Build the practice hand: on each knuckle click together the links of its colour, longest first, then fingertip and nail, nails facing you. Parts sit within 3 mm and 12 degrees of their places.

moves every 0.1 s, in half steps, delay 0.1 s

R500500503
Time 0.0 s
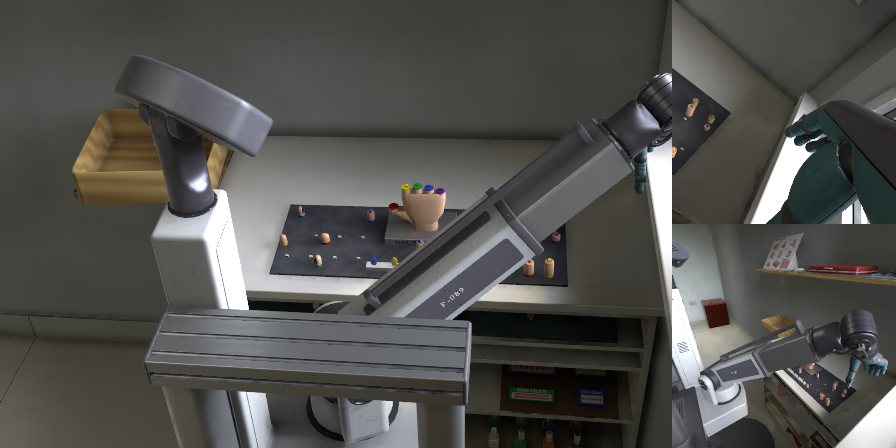C538 R619754601499600500515500599093t515490622i521603619m504605623r487605619l472601598e598716566

B497502500
B490509500
B481517500
B472525500
B465532500
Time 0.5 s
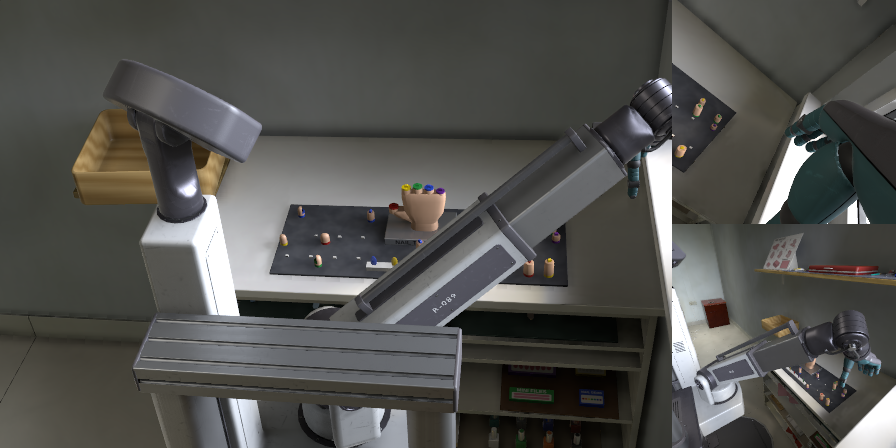C538 R614754596499600500515500599093t515490622i521603619m504605623r487605619l472601598e594716563

B459537500
B456539500
B456539500
B458538500
B461535500
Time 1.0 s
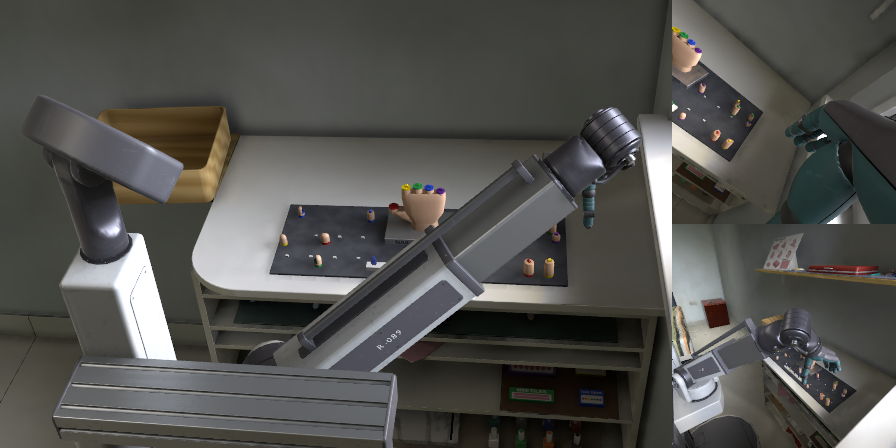C538 R591754577499600500515500599093t515490622i521603619m504605623r487605619l472601598e573716545

B467529500
B475522500
B484514500
hold
hold
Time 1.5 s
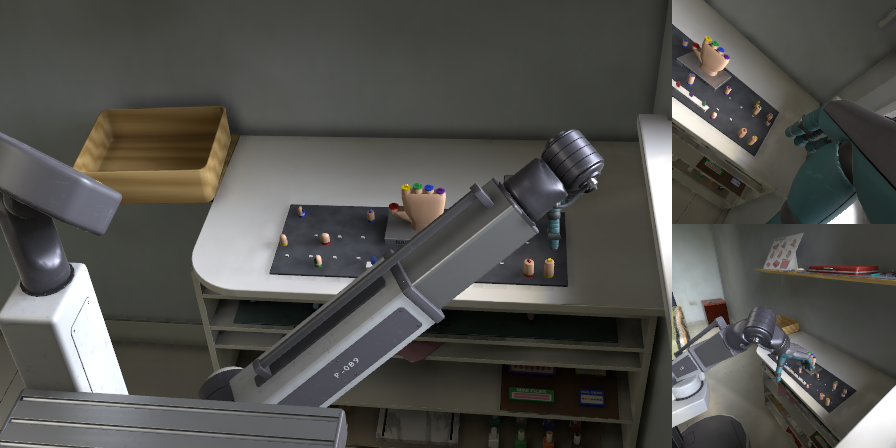C538 R576754566500600500515500599093t515490622i521603619m504605623r487605619l472601598e557716532

hold
hold
hold
hold
hold
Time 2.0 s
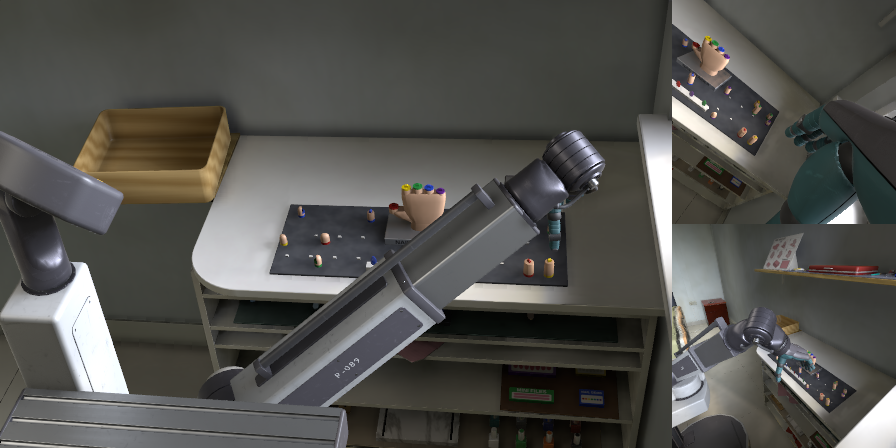C538 R577754566499600500515500599093t515490622i521603619m504605623r487605619l472601598e556716532

hold
R500494503e500494500
R500484503e500484500
R500472503e500472500
R498464501e499464498
R498454501e500456497
R500448503e502450499
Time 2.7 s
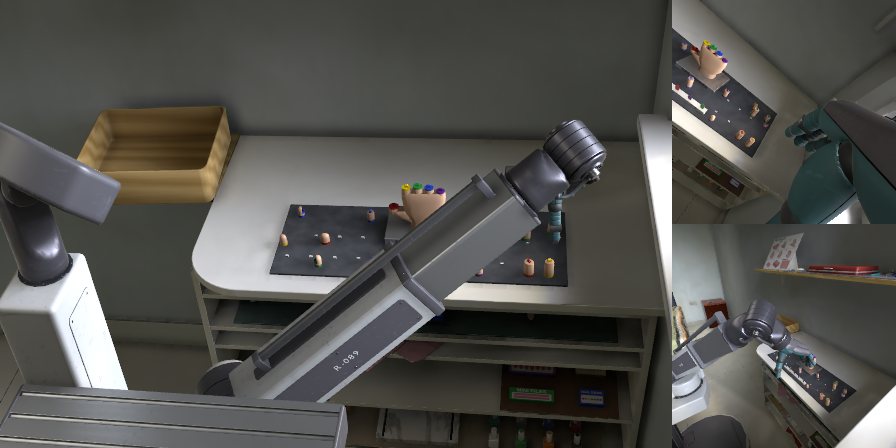C538 R577749566499600500515500599093t515490622i521603619m504605623r487605619l472601598e557711532

R500452503e500452500
R500456503e500456500
R500458503e500458500
R500454503e500454500
R500452503e500452500
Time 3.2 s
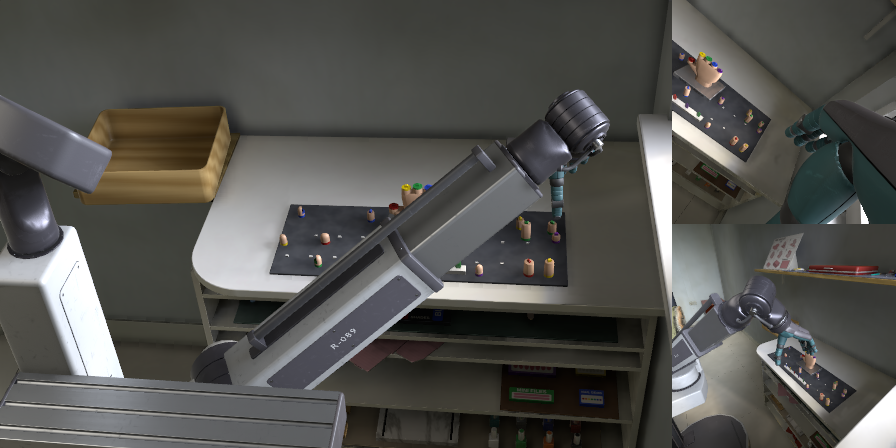C538 R577736566499600500515500599093t515490622i521603619m504605623r487605619l472601598e557699532

R498452501e499452498
R498456501e499456498
R500456503e500456500
R500454503e500454500
R500454503e500454500
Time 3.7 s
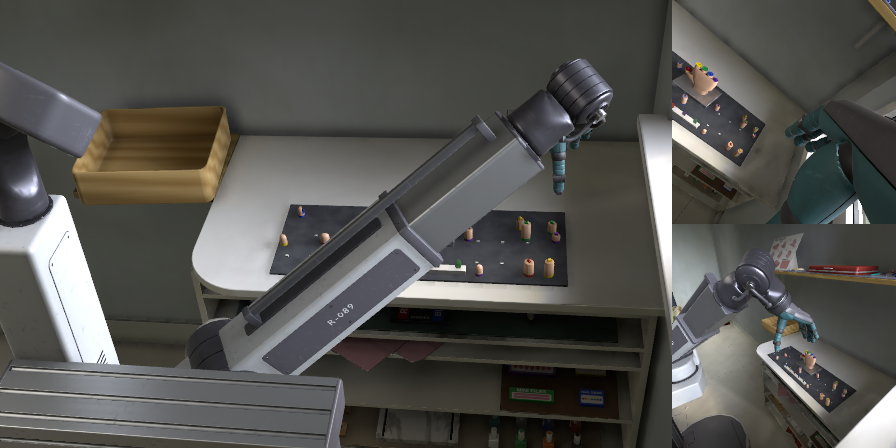C538 R577724566499600500515500599093t515490622i521603619m504605623r487605619l472601598e557686532

R500454503e500454500
R498456504e500456500
R498452504e500454500
R500456503e500456500
R500460503e502460499
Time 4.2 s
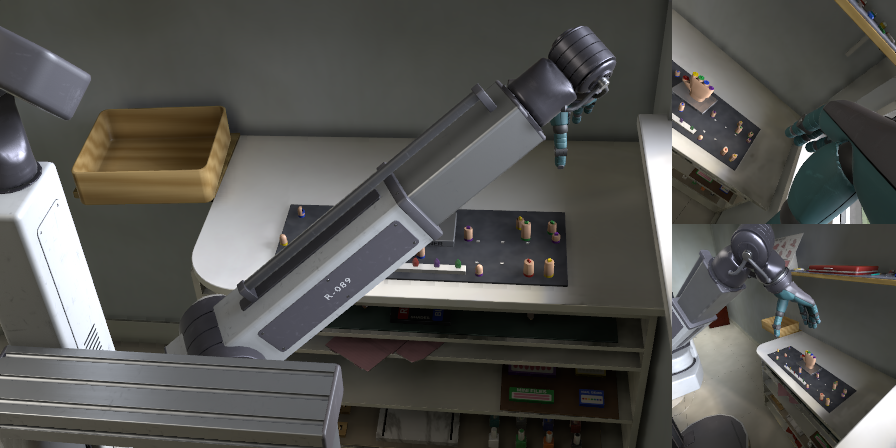C538 R577712566499600500515500599093t515490622i521603619m504605623r487605619l472601598e557674532

R500458503e500458497
R500458503e500458500
R498464501e499462498
R498474501e497472500
R500486503
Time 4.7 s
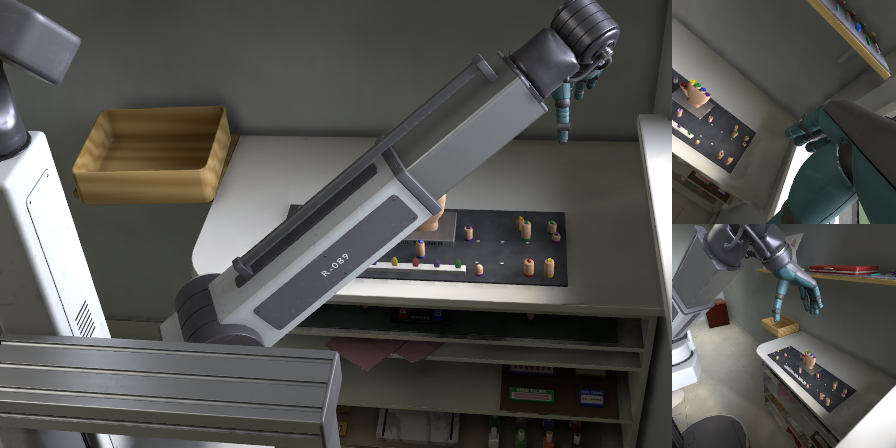C538 R577701566499600500515500599093t515490622i521603619m504605623r487605619l472601598e557664532

hold
hold
hold
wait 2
Ri499500500m500496501r500499500
Ri497500500m500479500r500485503l500495503
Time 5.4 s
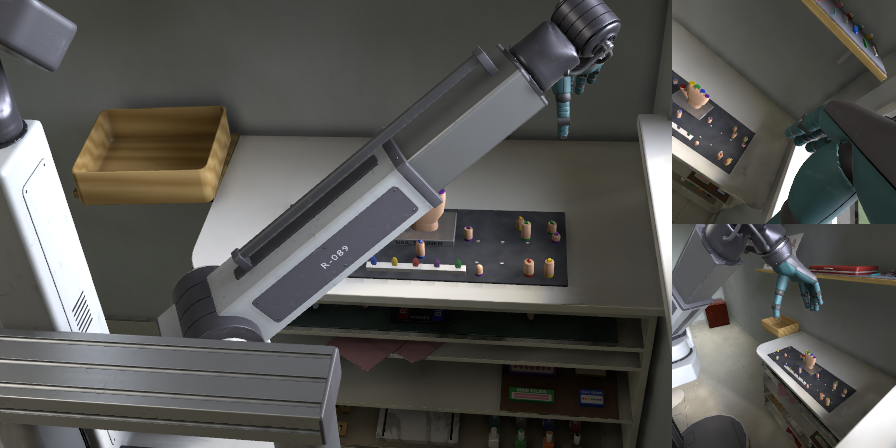C538 R577699566499600500515500599093t515490622i521603619m504605623r487605619l472601598e557662532

Ri496500500m501449487r500456498l502473507
Ri495500500m502441471r503434474l506447497
Rm502456469r504443459l509440476
Rr504469465l508458469
Rm501493491r502491478
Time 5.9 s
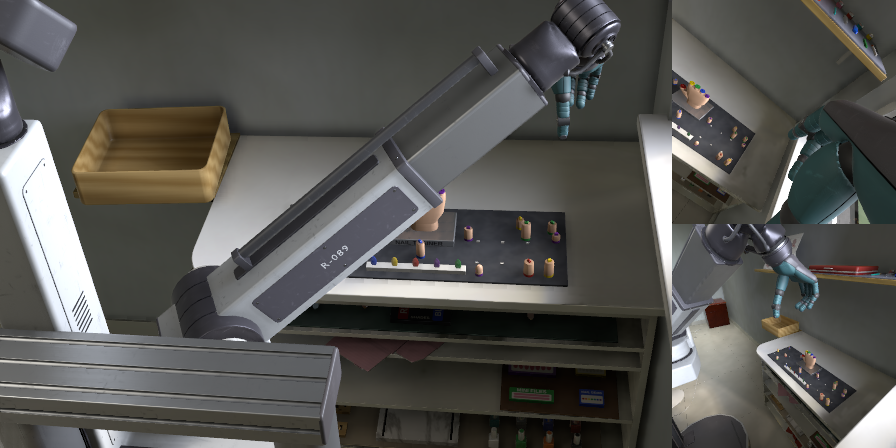C538 R577699566499600500515500599069t515490622i516603619m505545601r490541601l476552599e557662532

Rm500496493r500498493l502495487
R498500504t500501500i500499500r500499495l502498493
R500514513500502500500t500505500i500496501r500499497
R499536524499504498500t500508500i500493502
R501562538499506496500t500511500i500491503
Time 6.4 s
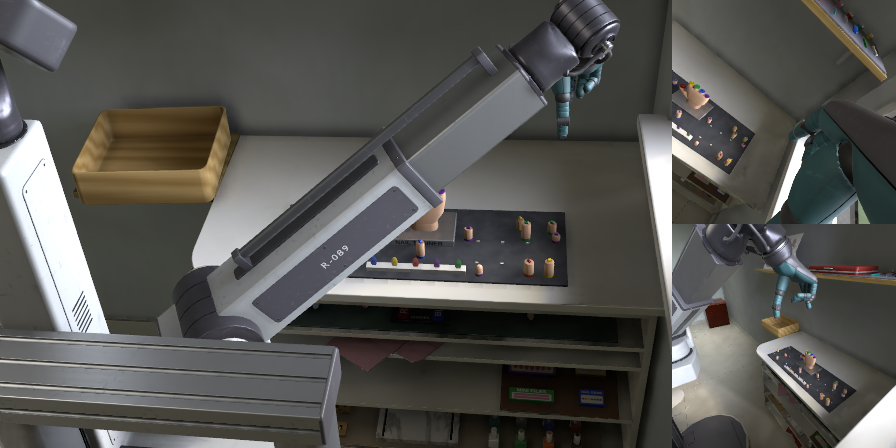C538 R577700567499600500516500599063t515491622i515602619m506537588r491532579l481533571e556663532

R501580548501508494500t500511500
R501594554499512493500t500511500i500494501
R499600555499514493500t500511500i500493501
R499602555498516491500t500510500i500491501
R502602556498516491500t500507500
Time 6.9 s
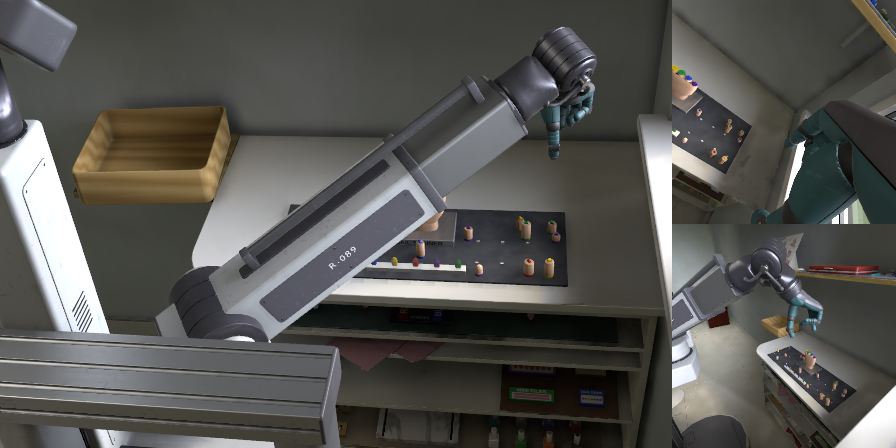C538 R577722578504600499524500597041t515507622i515591622m506536587r491531578l482532570e552681542

R500602557497516490500t500505500i500492501
R500604557497518490500t500504500i500491501
R500604560497518490500t500504500i500491500
R502602558497518490500t500505500i499491500
R502604558497518490500t500506500i499493500
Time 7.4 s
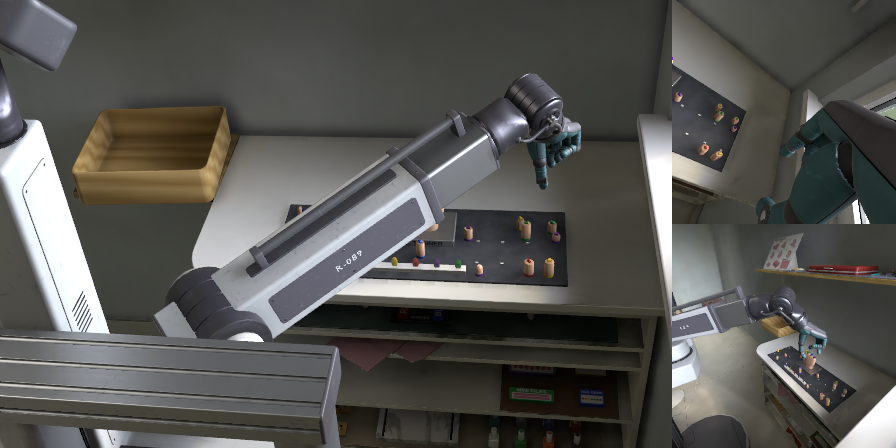C538 R578752593511599494540501592024t515517622i516576623m506536587r491531578l482532570e543709559

R502602558497518490500t500506500i500495500
R500604560498516491500t500496500
R502604558496516493500t500503499i501492499m500499498r500500498l501500499
R502604556496514493500t500501500i500499500m500500499r500500499l501500500
R502606556496514493500t500502500i500499500
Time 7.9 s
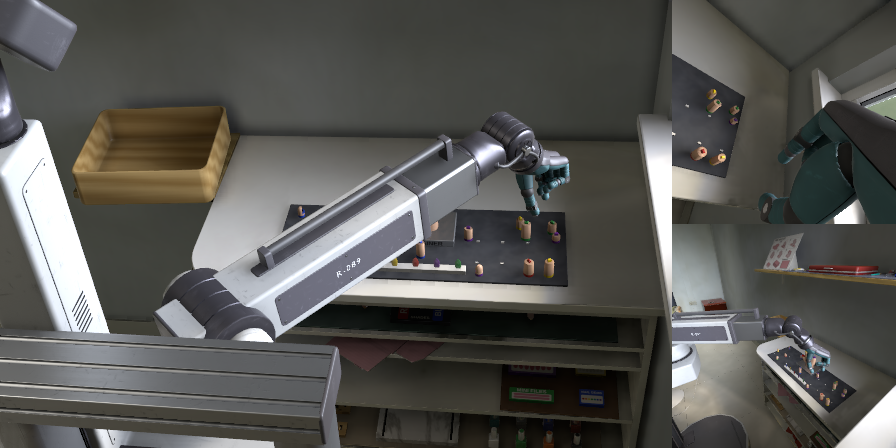C538 R578776606517598489552501585018t515520622i516569623m506536587r491531578l482532570e539727571

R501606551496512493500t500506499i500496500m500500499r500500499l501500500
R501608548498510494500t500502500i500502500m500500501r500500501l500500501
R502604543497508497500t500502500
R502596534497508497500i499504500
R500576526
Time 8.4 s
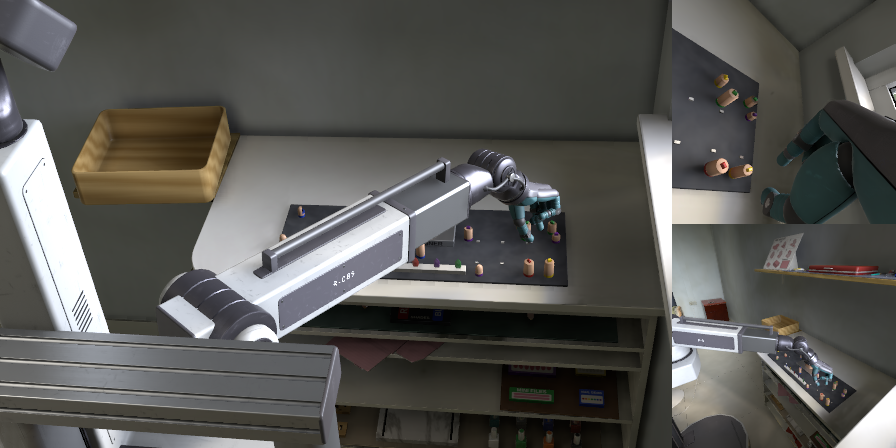C538 R579804618520597484561501580012t515525622i516568623m506536587r492531578l482532570e538750585

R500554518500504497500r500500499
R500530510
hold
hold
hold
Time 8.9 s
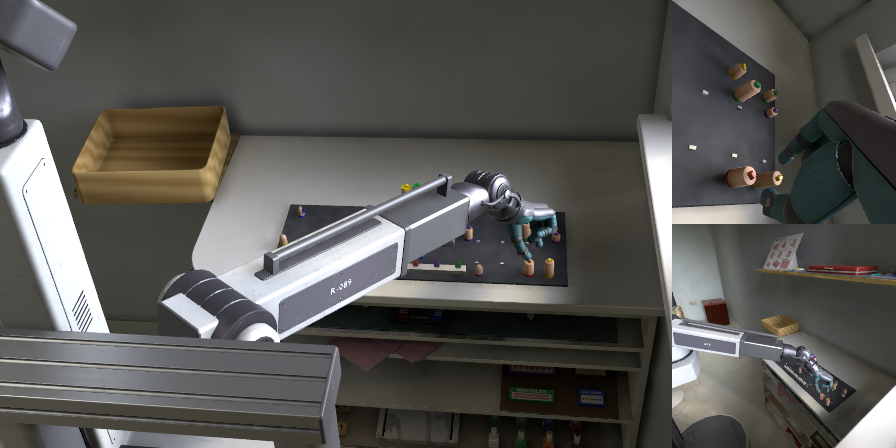C538 R579816622521596483563500578013t515525622i515569623m506536587r492531578l482532571e537761590

hold
hold
R484498508497504497500
R466496515495508494500
R447496521490516490500
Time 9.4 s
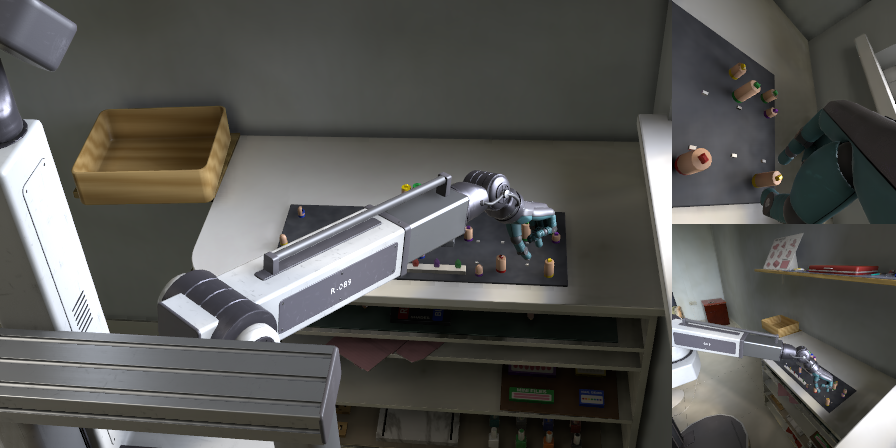C538 R578816623522596482564500577013t515525622i515569623m506536587r492531578l482532571e536761590

R438500523487520487500
R445504522488518489500
R462506516491514492500
R481506508
hold
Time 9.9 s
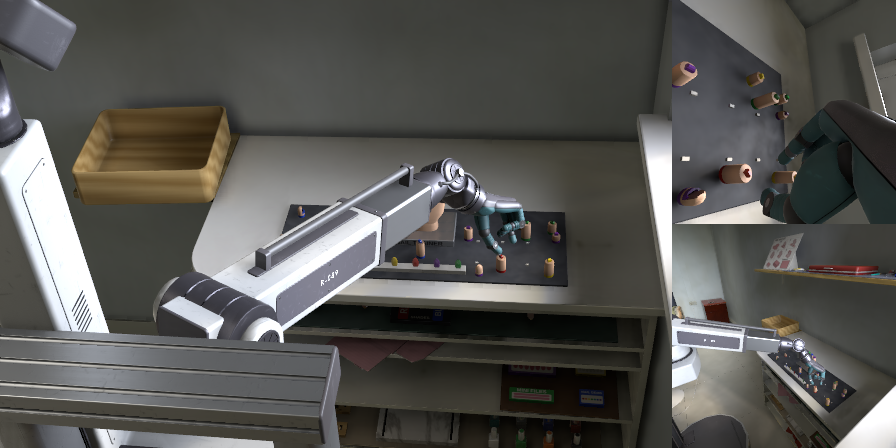C538 R565816627527592470574500567013t515525622i515569623m506536587r492531578l482532571e520763601

hold
R501500502
hold
hold
R495532504500486500500
R492560506500476500500
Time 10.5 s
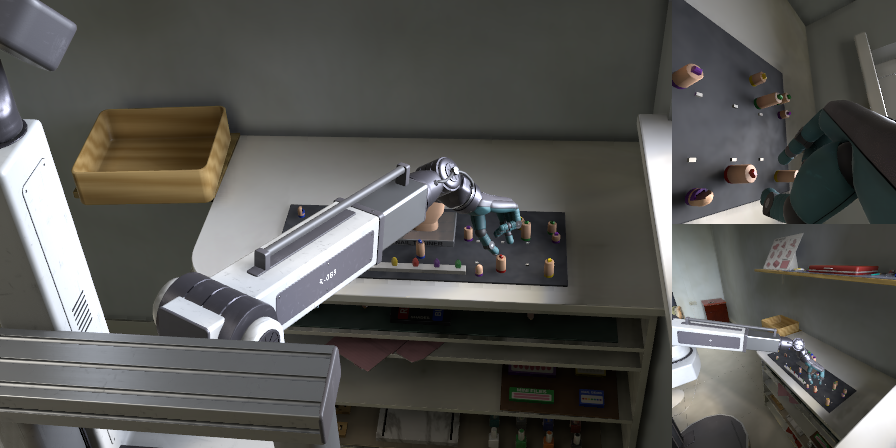C538 R564816627527591470574500567013t515525622i515569623m506536587r492531578l482532571e519763602

R495558504500482500500
R498536501500492500500
R498518501
hold
hold
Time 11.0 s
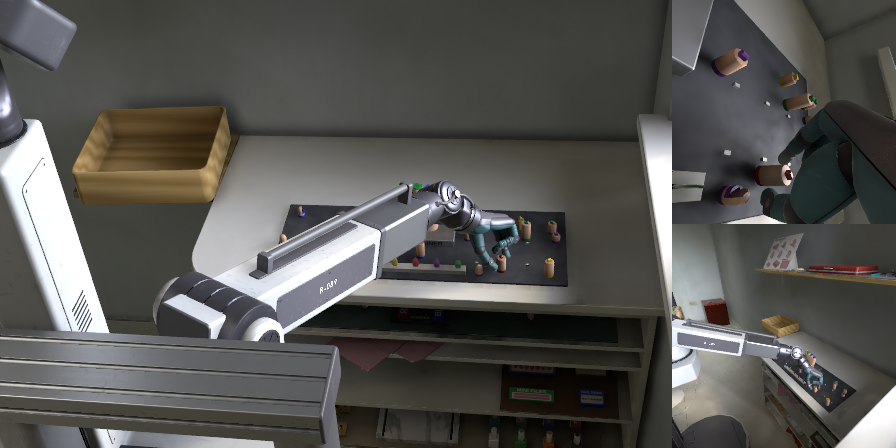C538 R563827628531591473566500575013t515525622i515569623m506536587r492531578l482532571e519772599

Rt500502500
Rt500505500i500497500
Rt500505500
Rt500505500
Rt500504500i501496500
Rt500504500i501495499
Rt500504500i501495499
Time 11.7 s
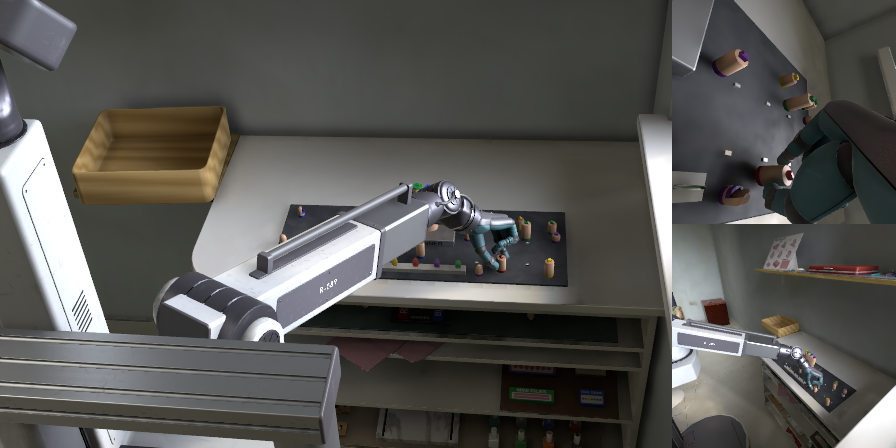C538 R563827628531591473566500575004t515531622i516565623m506536587r492531578l482532571e519772599

Rt499500500i500501500
Rt500507497i500495499m500500498r500500498l501500499
Rt501513495i501488498m500498496r500499496l501499497
R500496500t503517493i503482495l502499496
R497480503m501498496r500499496l502499496
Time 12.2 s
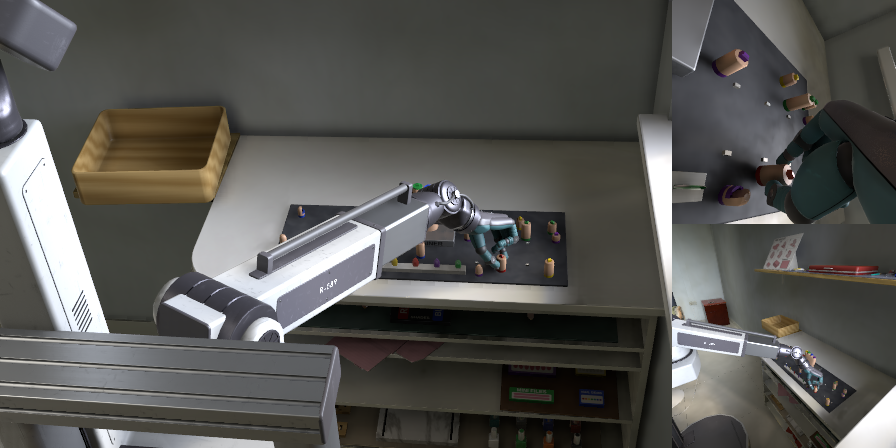C538 R563827628531591473566500575001t515534621i516563622m506536585r492531577l482532569e519772599

R489458506500498500500t502517494i503482495m501498496r500499496l502500496
R472436513500494500500m501498496r500499496l502499496
R451422522500488500500m500499496r500499496l501499496
R430422532500484500500m500499496r500499496l501499496
R416432536500482500500m500499496r500499496
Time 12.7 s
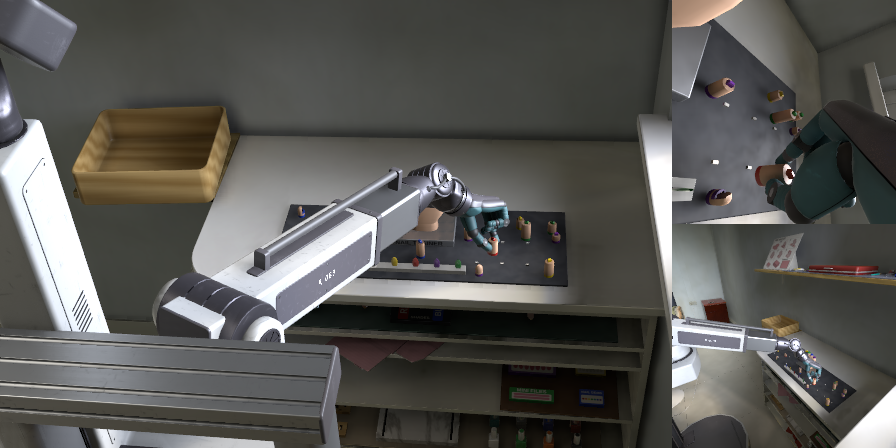C538 R558815630532591475563500578000t515534621i516563622m507533579r492530572l484530563e514762599

R408444542502482499500m500499496r500499496l500500498
R402452548502480499500t503517494m500499496r500499496l500501498
R400464552502476499500
R401472556503474500500m500500497r500500496l500501499
R403484562503472500500
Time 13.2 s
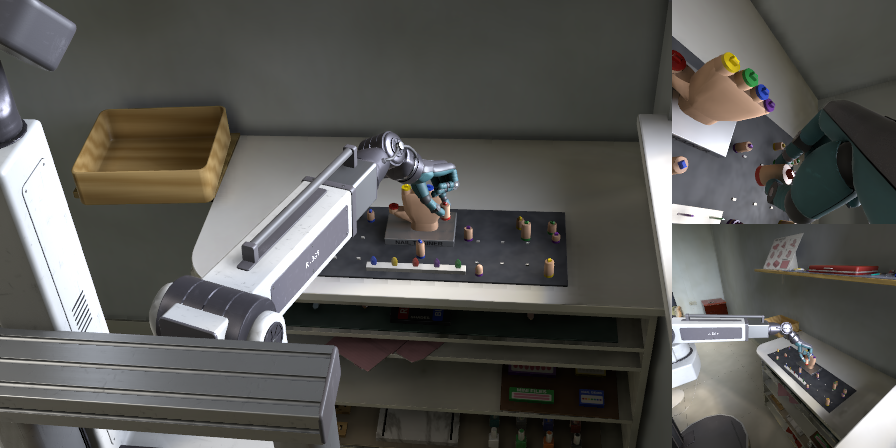C538 R531799643538591483545498589000t515534622i516563622m507531573r492528567l483530558e491749604

R408494568503468500500
R425510572503466500500m500501498r500501497l501500499
R445524572504466502500
R472532557504474502500
R492534540501484502500
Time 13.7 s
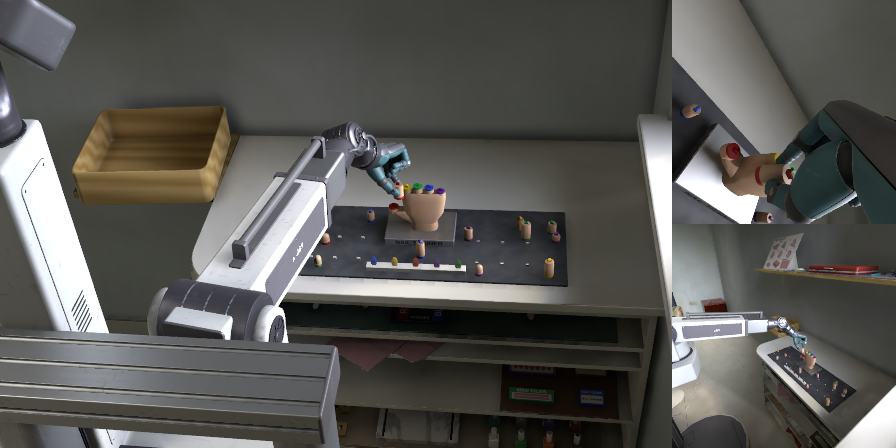C538 R512800659541591495521496598000t515534622i516563622m507532571r492529564l483531556e482750611

R502524522501492502500
hold
hold
R500500500500500500500
R501500502
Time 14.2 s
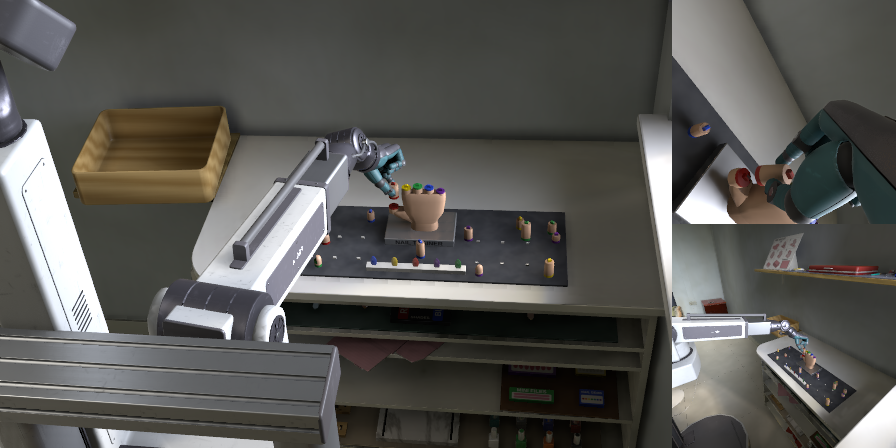C538 R511804664541591499514495599000t515534622i516563622m507533570r493529564l483531556e483754614

R501502502500496500500
R500506500497480500500
R499512498496468498500
R500514497497474500500
R502514499
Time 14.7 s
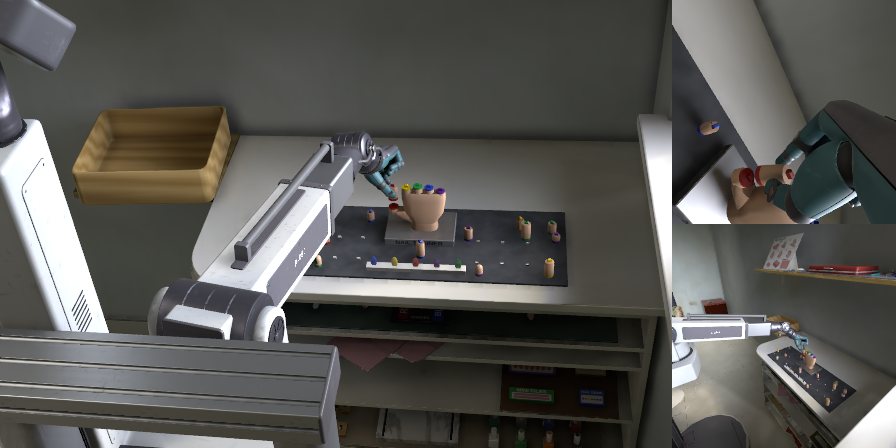C538 R511806664542591503499497600000t515534622i516563622m507533570r493529564l483531556e486755613

R501512502
R500512503
R501512502
R500514500
hold
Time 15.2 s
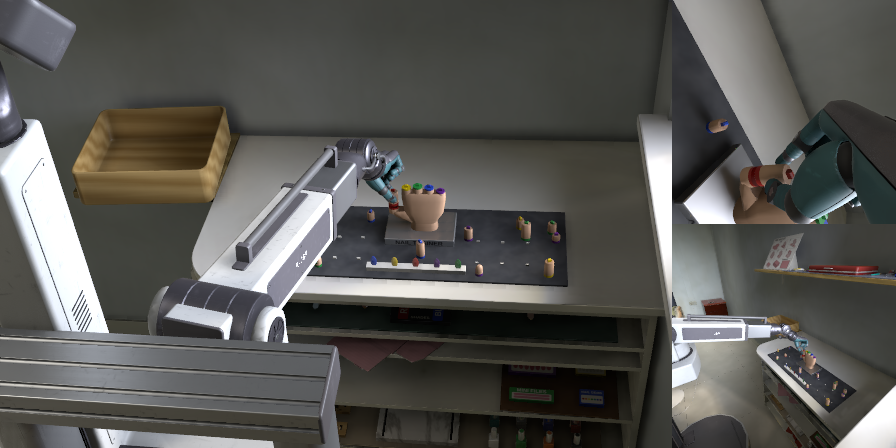C538 R511809664541591504496497600000t515534622i516563622m507533570r493529564l483531556e487757612

hold
hold
R501508502t504521491i503478493r499500499l500500501
R501512502t506532483i506465485m500500501r499500500l500500502
R501518502t507536479i508461481
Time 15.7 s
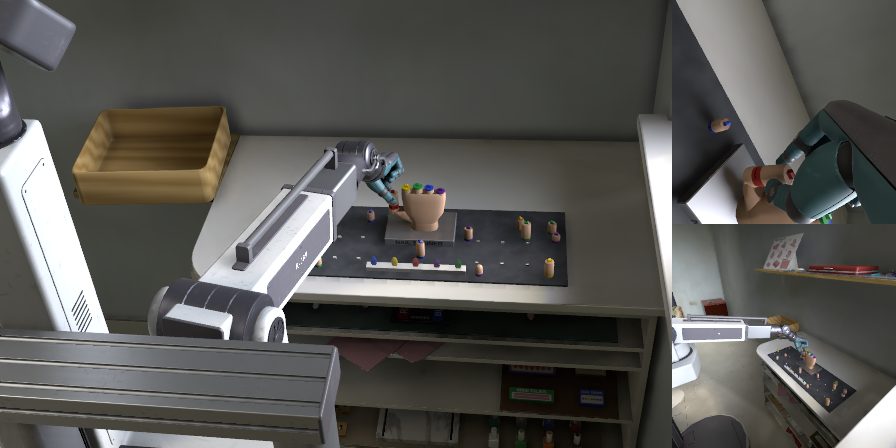C538 R510810664541591504496497600000t515535621i516563622m507533570r492529564l483531556e487758612

R501522502t507537478i508460480m500500499r500500499l501500501
R501522502m500500499
Rt507537478
hold
hold
R504510502t504520491i504478493r500500499
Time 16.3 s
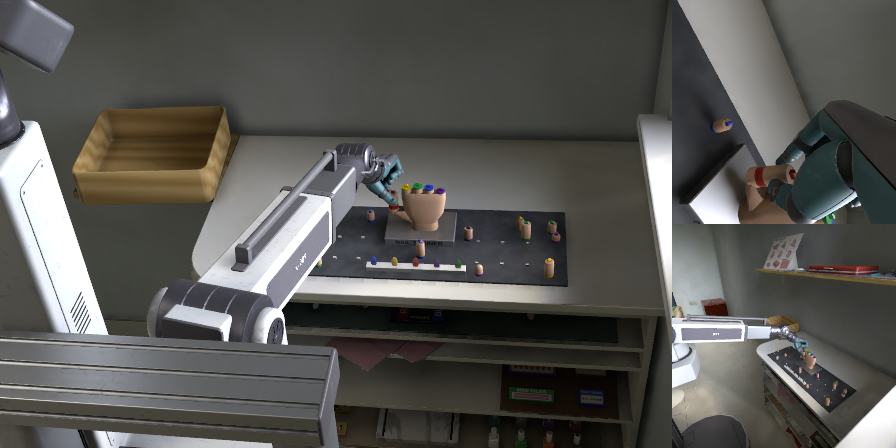C538 R510811664541591505497496600000t513536621i516562622m507533570r492529564l483531557e487759612

R504502502t501500500i500501500r500500501l500500501
R504502502t500499500r499500500l499500500
Rr500500499l500500499
Rt499500499i499500500r500500499l501500500
R501498502i500501500l501500500
R503480503t500496500i500504501m500500501r500500501l500500501
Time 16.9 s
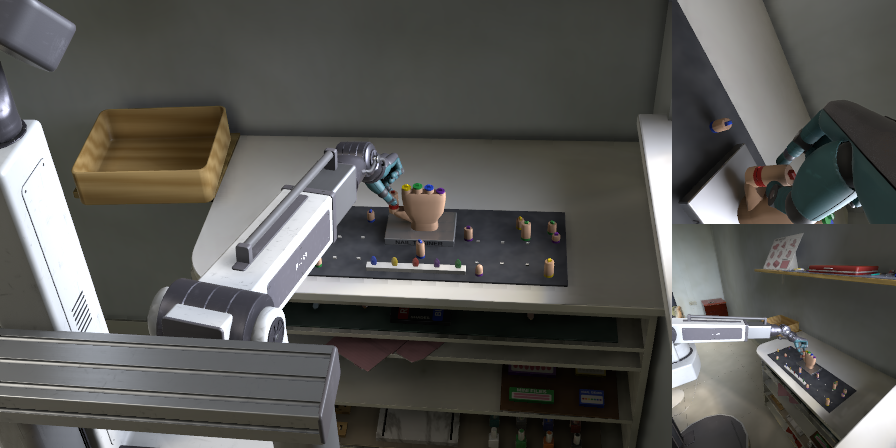C538 R510810664541591504496497600001t513533621i516564622m507533570r492529564l483531556e487759612

R501458502500496500500t501491500i500508500m500502505r499501507l500500506
R490442498498476501500t501491500i499506500m500502510r499501506l500499507
R476440494498454504500t501495501i499502500m500500510l500501507
R465448492498440507500t501499501m499502509r500501503l500501504
R460460492496432508500i500499500r500501503l500501503
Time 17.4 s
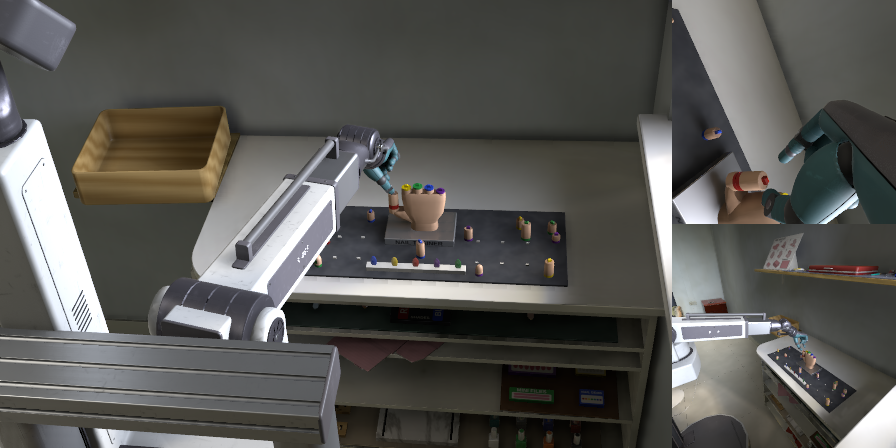C538 R508800664539592510480498598013t514524621i515571623m507534579r492530571l482530563e489749610

R454472491496430508500m499502504r500501503
R454482491495430507500m500501503r500501503l500501502
R452492493495428507500t500501500r499501503l500501502
R456502494494428505500m500501502r499500504l500501505
R456510494492428506500
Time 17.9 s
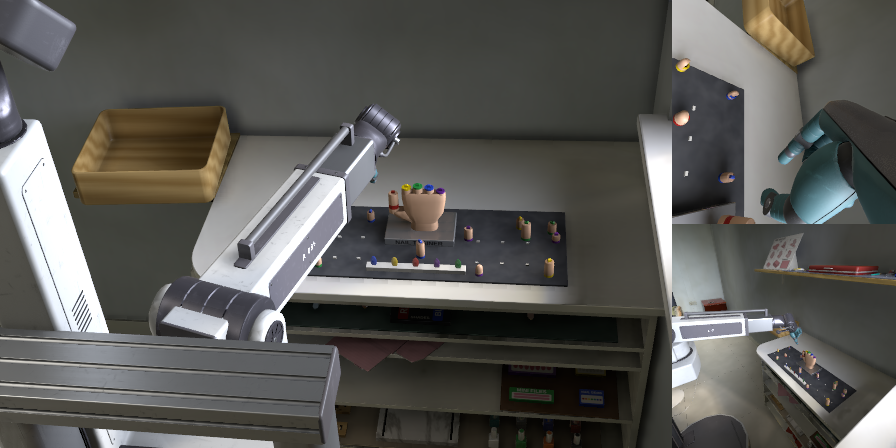C538 R495793662523594526427499569013t515525622i515570623m506536585r492531575l482532566e497743610

R458516496491430505500l500501502
R459524495491430502500l500501502
R461530496491430502500
R463536497491430502500
R466540500490430500500
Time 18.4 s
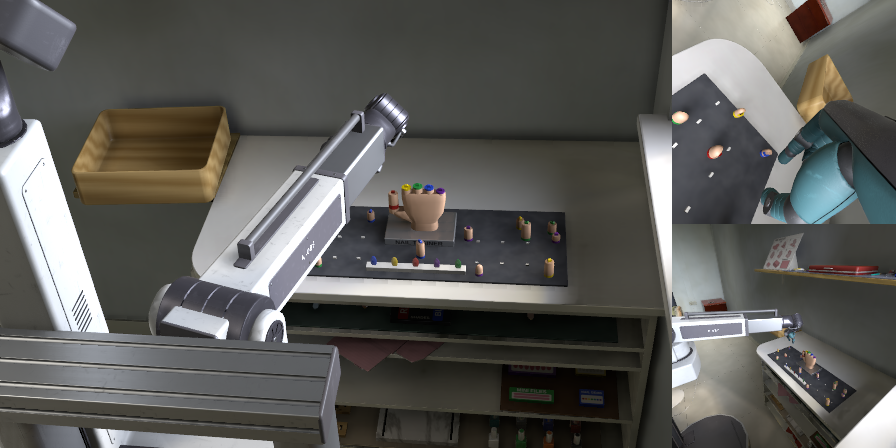C538 R484797660503596528401500512013t515525622i515570623m506537586r491531579l482532570e501746624

R469546500490430498500
R469552500490430498500
R472558500492430496500
R476560502492430496500
R481560502493434495500
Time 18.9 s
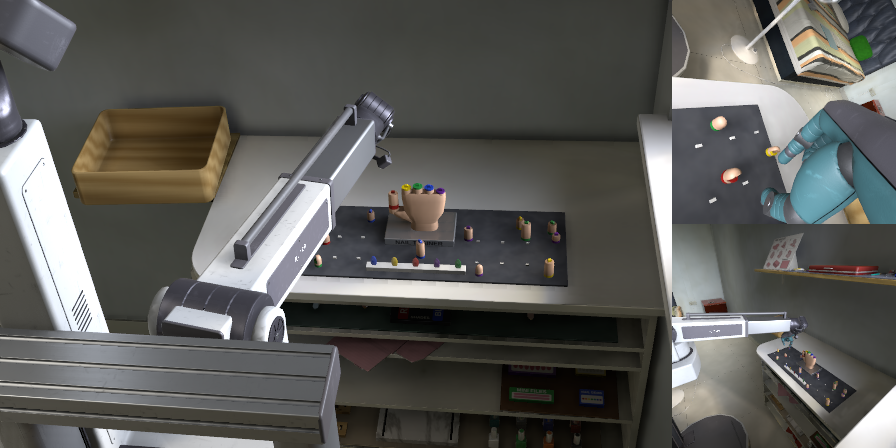C538 R475809659490598519413500451013t515525622i515570623m506537586r491531579l482532570e495756644

R484554503495442494500
R490544500496454495500
R496528501497468497500
R498514501499484498500
R500504500499494498500
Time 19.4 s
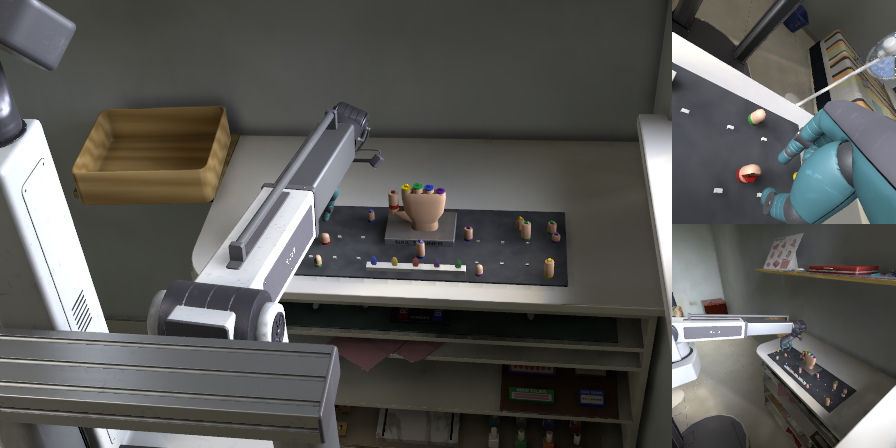C538 R471822659486599509445500416013t515525622i515570623m506537586r491531579l482532570e485766657

hold
hold
R513522494
R522540489
R518540490
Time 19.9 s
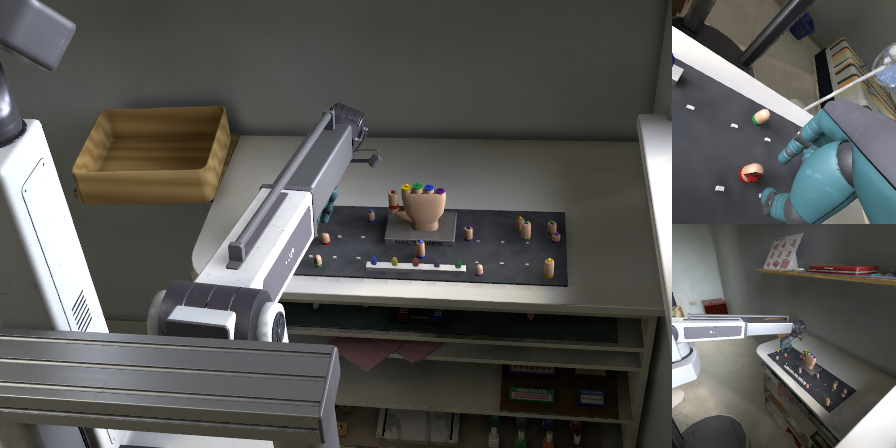C538 R472824659487599508447500415013t515525622i515570623m506537586r491531579l482532570e485768657

R507528496t500502500i500498500
R502516499t500505500i500495500
R500506500t500505500
Rt500505500i501495499
Rt500505500i501495499
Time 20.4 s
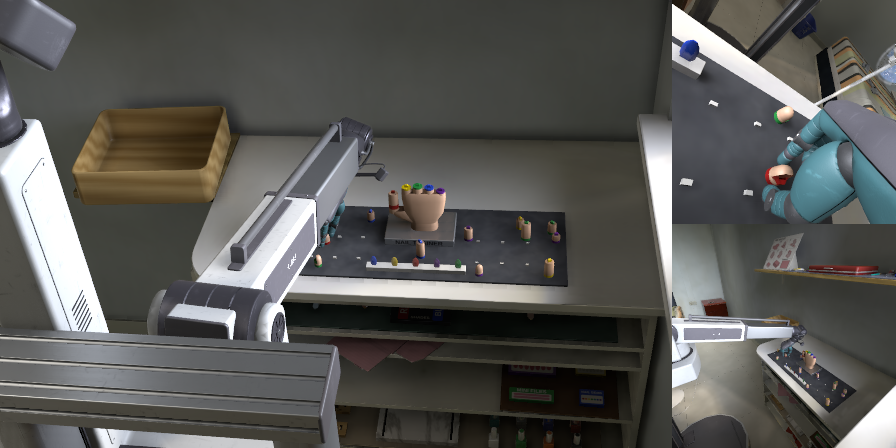C538 R474831657487599508447500415007t515529622i515566623m506537586r491531579l482532570e487774656

R501500502t500505500i500497500
Rt500500499i499505501
Rt501505498i500499500m500499499r501500498l501500500
Rt501511496i501493499m500498496r501499496l501499497
Rt501516495i502485497l501499496
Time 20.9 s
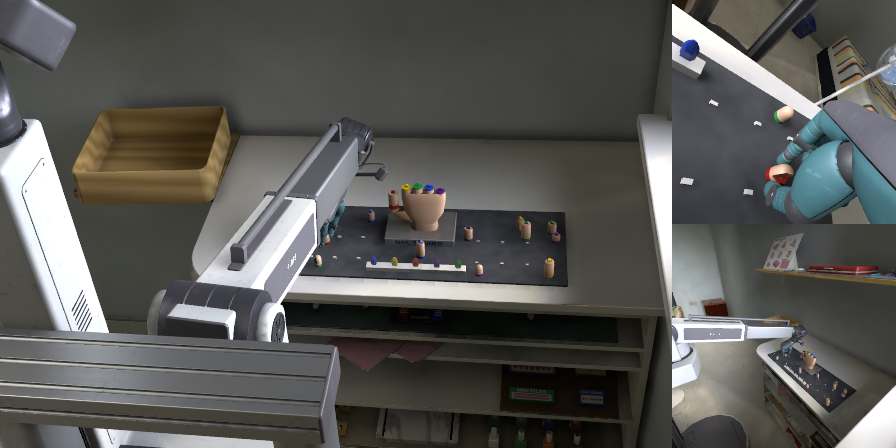C538 R474831658487599508447500415004t515533622i515566623m506537586r491531579l482532570e487774656

R500496500499502498500t501512496i502488497m500498496r500499496l501499496
R500484500499508498500t500508498i501493499m500498496r500499496l502499496
R501472502500516500500t501506498i501496499m500499496r500499496l501499496
R503460500501532502500m501499496r500499496l501499496
R502454499500550503500t501506499i501494499m501499496r500499496
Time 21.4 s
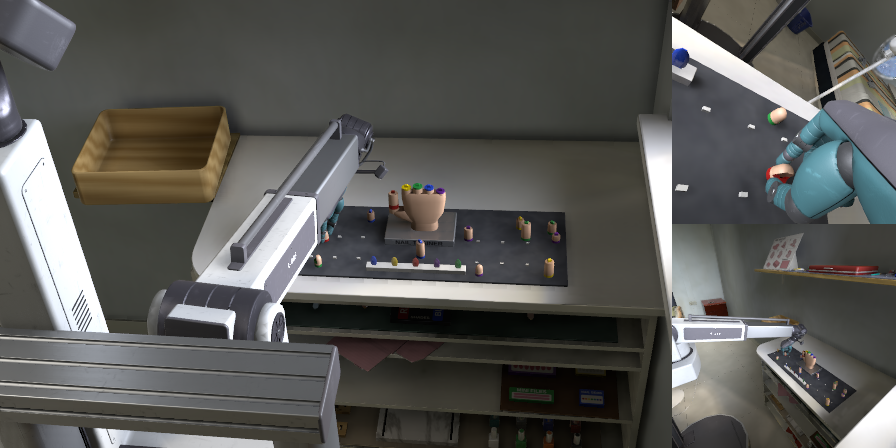C538 R474827658488599508442500418000t515535621i516564623m506534580r492530573l484531564e488771655

R504450499498560501500t501507498m500499496r500499496l500500498
R507450499498564501500t501508497i501492498m500499496r500499496l500500498
R507450499500566503500t501510496i501491498m500499496r500499496
R510450500501566502500t501512496i501489498m500500496r500500496l501500498
R513454500501566502500t501513495i501488497
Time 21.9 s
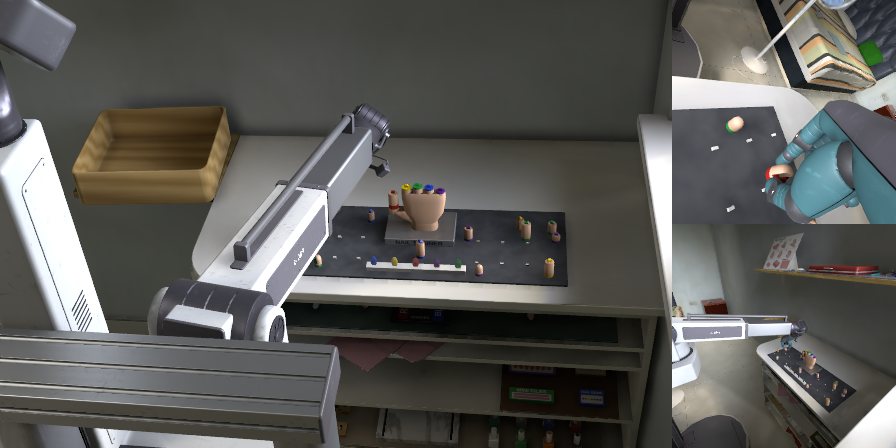C538 R475815658493599513409499458000t515536621i516564622m507532574r492528568l483530560e495760643

R514456501501566502500t502514495i502486497m500500497r500500497l500501498
R514458501501566502500r500500497
R517462502501566502500i502485496
R520464502501566502500t501515495r500501498
R523466502501566502500
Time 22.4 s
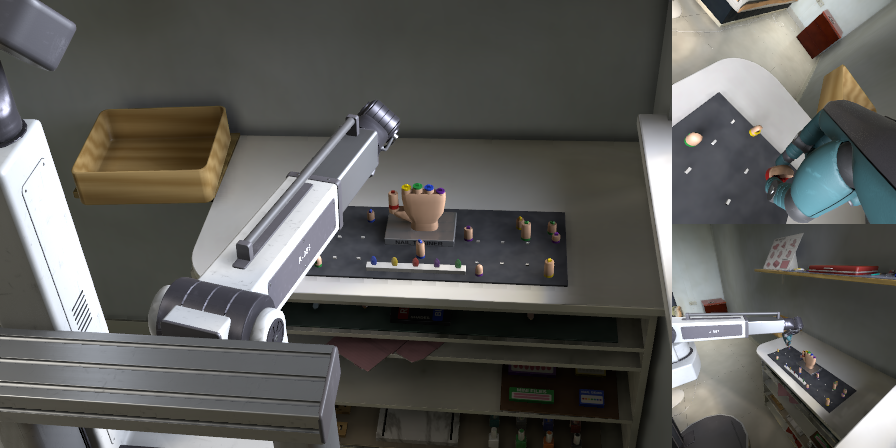C538 R479803658501599515402498518000t516536622i516563622m507532570r492528565l483531557e498750627

R524468504501566502500
R527472504501566502500
R528474505500566500500
R531478506502566499500
R532482507502566499500
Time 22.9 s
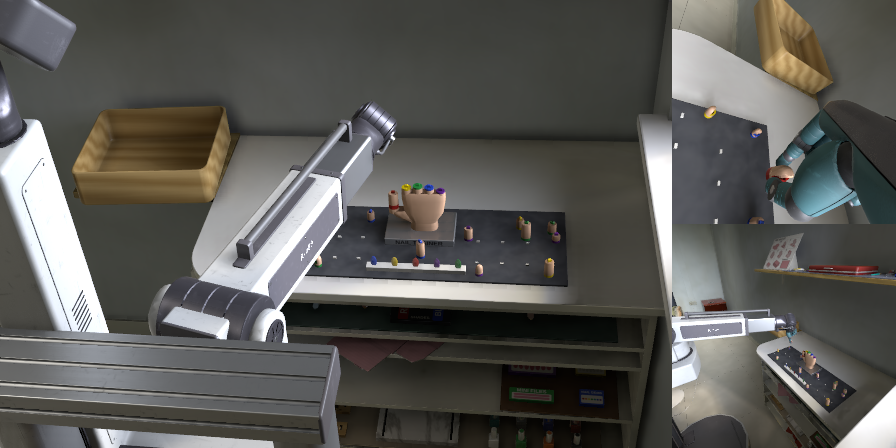C538 R485795659508599512429497570000t515536622i516563622m507532570r492529564l483531557e495743613

R534486506502566499500
R536488506502566499500
R538492508502566499500
R539498509502566499500
R542502510502566499500
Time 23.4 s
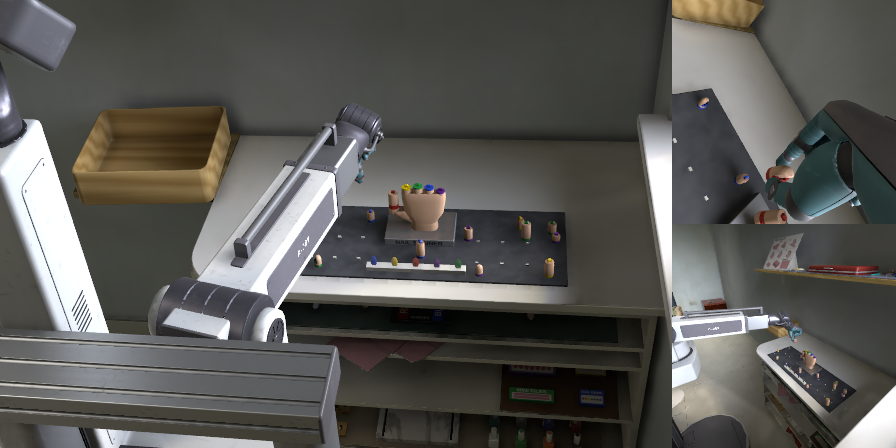C538 R495791660514599506482496598000t515536622i516563622m507532570r492529564l483531557e488740607

R545510510500566497500t502515494i502487497r499500498
R545516510500566497500
R545524510500562497500
R540530508499556498500
R532532507499544498500
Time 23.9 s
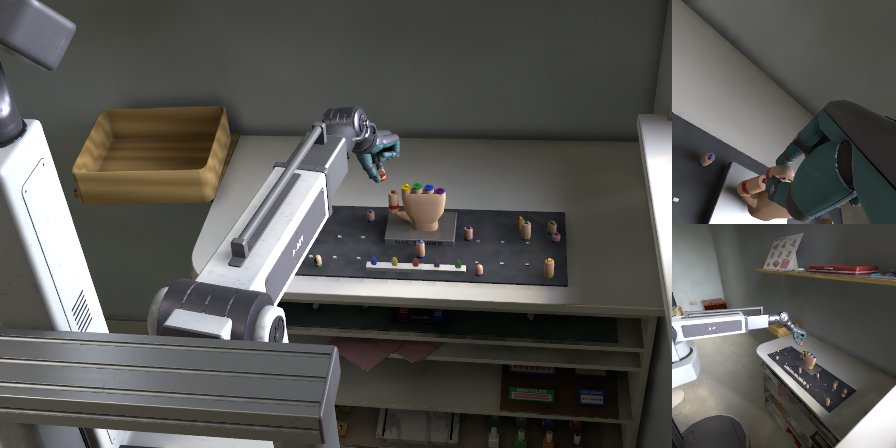C538 R506794662515599499539495592000t515536622i516563622m507532570r492529564l483531556e484743612

R521528503497530497500
R511518501497516497500t502513495i502489498
R504508502499506498500t502508497i501493499
R501502502t501507497i500495499m500500501r500501499l501500502
Rm500501502r500501500l501500503
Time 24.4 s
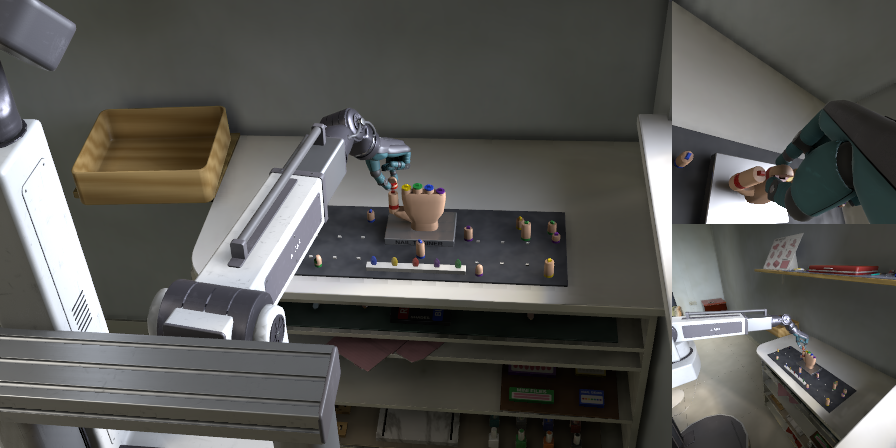C538 R510799663515599495560495580000t516536622i516563622m507532570r492529564l483531556e483747618

Rm500501503
R503504510489496506500r500500501l501500503
R504508517482492512500
R504512515485492510500
R502512506
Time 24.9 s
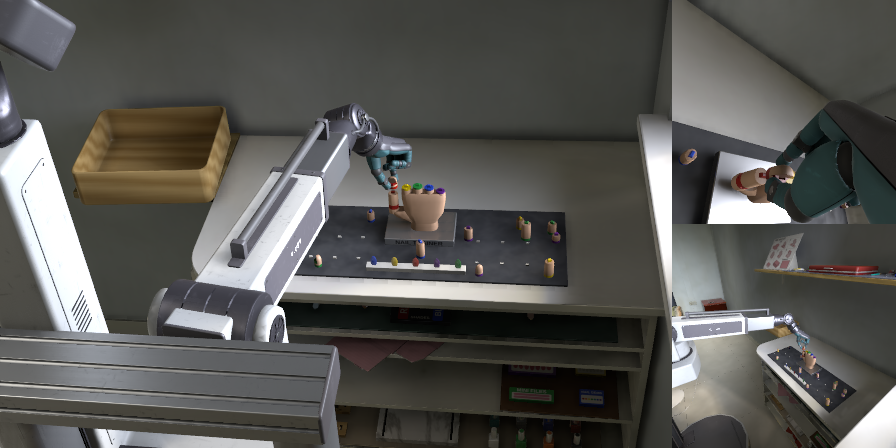C538 R511800664512599489558503581000t516535622i516563622m507533573r492529566l483531559e485746622

R500512500
R500512500
R501512502
R501514502
hold
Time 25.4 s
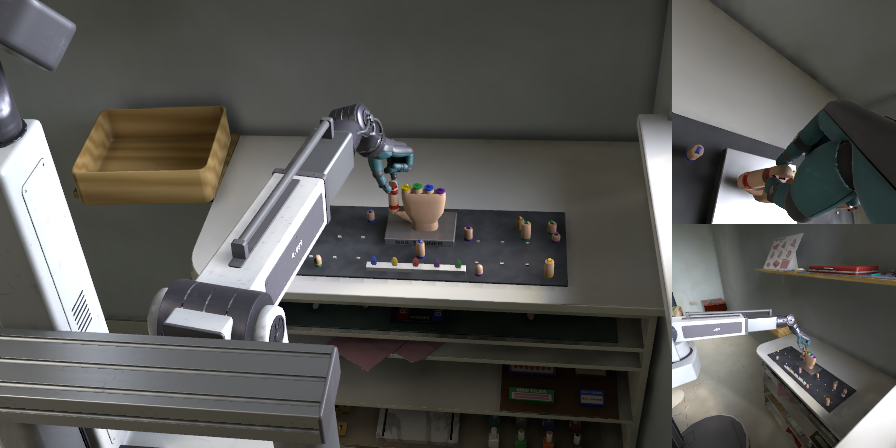C538 R511803665510598486557506582000t516535622i516563622m507533573r492529567l483531559e486748624

hold
Rt501510497i501493499r499500498
Rt501511496i501492498m500500499r499500497l501500500
Rt501509497i501493499r500500498
Rt500503499i500498500r500500499l501500500
Rt500499500i500501500m500500501r500500501l500500501
R501502502m500500501
Rt500499500i500501500
Rt500499500i500501500
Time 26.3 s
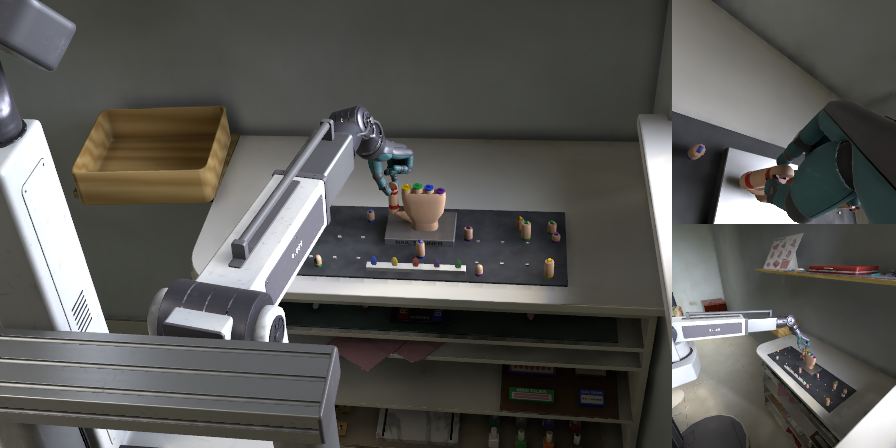C538 R511804665510598486557506582000t515534622i515565623m507533573r492529567l483531559e486749624

Rt500497500i499503500
Rt500491500i499507500m500501503r500500503l500500502
Rt500490500r500502505l500501505
Rt500493500i500504500m500500507r499502505l500501508
Rm499501506r499502505l500501505
Rm499502505
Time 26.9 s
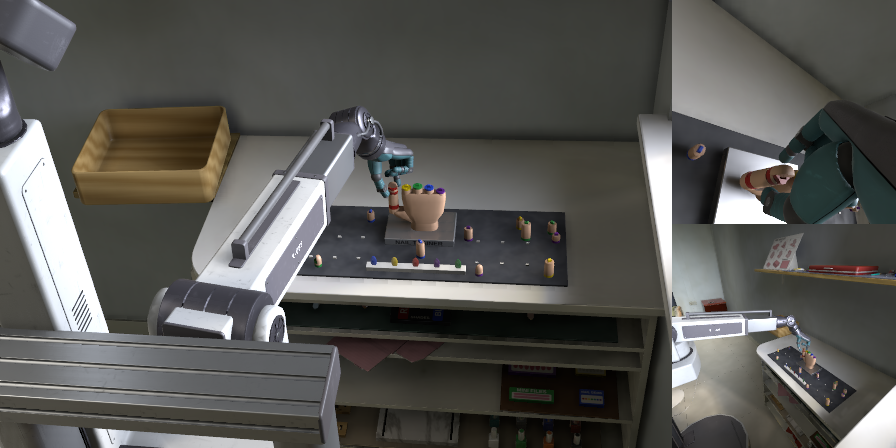C538 R511804665510598486557506582013t515525622i515571623m507534577r492530572l483531563e486749624

R500496500i500499500m499503505r500501503l500501502
R500474500i500499500m500501503r500500502l500501502
R497454497m500501503r500500502l500501502
R488462482505500496500m500500502r500500502l500500504
R480482470511500494500
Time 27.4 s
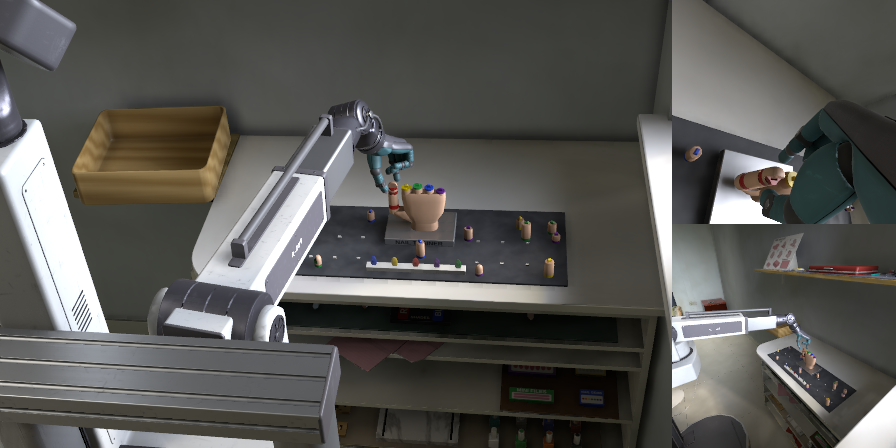C538 R510799664510598486557506582015t515524622i515571623m506536584r491531577l482533567e486745623

R485500476m500500502l500500501
R495510491l500500501
R501516502
R501518502
R502522499
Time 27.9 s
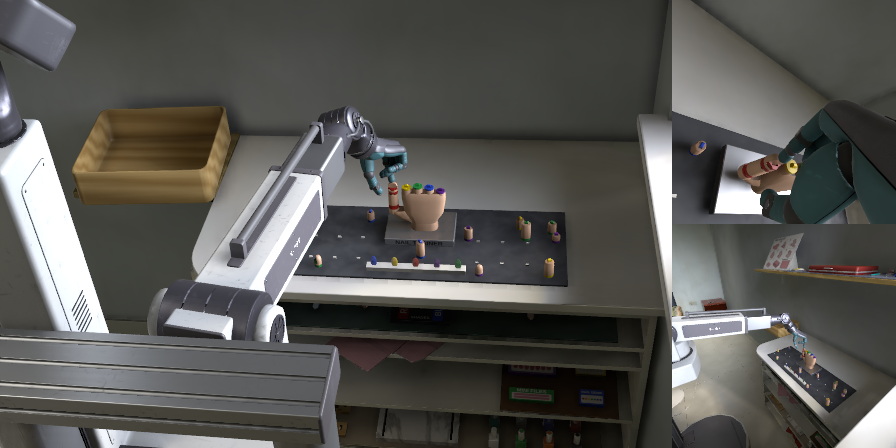C538 R508799660513599491557500582015t515524622i515571623m506536586r491532578l482532570e482746617

R502530499
R502530499
Ri501496500
hold
hold
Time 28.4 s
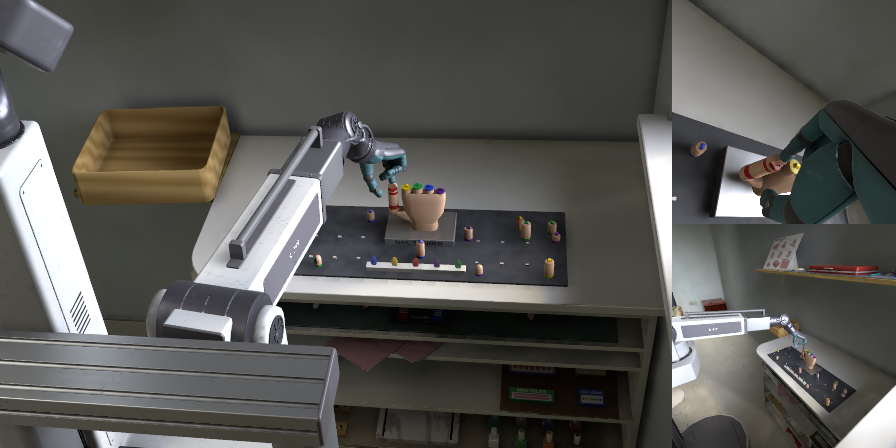C538 R507800660515599493556497583016t515524622i514573623m506536587r491532578l482532570e481748616

R509496492493504504500i502496500
R517472480493508504500
R537472459495518504500
R553488438500528503500t500501500i500498500
R559528433498532501500t500502500i499499500
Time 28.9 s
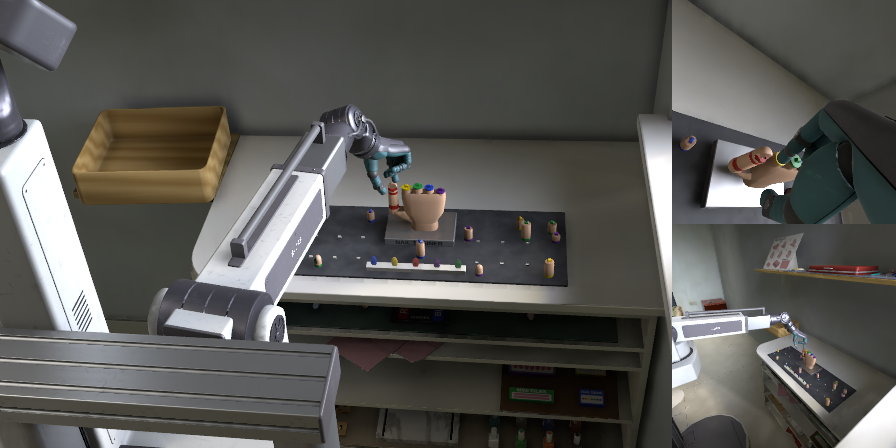C538 R511796656513599490562500579014t515524622i516569623m506536587r491532578l482532570e484744614

R556562438498528501500t500507498i500494499m500499498r500499498l501500499
R546582452498524501500t500502500i499500500m500500501r500500499l500500501
R535584463500518500500m500500501
R522570479499512498500
R514552489499508498500
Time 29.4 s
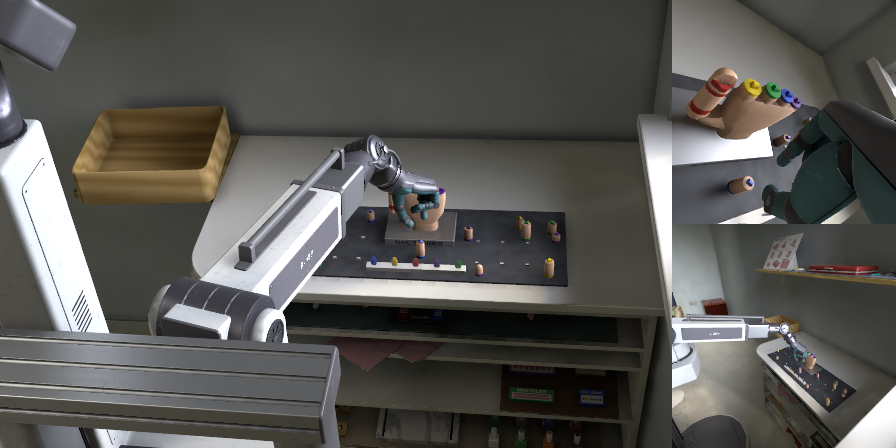C538 R524811641509599488578501562009t515527621i515567623m506536587r491532578l482532570e491756605

R507528496
hold
hold
hold
R492522509
R487544516
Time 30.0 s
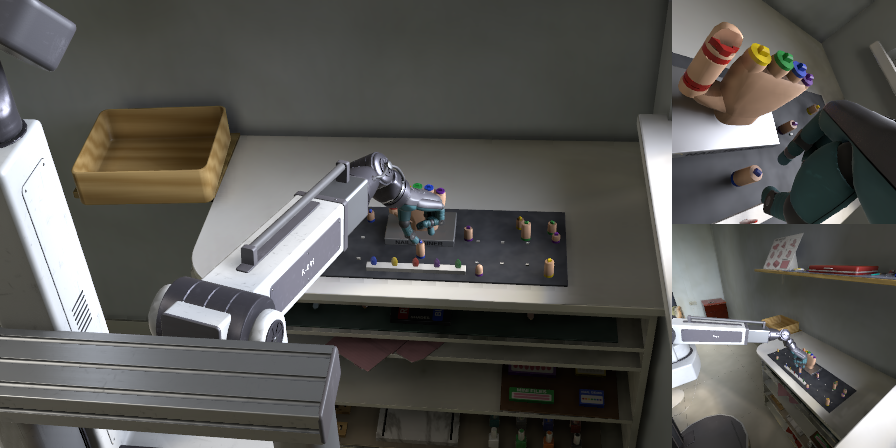C538 R526817640509599487581500559011t515526622i515568623m506536587r491532578l482532570e492761605

R491544515
R498532507t500501500i500497500
R501518502t500505500i501494499
Ri501494499
Rt500504500
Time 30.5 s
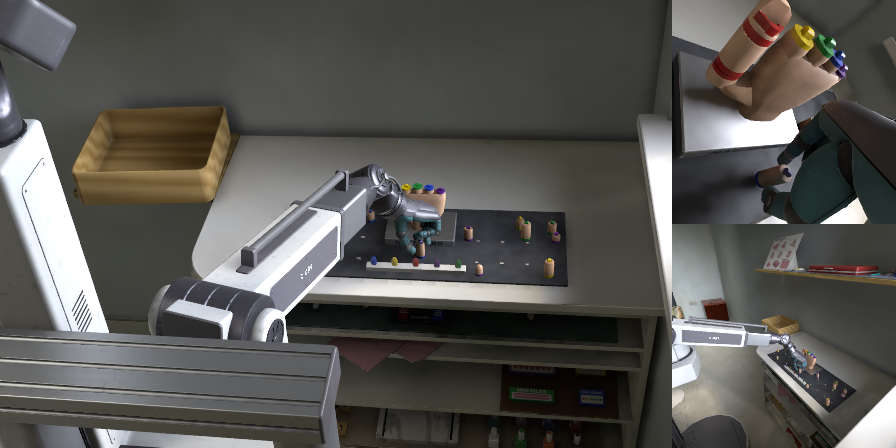C538 R524826642509599487580500559006t515529622i516564622m506536587r491532578l482532570e491769607

Rt500504500i500501500
Rt500504500
R500500500t500504500i500502501
Rt500504500i500502500
Rt500504500
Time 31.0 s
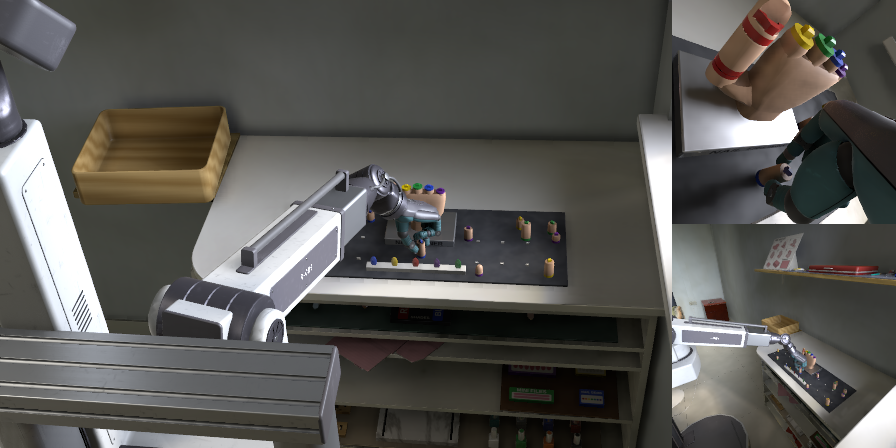C538 R524826642509599487580500559001t515534622i516565623m506536587r491532578l482532570e491769607

Rt500504500i500497500
Rt499499500i500495499
Rt500504498m500500499l501500500
Rt501511495i501489498m500499497r500499496l501500497
Rt502520492i502485496m500498496l502499496
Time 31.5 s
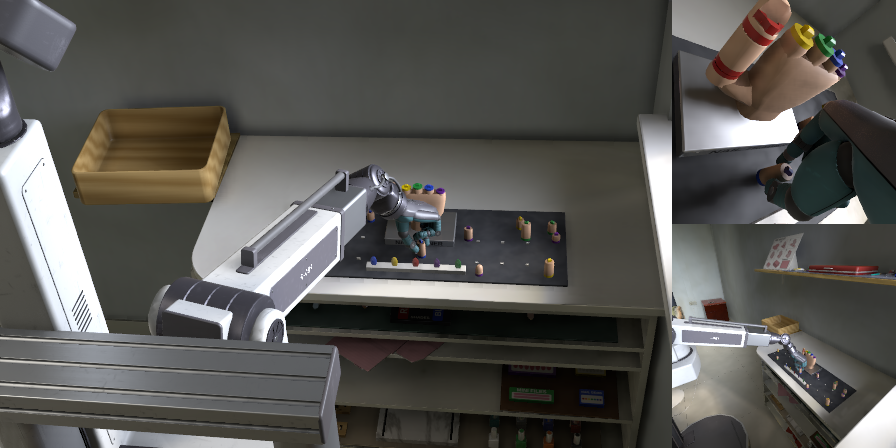C538 R524826642509599487580500559000t515535622i516564622m506536587r491532578l482532570e491769607

R501498502i502483495m500498496r500499496
R501482502500494500500i503482495m500498496r500499496l502500496
R503462503500488500500m500498496r500499496l502499496
R502440506502476499500m500498496r500499496
R506424511502464499500m500499496r500499496l501499496
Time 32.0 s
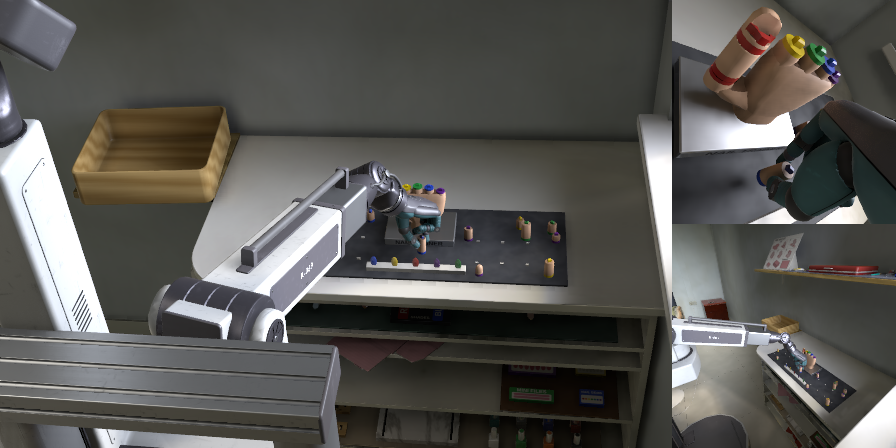C538 R524821642510599488577500564000t515537621i516564622m506533581r492530572l484531563e492762605

R508414519503456497500m501499496r500499496
R512414527503452497500m501499496r500499496l500500497
R515418537503450497500m500499496r500499496
R516424544503450497500m500499496r500499496l500501498
R518436550504452499500
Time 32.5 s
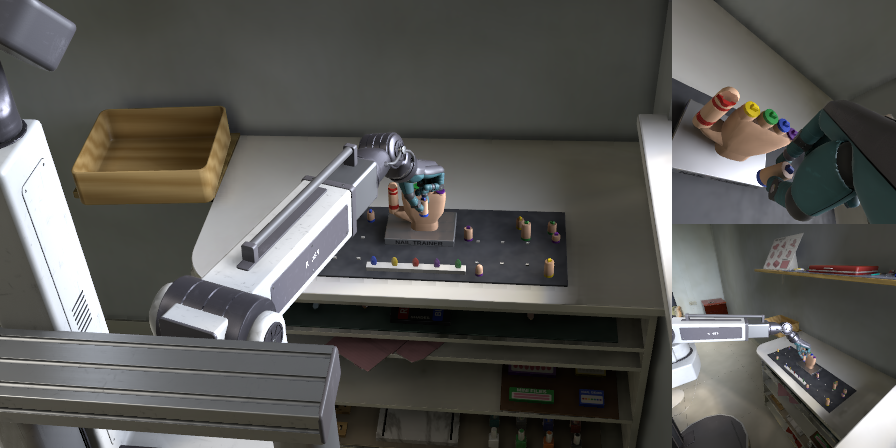C538 R526801648515599494548498588000t515537621i516564622m507532576r492529568l483530559e498748603

R518448553503456500500t503517493m500500497r500500496l500501499
R518468547503466500500
R513484538503476500500
R508496522t502517493m500500497r500501498l501500500
R504500507500496500500
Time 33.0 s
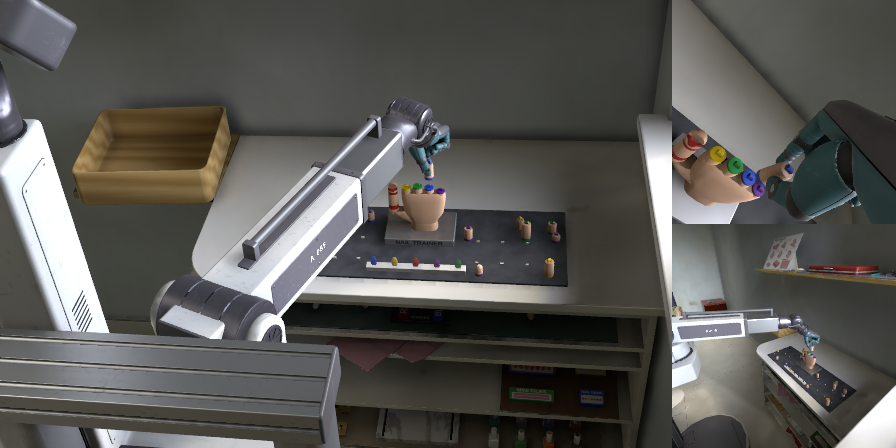C538 R530789660516599502516495599000t516537622i516564622m507532572r492528565l483531557e510739610

R500500500
hold
R500504500
R497518500500496500500
R496530501499494498500
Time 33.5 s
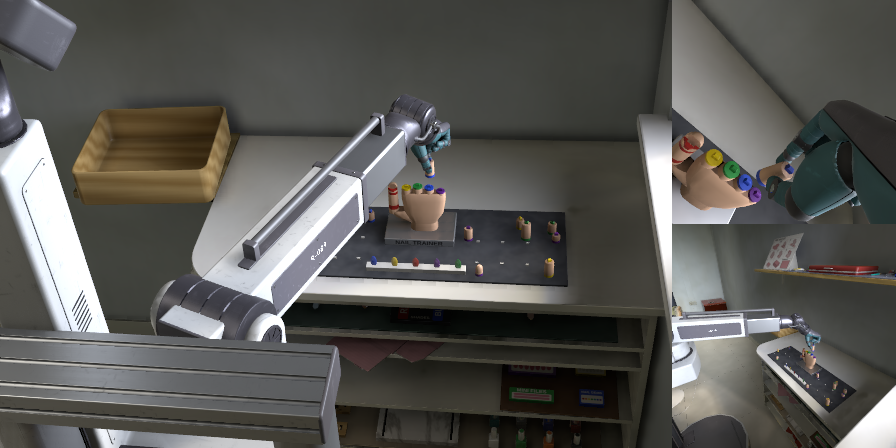C538 R531789661516599503514495599000t515537622i516564622m507532570r492529564l483531556e511739610

R497528500
R498518501
R500514500
R501514502
hold
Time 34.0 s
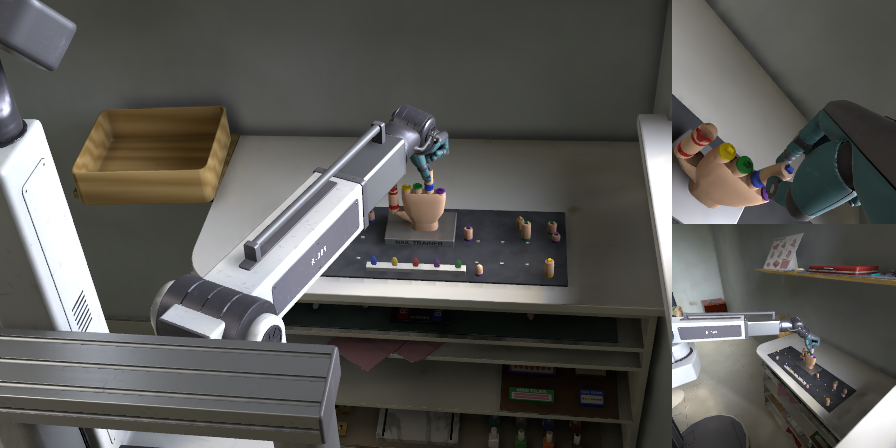C538 R530795661517599503511496599000t515537622i516564622m507532570r492529564l483531556e510744610

R500504500
R500502500
hold
R501502502498498501500t503520491i503478494m500501501
R501506502t505532482i506466486l501500502
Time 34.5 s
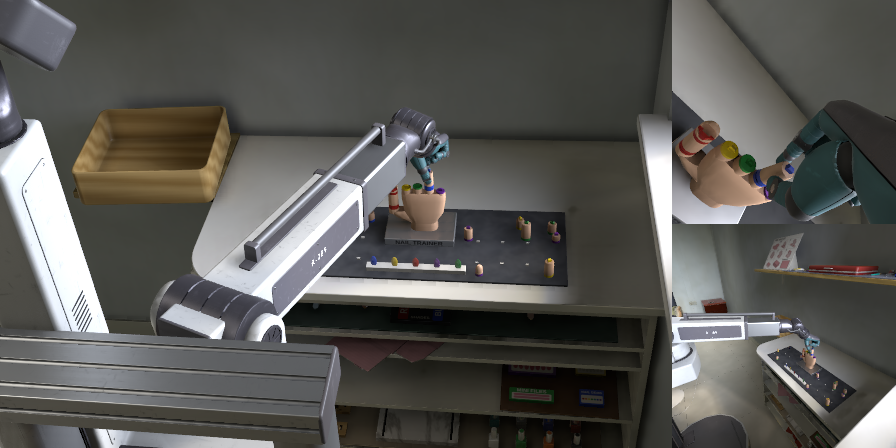C538 R530796661517599503511495599000t515538621i516564622m507532570r492529564l483531556e511745610

R501512502t506536478i508461482l500500501
R500518500t506537477i508460481
R500522500m500500499
R501520502i508459480
hold
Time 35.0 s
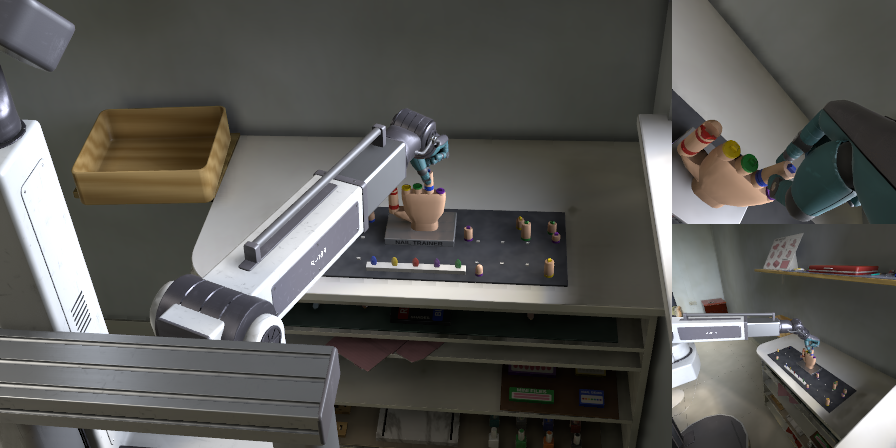C538 R530797661517599503511495599000t515539621i516564622m507533571r492529564l483531557e511745610

hold
R501512502t505528485i506468488
R501504502t501510496i501489497r500500499
R501502502t500499500i500501500r500500501
Rr499500500
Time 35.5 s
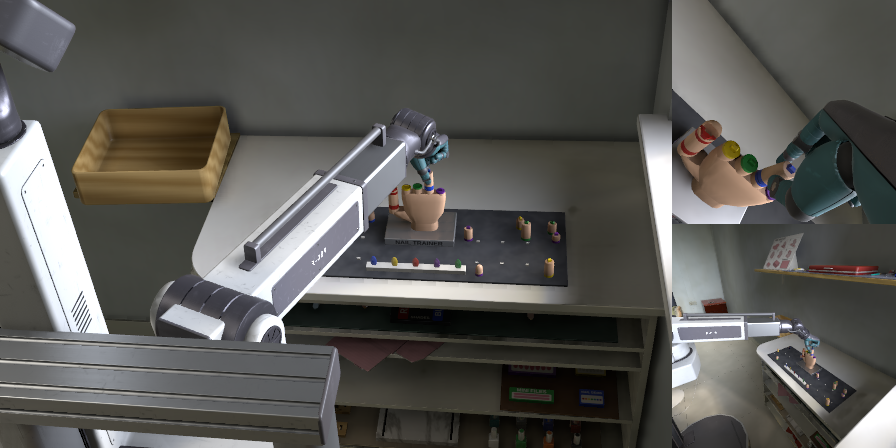C538 R530796661516599502510496599000t515538621i515565623m507533570r493529564l483531557e511745610

Ri500501500r500500499
R501500502t500500499r500500499
R501484502t500498499i500502500
R500466497t500491500i499506500m500500504r500500503l500500503
R491454474t500488501m500501506r499501506l500500504
R481460448t501492501i500503500m499502511l500501509
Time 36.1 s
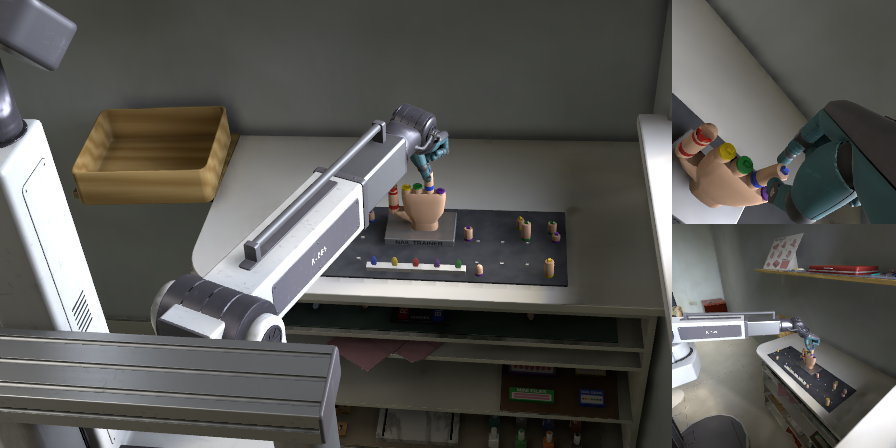C538 R530793661516599502510496599001t515534620i515568623m507533571r493529565l483531557e511742610

R474494431t500496501i500499500m500501506l500500505
R472530425i500497500m500500507r500501503l500501508
R475558435m500502507r500501503
R480568451r500501503l500501506
R489562471m499501503r499501503l500501502
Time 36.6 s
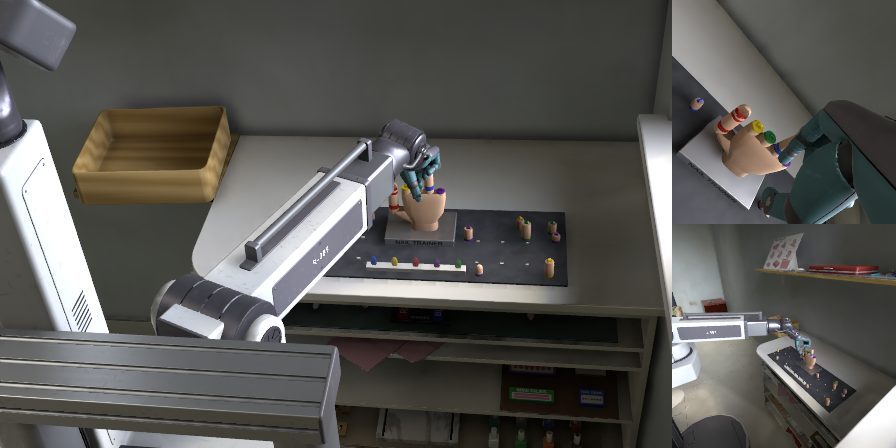C538 R524794644517599503510496599011t515526622i515569623m507534583r492531573l482531567e504743594

R494544484m500501502l500501502
R496524493m500501501r500500502l500501502
hold
hold
hold
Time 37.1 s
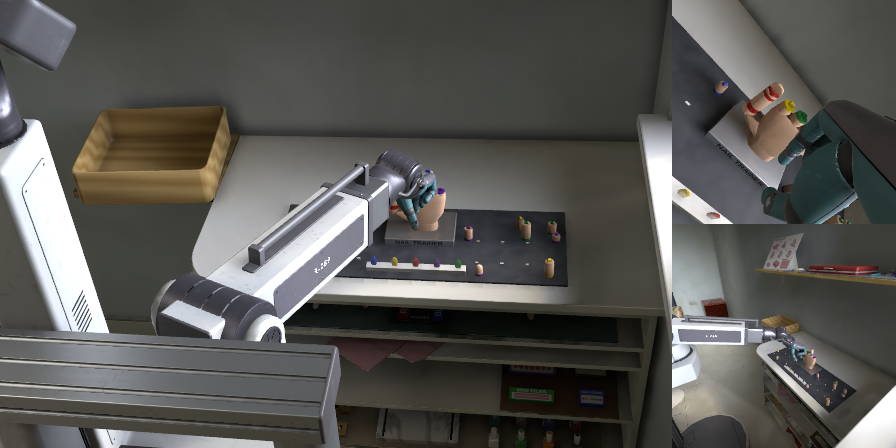C538 R521804639516599502510496599012t515526622i515569623m507536587r492532578l481532570e502751589

hold
hold
R503502503
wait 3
Rt500499500i500502500
Rt500492502i500510501
Rt500479502i500523499
Rt500470501i500530497
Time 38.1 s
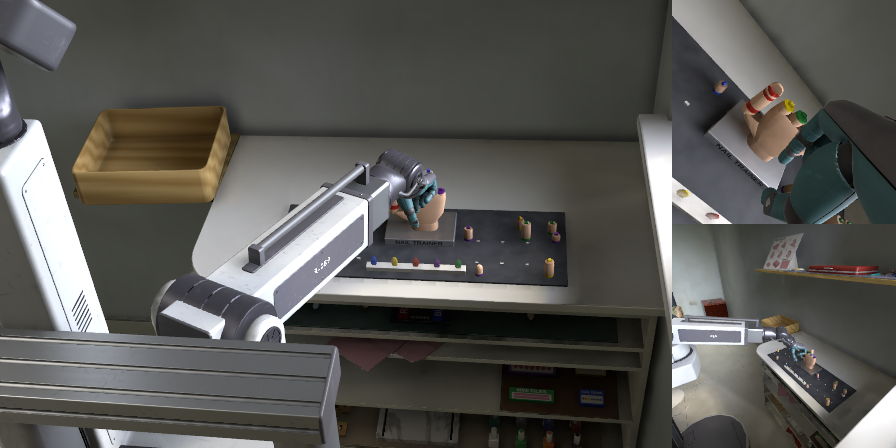C538 R522804639516599502510496599015t515524622i515571623m507537587r492532578l481532570e502751590

Rt501474499i501525495
Rt501482498
Rt500491498
hold
hold
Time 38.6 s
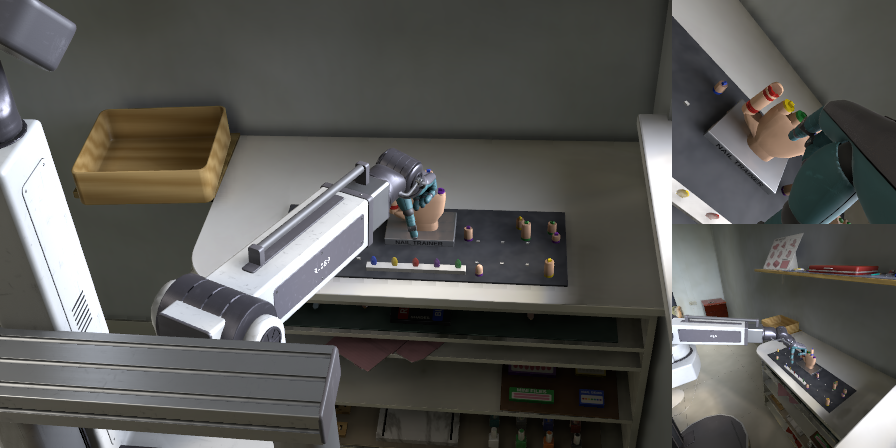C538 R522804639516599502510496599063t515492623i516603619m507537587r492532578l481532570e502751590

R500502500500502500500t500503500i500497501
R502506499t500507500i499494502
R502512496t500510500i499491503
R503516495499500498500t500511500i499490503
R503516495499502498500t500510497i500490497l501500500
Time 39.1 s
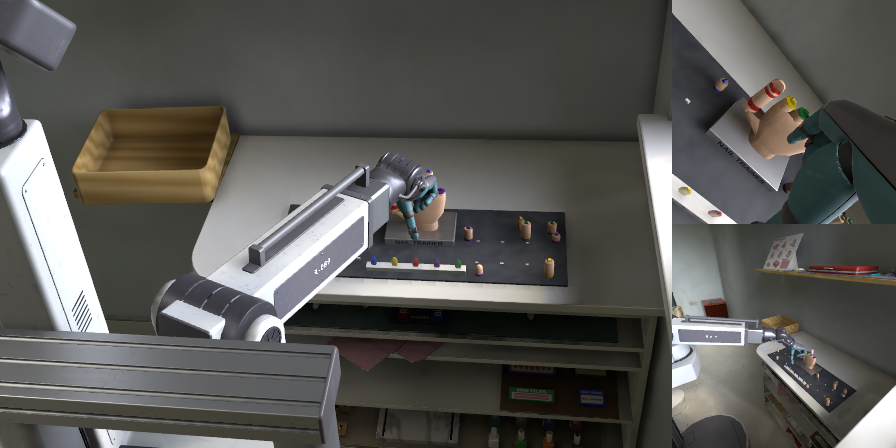C538 R522806639516599502511496599053t515498622i515596621m507537587r492532578l481532570e502752589

R503516495t500511489i500489491
R502518493499502498500t500510487i501489485
R502518493499502498500t501509488i502489486
R502518493499502498500t501509492i502490491
R503518495499502498500t502510495i502490497
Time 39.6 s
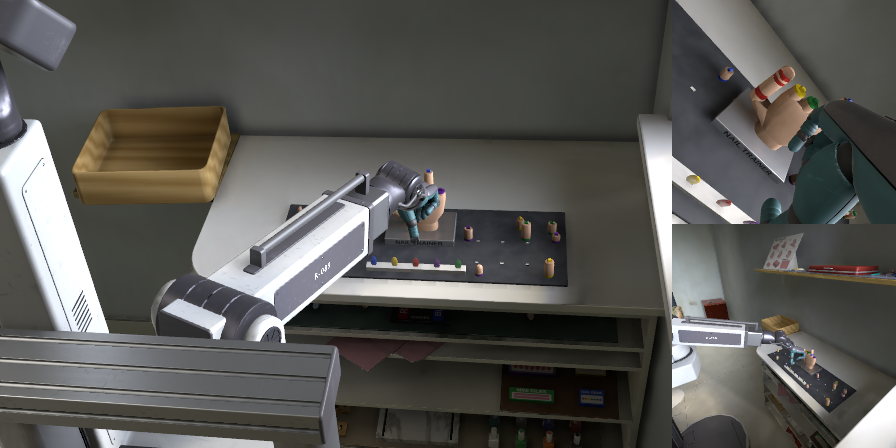C538 R523810637518598501513497599029t516514609i516579607m507537587r492532578l482532570e502755588

R503518495499502498500t501510496i501491499
R502516493499504498500t501511498i501490500
R502516493497504497500t500510499i500495500
R501518494t500509500i500495500
R502518496499502498500t500501500i500499499
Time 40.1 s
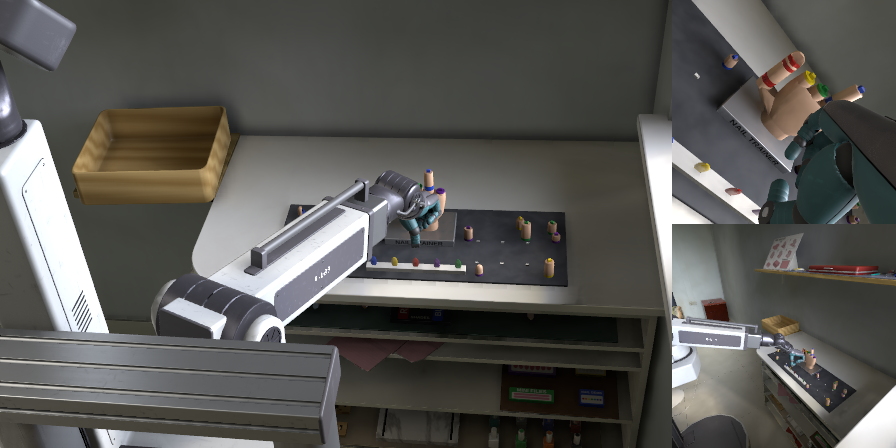C538 R523815634520598499515498599006t517531604i518566605m507537587r492532578l482532570e501760587

R503518495499504498500t500497499i501495498m500499498r500499498l501500499
R503516495497504497500i500497499m499500500r499500500l500500501
R502516493t500501500l500500501
R502518493499504498500t500504500m500500501r500500501
R503518495499504498500
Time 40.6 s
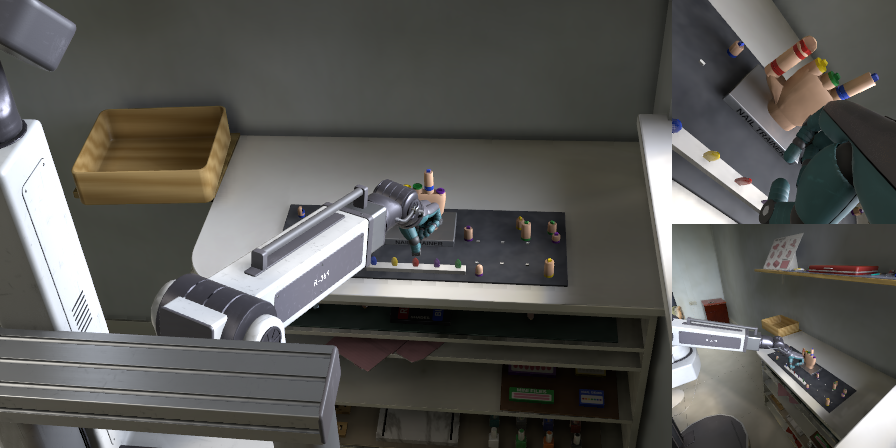C538 R524819633521598498518499598005t517529604i518562604m506536586r491532578l481532571e500762586

R502518496497504497500t500501499i500498499l501500500
R502518496t501503498i501495498m500499497r500499497l501500498
R502516496499502498500t500501500i500500501m500501500r500500499l501500500
R505514496499502498500t500502500i500498500m500500499r500500499l501500500
R503512497499502498500t500500501i500503501m500501502r500500501
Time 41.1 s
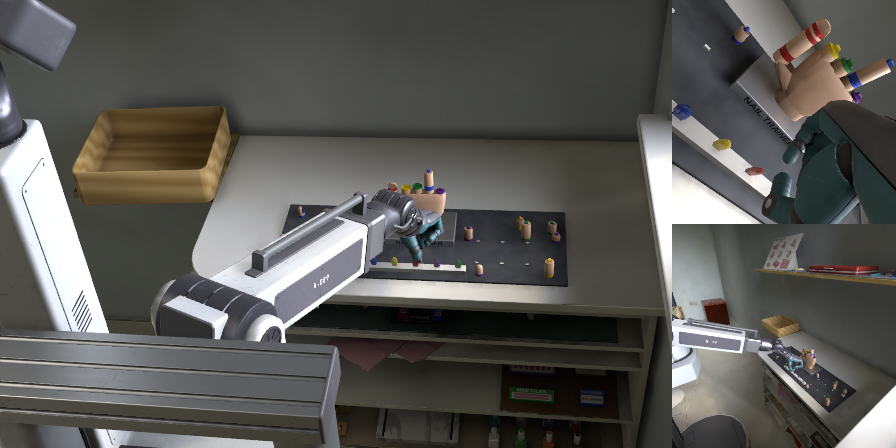C538 R524823631523597496521499598000t518534603i519560604m506536585r492531577l482532570e499766585

R502510499
Rl500501501
hold
Ri499500500
hold
R498502501
R491514502
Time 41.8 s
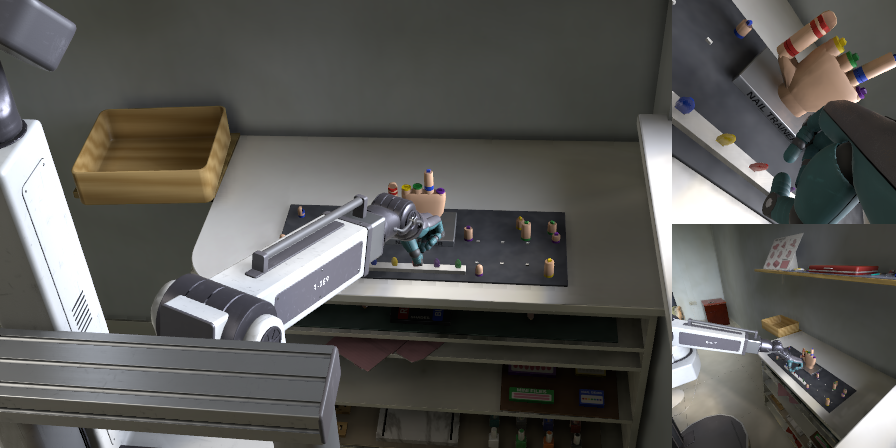C538 R525825631524597495521500598000t518534604i518562604m506537587r492531578l482532571e499768585

R485526504
R490526503
R497520503
hold
R500504503
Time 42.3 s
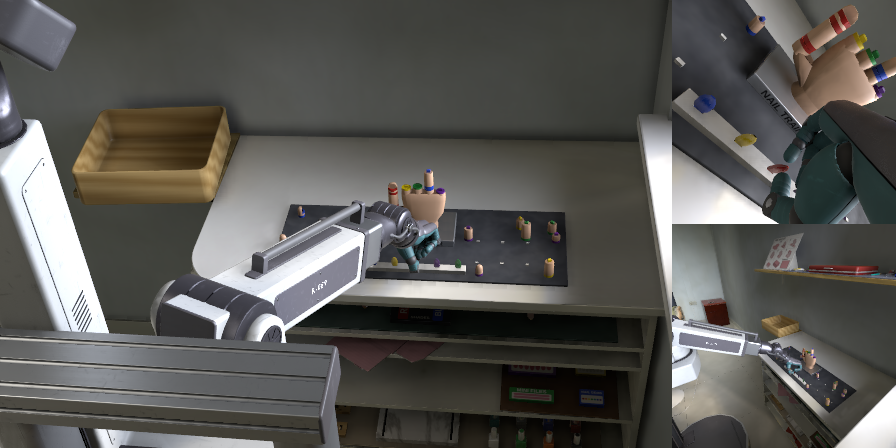C538 R523830631524597495521500598001t518534604i518562604m506537587r492531578l482532571e497771586

hold
Rt500503501i501497500
Rt500505500i501496499
Ri501496499
Rt500503500i500495499
Ri500496499
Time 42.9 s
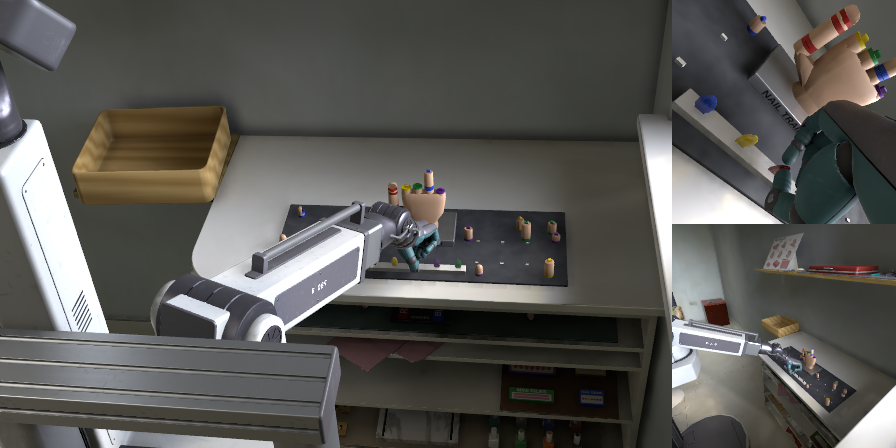C538 R522830631524597495521500598000t518538604i519558604m506537587r492531578l482532571e497772586

Rt500501500i500496499
Rt500502500i501497499
Rt500503500
Rt500500499l501500500
Rt500502497i500497498m500498496r500499496l501499497
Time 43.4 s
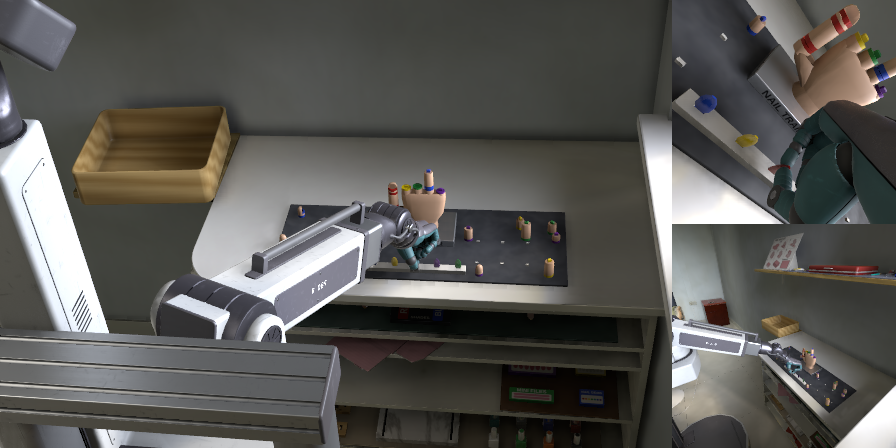C538 R522830631524597495521500598000t517540604i520554603m506537587r492531578l482532571e497772586

Rl502499496
Rt501504498i501496498m500498496r500499496
Rm500498496r500499496l502499496
Rm500498496r500499496l501499496
Rm500499496r500499496
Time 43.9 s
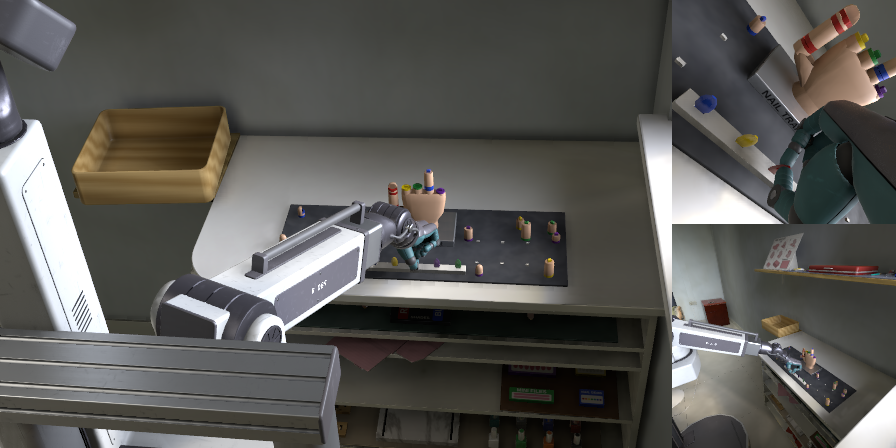C538 R522830631524597495521500598000t518540603i521553602m507534582r492530574l483531565e497772586

R501490502m500499496r500499496l501500497
R500472503500502500500m500499496r500499496l501500497
R496450511m500499496r500499496
R491428523502502499500
R487418537503504500500m500500497r500500497l500501498
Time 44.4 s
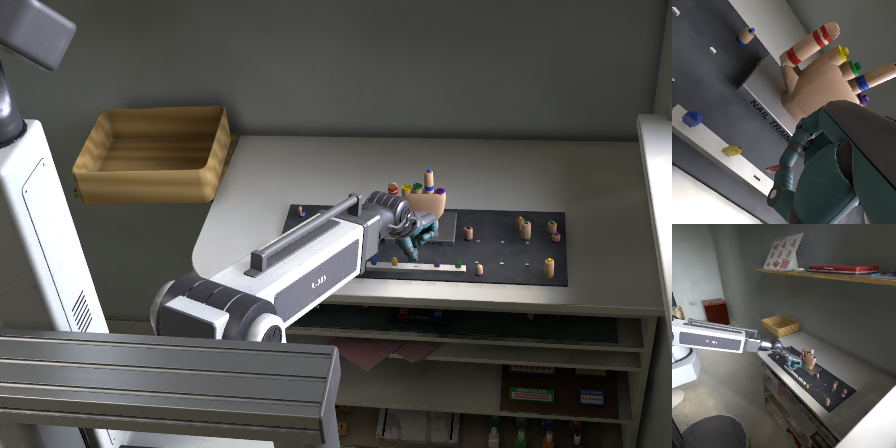C538 R522823632524597495522499597000t518540603i521553602m507532576r492528569l483530560e497767586

R484414550503506500500
R480420561503506500500
R478426570504506499500r499501498
R476440577506506501500
R477458582506506501500
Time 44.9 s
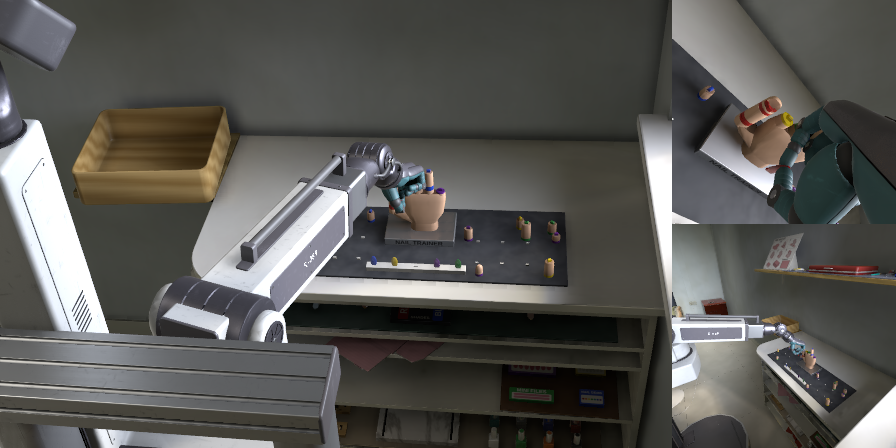C538 R516800649524597497528496596000t518540603i521553602m507532573r492529566l483531558e491748601

R482482572503506500500
R486498556503504500500
R491506536503502500500
hold
hold
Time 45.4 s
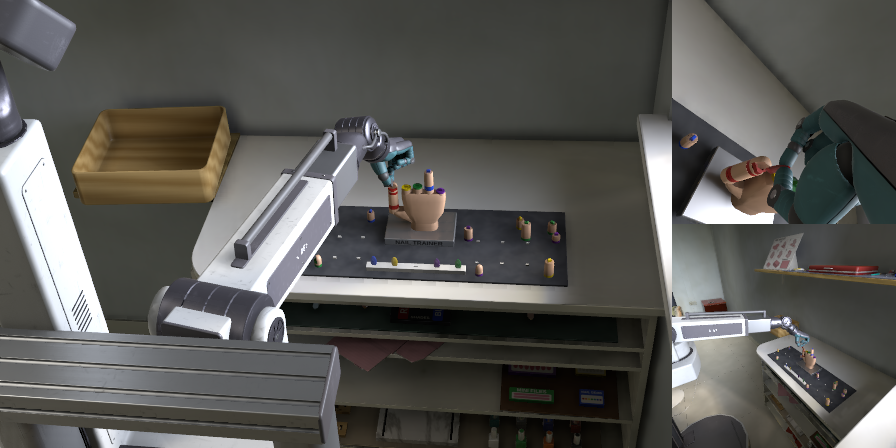C538 R513798662523597498531494595000t518540603i521553602m507532573r492529566l483531558e488747612

hold
hold
R501502502506500495500
R503502503510500490500
R501506504506500492500
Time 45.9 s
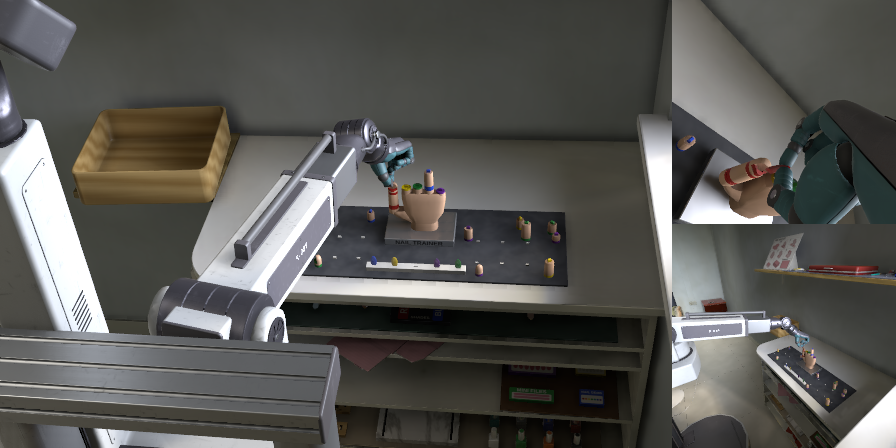C538 R513799662526597501531491595000t518540603i521553602m507532573r492529566l483531558e488748611

R501508504
R502508506
R502508506
R501506504
R501504504
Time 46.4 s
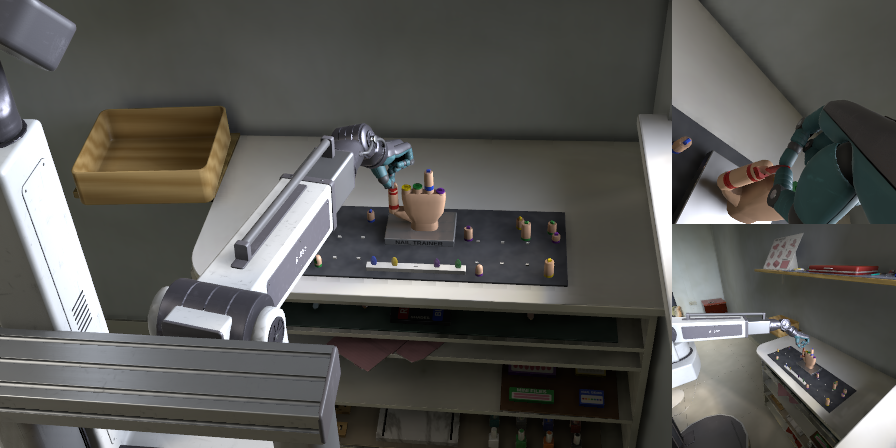C538 R513800663528596503531488594000t518540603i521553602m507532573r492529566l483531558e487751611

hold
R501502502
hold
hold
R500502500
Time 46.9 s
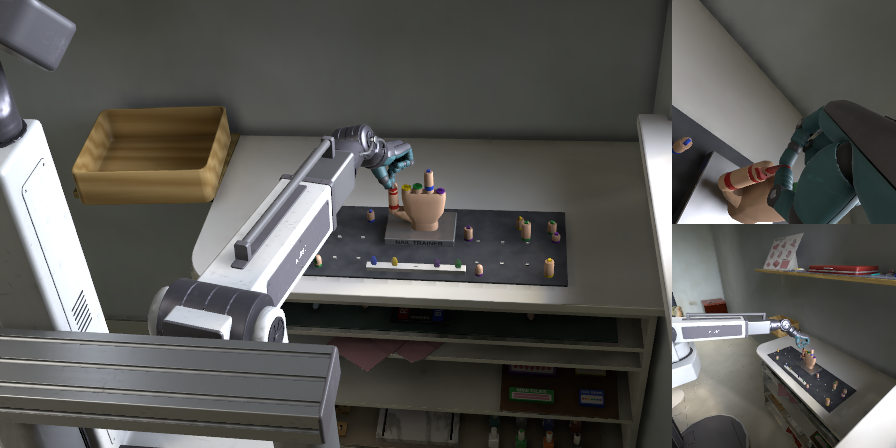C538 R513801663528596503531488594000t518540603i521553602m507532573r492529566l483531558e487751612

R501506502
R501508502
R501506502
R501506502
R501506502
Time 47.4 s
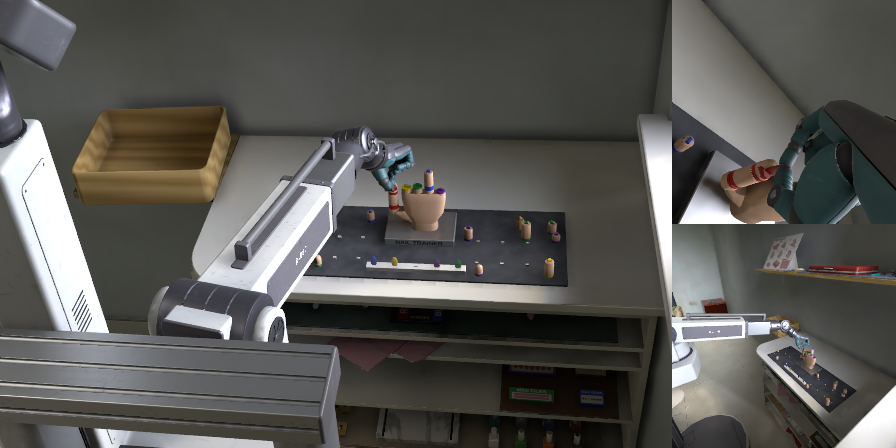C538 R513802663528596503531488594000t518540603i521553602m507532573r492529566l483531558e487752612

hold
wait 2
Rt501502499i500498499r500500499
Rt500500499i500500499r500500501
Rt500499500i500501500r499500500
Rt500499500r500500499
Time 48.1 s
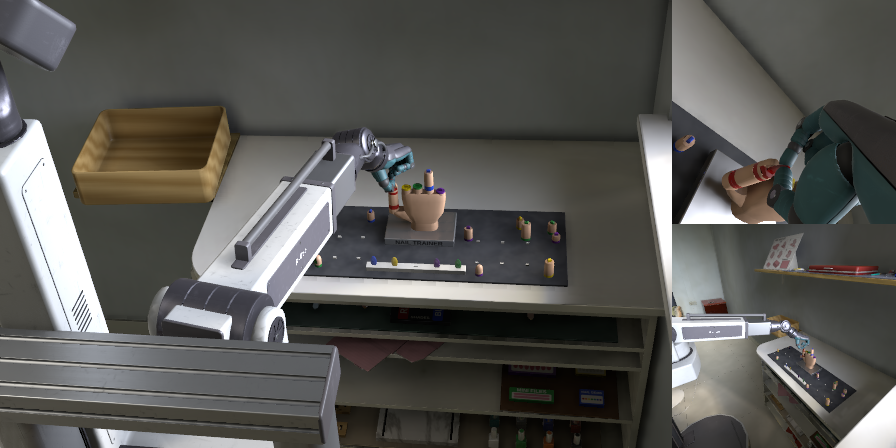C538 R513803663528596503531488594000t518539604i521553603m507532573r492529566l483531558e487753612

Rt500499501i500501501r500500499
Rt500498500i500501501
Rt500494501i500505501m500500501r500500501l500500501
Rt500493500i499508501m500501507r500500504l499501504
Rt500496500i498507501m500503509r500500505l500500507
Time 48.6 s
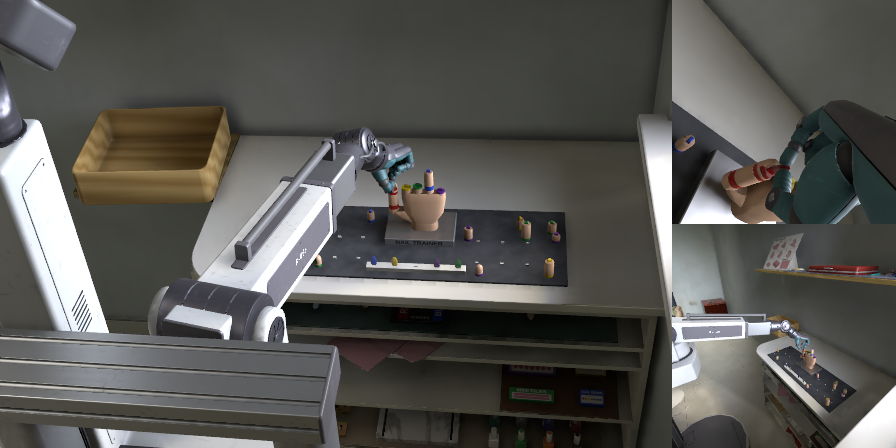C538 R513803663528596503531488594000t518537604i521556603m507532573r492529567l483531558e487753612

Rm500503509r500500506l500500505
R501494502t500502500m500503507r500500505l500500506
R501480502i499500500r500501503l500500505
R501474504t500501500r500501503
R502480509m500500502l500501504
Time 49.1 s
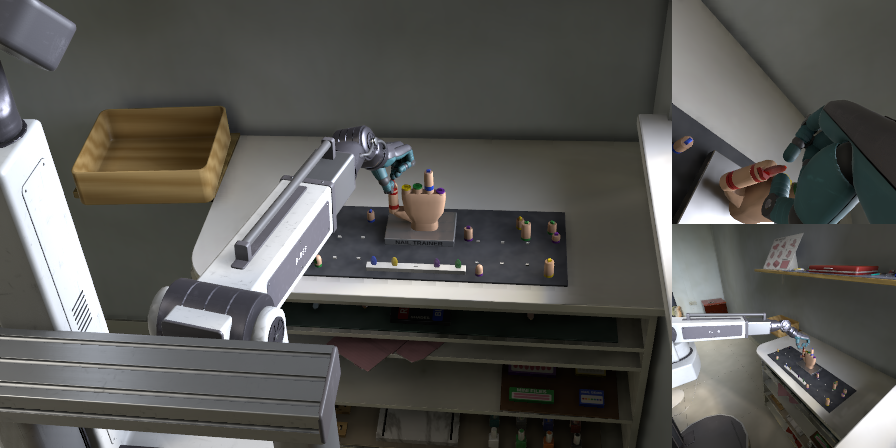C538 R513801664528596503531488594001t518533604i519562604m507536585r492529575l482531567e487751612

R505490519494500502500r499501502
R508498532482500507500
R508504532479500507500
R504508517488500505500r500501500
R503512503496500501500
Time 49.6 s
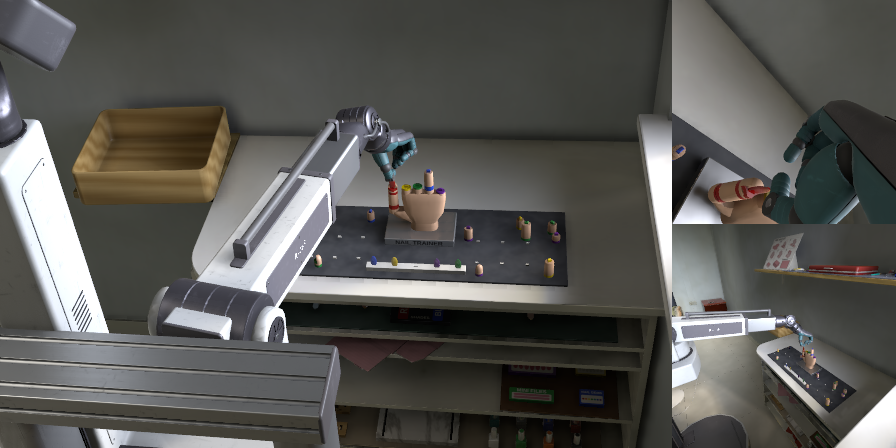C538 R514798669525597494531498595000t518534604i518562604m507536587r491531578l481532570e489747621

R502514499
R500516500
R499520498
R502524499
Rt502498503
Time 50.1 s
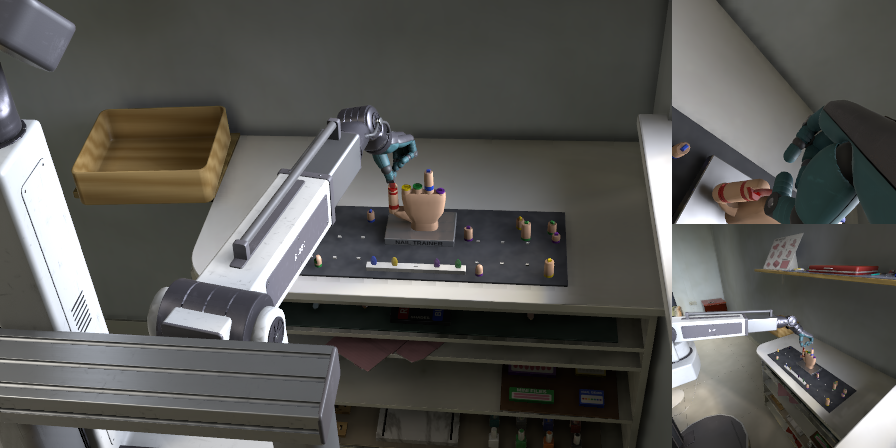C538 R514801668524597492531500595000t516536601i518562604m507536587r491532578l481532570e490749622

hold
Rt503496505
Rt504495506
R504506502
R507486499t505494507
R519472489t504495506
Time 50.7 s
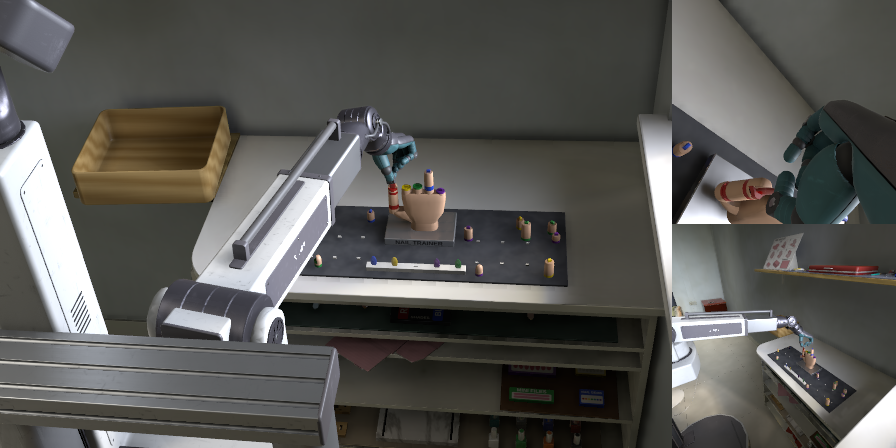C538 R514801668524597492531501595000t516535602i518562604m507536587r491532578l481532570e490748622

R536468478
R544478474t498502498
R540492480
R525502490t498503497
R512502495
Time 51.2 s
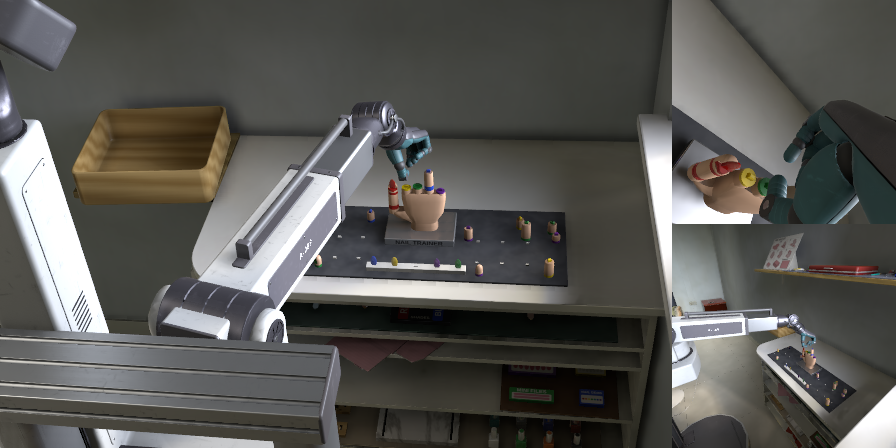C538 R523795664524597492531500595002t518532605i518562604m507536587r491532578l481532570e497744617

R503502500
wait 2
Rt500499501i500501502
Rt500493507i498510510
Rt500479515i497525515
Rt499466516i497534512
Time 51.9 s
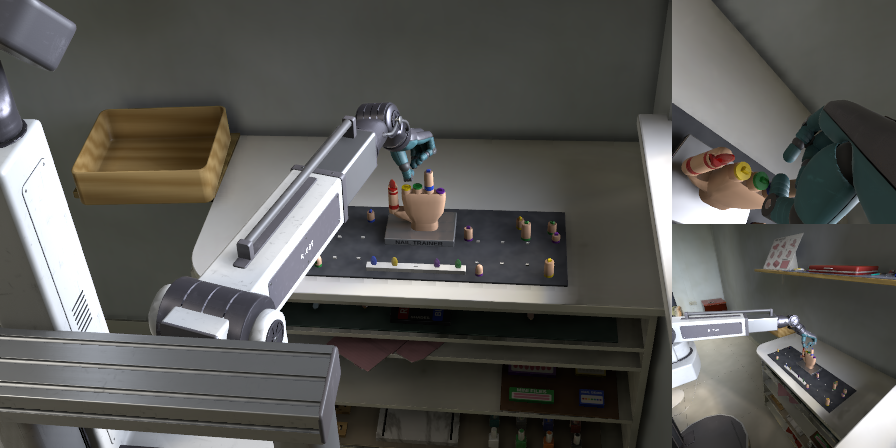C538 R524796663524597492531500595003t518532606i518565607m507536587r491532578l481532570e497744617

Rt499467511i499529505
Rt498475504
Ri501508498
Rt499494500i500504499
Rt499498500
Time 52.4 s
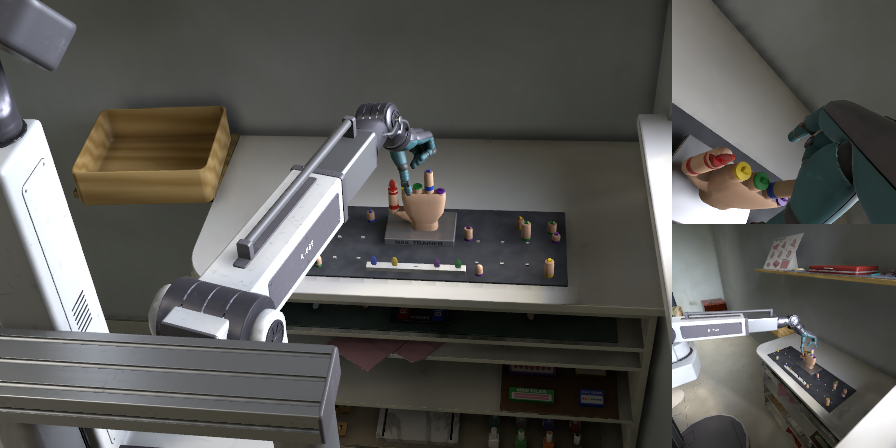C538 R524796663525597492531500595061t516492622i515601619m507536587r491532578l481532570e497744617

R503490500t499503500i500498501
R503470500501496502500t499508500i500494502
R515454493500492503500t500510500i500491503
R536446478501486504500t500510499i500492502
R562456462501482504500t500510500i500491502
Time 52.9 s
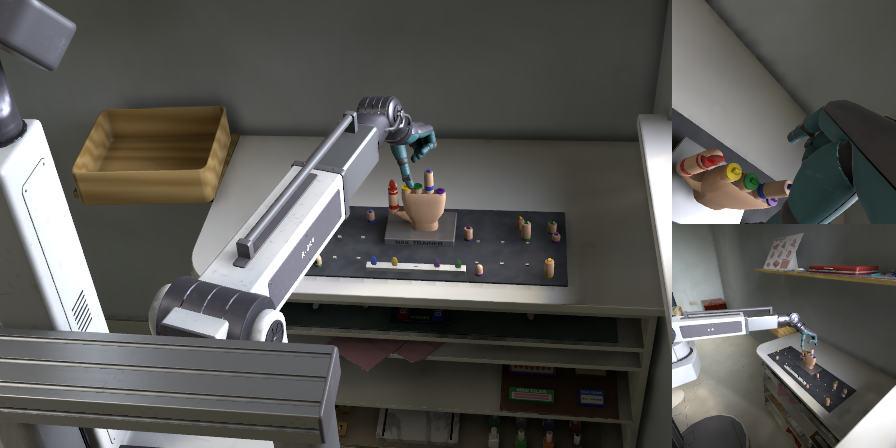C538 R525790663524597493528500596055t515497622i515598620m507536587r491532578l481532570e499739616

R580476449501480504500t500511500i500491502
R588498443501482504500t500511500i500492501
R591512440501484504500i500492501
R589524442501486504500t500506500i500491501
R589530444500486503500t500504500i500490500
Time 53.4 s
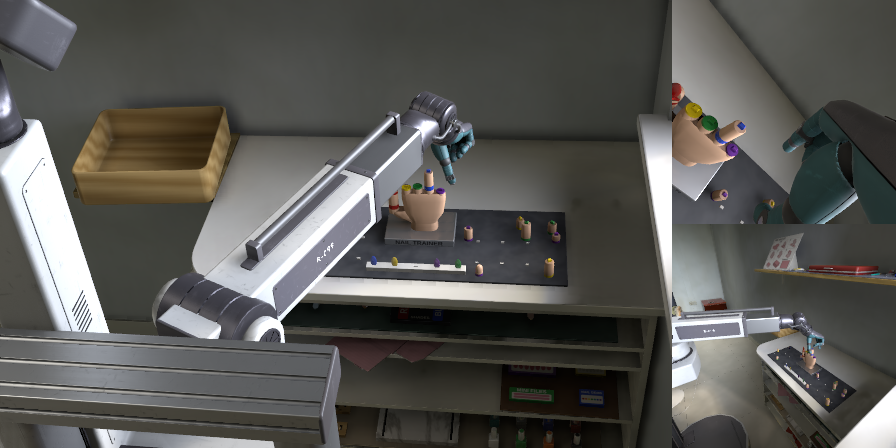C538 R544786650521598498512500599033t515512622i516585623m507536587r491532578l481532570e520735603

R588536446500486503500t500504500i500489500
R586540447500488503500t500505500i500491500
R583544450500490503500t500506500i500496500
R581550451498490501500t500507500i500496500
R579556451498490501500t500507500
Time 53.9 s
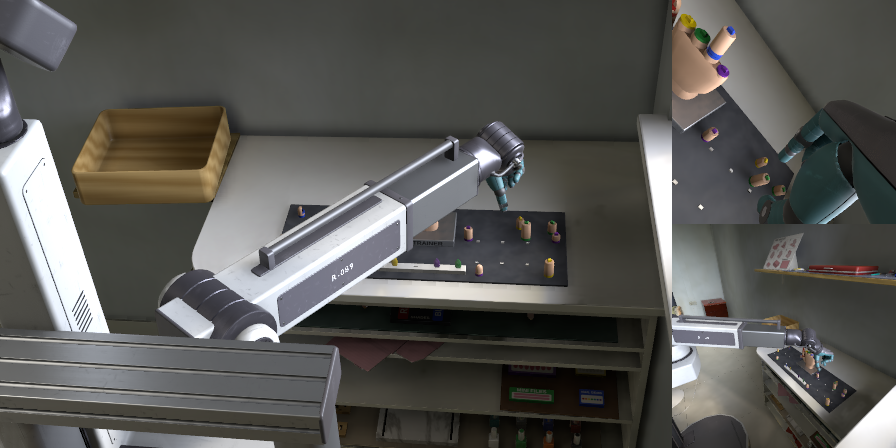C538 R567795636517598501501499600020t515519622i516572623m507536587r491532578l481532570e544743591

R575560453498492501500t500500499i500494499m500500499
R569562458498492501500t500505498i500490498m500499497r500499497l501500498
R562566465498492501500t500502500i499500500m500501500r500499500l501500500
R550560472
R533546480500498500500r500500501
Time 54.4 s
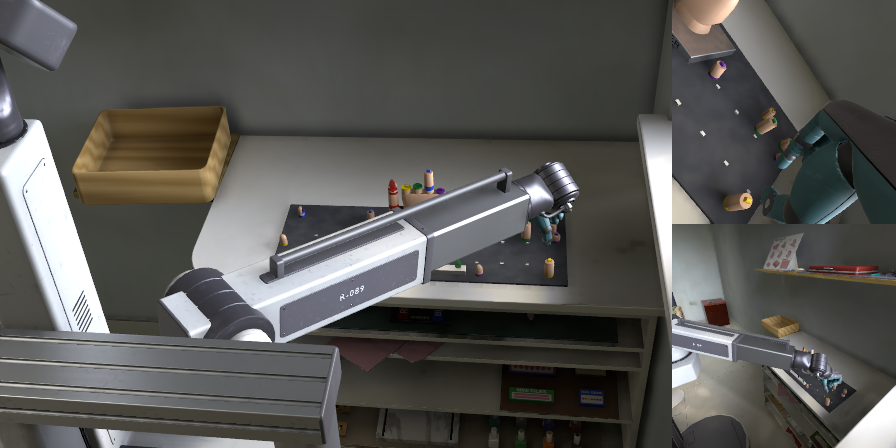C538 R586811624515599501492500600008t515526621i516563622m507535585r491531577l482532569e564757582

R518530490i500502500
R507512496
hold
hold
hold
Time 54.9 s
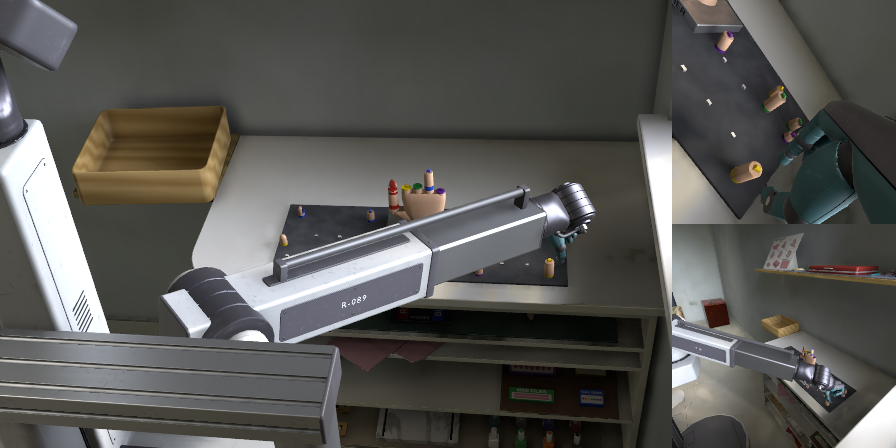C538 R591818621515599502491500600011t515526622i515569623m507537587r492531578l482532570e569763579

hold
hold
R497500503
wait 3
R488522502498498501500
R477540501
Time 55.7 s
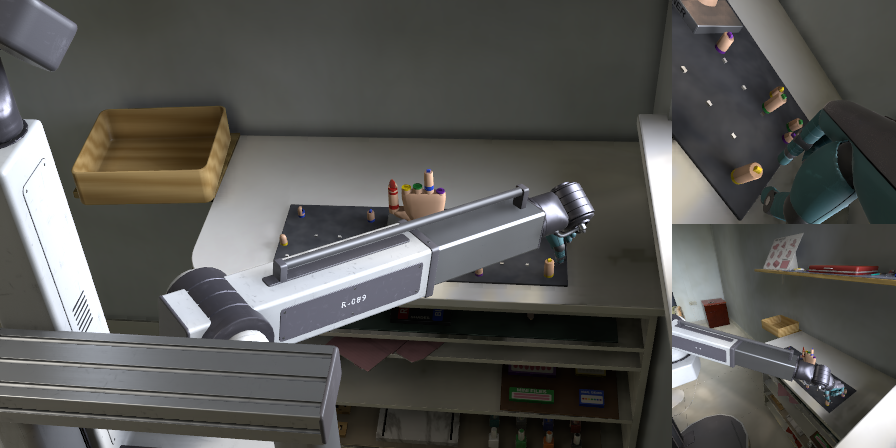C538 R590818621515599502491500600011t515526622i515569623m507537587r492531578l482532570e569763579

R480542501
R491532502
hold
R500506503
hold
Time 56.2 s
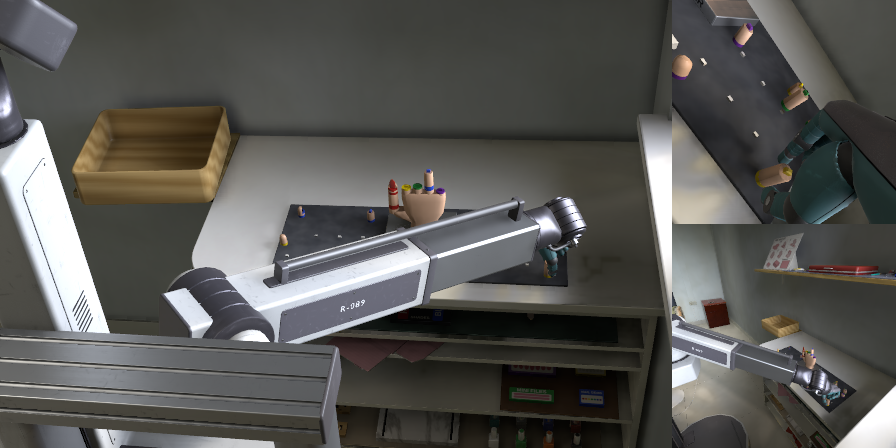C538 R587826621515599501490500600011t515526622i515569623m507537587r492531578l482532570e567770579

Rt500504500i501495500
Rt500506500i501494499
hold
Rt500505500i500497500
Rt500505500i500501500
hold
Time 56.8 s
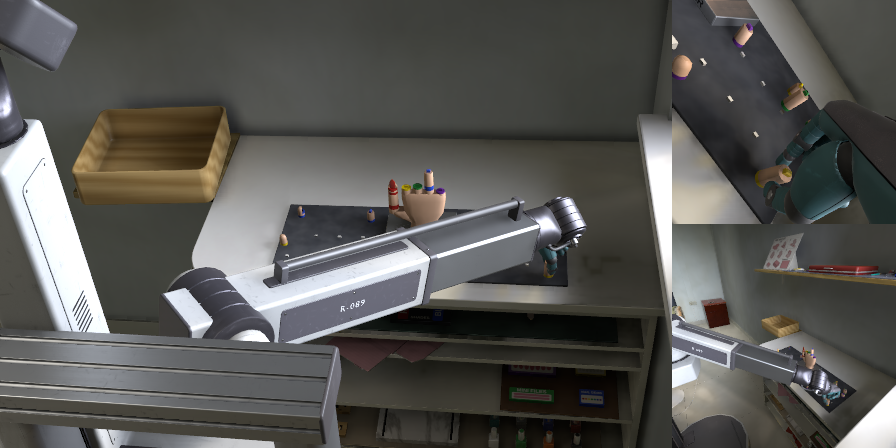C538 R587826621515599501490500600003t515532622i516563622m507537587r492531578l482532570e567770580

Rt500502499
Rt501507497i501492499m500499498r500500497l501500499
Rt501513494i502485496m500498496r500499496l501499496
Rt501515494i502483496m500498496r500499496l502499496
R498490501t501517494i502482495m500498496r500499496l502499496
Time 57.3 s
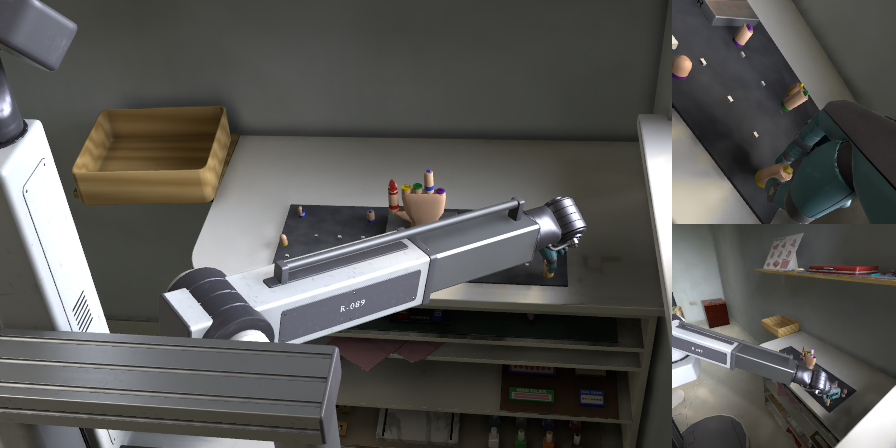C538 R587826621515599501490500600000t515535621i516562622m507535584r492531576l482531568e567770580

R495470504t502517494m500498496r500499496l502500496
R484448508500502500500i503483495m500498496r500499496l501499496
R469430516500506500500m500499496r500499496l501499496
R454420525500506500500t502518493m500499496r500499496l500499496
R439420533500508500500m500499496r500499496
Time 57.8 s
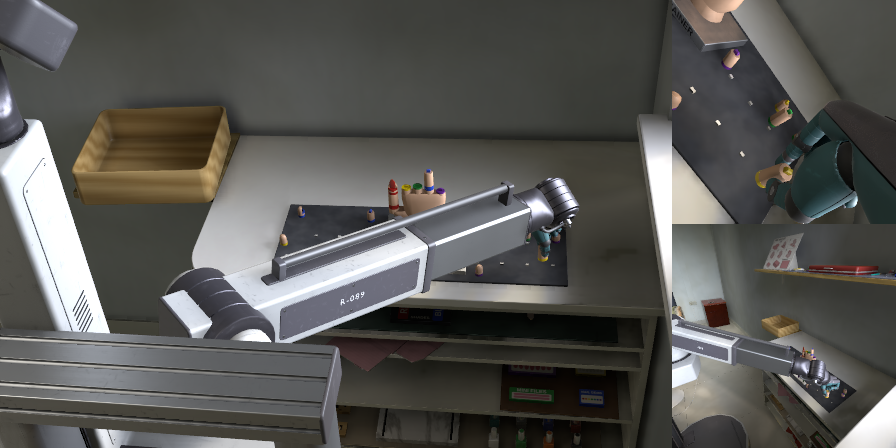C538 R583814623515599501493500600000t515535622i516562622m507533578r492529571l484530561e563761581

R428426539500508500500m500499496r500499496
R421434542503510500500m500499496r500499496l500501499
R416442543503510500500
R413450546501510502500t503517493m500500497r500500497l501501499
R411454550501510502500
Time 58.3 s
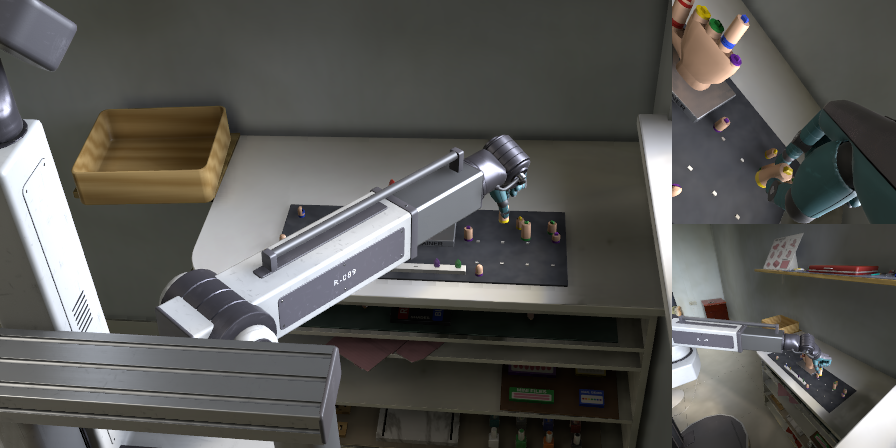C538 R563797633515599501501499600000t515536622i516562622m507532573r492528566l483530558e544745587

R410458551503512500500
R410462551502514499500m500501498r500501498
R410466551502514499500
R408472555503514500500
R409478560503518500500
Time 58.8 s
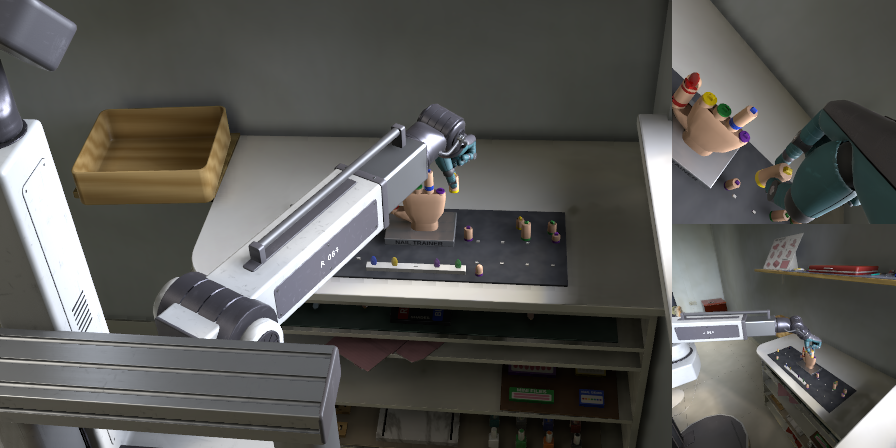C538 R539786646516599500513498599000t515536622i516562622m507533570r492529565l484531557e520737597

R416492562503520500500
R426508561503520500500
R442522553503516500500
R461530538503510500500
R479524522
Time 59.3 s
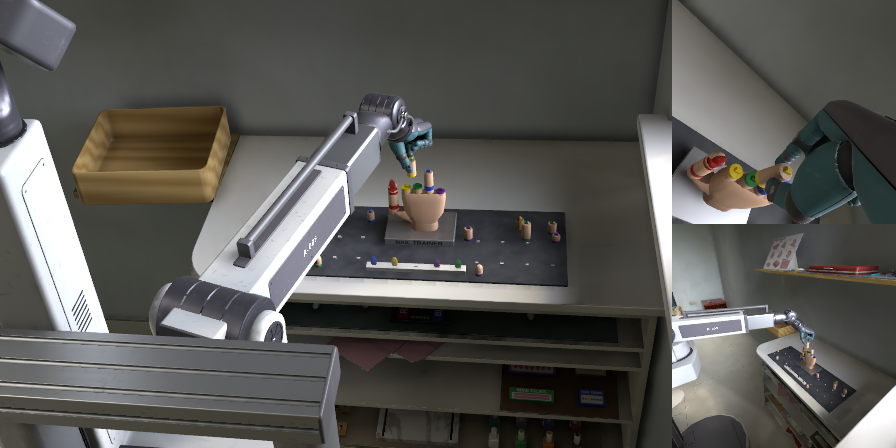C538 R519788661516599500530495595000t515536622i516562622m507533570r492529565l484531557e497738611

R492512509500502500500
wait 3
R501500502
hold
R503500500
hold
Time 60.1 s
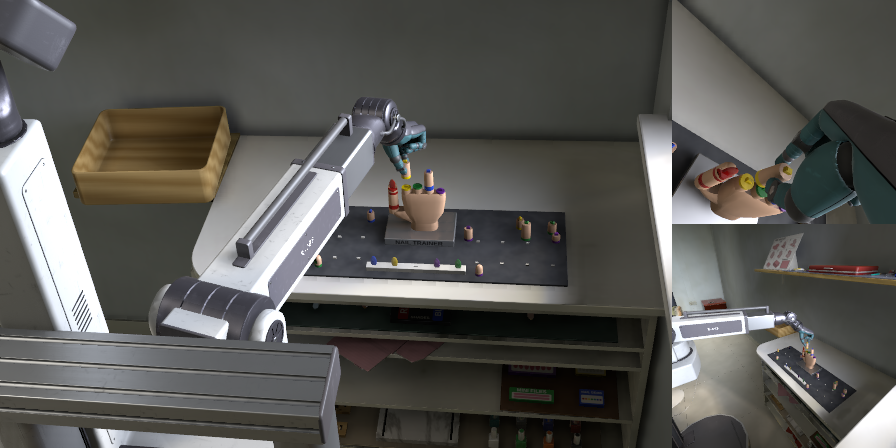C538 R518789662516599500530495595000t515536622i516562622m507533570r492529565l484531557e496739612

hold
hold
R501516504498504501500
R499530508497508503500
R499528508497508503500
R500518503
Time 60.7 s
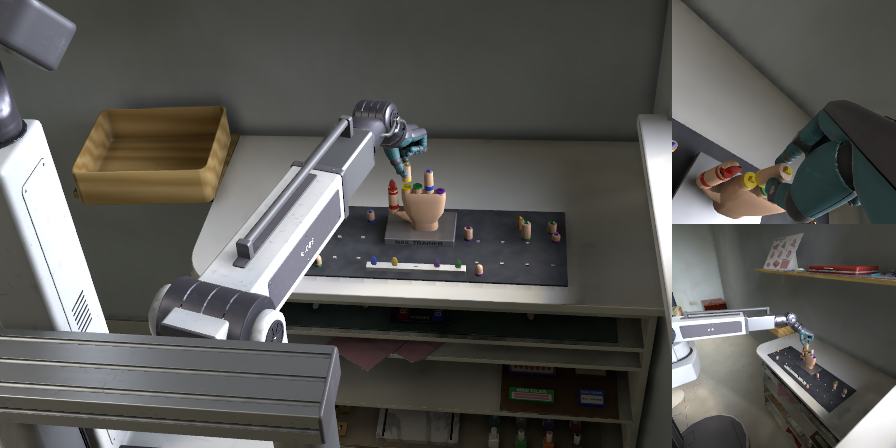C538 R518793663516599498533497594000t515536622i516562622m507533570r492529565l484531557e496742614

R500514500
R500512500
R501508502
R501504502
Rt504517494r499500498
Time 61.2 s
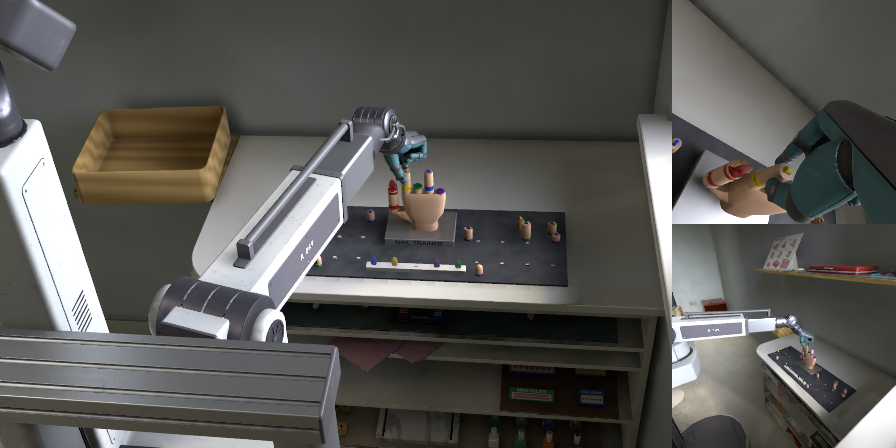C538 R518796663515599497535497594000t515536622i516562622m507533570r492529565l484531557e496744615

hold
Rt504521491i503479493l500500501
R501506502t506533482i506467485m500500501
R501512502t506537478i507462481
R501518502t506538478i507461481
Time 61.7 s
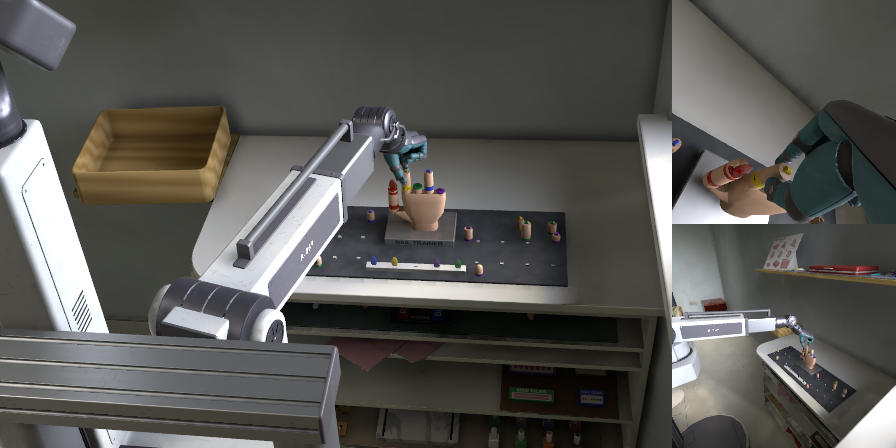C538 R518796663515599497535497594000t516536622i516561622m507533570r492528565l483531557e496744615

R501522502m500500499l501500500
R501522502i508461480
Rt506537477
hold
hold
R501510502t503520491i504479493r500500499
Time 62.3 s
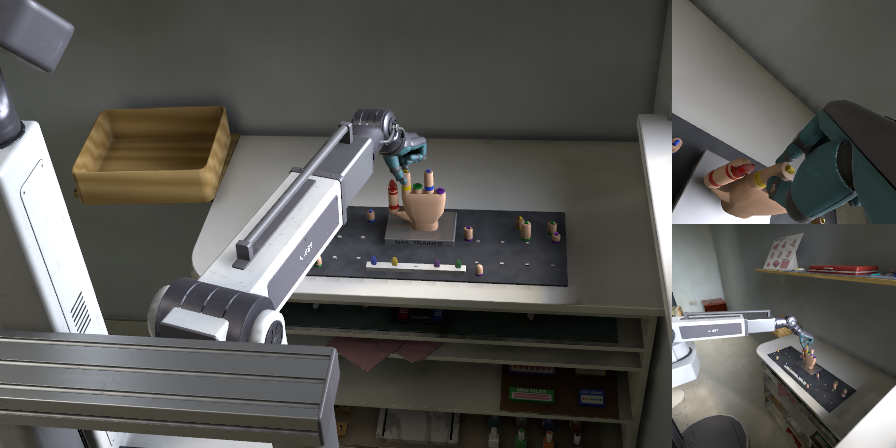C538 R518797663515599498535496594000t515537621i516562622m507533570r492528565l483531556e496745615

R503502503t501500500i500499500r500500501l500500501
R503502503t500499500i499500500r499500500l500500501
R501502502i499501500r500500499l501500500
Rt500501499r500500499l500500499
R503498500t500500499i500501500
R501480502t500496499i499505500m500500501r500500501l500500501
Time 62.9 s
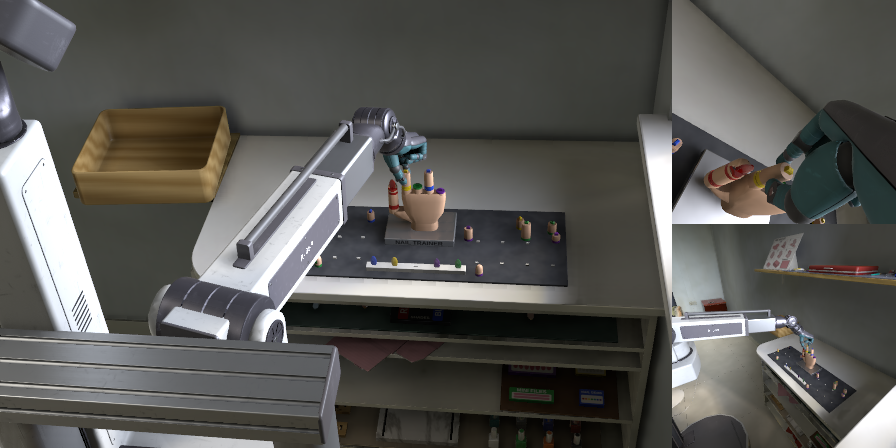C538 R518797663515599497535497594000t515534622i516564623m507533570r492528565l483531556e496745615

R506458501t500491500i499508500m500502505r500501506l500501505
R533444493i499506500m500501510l500501510
R569446487498502501500t500495501i500502500m500502512l500500507
R600472480497504500500i500498500m500501507r499502507l500501509
R613502477m499502504r499502506
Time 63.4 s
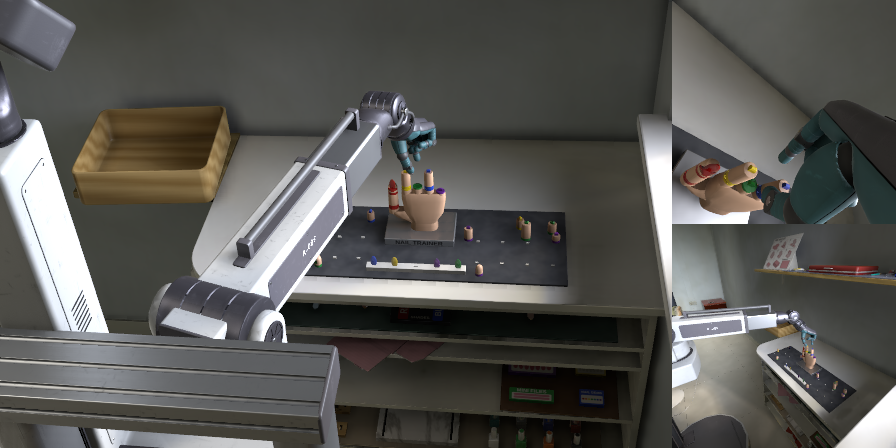C538 R525786662515599497535498594011t515526621i515570623m507534579r492529571l482531563e502736614

R616526477i500499500m499501503l500501506
R614538478498502501500m500501503r500501502l500501502
R611548478497504500500l500501502
R607556479m500501502
R603566480499502498500m500501502
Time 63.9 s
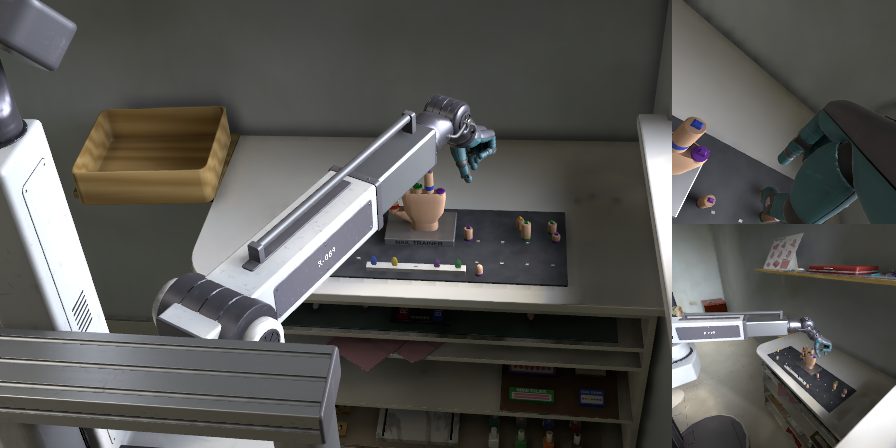C538 R557794655514599495538500593012t515526622i515569623m507536585r491532578l482532570e532743610

R598570481
R587572483499502498500m500500501
R574572486
R552560491500502500500
R532546494500502500500
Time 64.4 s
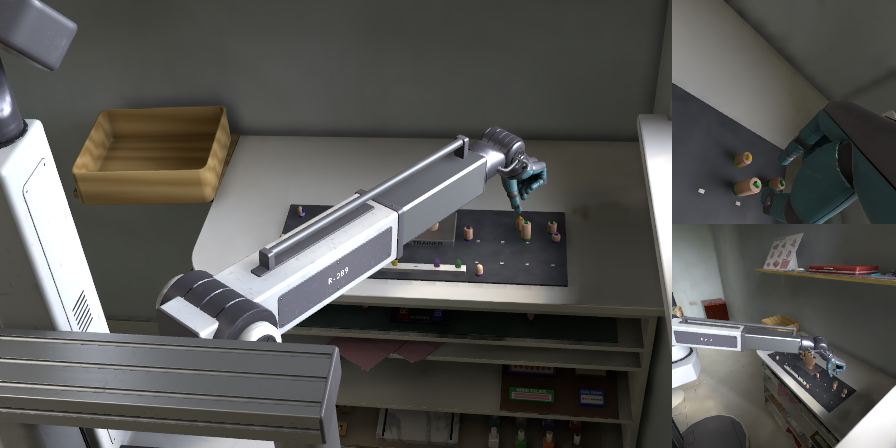C538 R579811651514599494538500592012t515526622i515569623m506536587r491532578l482532570e548756609

R513524497
hold
R500500500
R498500501
hold
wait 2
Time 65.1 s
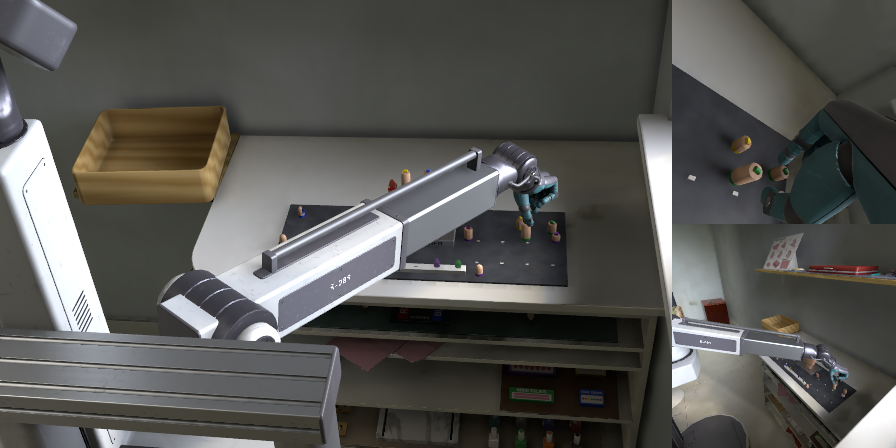C538 R583817650514599494539500592012t515526622i515569623m506536587r491532578l482532570e552762608

R498500501
hold
R498500501
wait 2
R489522506
R481542511
R484544508
R493532504t499501500i500496500
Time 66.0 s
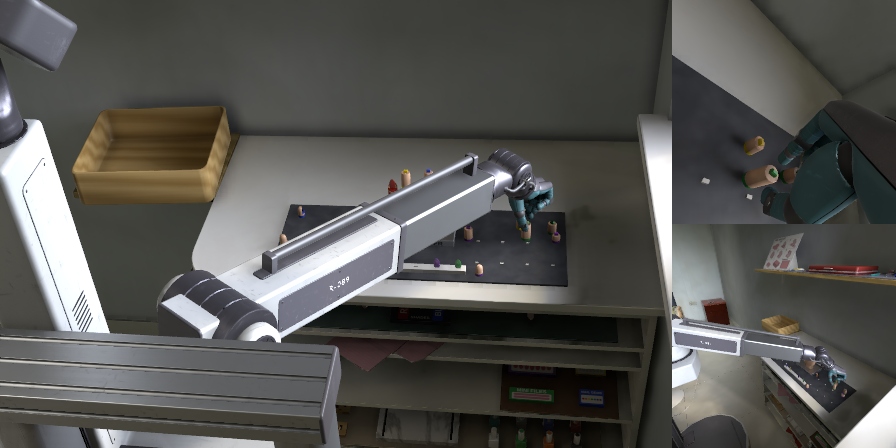C538 R580822651514599494539500592012t515526622i515569623m506536587r491532578l482532570e550765609

R498518501t500505500i501493499
hold
Rt500504500
Rt500504500i500501500
Rt500504500
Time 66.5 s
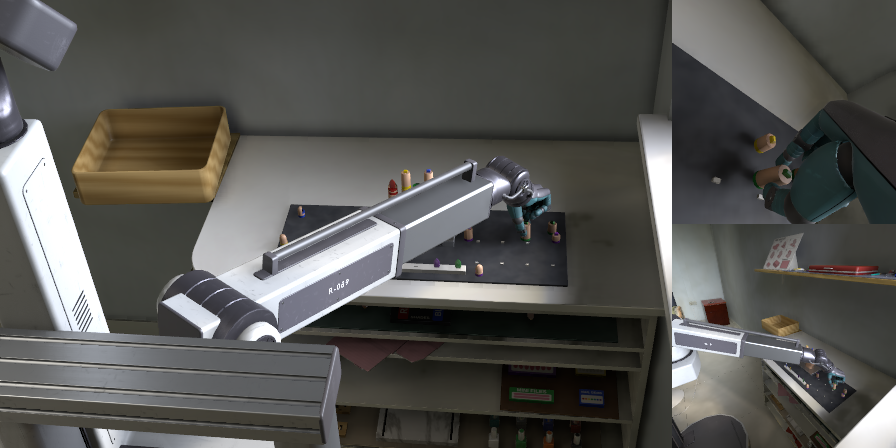C538 R580826651514599494539500592004t515530622i516562622m506536587r491532578l482532570e550769609

Rt500504500
Rt500505500i500501500
Rt499500500i500504501
Rt500506498i500497500m500499499r500499499l501500500
Rt501512495i501489498m500498496r500499496l501499496
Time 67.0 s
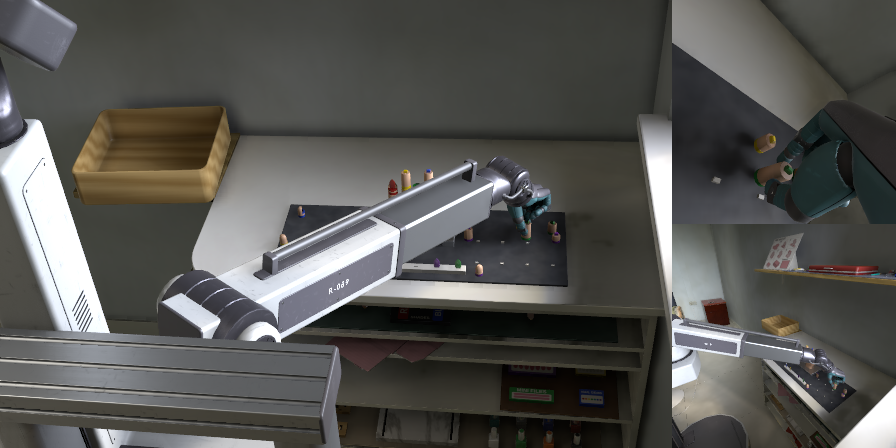C538 R580826651514599494539500592002t515534622i516567623m506536587r491532578l482532570e550769609

Rt502518493i502482496
R498496501m500498496r500499496l502499496
R496478501i503483496m500498496r500499496l502500496
R491456502m500498496r500499496l502500496
R478428502500498500500m500499496r500499496l501499496
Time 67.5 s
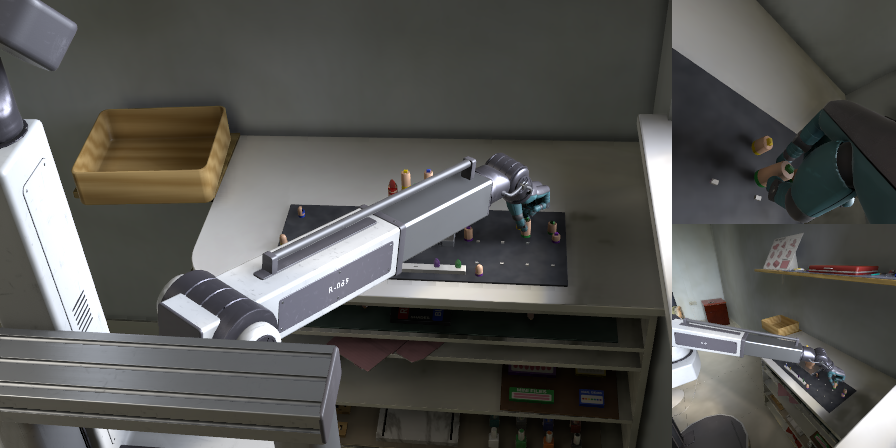C538 R579823651514599494539500592000t515537621i516564623m506533581r492530573l483531564e549768609

R464410504500496500500m500499496r500499496l500499496
R447402505500494500500t502517493m500499496r500499496l500499496
R435404507500494500500m500499496r500499496
R424410508502492499500m501499496r500499496
R415416510502492499500m500500496r500500496l500501499
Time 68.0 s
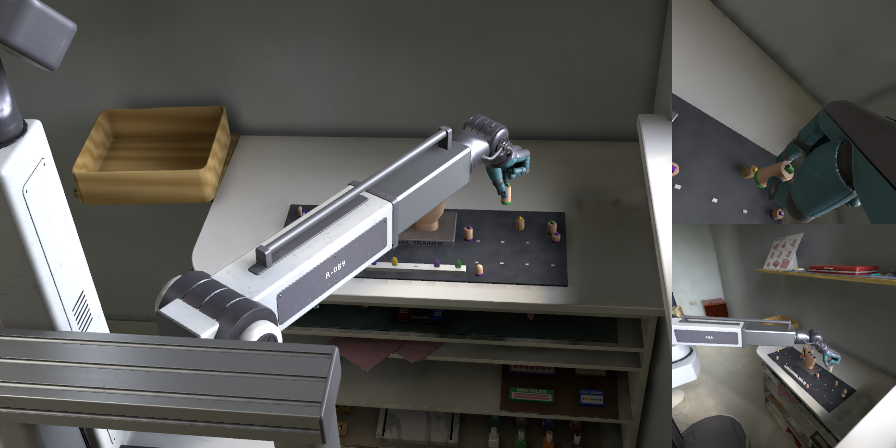C538 R567799652515599495535500594000t515537621i516564623m507532575r492529568l484530558e540748609

R406426512501490502500
R401436515501488502500
R395450517503486500500m500501498r500500497
R391466522503486500500
R398492527503484500500
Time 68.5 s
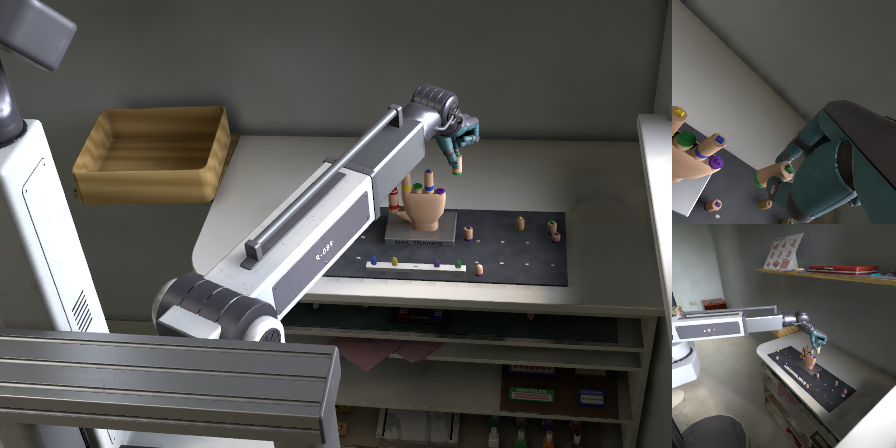C538 R541782656516599498525497597000t515537621i516564623m507532571r492529565l483531557e519733608

R411516530503484500500
R441534526503486500500
R470536517503490500500
R489526509501494502500
hold
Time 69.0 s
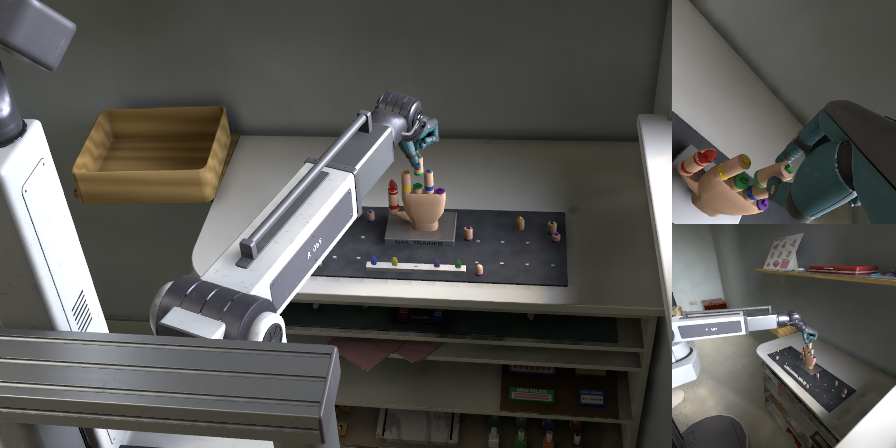C538 R524787661517599502514495599000t515537621i516564623m507533570r492529565l483531557e505737610

hold
hold
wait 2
R504500502
Rt503517493l501500500
hold
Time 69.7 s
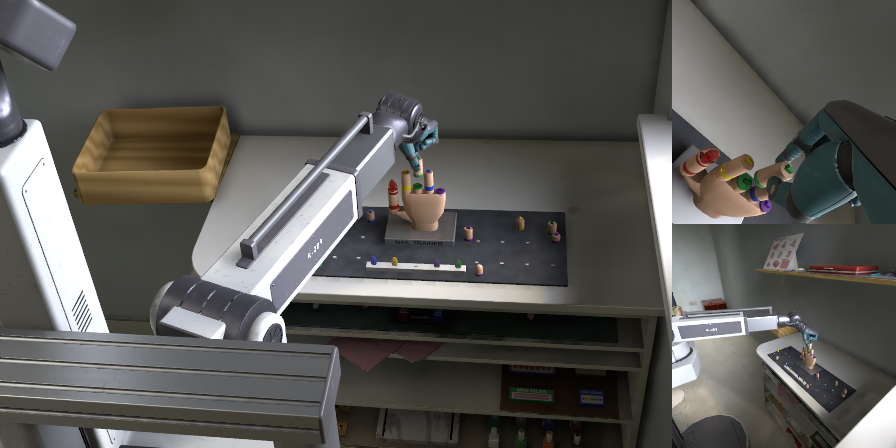C538 R525788662516599503514495599000t515537621i516564623m507533570r492529565l483531557e506738610

hold
R498516501500506500500
R494530502502510499500
R494530502
R498518501500502500500
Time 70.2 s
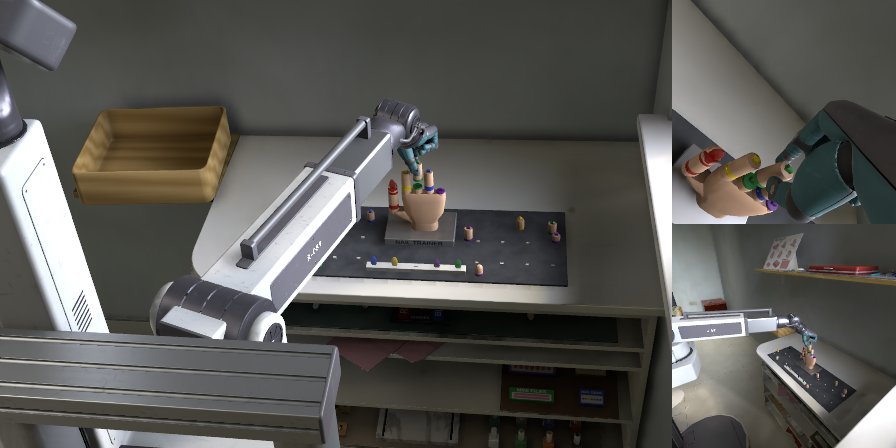C538 R524791662517599503518494598000t515537621i516564623m507533570r492528564l483531556e504740611

R501514502
R501514502
hold
hold
R500502500
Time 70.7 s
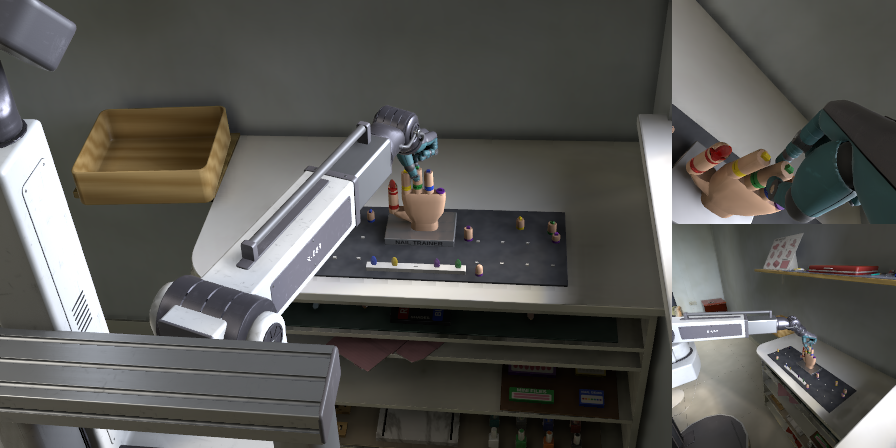C538 R524794662517599502518495598000t515537621i516564623m507533570r492528564l483531556e504743611

hold
Rt504521491i502480494l500500501
R501506502t506532483i505467487m500500501l500500502
R501512502t507536478i507462483
R501516502t507537478i508460482m500499500l501500501
R501522502i508460481m500500499
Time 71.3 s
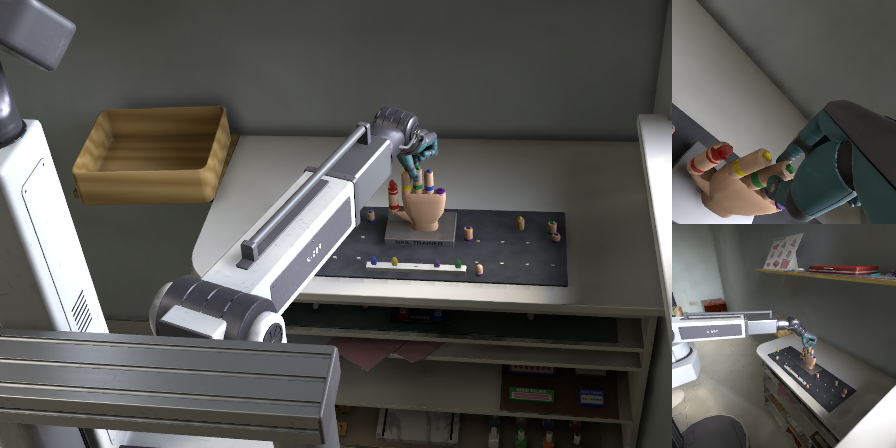C538 R524795662517599503518494598000t515538621i516564622m507533571r492528564l483531557e504744611

R501522502l501500500
Rt506536478
hold
hold
R504510502t503520491i504478494r500500499
R504502502t501500500i500499500r500500501
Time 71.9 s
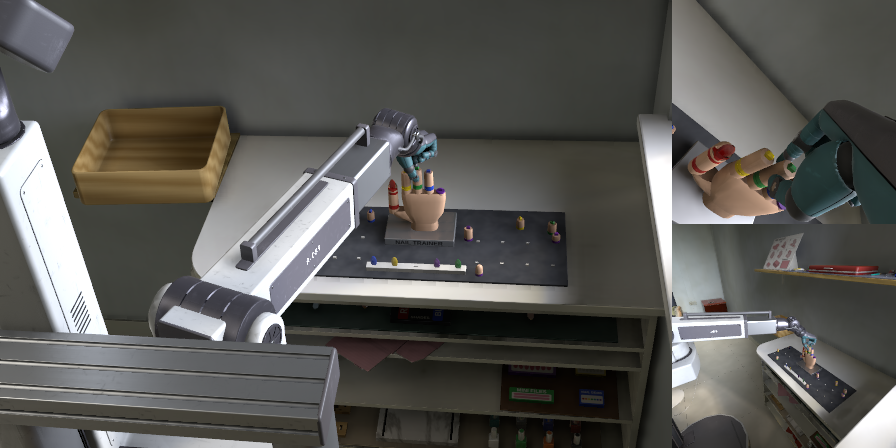C538 R524795662517598503518494598000t515539621i515564623m507533570r492528564l483531557e504745611

Rt500499500i500501500r499500500
R501504502i499501500r499500500
Rt499500499i499501500r500500499
R501500502i499501500
R501480502t500496500i500505500m500500501r501500500l500500501
R507460499t500489500i500507500m500502505r499501506l500500502
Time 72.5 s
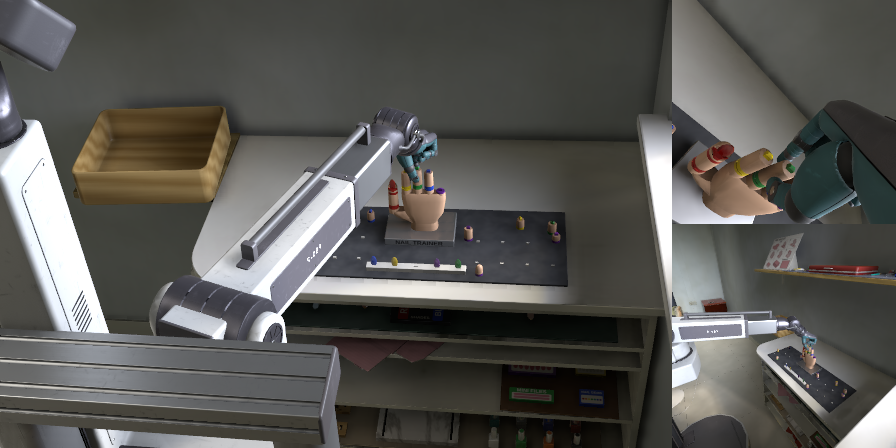C538 R524795662517599502518495598000t515536621i515567623m507533570r492528565l483531557e504744611

R537456488498502501500t500489501i500505500m500501510r499501506l499500508
R569470477497504500500t500493501i500501500m500502512l500500508
R586510473496504501500t500498501i500498500r500501504l499501510
R588552471496504501500i500497500m500501503r500501503
R577584477496504501500m499501503r500501503l500502505
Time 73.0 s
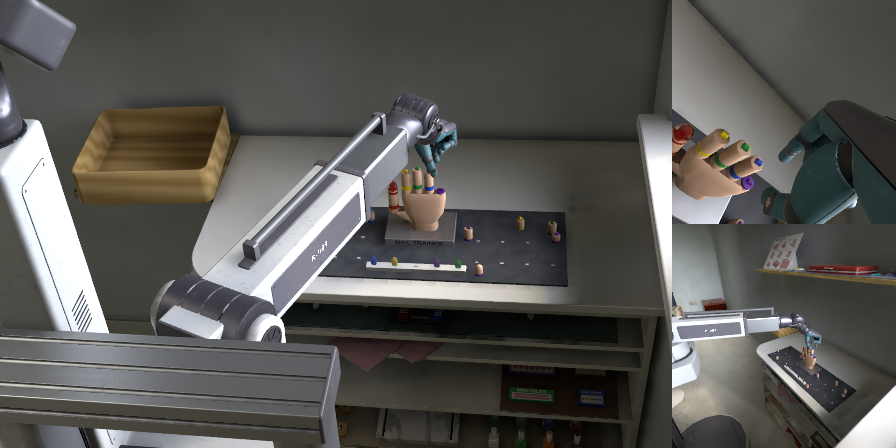C538 R536788658516599500520496598013t515525622i515571623m507535582r492530572l482531565e514738608

R563598482496504501500m499501504r500501503
R547600487r500501503l501501502
R535594492497502500500
R522576495
R513554497r499500501l500500501
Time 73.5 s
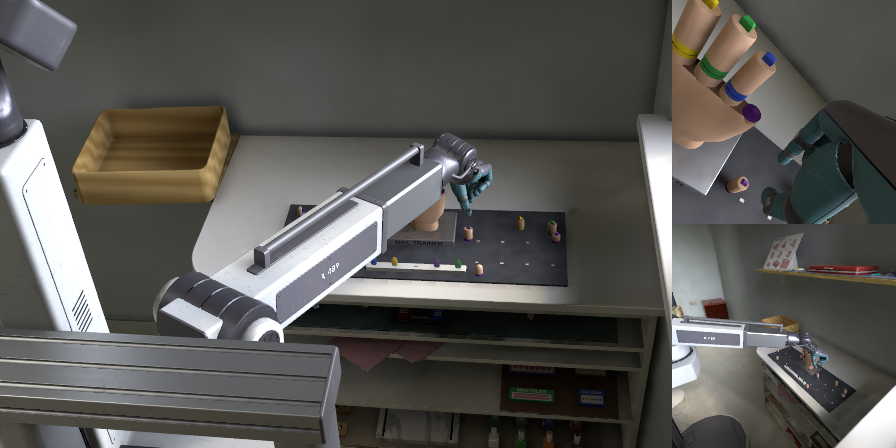C538 R551812653515599497522500597012t515526622i515569623m506536586r492531577l482532570e527758607

R506528498
hold
hold
hold
hold
R489522506
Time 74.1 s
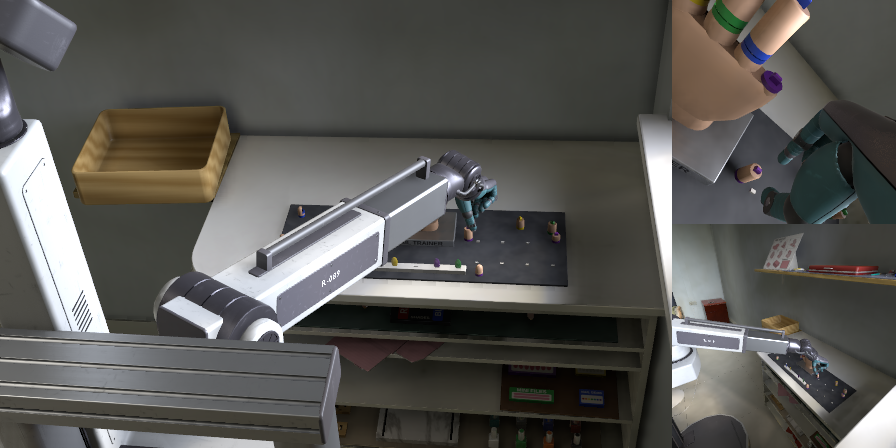C538 R553820652515599497523500597012t515526622i515569623m506536587r491531578l481532570e529764607

R481542508
R484544506
R494532502
R498518501
hold
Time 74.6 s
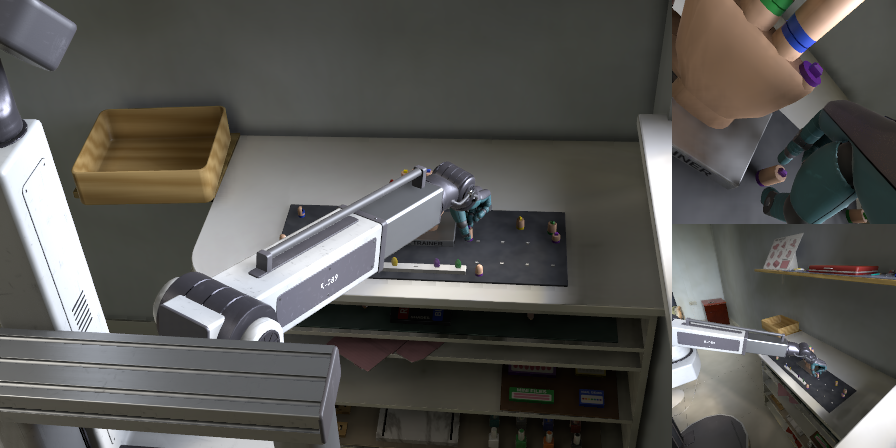C538 R550827653515599496523500597012t515526622i515569623m506536587r491531578l481532570e526770608

hold
Rt500502500i500496500
Rt500505500i500493499
Rt500505500
Rt500505500i501496499
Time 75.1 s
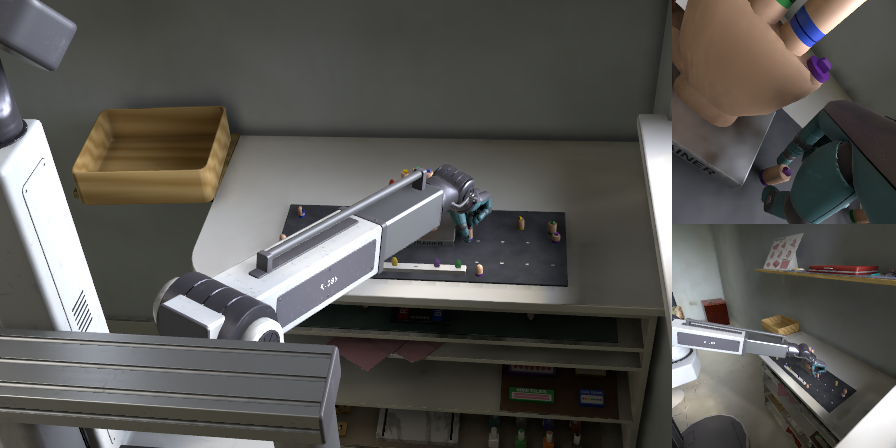C538 R550828653515599497523500597007t515528622i515564623m506536587r491531578l481532570e526771608

Rt500505500i500499500
Rt500504500i500501500
Rt500505500i500502501
Rt500505500i500499500
Rt500505500i501496499
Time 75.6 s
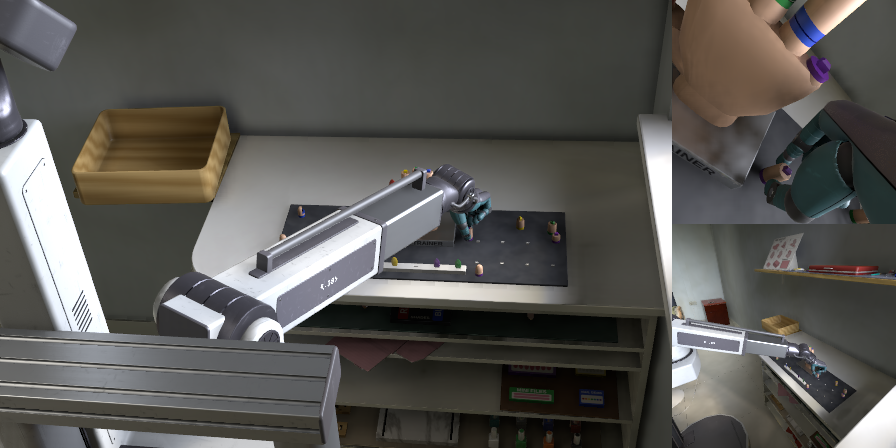C538 R550828653515599497523500597000t515535622i516564623m506536587r491531578l481532570e526771608

Rt500504498i500495499r500500499
Rt501510495i502488497m501499497r500499496l501500497
Rt502516492i503482495m501498496l502499496
R500498500t502517493i503482495m501498496r500499496
R498482501m500498496r500499496l502500496
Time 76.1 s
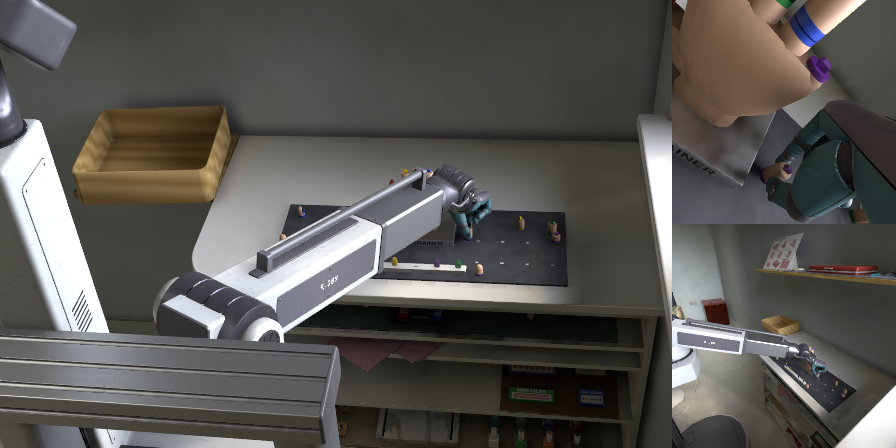C538 R550828653515599497523500597000t515537621i517562622m507534583r491530575l482531567e526771608

R497460503m500498496r500499496l502500496
R493436504500498500500m500498496r500499496
R487418506502496499500m500499496r500499496l501500496
R478408511503494500500m500499496r500499496l501499496
R469406516504492499500m500499496r500499496
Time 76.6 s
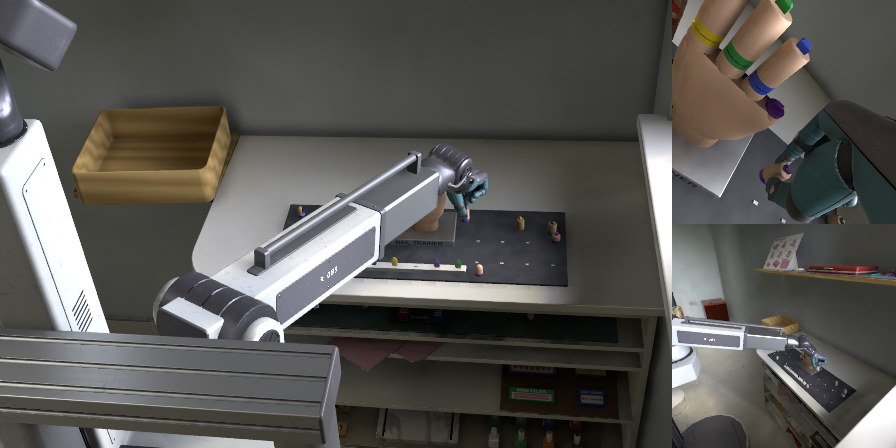C538 R548813654516599498521499598000t515536621i516562622m507532578r491529571l483531561e525761608

R463414521504490499500m500499496r500499496l500500497
R458428522504490499500m500500496r500500496
R461450522503492500500
R468470518503494500500m500500497r500500497
R483486511
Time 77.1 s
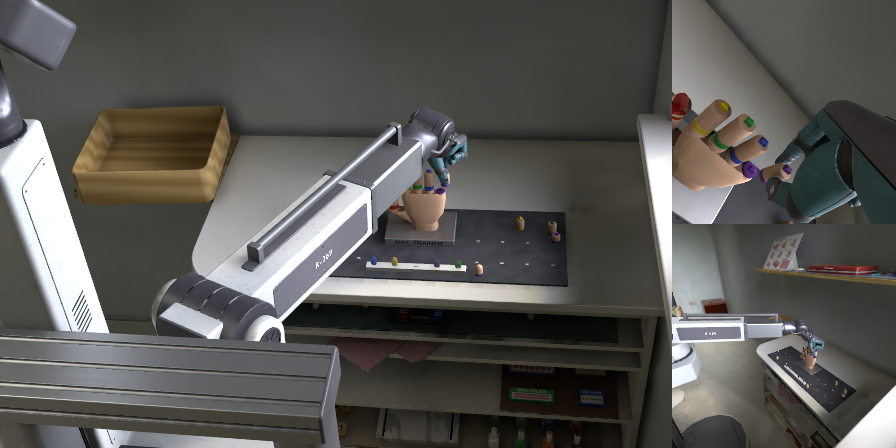C538 R538795659516599502513496599000t515536621i516562622m507532573r492528566l483531557e518744609

Rm500501498r500500497l501500500
R500500500
hold
R501502502
R500514503498498501500
R499526506
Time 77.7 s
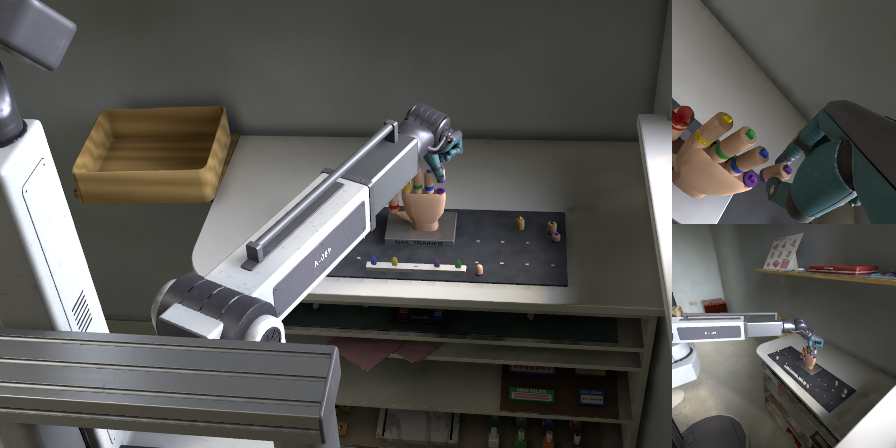C538 R537794660516599503512495599000t515536621i516562622m507533570r492528565l483531556e516743609

R499526506
R500518503
R500514500
R500512500
R500508500
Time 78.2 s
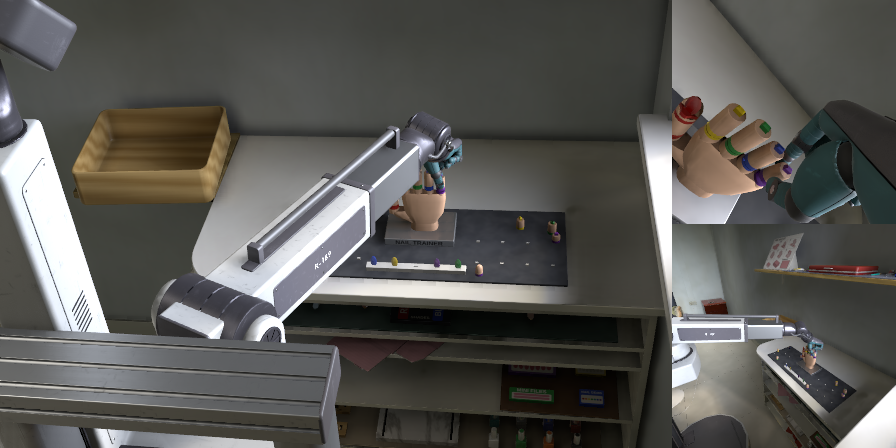C538 R536799660516599503512496599000t515536621i516562622m507533570r492528565l483531556e517748610

hold
hold
R501506502t504525488i504473490m500500501r500501499l500500502
R501512502t506535479i507462482
R501518502t506536478i507461481m500499500r500501498l500500501
R501522502t507536478i507461480m500500499
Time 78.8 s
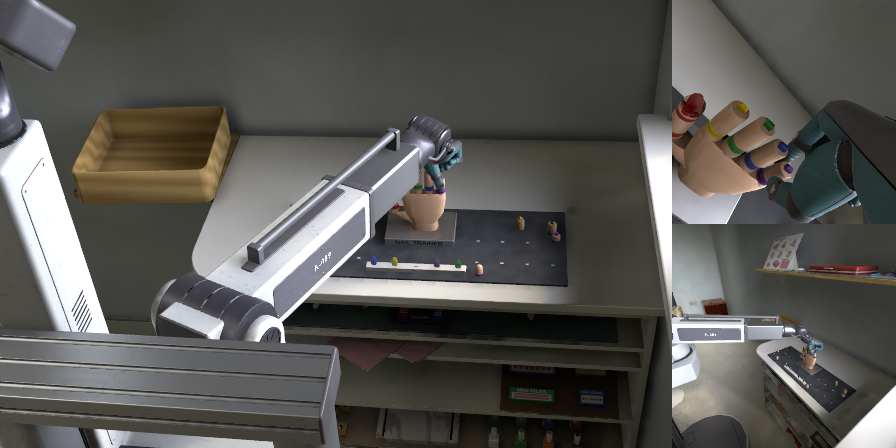C538 R536800660516599503512495599000t514538621i516562622m507533571r492529565l483531557e517749610

R501522502
Rt507535478
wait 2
R501510502t503519491i504479493r500500499
R501502502t500501500i500501500r500500501
R503502503t500499500r499500500
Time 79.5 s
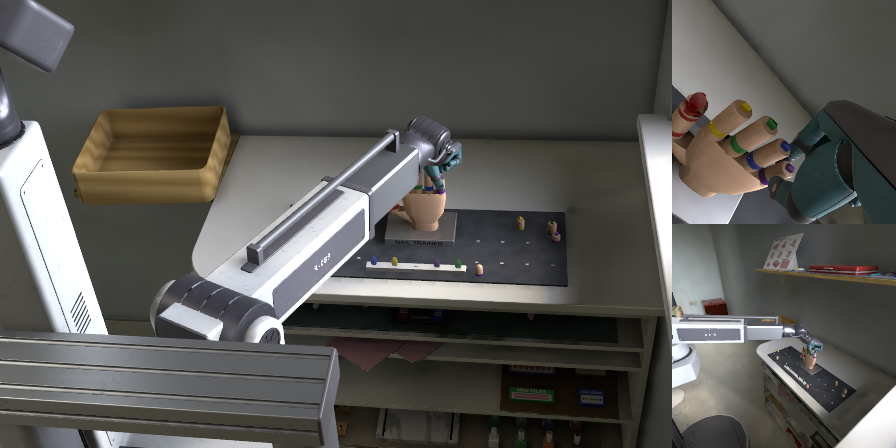C538 R536800660516599503512495599000t514538620i516562622m507533570r492529564l483531557e517749610

Ri499501500r500500499
Rt500500499i499500500r500500499
R501500502i499501500
R501482502t500496500i499504501m500500501r500500501l500500501
R506462501499502498500t500491501i499507501m500502505r500500503l500500502
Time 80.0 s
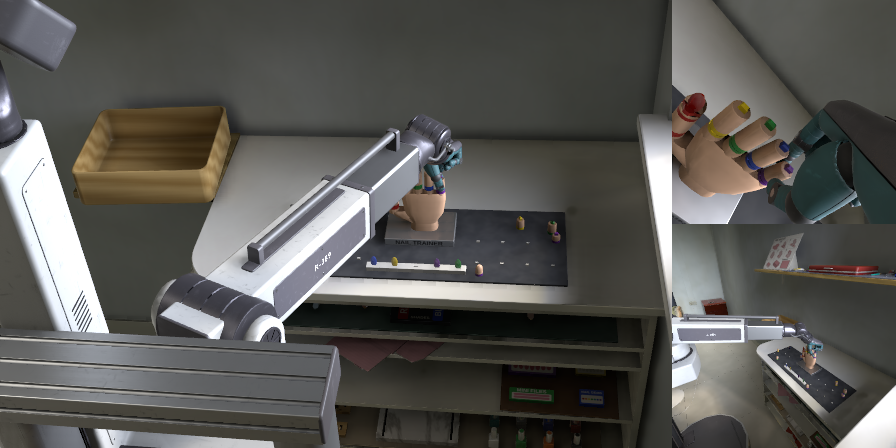C538 R536800660516599502512496599000t514535621i515565622m507533570r492529565l483531557e517748610

R524450498499514498500t501491501i500505500m500501510r500499506l500500508
R548450499498530501500t501495501i500501500m500500510r499501509l500500506
R571470498498542501500m499502509l500501509
R584494498498546501500r499502505
R588520497497550500500m499503505r500502504l500502506
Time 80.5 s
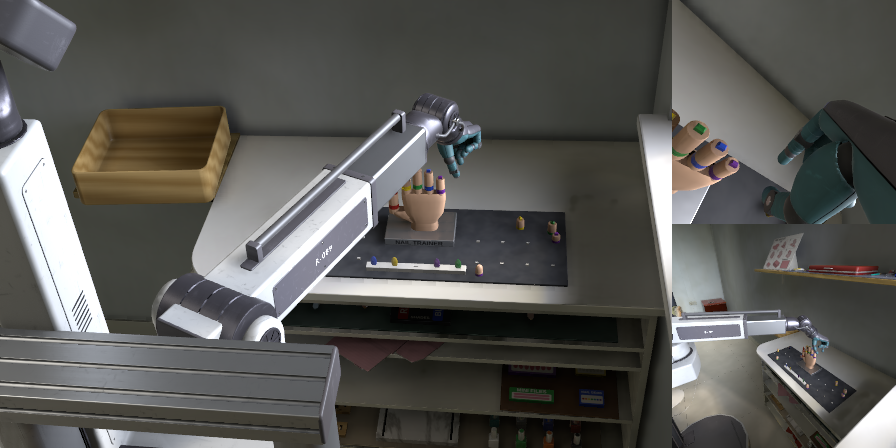C538 R548790660515599498534497594010t515527622i515569623m506534582r492530574l482531566e520739612

R586538497497550500500l500501502
R578552497497548500500l500501502
R574562498498548501500m500500502l500500502
R567572499498546501500
R561578499497544500500
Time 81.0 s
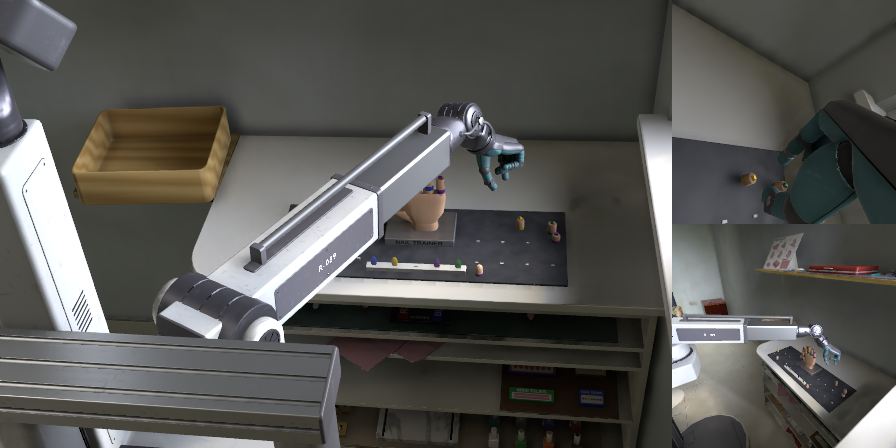C538 R568802659511599490571499571011t515527622i515568623m506536587r492531578l482532570e531747620

R551580499499542498500
R543576501499538498500
R528564500497530500500
R517546499498522501500
R508524501500512500500
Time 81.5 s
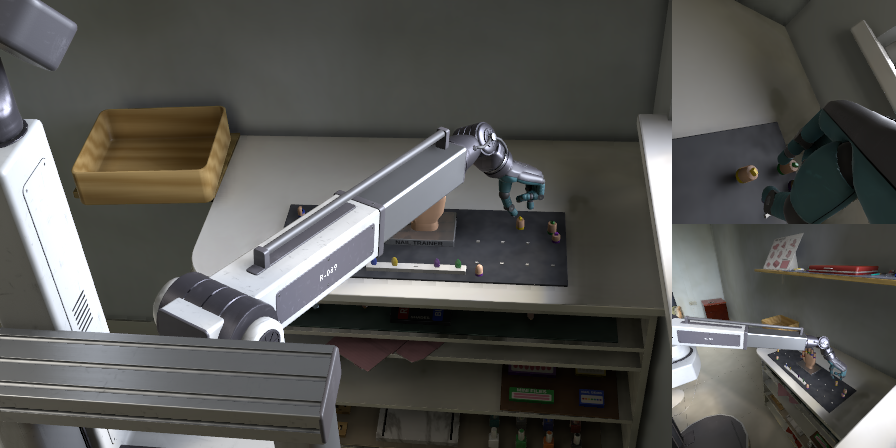C538 R579820658507599486590501544010t515527622i515568623m506536587r492531578l482532570e539763629

R503508500
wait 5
R498500501
hold
hold
hold
R496520511
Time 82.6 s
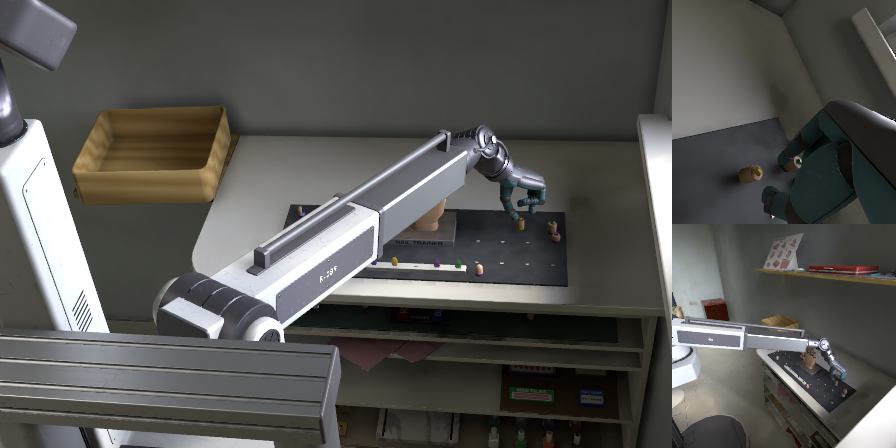C538 R580822658506599486591500541010t515527622i515568623m506536587r492531578l482532570e540766631

R493540519
R494542515
R498530507t500501500i500499500
R498516501t500505500i500496500
hold
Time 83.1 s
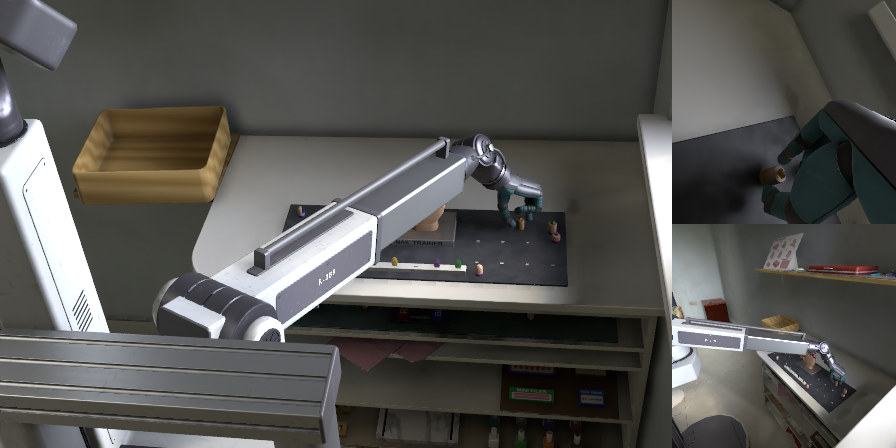C538 R579830661506599485591500541010t515527622i515568623m506536587r492531578l482532570e539773633

Rt500504500i500496499
Rt500504500i501496499
Rt500504500
Rt500504500i500502500
Rt500502499i499505501
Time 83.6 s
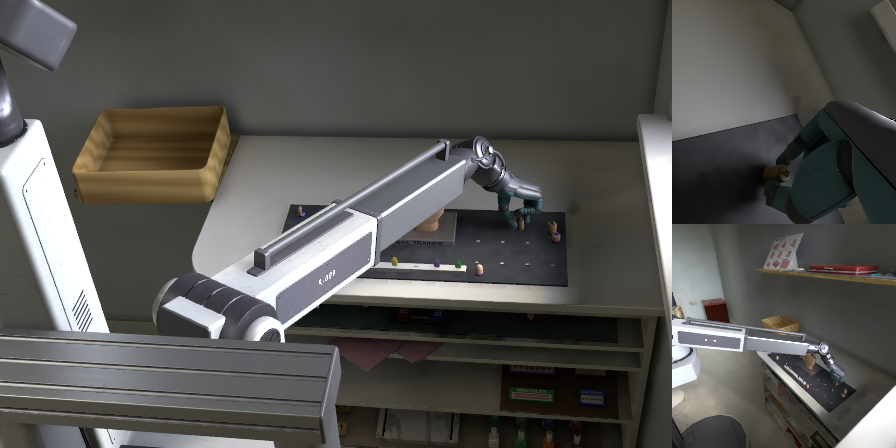C538 R579830661506599486591500541001t515533622i516562622m506536587r492531578l482532570e539773633

Rt501507497i500497500m500499497r500499497l501500498
Rt502514494i502488497m501498496r500499496l501499496
R500498500t502516494i503483496m501498496l502499496
R498480501500496500500t501516494m500498496r500499496l502499496
R493460501500490500500m500498496r500499496l502500496
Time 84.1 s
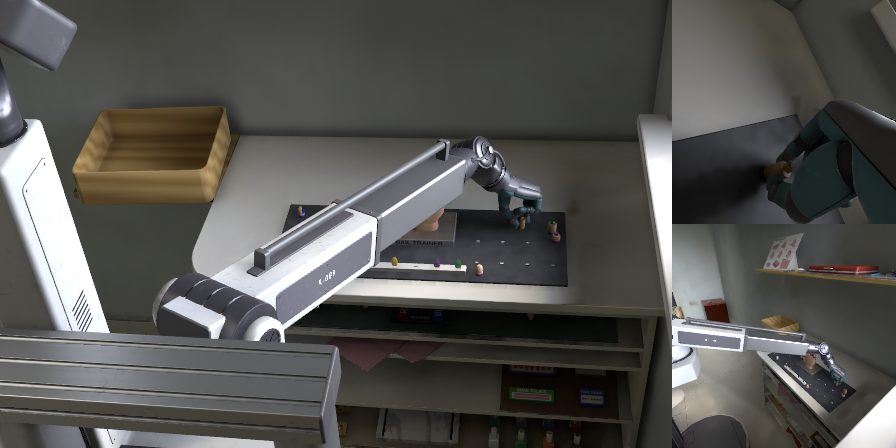C538 R579830661506599486591500541000t516537620i516564622m507535584r492531575l483531567e539773633

R477436501500480500500m500498496r500499496l501499496
R463420502502470499500t502514495i501484496m500499496r500499496l501499496
R449414501502462499500m500499496r500499496l500499496
R440416500502458499500m500499496r500499496
R430420501502458499500m500499496r500499496
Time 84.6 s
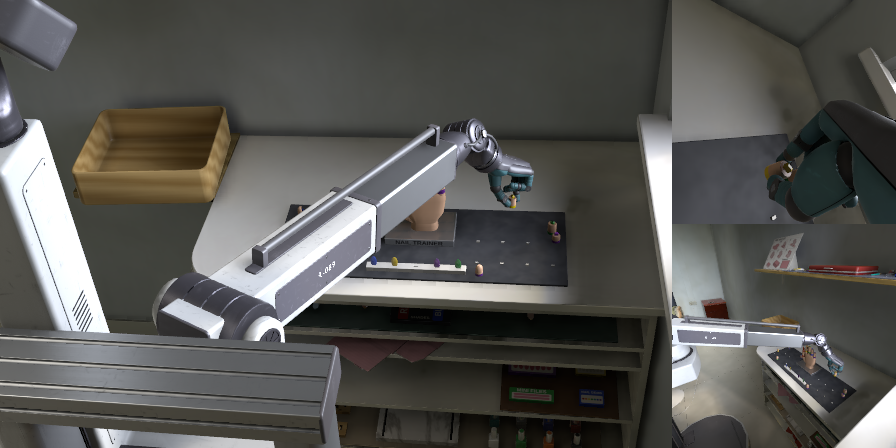C538 R572813661510599488581499559000t515538621i515564622m506533578r492529570l484530561e534759627

R426424502502458499500t502515494m500499496r500499496l500501499
R424428503502456499500
R422432503502454499500m500500497r500500497l500501499
R416438502502454499500
R413444502501454502500m500500497r500501497
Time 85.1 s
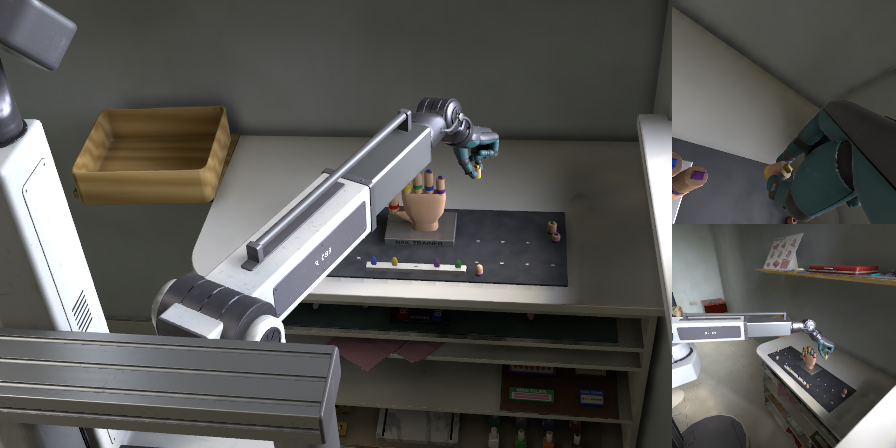C538 R553793661516599494551497586000t515538621i515564622m507532574r492528566l483531558e521742618

R409452503501454502500
R407462504501454502500
R409482503501456502500
R416498505501458502500
R436514504501468502500
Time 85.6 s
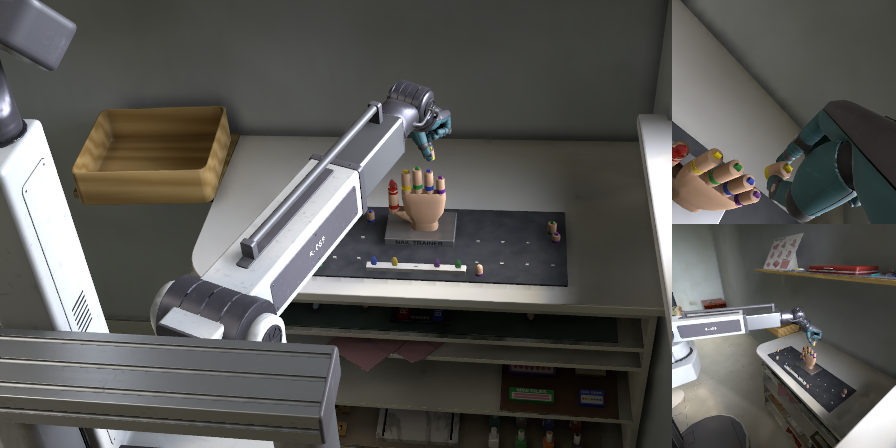C538 R529782662517599502513496599000t515538621i515564622m507532571r492529564l483531557e509733611

R457522504501480502500
R480518504
R494508502500496503500
hold
hold
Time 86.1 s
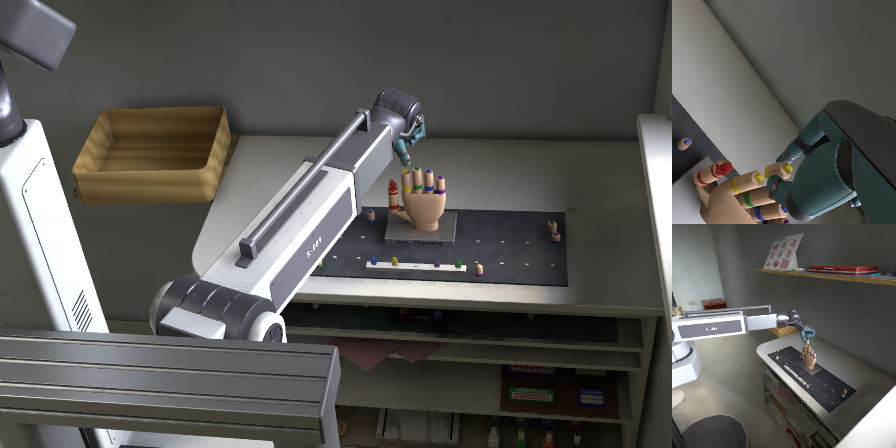C538 R519785663516599506496495600000t515538621i515564622m507532571r492529564l483531557e505736610

R500512500501502502500
R500520500504504502500
R500520500
R500514500
R501514502
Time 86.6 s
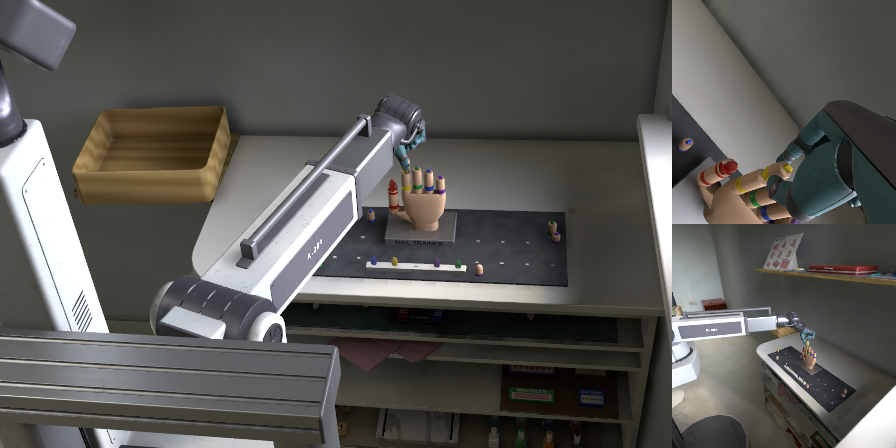C538 R519788662515599507497493600000t515538621i515564622m507532571r492529564l483531557e505739609

R501514502
R501510502
hold
hold
R500508500t505524488i505474491m500501500l501500501
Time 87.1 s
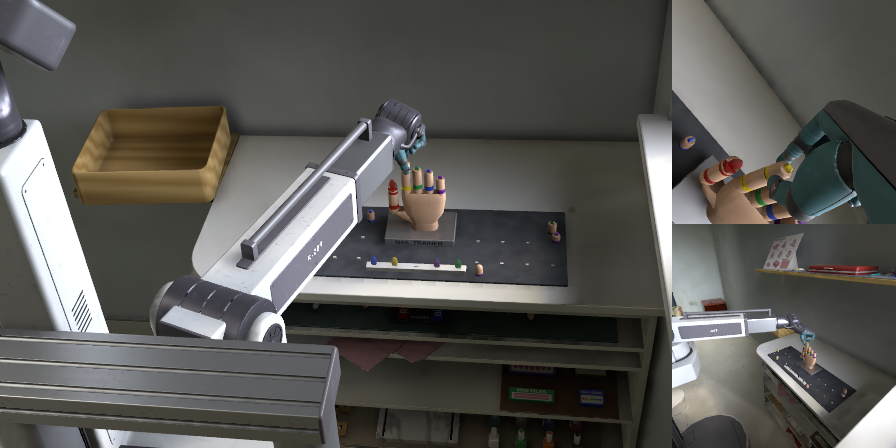C538 R519790662515599508497493600000t515538621i515564622m507532571r492529564l483531557e505741609

R500512500t506533479i507463483
R501518502t507534479i508462483
R501522502t507534479i508461482m500500499l501500500
R501522502
Rt506534479
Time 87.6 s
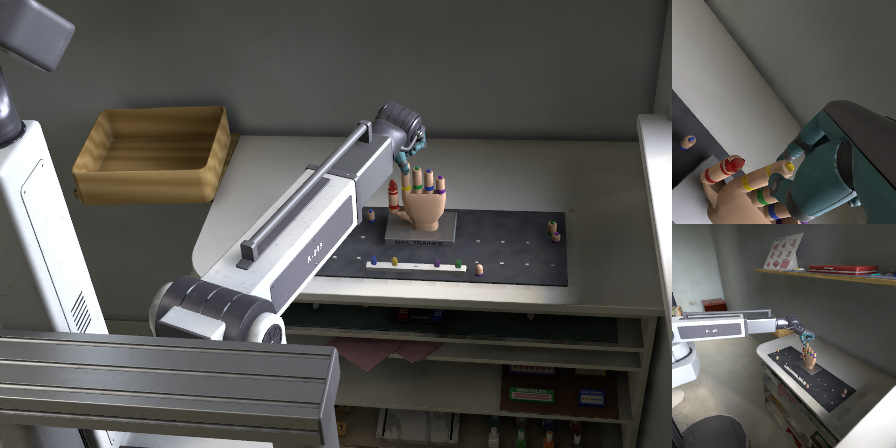C538 R518791662515599508497492600000t515541620i515565623m507533571r493529564l483531557e505742609

hold
hold
R501510502t503518492i504479494
R501502502t501500500i500501500r500500501l500500501
R501502502t500499500r500500501l500500501
Rr500500499l501500500
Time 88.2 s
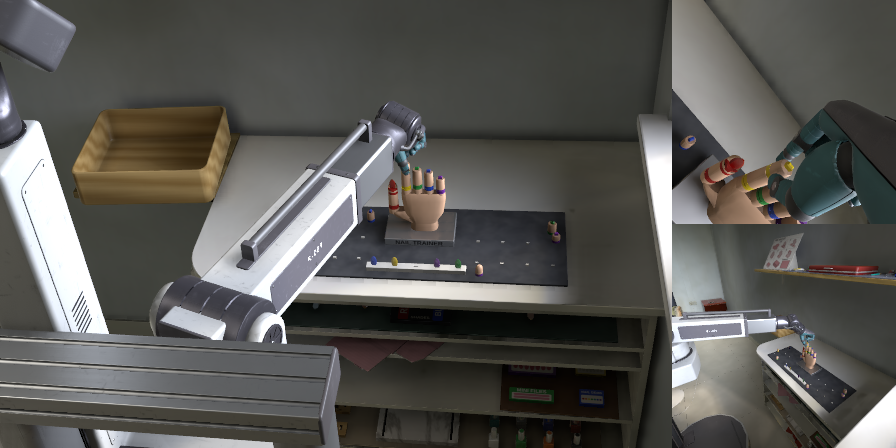C538 R519791662515599508497493600000t515539621i516566623m507533570r493529565l483531557e505741609

Rt500500499i499500500r500500499l500500499
R501498502t500500499i500501500
R501482502t500497500i500503500
R506462501t500497500i500503500
R530448499498512501500i500501500
R561448496497524500500t500494501i500501500m500500503r499501506l500500506
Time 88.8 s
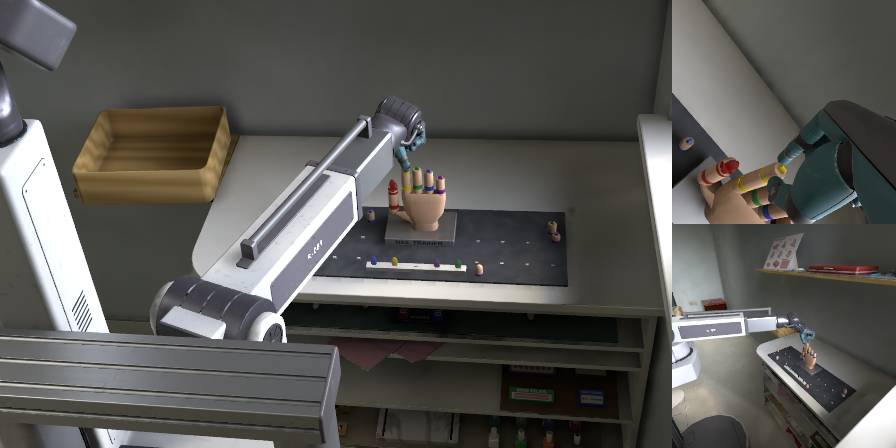C538 R519787662515599507497493600000t515536620i515569623m507533570r493529564l483531556e505738609

R587470493497532500500t500493502m500502511r499500506l500499507
R602494491497534500500t500493502i499500500m500501508l500501507
R608518489497534500500i500499500m500503511r499502507l500501504
R608532489497530500500i500498500m499502507r499502506l500501503
R603540490497528500500m499502507l500501507
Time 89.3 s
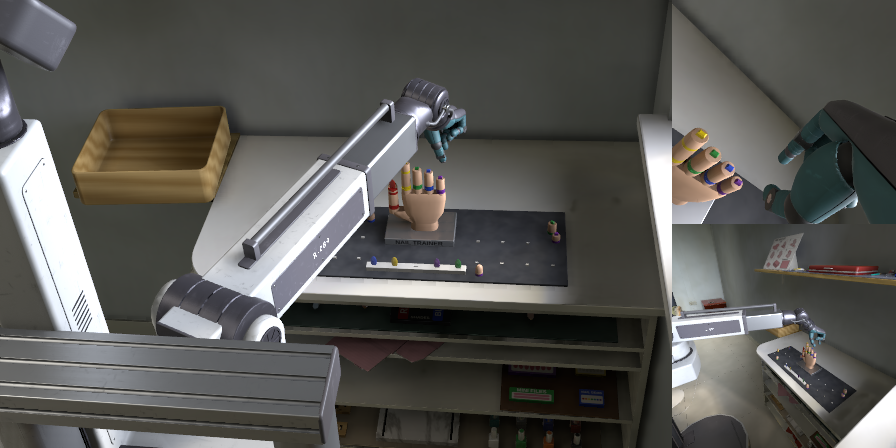C538 R541781660515599501524495597008t515528622i515570623m507534579r492529572l482531563e518732611

R602544488497528500500r500501503l500501506
R599552488497526500500m500501502l500501502
R598558489497524500500r500500501l500501502
R593562490497522500500l500501502
R590564490497522500500
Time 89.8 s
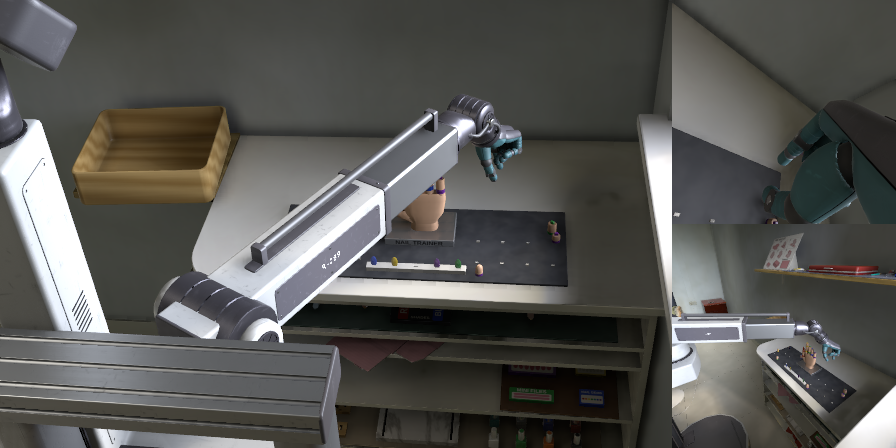C538 R567793657514599495546498589009t515528622i515568623m506536586r491531578l482532568e536742613

R588568490499522498500
R585572492499522498500l500500501
R576574492497520500500
R565570493497518500500
R545560494499514498500
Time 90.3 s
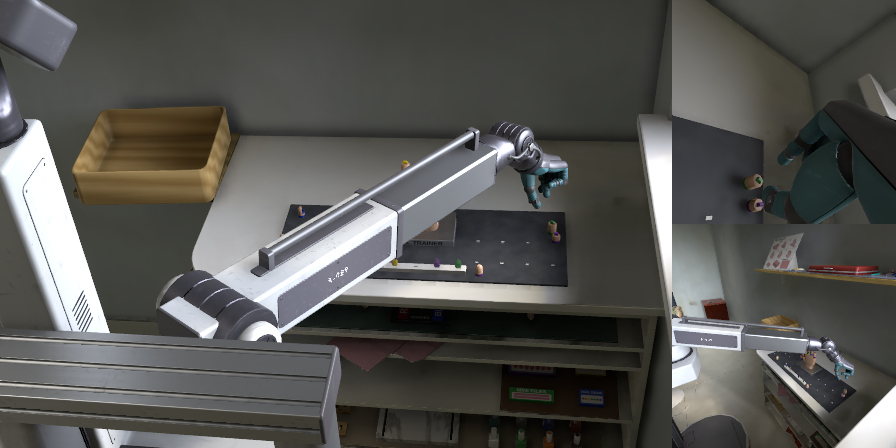C538 R590811654512599491562500578010t515528622i515568623m506536587r491531579l482532570e554757616

R526544497500510500500
R510524500
R503508500
hold
hold
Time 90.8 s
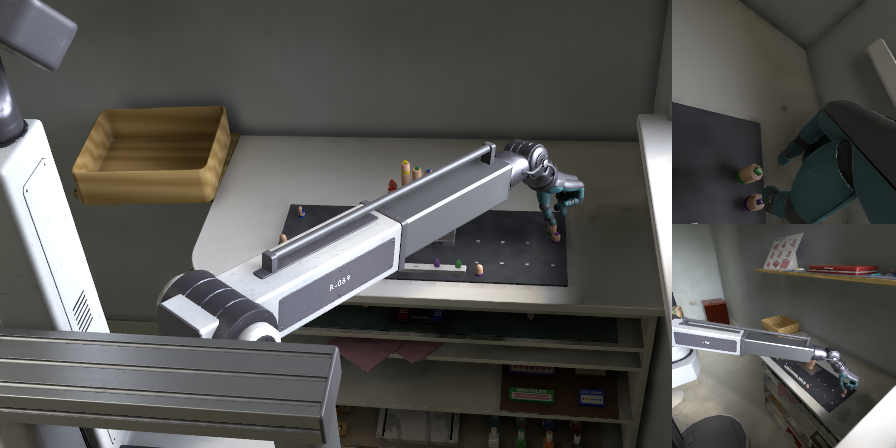C538 R597821653511599489568501573010t515528622i515568623m506536587r491531579l482532570e559765617

R492520509
R484538516499500498500
R487542513
R495530507
R498516501
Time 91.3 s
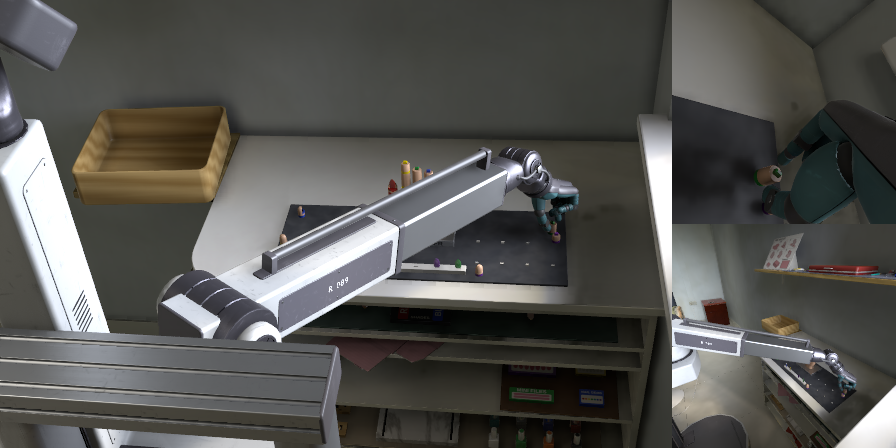C538 R594827655511599489568501573010t515528622i515568623m506536587r491531579l482532570e557771619

hold
R500500500
Rt500502500i500497500
Rt500506500i500494499
hold
Rt500505500
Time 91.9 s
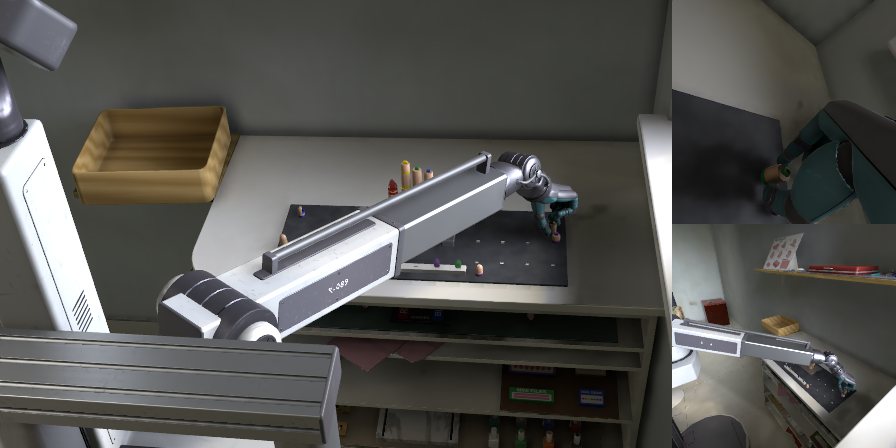C538 R594829655511599489568500573005t515531622i515564622m506536587r491531579l482532570e557773620

Rt500505500i500501500
Rt501502499i500503500
Rt501508497i501495499m500499498r500499497l501500499
Rt502513494i502486497m500498496r500499496l501499496
R498496501t502515493i502484496m500498496l502499496
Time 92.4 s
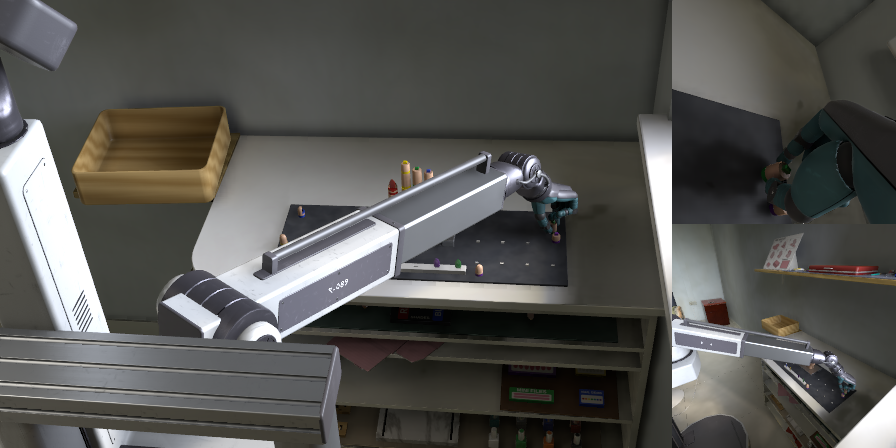C538 R594829655511599489568500573000t515536621i516564622m506536586r491531578l482532569e557773619

R496480501500498500500m500498496r500499496l502499496
R491458502500496500500t501514494m500498496r500499496l502500496
R474436503502492499500m501499496r500499496l501499496
R453418505502488499500m501499496r500499496l501499496
R435416507500484500500m500499496r500499496l500499496
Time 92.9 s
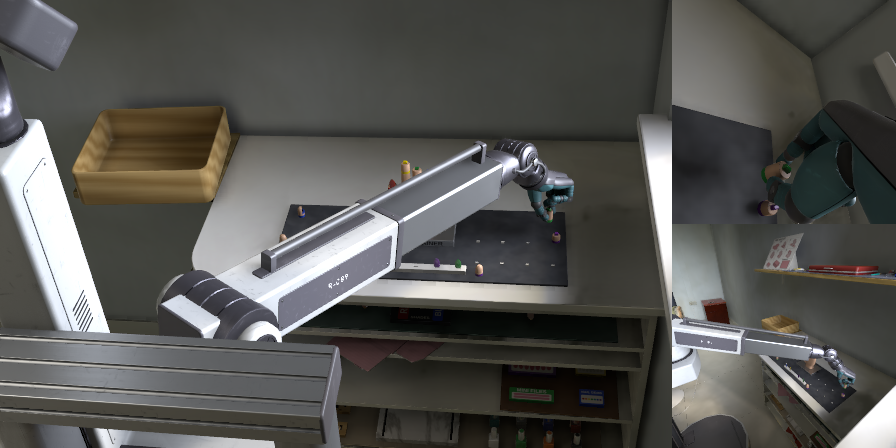C538 R591819655512599490565499576000t515537621i516563622m507533580r491529573l484531562e555766619

R424416508500480500500m500499496r500499496
R417422509502480499500m500499496r500499496l500500498
R411428509503480500500m500499496r500499496l500501498
R408432511503480500500
R407436510500478500500m500500497r500500496l500501499
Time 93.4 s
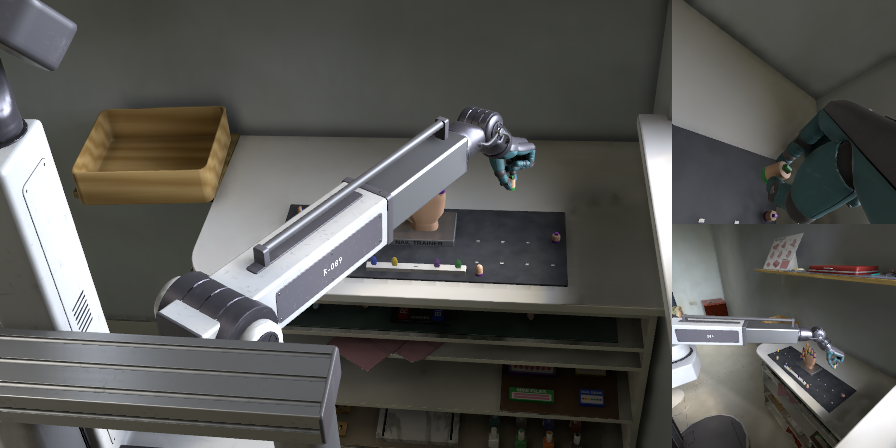C538 R570798657515599494551498586000t515537621i516563622m507532574r492528567l483530558e539748615

R405440511500476500500
R402442511501476502500
R398450512503474500500m500500498r500501498
R395456511503474500500
R400472510503474500500
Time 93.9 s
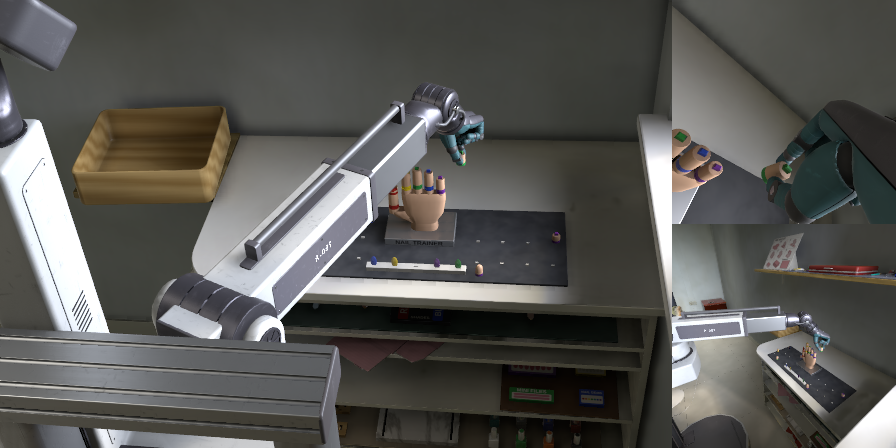C538 R544783660517599499531496595000t515537621i516563622m507532571r492528565l483531556e520734612

R408486511501474502500
R427504509501480502500
R453514505501488502500
R475514505501494502500
hold
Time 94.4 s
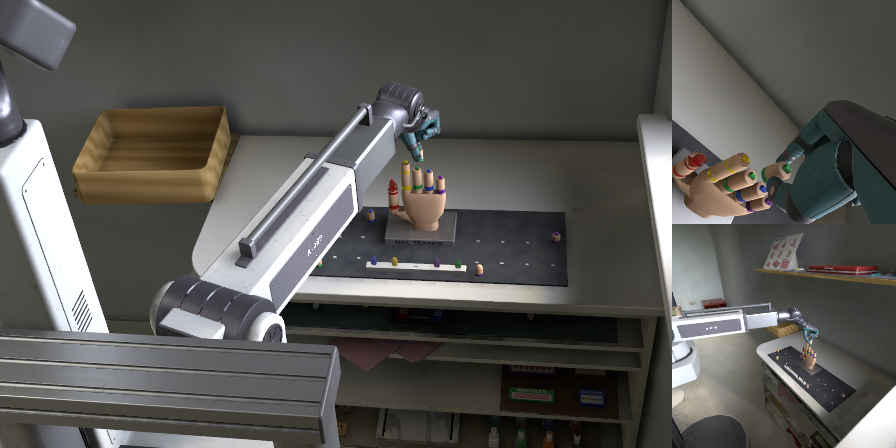C538 R525782661517599503514495599000t515537621i516563622m507532570r492529565l483531556e506733610

hold
hold
hold
hold
R500512500502496499500
R500522503504494499500
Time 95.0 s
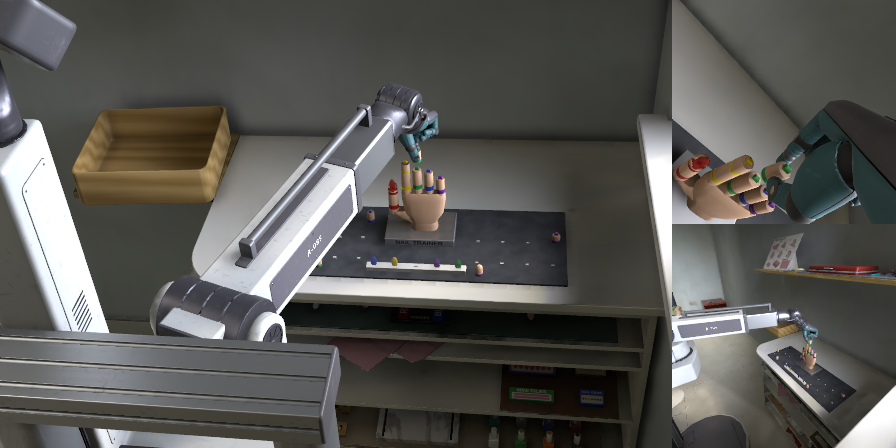C538 R525782662516599503514495599000t515537621i516563622m507532570r492529565l483531556e506733610

R500522503t501513495i502485496r500500498
R501516502
R500514500
R500514500
hold
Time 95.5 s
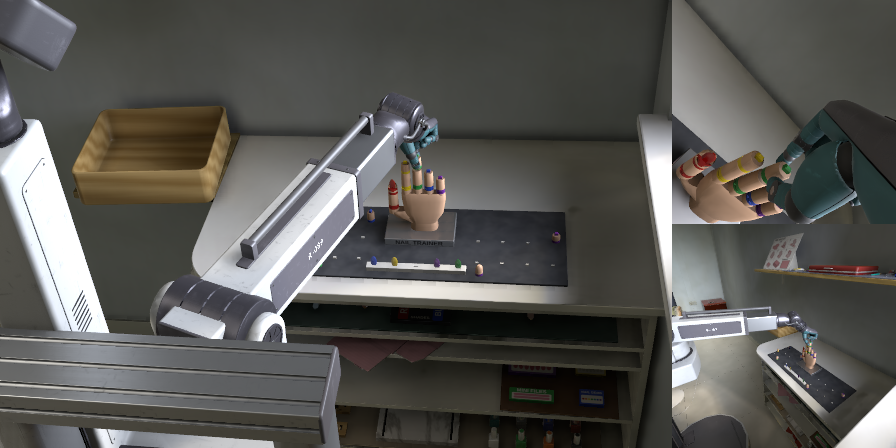C538 R525787662517598506511493599000t515536621i516563622m507532570r492529565l483531556e506738609

R501504502
hold
hold
R501508502t502517493i503480494
R501512502t504528486i506468487m500500501r500501499l501500502
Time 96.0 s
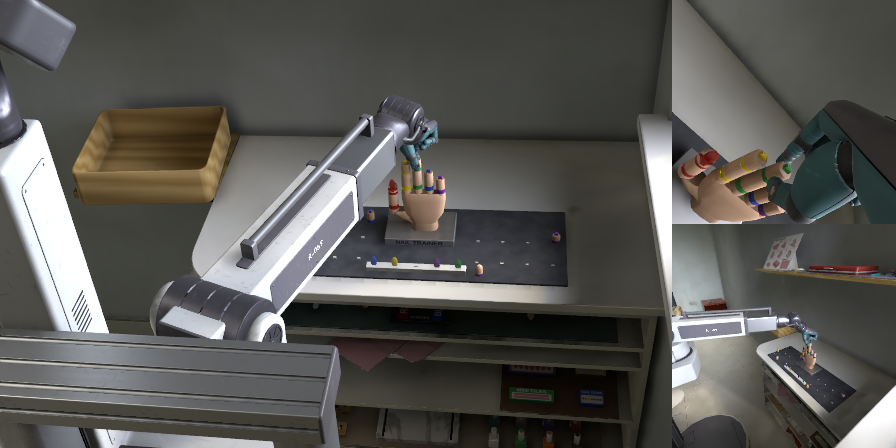C538 R524788662517598506511492599000t515537621i516563622m507532570r492529565l483531556e506738609

R501518502t505533482i507463483l501500501
R501524502t506533481i508463482m500501500r500500498
Rt506532482
Rt506533480i507463483m500500499
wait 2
R500512503t503518492i503480494r500500499
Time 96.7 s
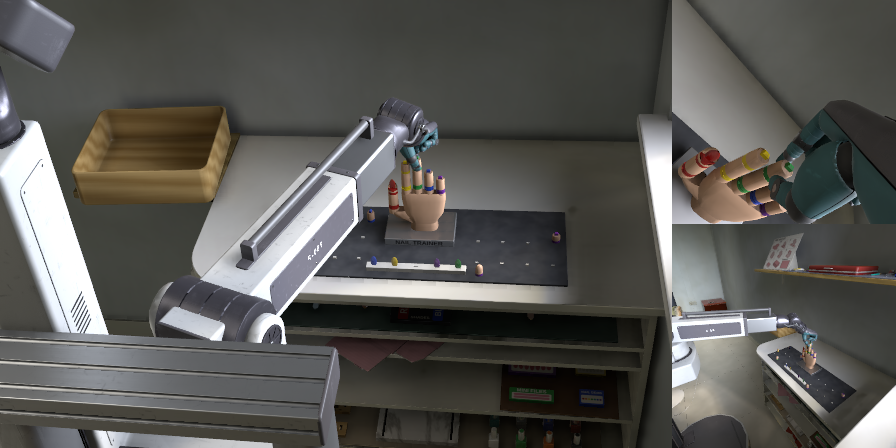C538 R524788662517598506511492599000t514539620i516563622m507532570r492529564l484531556e506740609

R500504503t500499500i500499500r500500501l500500501
R503504503i500499500r500501500l500500501
R501504502t500499500i500501500r500500499l500500499
Rr500500499l500500499
R501500502t501500500i500501500
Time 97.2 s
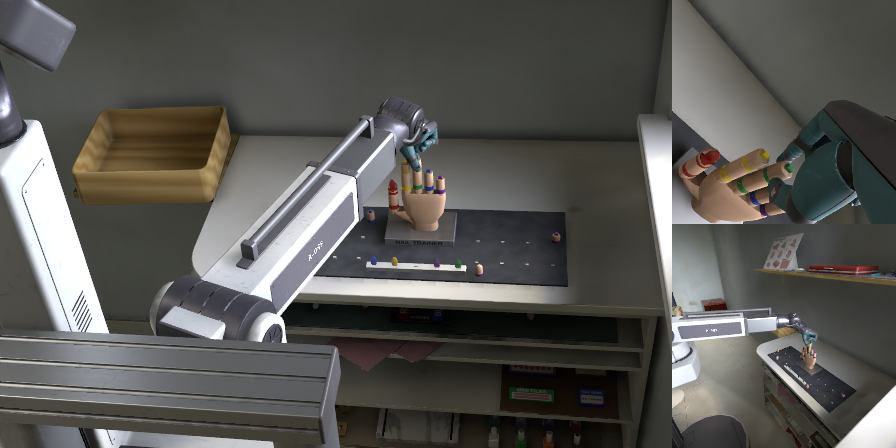C538 R524788662517598506511492599000t514536620i515565623m507532570r492529565l483531556e506739609

R501482502t500498500i500502500l500500501
R497460503500504500500i500503500
R478448511498522501500t500498500i500502500
R454452520497544503500t501496501m500501506r500500503l500499504
R438470528498560501500t501494501i500501500r500499506l500500504
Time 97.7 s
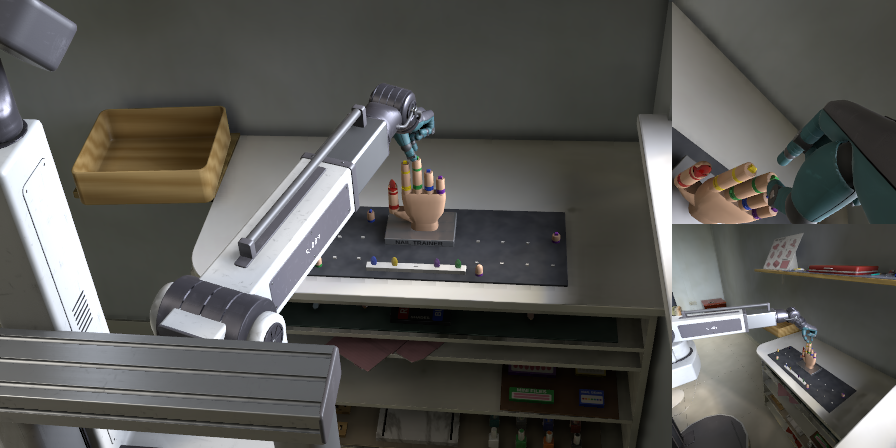C538 R522780663516599503521493597001t514534620i515568623m507532570r493529565l483531556e503733610

R432494530497566500500t501494501m499503512r499502509l500500506
R436518529496566501500m499502509r499502507l500500507
R440536528497568503500m499502506r499503507l499501507
R448552525497568503500t500499501m500501503l499502507
R454564520497566503500m500501503r500501503l500502506
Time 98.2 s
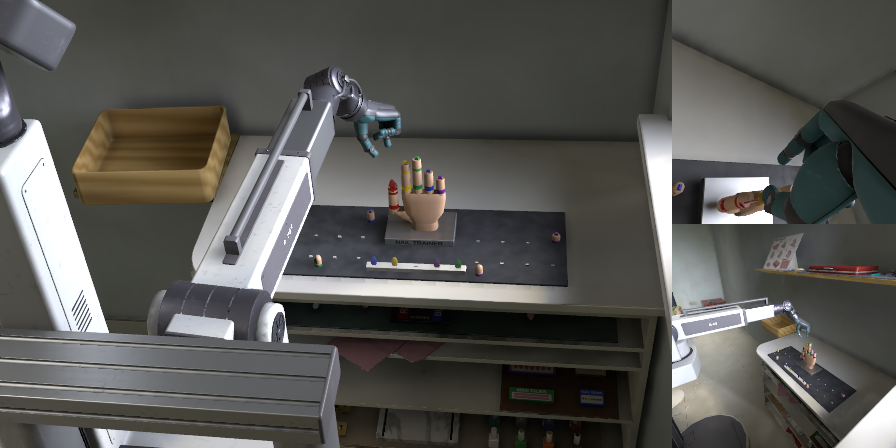C538 R505783669514599492572496569009t515527621i515569623m506535582r492531576l482531566e478732626

R464574517498566501500m500501503l500501504
R473582515500564503500l500500502
R482588510498564504500m500501502
R489592506498562504500
R498592504498558504500m500500501
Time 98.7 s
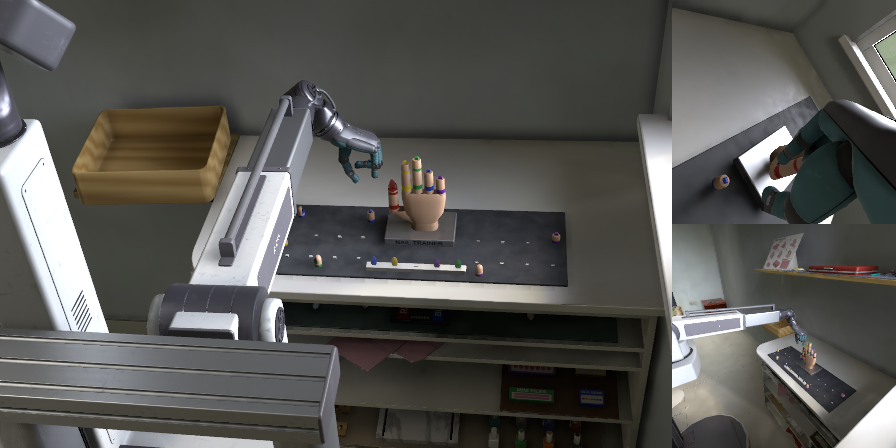C538 R497803672505599485599498517010t515527622i515569623m506536586r492532578l482532570e466748645

R504586502500550503500
R507568499500538503500
R509548498500526503500
R506524498498514501500
R503508500
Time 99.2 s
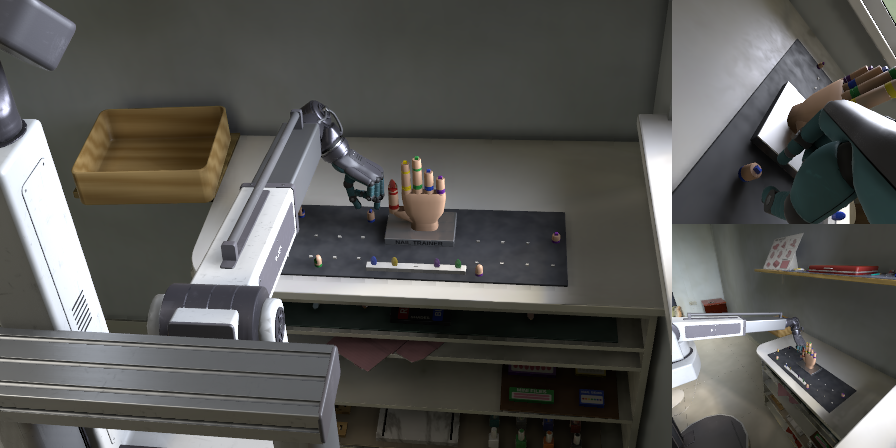C538 R498821672497599485598500481010t515527622i515569623m506536587r492532578l482532570e468765658

hold
R500500500500500500500
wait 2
R506520511
R511538519
R508540516
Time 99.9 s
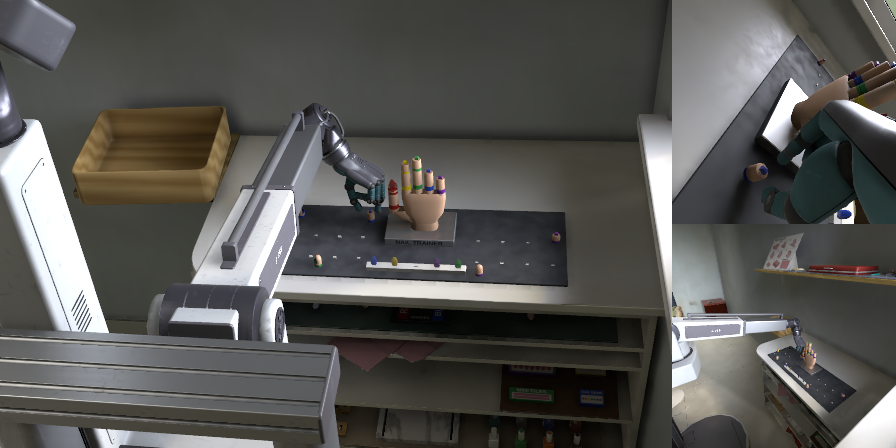C538 R498824673497599484598500480010t515527622i515569623m506536587r492532578l482532570e469767659

R504528507t500502500i499499500
R501516502t500506500i500496500
hold
Rt500505500i501495500
Rt500505500i501495500
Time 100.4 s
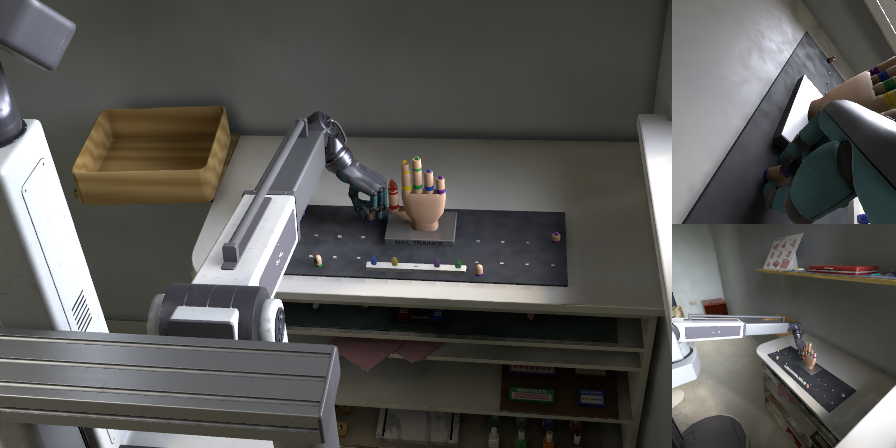C538 R499830675497599484598500480003t515532622i516565623m506536587r492532578l482532570e470773661

Rt500505500i501495499
Ri500495499
Rt501505498i501494499m500500499l501500500
Rt502512495i502488497m500498496r500499496l501499497
Rt502518492i503482495l502499496
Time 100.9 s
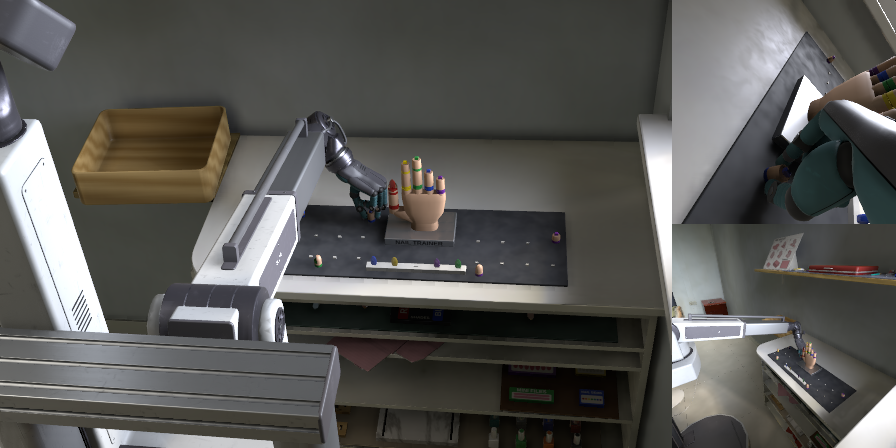C538 R499829675497599484598500480000t515535623i516562622m506536586r492532578l482532570e470773661

R500496500m500498496r500499496
R500480500500496500500t502518492i502481494m500498496r500499496l502500496
R501458502500488500500m500498496r500499496l501499496
R504434507500474500500i503483495m500499496r500499496
R505416512502460499500m501499496r500499496l501499496
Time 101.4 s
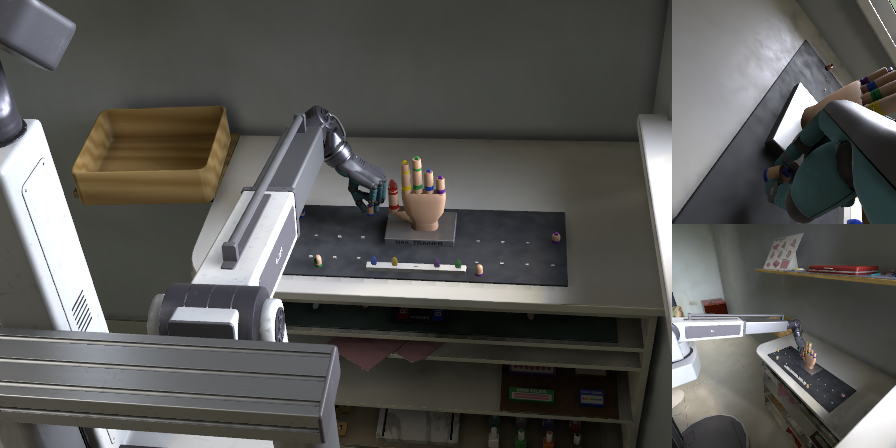C538 R499824675498599484599500486000t515535622i516560622m506533580r492530572l483531563e469769660

R510406512502450499500m501499496r500499496
R516404510500446497500m500499496r500499496l501500497
R526408507500444497500i502484495m500499496r500499496
R531412503502442499500
R534418498502440499500m500500497r500500496l500501499
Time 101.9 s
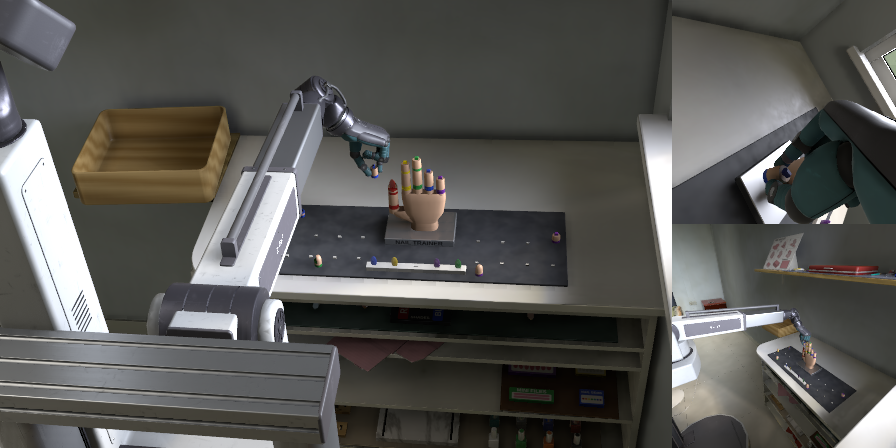C538 R503800678506599485595499532000t515534622i516559622m507532574r492528568l484530559e471749650

R540424492502438499500
R545432486502438499500
R550442479502438499500t503519492m500501498r499500497l500501499
R556450474502436499500
R558460470503436497500
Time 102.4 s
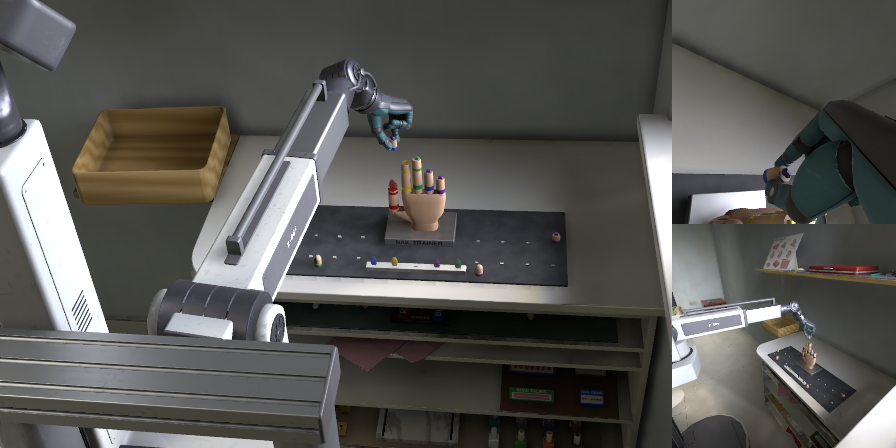C538 R514781675514599492563498578000t515534622i516559622m507532571r492529565l483531557e485733633

R559476462503436497500
R560490456502438499500
R553510454503440500500
R542528457503446500500
R524538467502460499500
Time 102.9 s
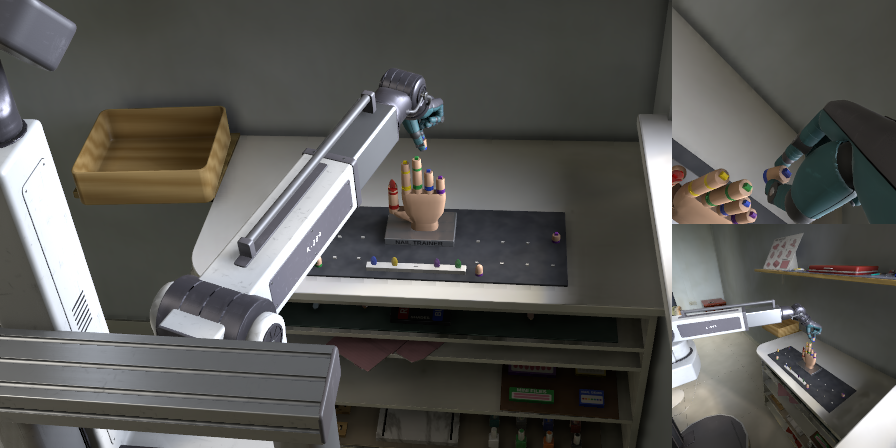C538 R529778665516599503512495599000t515534622i516559622m507533570r492528564l483531556e508729615

R511538478500474500500
R501524492500486500500
hold
R500502500
hold
hold
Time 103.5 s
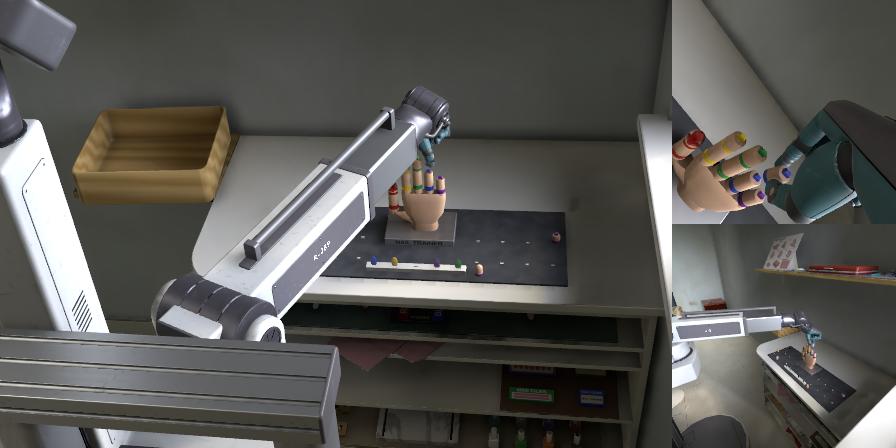C538 R531784661516599506495494600000t515534622i516559622m507533570r492528564l483531556e516735609

hold
R498506507493508501500
R495510512487514500500
R496512511490510500500
R498512504
R500512500
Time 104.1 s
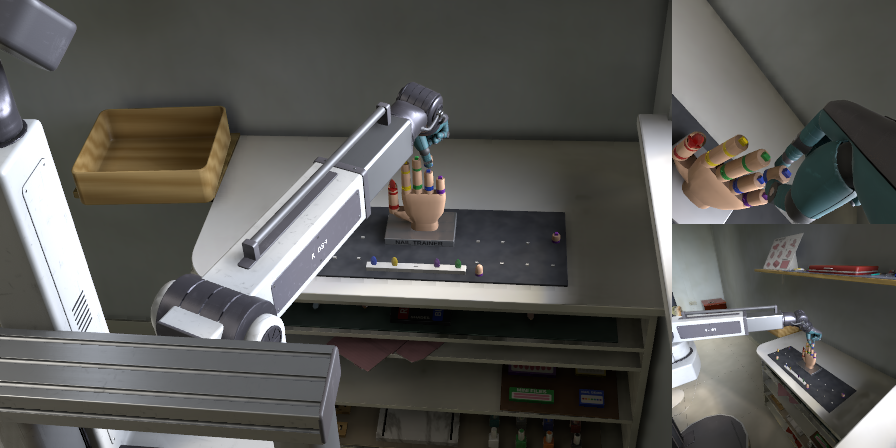C538 R530786662516599499502501600000t515534622i516559622m507533570r492528564l483531556e514736613

R500512500t504520492
R501514502
R501514502
hold
hold
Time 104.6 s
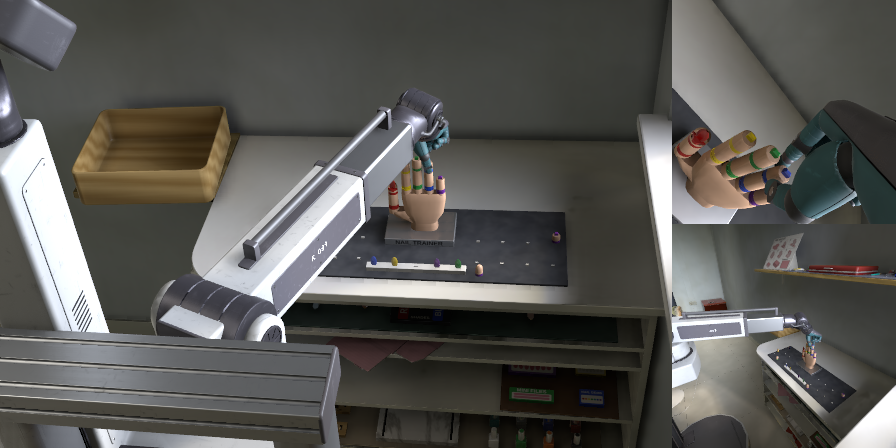C538 R530789662516599499502500600000t515534622i516559622m507533570r492528564l483531556e514738613

R500508500t504524489i503480493r500501499l501500502
R500512500t506535480i506468485m500500501
R501518502t507539476i508463481
R501524502t507539477i508462480l501500501
Rm500500499
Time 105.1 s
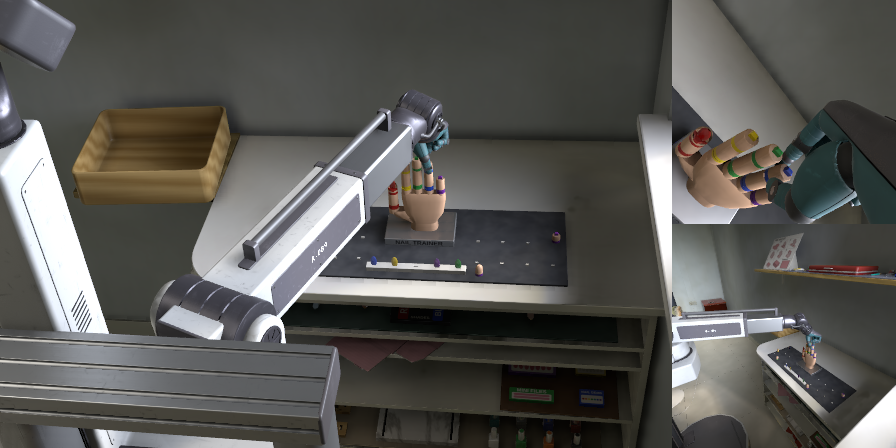C538 R530790662516599500502500600000t515536621i516560622m507533571r492529564l483531557e514739613

Rt506538478i508461479r500500498
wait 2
R501512504t503521491i504479492r500500499l501500500
R501504504t501500500i500501500r500500501l500500501
R500502503t500499500r500500501l500500501
R498504501r499500500l500500501
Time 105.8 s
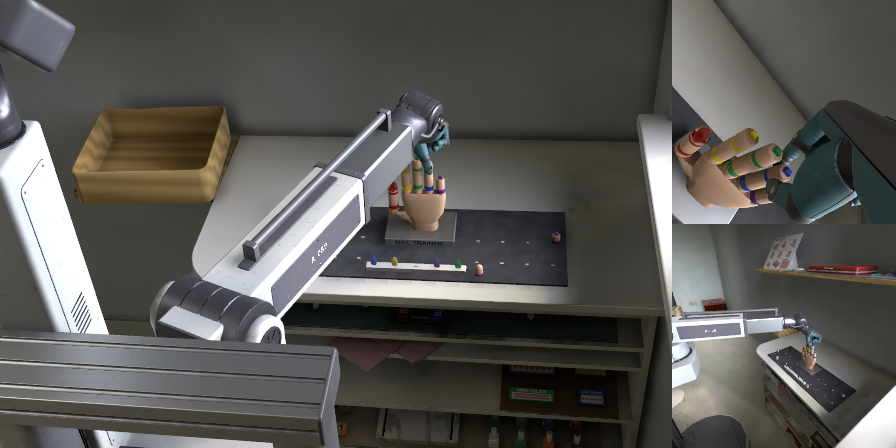C538 R530790662516599499502500600000t515535622i519560622m507533570r492529564l483531556e514739613

R500504500500500500500t499500499i499501500r500500499
R501498502
R501480502t500496500i499504501m500500501r500501500
R506460501t501493500i499508501m500500503r499501505l500501504
R533452493i499506501m500502511r499501506l500500508
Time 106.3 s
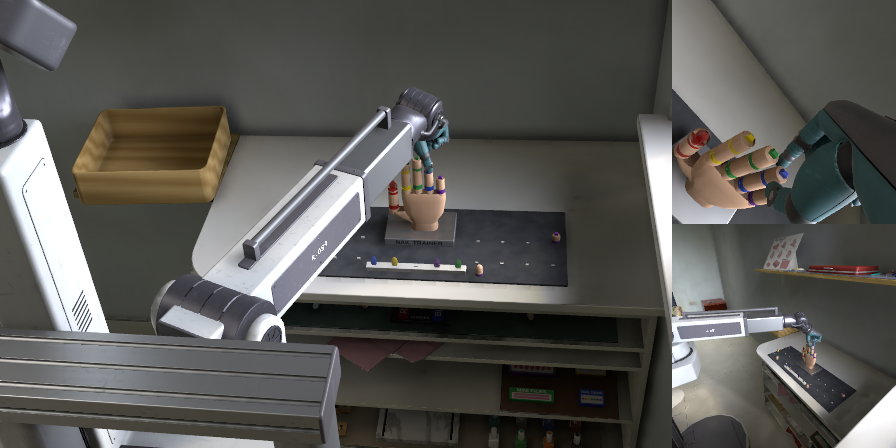C538 R530787662516599499502500600002t514531621i516564622m507533570r492529565l483531557e514737613

R568458485500502500500t501496500i500503500m500501507r499501506l500500510
R597482479500504500500t500499501m499503511r500502505l500500506
R607512479m499502507r500501503
R609534478500502500500m499502507r500501503l500501502
R603546477500502500500t500501500m500501503l500501502
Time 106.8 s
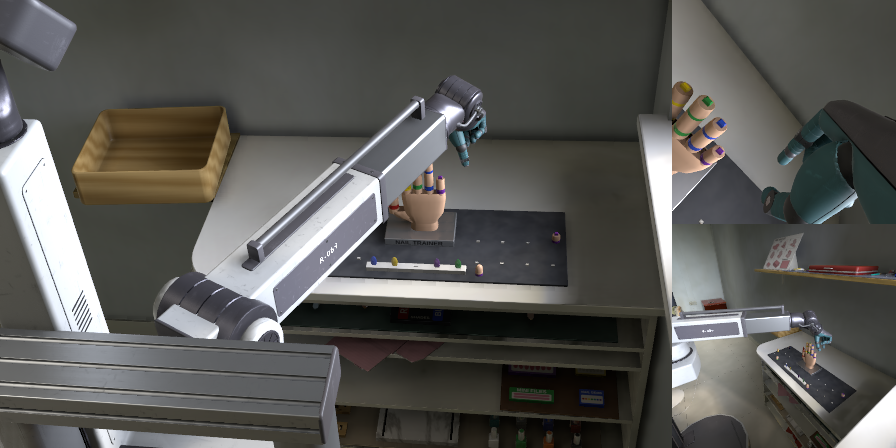C538 R551783658515599499504500600011t515526622i515568623m506535584r492531574l482531566e529732611

R601554478m500501502r500500502l500501502
R599558478499504498500l500501502
R594562479r500500501
R591570479m500500501r500500501l500500502
R587576483502502499500
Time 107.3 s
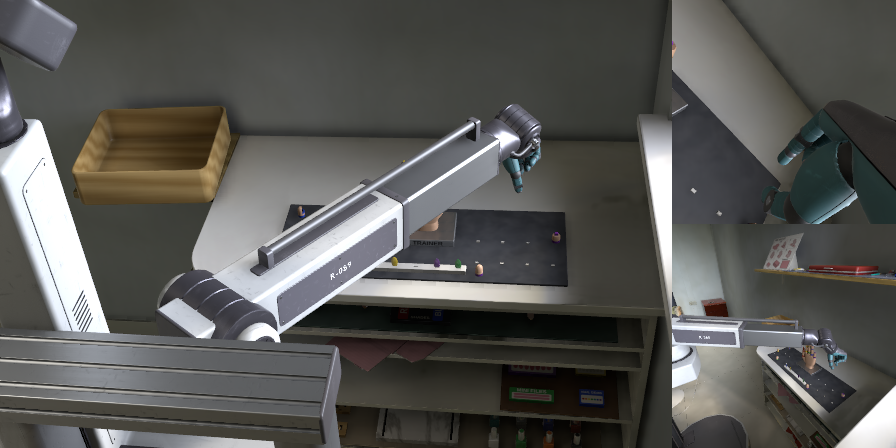C538 R577798651515599498506501600011t515527622i515568623m506536586r491532577l482533568e553744607

R583580484
R571578485l500500501
R559574487500502500500
R542564491
R526548494
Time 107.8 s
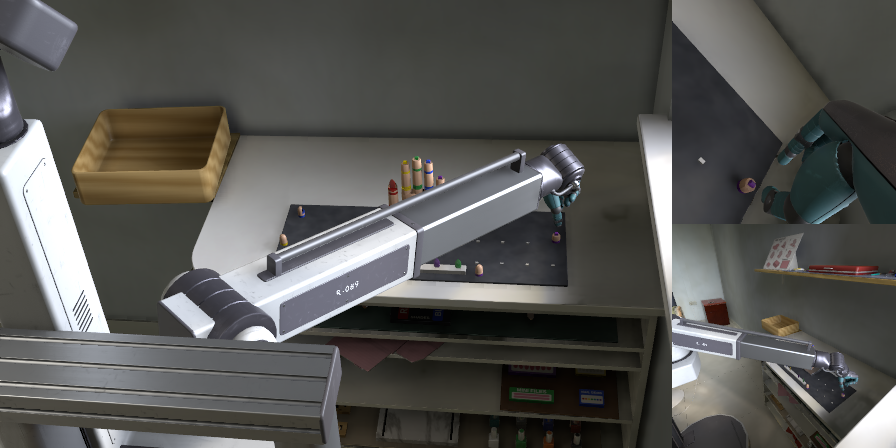C538 R596818647515599499507500600010t515527622i515568623m506536587r491532578l482532570e571761604

R510524500
hold
R498500501
hold
R497504503
R487520503
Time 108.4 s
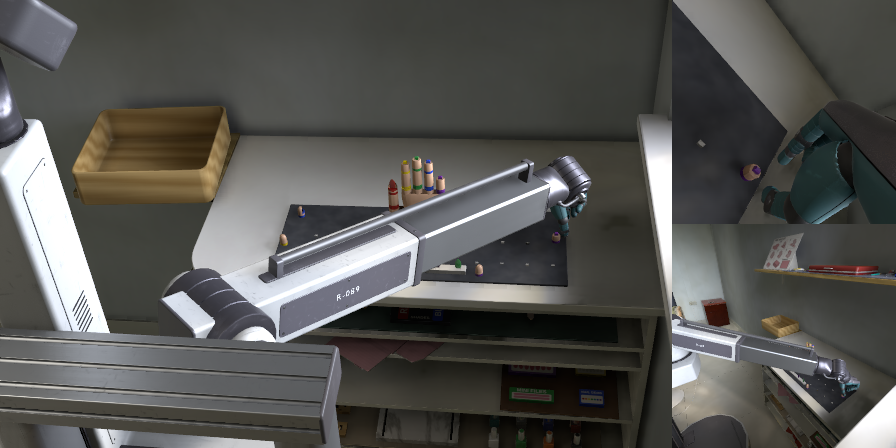C538 R598823647515599499507500600010t515527622i515568623m506536587r491532578l482532570e575767604

R478534505499500498500
R483536504
R493528501
R500516500
hold
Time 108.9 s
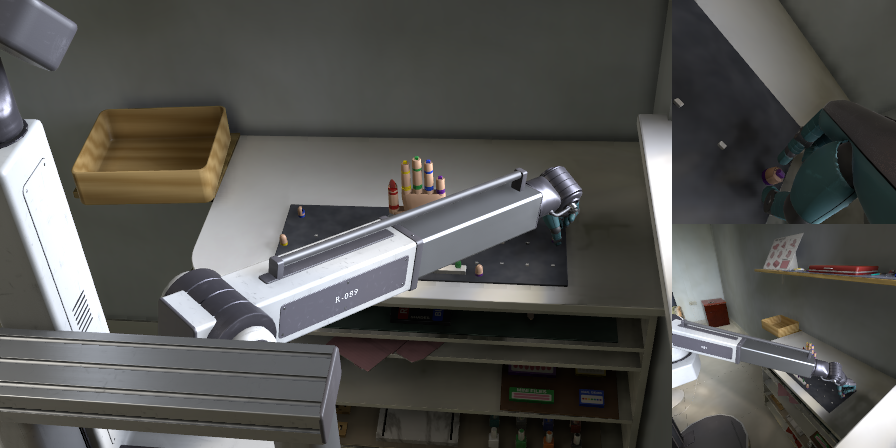C538 R595830647516599498507500600010t515527622i515568623m506536587r491532578l482532570e571773604

hold
Rt500504500
Rt500505500i500498500
Rt500505500
Rt500505500
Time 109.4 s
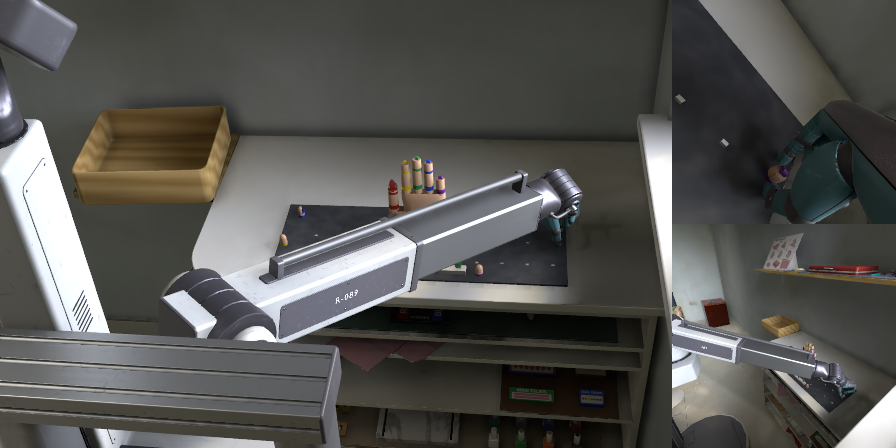C538 R595831647516599498507500600007t515530622i515568623m506536587r491532578l482532570e572774604

R498500501t500504500i500498500
Rt500504500i500498500
Rt500504500i500497500
Rt500504500i500496500
Rt500504500i501495499
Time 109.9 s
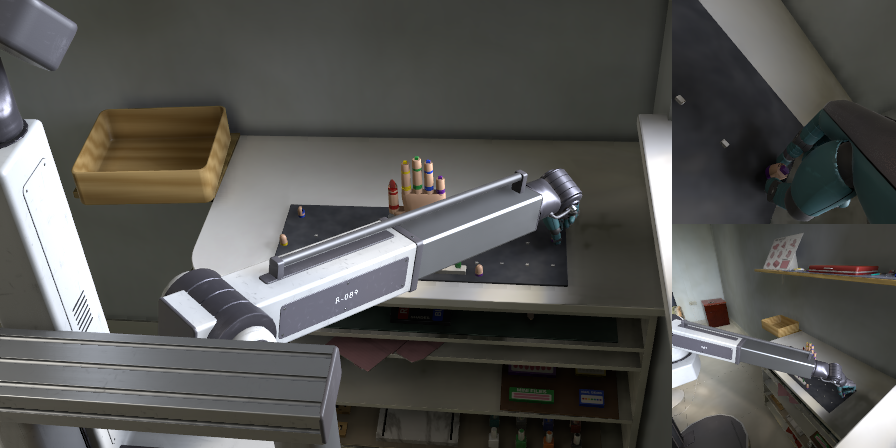C538 R595831647516599498507500600000t515536622i516565623m506536587r491532578l482532570e572774604

Rt500503498i500496499
Rt501510496i501490498m500499497r500499497l501500498
Rt502516492i502484496m500498496r500499496l502499496
R498490501t502517492i503482495m500498496r500499496
R496470501t502517493i503482495m500498496r500499496l502499496
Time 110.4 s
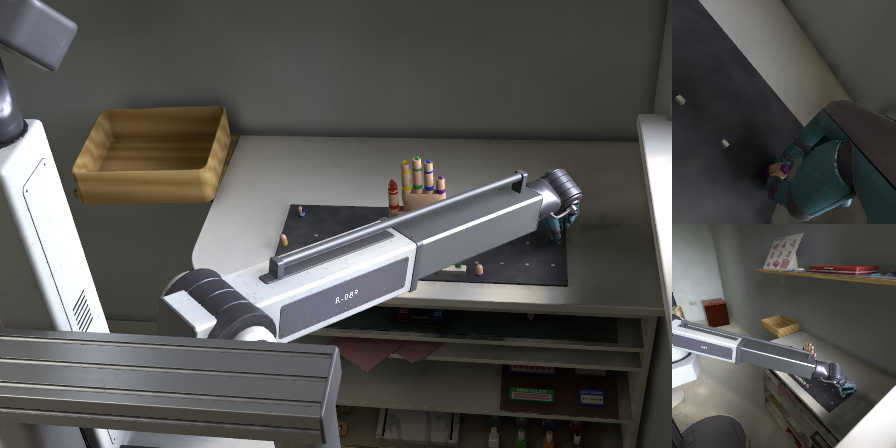C538 R595830647516599498507500600000t515538621i516563622m506535584r492531576l483532567e572774604

R483446504500502500500m501498496r500499496l501499496
R462426508m501498496r500499496
R443416513503502500500m500499496r500499496l501499496
R427418516m500499496r500499496l501500496
R419424518503502500500m500499496r500499496
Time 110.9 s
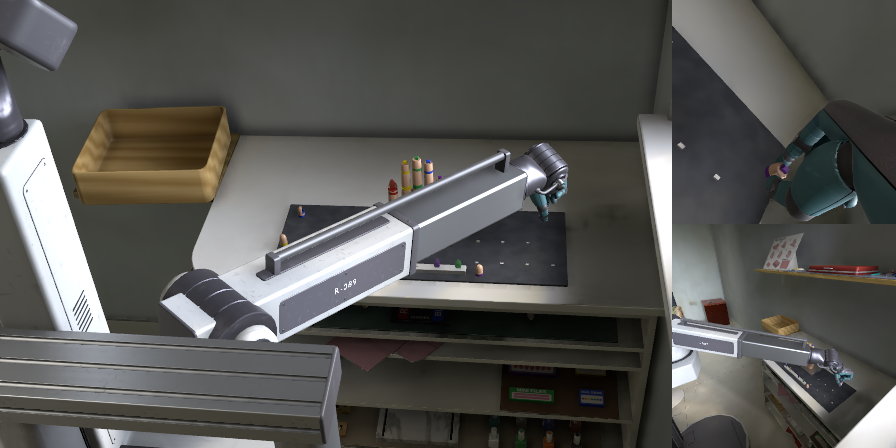C538 R584812650516599500509499600000t515538621i516562622m507533578r492529570l484530561e561757605

R414428519m500499496r500499496
R410432520503502500500m500499496r500499496l500500498
R407436522
R404442522503502500500m500500496r500500496l500501499
R403448523
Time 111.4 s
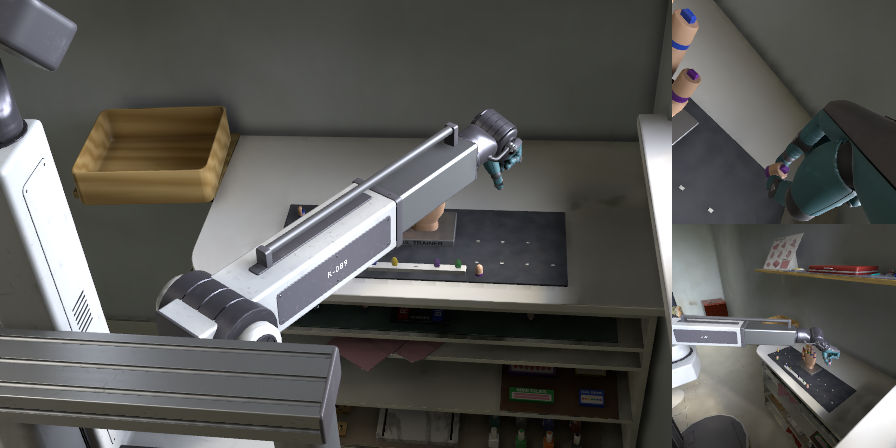C538 R563795654516599501511497599000t515538621i516562622m507532574r492528566l483530557e543745606

R401460522503502500500
R404476522m500501498r500501498
R417494519501502502500
R440508516501502502500
R464512509
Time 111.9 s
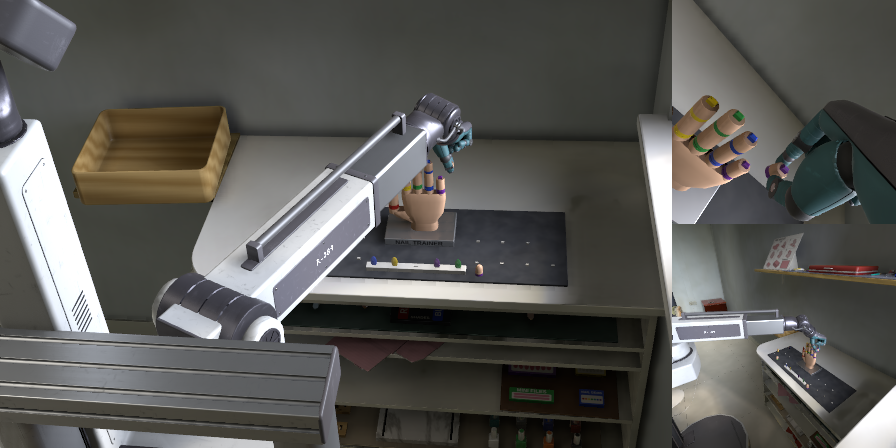C538 R540788659516599503513495599000t515538621i516562622m507533570r492529564l483531556e520738609

R484508506
hold
hold
R503500500
hold
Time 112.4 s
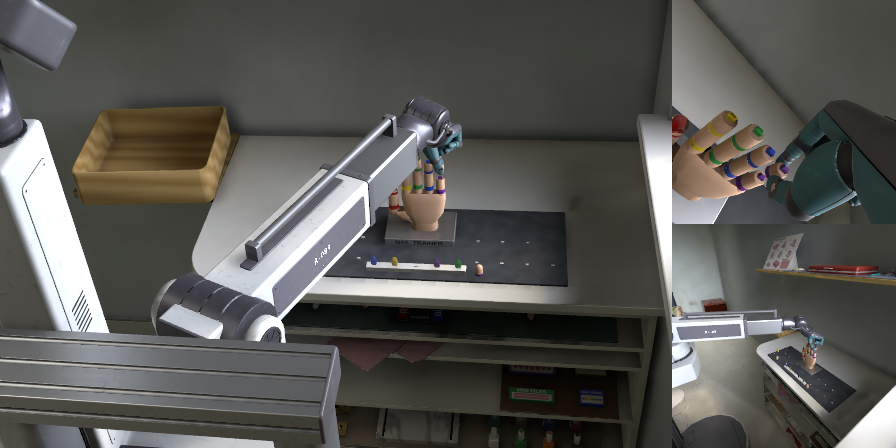C538 R536790660516599503513495599000t515538621i516562622m507533570r492529564l483531556e516740609

hold
R501500502
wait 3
R501508502
R500516503497502500500
R500518503
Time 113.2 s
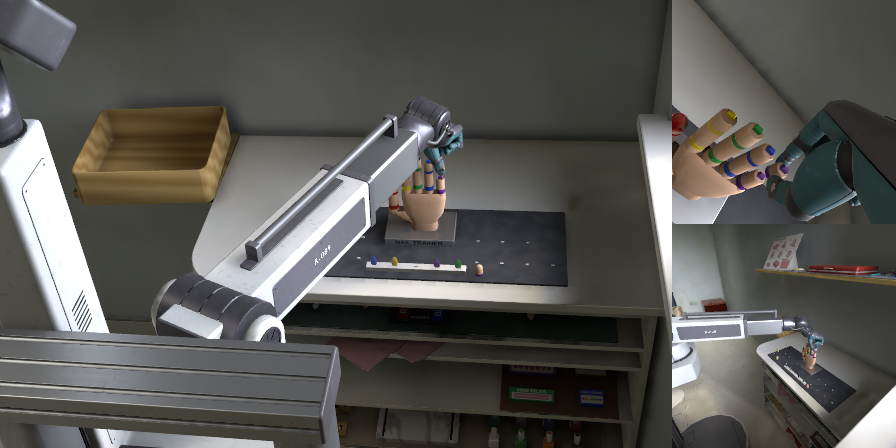C538 R537791660516599503513495599000t515538621i516562622m507533570r492529564l483531556e516740610

R501514502
R501512502
R500512500
R500510500
R501504502
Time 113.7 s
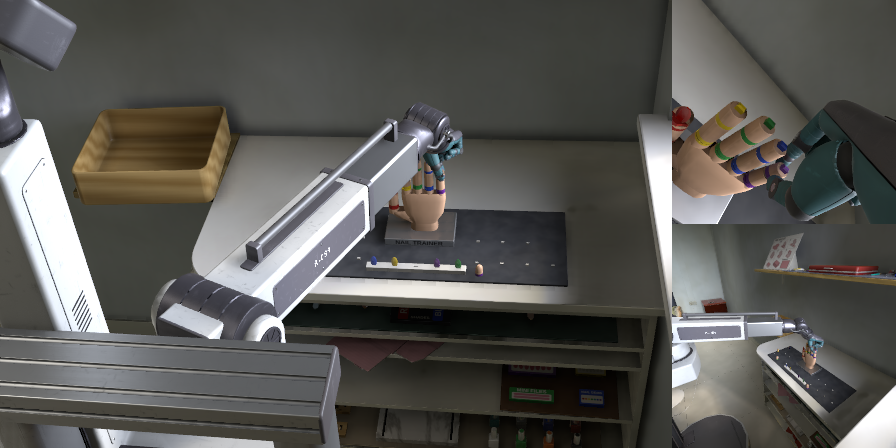C538 R537794660516599502514496599000t515538621i516563622m507533570r492529564l483531556e516743610

R501502502
hold
Rt503520491i504478493
R501506502t505531483i506466485m500500501l501500502
R501512502t506535478i507460480l500500501
R500518500t506536478
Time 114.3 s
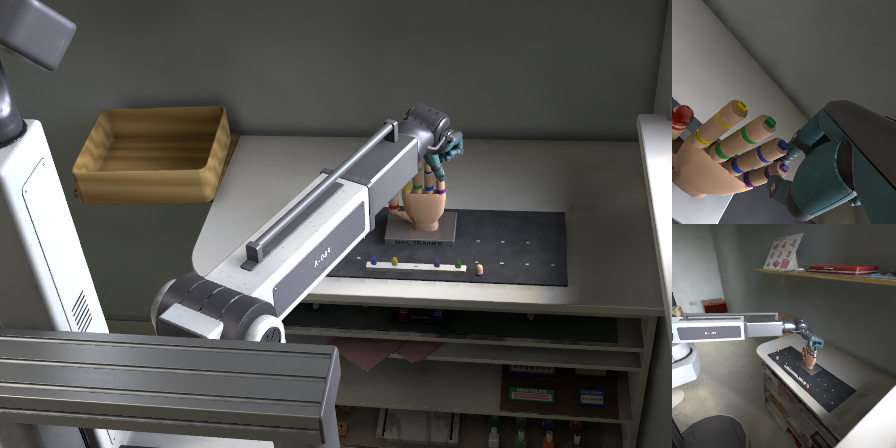C538 R537795660516599502514496599000t515539621i517562622m507533571r492529564l483531557e516744610

R501522502t508535478m500500499
R501520502
Rt507535478
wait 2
R504512502t504519491i504479493
R504504502t501500500i501500500r500500501
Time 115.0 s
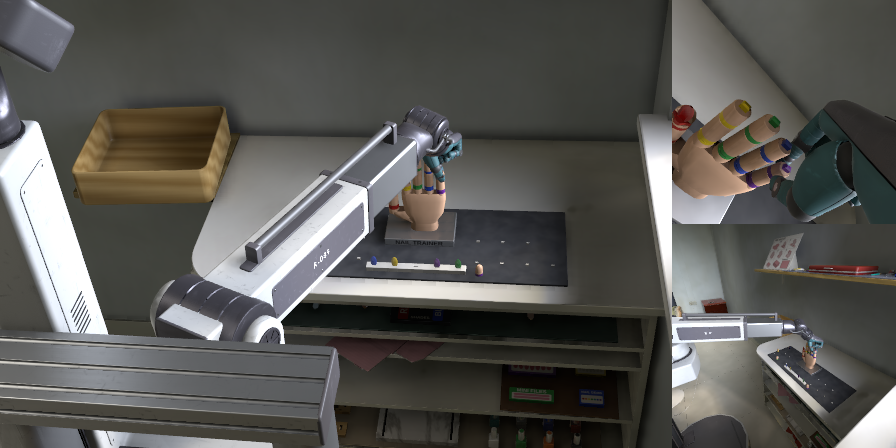C538 R536795660516599503514495599000t513540621i516562622m507533570r492529564l483531557e516744610

R503504500i499501500r500500501
Rt499500500i499501500r500500499
R501504502t499500500i499500500r500500499
R501500502t500499500i499500500
R501482502500498500500t500495499i499504500m500500501r500500501
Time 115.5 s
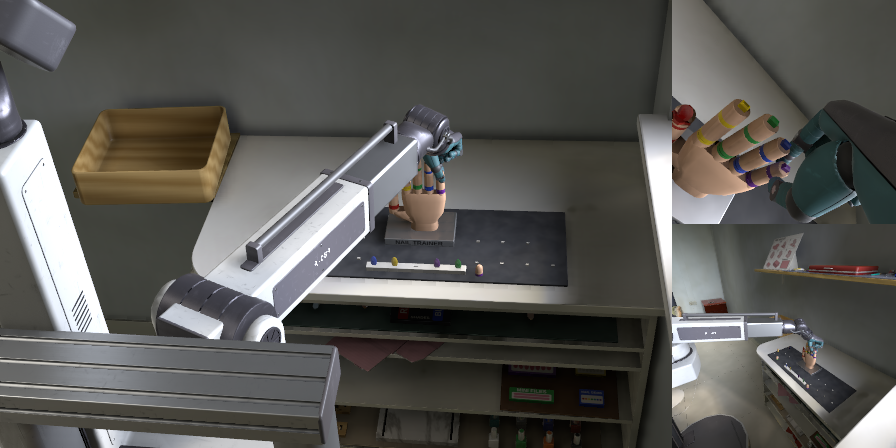C538 R537795660516599502514496599000t514537621i516565623m507533570r493529565l483531557e516744610

R500458503500494500500t501489500i499506500m500502505r499501506l499501504
R488432507500478500500t501491500m500501510r499501507l500500508
R473420512500462500500t501494501i500502500m500502512r499500504l500500510
R452432514500446500500i500499500m500501507r500501507l500500506
R432454512497436500500i500497500
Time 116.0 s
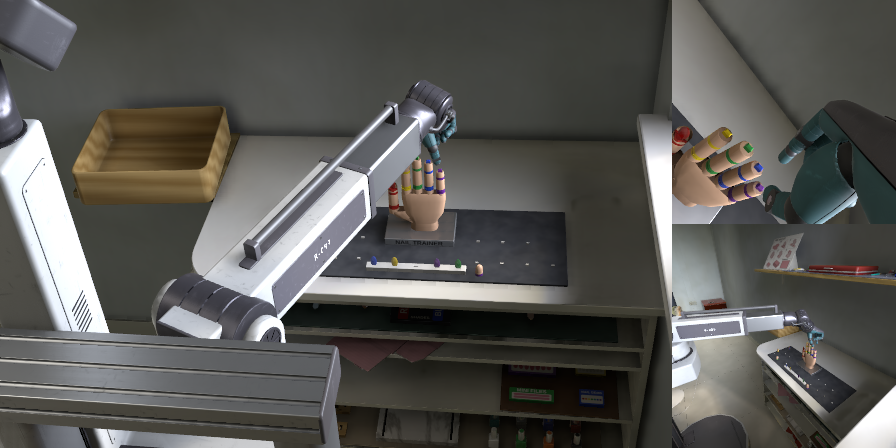C538 R533781662516599505494496600010t514527621i515570623m507534581r492530572l482531565e517733611

R420478509497432500500m499501503r500501503l500501502
R415496508498434501500m499501504r499501503l500501504
R414512506498434501500m500501504l500501504
R412520503498434501500
R410528501498434501500m500501502
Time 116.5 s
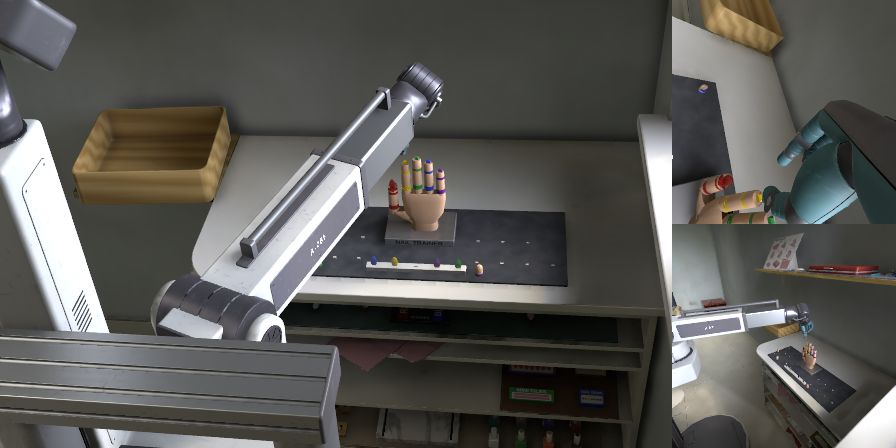C538 R511778664512599512439498579009t515527622i515567623m506536586r491531578l482532570e515728616

R412534500498436501500
R412540500498436501500
R413544499498436501500
R413546499500436500500
R416550499500436500500
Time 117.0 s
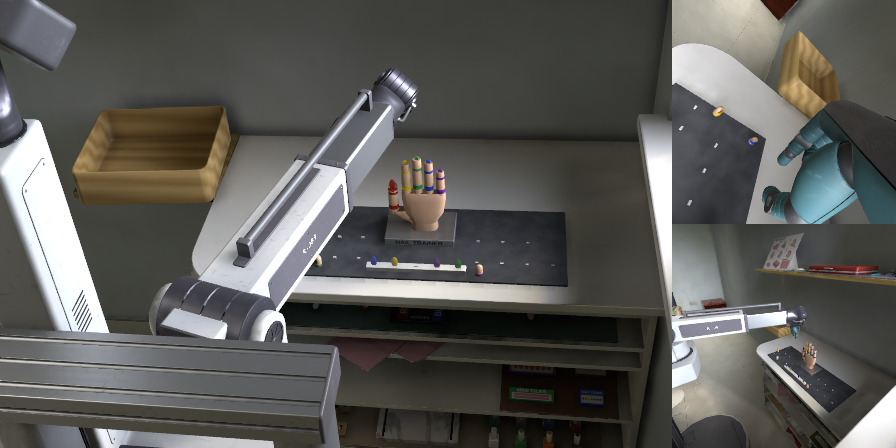C538 R488787663504599516406499533010t515527622i515567623m506537587r491531579l482532570e506735626

R418554498498436501500
R419556497497438500500
R421560495499438498500
R424560496500438500500
R427564496500438500500
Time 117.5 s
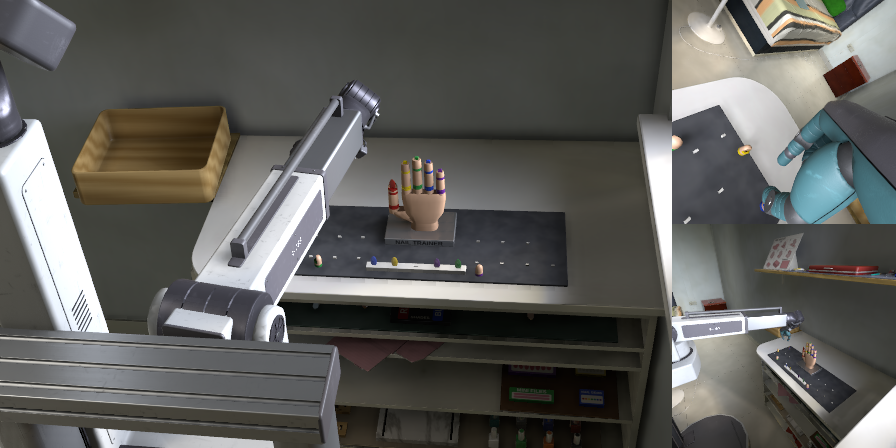C538 R467801662496599516403500477010t515527622i515567623m506537587r491531579l482532570e491747639

R432566496499438498500
R441568497499442498500
R449566498500448500500
R463556499500460500500
R477542498500472500500
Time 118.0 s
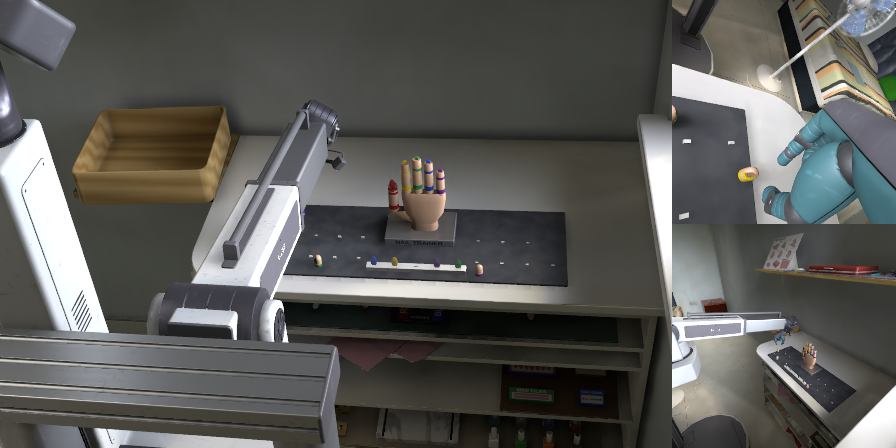C538 R450818661489599512427500431010t515527622i515567623m506537587r491531579l482532570e472762652

R490522500500486500500
hold
hold
hold
R511520491499500498500
R518540485
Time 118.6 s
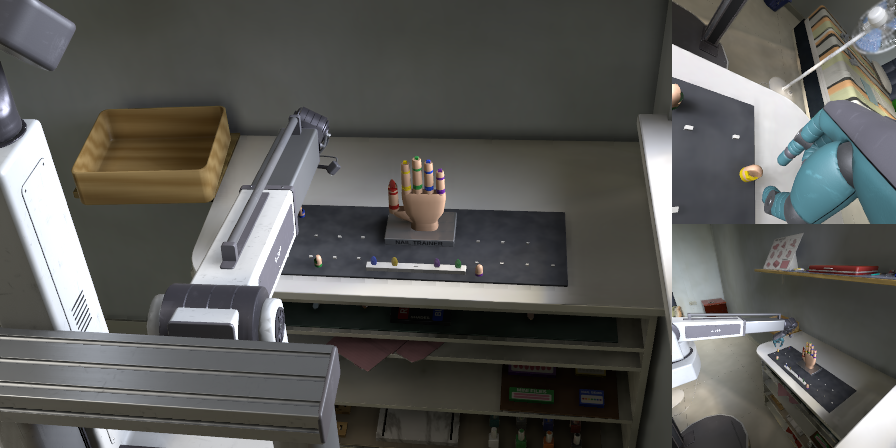C538 R448823661488599511434500425010t515527622i515567623m506537587r491531579l482532570e467767655

R517540489
R507530496t501501500i500501500
R503516500t500504500i500498500
hold
R501500502t500504500
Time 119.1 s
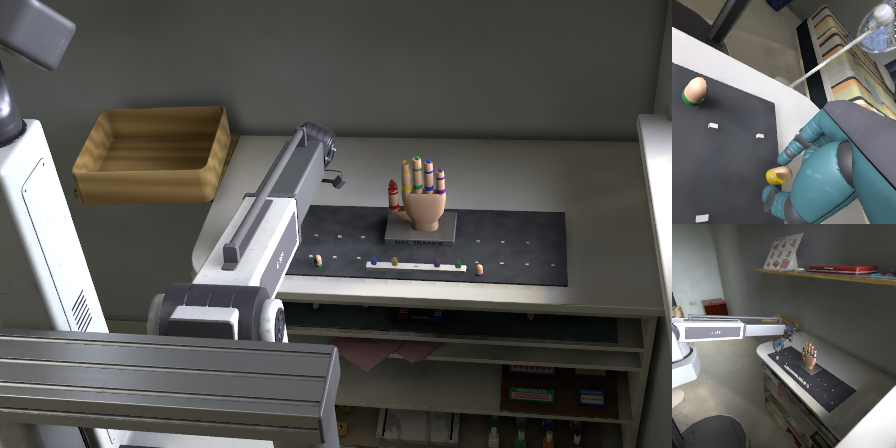C538 R451831658489599510434500425009t515528622i515567623m506537587r491531579l482532570e469774653

Rt500504500i500496499
Ri501495499
Rt500504500i500497499
Rt500504500i500502500
Rt500501500i499505501
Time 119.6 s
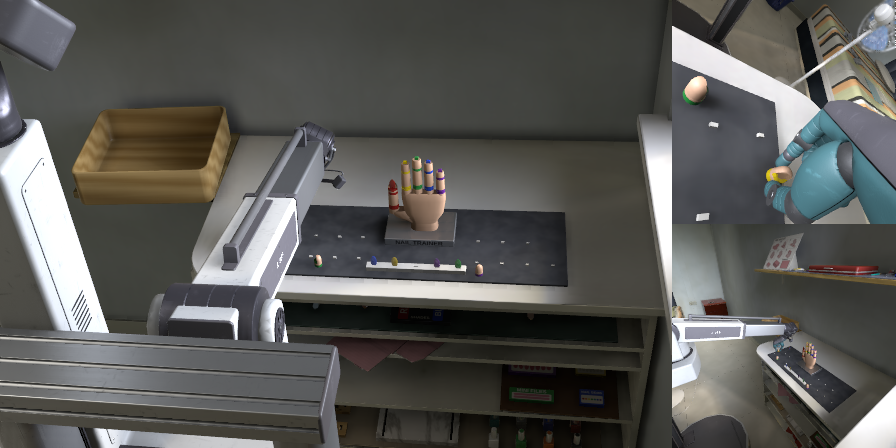C538 R451831659489599510434500425001t515533622i516562622m506537587r491531579l482532570e469774653

Rt501507497i500499500m500499498r500499497l501500499
Rt501512495i501491498m500498496r501499496l501499496
Rt502514495i502486497m500498496l502499496
R502496499498502501500t501511496m500498496r500499496l502499496
R503482500498508501500m500498496r500499496l502500496
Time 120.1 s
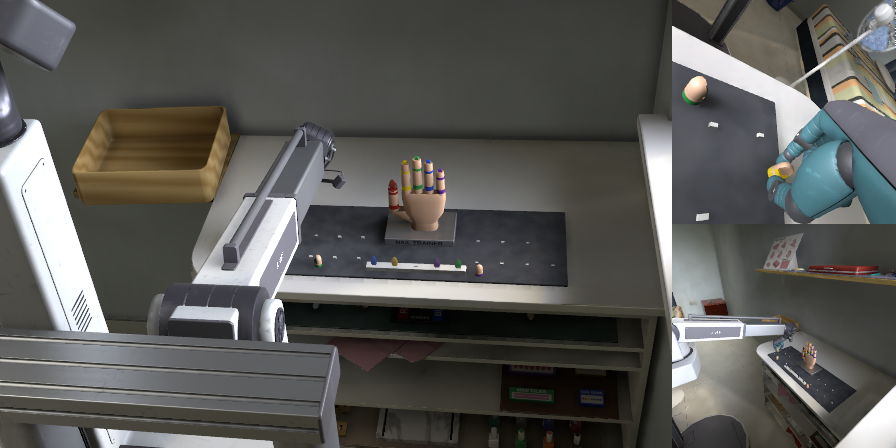C538 R451831659489599510434500425000t515538620i516564622m506535584r492531576l483531567e469774653

R504464502500516500500m500498496r500499496l501499496
R508446501500532500500t502511496m501499496r500499496l501499496
R517434499498548501500m501499496r500499496l500499496
R526428500500558503500m500499496r500499496
R534426500500564503500i502488497m500499496r500499496l500500498
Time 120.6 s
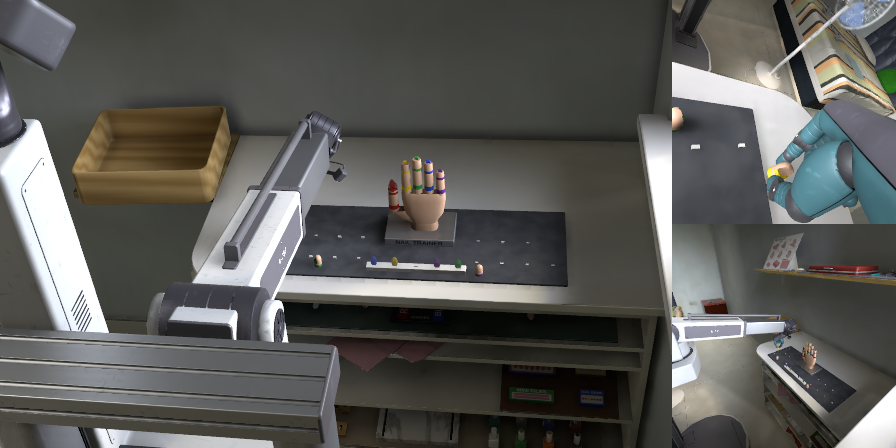C538 R453820659491599511419500442000t515538621i516563622m507533578r492529571l484530561e474765649

R538428502501564502500m500499496r500499496l500501498
R543432501501564502500
R545434501501564502500m500500496r500500496l500501499
R548438502500564503500
R552440504501564502500
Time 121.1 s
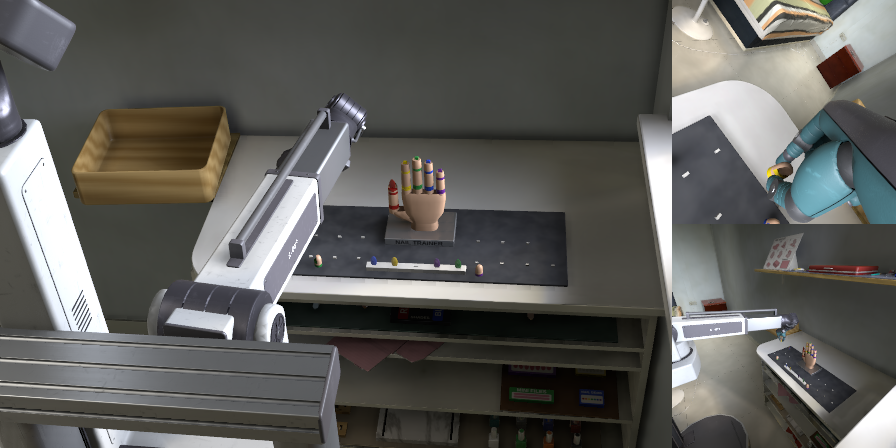C538 R464800659499599515400499502000t516538621i516563622m507532572r492528566l483531557e487746630

R557442502501566502500
R557448502501564502500
R559450503500564500500
R562454506500564500500
R565458506503566500500
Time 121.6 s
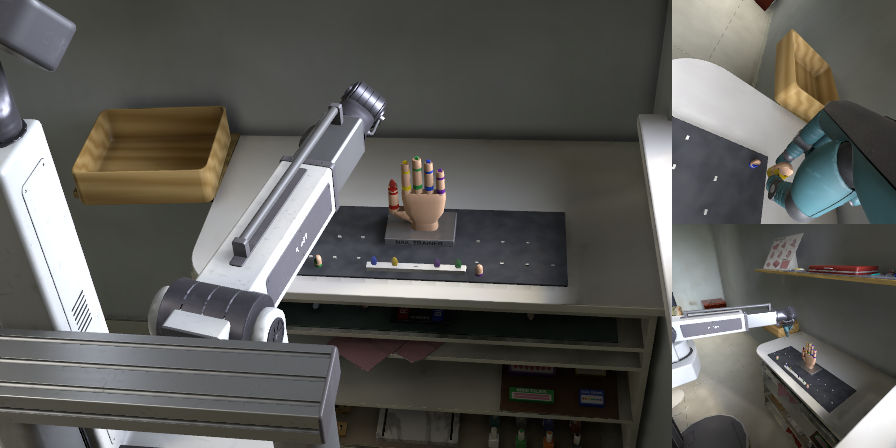C538 R477787660506599514415497553000t516538621i516563622m507532571r492528565l483531557e492736618

R566464505503566500500
R571466504502566499500
R572474505502564499500
R573478507502564499500
R576488507502566499500
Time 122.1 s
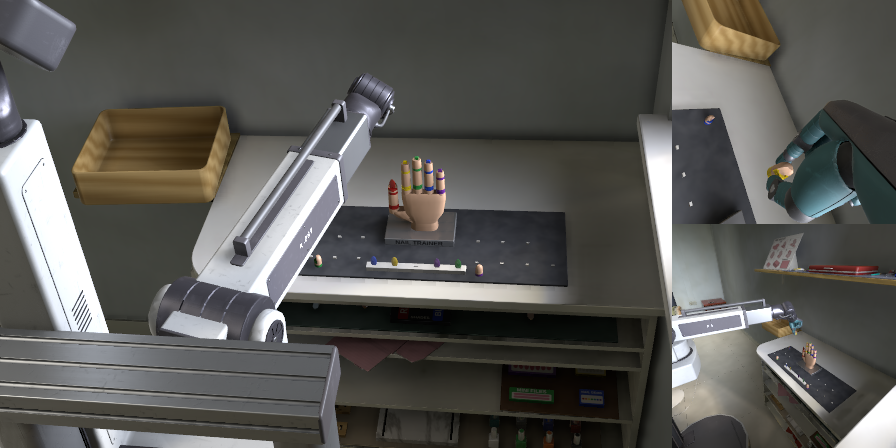C538 R495777661512599510459496591000t516538621i516563622m507532571r492528565l483531557e495729610

R576498507500566497500
R572510508499560498500
R566520508499554498500
R552528506500544497500
R534528503500530497500
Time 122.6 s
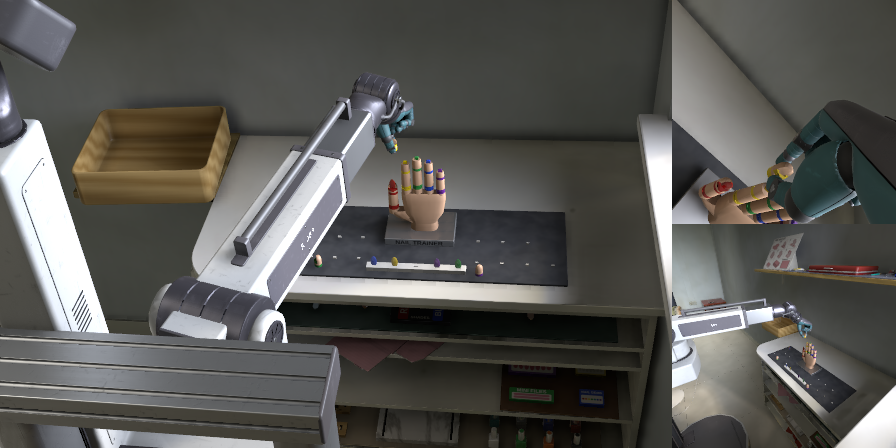C538 R514777662515599503514495599000t516538621i516563622m507532571r492528565l483531557e497729611

R517518502500516497500
hold
R501504502499500498500
hold
R501502502500500500500
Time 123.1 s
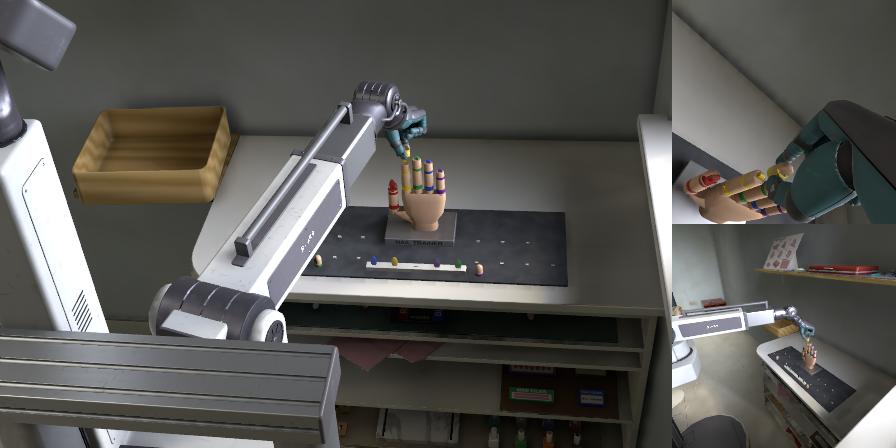C538 R519780663516599501528494596000t516538621i516563622m507532571r492528565l483531557e497732612

R498504501509504498500
R497508500516506494500
R496512498515506496500
R498512501
R500512503500500500500
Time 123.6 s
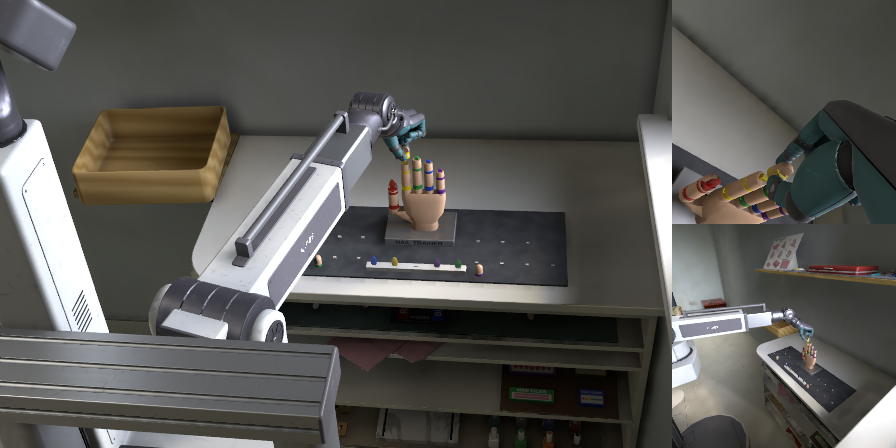C538 R518782663519598508531486594000t516538621i516563622m507532571r492528565l483531557e495735609

R501512502
R501514502
R501514502
hold
R500504500
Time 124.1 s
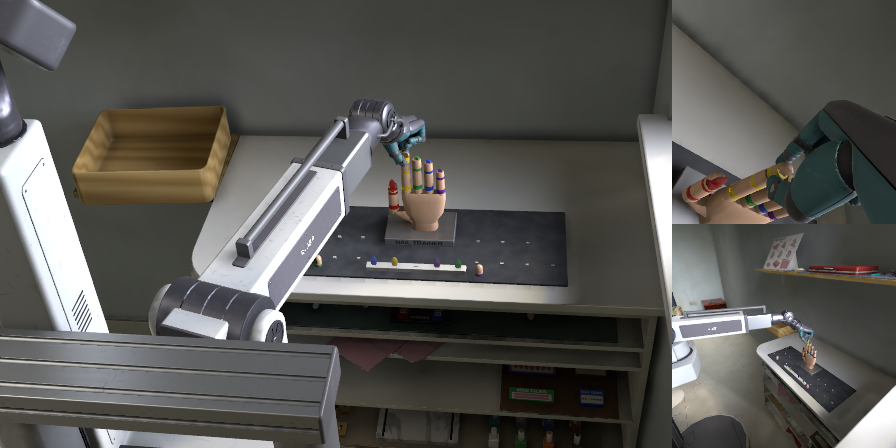C538 R518785663519598508531486594000t516538621i516563622m507532571r492528565l483531557e495738609

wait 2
Rt501508497i501491498m500500499
Rt500503499i500497499r500500499
Rt500499500i500501500m500500501r500499500
Rm500500501r499500500
Rt500499500r500500499
Rt500499500i500501500r500501500
Rt500496500i500503500
Rt500490500i500507500m500501503r500500503l500499504
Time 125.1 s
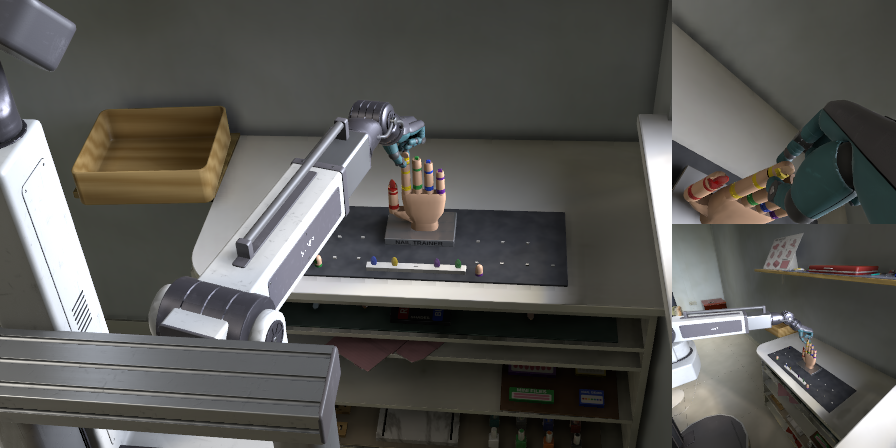C538 R518786663519598508531486594000t515536621i516566622m507532572r492528566l483531557e495739609

Rt500488501i500508501m500501507r500500505l500500504
R501500502t500491501i500505500m500501506r499502509l499500509
R501494502m500500507l500500505
R500472500i500499500m499500506r499502506l499501508
R499450496498500501500i499498500m499501506r500501503l500500504
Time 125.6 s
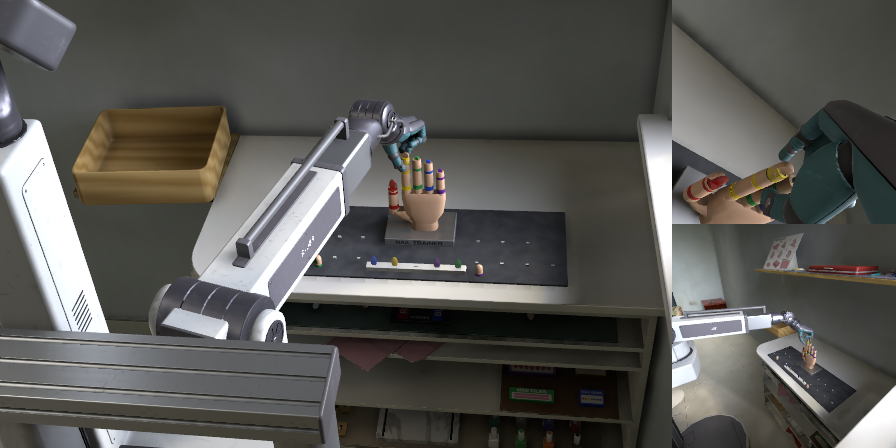C538 R518785663519598508531486594013t515524622i516573623m507533580r491530575l483531564e495738609

R496456485485500504500m500501503r500501502l500501502
R492480475474500509500m500501502r500501501l500501502
R493500482478500508500m500501502l500501502
R498508494m500501502
R500514500m500501502l500501502
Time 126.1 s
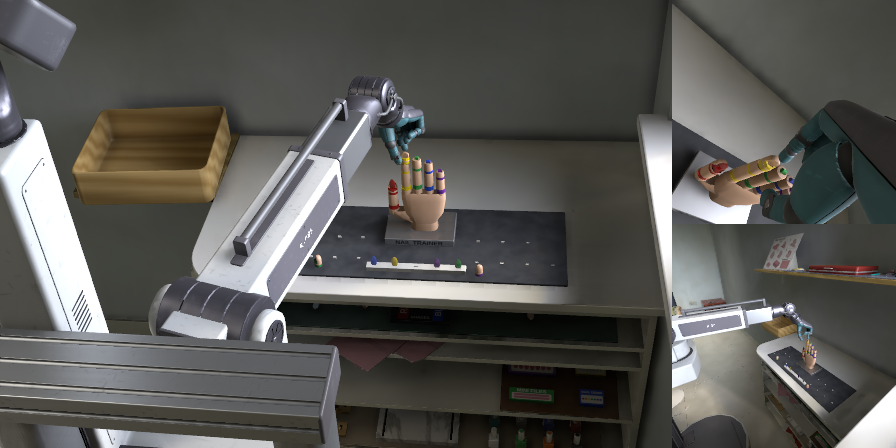C538 R517778658514599495531500595014t515524622i515571623m506534585r491531578l482532569e495729610

R501518502m500502501
R501522502m500502501
R500530500
R502530499
hold
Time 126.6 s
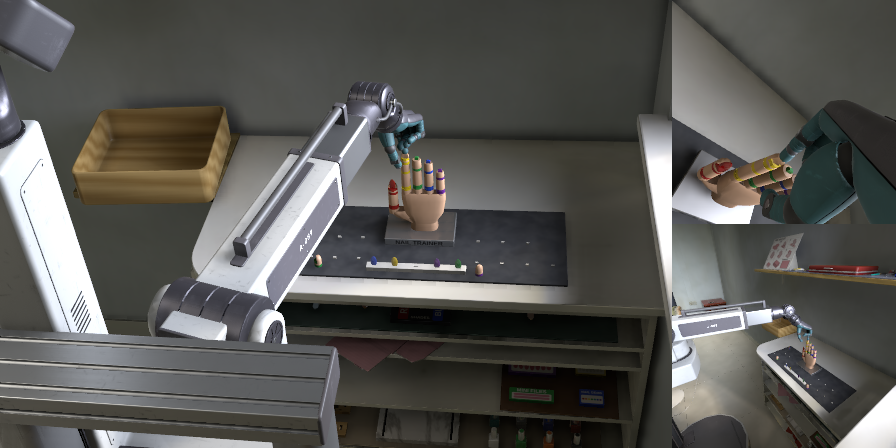C538 R516780658515599497531498595016t515524622i514573623m507536586r491532578l482532570e495731610

Ri501497500
hold
R501520502
R495496497494504502500i502497500
R482470491494510502500
R455464480497524503500i502496500
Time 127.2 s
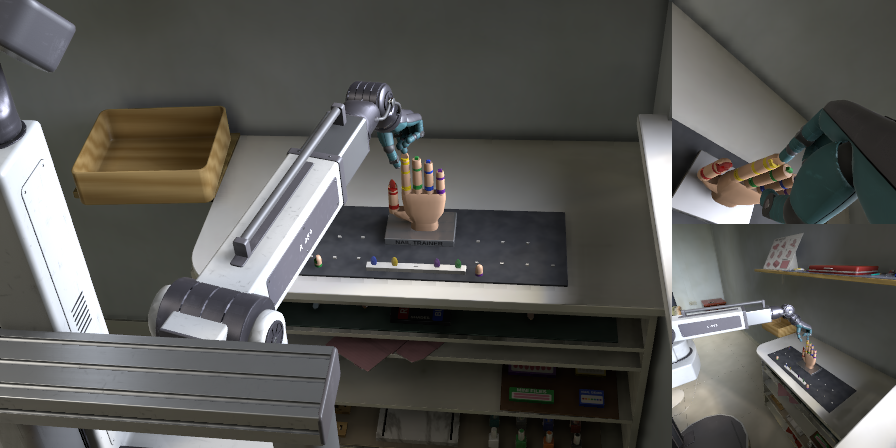C538 R516779658515599496533499594015t515524622i515572623m507537586r491532578l482533570e494731610

R428476469498536501500t500501500i500499500
R411512462497542500500t500503500i499498500
R411540462497544500500t500505499m500499500
R415560464498544501500t500501500i499501500m500500501
R421574467500542500500t500501500i500499500
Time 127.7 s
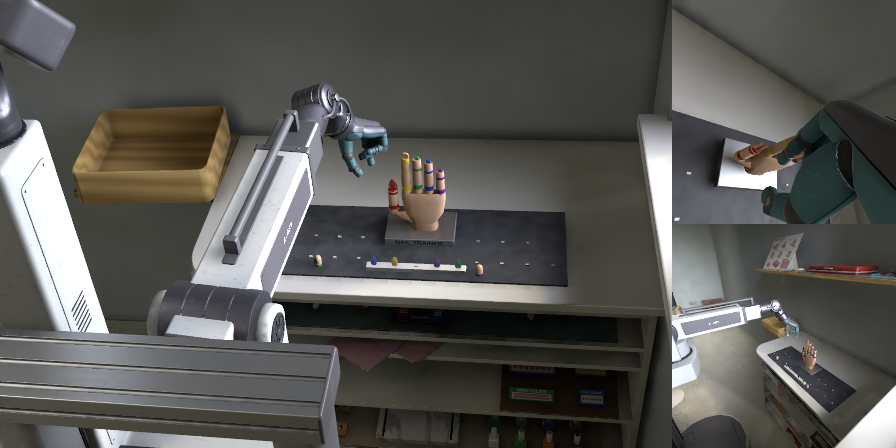C538 R496780649512599491562500578010t515527621i515568623m507536586r491532578l482533570e473730606

R428584469500540500500t500505499i500493499m500500499r500499498l501500499
R436590473498538501500t500500501i500499500m499500500r500499500l500500501
R443596475498536501500
R448598478498536501500
R456596482498532501500t500499500
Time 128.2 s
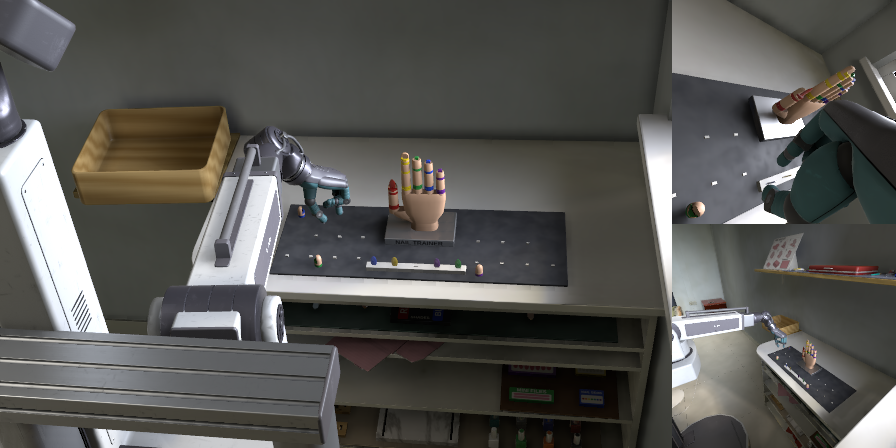C538 R478803640509599487585499552009t515527622i515567623m506536587r491531579l482532570e453748605

R463590487498528501500r500500499
R474572490498522501500
R485550494498516501500
R493526498498510501500
hold
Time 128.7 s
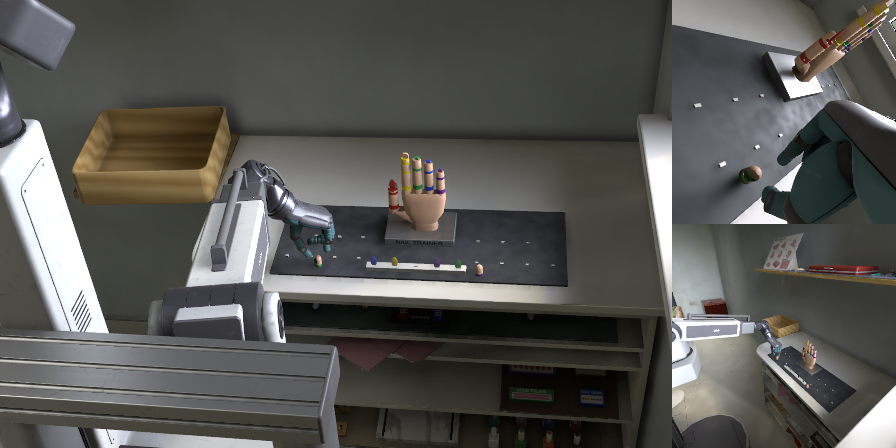C538 R470822637506599485595499532010t515527622i515567623m506536587r491531578l481532570e444765609

hold
R503500500
R503504503
R502520512
R500536518
R500538516
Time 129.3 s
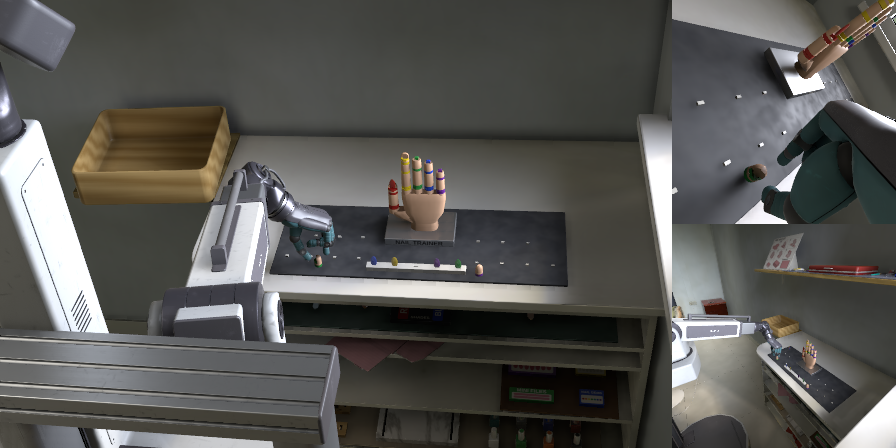C538 R470824638506599485595500532010t515527622i515567623m506536587r491531578l481532570e444767610

R501530507t500502500i500498500
R501516502501500502500t500505500i501495499
hold
Rt500505500
Rt500505500i500502500
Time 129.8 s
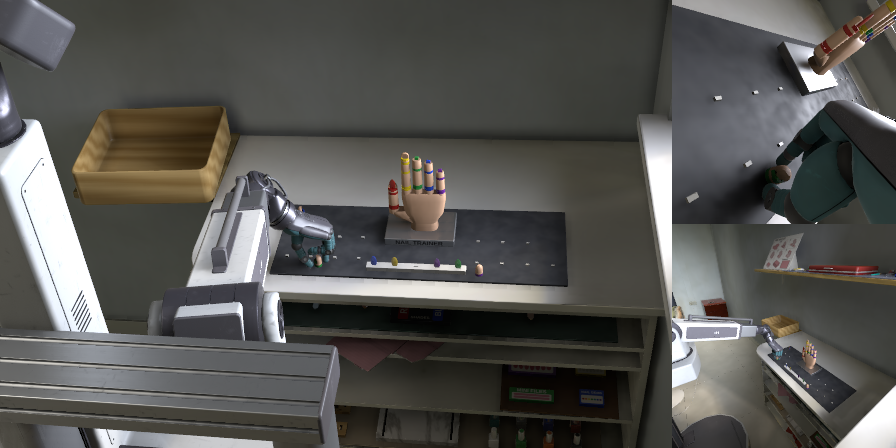C538 R470830640505599485595500532005t515530622i516563622m506536587r491531578l481532570e444772612

Rt500504500i499503501
Rt500505500i499503501
Rt500505500
Rt500505500i500497500
Rt500506499i501495499
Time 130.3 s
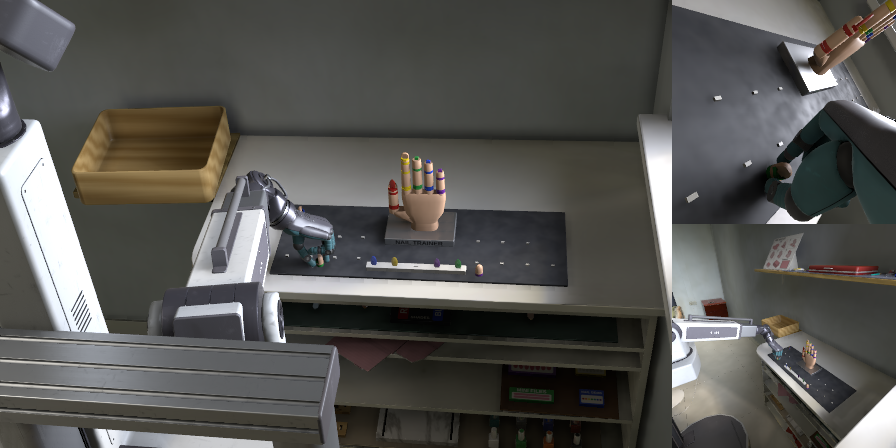C538 R470830640505599485595500532001t515536622i515566623m506536587r491531578l481532570e444772612

Rt500502499i500499500
Rt501507497i501495499m501500499r500500498l501500500
Rt501513495i501489498m501498496r500499496l501499496
Rt501516493i502484496l502499496
R501496502500498500500m500498496r500499496
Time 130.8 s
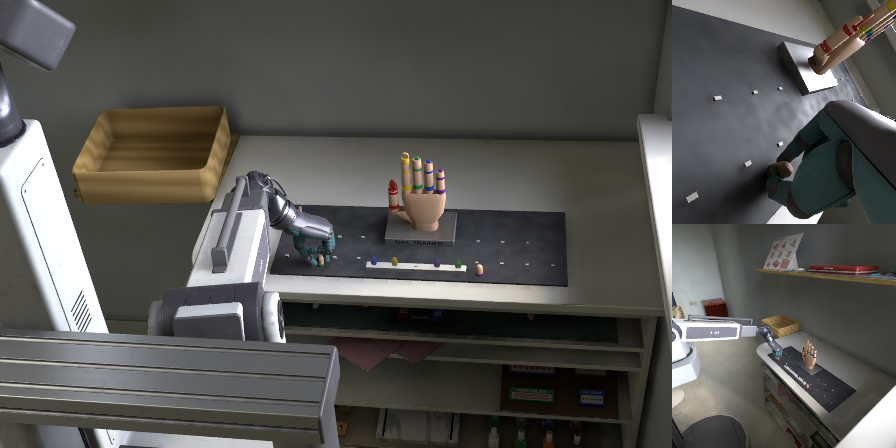C538 R470830640505599485595500532000t515538622i515565623m506536586r491531577l482532569e444772612

R504480502500494500500t502514494m500498496r500499496l502500496
R508458504500490500500i502485496m500498496r500499496l502500496
R518434509500478500500m500498496r500499496
R530418514502466499500m500499496r500499496l501499496
R544410518500458497500m500499496r500499496l500499496
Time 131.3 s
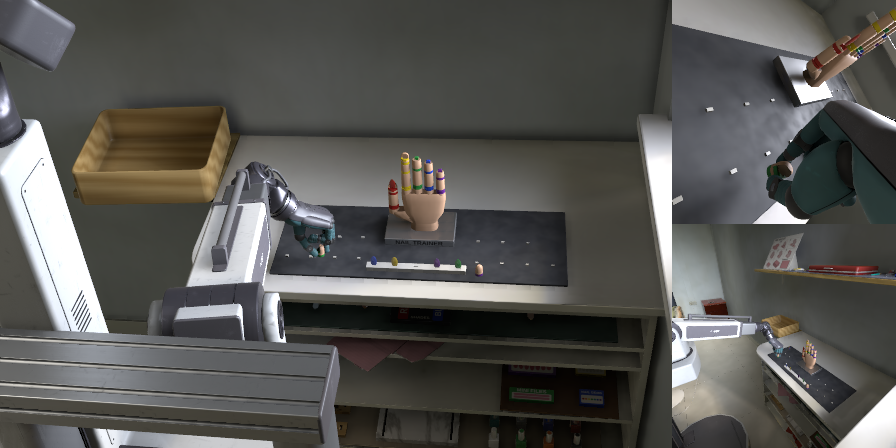C538 R472822640506599485592500540000t515538622i515564622m506534581r491529572l484531563e446765610

R553408523500454497500m500499496r500499496
R560412526502454499500m500499496r500499496l500500498
R566414526503454497500m500499496r500500496l500501498
R569418526503454497500m500499496r500500496
R573422528503454497500m500499496
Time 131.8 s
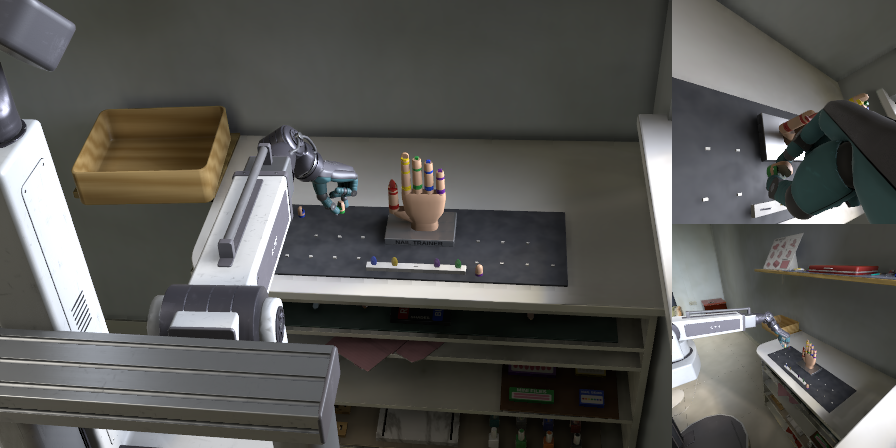C538 R485799647513599490568499573000t515538622i515564622m507533576r492528567l483530558e460746605

R577428530503454497500
R581432529502452499500m500500497r500501497
R585440531503452500500
R589450533504452499500
R591470531503454497500
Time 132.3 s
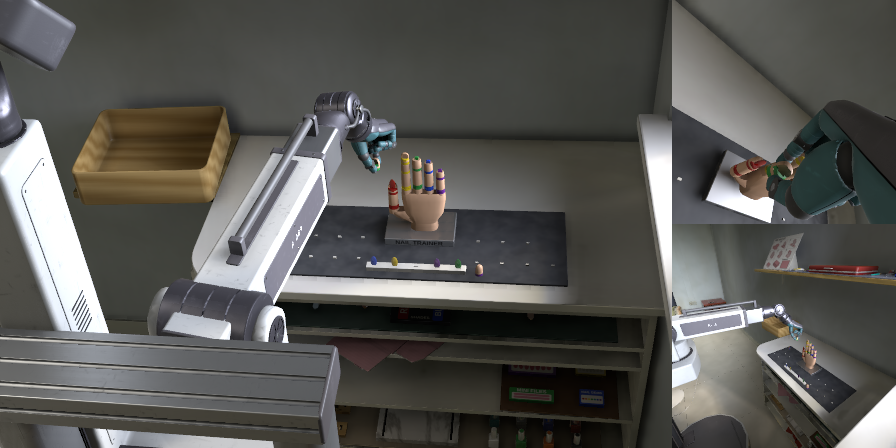C538 R505780654516599498532497595000t515538622i515564622m507532571r492529565l483531556e485731605

R584486529502458499500
R567504525502468499500
R547516519502480499500
R523514509502490499500
hold
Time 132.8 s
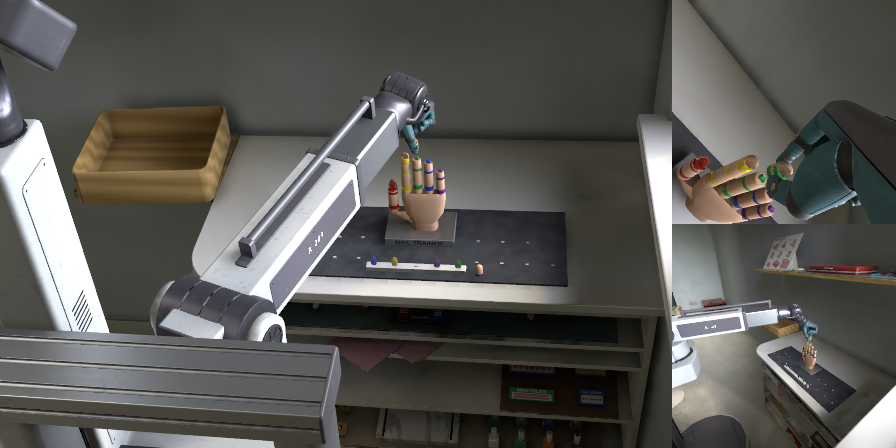C538 R524777662516599505500495600000t515538622i515564622m507532571r492529564l483531556e509729610

hold
hold
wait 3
R498502501
hold
hold
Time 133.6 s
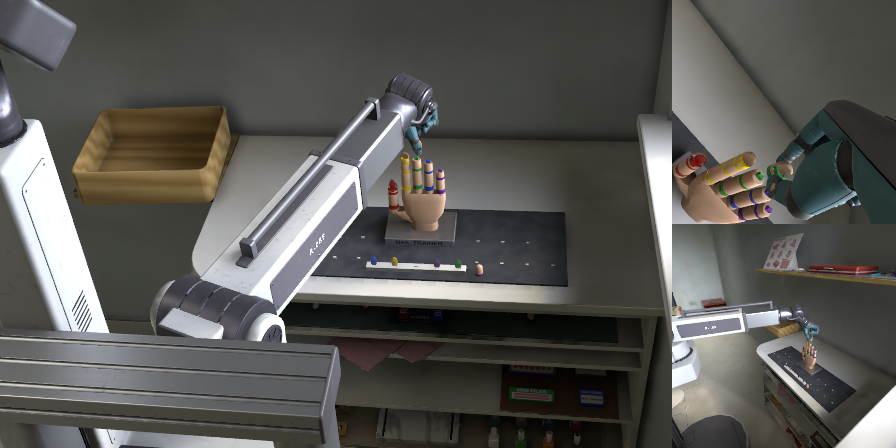C538 R525778662516599505499495600000t515538622i515564622m507532571r492529564l483531556e509730610

hold
R498508501501498502500
R497516500503496500500
R497518500
R500514500
R501514502
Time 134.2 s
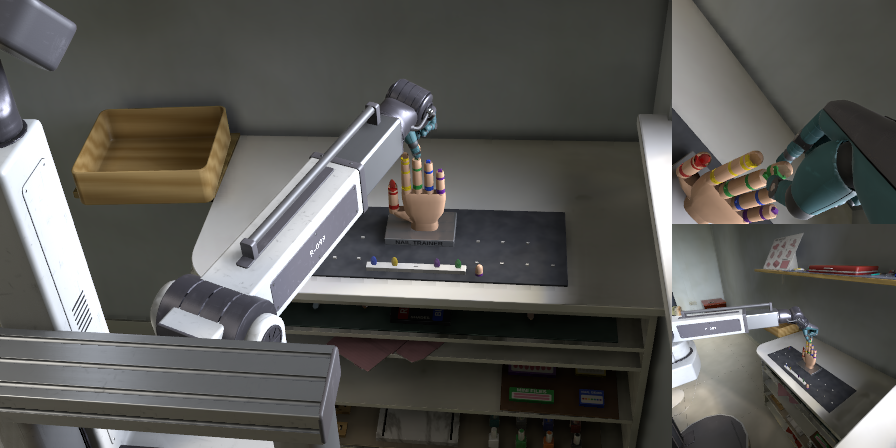C538 R524780662516598507497493600000t515538622i515564622m507532571r492529564l483531556e509732609

R501514502
hold
hold
R500502500
hold
Rt501510496i502488497m500500499r500500499
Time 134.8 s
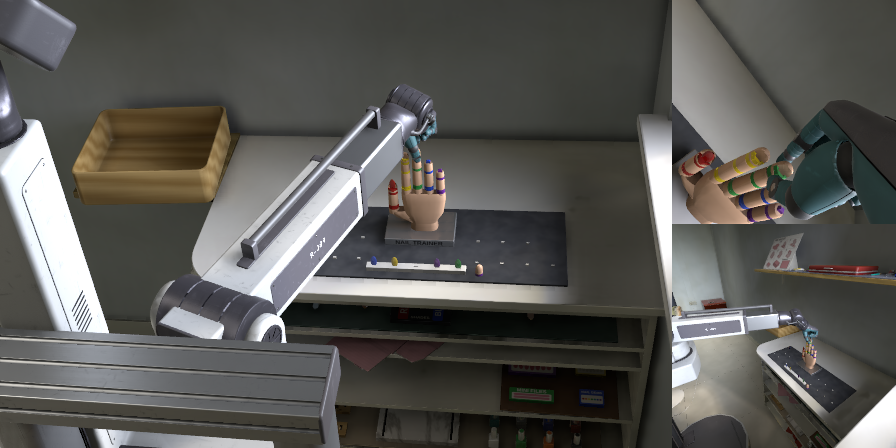C538 R524782662516598507497493600000t515539622i515564622m507532571r492529564l483531556e509734609

Rt500503499i500496499
Rt500499500i500501500m500500501r499500500l500500499
Rm500500501r499500500l500500499
Rt500499500r500500499l500500501
Rt500499500i500501500r501500500l500500501
Rt500497500i500503500
Rt501490500i500508500m500501503r500500503l500500502
Rt501488500i500508500m500502506r500499505l500500508
Rt500490500m500501506r499502509l500500510
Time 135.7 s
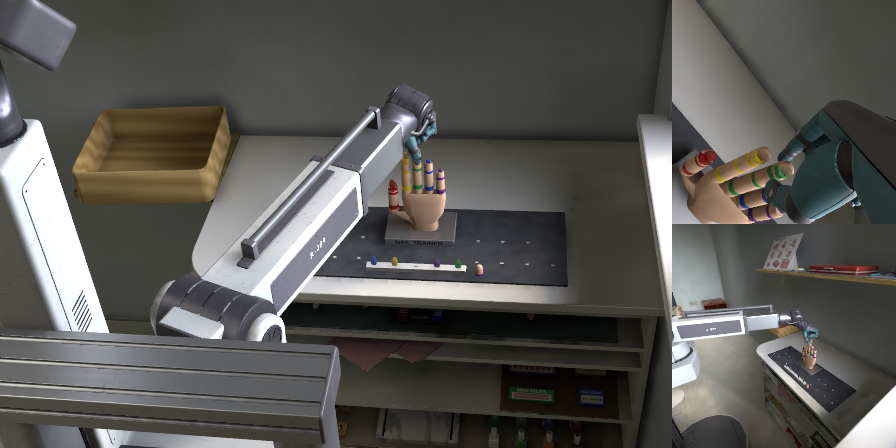C538 R524783662516598507497493600005t515531622i515571623m507533573r492529566l483531557e509734609

R501496502i500502500m500502510l500501510
R500474500i499499500r499501504l500501505
R500452497m500503505r500501503l500501504
R500458484494500499500i500497500m499501503r500501503
R500480472486500499500m499501503
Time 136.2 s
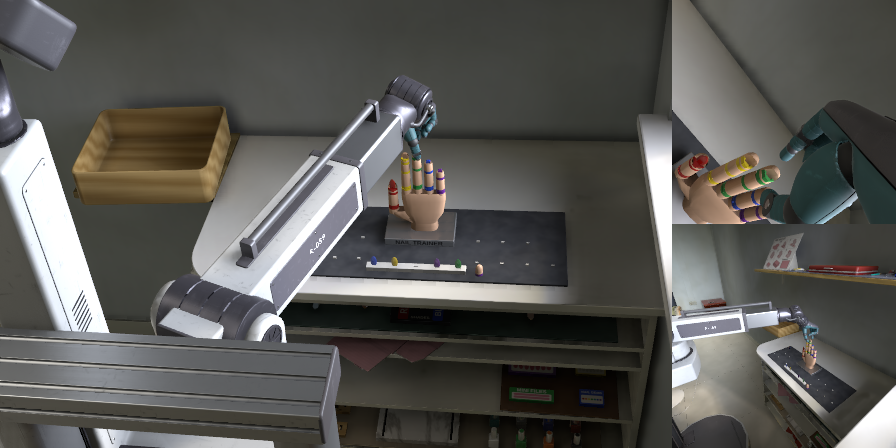C538 R524776661516598507497494600016t515524622i515574623m507536583r492530576l482532567e509730609

R499500477487500500500l500501502
R501510492m500501502l500500502
R501514502l500500502
R501518502
R501522502
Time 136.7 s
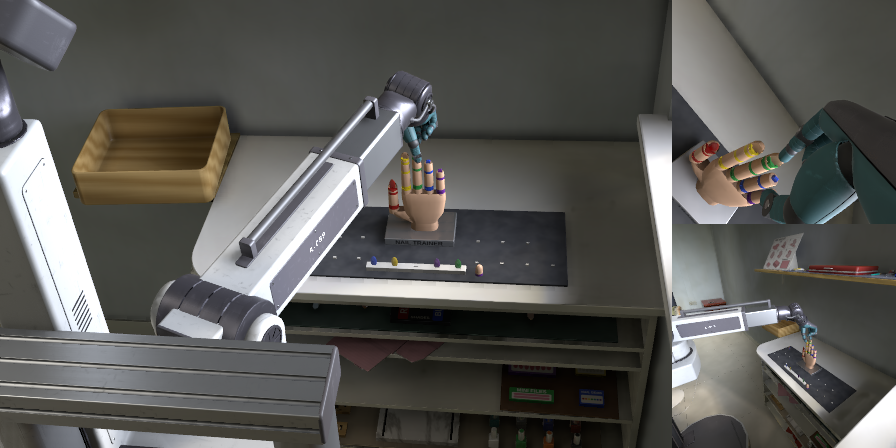C538 R524777657516599500497500600015t515524622i515572623m506536586r492531578l482532570e509727608

R501530502i500498500
R501530502
hold
R503526500
Ri501497500
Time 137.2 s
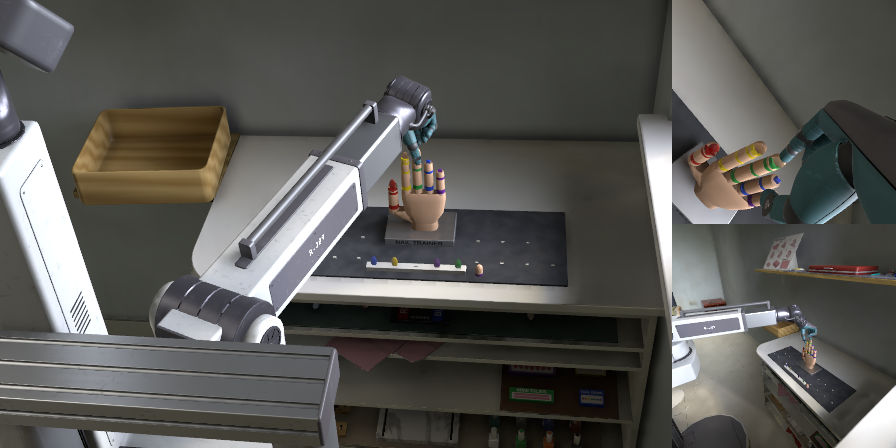C538 R524778657516599503497497600016t515524622i514572622m506537587r492531578l482532570e509729607

R503520500
R497494503493494501500
R485466507493488501500i501497500
R458458519496474501500
R432466528497462503500t500501500i500502500
R416494536498454504500t500504500i500500501
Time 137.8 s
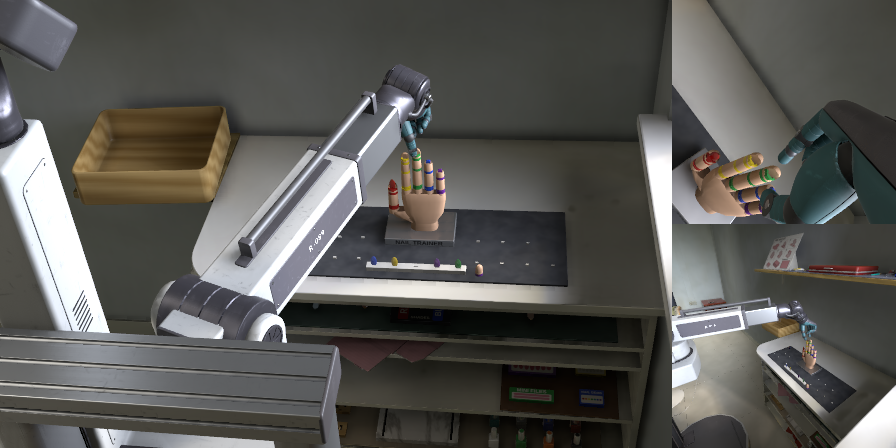C538 R520773659516599502488500599014t515524622i515569622m506537587r492531578l482532570e508724609

R409518541498450504500
R411536540498448504500i500498500
R414548540499448506500t500502500i500497500
R415556539499450506500t500507499i500492499m500499498r500499498l501500499
R418562536498452504500t500501500i500498500m500499500r500500499l500500501
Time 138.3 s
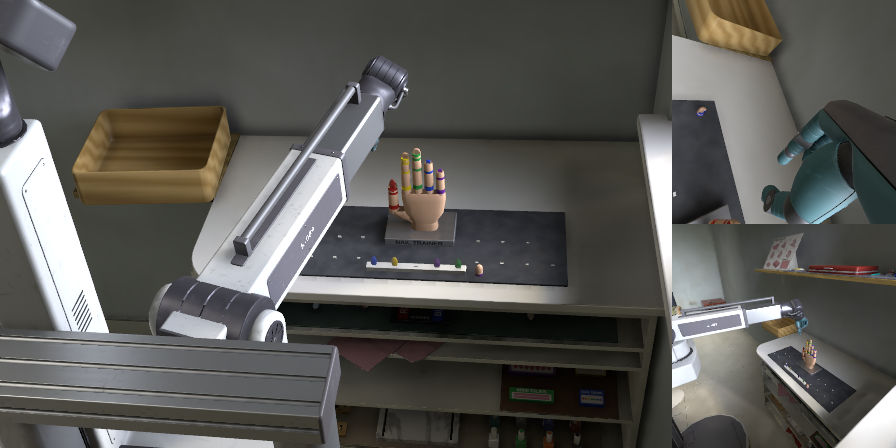C538 R497777668511599507446500584010t515528622i515569623m506537587r492531578l482532570e501728621

R421566537497452503500t500499500i500501500m500500501r499500500
R424572537495452504500
R430576535497452505500
R433578532498452504500
R436582529497452503500r501500499
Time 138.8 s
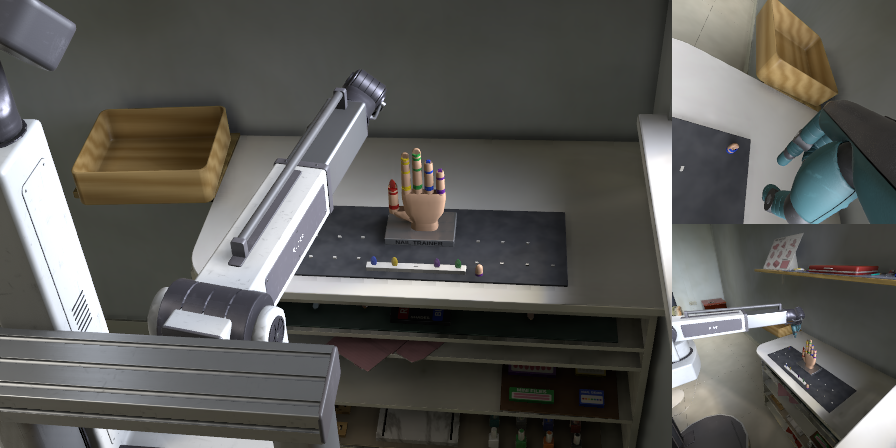C538 R477795678505600507416501553009t515528622i515567623m506536587r491531578l481532571e493743639

R439586530497452503500
R448584528497456503500
R458578522498460501500
R469562516497468500500
R482544510497478500500
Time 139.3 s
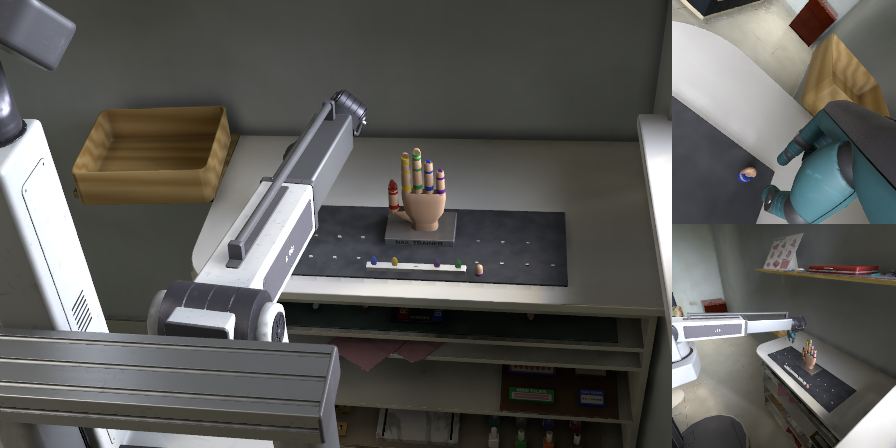C538 R461817684501600506401500515009t515528622i515568623m506536587r492532578l482532571e484762657

R492522506498488501500
R498508501
hold
hold
hold
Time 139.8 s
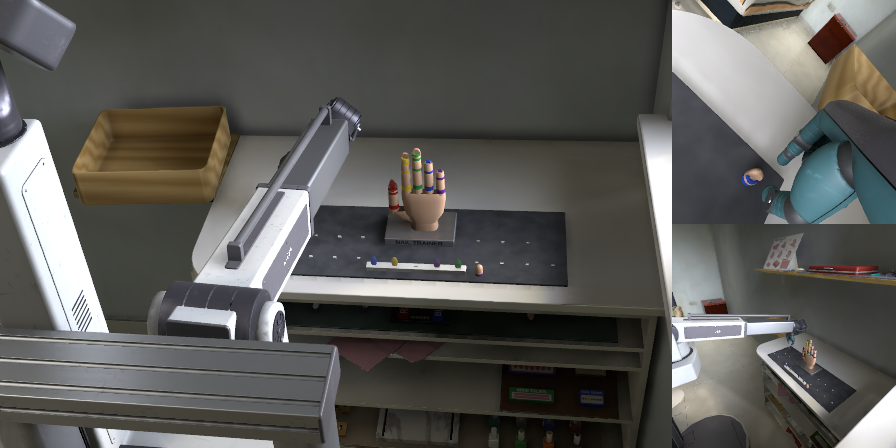C538 R459823686500600505400500504009t515528622i515568623m506536587r492532578l482532571e483767662

hold
hold
R503498500
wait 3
R503520487
R503540479499500498500
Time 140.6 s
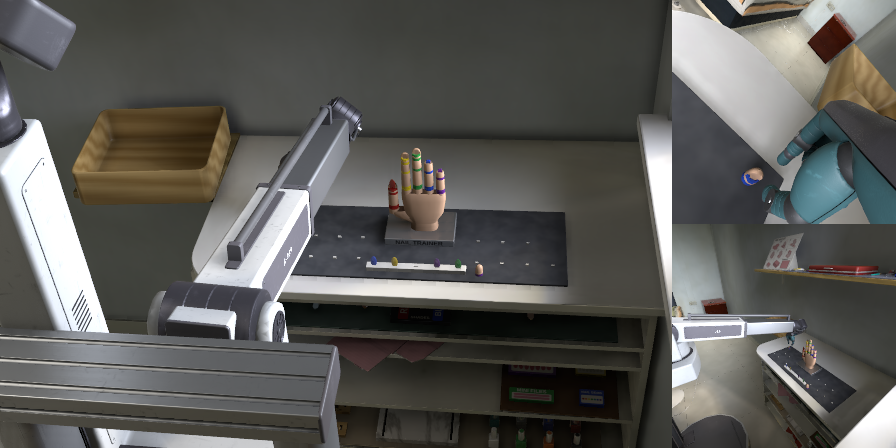C538 R459823686500600505400500504009t515528622i515568623m506536587r492532578l482532571e483767662

R502542483
R501530494t500501500i500497499
R502518499t500504500i501494499
Ri500496499
Rt500504500i500501500
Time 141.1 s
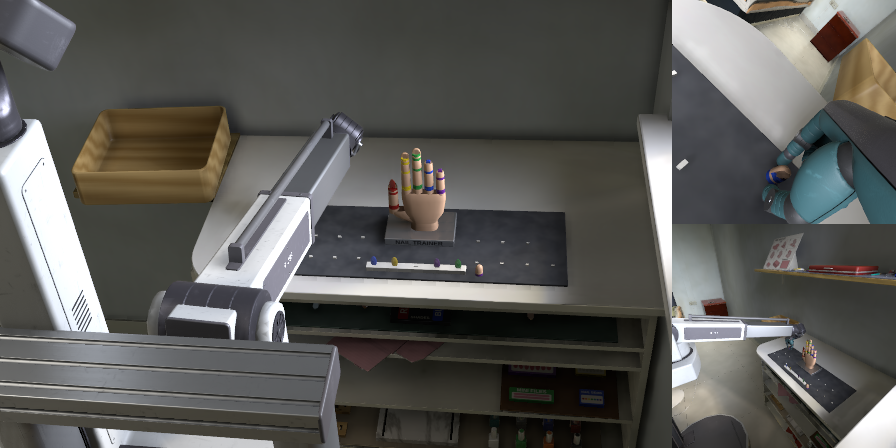C538 R459831682501600504400501504007t515529622i516565622m506536587r492532578l482532571e483774660

Rt500504500
Rt500504500
Rt500504500
Rt500504500
Rt500504500
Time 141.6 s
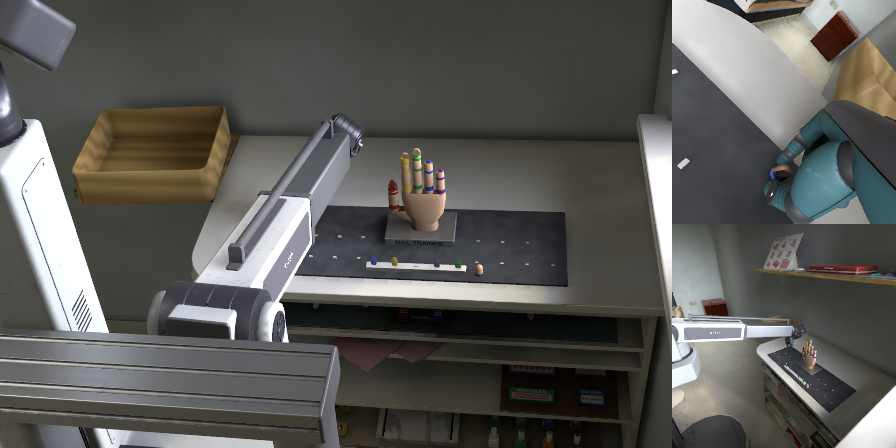C538 R459831682501600504400501504002t515534622i516565622m506537587r492532578l482532571e483774660

Rt500504500
Rt499504500i499506501
Rt499505500
Rt500505499
Rt500505500i500501500
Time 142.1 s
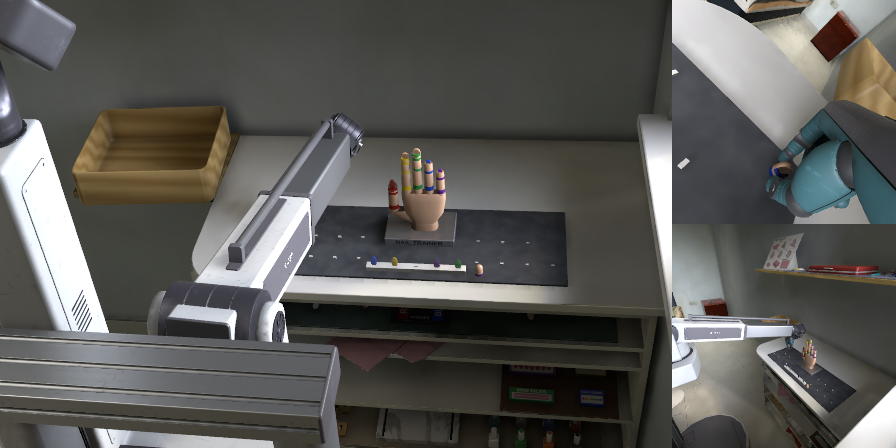C538 R460831682501600504400501504001t515538623i515571623m506537587r492532578l482532571e483774660

Rt500504498i500494499m500500499l501501500
Rt501509496i501488498m500499497r500499497l501500498
Rt501514493i502483497m500498496r500499496l502499496
Rt501515493i502484497m500498496r500499496l502499496
R500496500m500498496r500499496l502499496
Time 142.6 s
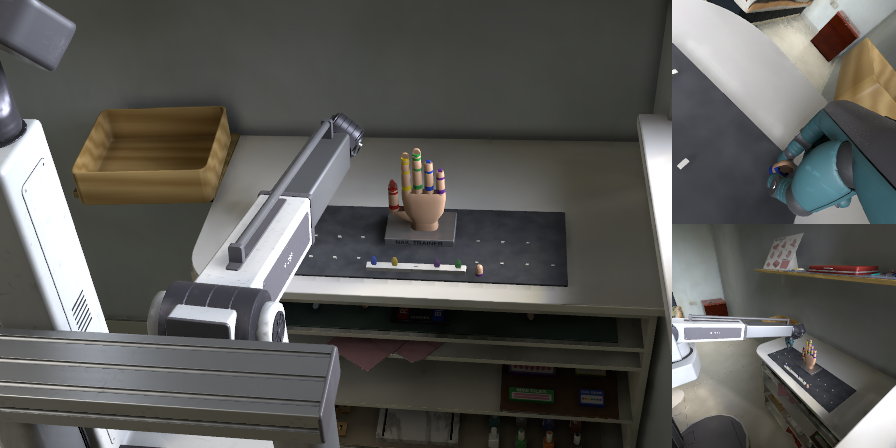C538 R459831682501600504400501504000t515541621i515566623m506536586r492531576l482531568e483774660

R503478500500502500500m500498496r500499496l502499496
R507454499500508500500t502514494i502486497m500498496r500499496l501499496
R519426495501518502500m501498496r500499496l501499496
R531408490501528502500m501498496r500499496l501500497
R544400484501538502500m500499496r500499496l501500497
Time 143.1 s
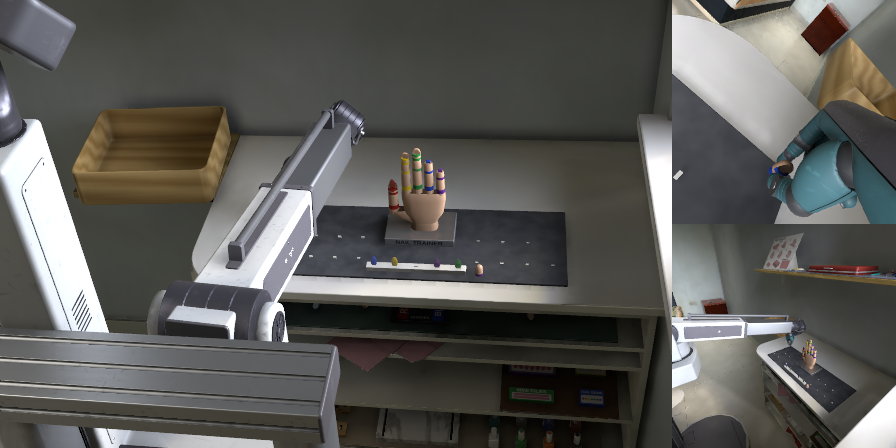C538 R462819682501600505401500513000t515541621i515566623m506535582r492529571l484530562e484766657

R553400482501544502500m500499496r500499496
R562404480500548503500
R567410478498550501500m500499496r500500496l500501499
R573418476500550500500m500499496l500501499
R576426476501552502500
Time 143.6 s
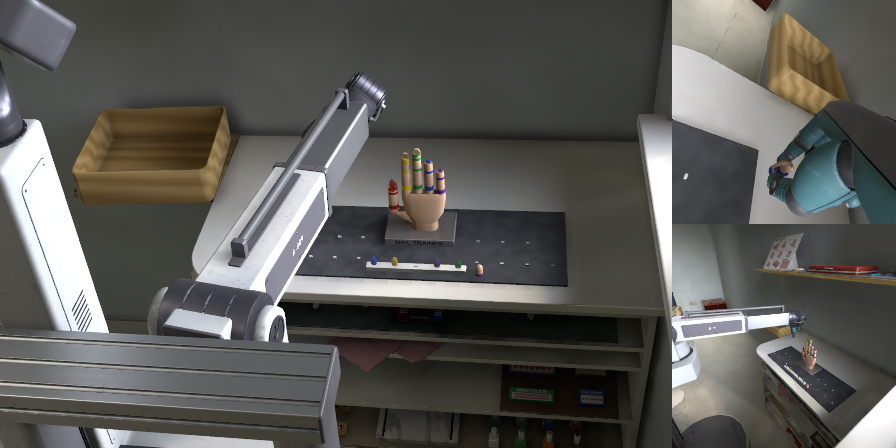C538 R477794677502600504415499552000t516541621i515566623m506534578r492528567l484530558e494744642

R580430475501554502500t501514494m500499496r499500497l500501499
R583436475501554502500m500499496
R588444474502556499500
R589450473502558499500m500499496
R591458472502558499500
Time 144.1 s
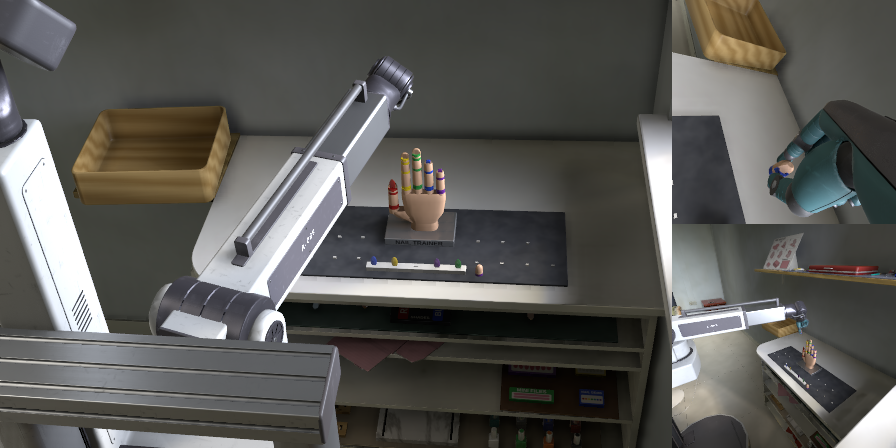C538 R499777670503600505450497587000t515541621i515566623m507533572r492529564l483531556e504729625

R592468473503558500500
R593480475503560500500
R592492476502562499500
R583514478500558497500
R570532481500552497500
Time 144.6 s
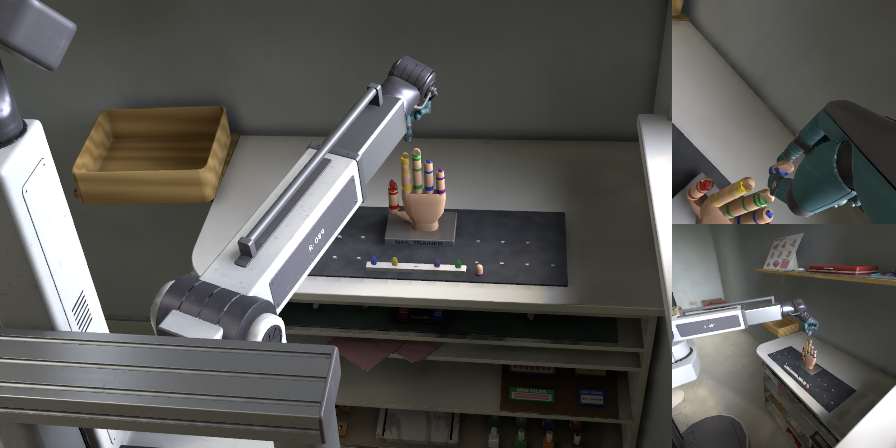C538 R523771663505600504503495600000t515541621i515566623m507532570r492529564l483531556e511723612

R545542489502540499500
R523540496502526499500
R508528501499512498500
R501512502
hold
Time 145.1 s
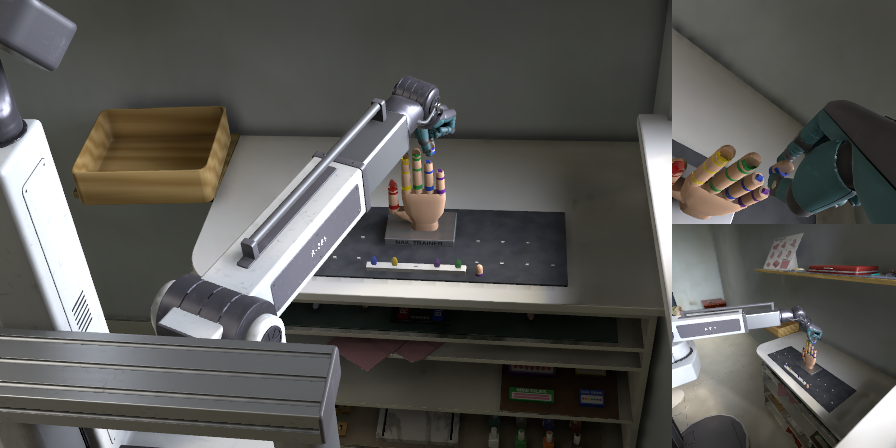C538 R531779661506600504528495596000t515541621i515566623m507532570r492529564l483531556e512730610

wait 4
R500502503
hold
hold
Rt502513495
hold
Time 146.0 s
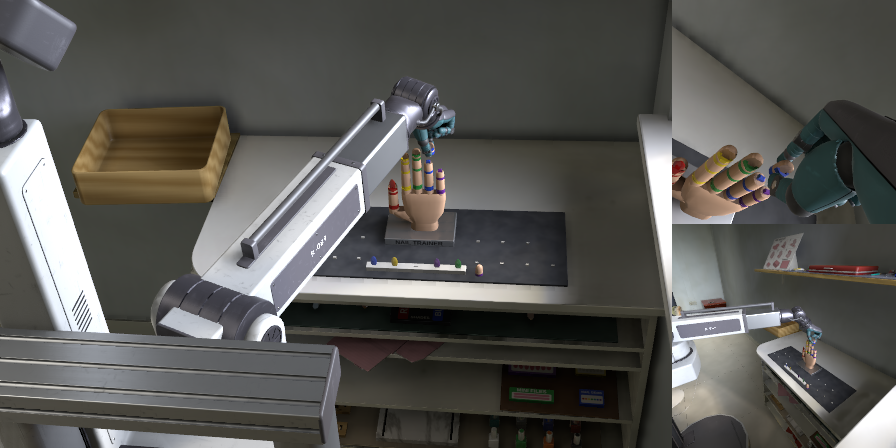C538 R531779661506600503528495596000t515541621i515566623m507532570r492529564l483531556e512731610

R497506500502502499500
R493516498506506498500
R490522498507508499500
R494518499
R500512500
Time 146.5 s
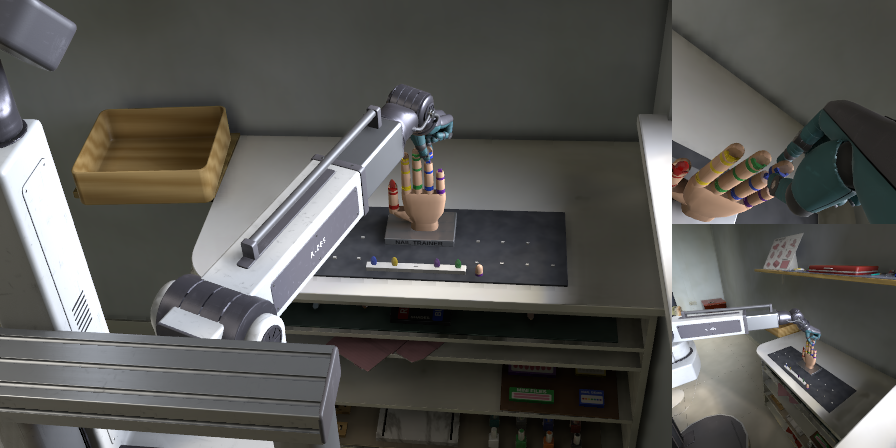C538 R530782661507600506531492595000t515540622i515565623m507532570r492529564l483531556e509734608

R501514502
R501512502
hold
R500504500
hold
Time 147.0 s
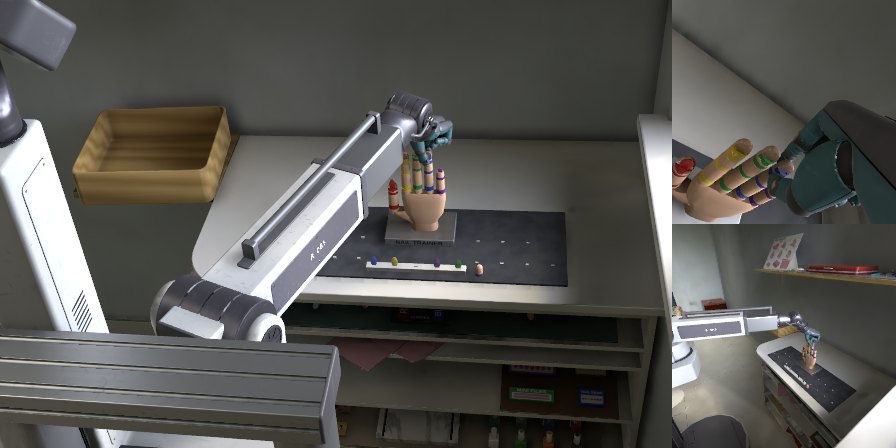C538 R530785661507599507532491594000t515541622i515565623m507532570r492529564l483531556e509736608

hold
Rt501507498i501493499
Rt500499500i500499500r500500501
Ri500501500r500500501
R501502502t500499500r500500499
Rt500499500i500501500r500500499
Ri500501500
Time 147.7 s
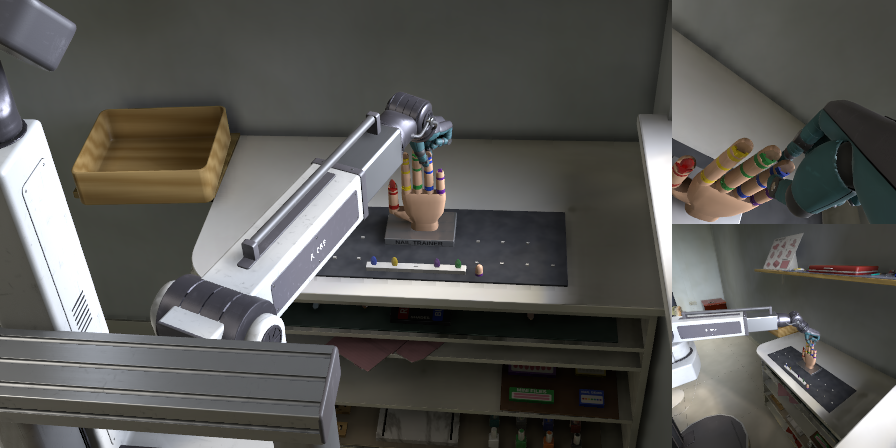C538 R530785660507599507532491594000t515539622i515568623m507532570r492529565l483531556e509736608

Rt500494500i500505500m500500501r500500501l500500501
Rt500485500i500510500m500500503r500500503l499501504
Ri500508500m500502511r499502509l500500505
Ri500503500m500501507l500500507
Ri500499500m500503511r499502508l500500510
Rt500499500i500497500r500501505l500501509
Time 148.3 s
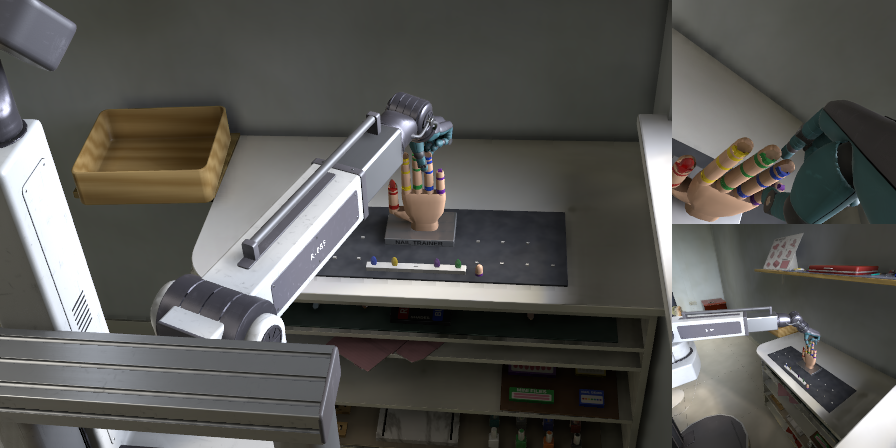C538 R530785660507599507532491594015t515525622i515576623m507533578r491530572l482531561e509736608

R500486500i500497500m500502507r500501503
R500458500i500497500r500500502
R498452491496500501500i500497500
R493468479485500504500m499501501
R495492478484500506500
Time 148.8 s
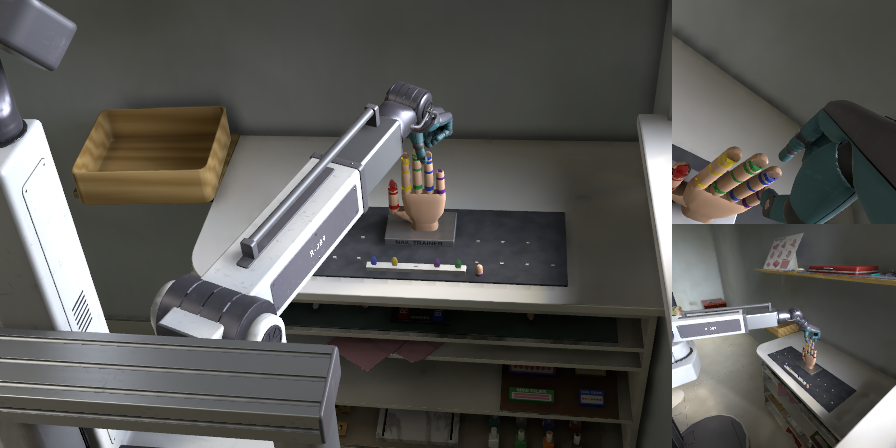C538 R529778659507600505532493595015t515524622i515572623m507536586r491531579l482532570e509729608

R497504490r500500499
R499512498
R501516502
R501520502
R501528502
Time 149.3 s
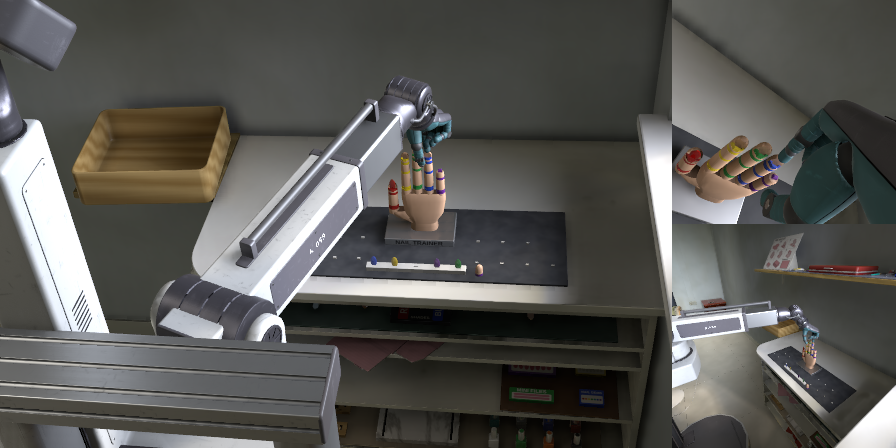C538 R528779657505600499532499595015t515524622i515571623m506536586r491531578l482532570e509729608

R500530500i500499500
R500528500496500501500
R501528502
Ri501498500
hold
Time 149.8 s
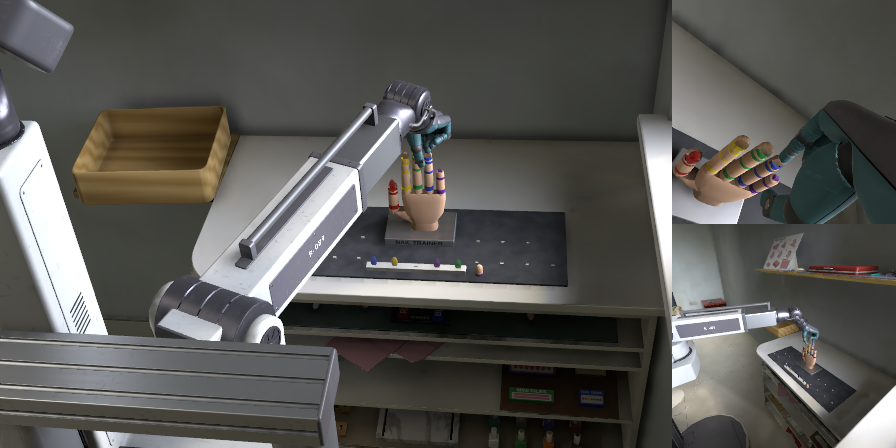C538 R528780657506600501532497595015t515524622i514572623m506536587r491531578l482532570e509731608

R503510497493502504500
R505482493493510504500
R513458484494524502500i501498500
R520448468496542498500
R527460454496556498500t500503500i500496500
R530480449496562498500i500497500
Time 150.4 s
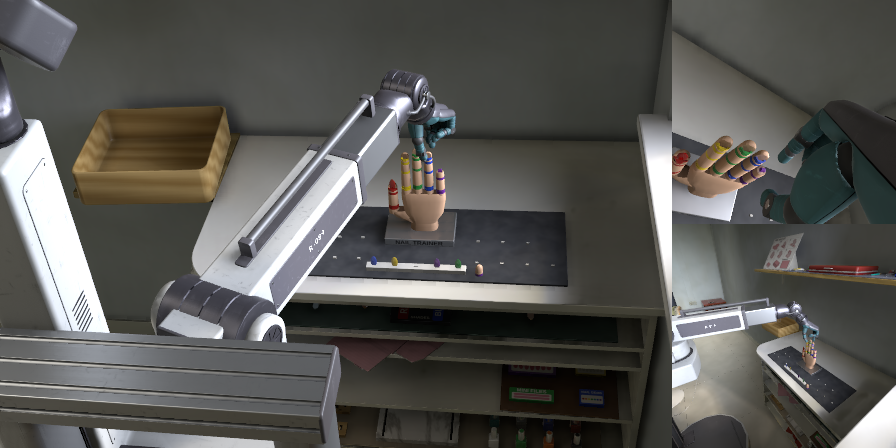C538 R531773653505600498548500588014t515524622i516570623m506536587r491531578l482532570e507724606

R535498448497566497500t501508498i501492499m501499498r500499497l500500499
R533510449497568497500t500502500i499499500m501500500r500500499l500500501
R532522450496568498500t500503499i500497499
R531532453496568498500t500506499i500493499m500499498r500500497l501500499
R530540457496566498500t500499500i500501500m500500501r501500500l500501501
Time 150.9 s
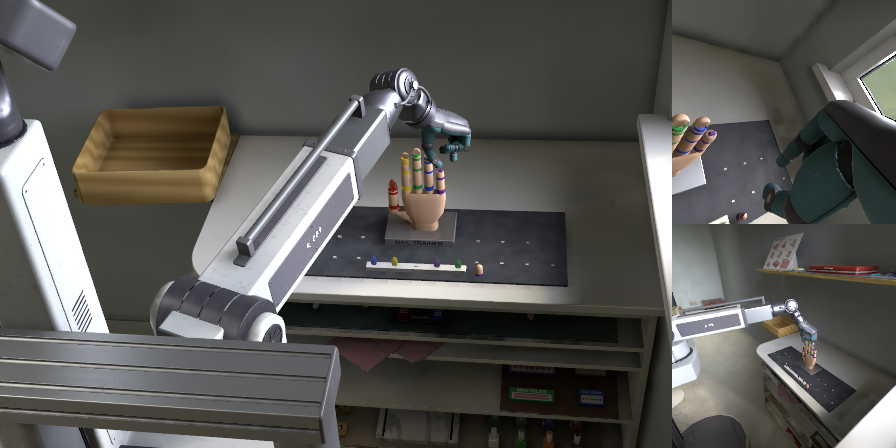C538 R539772639503600493588500547007t515529621i515565623m507536586r491531578l482532570e504724604

R528548461494566499500t500504499i500497499m500499499r500500498l501500500
R526554466494566499500t499496501i499506501m500501502r500500501l500501502
R524560470494568499500t500497501
R521566475496568501500
R519570479496566501500l500500501
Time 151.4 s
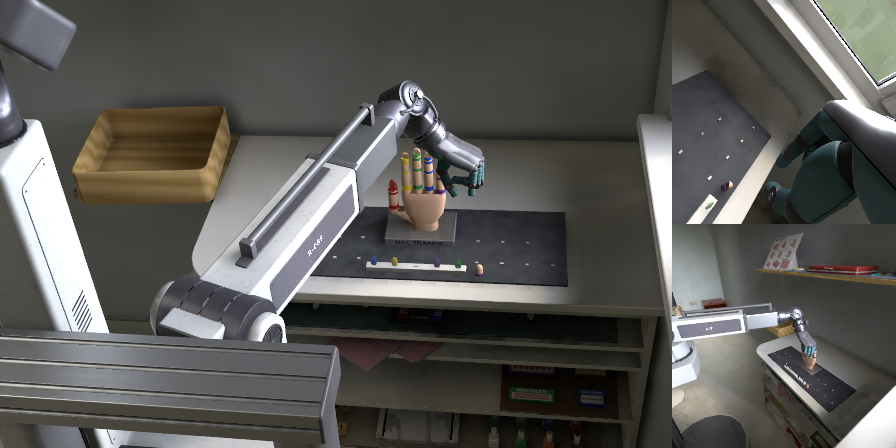C538 R546785628499599490599500488006t515530621i515565623m507536586r491531578l482532570e507734611

R517574483496564501500
R515576487496564501500
R512578490497564503500
R511580494497564503500
R509578498497562503500
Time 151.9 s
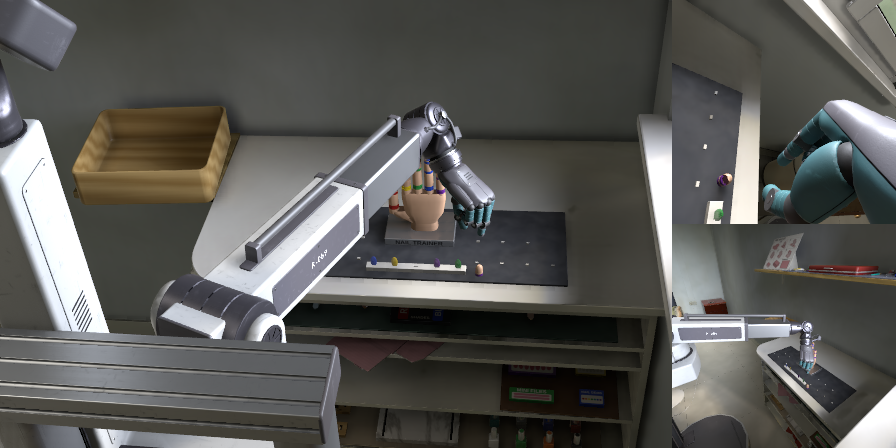C538 R550804624492599490576500435008t515528622i515567623m507537587r491531578l482532571e519750623

R507574502498558504500
R504562502498550504500
R501544502498538504500
R500524503498522501500
R500510500
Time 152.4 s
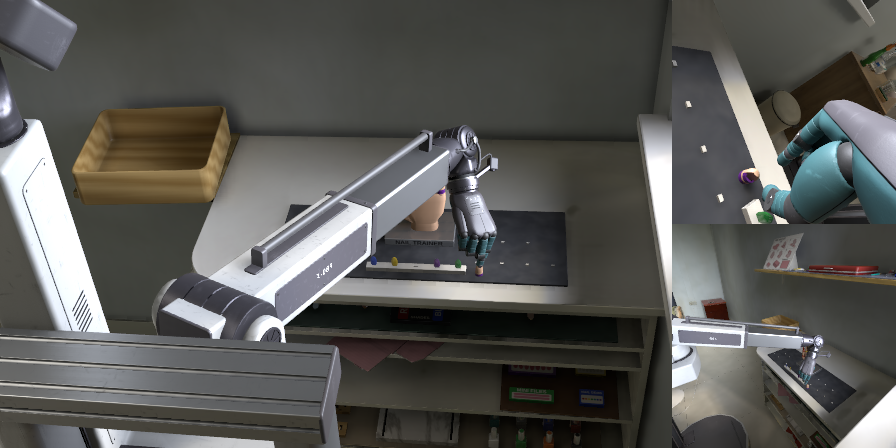C538 R551821624486599494537500407008t515528622i515567623m507537587r491531578l482532571e532766631

R500502500500502500500
hold
hold
R509520505
R516540507
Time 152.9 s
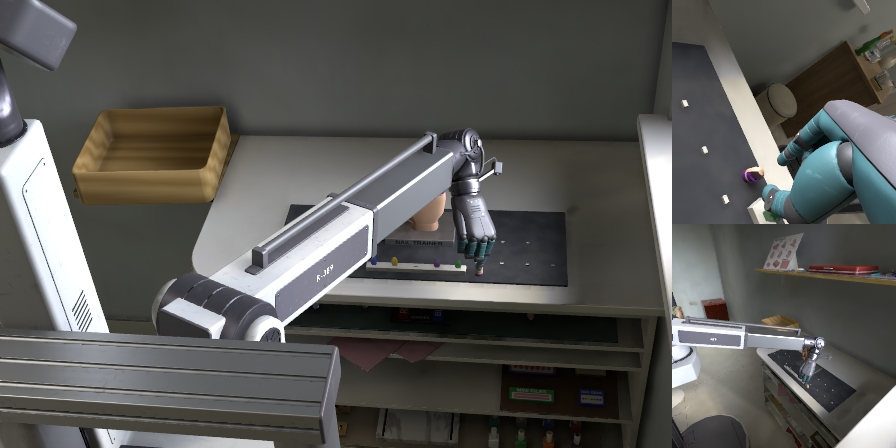C538 R551823624485599495533500406008t515528622i515567623m507537587r491531578l482532571e533767631

R515542506
R507530502t500502500i500497500
R500516500t500505500i501494499
hold
Rt500505500
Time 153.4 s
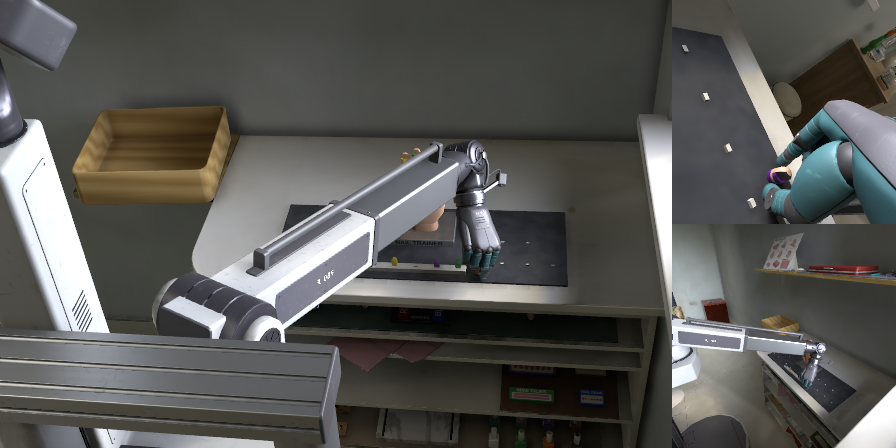C538 R553830625485599495533500406004t515530622i516562622m507537587r491531578l482532571e535774632

Rt500505500i500502500
Rt500506500
R500502500
Rt499507499i499503501
Rt499508499
Rt500508499i500506501
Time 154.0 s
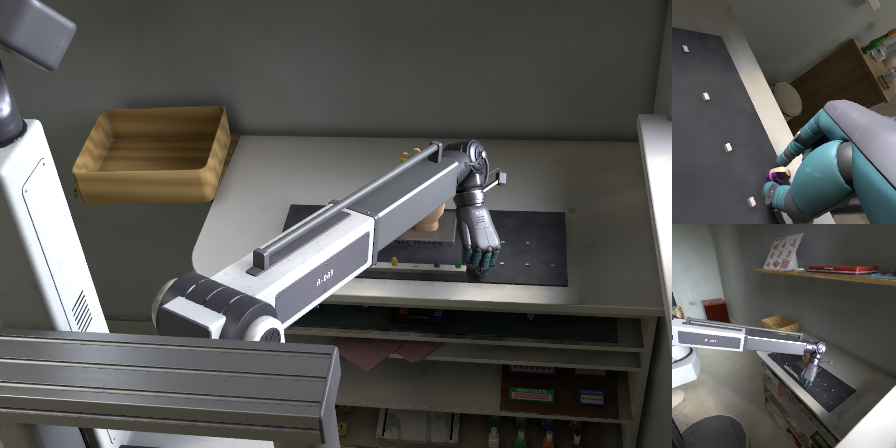C538 R553830625485599495533500406004t515532623i516564622m507537587r491531578l482532571e535774632

Rt500507499i500505500
Rt500508499
Rt500508499
Rt501508499
Rt501506497i500494499
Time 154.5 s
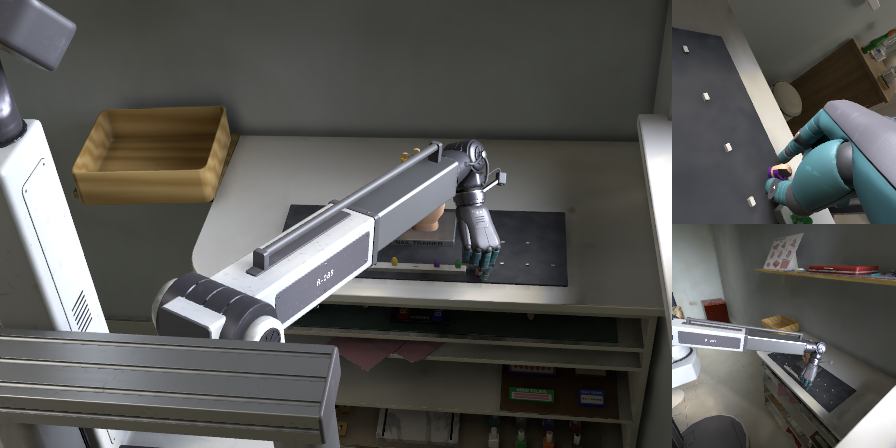C538 R553830625485599495533500406002t514536624i515570623m507537587r491531578l482532571e535773632

Rt501511495i501489498m500499498r500499498l501500499
Rt502515493i502484497m500498496r500499496l502499496
Rt501512495i501490498m500498496
Rt502516493i502486497m500498496r500499496l502499496
Rm500498496r500499496l502499496
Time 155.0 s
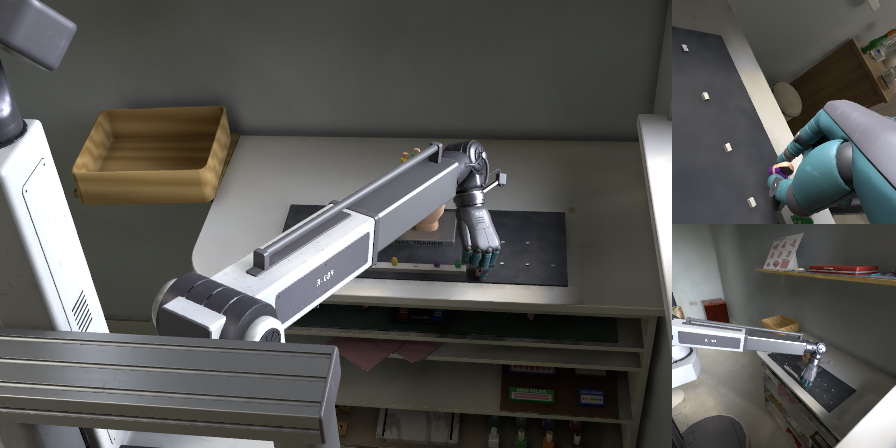C538 R553831625485599495533500406000t515540622i515564622m507536585r492530575l483531567e535774632

R500498500m500498496r500499496l501499496
R500480500500496500500t501511496i501491498m500498496r500499496l501499496
R503460500500488500500t501507498i501495499m500498496r500499496l501500497
R504438499500470500500m500499496r500499496
R506426501499454498500t501507498i501494499m500499496r500499496l500501499
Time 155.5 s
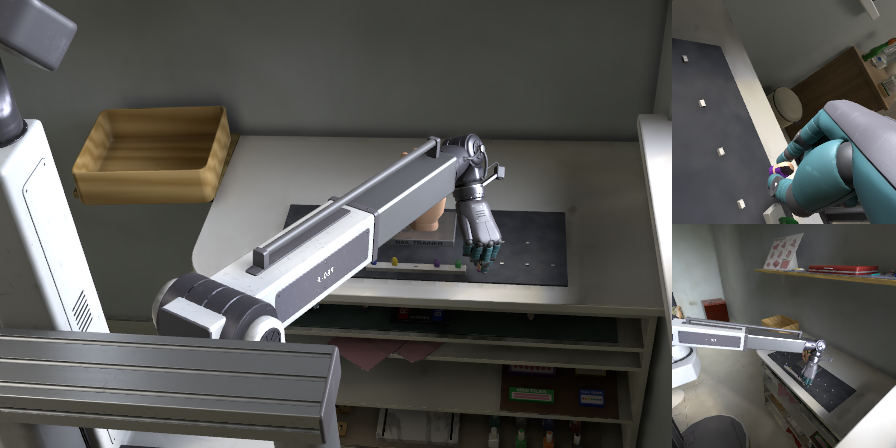C538 R554825624486599494539500408000t515540622i515565622m506535581r492529570l484530561e534770632

R507422505499444498500t501508497i501493499m500499496l500501499
R506426508499438498500t501509497i501491499m500499496r500500497l500501499
R503432510499436498500t501511496i501489498m500499496r500500497l500500499
R501436514500436497500t501512495i501488497m500499496r500500497l500500499
R498442520500434497500t502514494i502488497m501499496r500500497l500500499
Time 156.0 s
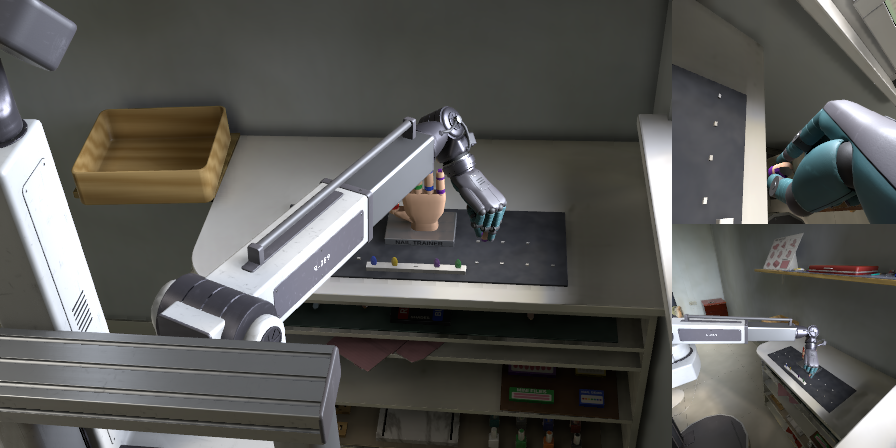C538 R555806626491599487581499441000t515540622i516564622m506534576r492528567l483531558e524754626

R495444522500434497500t502516493i502486497m501499496r500500497
R494450524499434498500m500499496
R490452526500434497500t502514494r500500497l501500500
R487458529502434499500m500500498
R486460530502434499500
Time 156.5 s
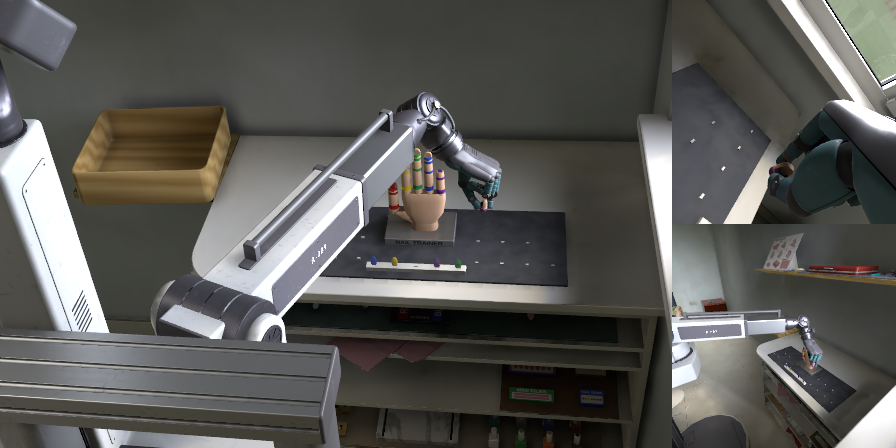C538 R554792632502599484600497497000t515540622i516564622m507533571r492528565l483531557e514742617

R484464534502434499500
R481466537502434499500
R478470539502434499500
R476474540502434499500
R474480544503434500500
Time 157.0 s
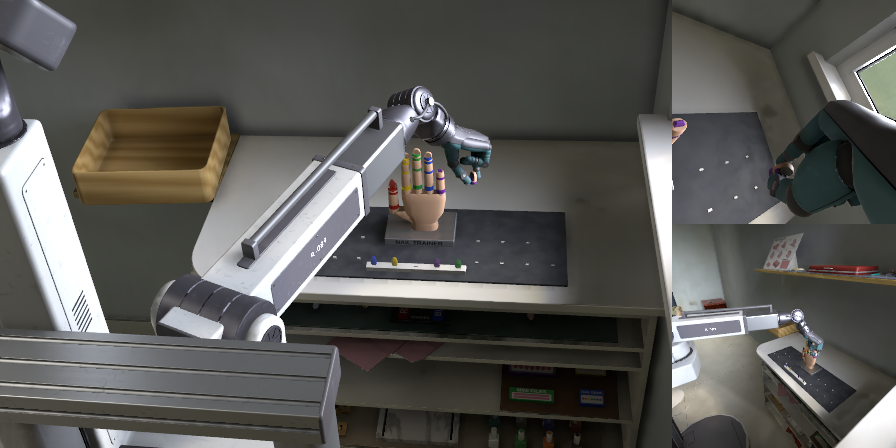C538 R549782641512599488584496554000t515540622i516564622m507533570r492528564l483531557e510734608

R471486547503434500500
R470494548503434500500
R468502550501436502500
R467514548501440502500
R469524544503446503500
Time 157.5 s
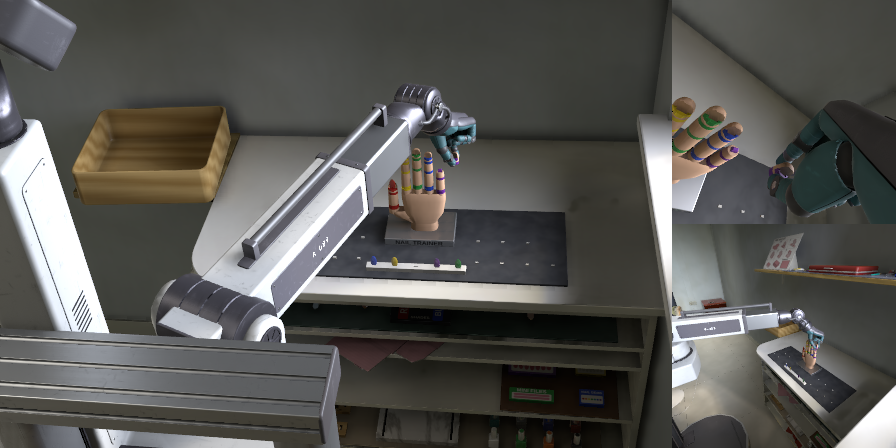C538 R541780654517598497539496592000t515540622i516564622m507533570r492528564l483531557e513731607

R476530533503458503500
R484530524503470503500
R490520513501484502500
Rt502512495i502489497
Rt502508498i501494499
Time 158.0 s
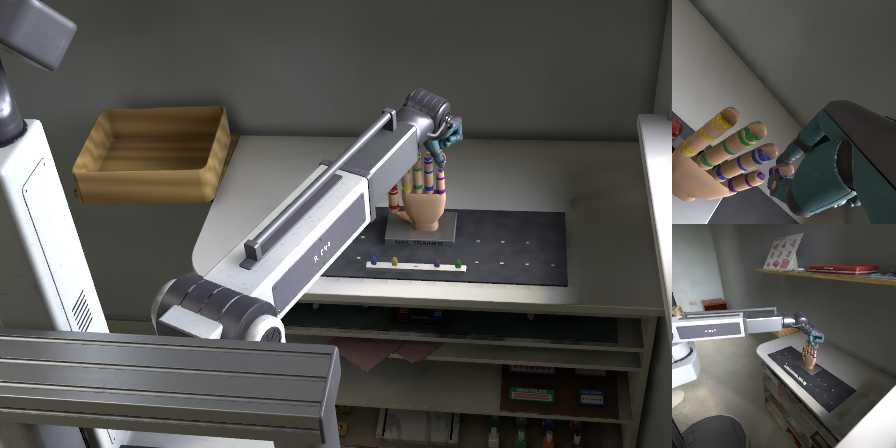C538 R537786660517599503511495599000t515540622i516564622m507533570r492528564l483531557e516736609

Rt501506498i500495499m500500501r499501499l500500502
R500502500501500502500m500500502r499501500
R497508500506500501500m500500503l500500503
R493514498510498500500i501494499r500501500
R495514497509498498500
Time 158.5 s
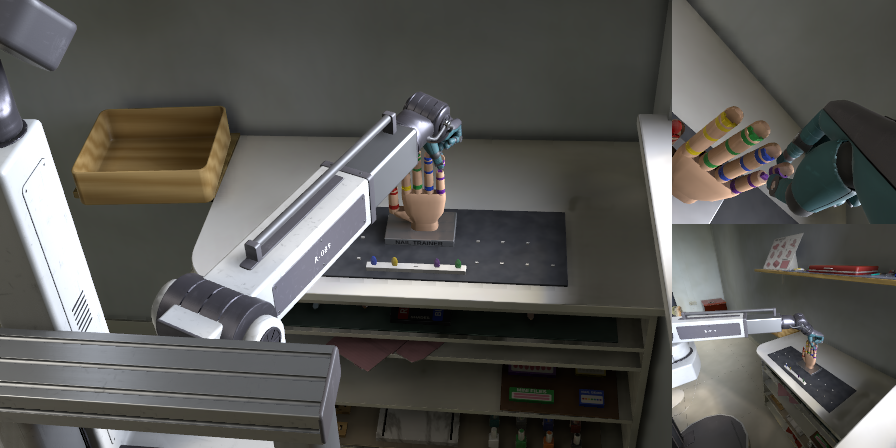C538 R536787660516598506511492599000t515540622i515565623m507533572r492529565l483531558e516737609

R499512498
R501514502
R501514502
hold
hold
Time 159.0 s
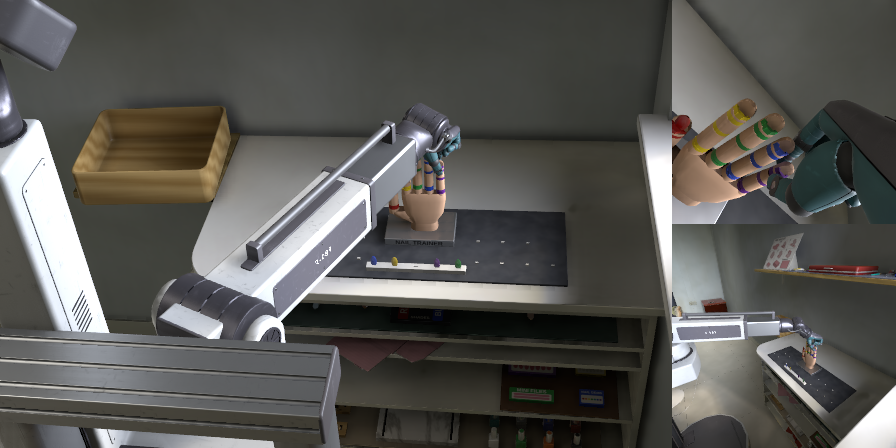C538 R536790660517598509511489599000t515540622i516565623m507533573r492529566l483531559e515741606

Rt501507497i501492498l501500501
Rt501506498i501493499
Rt500504498i500495499
Rt500501500i500498500r500500499l500500501
R500502503t500499500i500501500r500500499l499500500
Rr499500500l499500500
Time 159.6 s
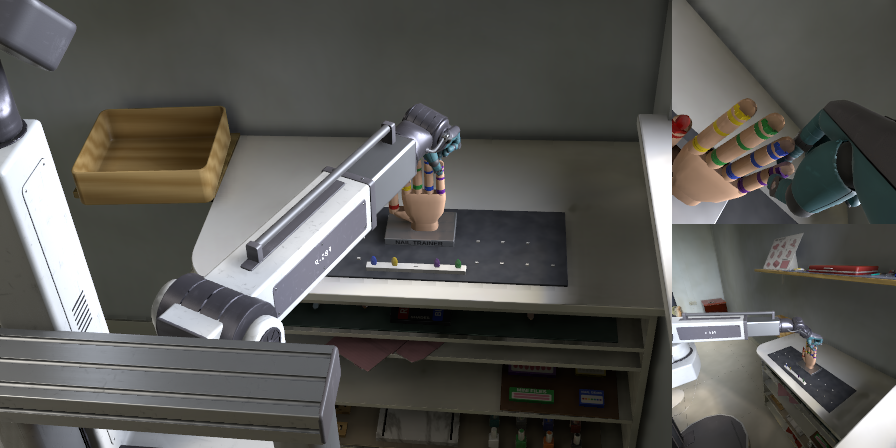C538 R536790660517598509511489599000t515540622i515565623m507533573r492529566l483531559e515741606

Rt500499500r499500500l501500500
R500502500i500501500r500500501l501500500
Rt500497500i500504500r501500500
Rt501491500i500508500m500501503r500500503l500500503
Rt501486500i500509500m499501507r499501507l500500506
R501500502t500489500i500505500m499502506r499501507
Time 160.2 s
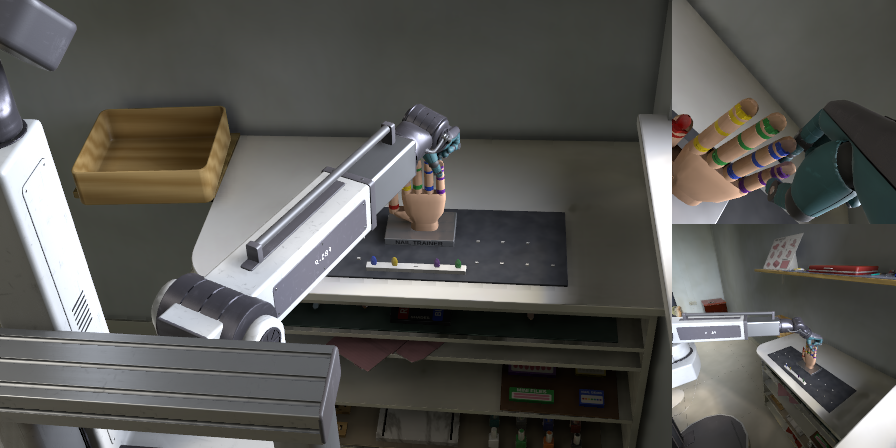C538 R535790660517598509511489599004t515534622i515572623m507533575r492529568l482531560e515742606

Ri500501500m499502509r499501507l501500506
Ri500498500m500502507l501500505
R500496500t500499500i500497500r500501503
R500472500t500499500i500497500r500501502
R500452497498500501500m500501502l500501502
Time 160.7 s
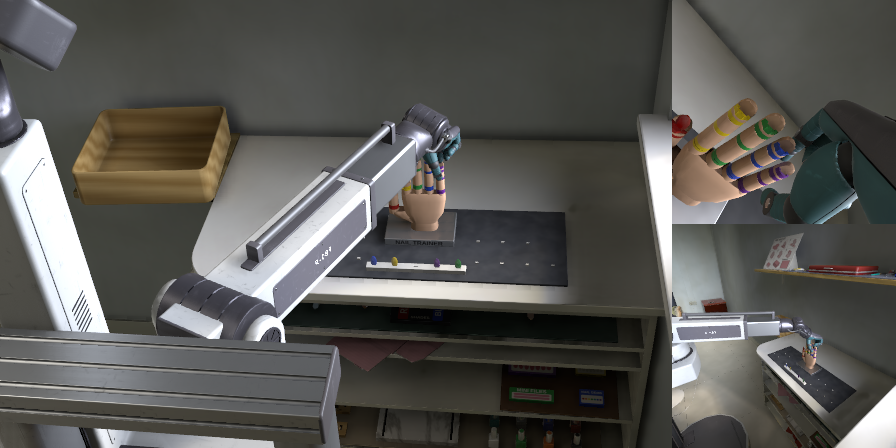C538 R536788660517598509511489599014t515525622i516572623m506536586r491531577l483530568e515740606

R499460486488500502500
R500480474480500504500
R500498482484500503500l500501501
R501508494493500501500l500501501
R500516500
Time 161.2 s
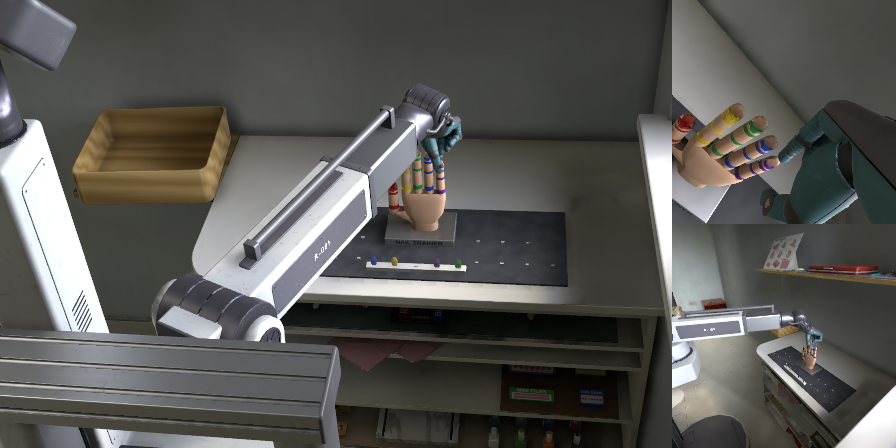C538 R535783655516599499511499599015t515524622i516571623m506537587r491532578l482531569e516733607

R501518502l500501502
R501522502
R500530500
R500530500i500499500
hold
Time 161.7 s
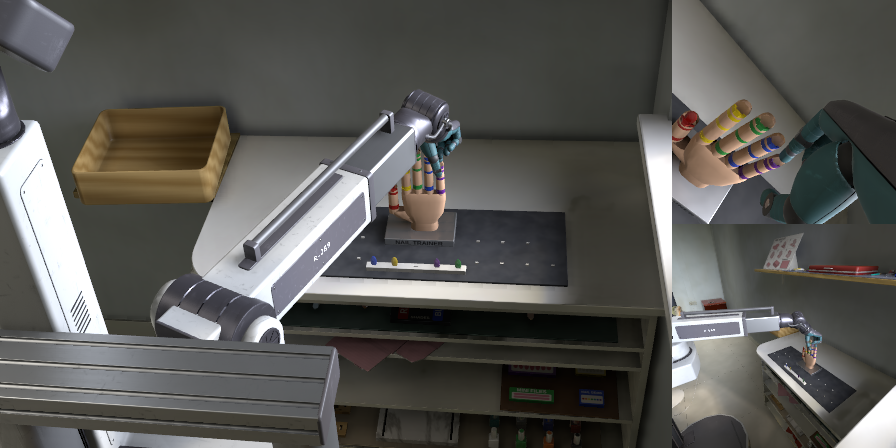C538 R535785655516599501511498599015t515524622i514573623m506537587r491532578l482532570e516735607

hold
hold
R499498493
R490474482i501499499
R473474458
R455490433i500499500
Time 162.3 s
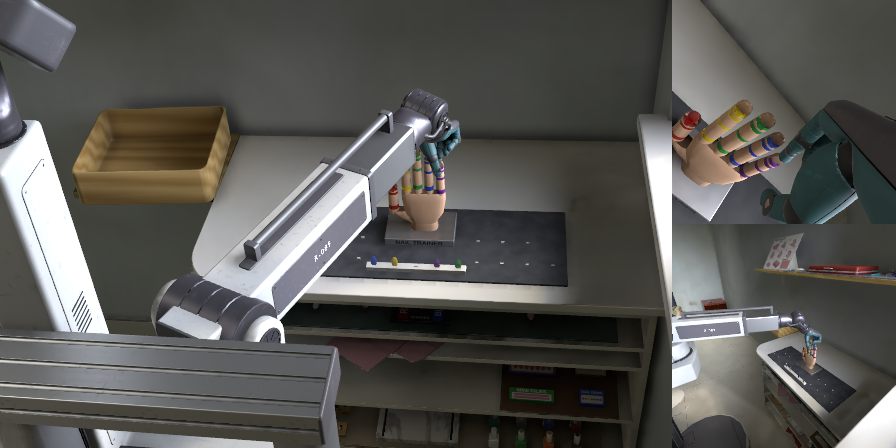C538 R534782653516599499511499599014t515524622i515570623m506537587r491532578l482532570e513732602

R451528431i500501500
R457556448
R470560467
R483548483
R492526494
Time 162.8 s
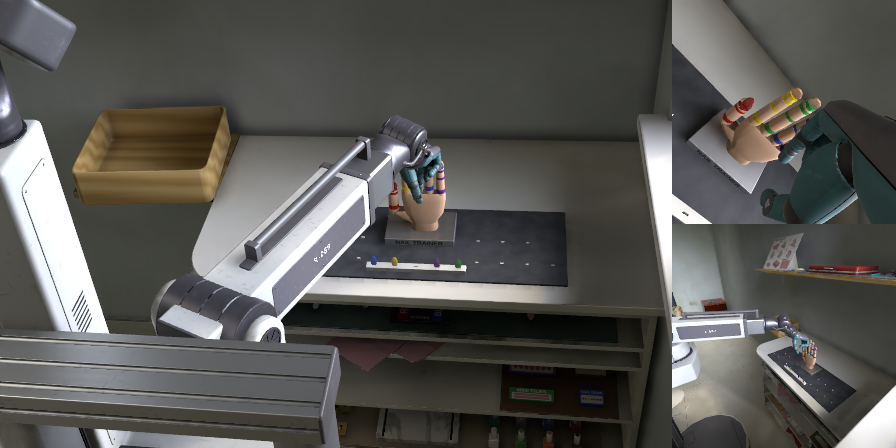C538 R524790639516599499511499599014t515524622i515571623m506537587r491532578l482532570e504739591

hold
hold
hold
Rt500499500i500502500
Rt500492501i499510500
Rt500480502i500521499
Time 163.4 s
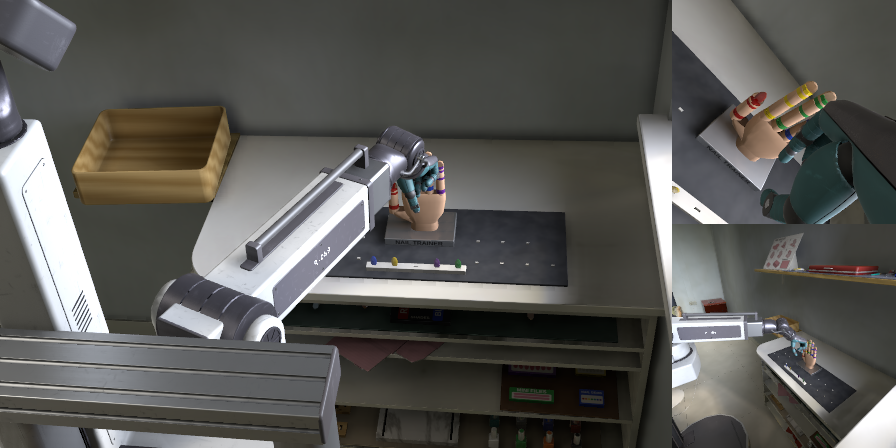C538 R523793638516599499511500599015t515524622i515572623m506537587r491532578l482532570e503741590

Rt500475501i500528497
Rt501476499i501523496
Rt500482498
hold
hold
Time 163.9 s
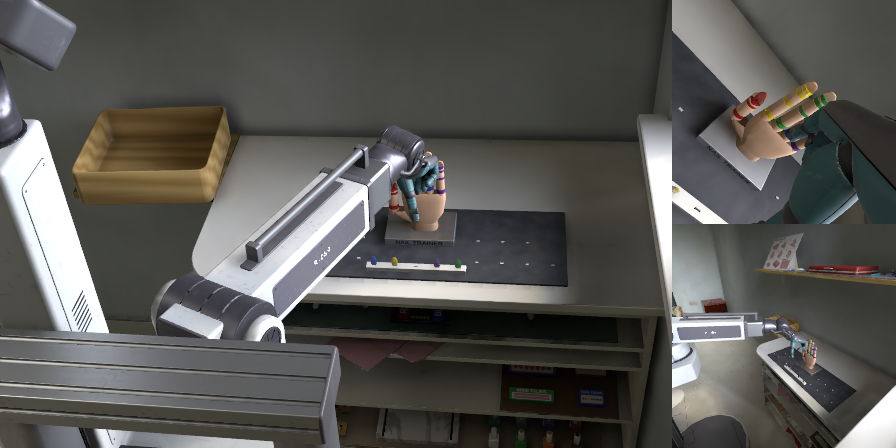C538 R523793638516599499511500599061t515493623i516602619m506537587r491532578l482532570e503741590

hold
R500506500t500503500i500497501
R499512498t500507500i499494502
R496518498t500510500i499491503
R493522498500502500500t500511500i499490502
R492524496499502498500t500510497i500489496
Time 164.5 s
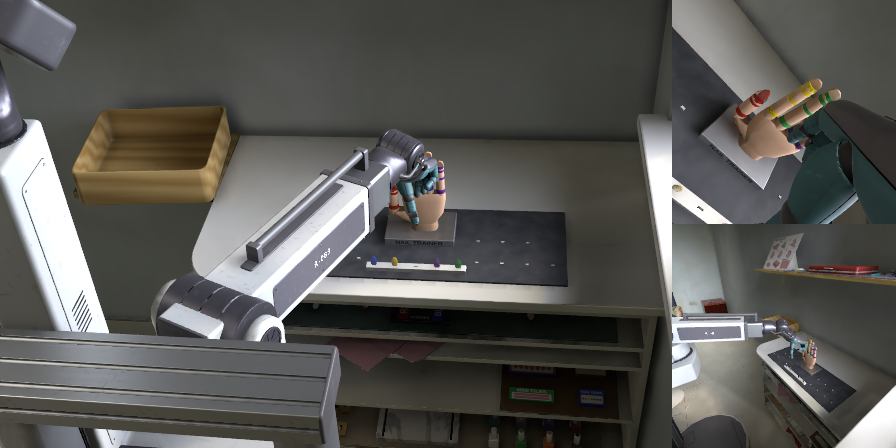C538 R522795638516599499511500599056t515496622i515597620m506537587r491532578l482532570e503743589

R493524495t500512490i500490491
R493526495499502498500t500510487i501490486
R493526495t501508488i502490487
R492526496499502498500t501508492i502490492
R492526496499502498500t501509494i501490496
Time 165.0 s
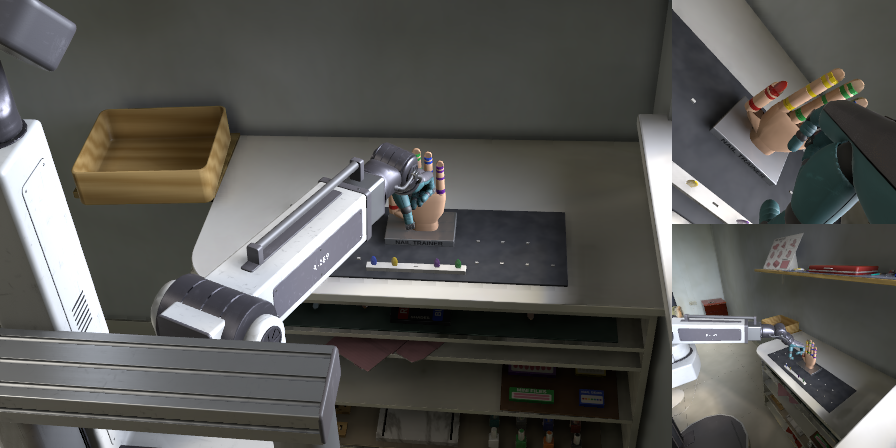C538 R520802636517599498512500599031t515513610i516580609m506537587r491532578l482532570e500748588

R493526498500504497500t501511496i501491499
R493526498500504497500t501511497i501490499
R492528496499504498500t501511499
R493526495499504498500t501509500
R495526497500504497500t500504500i500499500
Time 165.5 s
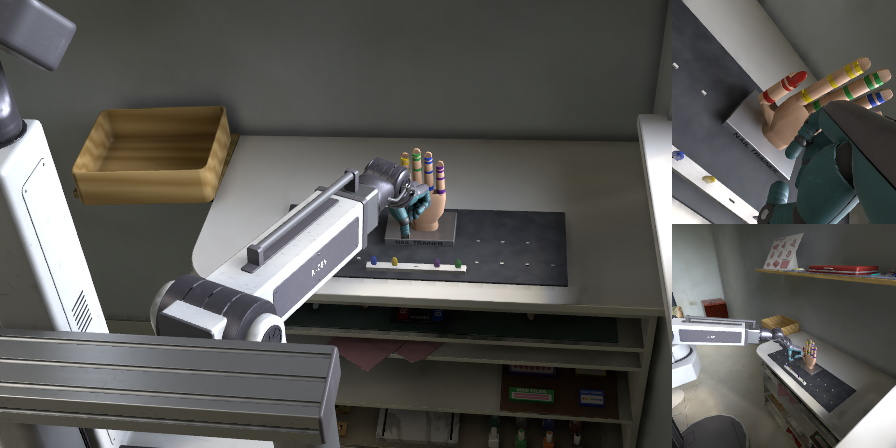C538 R518810635519598496516501599007t517529604i518565605m506537587r491532578l482532570e496755587

R493526498499504496500t500497499i501497499m500499499r500499498l500500499
R493526498t500495500i500499500m500499500r500500499l500500501
R492526496499502498500t500499500i500497500l500500501
R492528496499504498500t500503500
R493526498500504497500t500505500m500501500
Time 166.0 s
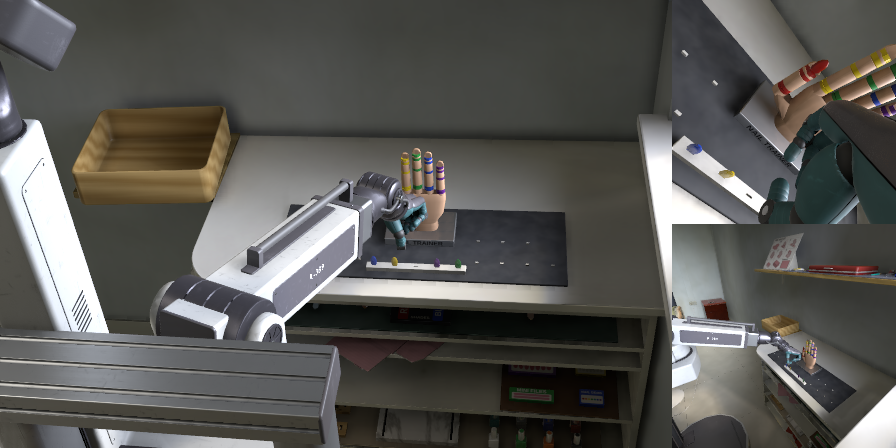C538 R516816634521598495518501598006t518528604i518563605m506536587r491532578l482532570e494759587

R495526497t500502499i500498499l501500500
R495526497499502498500t500504498i501495497m500499497r500499497l501500498
R493524498499502498500t500501500i500501500m499500500r500499500l501501500
R493524498i500502501m500500501
R496518498r500500501
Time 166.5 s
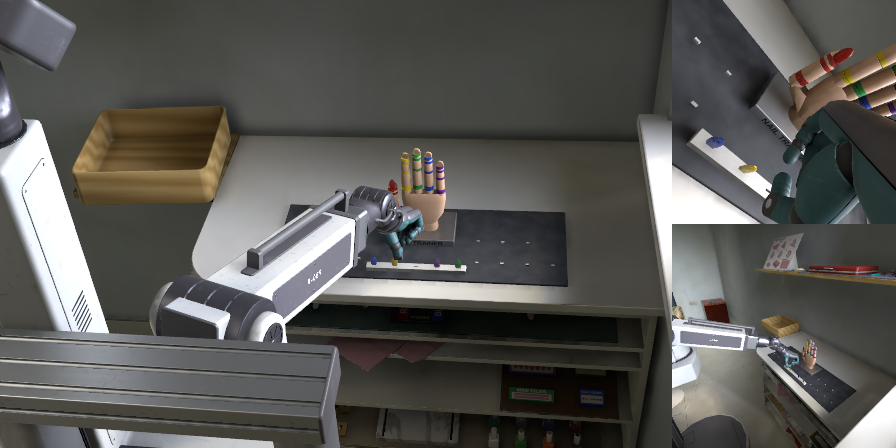C538 R514822632523597495521501598000t517534603i519559603m506536585r491531577l482532569e491765586

R500512500500502500500l500500501
R500508500
hold
hold
hold
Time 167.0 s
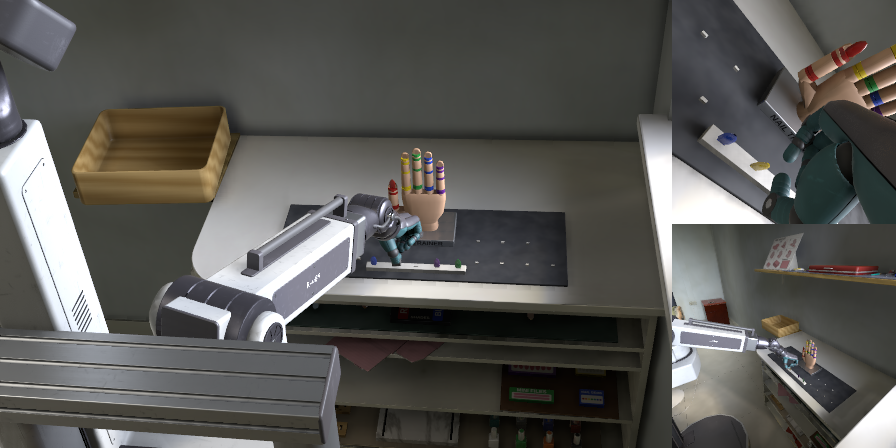C538 R514825632523597495522500598001t518534604i519562605m507536587r491531579l482532570e490767586

R493512504502498499500
R487524506
R489526506
R497520503
R500512500
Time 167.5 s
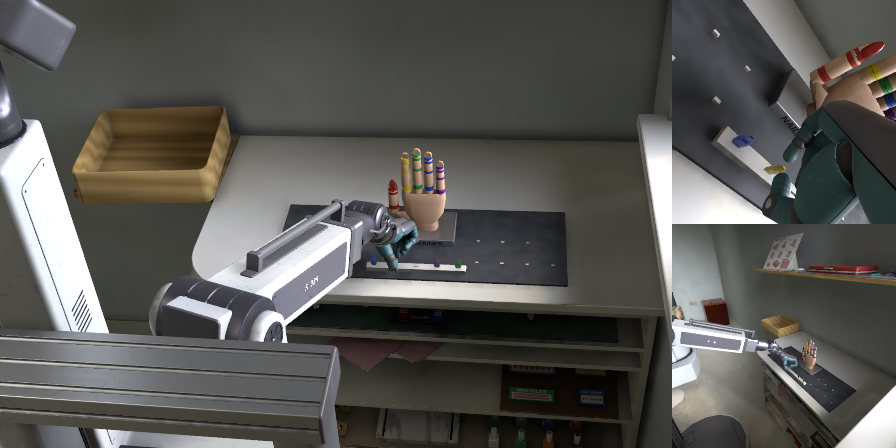C538 R512829633524597495521500598001t518533604i519562605m507536587r491531579l482532570e489771586

hold
R501500502
Rt500502500i500498499
Rt500505500i500495499
hold
Ri501496499
Rt500502500i501495499
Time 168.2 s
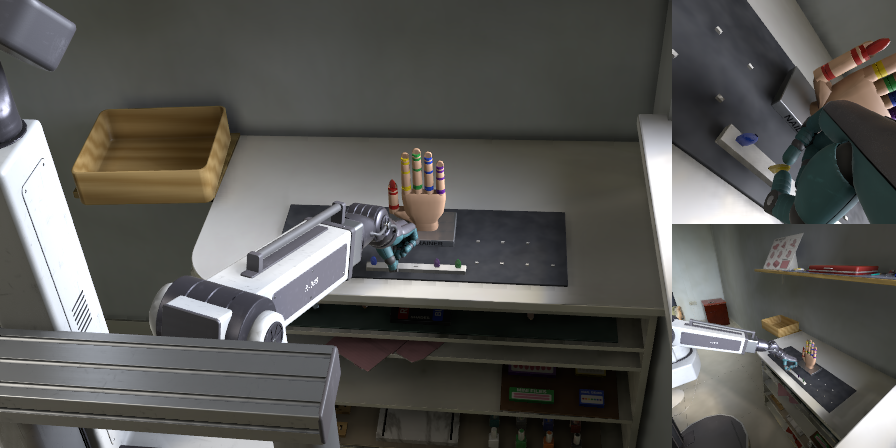C538 R512830633523597495521500598000t518537604i519559604m507536587r491531579l482532570e489772586

hold
Rt500502500i500496499
hold
Rt500500499i500498499m500500499r500500498l501500500
Rt501502498i501497498m500498496r500499496l501499497
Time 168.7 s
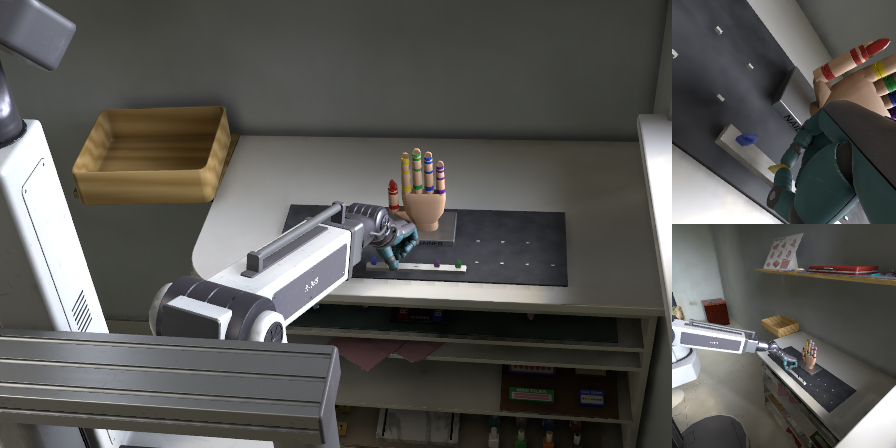C538 R512830633523597495521500598000t517539604i520554603m507536587r491531579l482532570e489772586

Rl502499496
Rt501504498i501496498m500498496r500499496
Rm500498496r500499496l502499496
Rm500498496r500499496l501499496
Rt500504498m500499496r500499496
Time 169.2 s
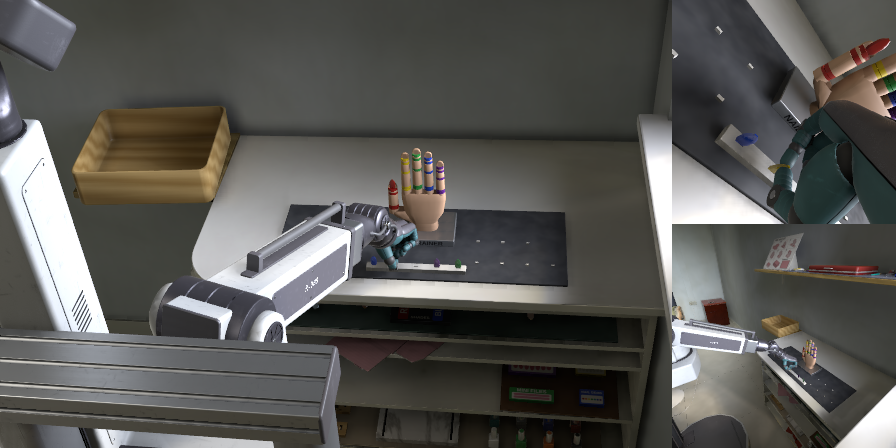C538 R512830633523597495521500598000t518539603i520553603m507534582r492530574l483531566e489772586

R501498502m500499496r500499496l501500497
R501480502m500499496r500499496
R501458504
R502434509500502500500m500500497r500500496l500501498
R504414515
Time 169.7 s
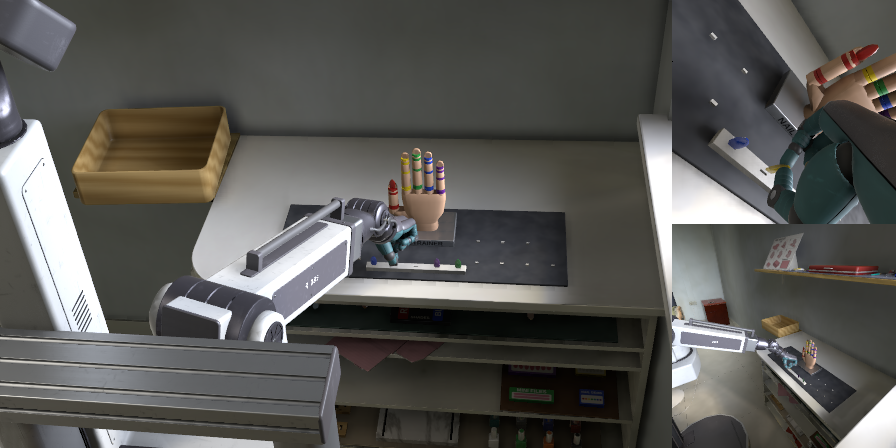C538 R512826633523597496521499598000t518540603i520553603m507532576r492529570l484530561e489768586

R506402523503502500500
R507398530503504500500m500501498r500500497
R509400536503506500500
R511400545503506500500
R515404553503506500500
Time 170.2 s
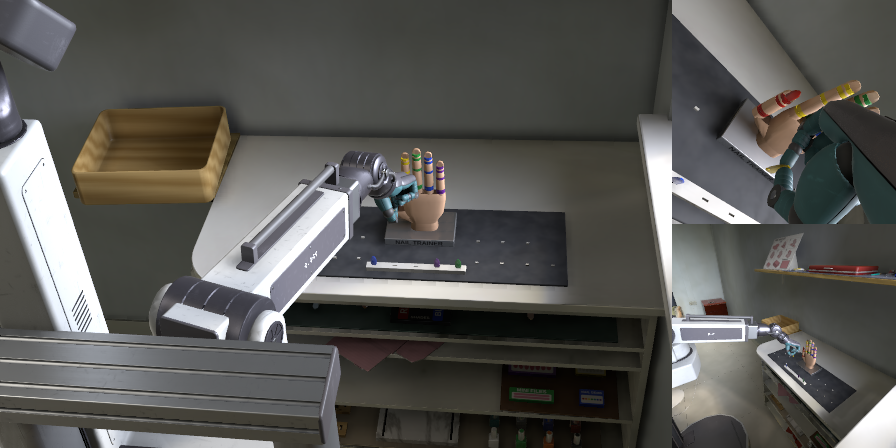C538 R514799640523597496525498597000t518540603i520553603m507533573r492529567l483531559e489744593

R517412558504506499500
R521430566504506499500
R522446570504506499500
R520470562
R515490547502502499500
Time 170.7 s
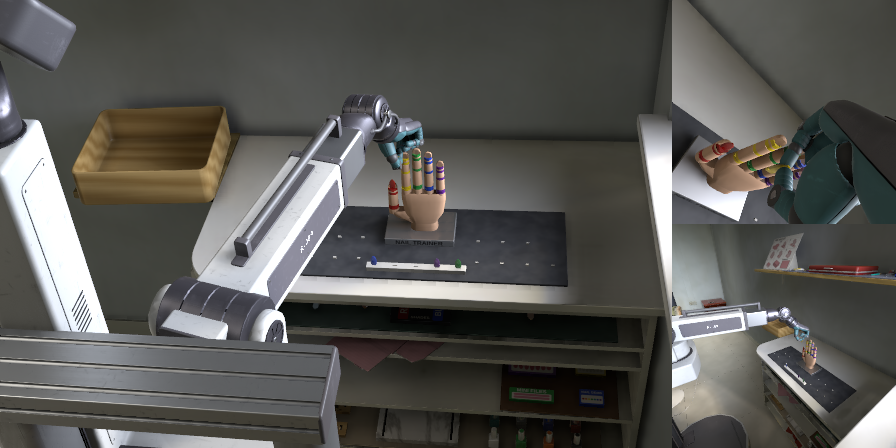C538 R518780655523597498530495595000t518540603i520553603m507533573r492529567l483531559e493732605

R509502526
R503502510
hold
hold
R503506503506504498500
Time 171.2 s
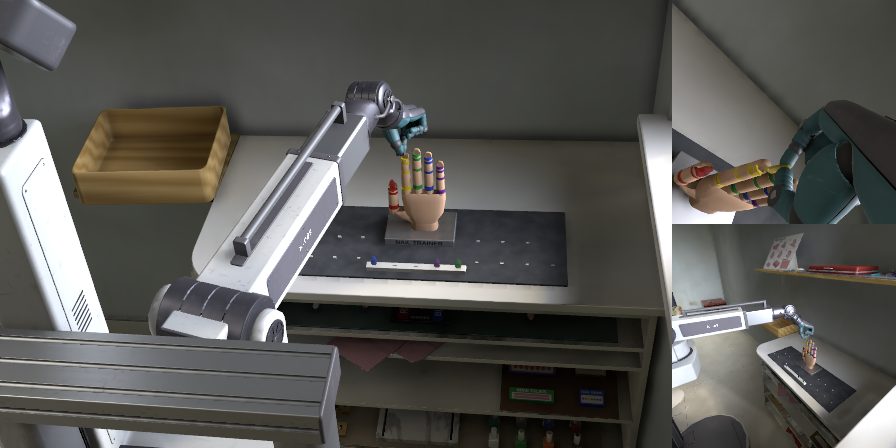C538 R520779661524597498530494595000t518540603i520553603m507533573r492529567l483531559e494731612

R504510505511506494500
R502510506
R502508506
R502506506
hold
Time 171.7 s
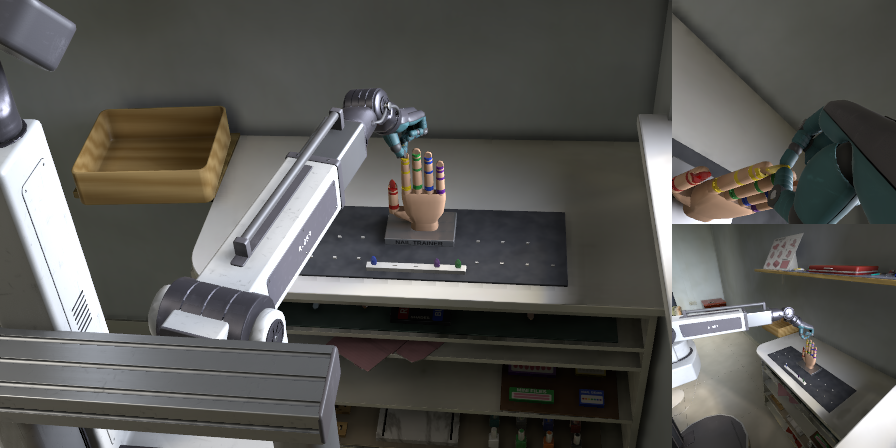C538 R520781662526596502533489594000t518540603i520553603m507533573r492529567l483531559e493734611

R501502502
hold
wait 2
R501504502
R501506502
R501508502
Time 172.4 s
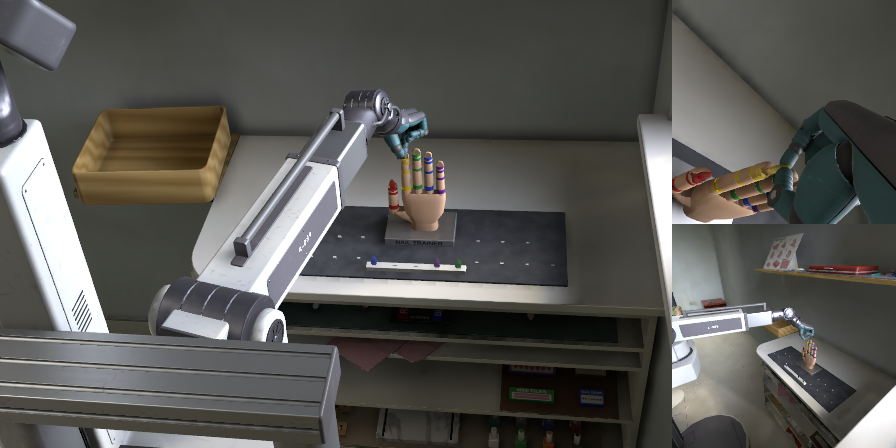C538 R521782662526596502533489594000t518540603i520553603m507533573r492529567l483531559e493735611

R501508502
R501508502
R501506502
hold
hold
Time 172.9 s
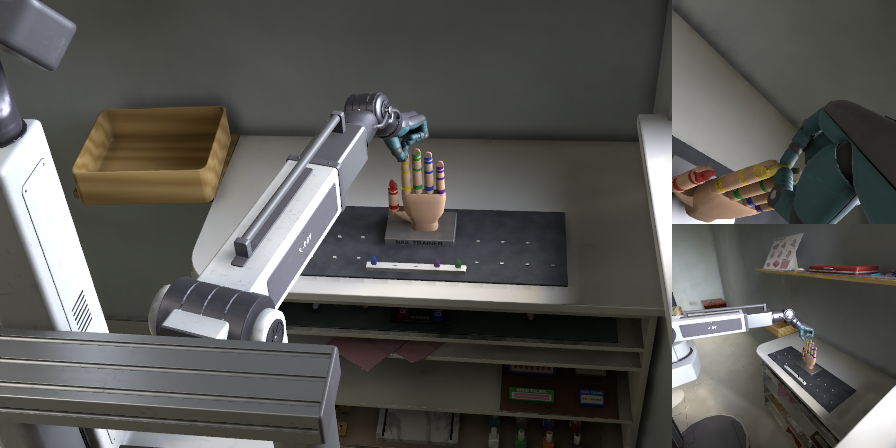C538 R521783662526596502533489594000t518540603i520553603m507533573r492529567l483531559e493736611

hold
Rt500502499i500498499
Rt500501500i500499500r500500501
Rt500499500i500501500r500500501
Ri500501500r500500499
Rt500498500i500501500r500500499
Rt500498501i500501500
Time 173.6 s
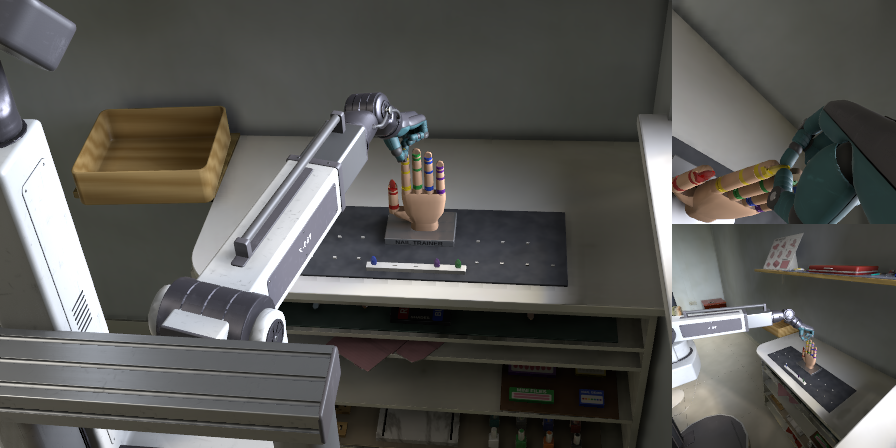C538 R521783663526596502533489594000t517539604i520554603m507533573r492529567l483531559e493736611

Rt500494500i500505501m500500501r499500500
Rt500494500i499508502m500501507r500500503l500499504
Rm500502510r500501507l499500504
Rt500499500m500502510r500501506l499501509
R500494500t500502500i499501500m500502507r499502506
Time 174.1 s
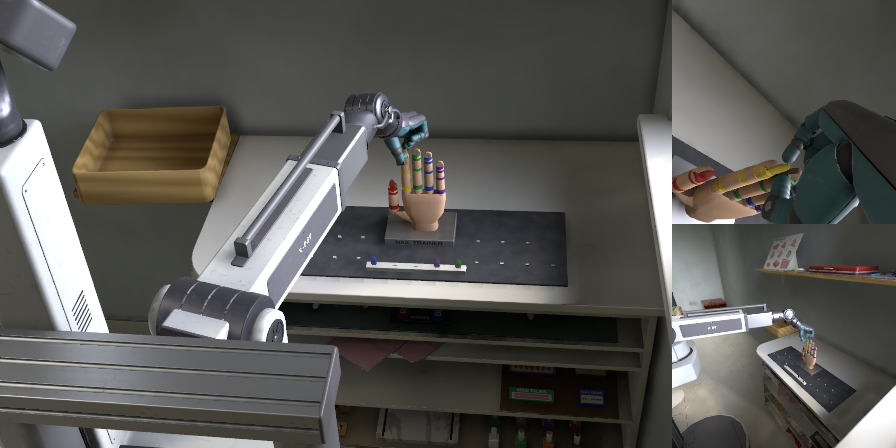C538 R521783663526596502533489594001t517532604i519561605m507534580r492529572l482531562e493736611

R500480500t500502500m499502504r499502505l500501506
R501474504m499501503r500501503
R503478510l500501502
R507488521494500502500m500500501l500501502
R508498532482500507500
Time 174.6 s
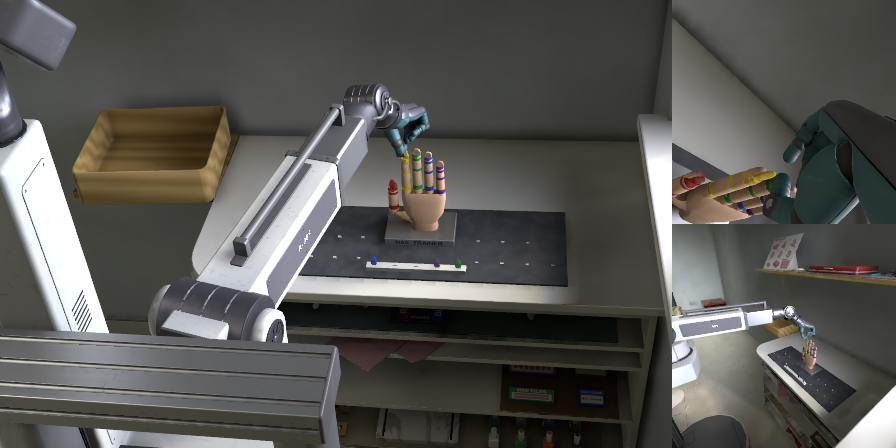C538 R521779664526597502533489594000t517534604i518562605m506536586r492531578l482532569e493733612

R508504532481500508500
R505508519
R503512503
R500514497
R500516500
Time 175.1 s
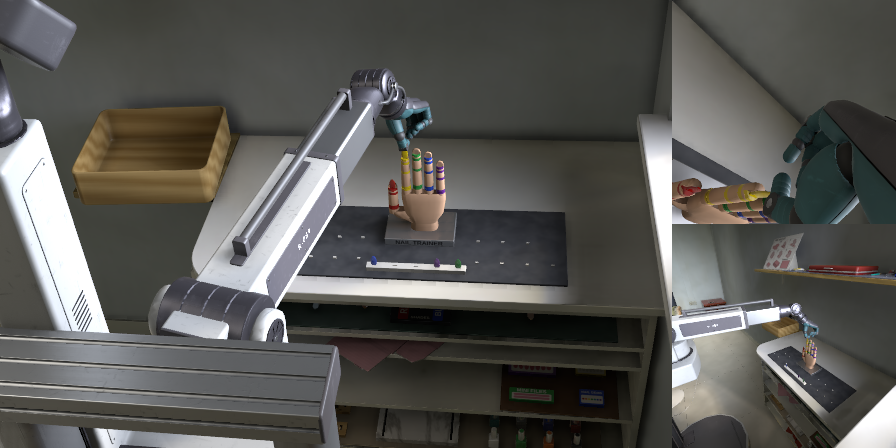C538 R522781668522597493533500594000t517534604i518562605m506536587r492531578l482532570e497731621

R500520500
R500522500
Rt502498503
Rt503496504
Rt504496505
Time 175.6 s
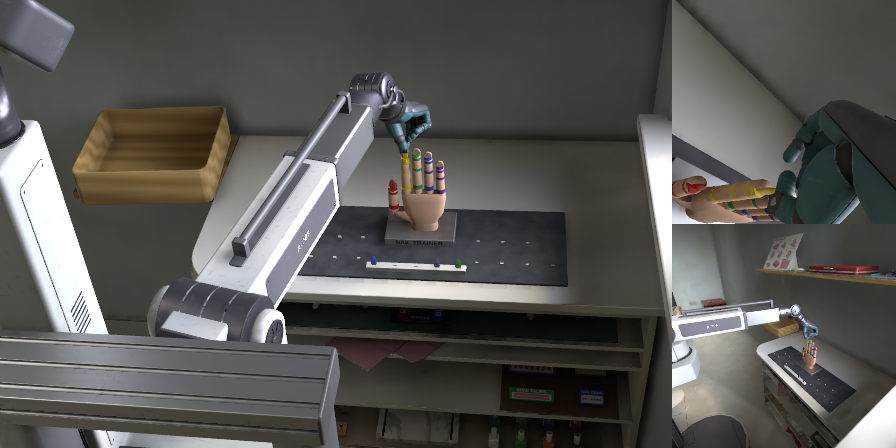C538 R521782667522597493533500594000t515536600i518562605m506536587r492531578l482532570e496732621

Rt505495506
R506504498t505495506
R508480491500498500500t505494506
R518470472t504495506
R534474441502496499500t501498502
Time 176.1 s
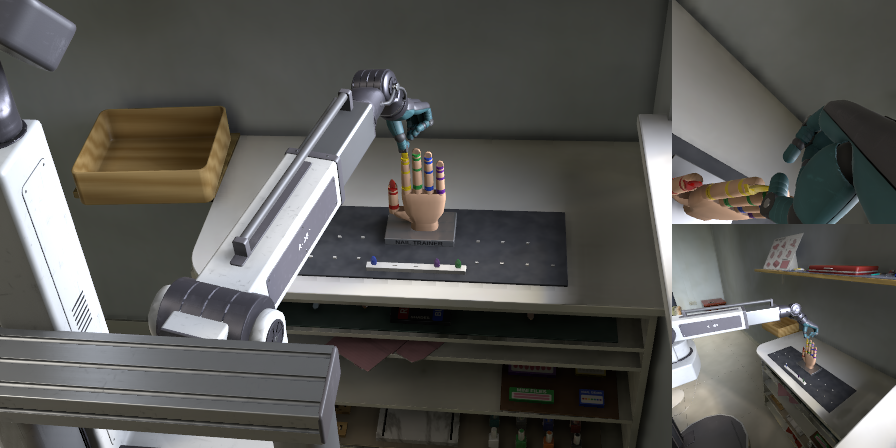C538 R523779666522597492532501595002t520532605i518562605m506536587r492531578l482532570e497731621

R546500421502494499500t498502499
R549530415500494500500t497503497
R549556421499494498500
R547570428499494498500
R543580436500494500500
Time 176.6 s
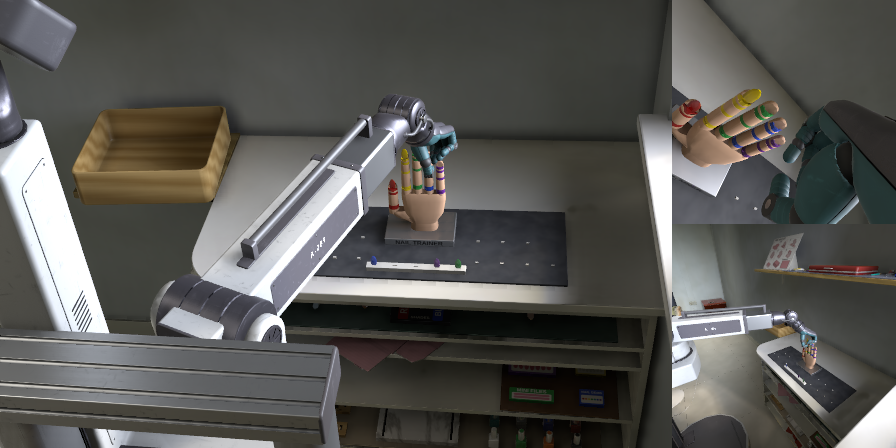C538 R534785646523597494527500596001t518533604i518562605m506536587r492531578l482532570e506733602

R539588444500494500500
R534594451
R531600456499496498500
R526598463
R521594469500496500500
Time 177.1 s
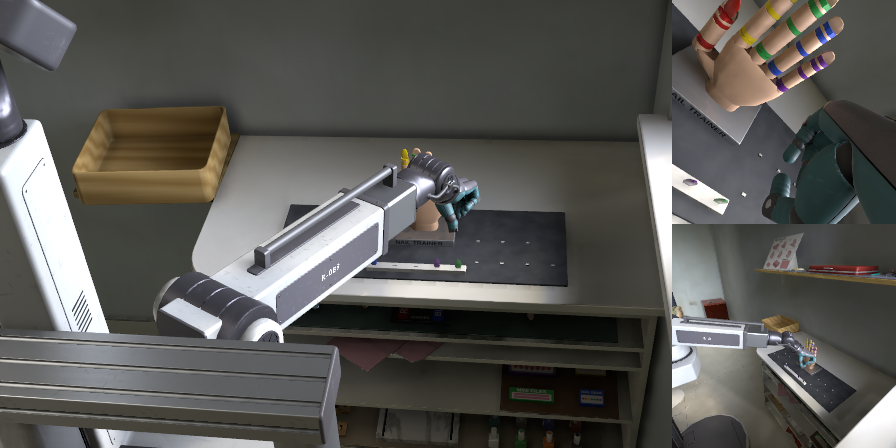C538 R544809632524597495523499597001t517533604i518562605m506536587r492531578l482532570e514753589

R515580477
R512562483
R505538491
R503516497
hold
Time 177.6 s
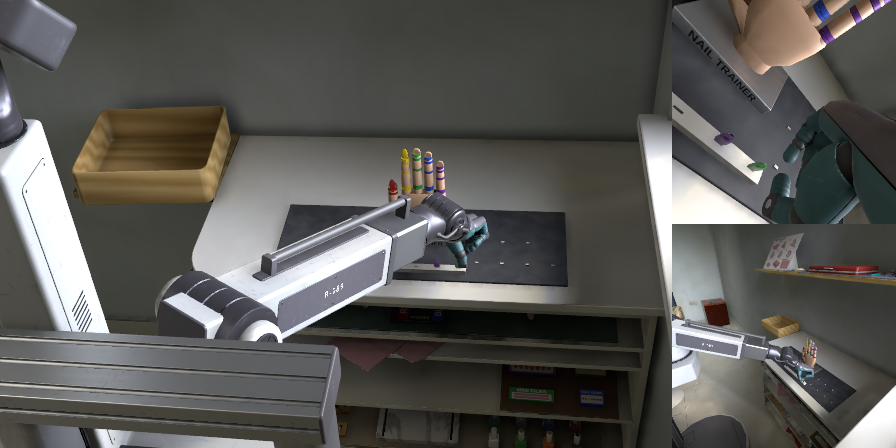C538 R547825627523597496521499598001t517533604i518562605m506536587r492531578l482532570e518768584

hold
hold
R490512503
R481526505
R485526504
R495520504
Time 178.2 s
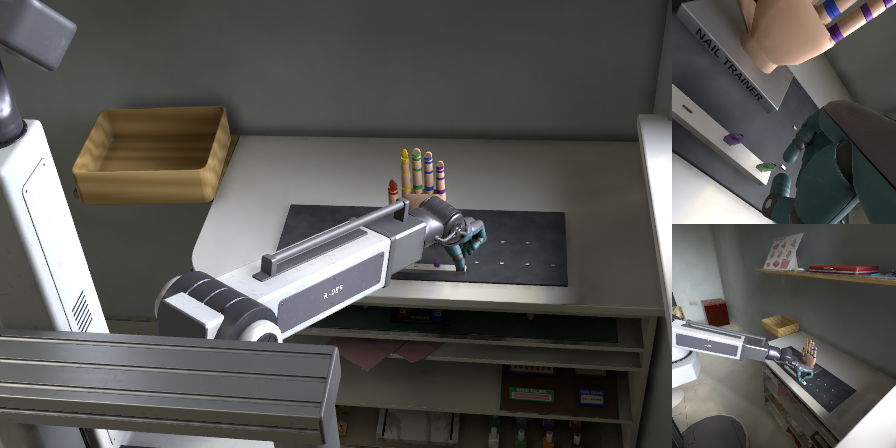C538 R545828628524597496521499598001t517533604i518562605m506536587r492531578l482532570e516770584

hold
hold
R500500500
Rt500503500i500496499
Rt500504500i501495499
Ri501495499
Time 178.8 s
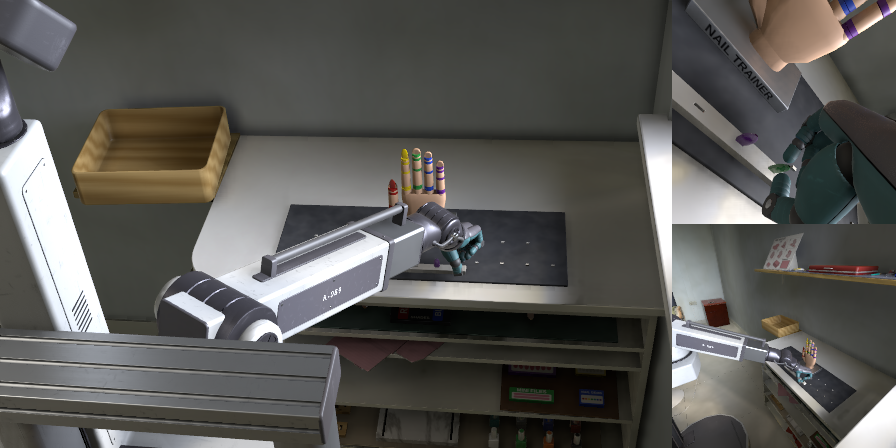C538 R544830628524597496521499598000t517534604i518561605m506536587r492531578l482532570e516773584

Rt500503500i501495499
Rt500502500i501495499
Rt500502500i500496499
Rt500503500i500498499
Rt500499499
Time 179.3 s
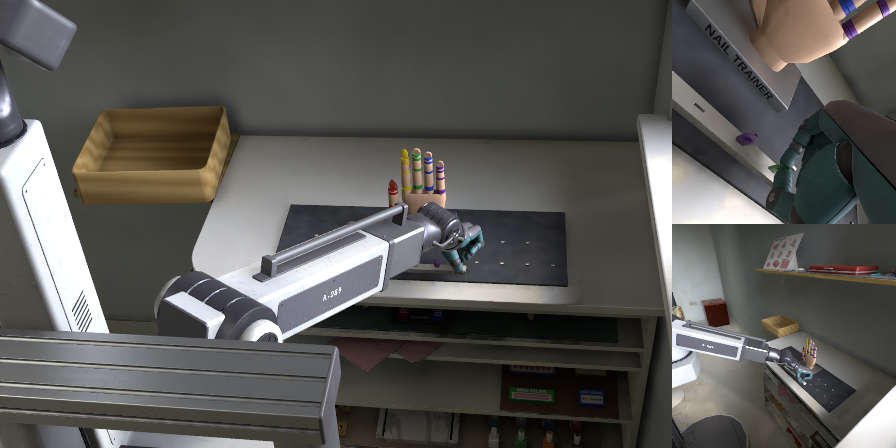C538 R544830628524597496521499598000t517538605i520554603m506536587r492531578l482532570e516773584

Rt501501497i501497497m500499498r500500498l501500499
Rt501502497i501496497m500498496r500499496l501499496
Rm500498496l502499496
Rt500503499m500498496r500499496l501499496
Rm500498496r500499496l501499496
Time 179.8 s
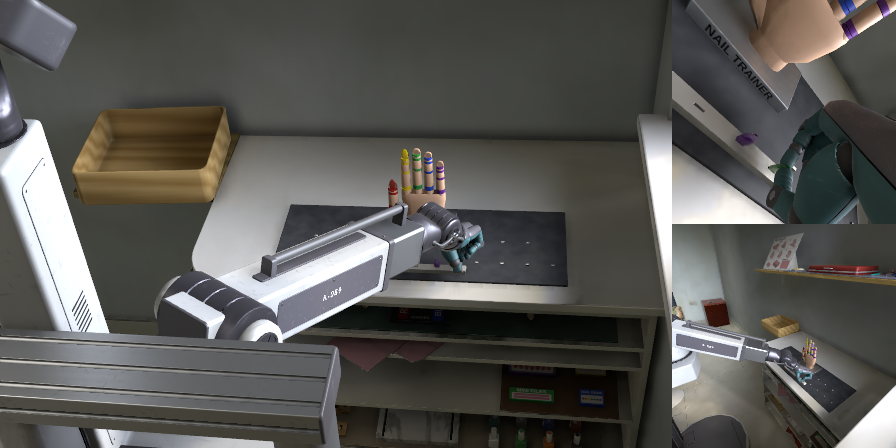C538 R544830628524597496521499598000t518539603i520552602m506534582r492530574l483531566e516773584

Rt500503499i501497499m501499496r500499496l501499496
Rm501499496r500499496l501500496
R500490503m500499496r500499496l501500497
R498468504
R495440509t500504498i500496497m500500497r500500496l500500498
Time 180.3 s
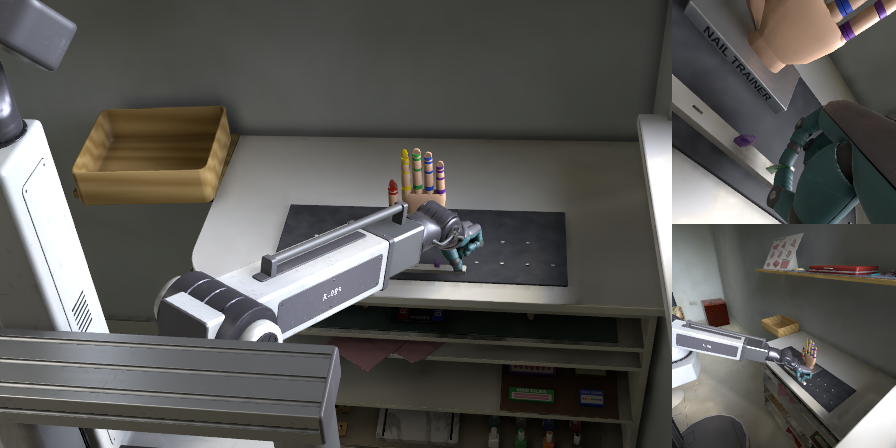C538 R544829628524597496521499598000t518539603i521552602m507532577r492529569l483531561e516772584

R490414516500502500500
R486398524500504500500
R481392534m500500497r500500497
R477392545503504500500
R472394551503504500500
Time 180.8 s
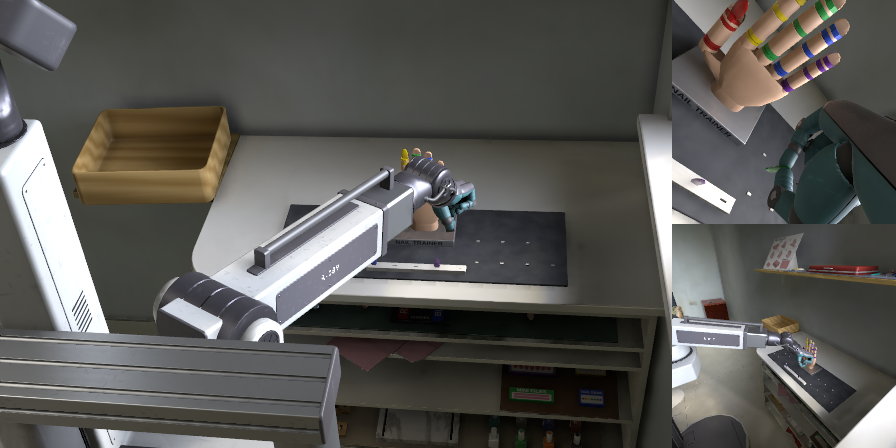C538 R541804634523597495523499597000t517539603i521552602m507532574r492529566l483531559e513753588

R469398560503504500500
R465404565503506500500
R462416570506506501500
R460434574506506501500
R462458570503506500500
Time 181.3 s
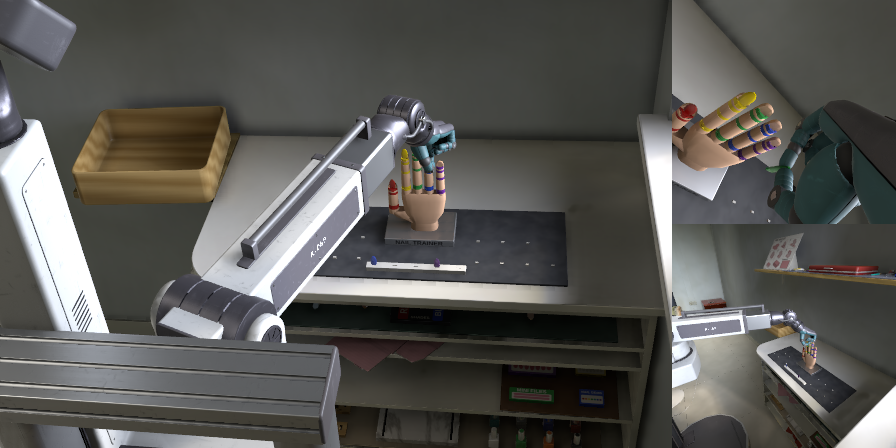C538 R531778652523597498529495596000t517539603i521552602m507532572r492529566l483531558e503730604

R469484557503504500500
R479500538
hold
R498502504
hold
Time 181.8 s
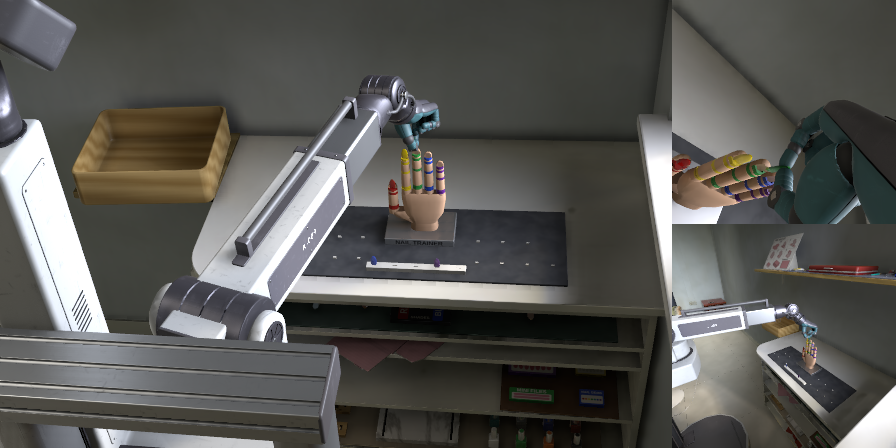C538 R526776660523597498531494595000t517539603i521552602m507532572r492529566l483531558e500729611

hold
R501502502502512499500
R503504503500522497500
R501506504499518498500
R501508504
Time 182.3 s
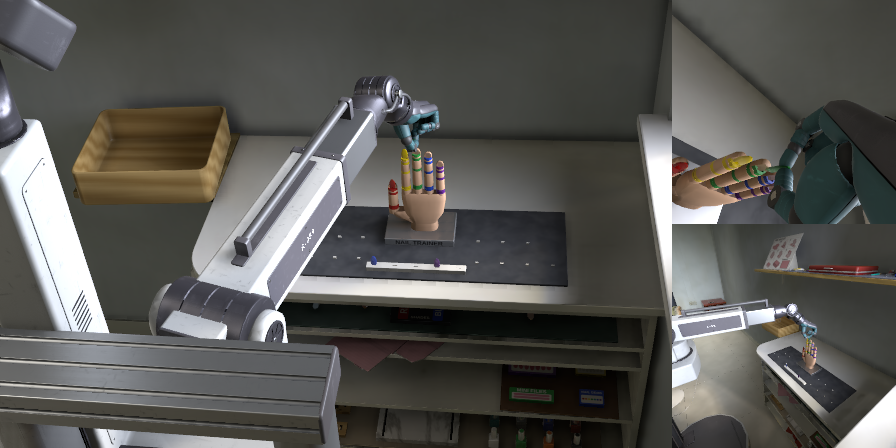C538 R526777660524597497539494592000t517539603i521552602m507532572r492529566l483531558e498729612

R501510504
R502508506
R502506506
R501504504
hold
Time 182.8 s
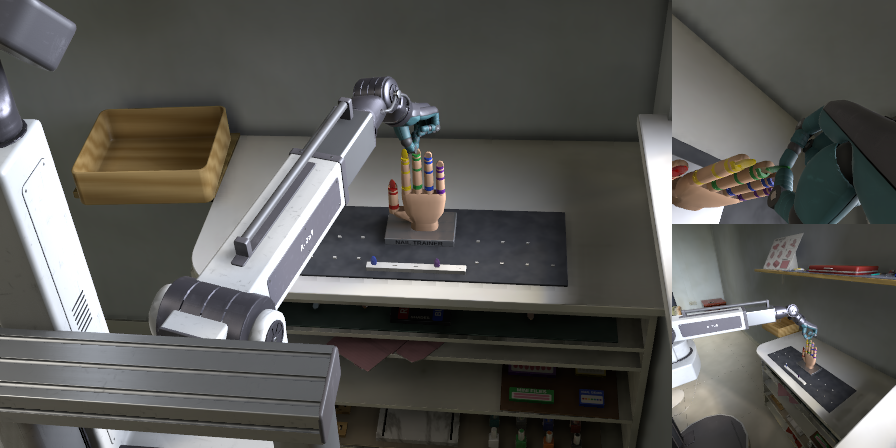C538 R526779661524597496541494591000t517539603i521552602m507532572r492529566l483531558e497731614

hold
R503504500t502504498i500497499r499501498
R503508500
R503508500
R501508502
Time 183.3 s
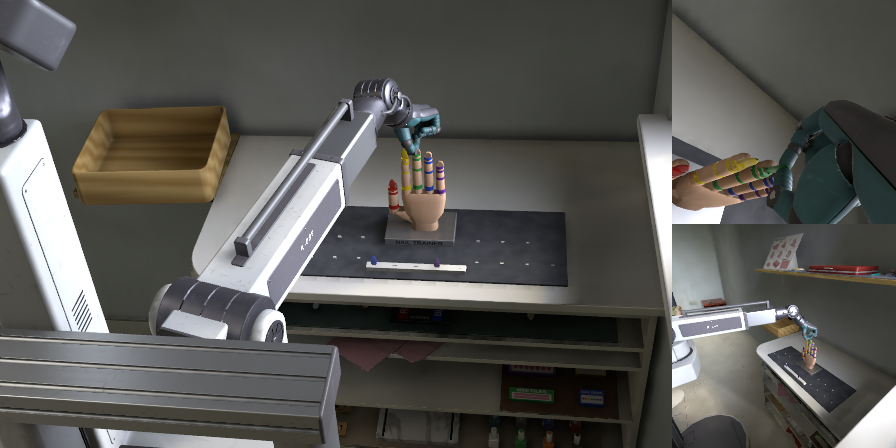C538 R526780661524597496541494591000t518539603i521552603m507532572r492529565l483531558e497732614

R501508502
R501506502
hold
R501502502
hold
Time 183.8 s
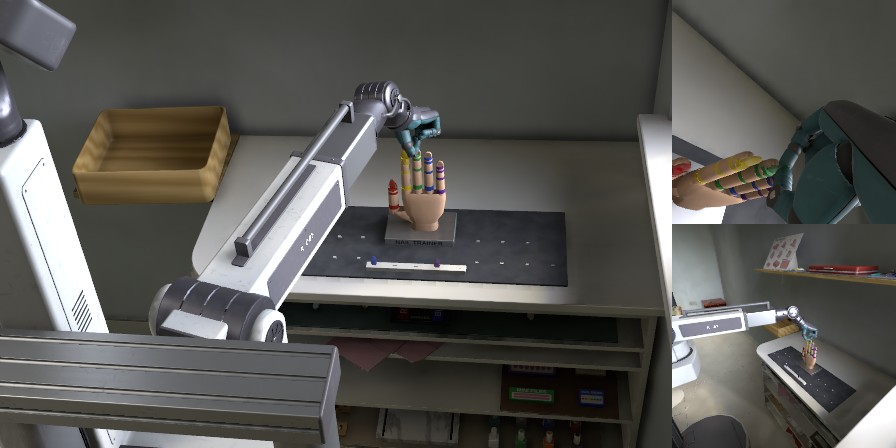C538 R527781661524597496541494591000t518539603i521552603m507532572r492529565l483531558e497733614

hold
Rt501502499i500498499r500500499
Rt500500501i500500501r500499500l501500500
Rt500499500i500501500r499500500l499500500
Rt500499500r500500499l499500500
Rt500499500i500501500r500501500l500500501
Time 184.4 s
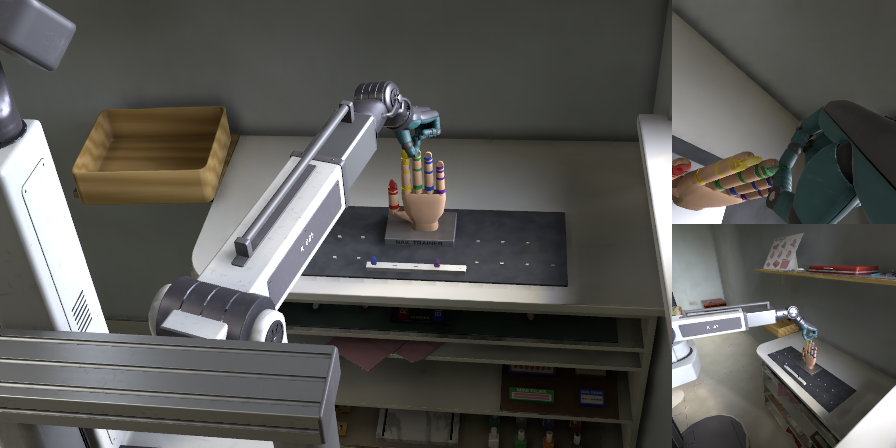C538 R527781661524597496541494591000t518538604i521552603m507532572r492529566l482531558e498733614

Rt500498500i500502501l501500500
Rt500494500i500506502m500500501l501500501
Rt500491500i499512503m500501507r500500505l501500506
Rt500494500i498513503m500502510r500500506l500501505
Rt500499500i497510502m500502510r499500504l500501506
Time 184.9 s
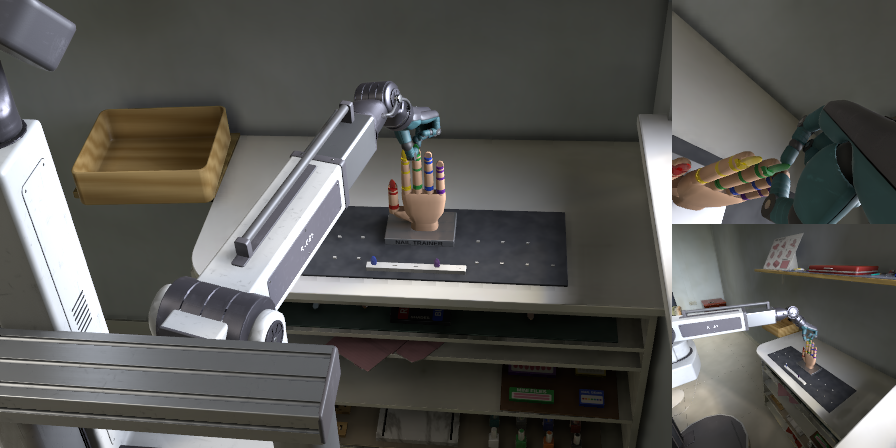C538 R527781661524597496541494591000t518531604i520560604m507533576r492530569l482530561e498733614

R501492502t500502500i498501500m499503508r499501503
R501478502t500503500i500497499r500501503l500501503
R501472504i500496499r500501503
R503478510m500501502r500501503l500501502
R505488519496500501500r500501503l500501502
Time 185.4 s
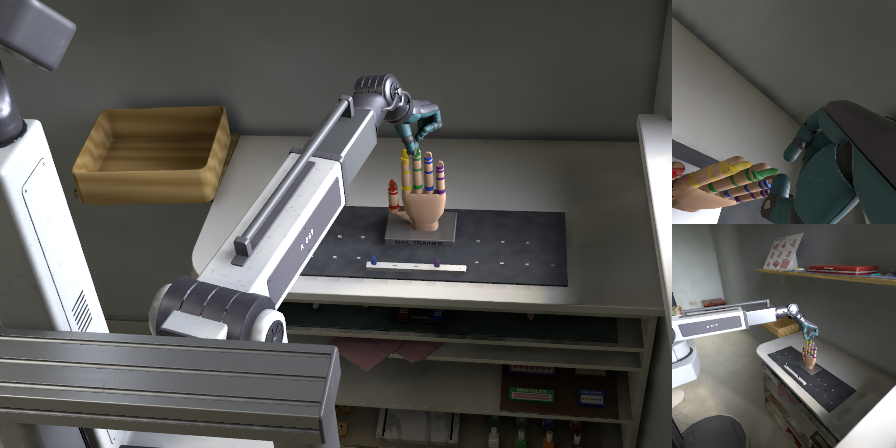C538 R527777662524597496541494591002t518533604i518563605m506536586r492531574l482532566e498730614

R509496529491500505500r500500503l500500504
R509504529491500505500
R506510516494500502500l500500503
R501514504
R500514500
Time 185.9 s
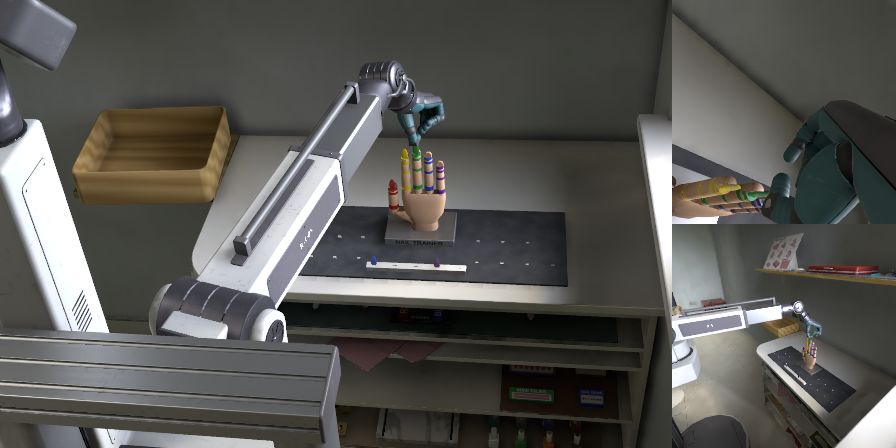C538 R528777667521597490541500591001t518533604i518562604m506536587r492531578l482532570e500728622

R500516500
R500520497t500500501
R502522499
R501520502t502498504
hold
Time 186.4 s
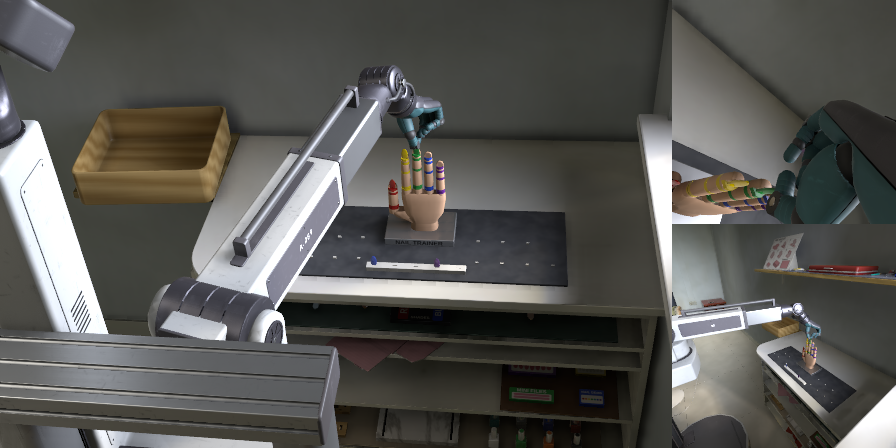C538 R528779666521597490541500591000t515536600i518562604m506536587r492531578l482532570e500730622

Rt503496506
R504518502t504495506
R502504499t504495507
R496480493500498500500t505494507
R481470474502494499500t504494506
R461476447502492499500t501497502
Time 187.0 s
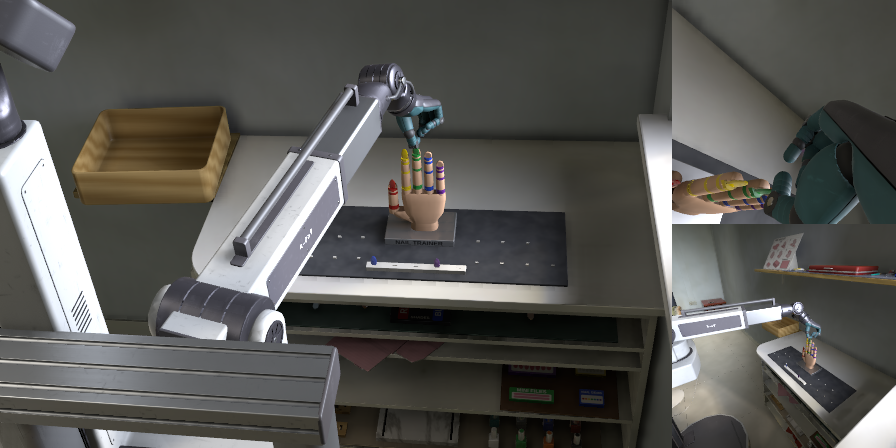C538 R527778666521597490540501591001t518533605i518562604m506536587r492531578l482532570e500728622

R447502427500490500500t498502498
R446534425500488500500t498503497
R450562433500488500500
R456580443500490500500
R462590451500490500500
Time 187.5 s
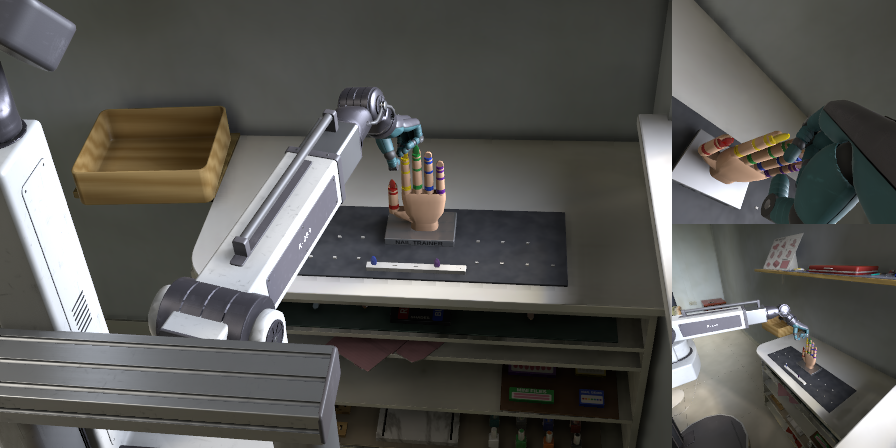C538 R515781649523597493532500595001t518533605i518562604m506536587r492531578l482532570e490732603

R467596460498490501500
R472600466498492501500
R476602471500494500500
R478600474500494500500
R482594478
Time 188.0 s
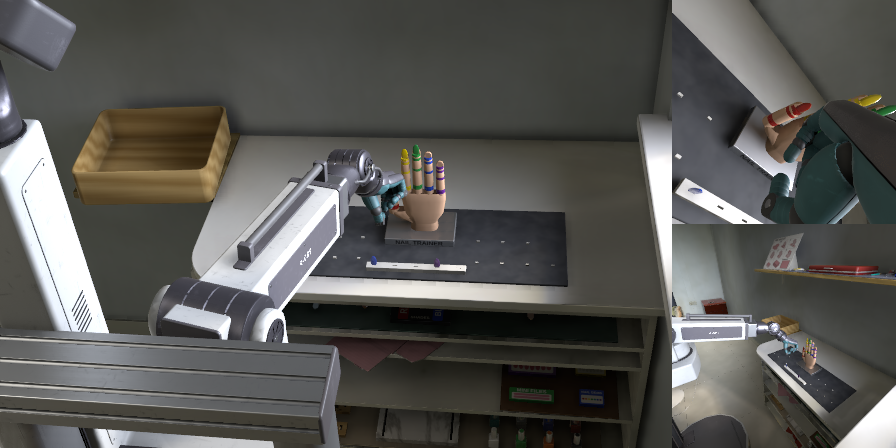C538 R507806638523597495524499597001t518533604i518562604m506536587r492531578l482532570e483752591

R486580483498496501500
R490560488
R494538492
R497516497500500500500
hold
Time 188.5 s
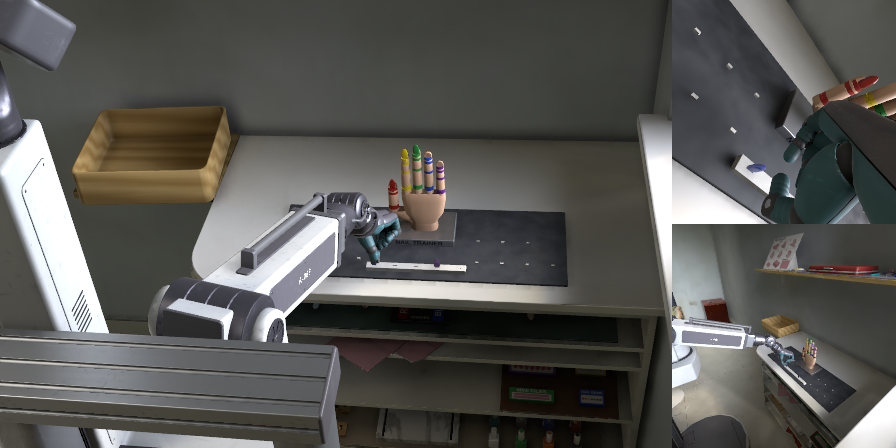C538 R503825634523597495521500598001t518533604i518562604m506536587r492531578l482532570e481767587

hold
hold
hold
R495514504
R489526506502500499500
R489528506
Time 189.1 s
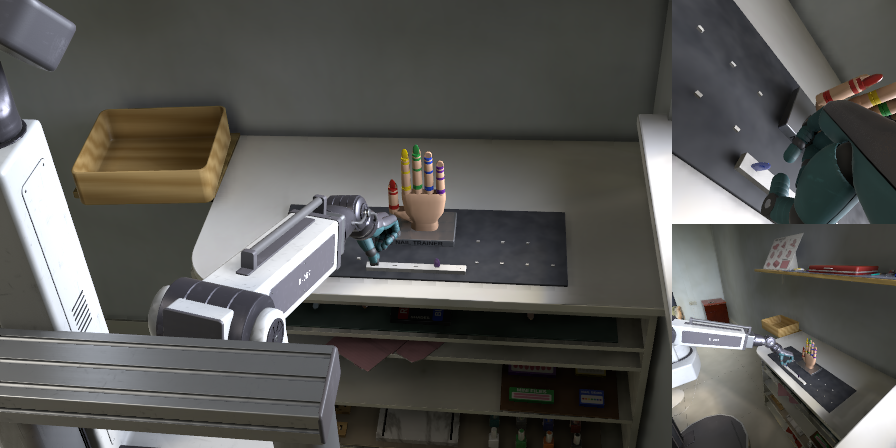C538 R502826634523597495521500598001t518533604i518562604m506536587r492531578l482532570e481768587

R497520503
R501510502
R501504502
hold
Rt499503500i500497500
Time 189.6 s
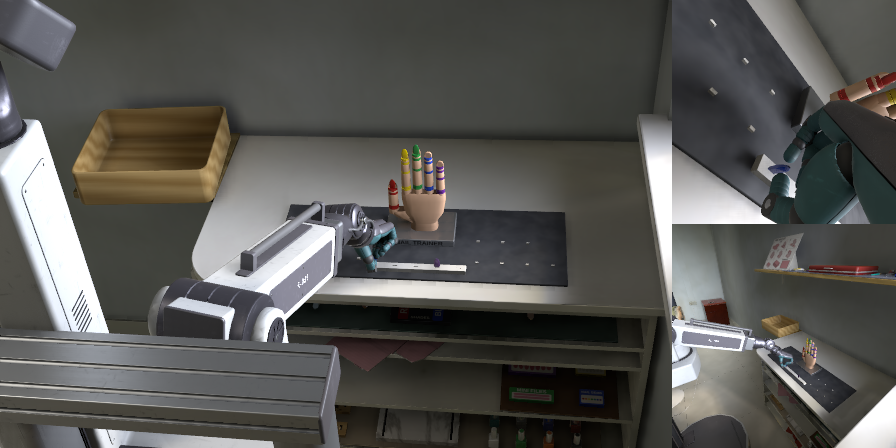C538 R501830634524597496521499598001t518533604i518562604m506536587r492531578l482532570e479772587

Rt500504499i501496499
Ri501495499
Rt500503500i501495499
Rt500502500i501496499
Rt500502500i501496499
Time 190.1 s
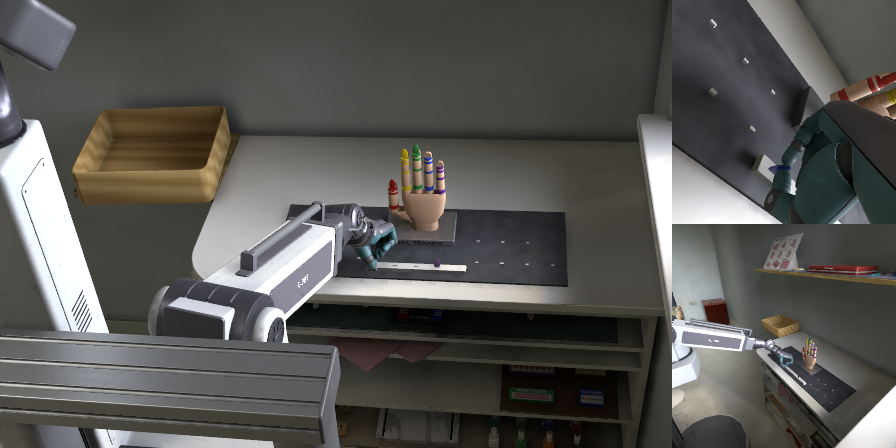C538 R501830634524597496521499598000t518537604i519556603m506536587r492531578l482532570e479772587

Rt500503500i500497499
Rt500503500
Rt500499499
Rt500501498i500497498m500499497r500499497l501500498
Rt501502497m500498496r500499496l502499496
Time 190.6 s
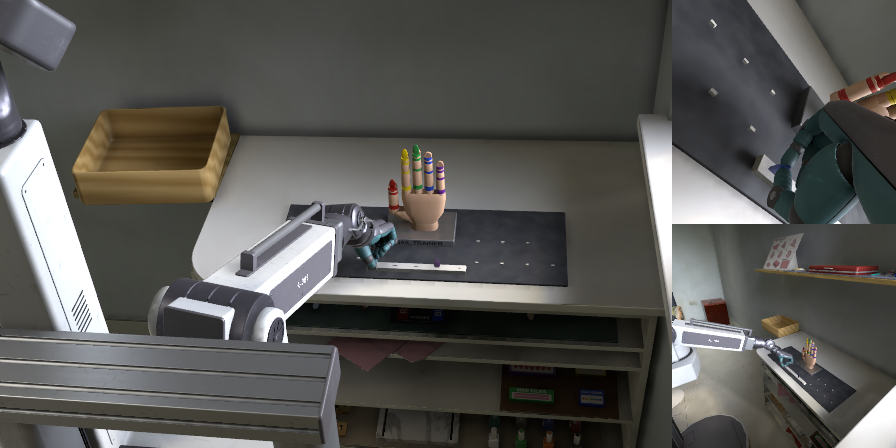C538 R501830634524597496521499598000t517539604i520554603m506536587r492531578l482532570e479772587

Rt501504498i501496498m500498496r500499496
Rm500498496r500499496l502499496
Rt500504499m500498496r500499496l501499496
Rm500499496r500499496
R501490502m500499496r500499496l501500497
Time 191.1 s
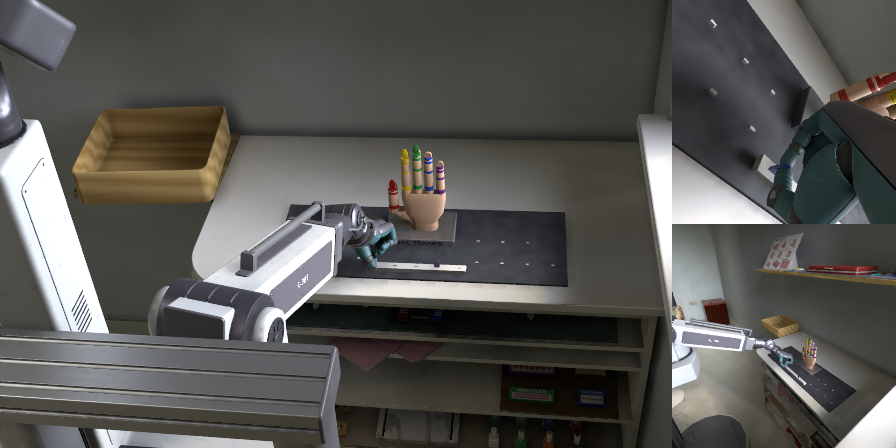C538 R501830634524597496521499598000t518539603i520552602m506533580r492530573l483531564e479772587

R503472503m500499496r500499496l501500497
R508448506m500499496r500499496
R513424510500502500500
R519410513m500500497r500500497l500500499
R522404518500502500500
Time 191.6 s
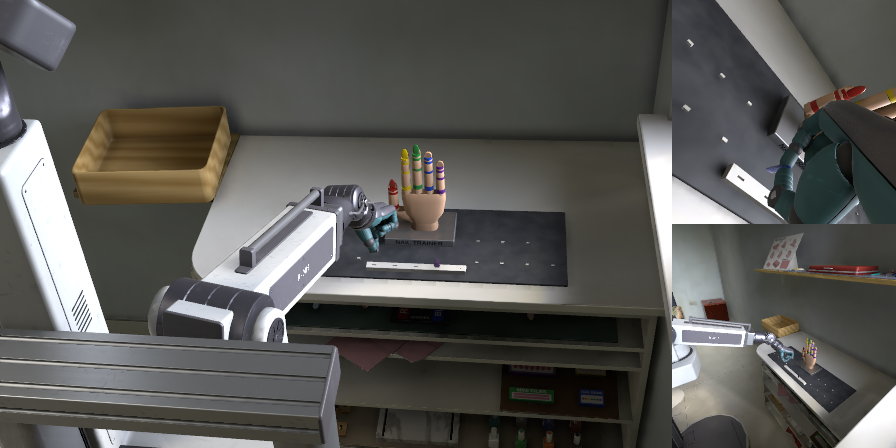C538 R503818636524597496522499598000t517540604i520553602m506532575r492528568l484530560e480763588

R529402523500502500500
R534402526503504500500
R541406531503504500500
R546412537503504500500m500500499r500501498
R553418542503504500500
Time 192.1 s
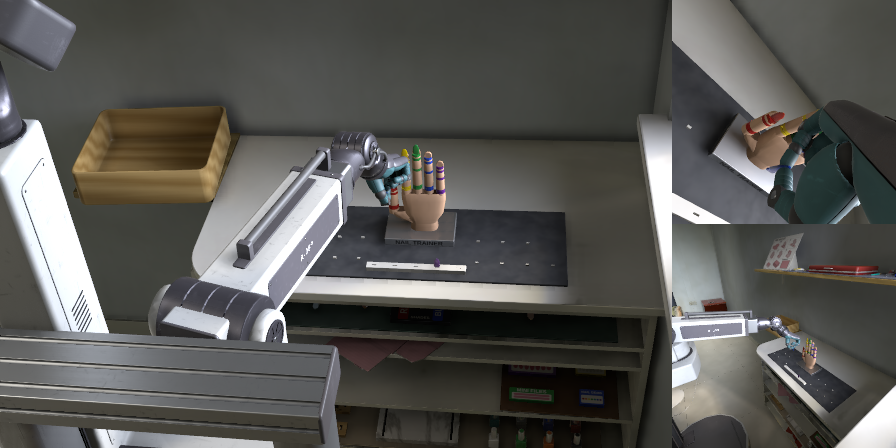C538 R511792642523597496525498597000t517540604i520553602m506532574r492528567l483530559e486743593

R558426548504506499500
R565442553504508499500
R566462555504506499500
R559484550504504499500
R545502538
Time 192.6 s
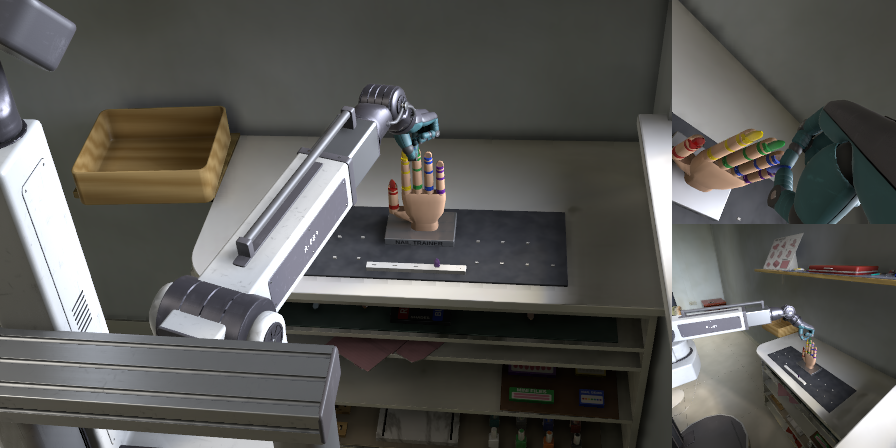C538 R527777655523597498530495595000t517540604i520553602m507532573r492529566l483531559e499730605

R528510524502502499500
R512506511
R503502503
hold
hold
R500506503503504497500
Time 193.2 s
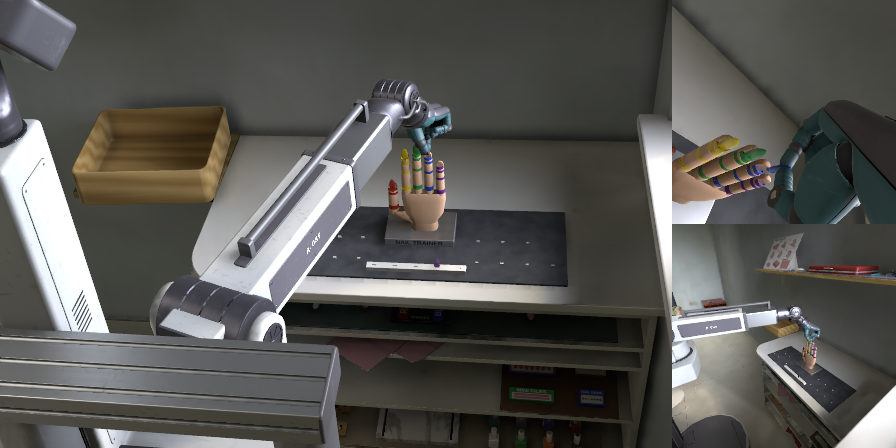C538 R532778659524597499531494595000t517540604i520553602m507532573r492529566l483531559e504731610

R501510504506508495500
R501512507505506496500
R501510507
R502506506
R501502504
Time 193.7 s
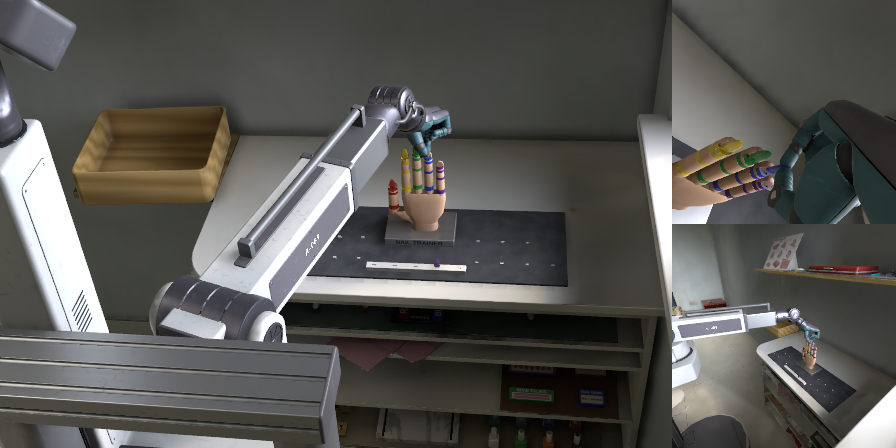C538 R532780660526597501534490594000t517540604i520553602m507532573r492529566l483531559e503733611

hold
hold
hold
R501504502
R503508500
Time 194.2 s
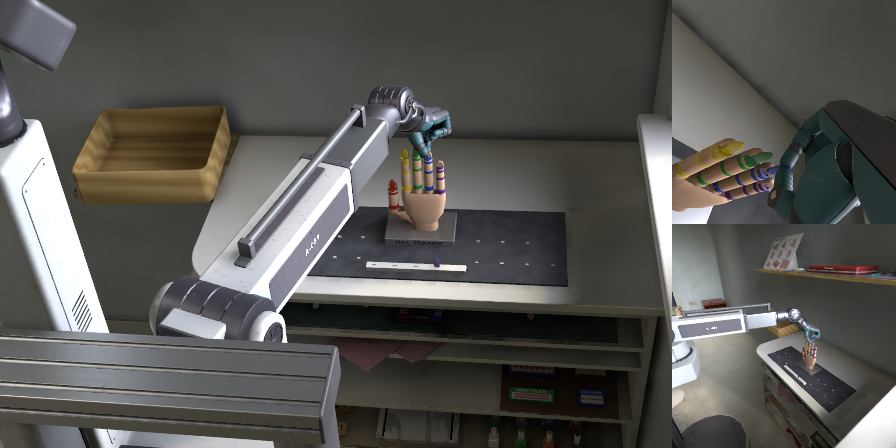C538 R532781661526597501534490594000t517540604i520553602m507532573r492529566l483531559e503734611

R503510500
R501508502
R501508502
R501506502
R501504502
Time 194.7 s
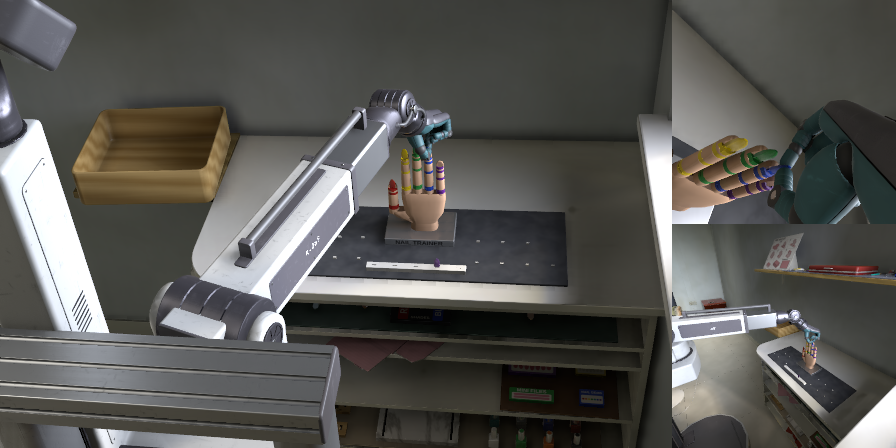C538 R532783661526597501534490594000t517540604i520553602m507532573r492529566l483531559e503735611

hold
hold
Rt501503498r499500498
Rt500501499i500499499r500500499
Rt500499500i500501500r501500500
Rr501500500
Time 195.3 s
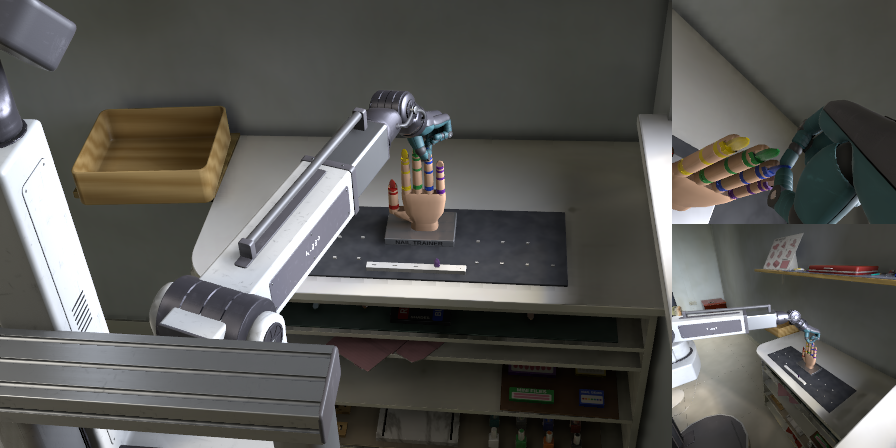C538 R532783661526597501534490594000t517539604i520553602m507532573r492529566l483531559e503736611

Rt500499500
Rt500498500i500501500r499500500
Rt500496501i499503501
Rt500492500i499509502m500501504r499500503l500500502
Rt500495500i498508502m500502508r499501507
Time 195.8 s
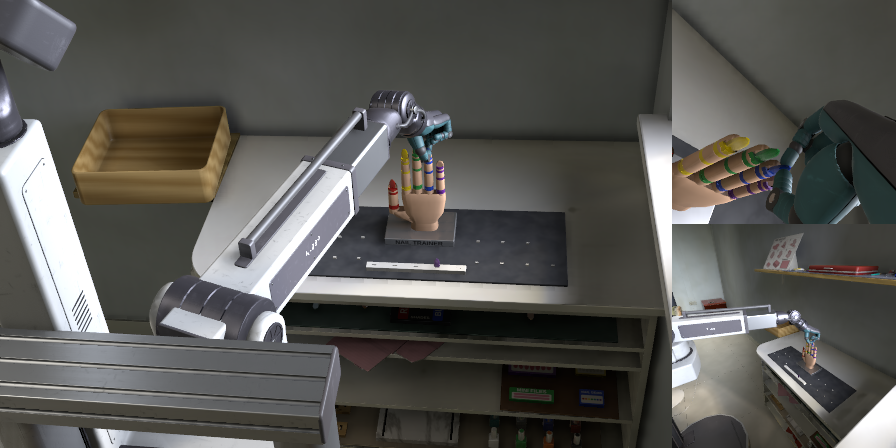C538 R532783661526597501534490594000t517537604i520555603m507532573r493529567l483530559e503736611

Rt500498500m500501504l499501508
R500498500t500501500m500500507r499501506
R500486500t500502500m500501506r499501505l499502507
R500474503r500501503l500501502
R502474509r500501502l500501502
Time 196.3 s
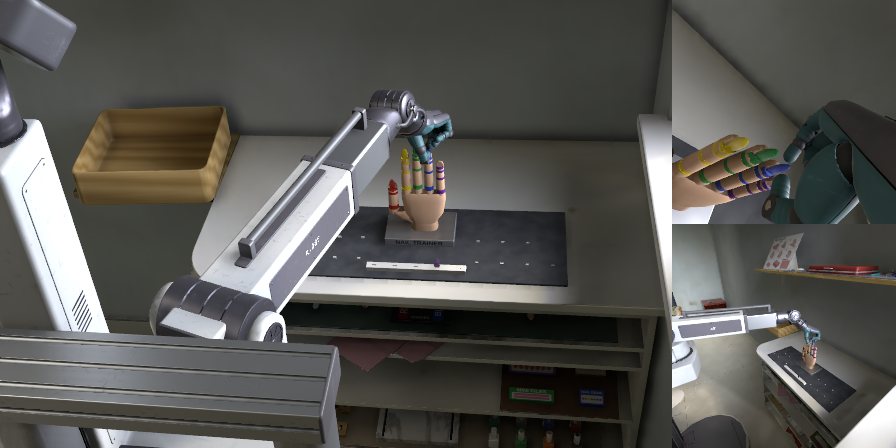C538 R532782661526597501534490594000t517533604i518562605m507533582r491530576l482531567e503735611

R504480515498500501500m500501502l500500503
R508492525490500503500m500501502
R508502532482500507500
R508508525487500506500m500501502
R503510510
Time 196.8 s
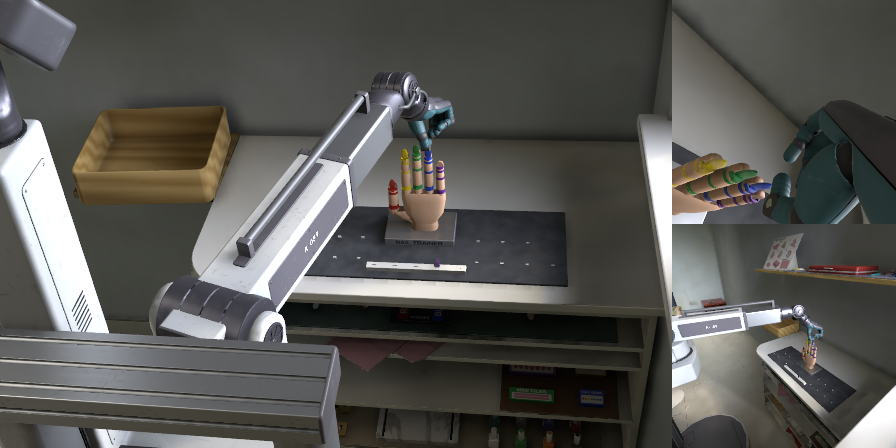C538 R533778665523597494534497594000t517534604i518563605m507535586r491531578l482532570e505730618

R500512500
R502514499
R502518499
R502524499t501499501
R500522500
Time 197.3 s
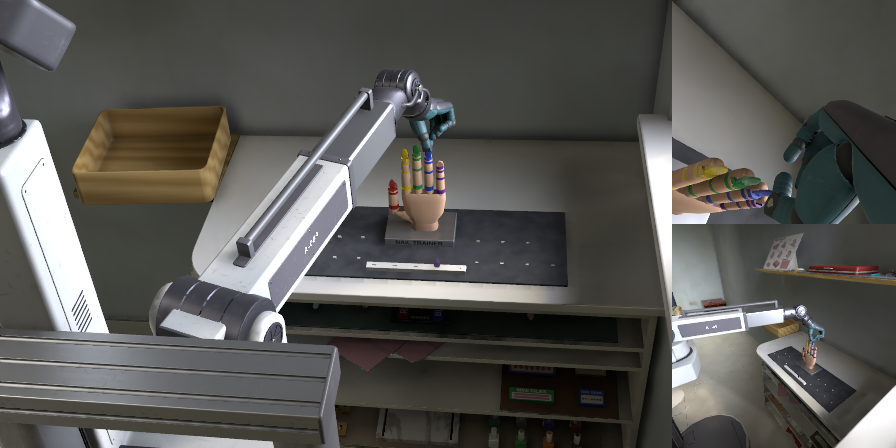C538 R534781666522597492534500594000t516535602i518563605m507536587r491531578l482532570e506731620

hold
Rt503496505
Rt504495506
R503514500t504495507
R504492492t505494507
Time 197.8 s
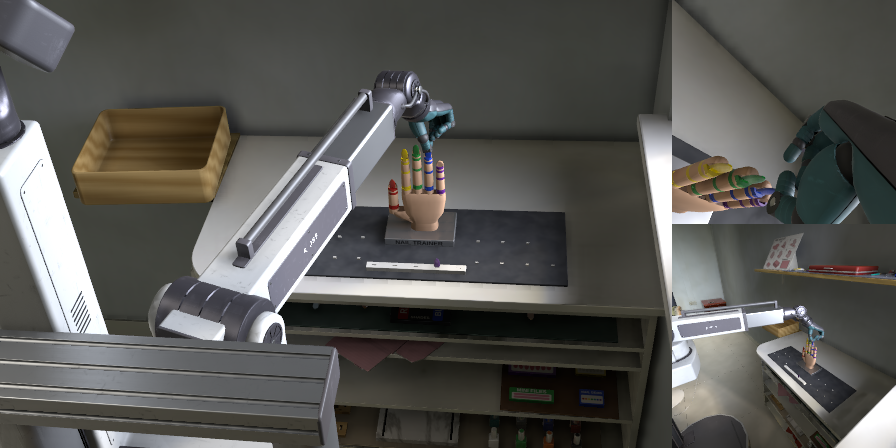C538 R533781666522597492534500594000t515536600i518563605m507536587r491531578l482532570e506732621

R504472476500498500500
R504476442502494499500t503495505
R505496412502492499500t499500500
R505536402500492500500t498502498
R505568412499492498500t497503497
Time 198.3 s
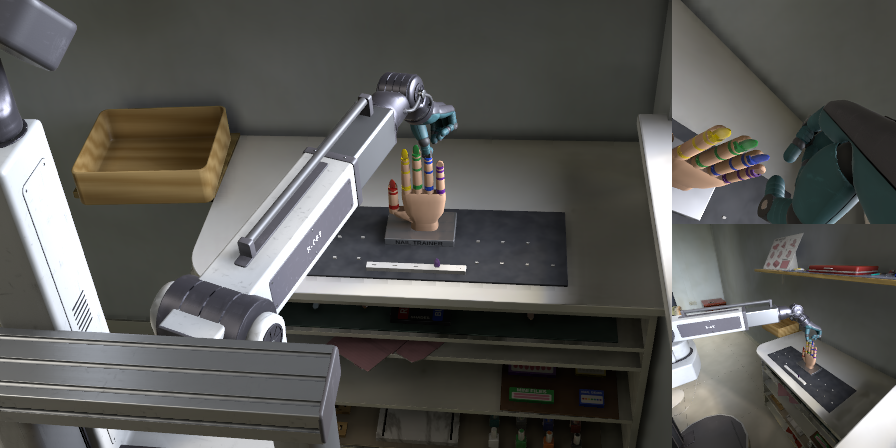C538 R534778655523597493531500595004t520530608i518563605m507536587r491531578l482532570e507729609

R506592425499492498500
R506604438500492500500
R506610448498494501500t500501499
R504612458498496501500
R503610466500496500500
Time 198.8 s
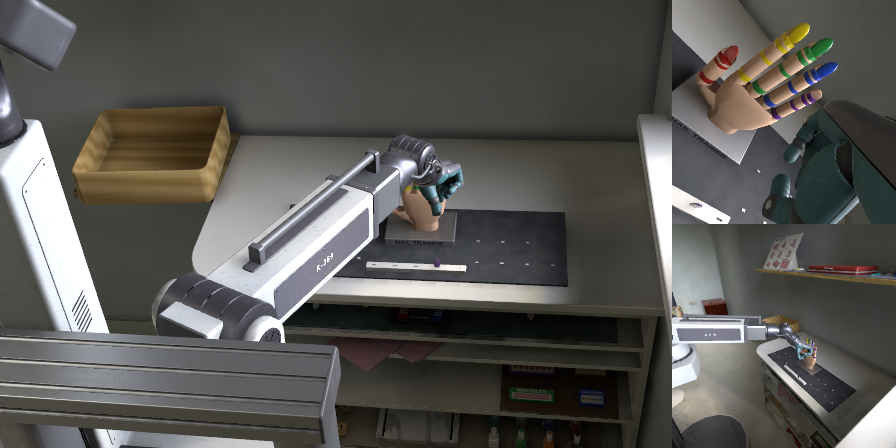C538 R535801636523597495524500597001t517533605i518563605m507536587r491531578l482532570e508748590

R501600473499496498500
R500580482
R500556490500498500500
R500530497
hold
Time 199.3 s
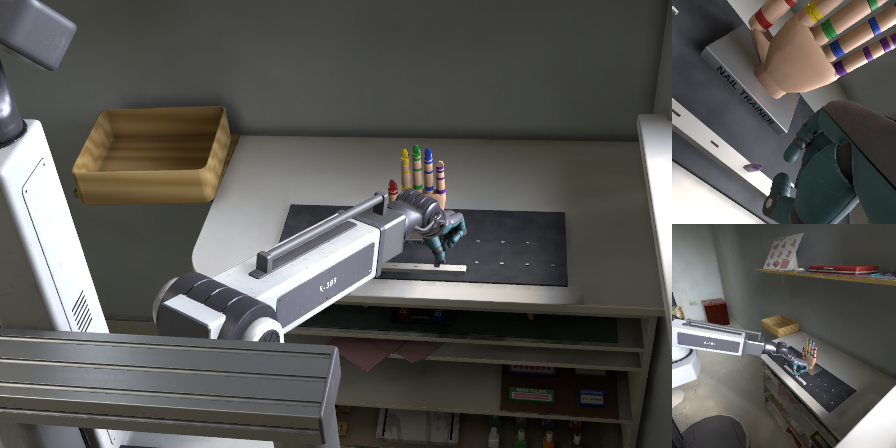C538 R536824629524597495521500598000t517534604i518563605m507536587r491531578l482532570e508767584

hold
hold
hold
R491514505498500501500
R484526506
R487528506
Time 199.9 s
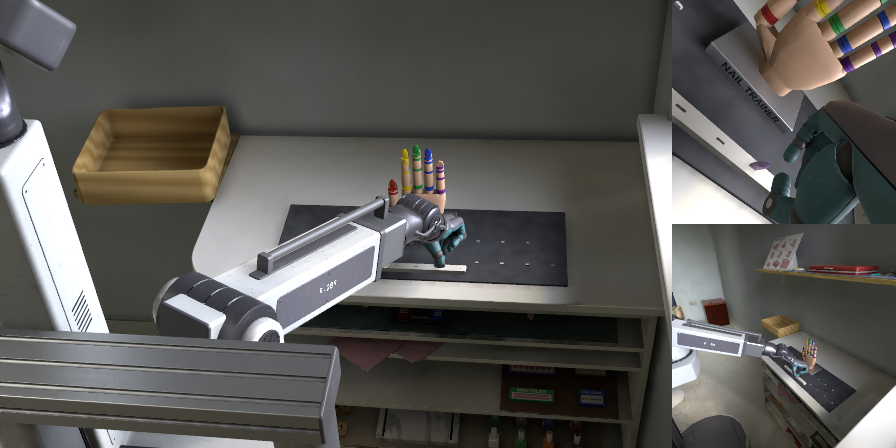C538 R535826629523597495521500598000t517534604i518563605m507536587r491531578l482532570e508769585

R496520501
R500510500
hold
hold
Rt500503500i500497499
Rt500504500i501495499
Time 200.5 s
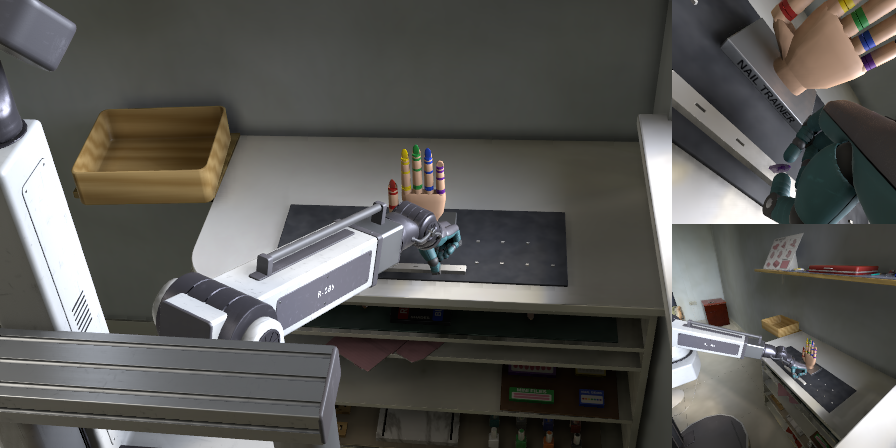C538 R533830629523597495521500598000t517534604i518563605m507536587r491531578l482532570e507772585

Rt500504500
Rt500503500i501496499
Ri500496499
Rt500502500i500496499
Rt500502500i500496499
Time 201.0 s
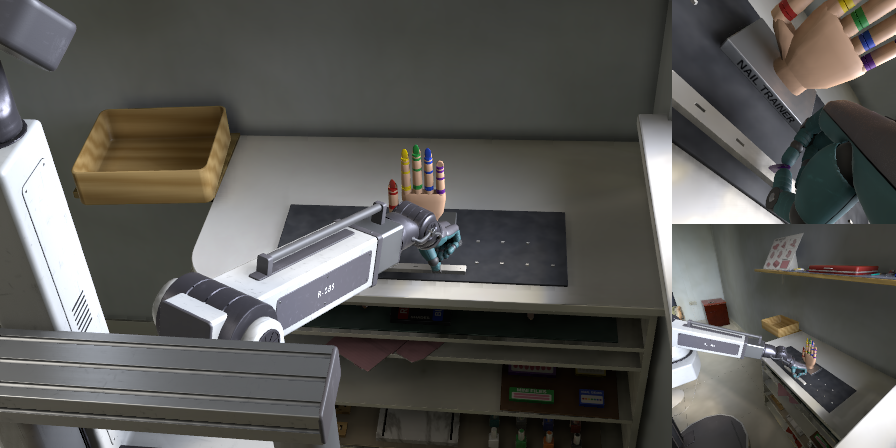C538 R533830629523597495521500598000t517539604i519556603m507536587r491531578l482532570e507772585

Rt500503500
Rt500499499i500499499
Rt501501497i501497498m500500497r500499497l501500498
Rt501502497m500498496r500499496l502499496
Rt501504498i501496498m500498496r500499496
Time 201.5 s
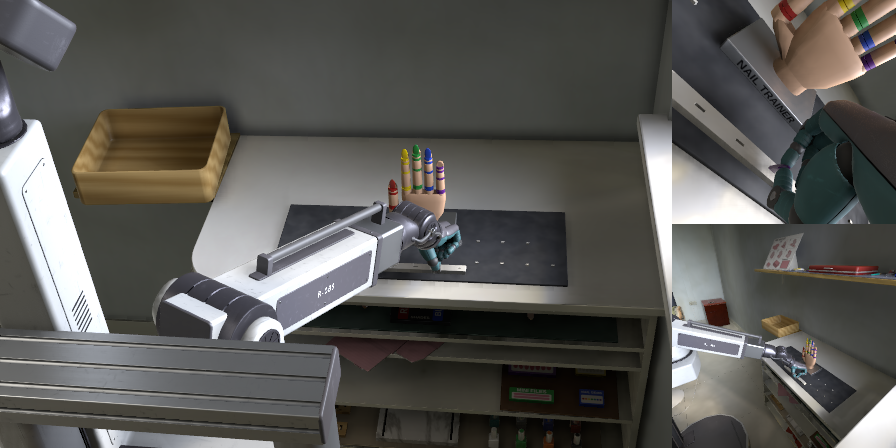C538 R533830629523597495521500598000t518539603i520553602m507535585r491531576l482531568e507772585

Rm500498496r500499496l502499496
Rm500498496r500499496l502500496
Rm500498496r500499496l501500496
R500492503m500499496r500499496l501500497
R500474503m500499496r500499496l500500497
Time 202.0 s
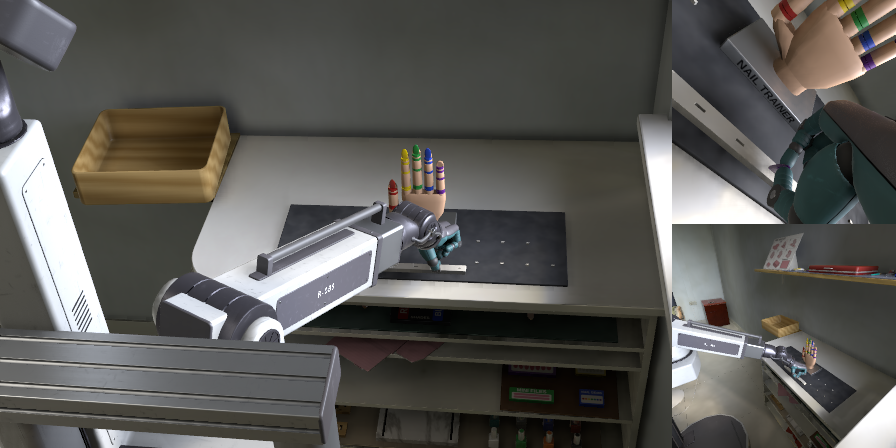C538 R533830629523597495521500598000t518540603i520553602m507532579r492530572l483531563e507772585

R502448506501502502500
R505426512t500504498m500500497r500499496
R504412520503502500500
R505408527502504499500
R505406535502504499500m500500498r500500497l501501500
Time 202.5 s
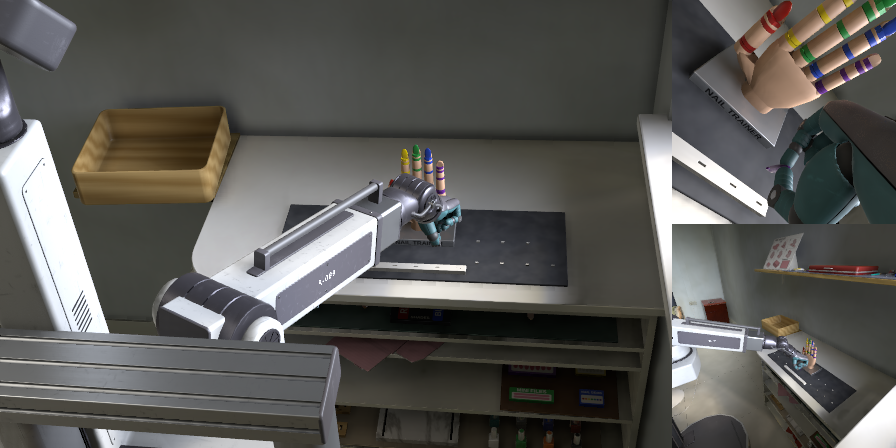C538 R534810633523597496523499597000t518540603i520553602m507532575r492528568l483530560e507756587

R506408542503504500500
R508412550503506500500
R509416558504506499500
R510428565504506499500
R510446572504506499500
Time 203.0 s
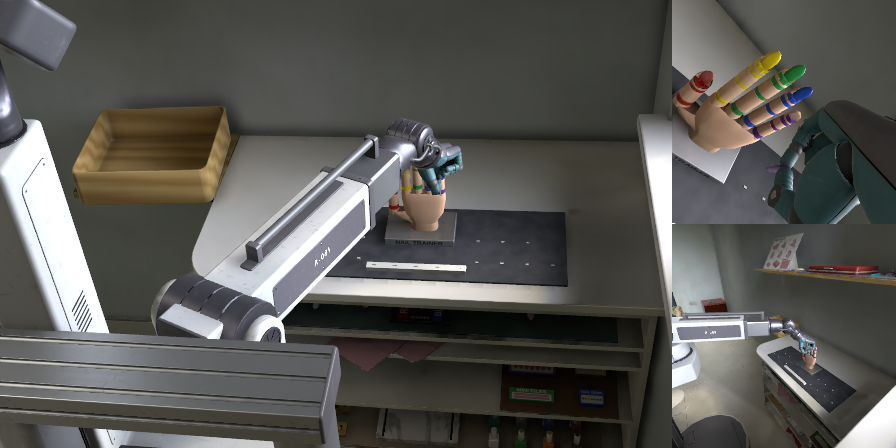C538 R536790645523597497527496596000t517540603i520553602m507532573r492528567l483531559e508741596

R512468568504506499500
R508488553
R505500535
R503502516
hold
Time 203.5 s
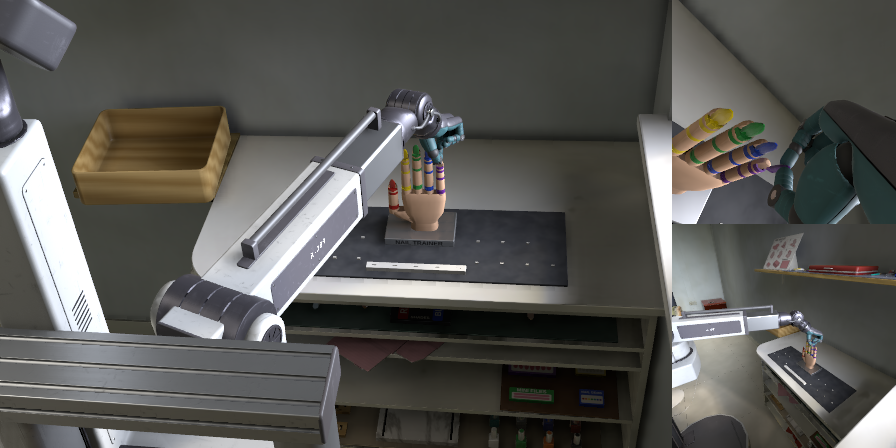C538 R538784658523597498531494595000t517540603i520553602m507532573r492528567l483531559e510735610

hold
hold
hold
R501506504503498500500
R501510504504494499500
R502510506
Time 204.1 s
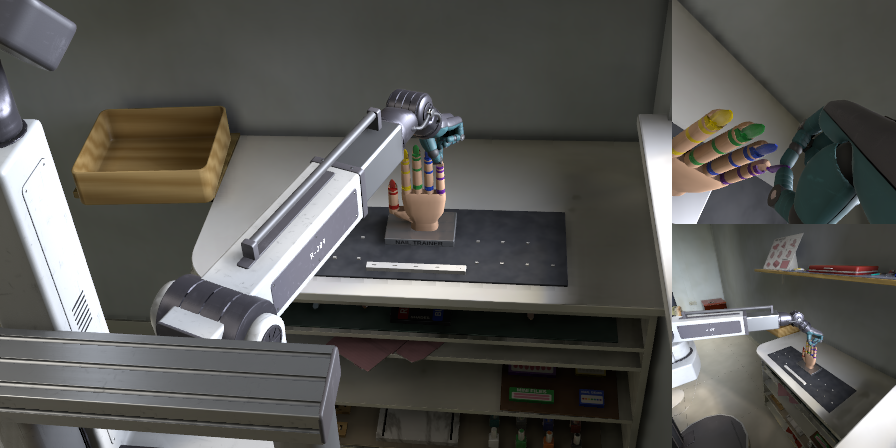C538 R538784658523597499530494595000t517540603i520553602m507532573r492528567l483531559e510736610

R502508506
R501506507
hold
hold
hold
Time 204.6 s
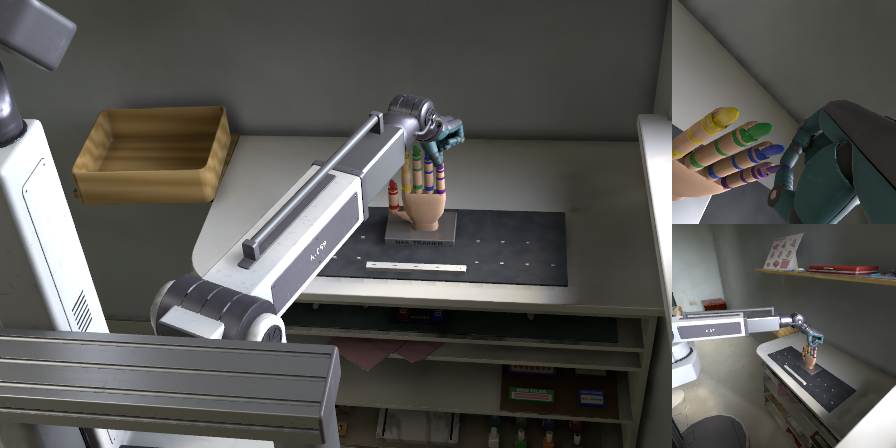C538 R538786660524597501528492596000t517540603i520553602m507532573r492528567l483531559e510738610

R501504502
R501506502
R501508502
R501508502
R501508502
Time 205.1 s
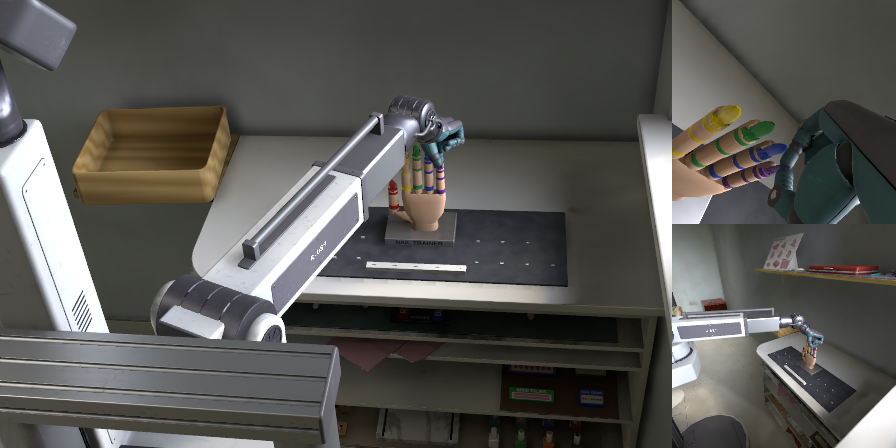C538 R538787660524597501528492596000t517540603i520553602m507532573r492528567l483531559e510738610

R501506502
hold
hold
hold
Rt501502499i500498499r500500499l500500501
Rt501500500i500499500r500500501l500500501
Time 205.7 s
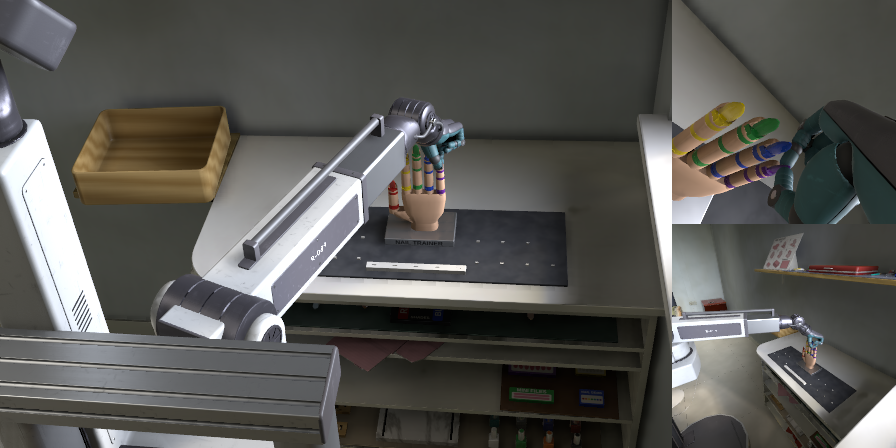C538 R538788660524597501528492596000t517540603i520553602m507532573r492528567l483531559e510739610

Rt500499500i500501500r499500500l501500500
Rr500500499l501500500
Rt500499500i500501500r500500499
Rt500498500i500501500
Rt500494501i500505501m500500501r500500501l500500501
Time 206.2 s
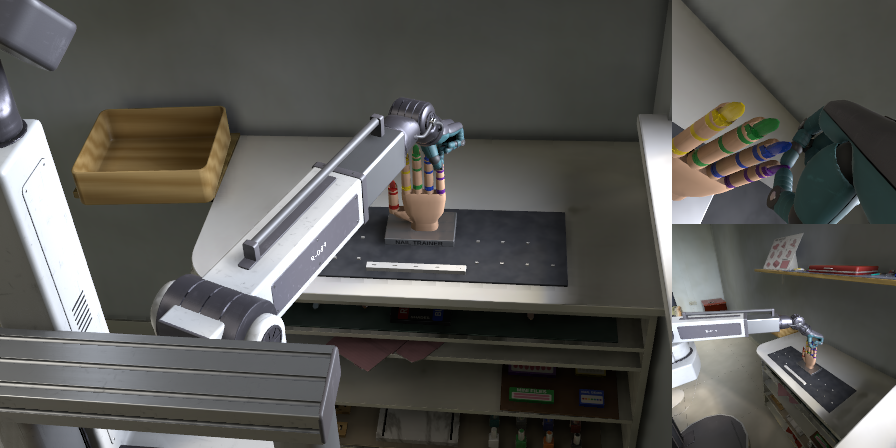C538 R538788660524597501528492596000t518539604i520554603m507532573r492528567l483531559e510739610

Rt500493501i499508502m500502507r500501504l499500506
Rt500495500m500503509r499501506l499500505
Rt500499500i499504501m500503509r499501506l500499506
R501494502t500502500i499501500m499502507r499502505l500500505
R501480502t500502500r500502504l500500505
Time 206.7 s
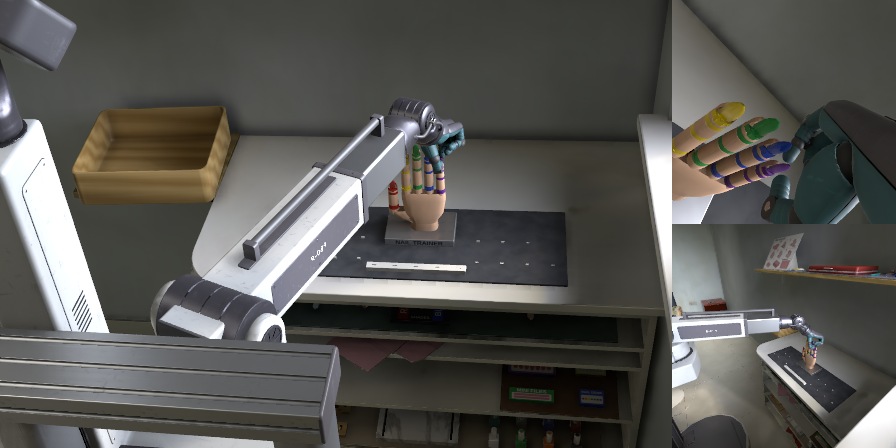C538 R538788660524597501528492596001t518532604i519562605m507535583r491529574l482530565e510739610

R501474504m500501503r500501503l500501503
R500476510m500501502r500501502l500501502
R504488520494500502500l500501502
R506498532487500503500l500501502
R507504530487500503500l500501502
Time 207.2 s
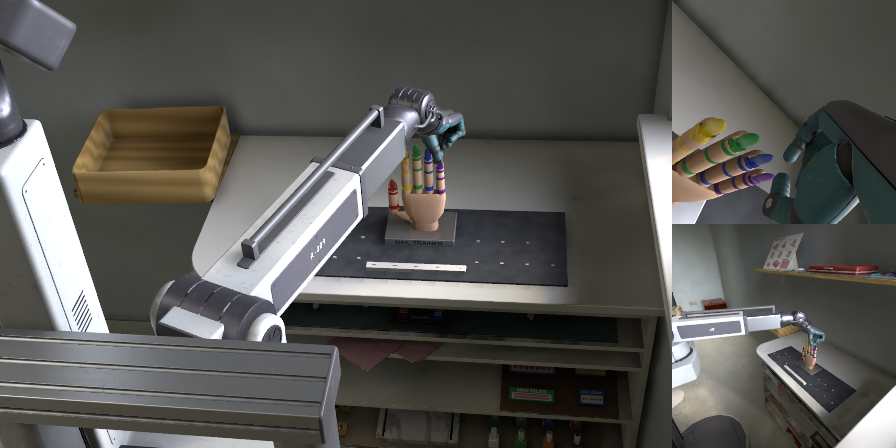C538 R538783662523597500528494596000t517534604i518562604m506536586r491531578l482531569e511735613

R504508517
R501512504498500501500
R500514500
R500516500
R499522498
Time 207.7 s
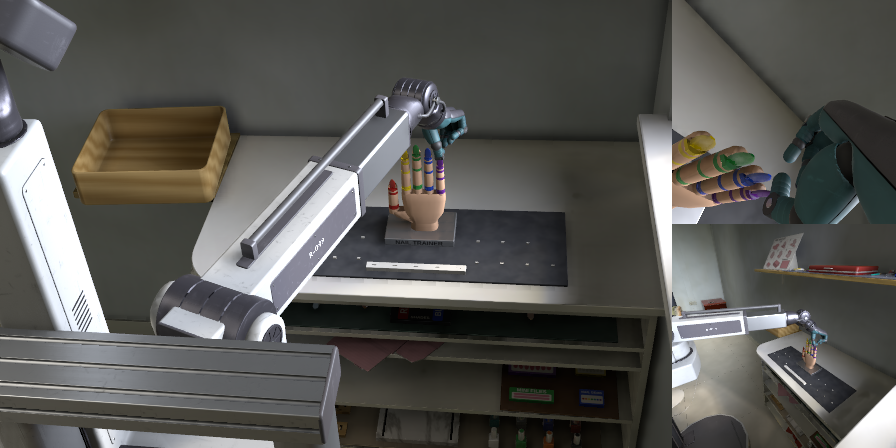C538 R539786665522597494528500596000t517534604i518562604m506536587r491532578l482532570e513735619

R500522500t501499501
R501520502
Rt503496504
hold
Rt504495505
R503504500t505495506
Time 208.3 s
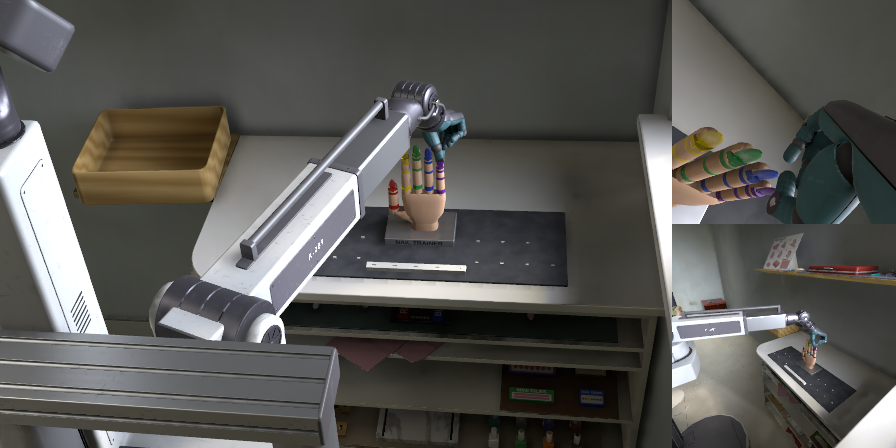C538 R539787665521597493528500596000t515536600i518562604m506536587r491532578l482532570e513736619

R505478496
R511452485t504495506
R519432469t501499502
R527428451t498498499i499504501
R537436435t497495498i499507501
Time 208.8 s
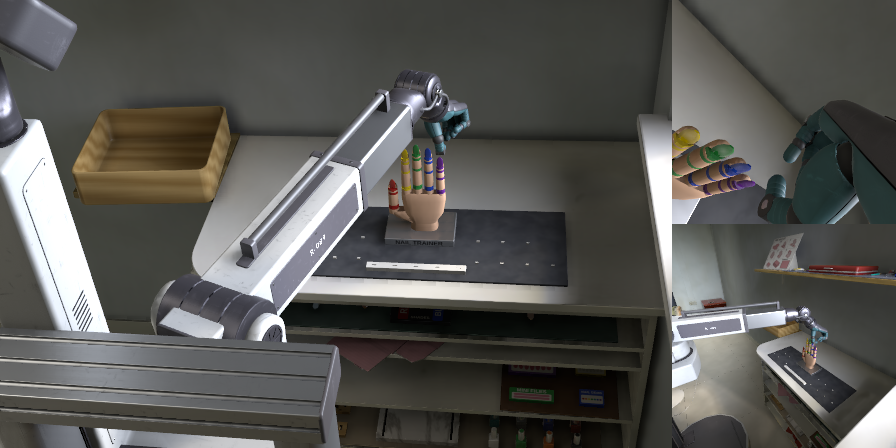C538 R542776661522597494528500596003t520531607i518562604m506536587r491532578l482532570e516726613

R541454427t498492500i499510501
R542472426t498490500i499511500
R536490437t498490502i498511500
R529506453t498489504i498511505
R518512472t498489507i498510508
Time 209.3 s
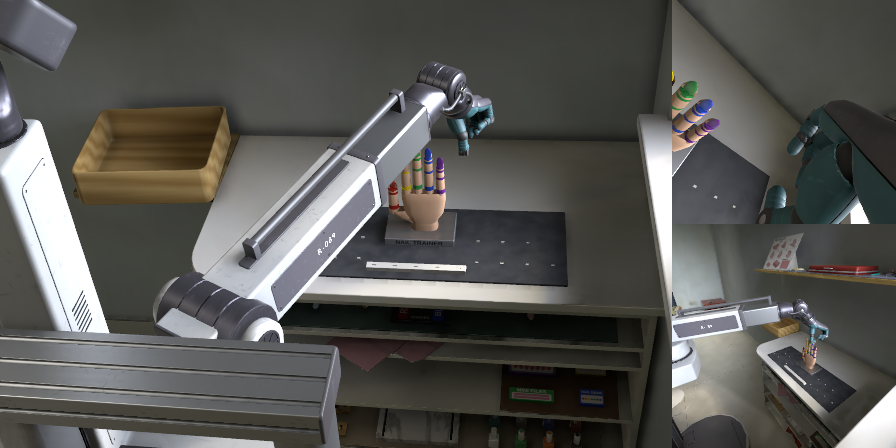C538 R551767644521598494528499596020t517521606i517575605m506536587r491532578l482532570e522720599

Rt499493506
R502502499
hold
hold
hold
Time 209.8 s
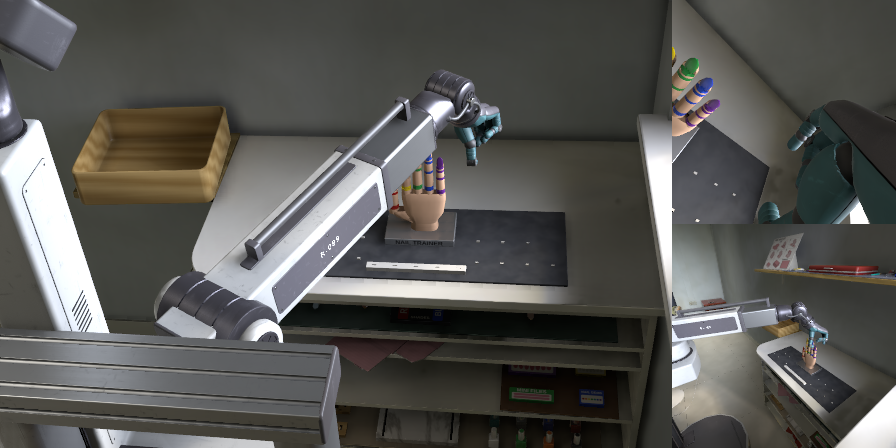C538 R553769640521597494528500596036t515510613i515585613m506536587r491532578l482532570e524721596

hold
hold
hold
hold
hold
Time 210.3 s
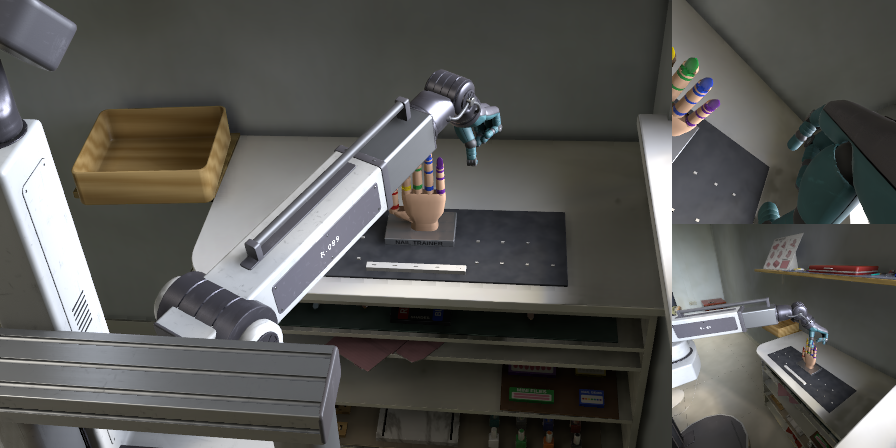C538 R553769640521597494528500596035t515510613i515585613m506536587r491532578l482532570e524721596

done
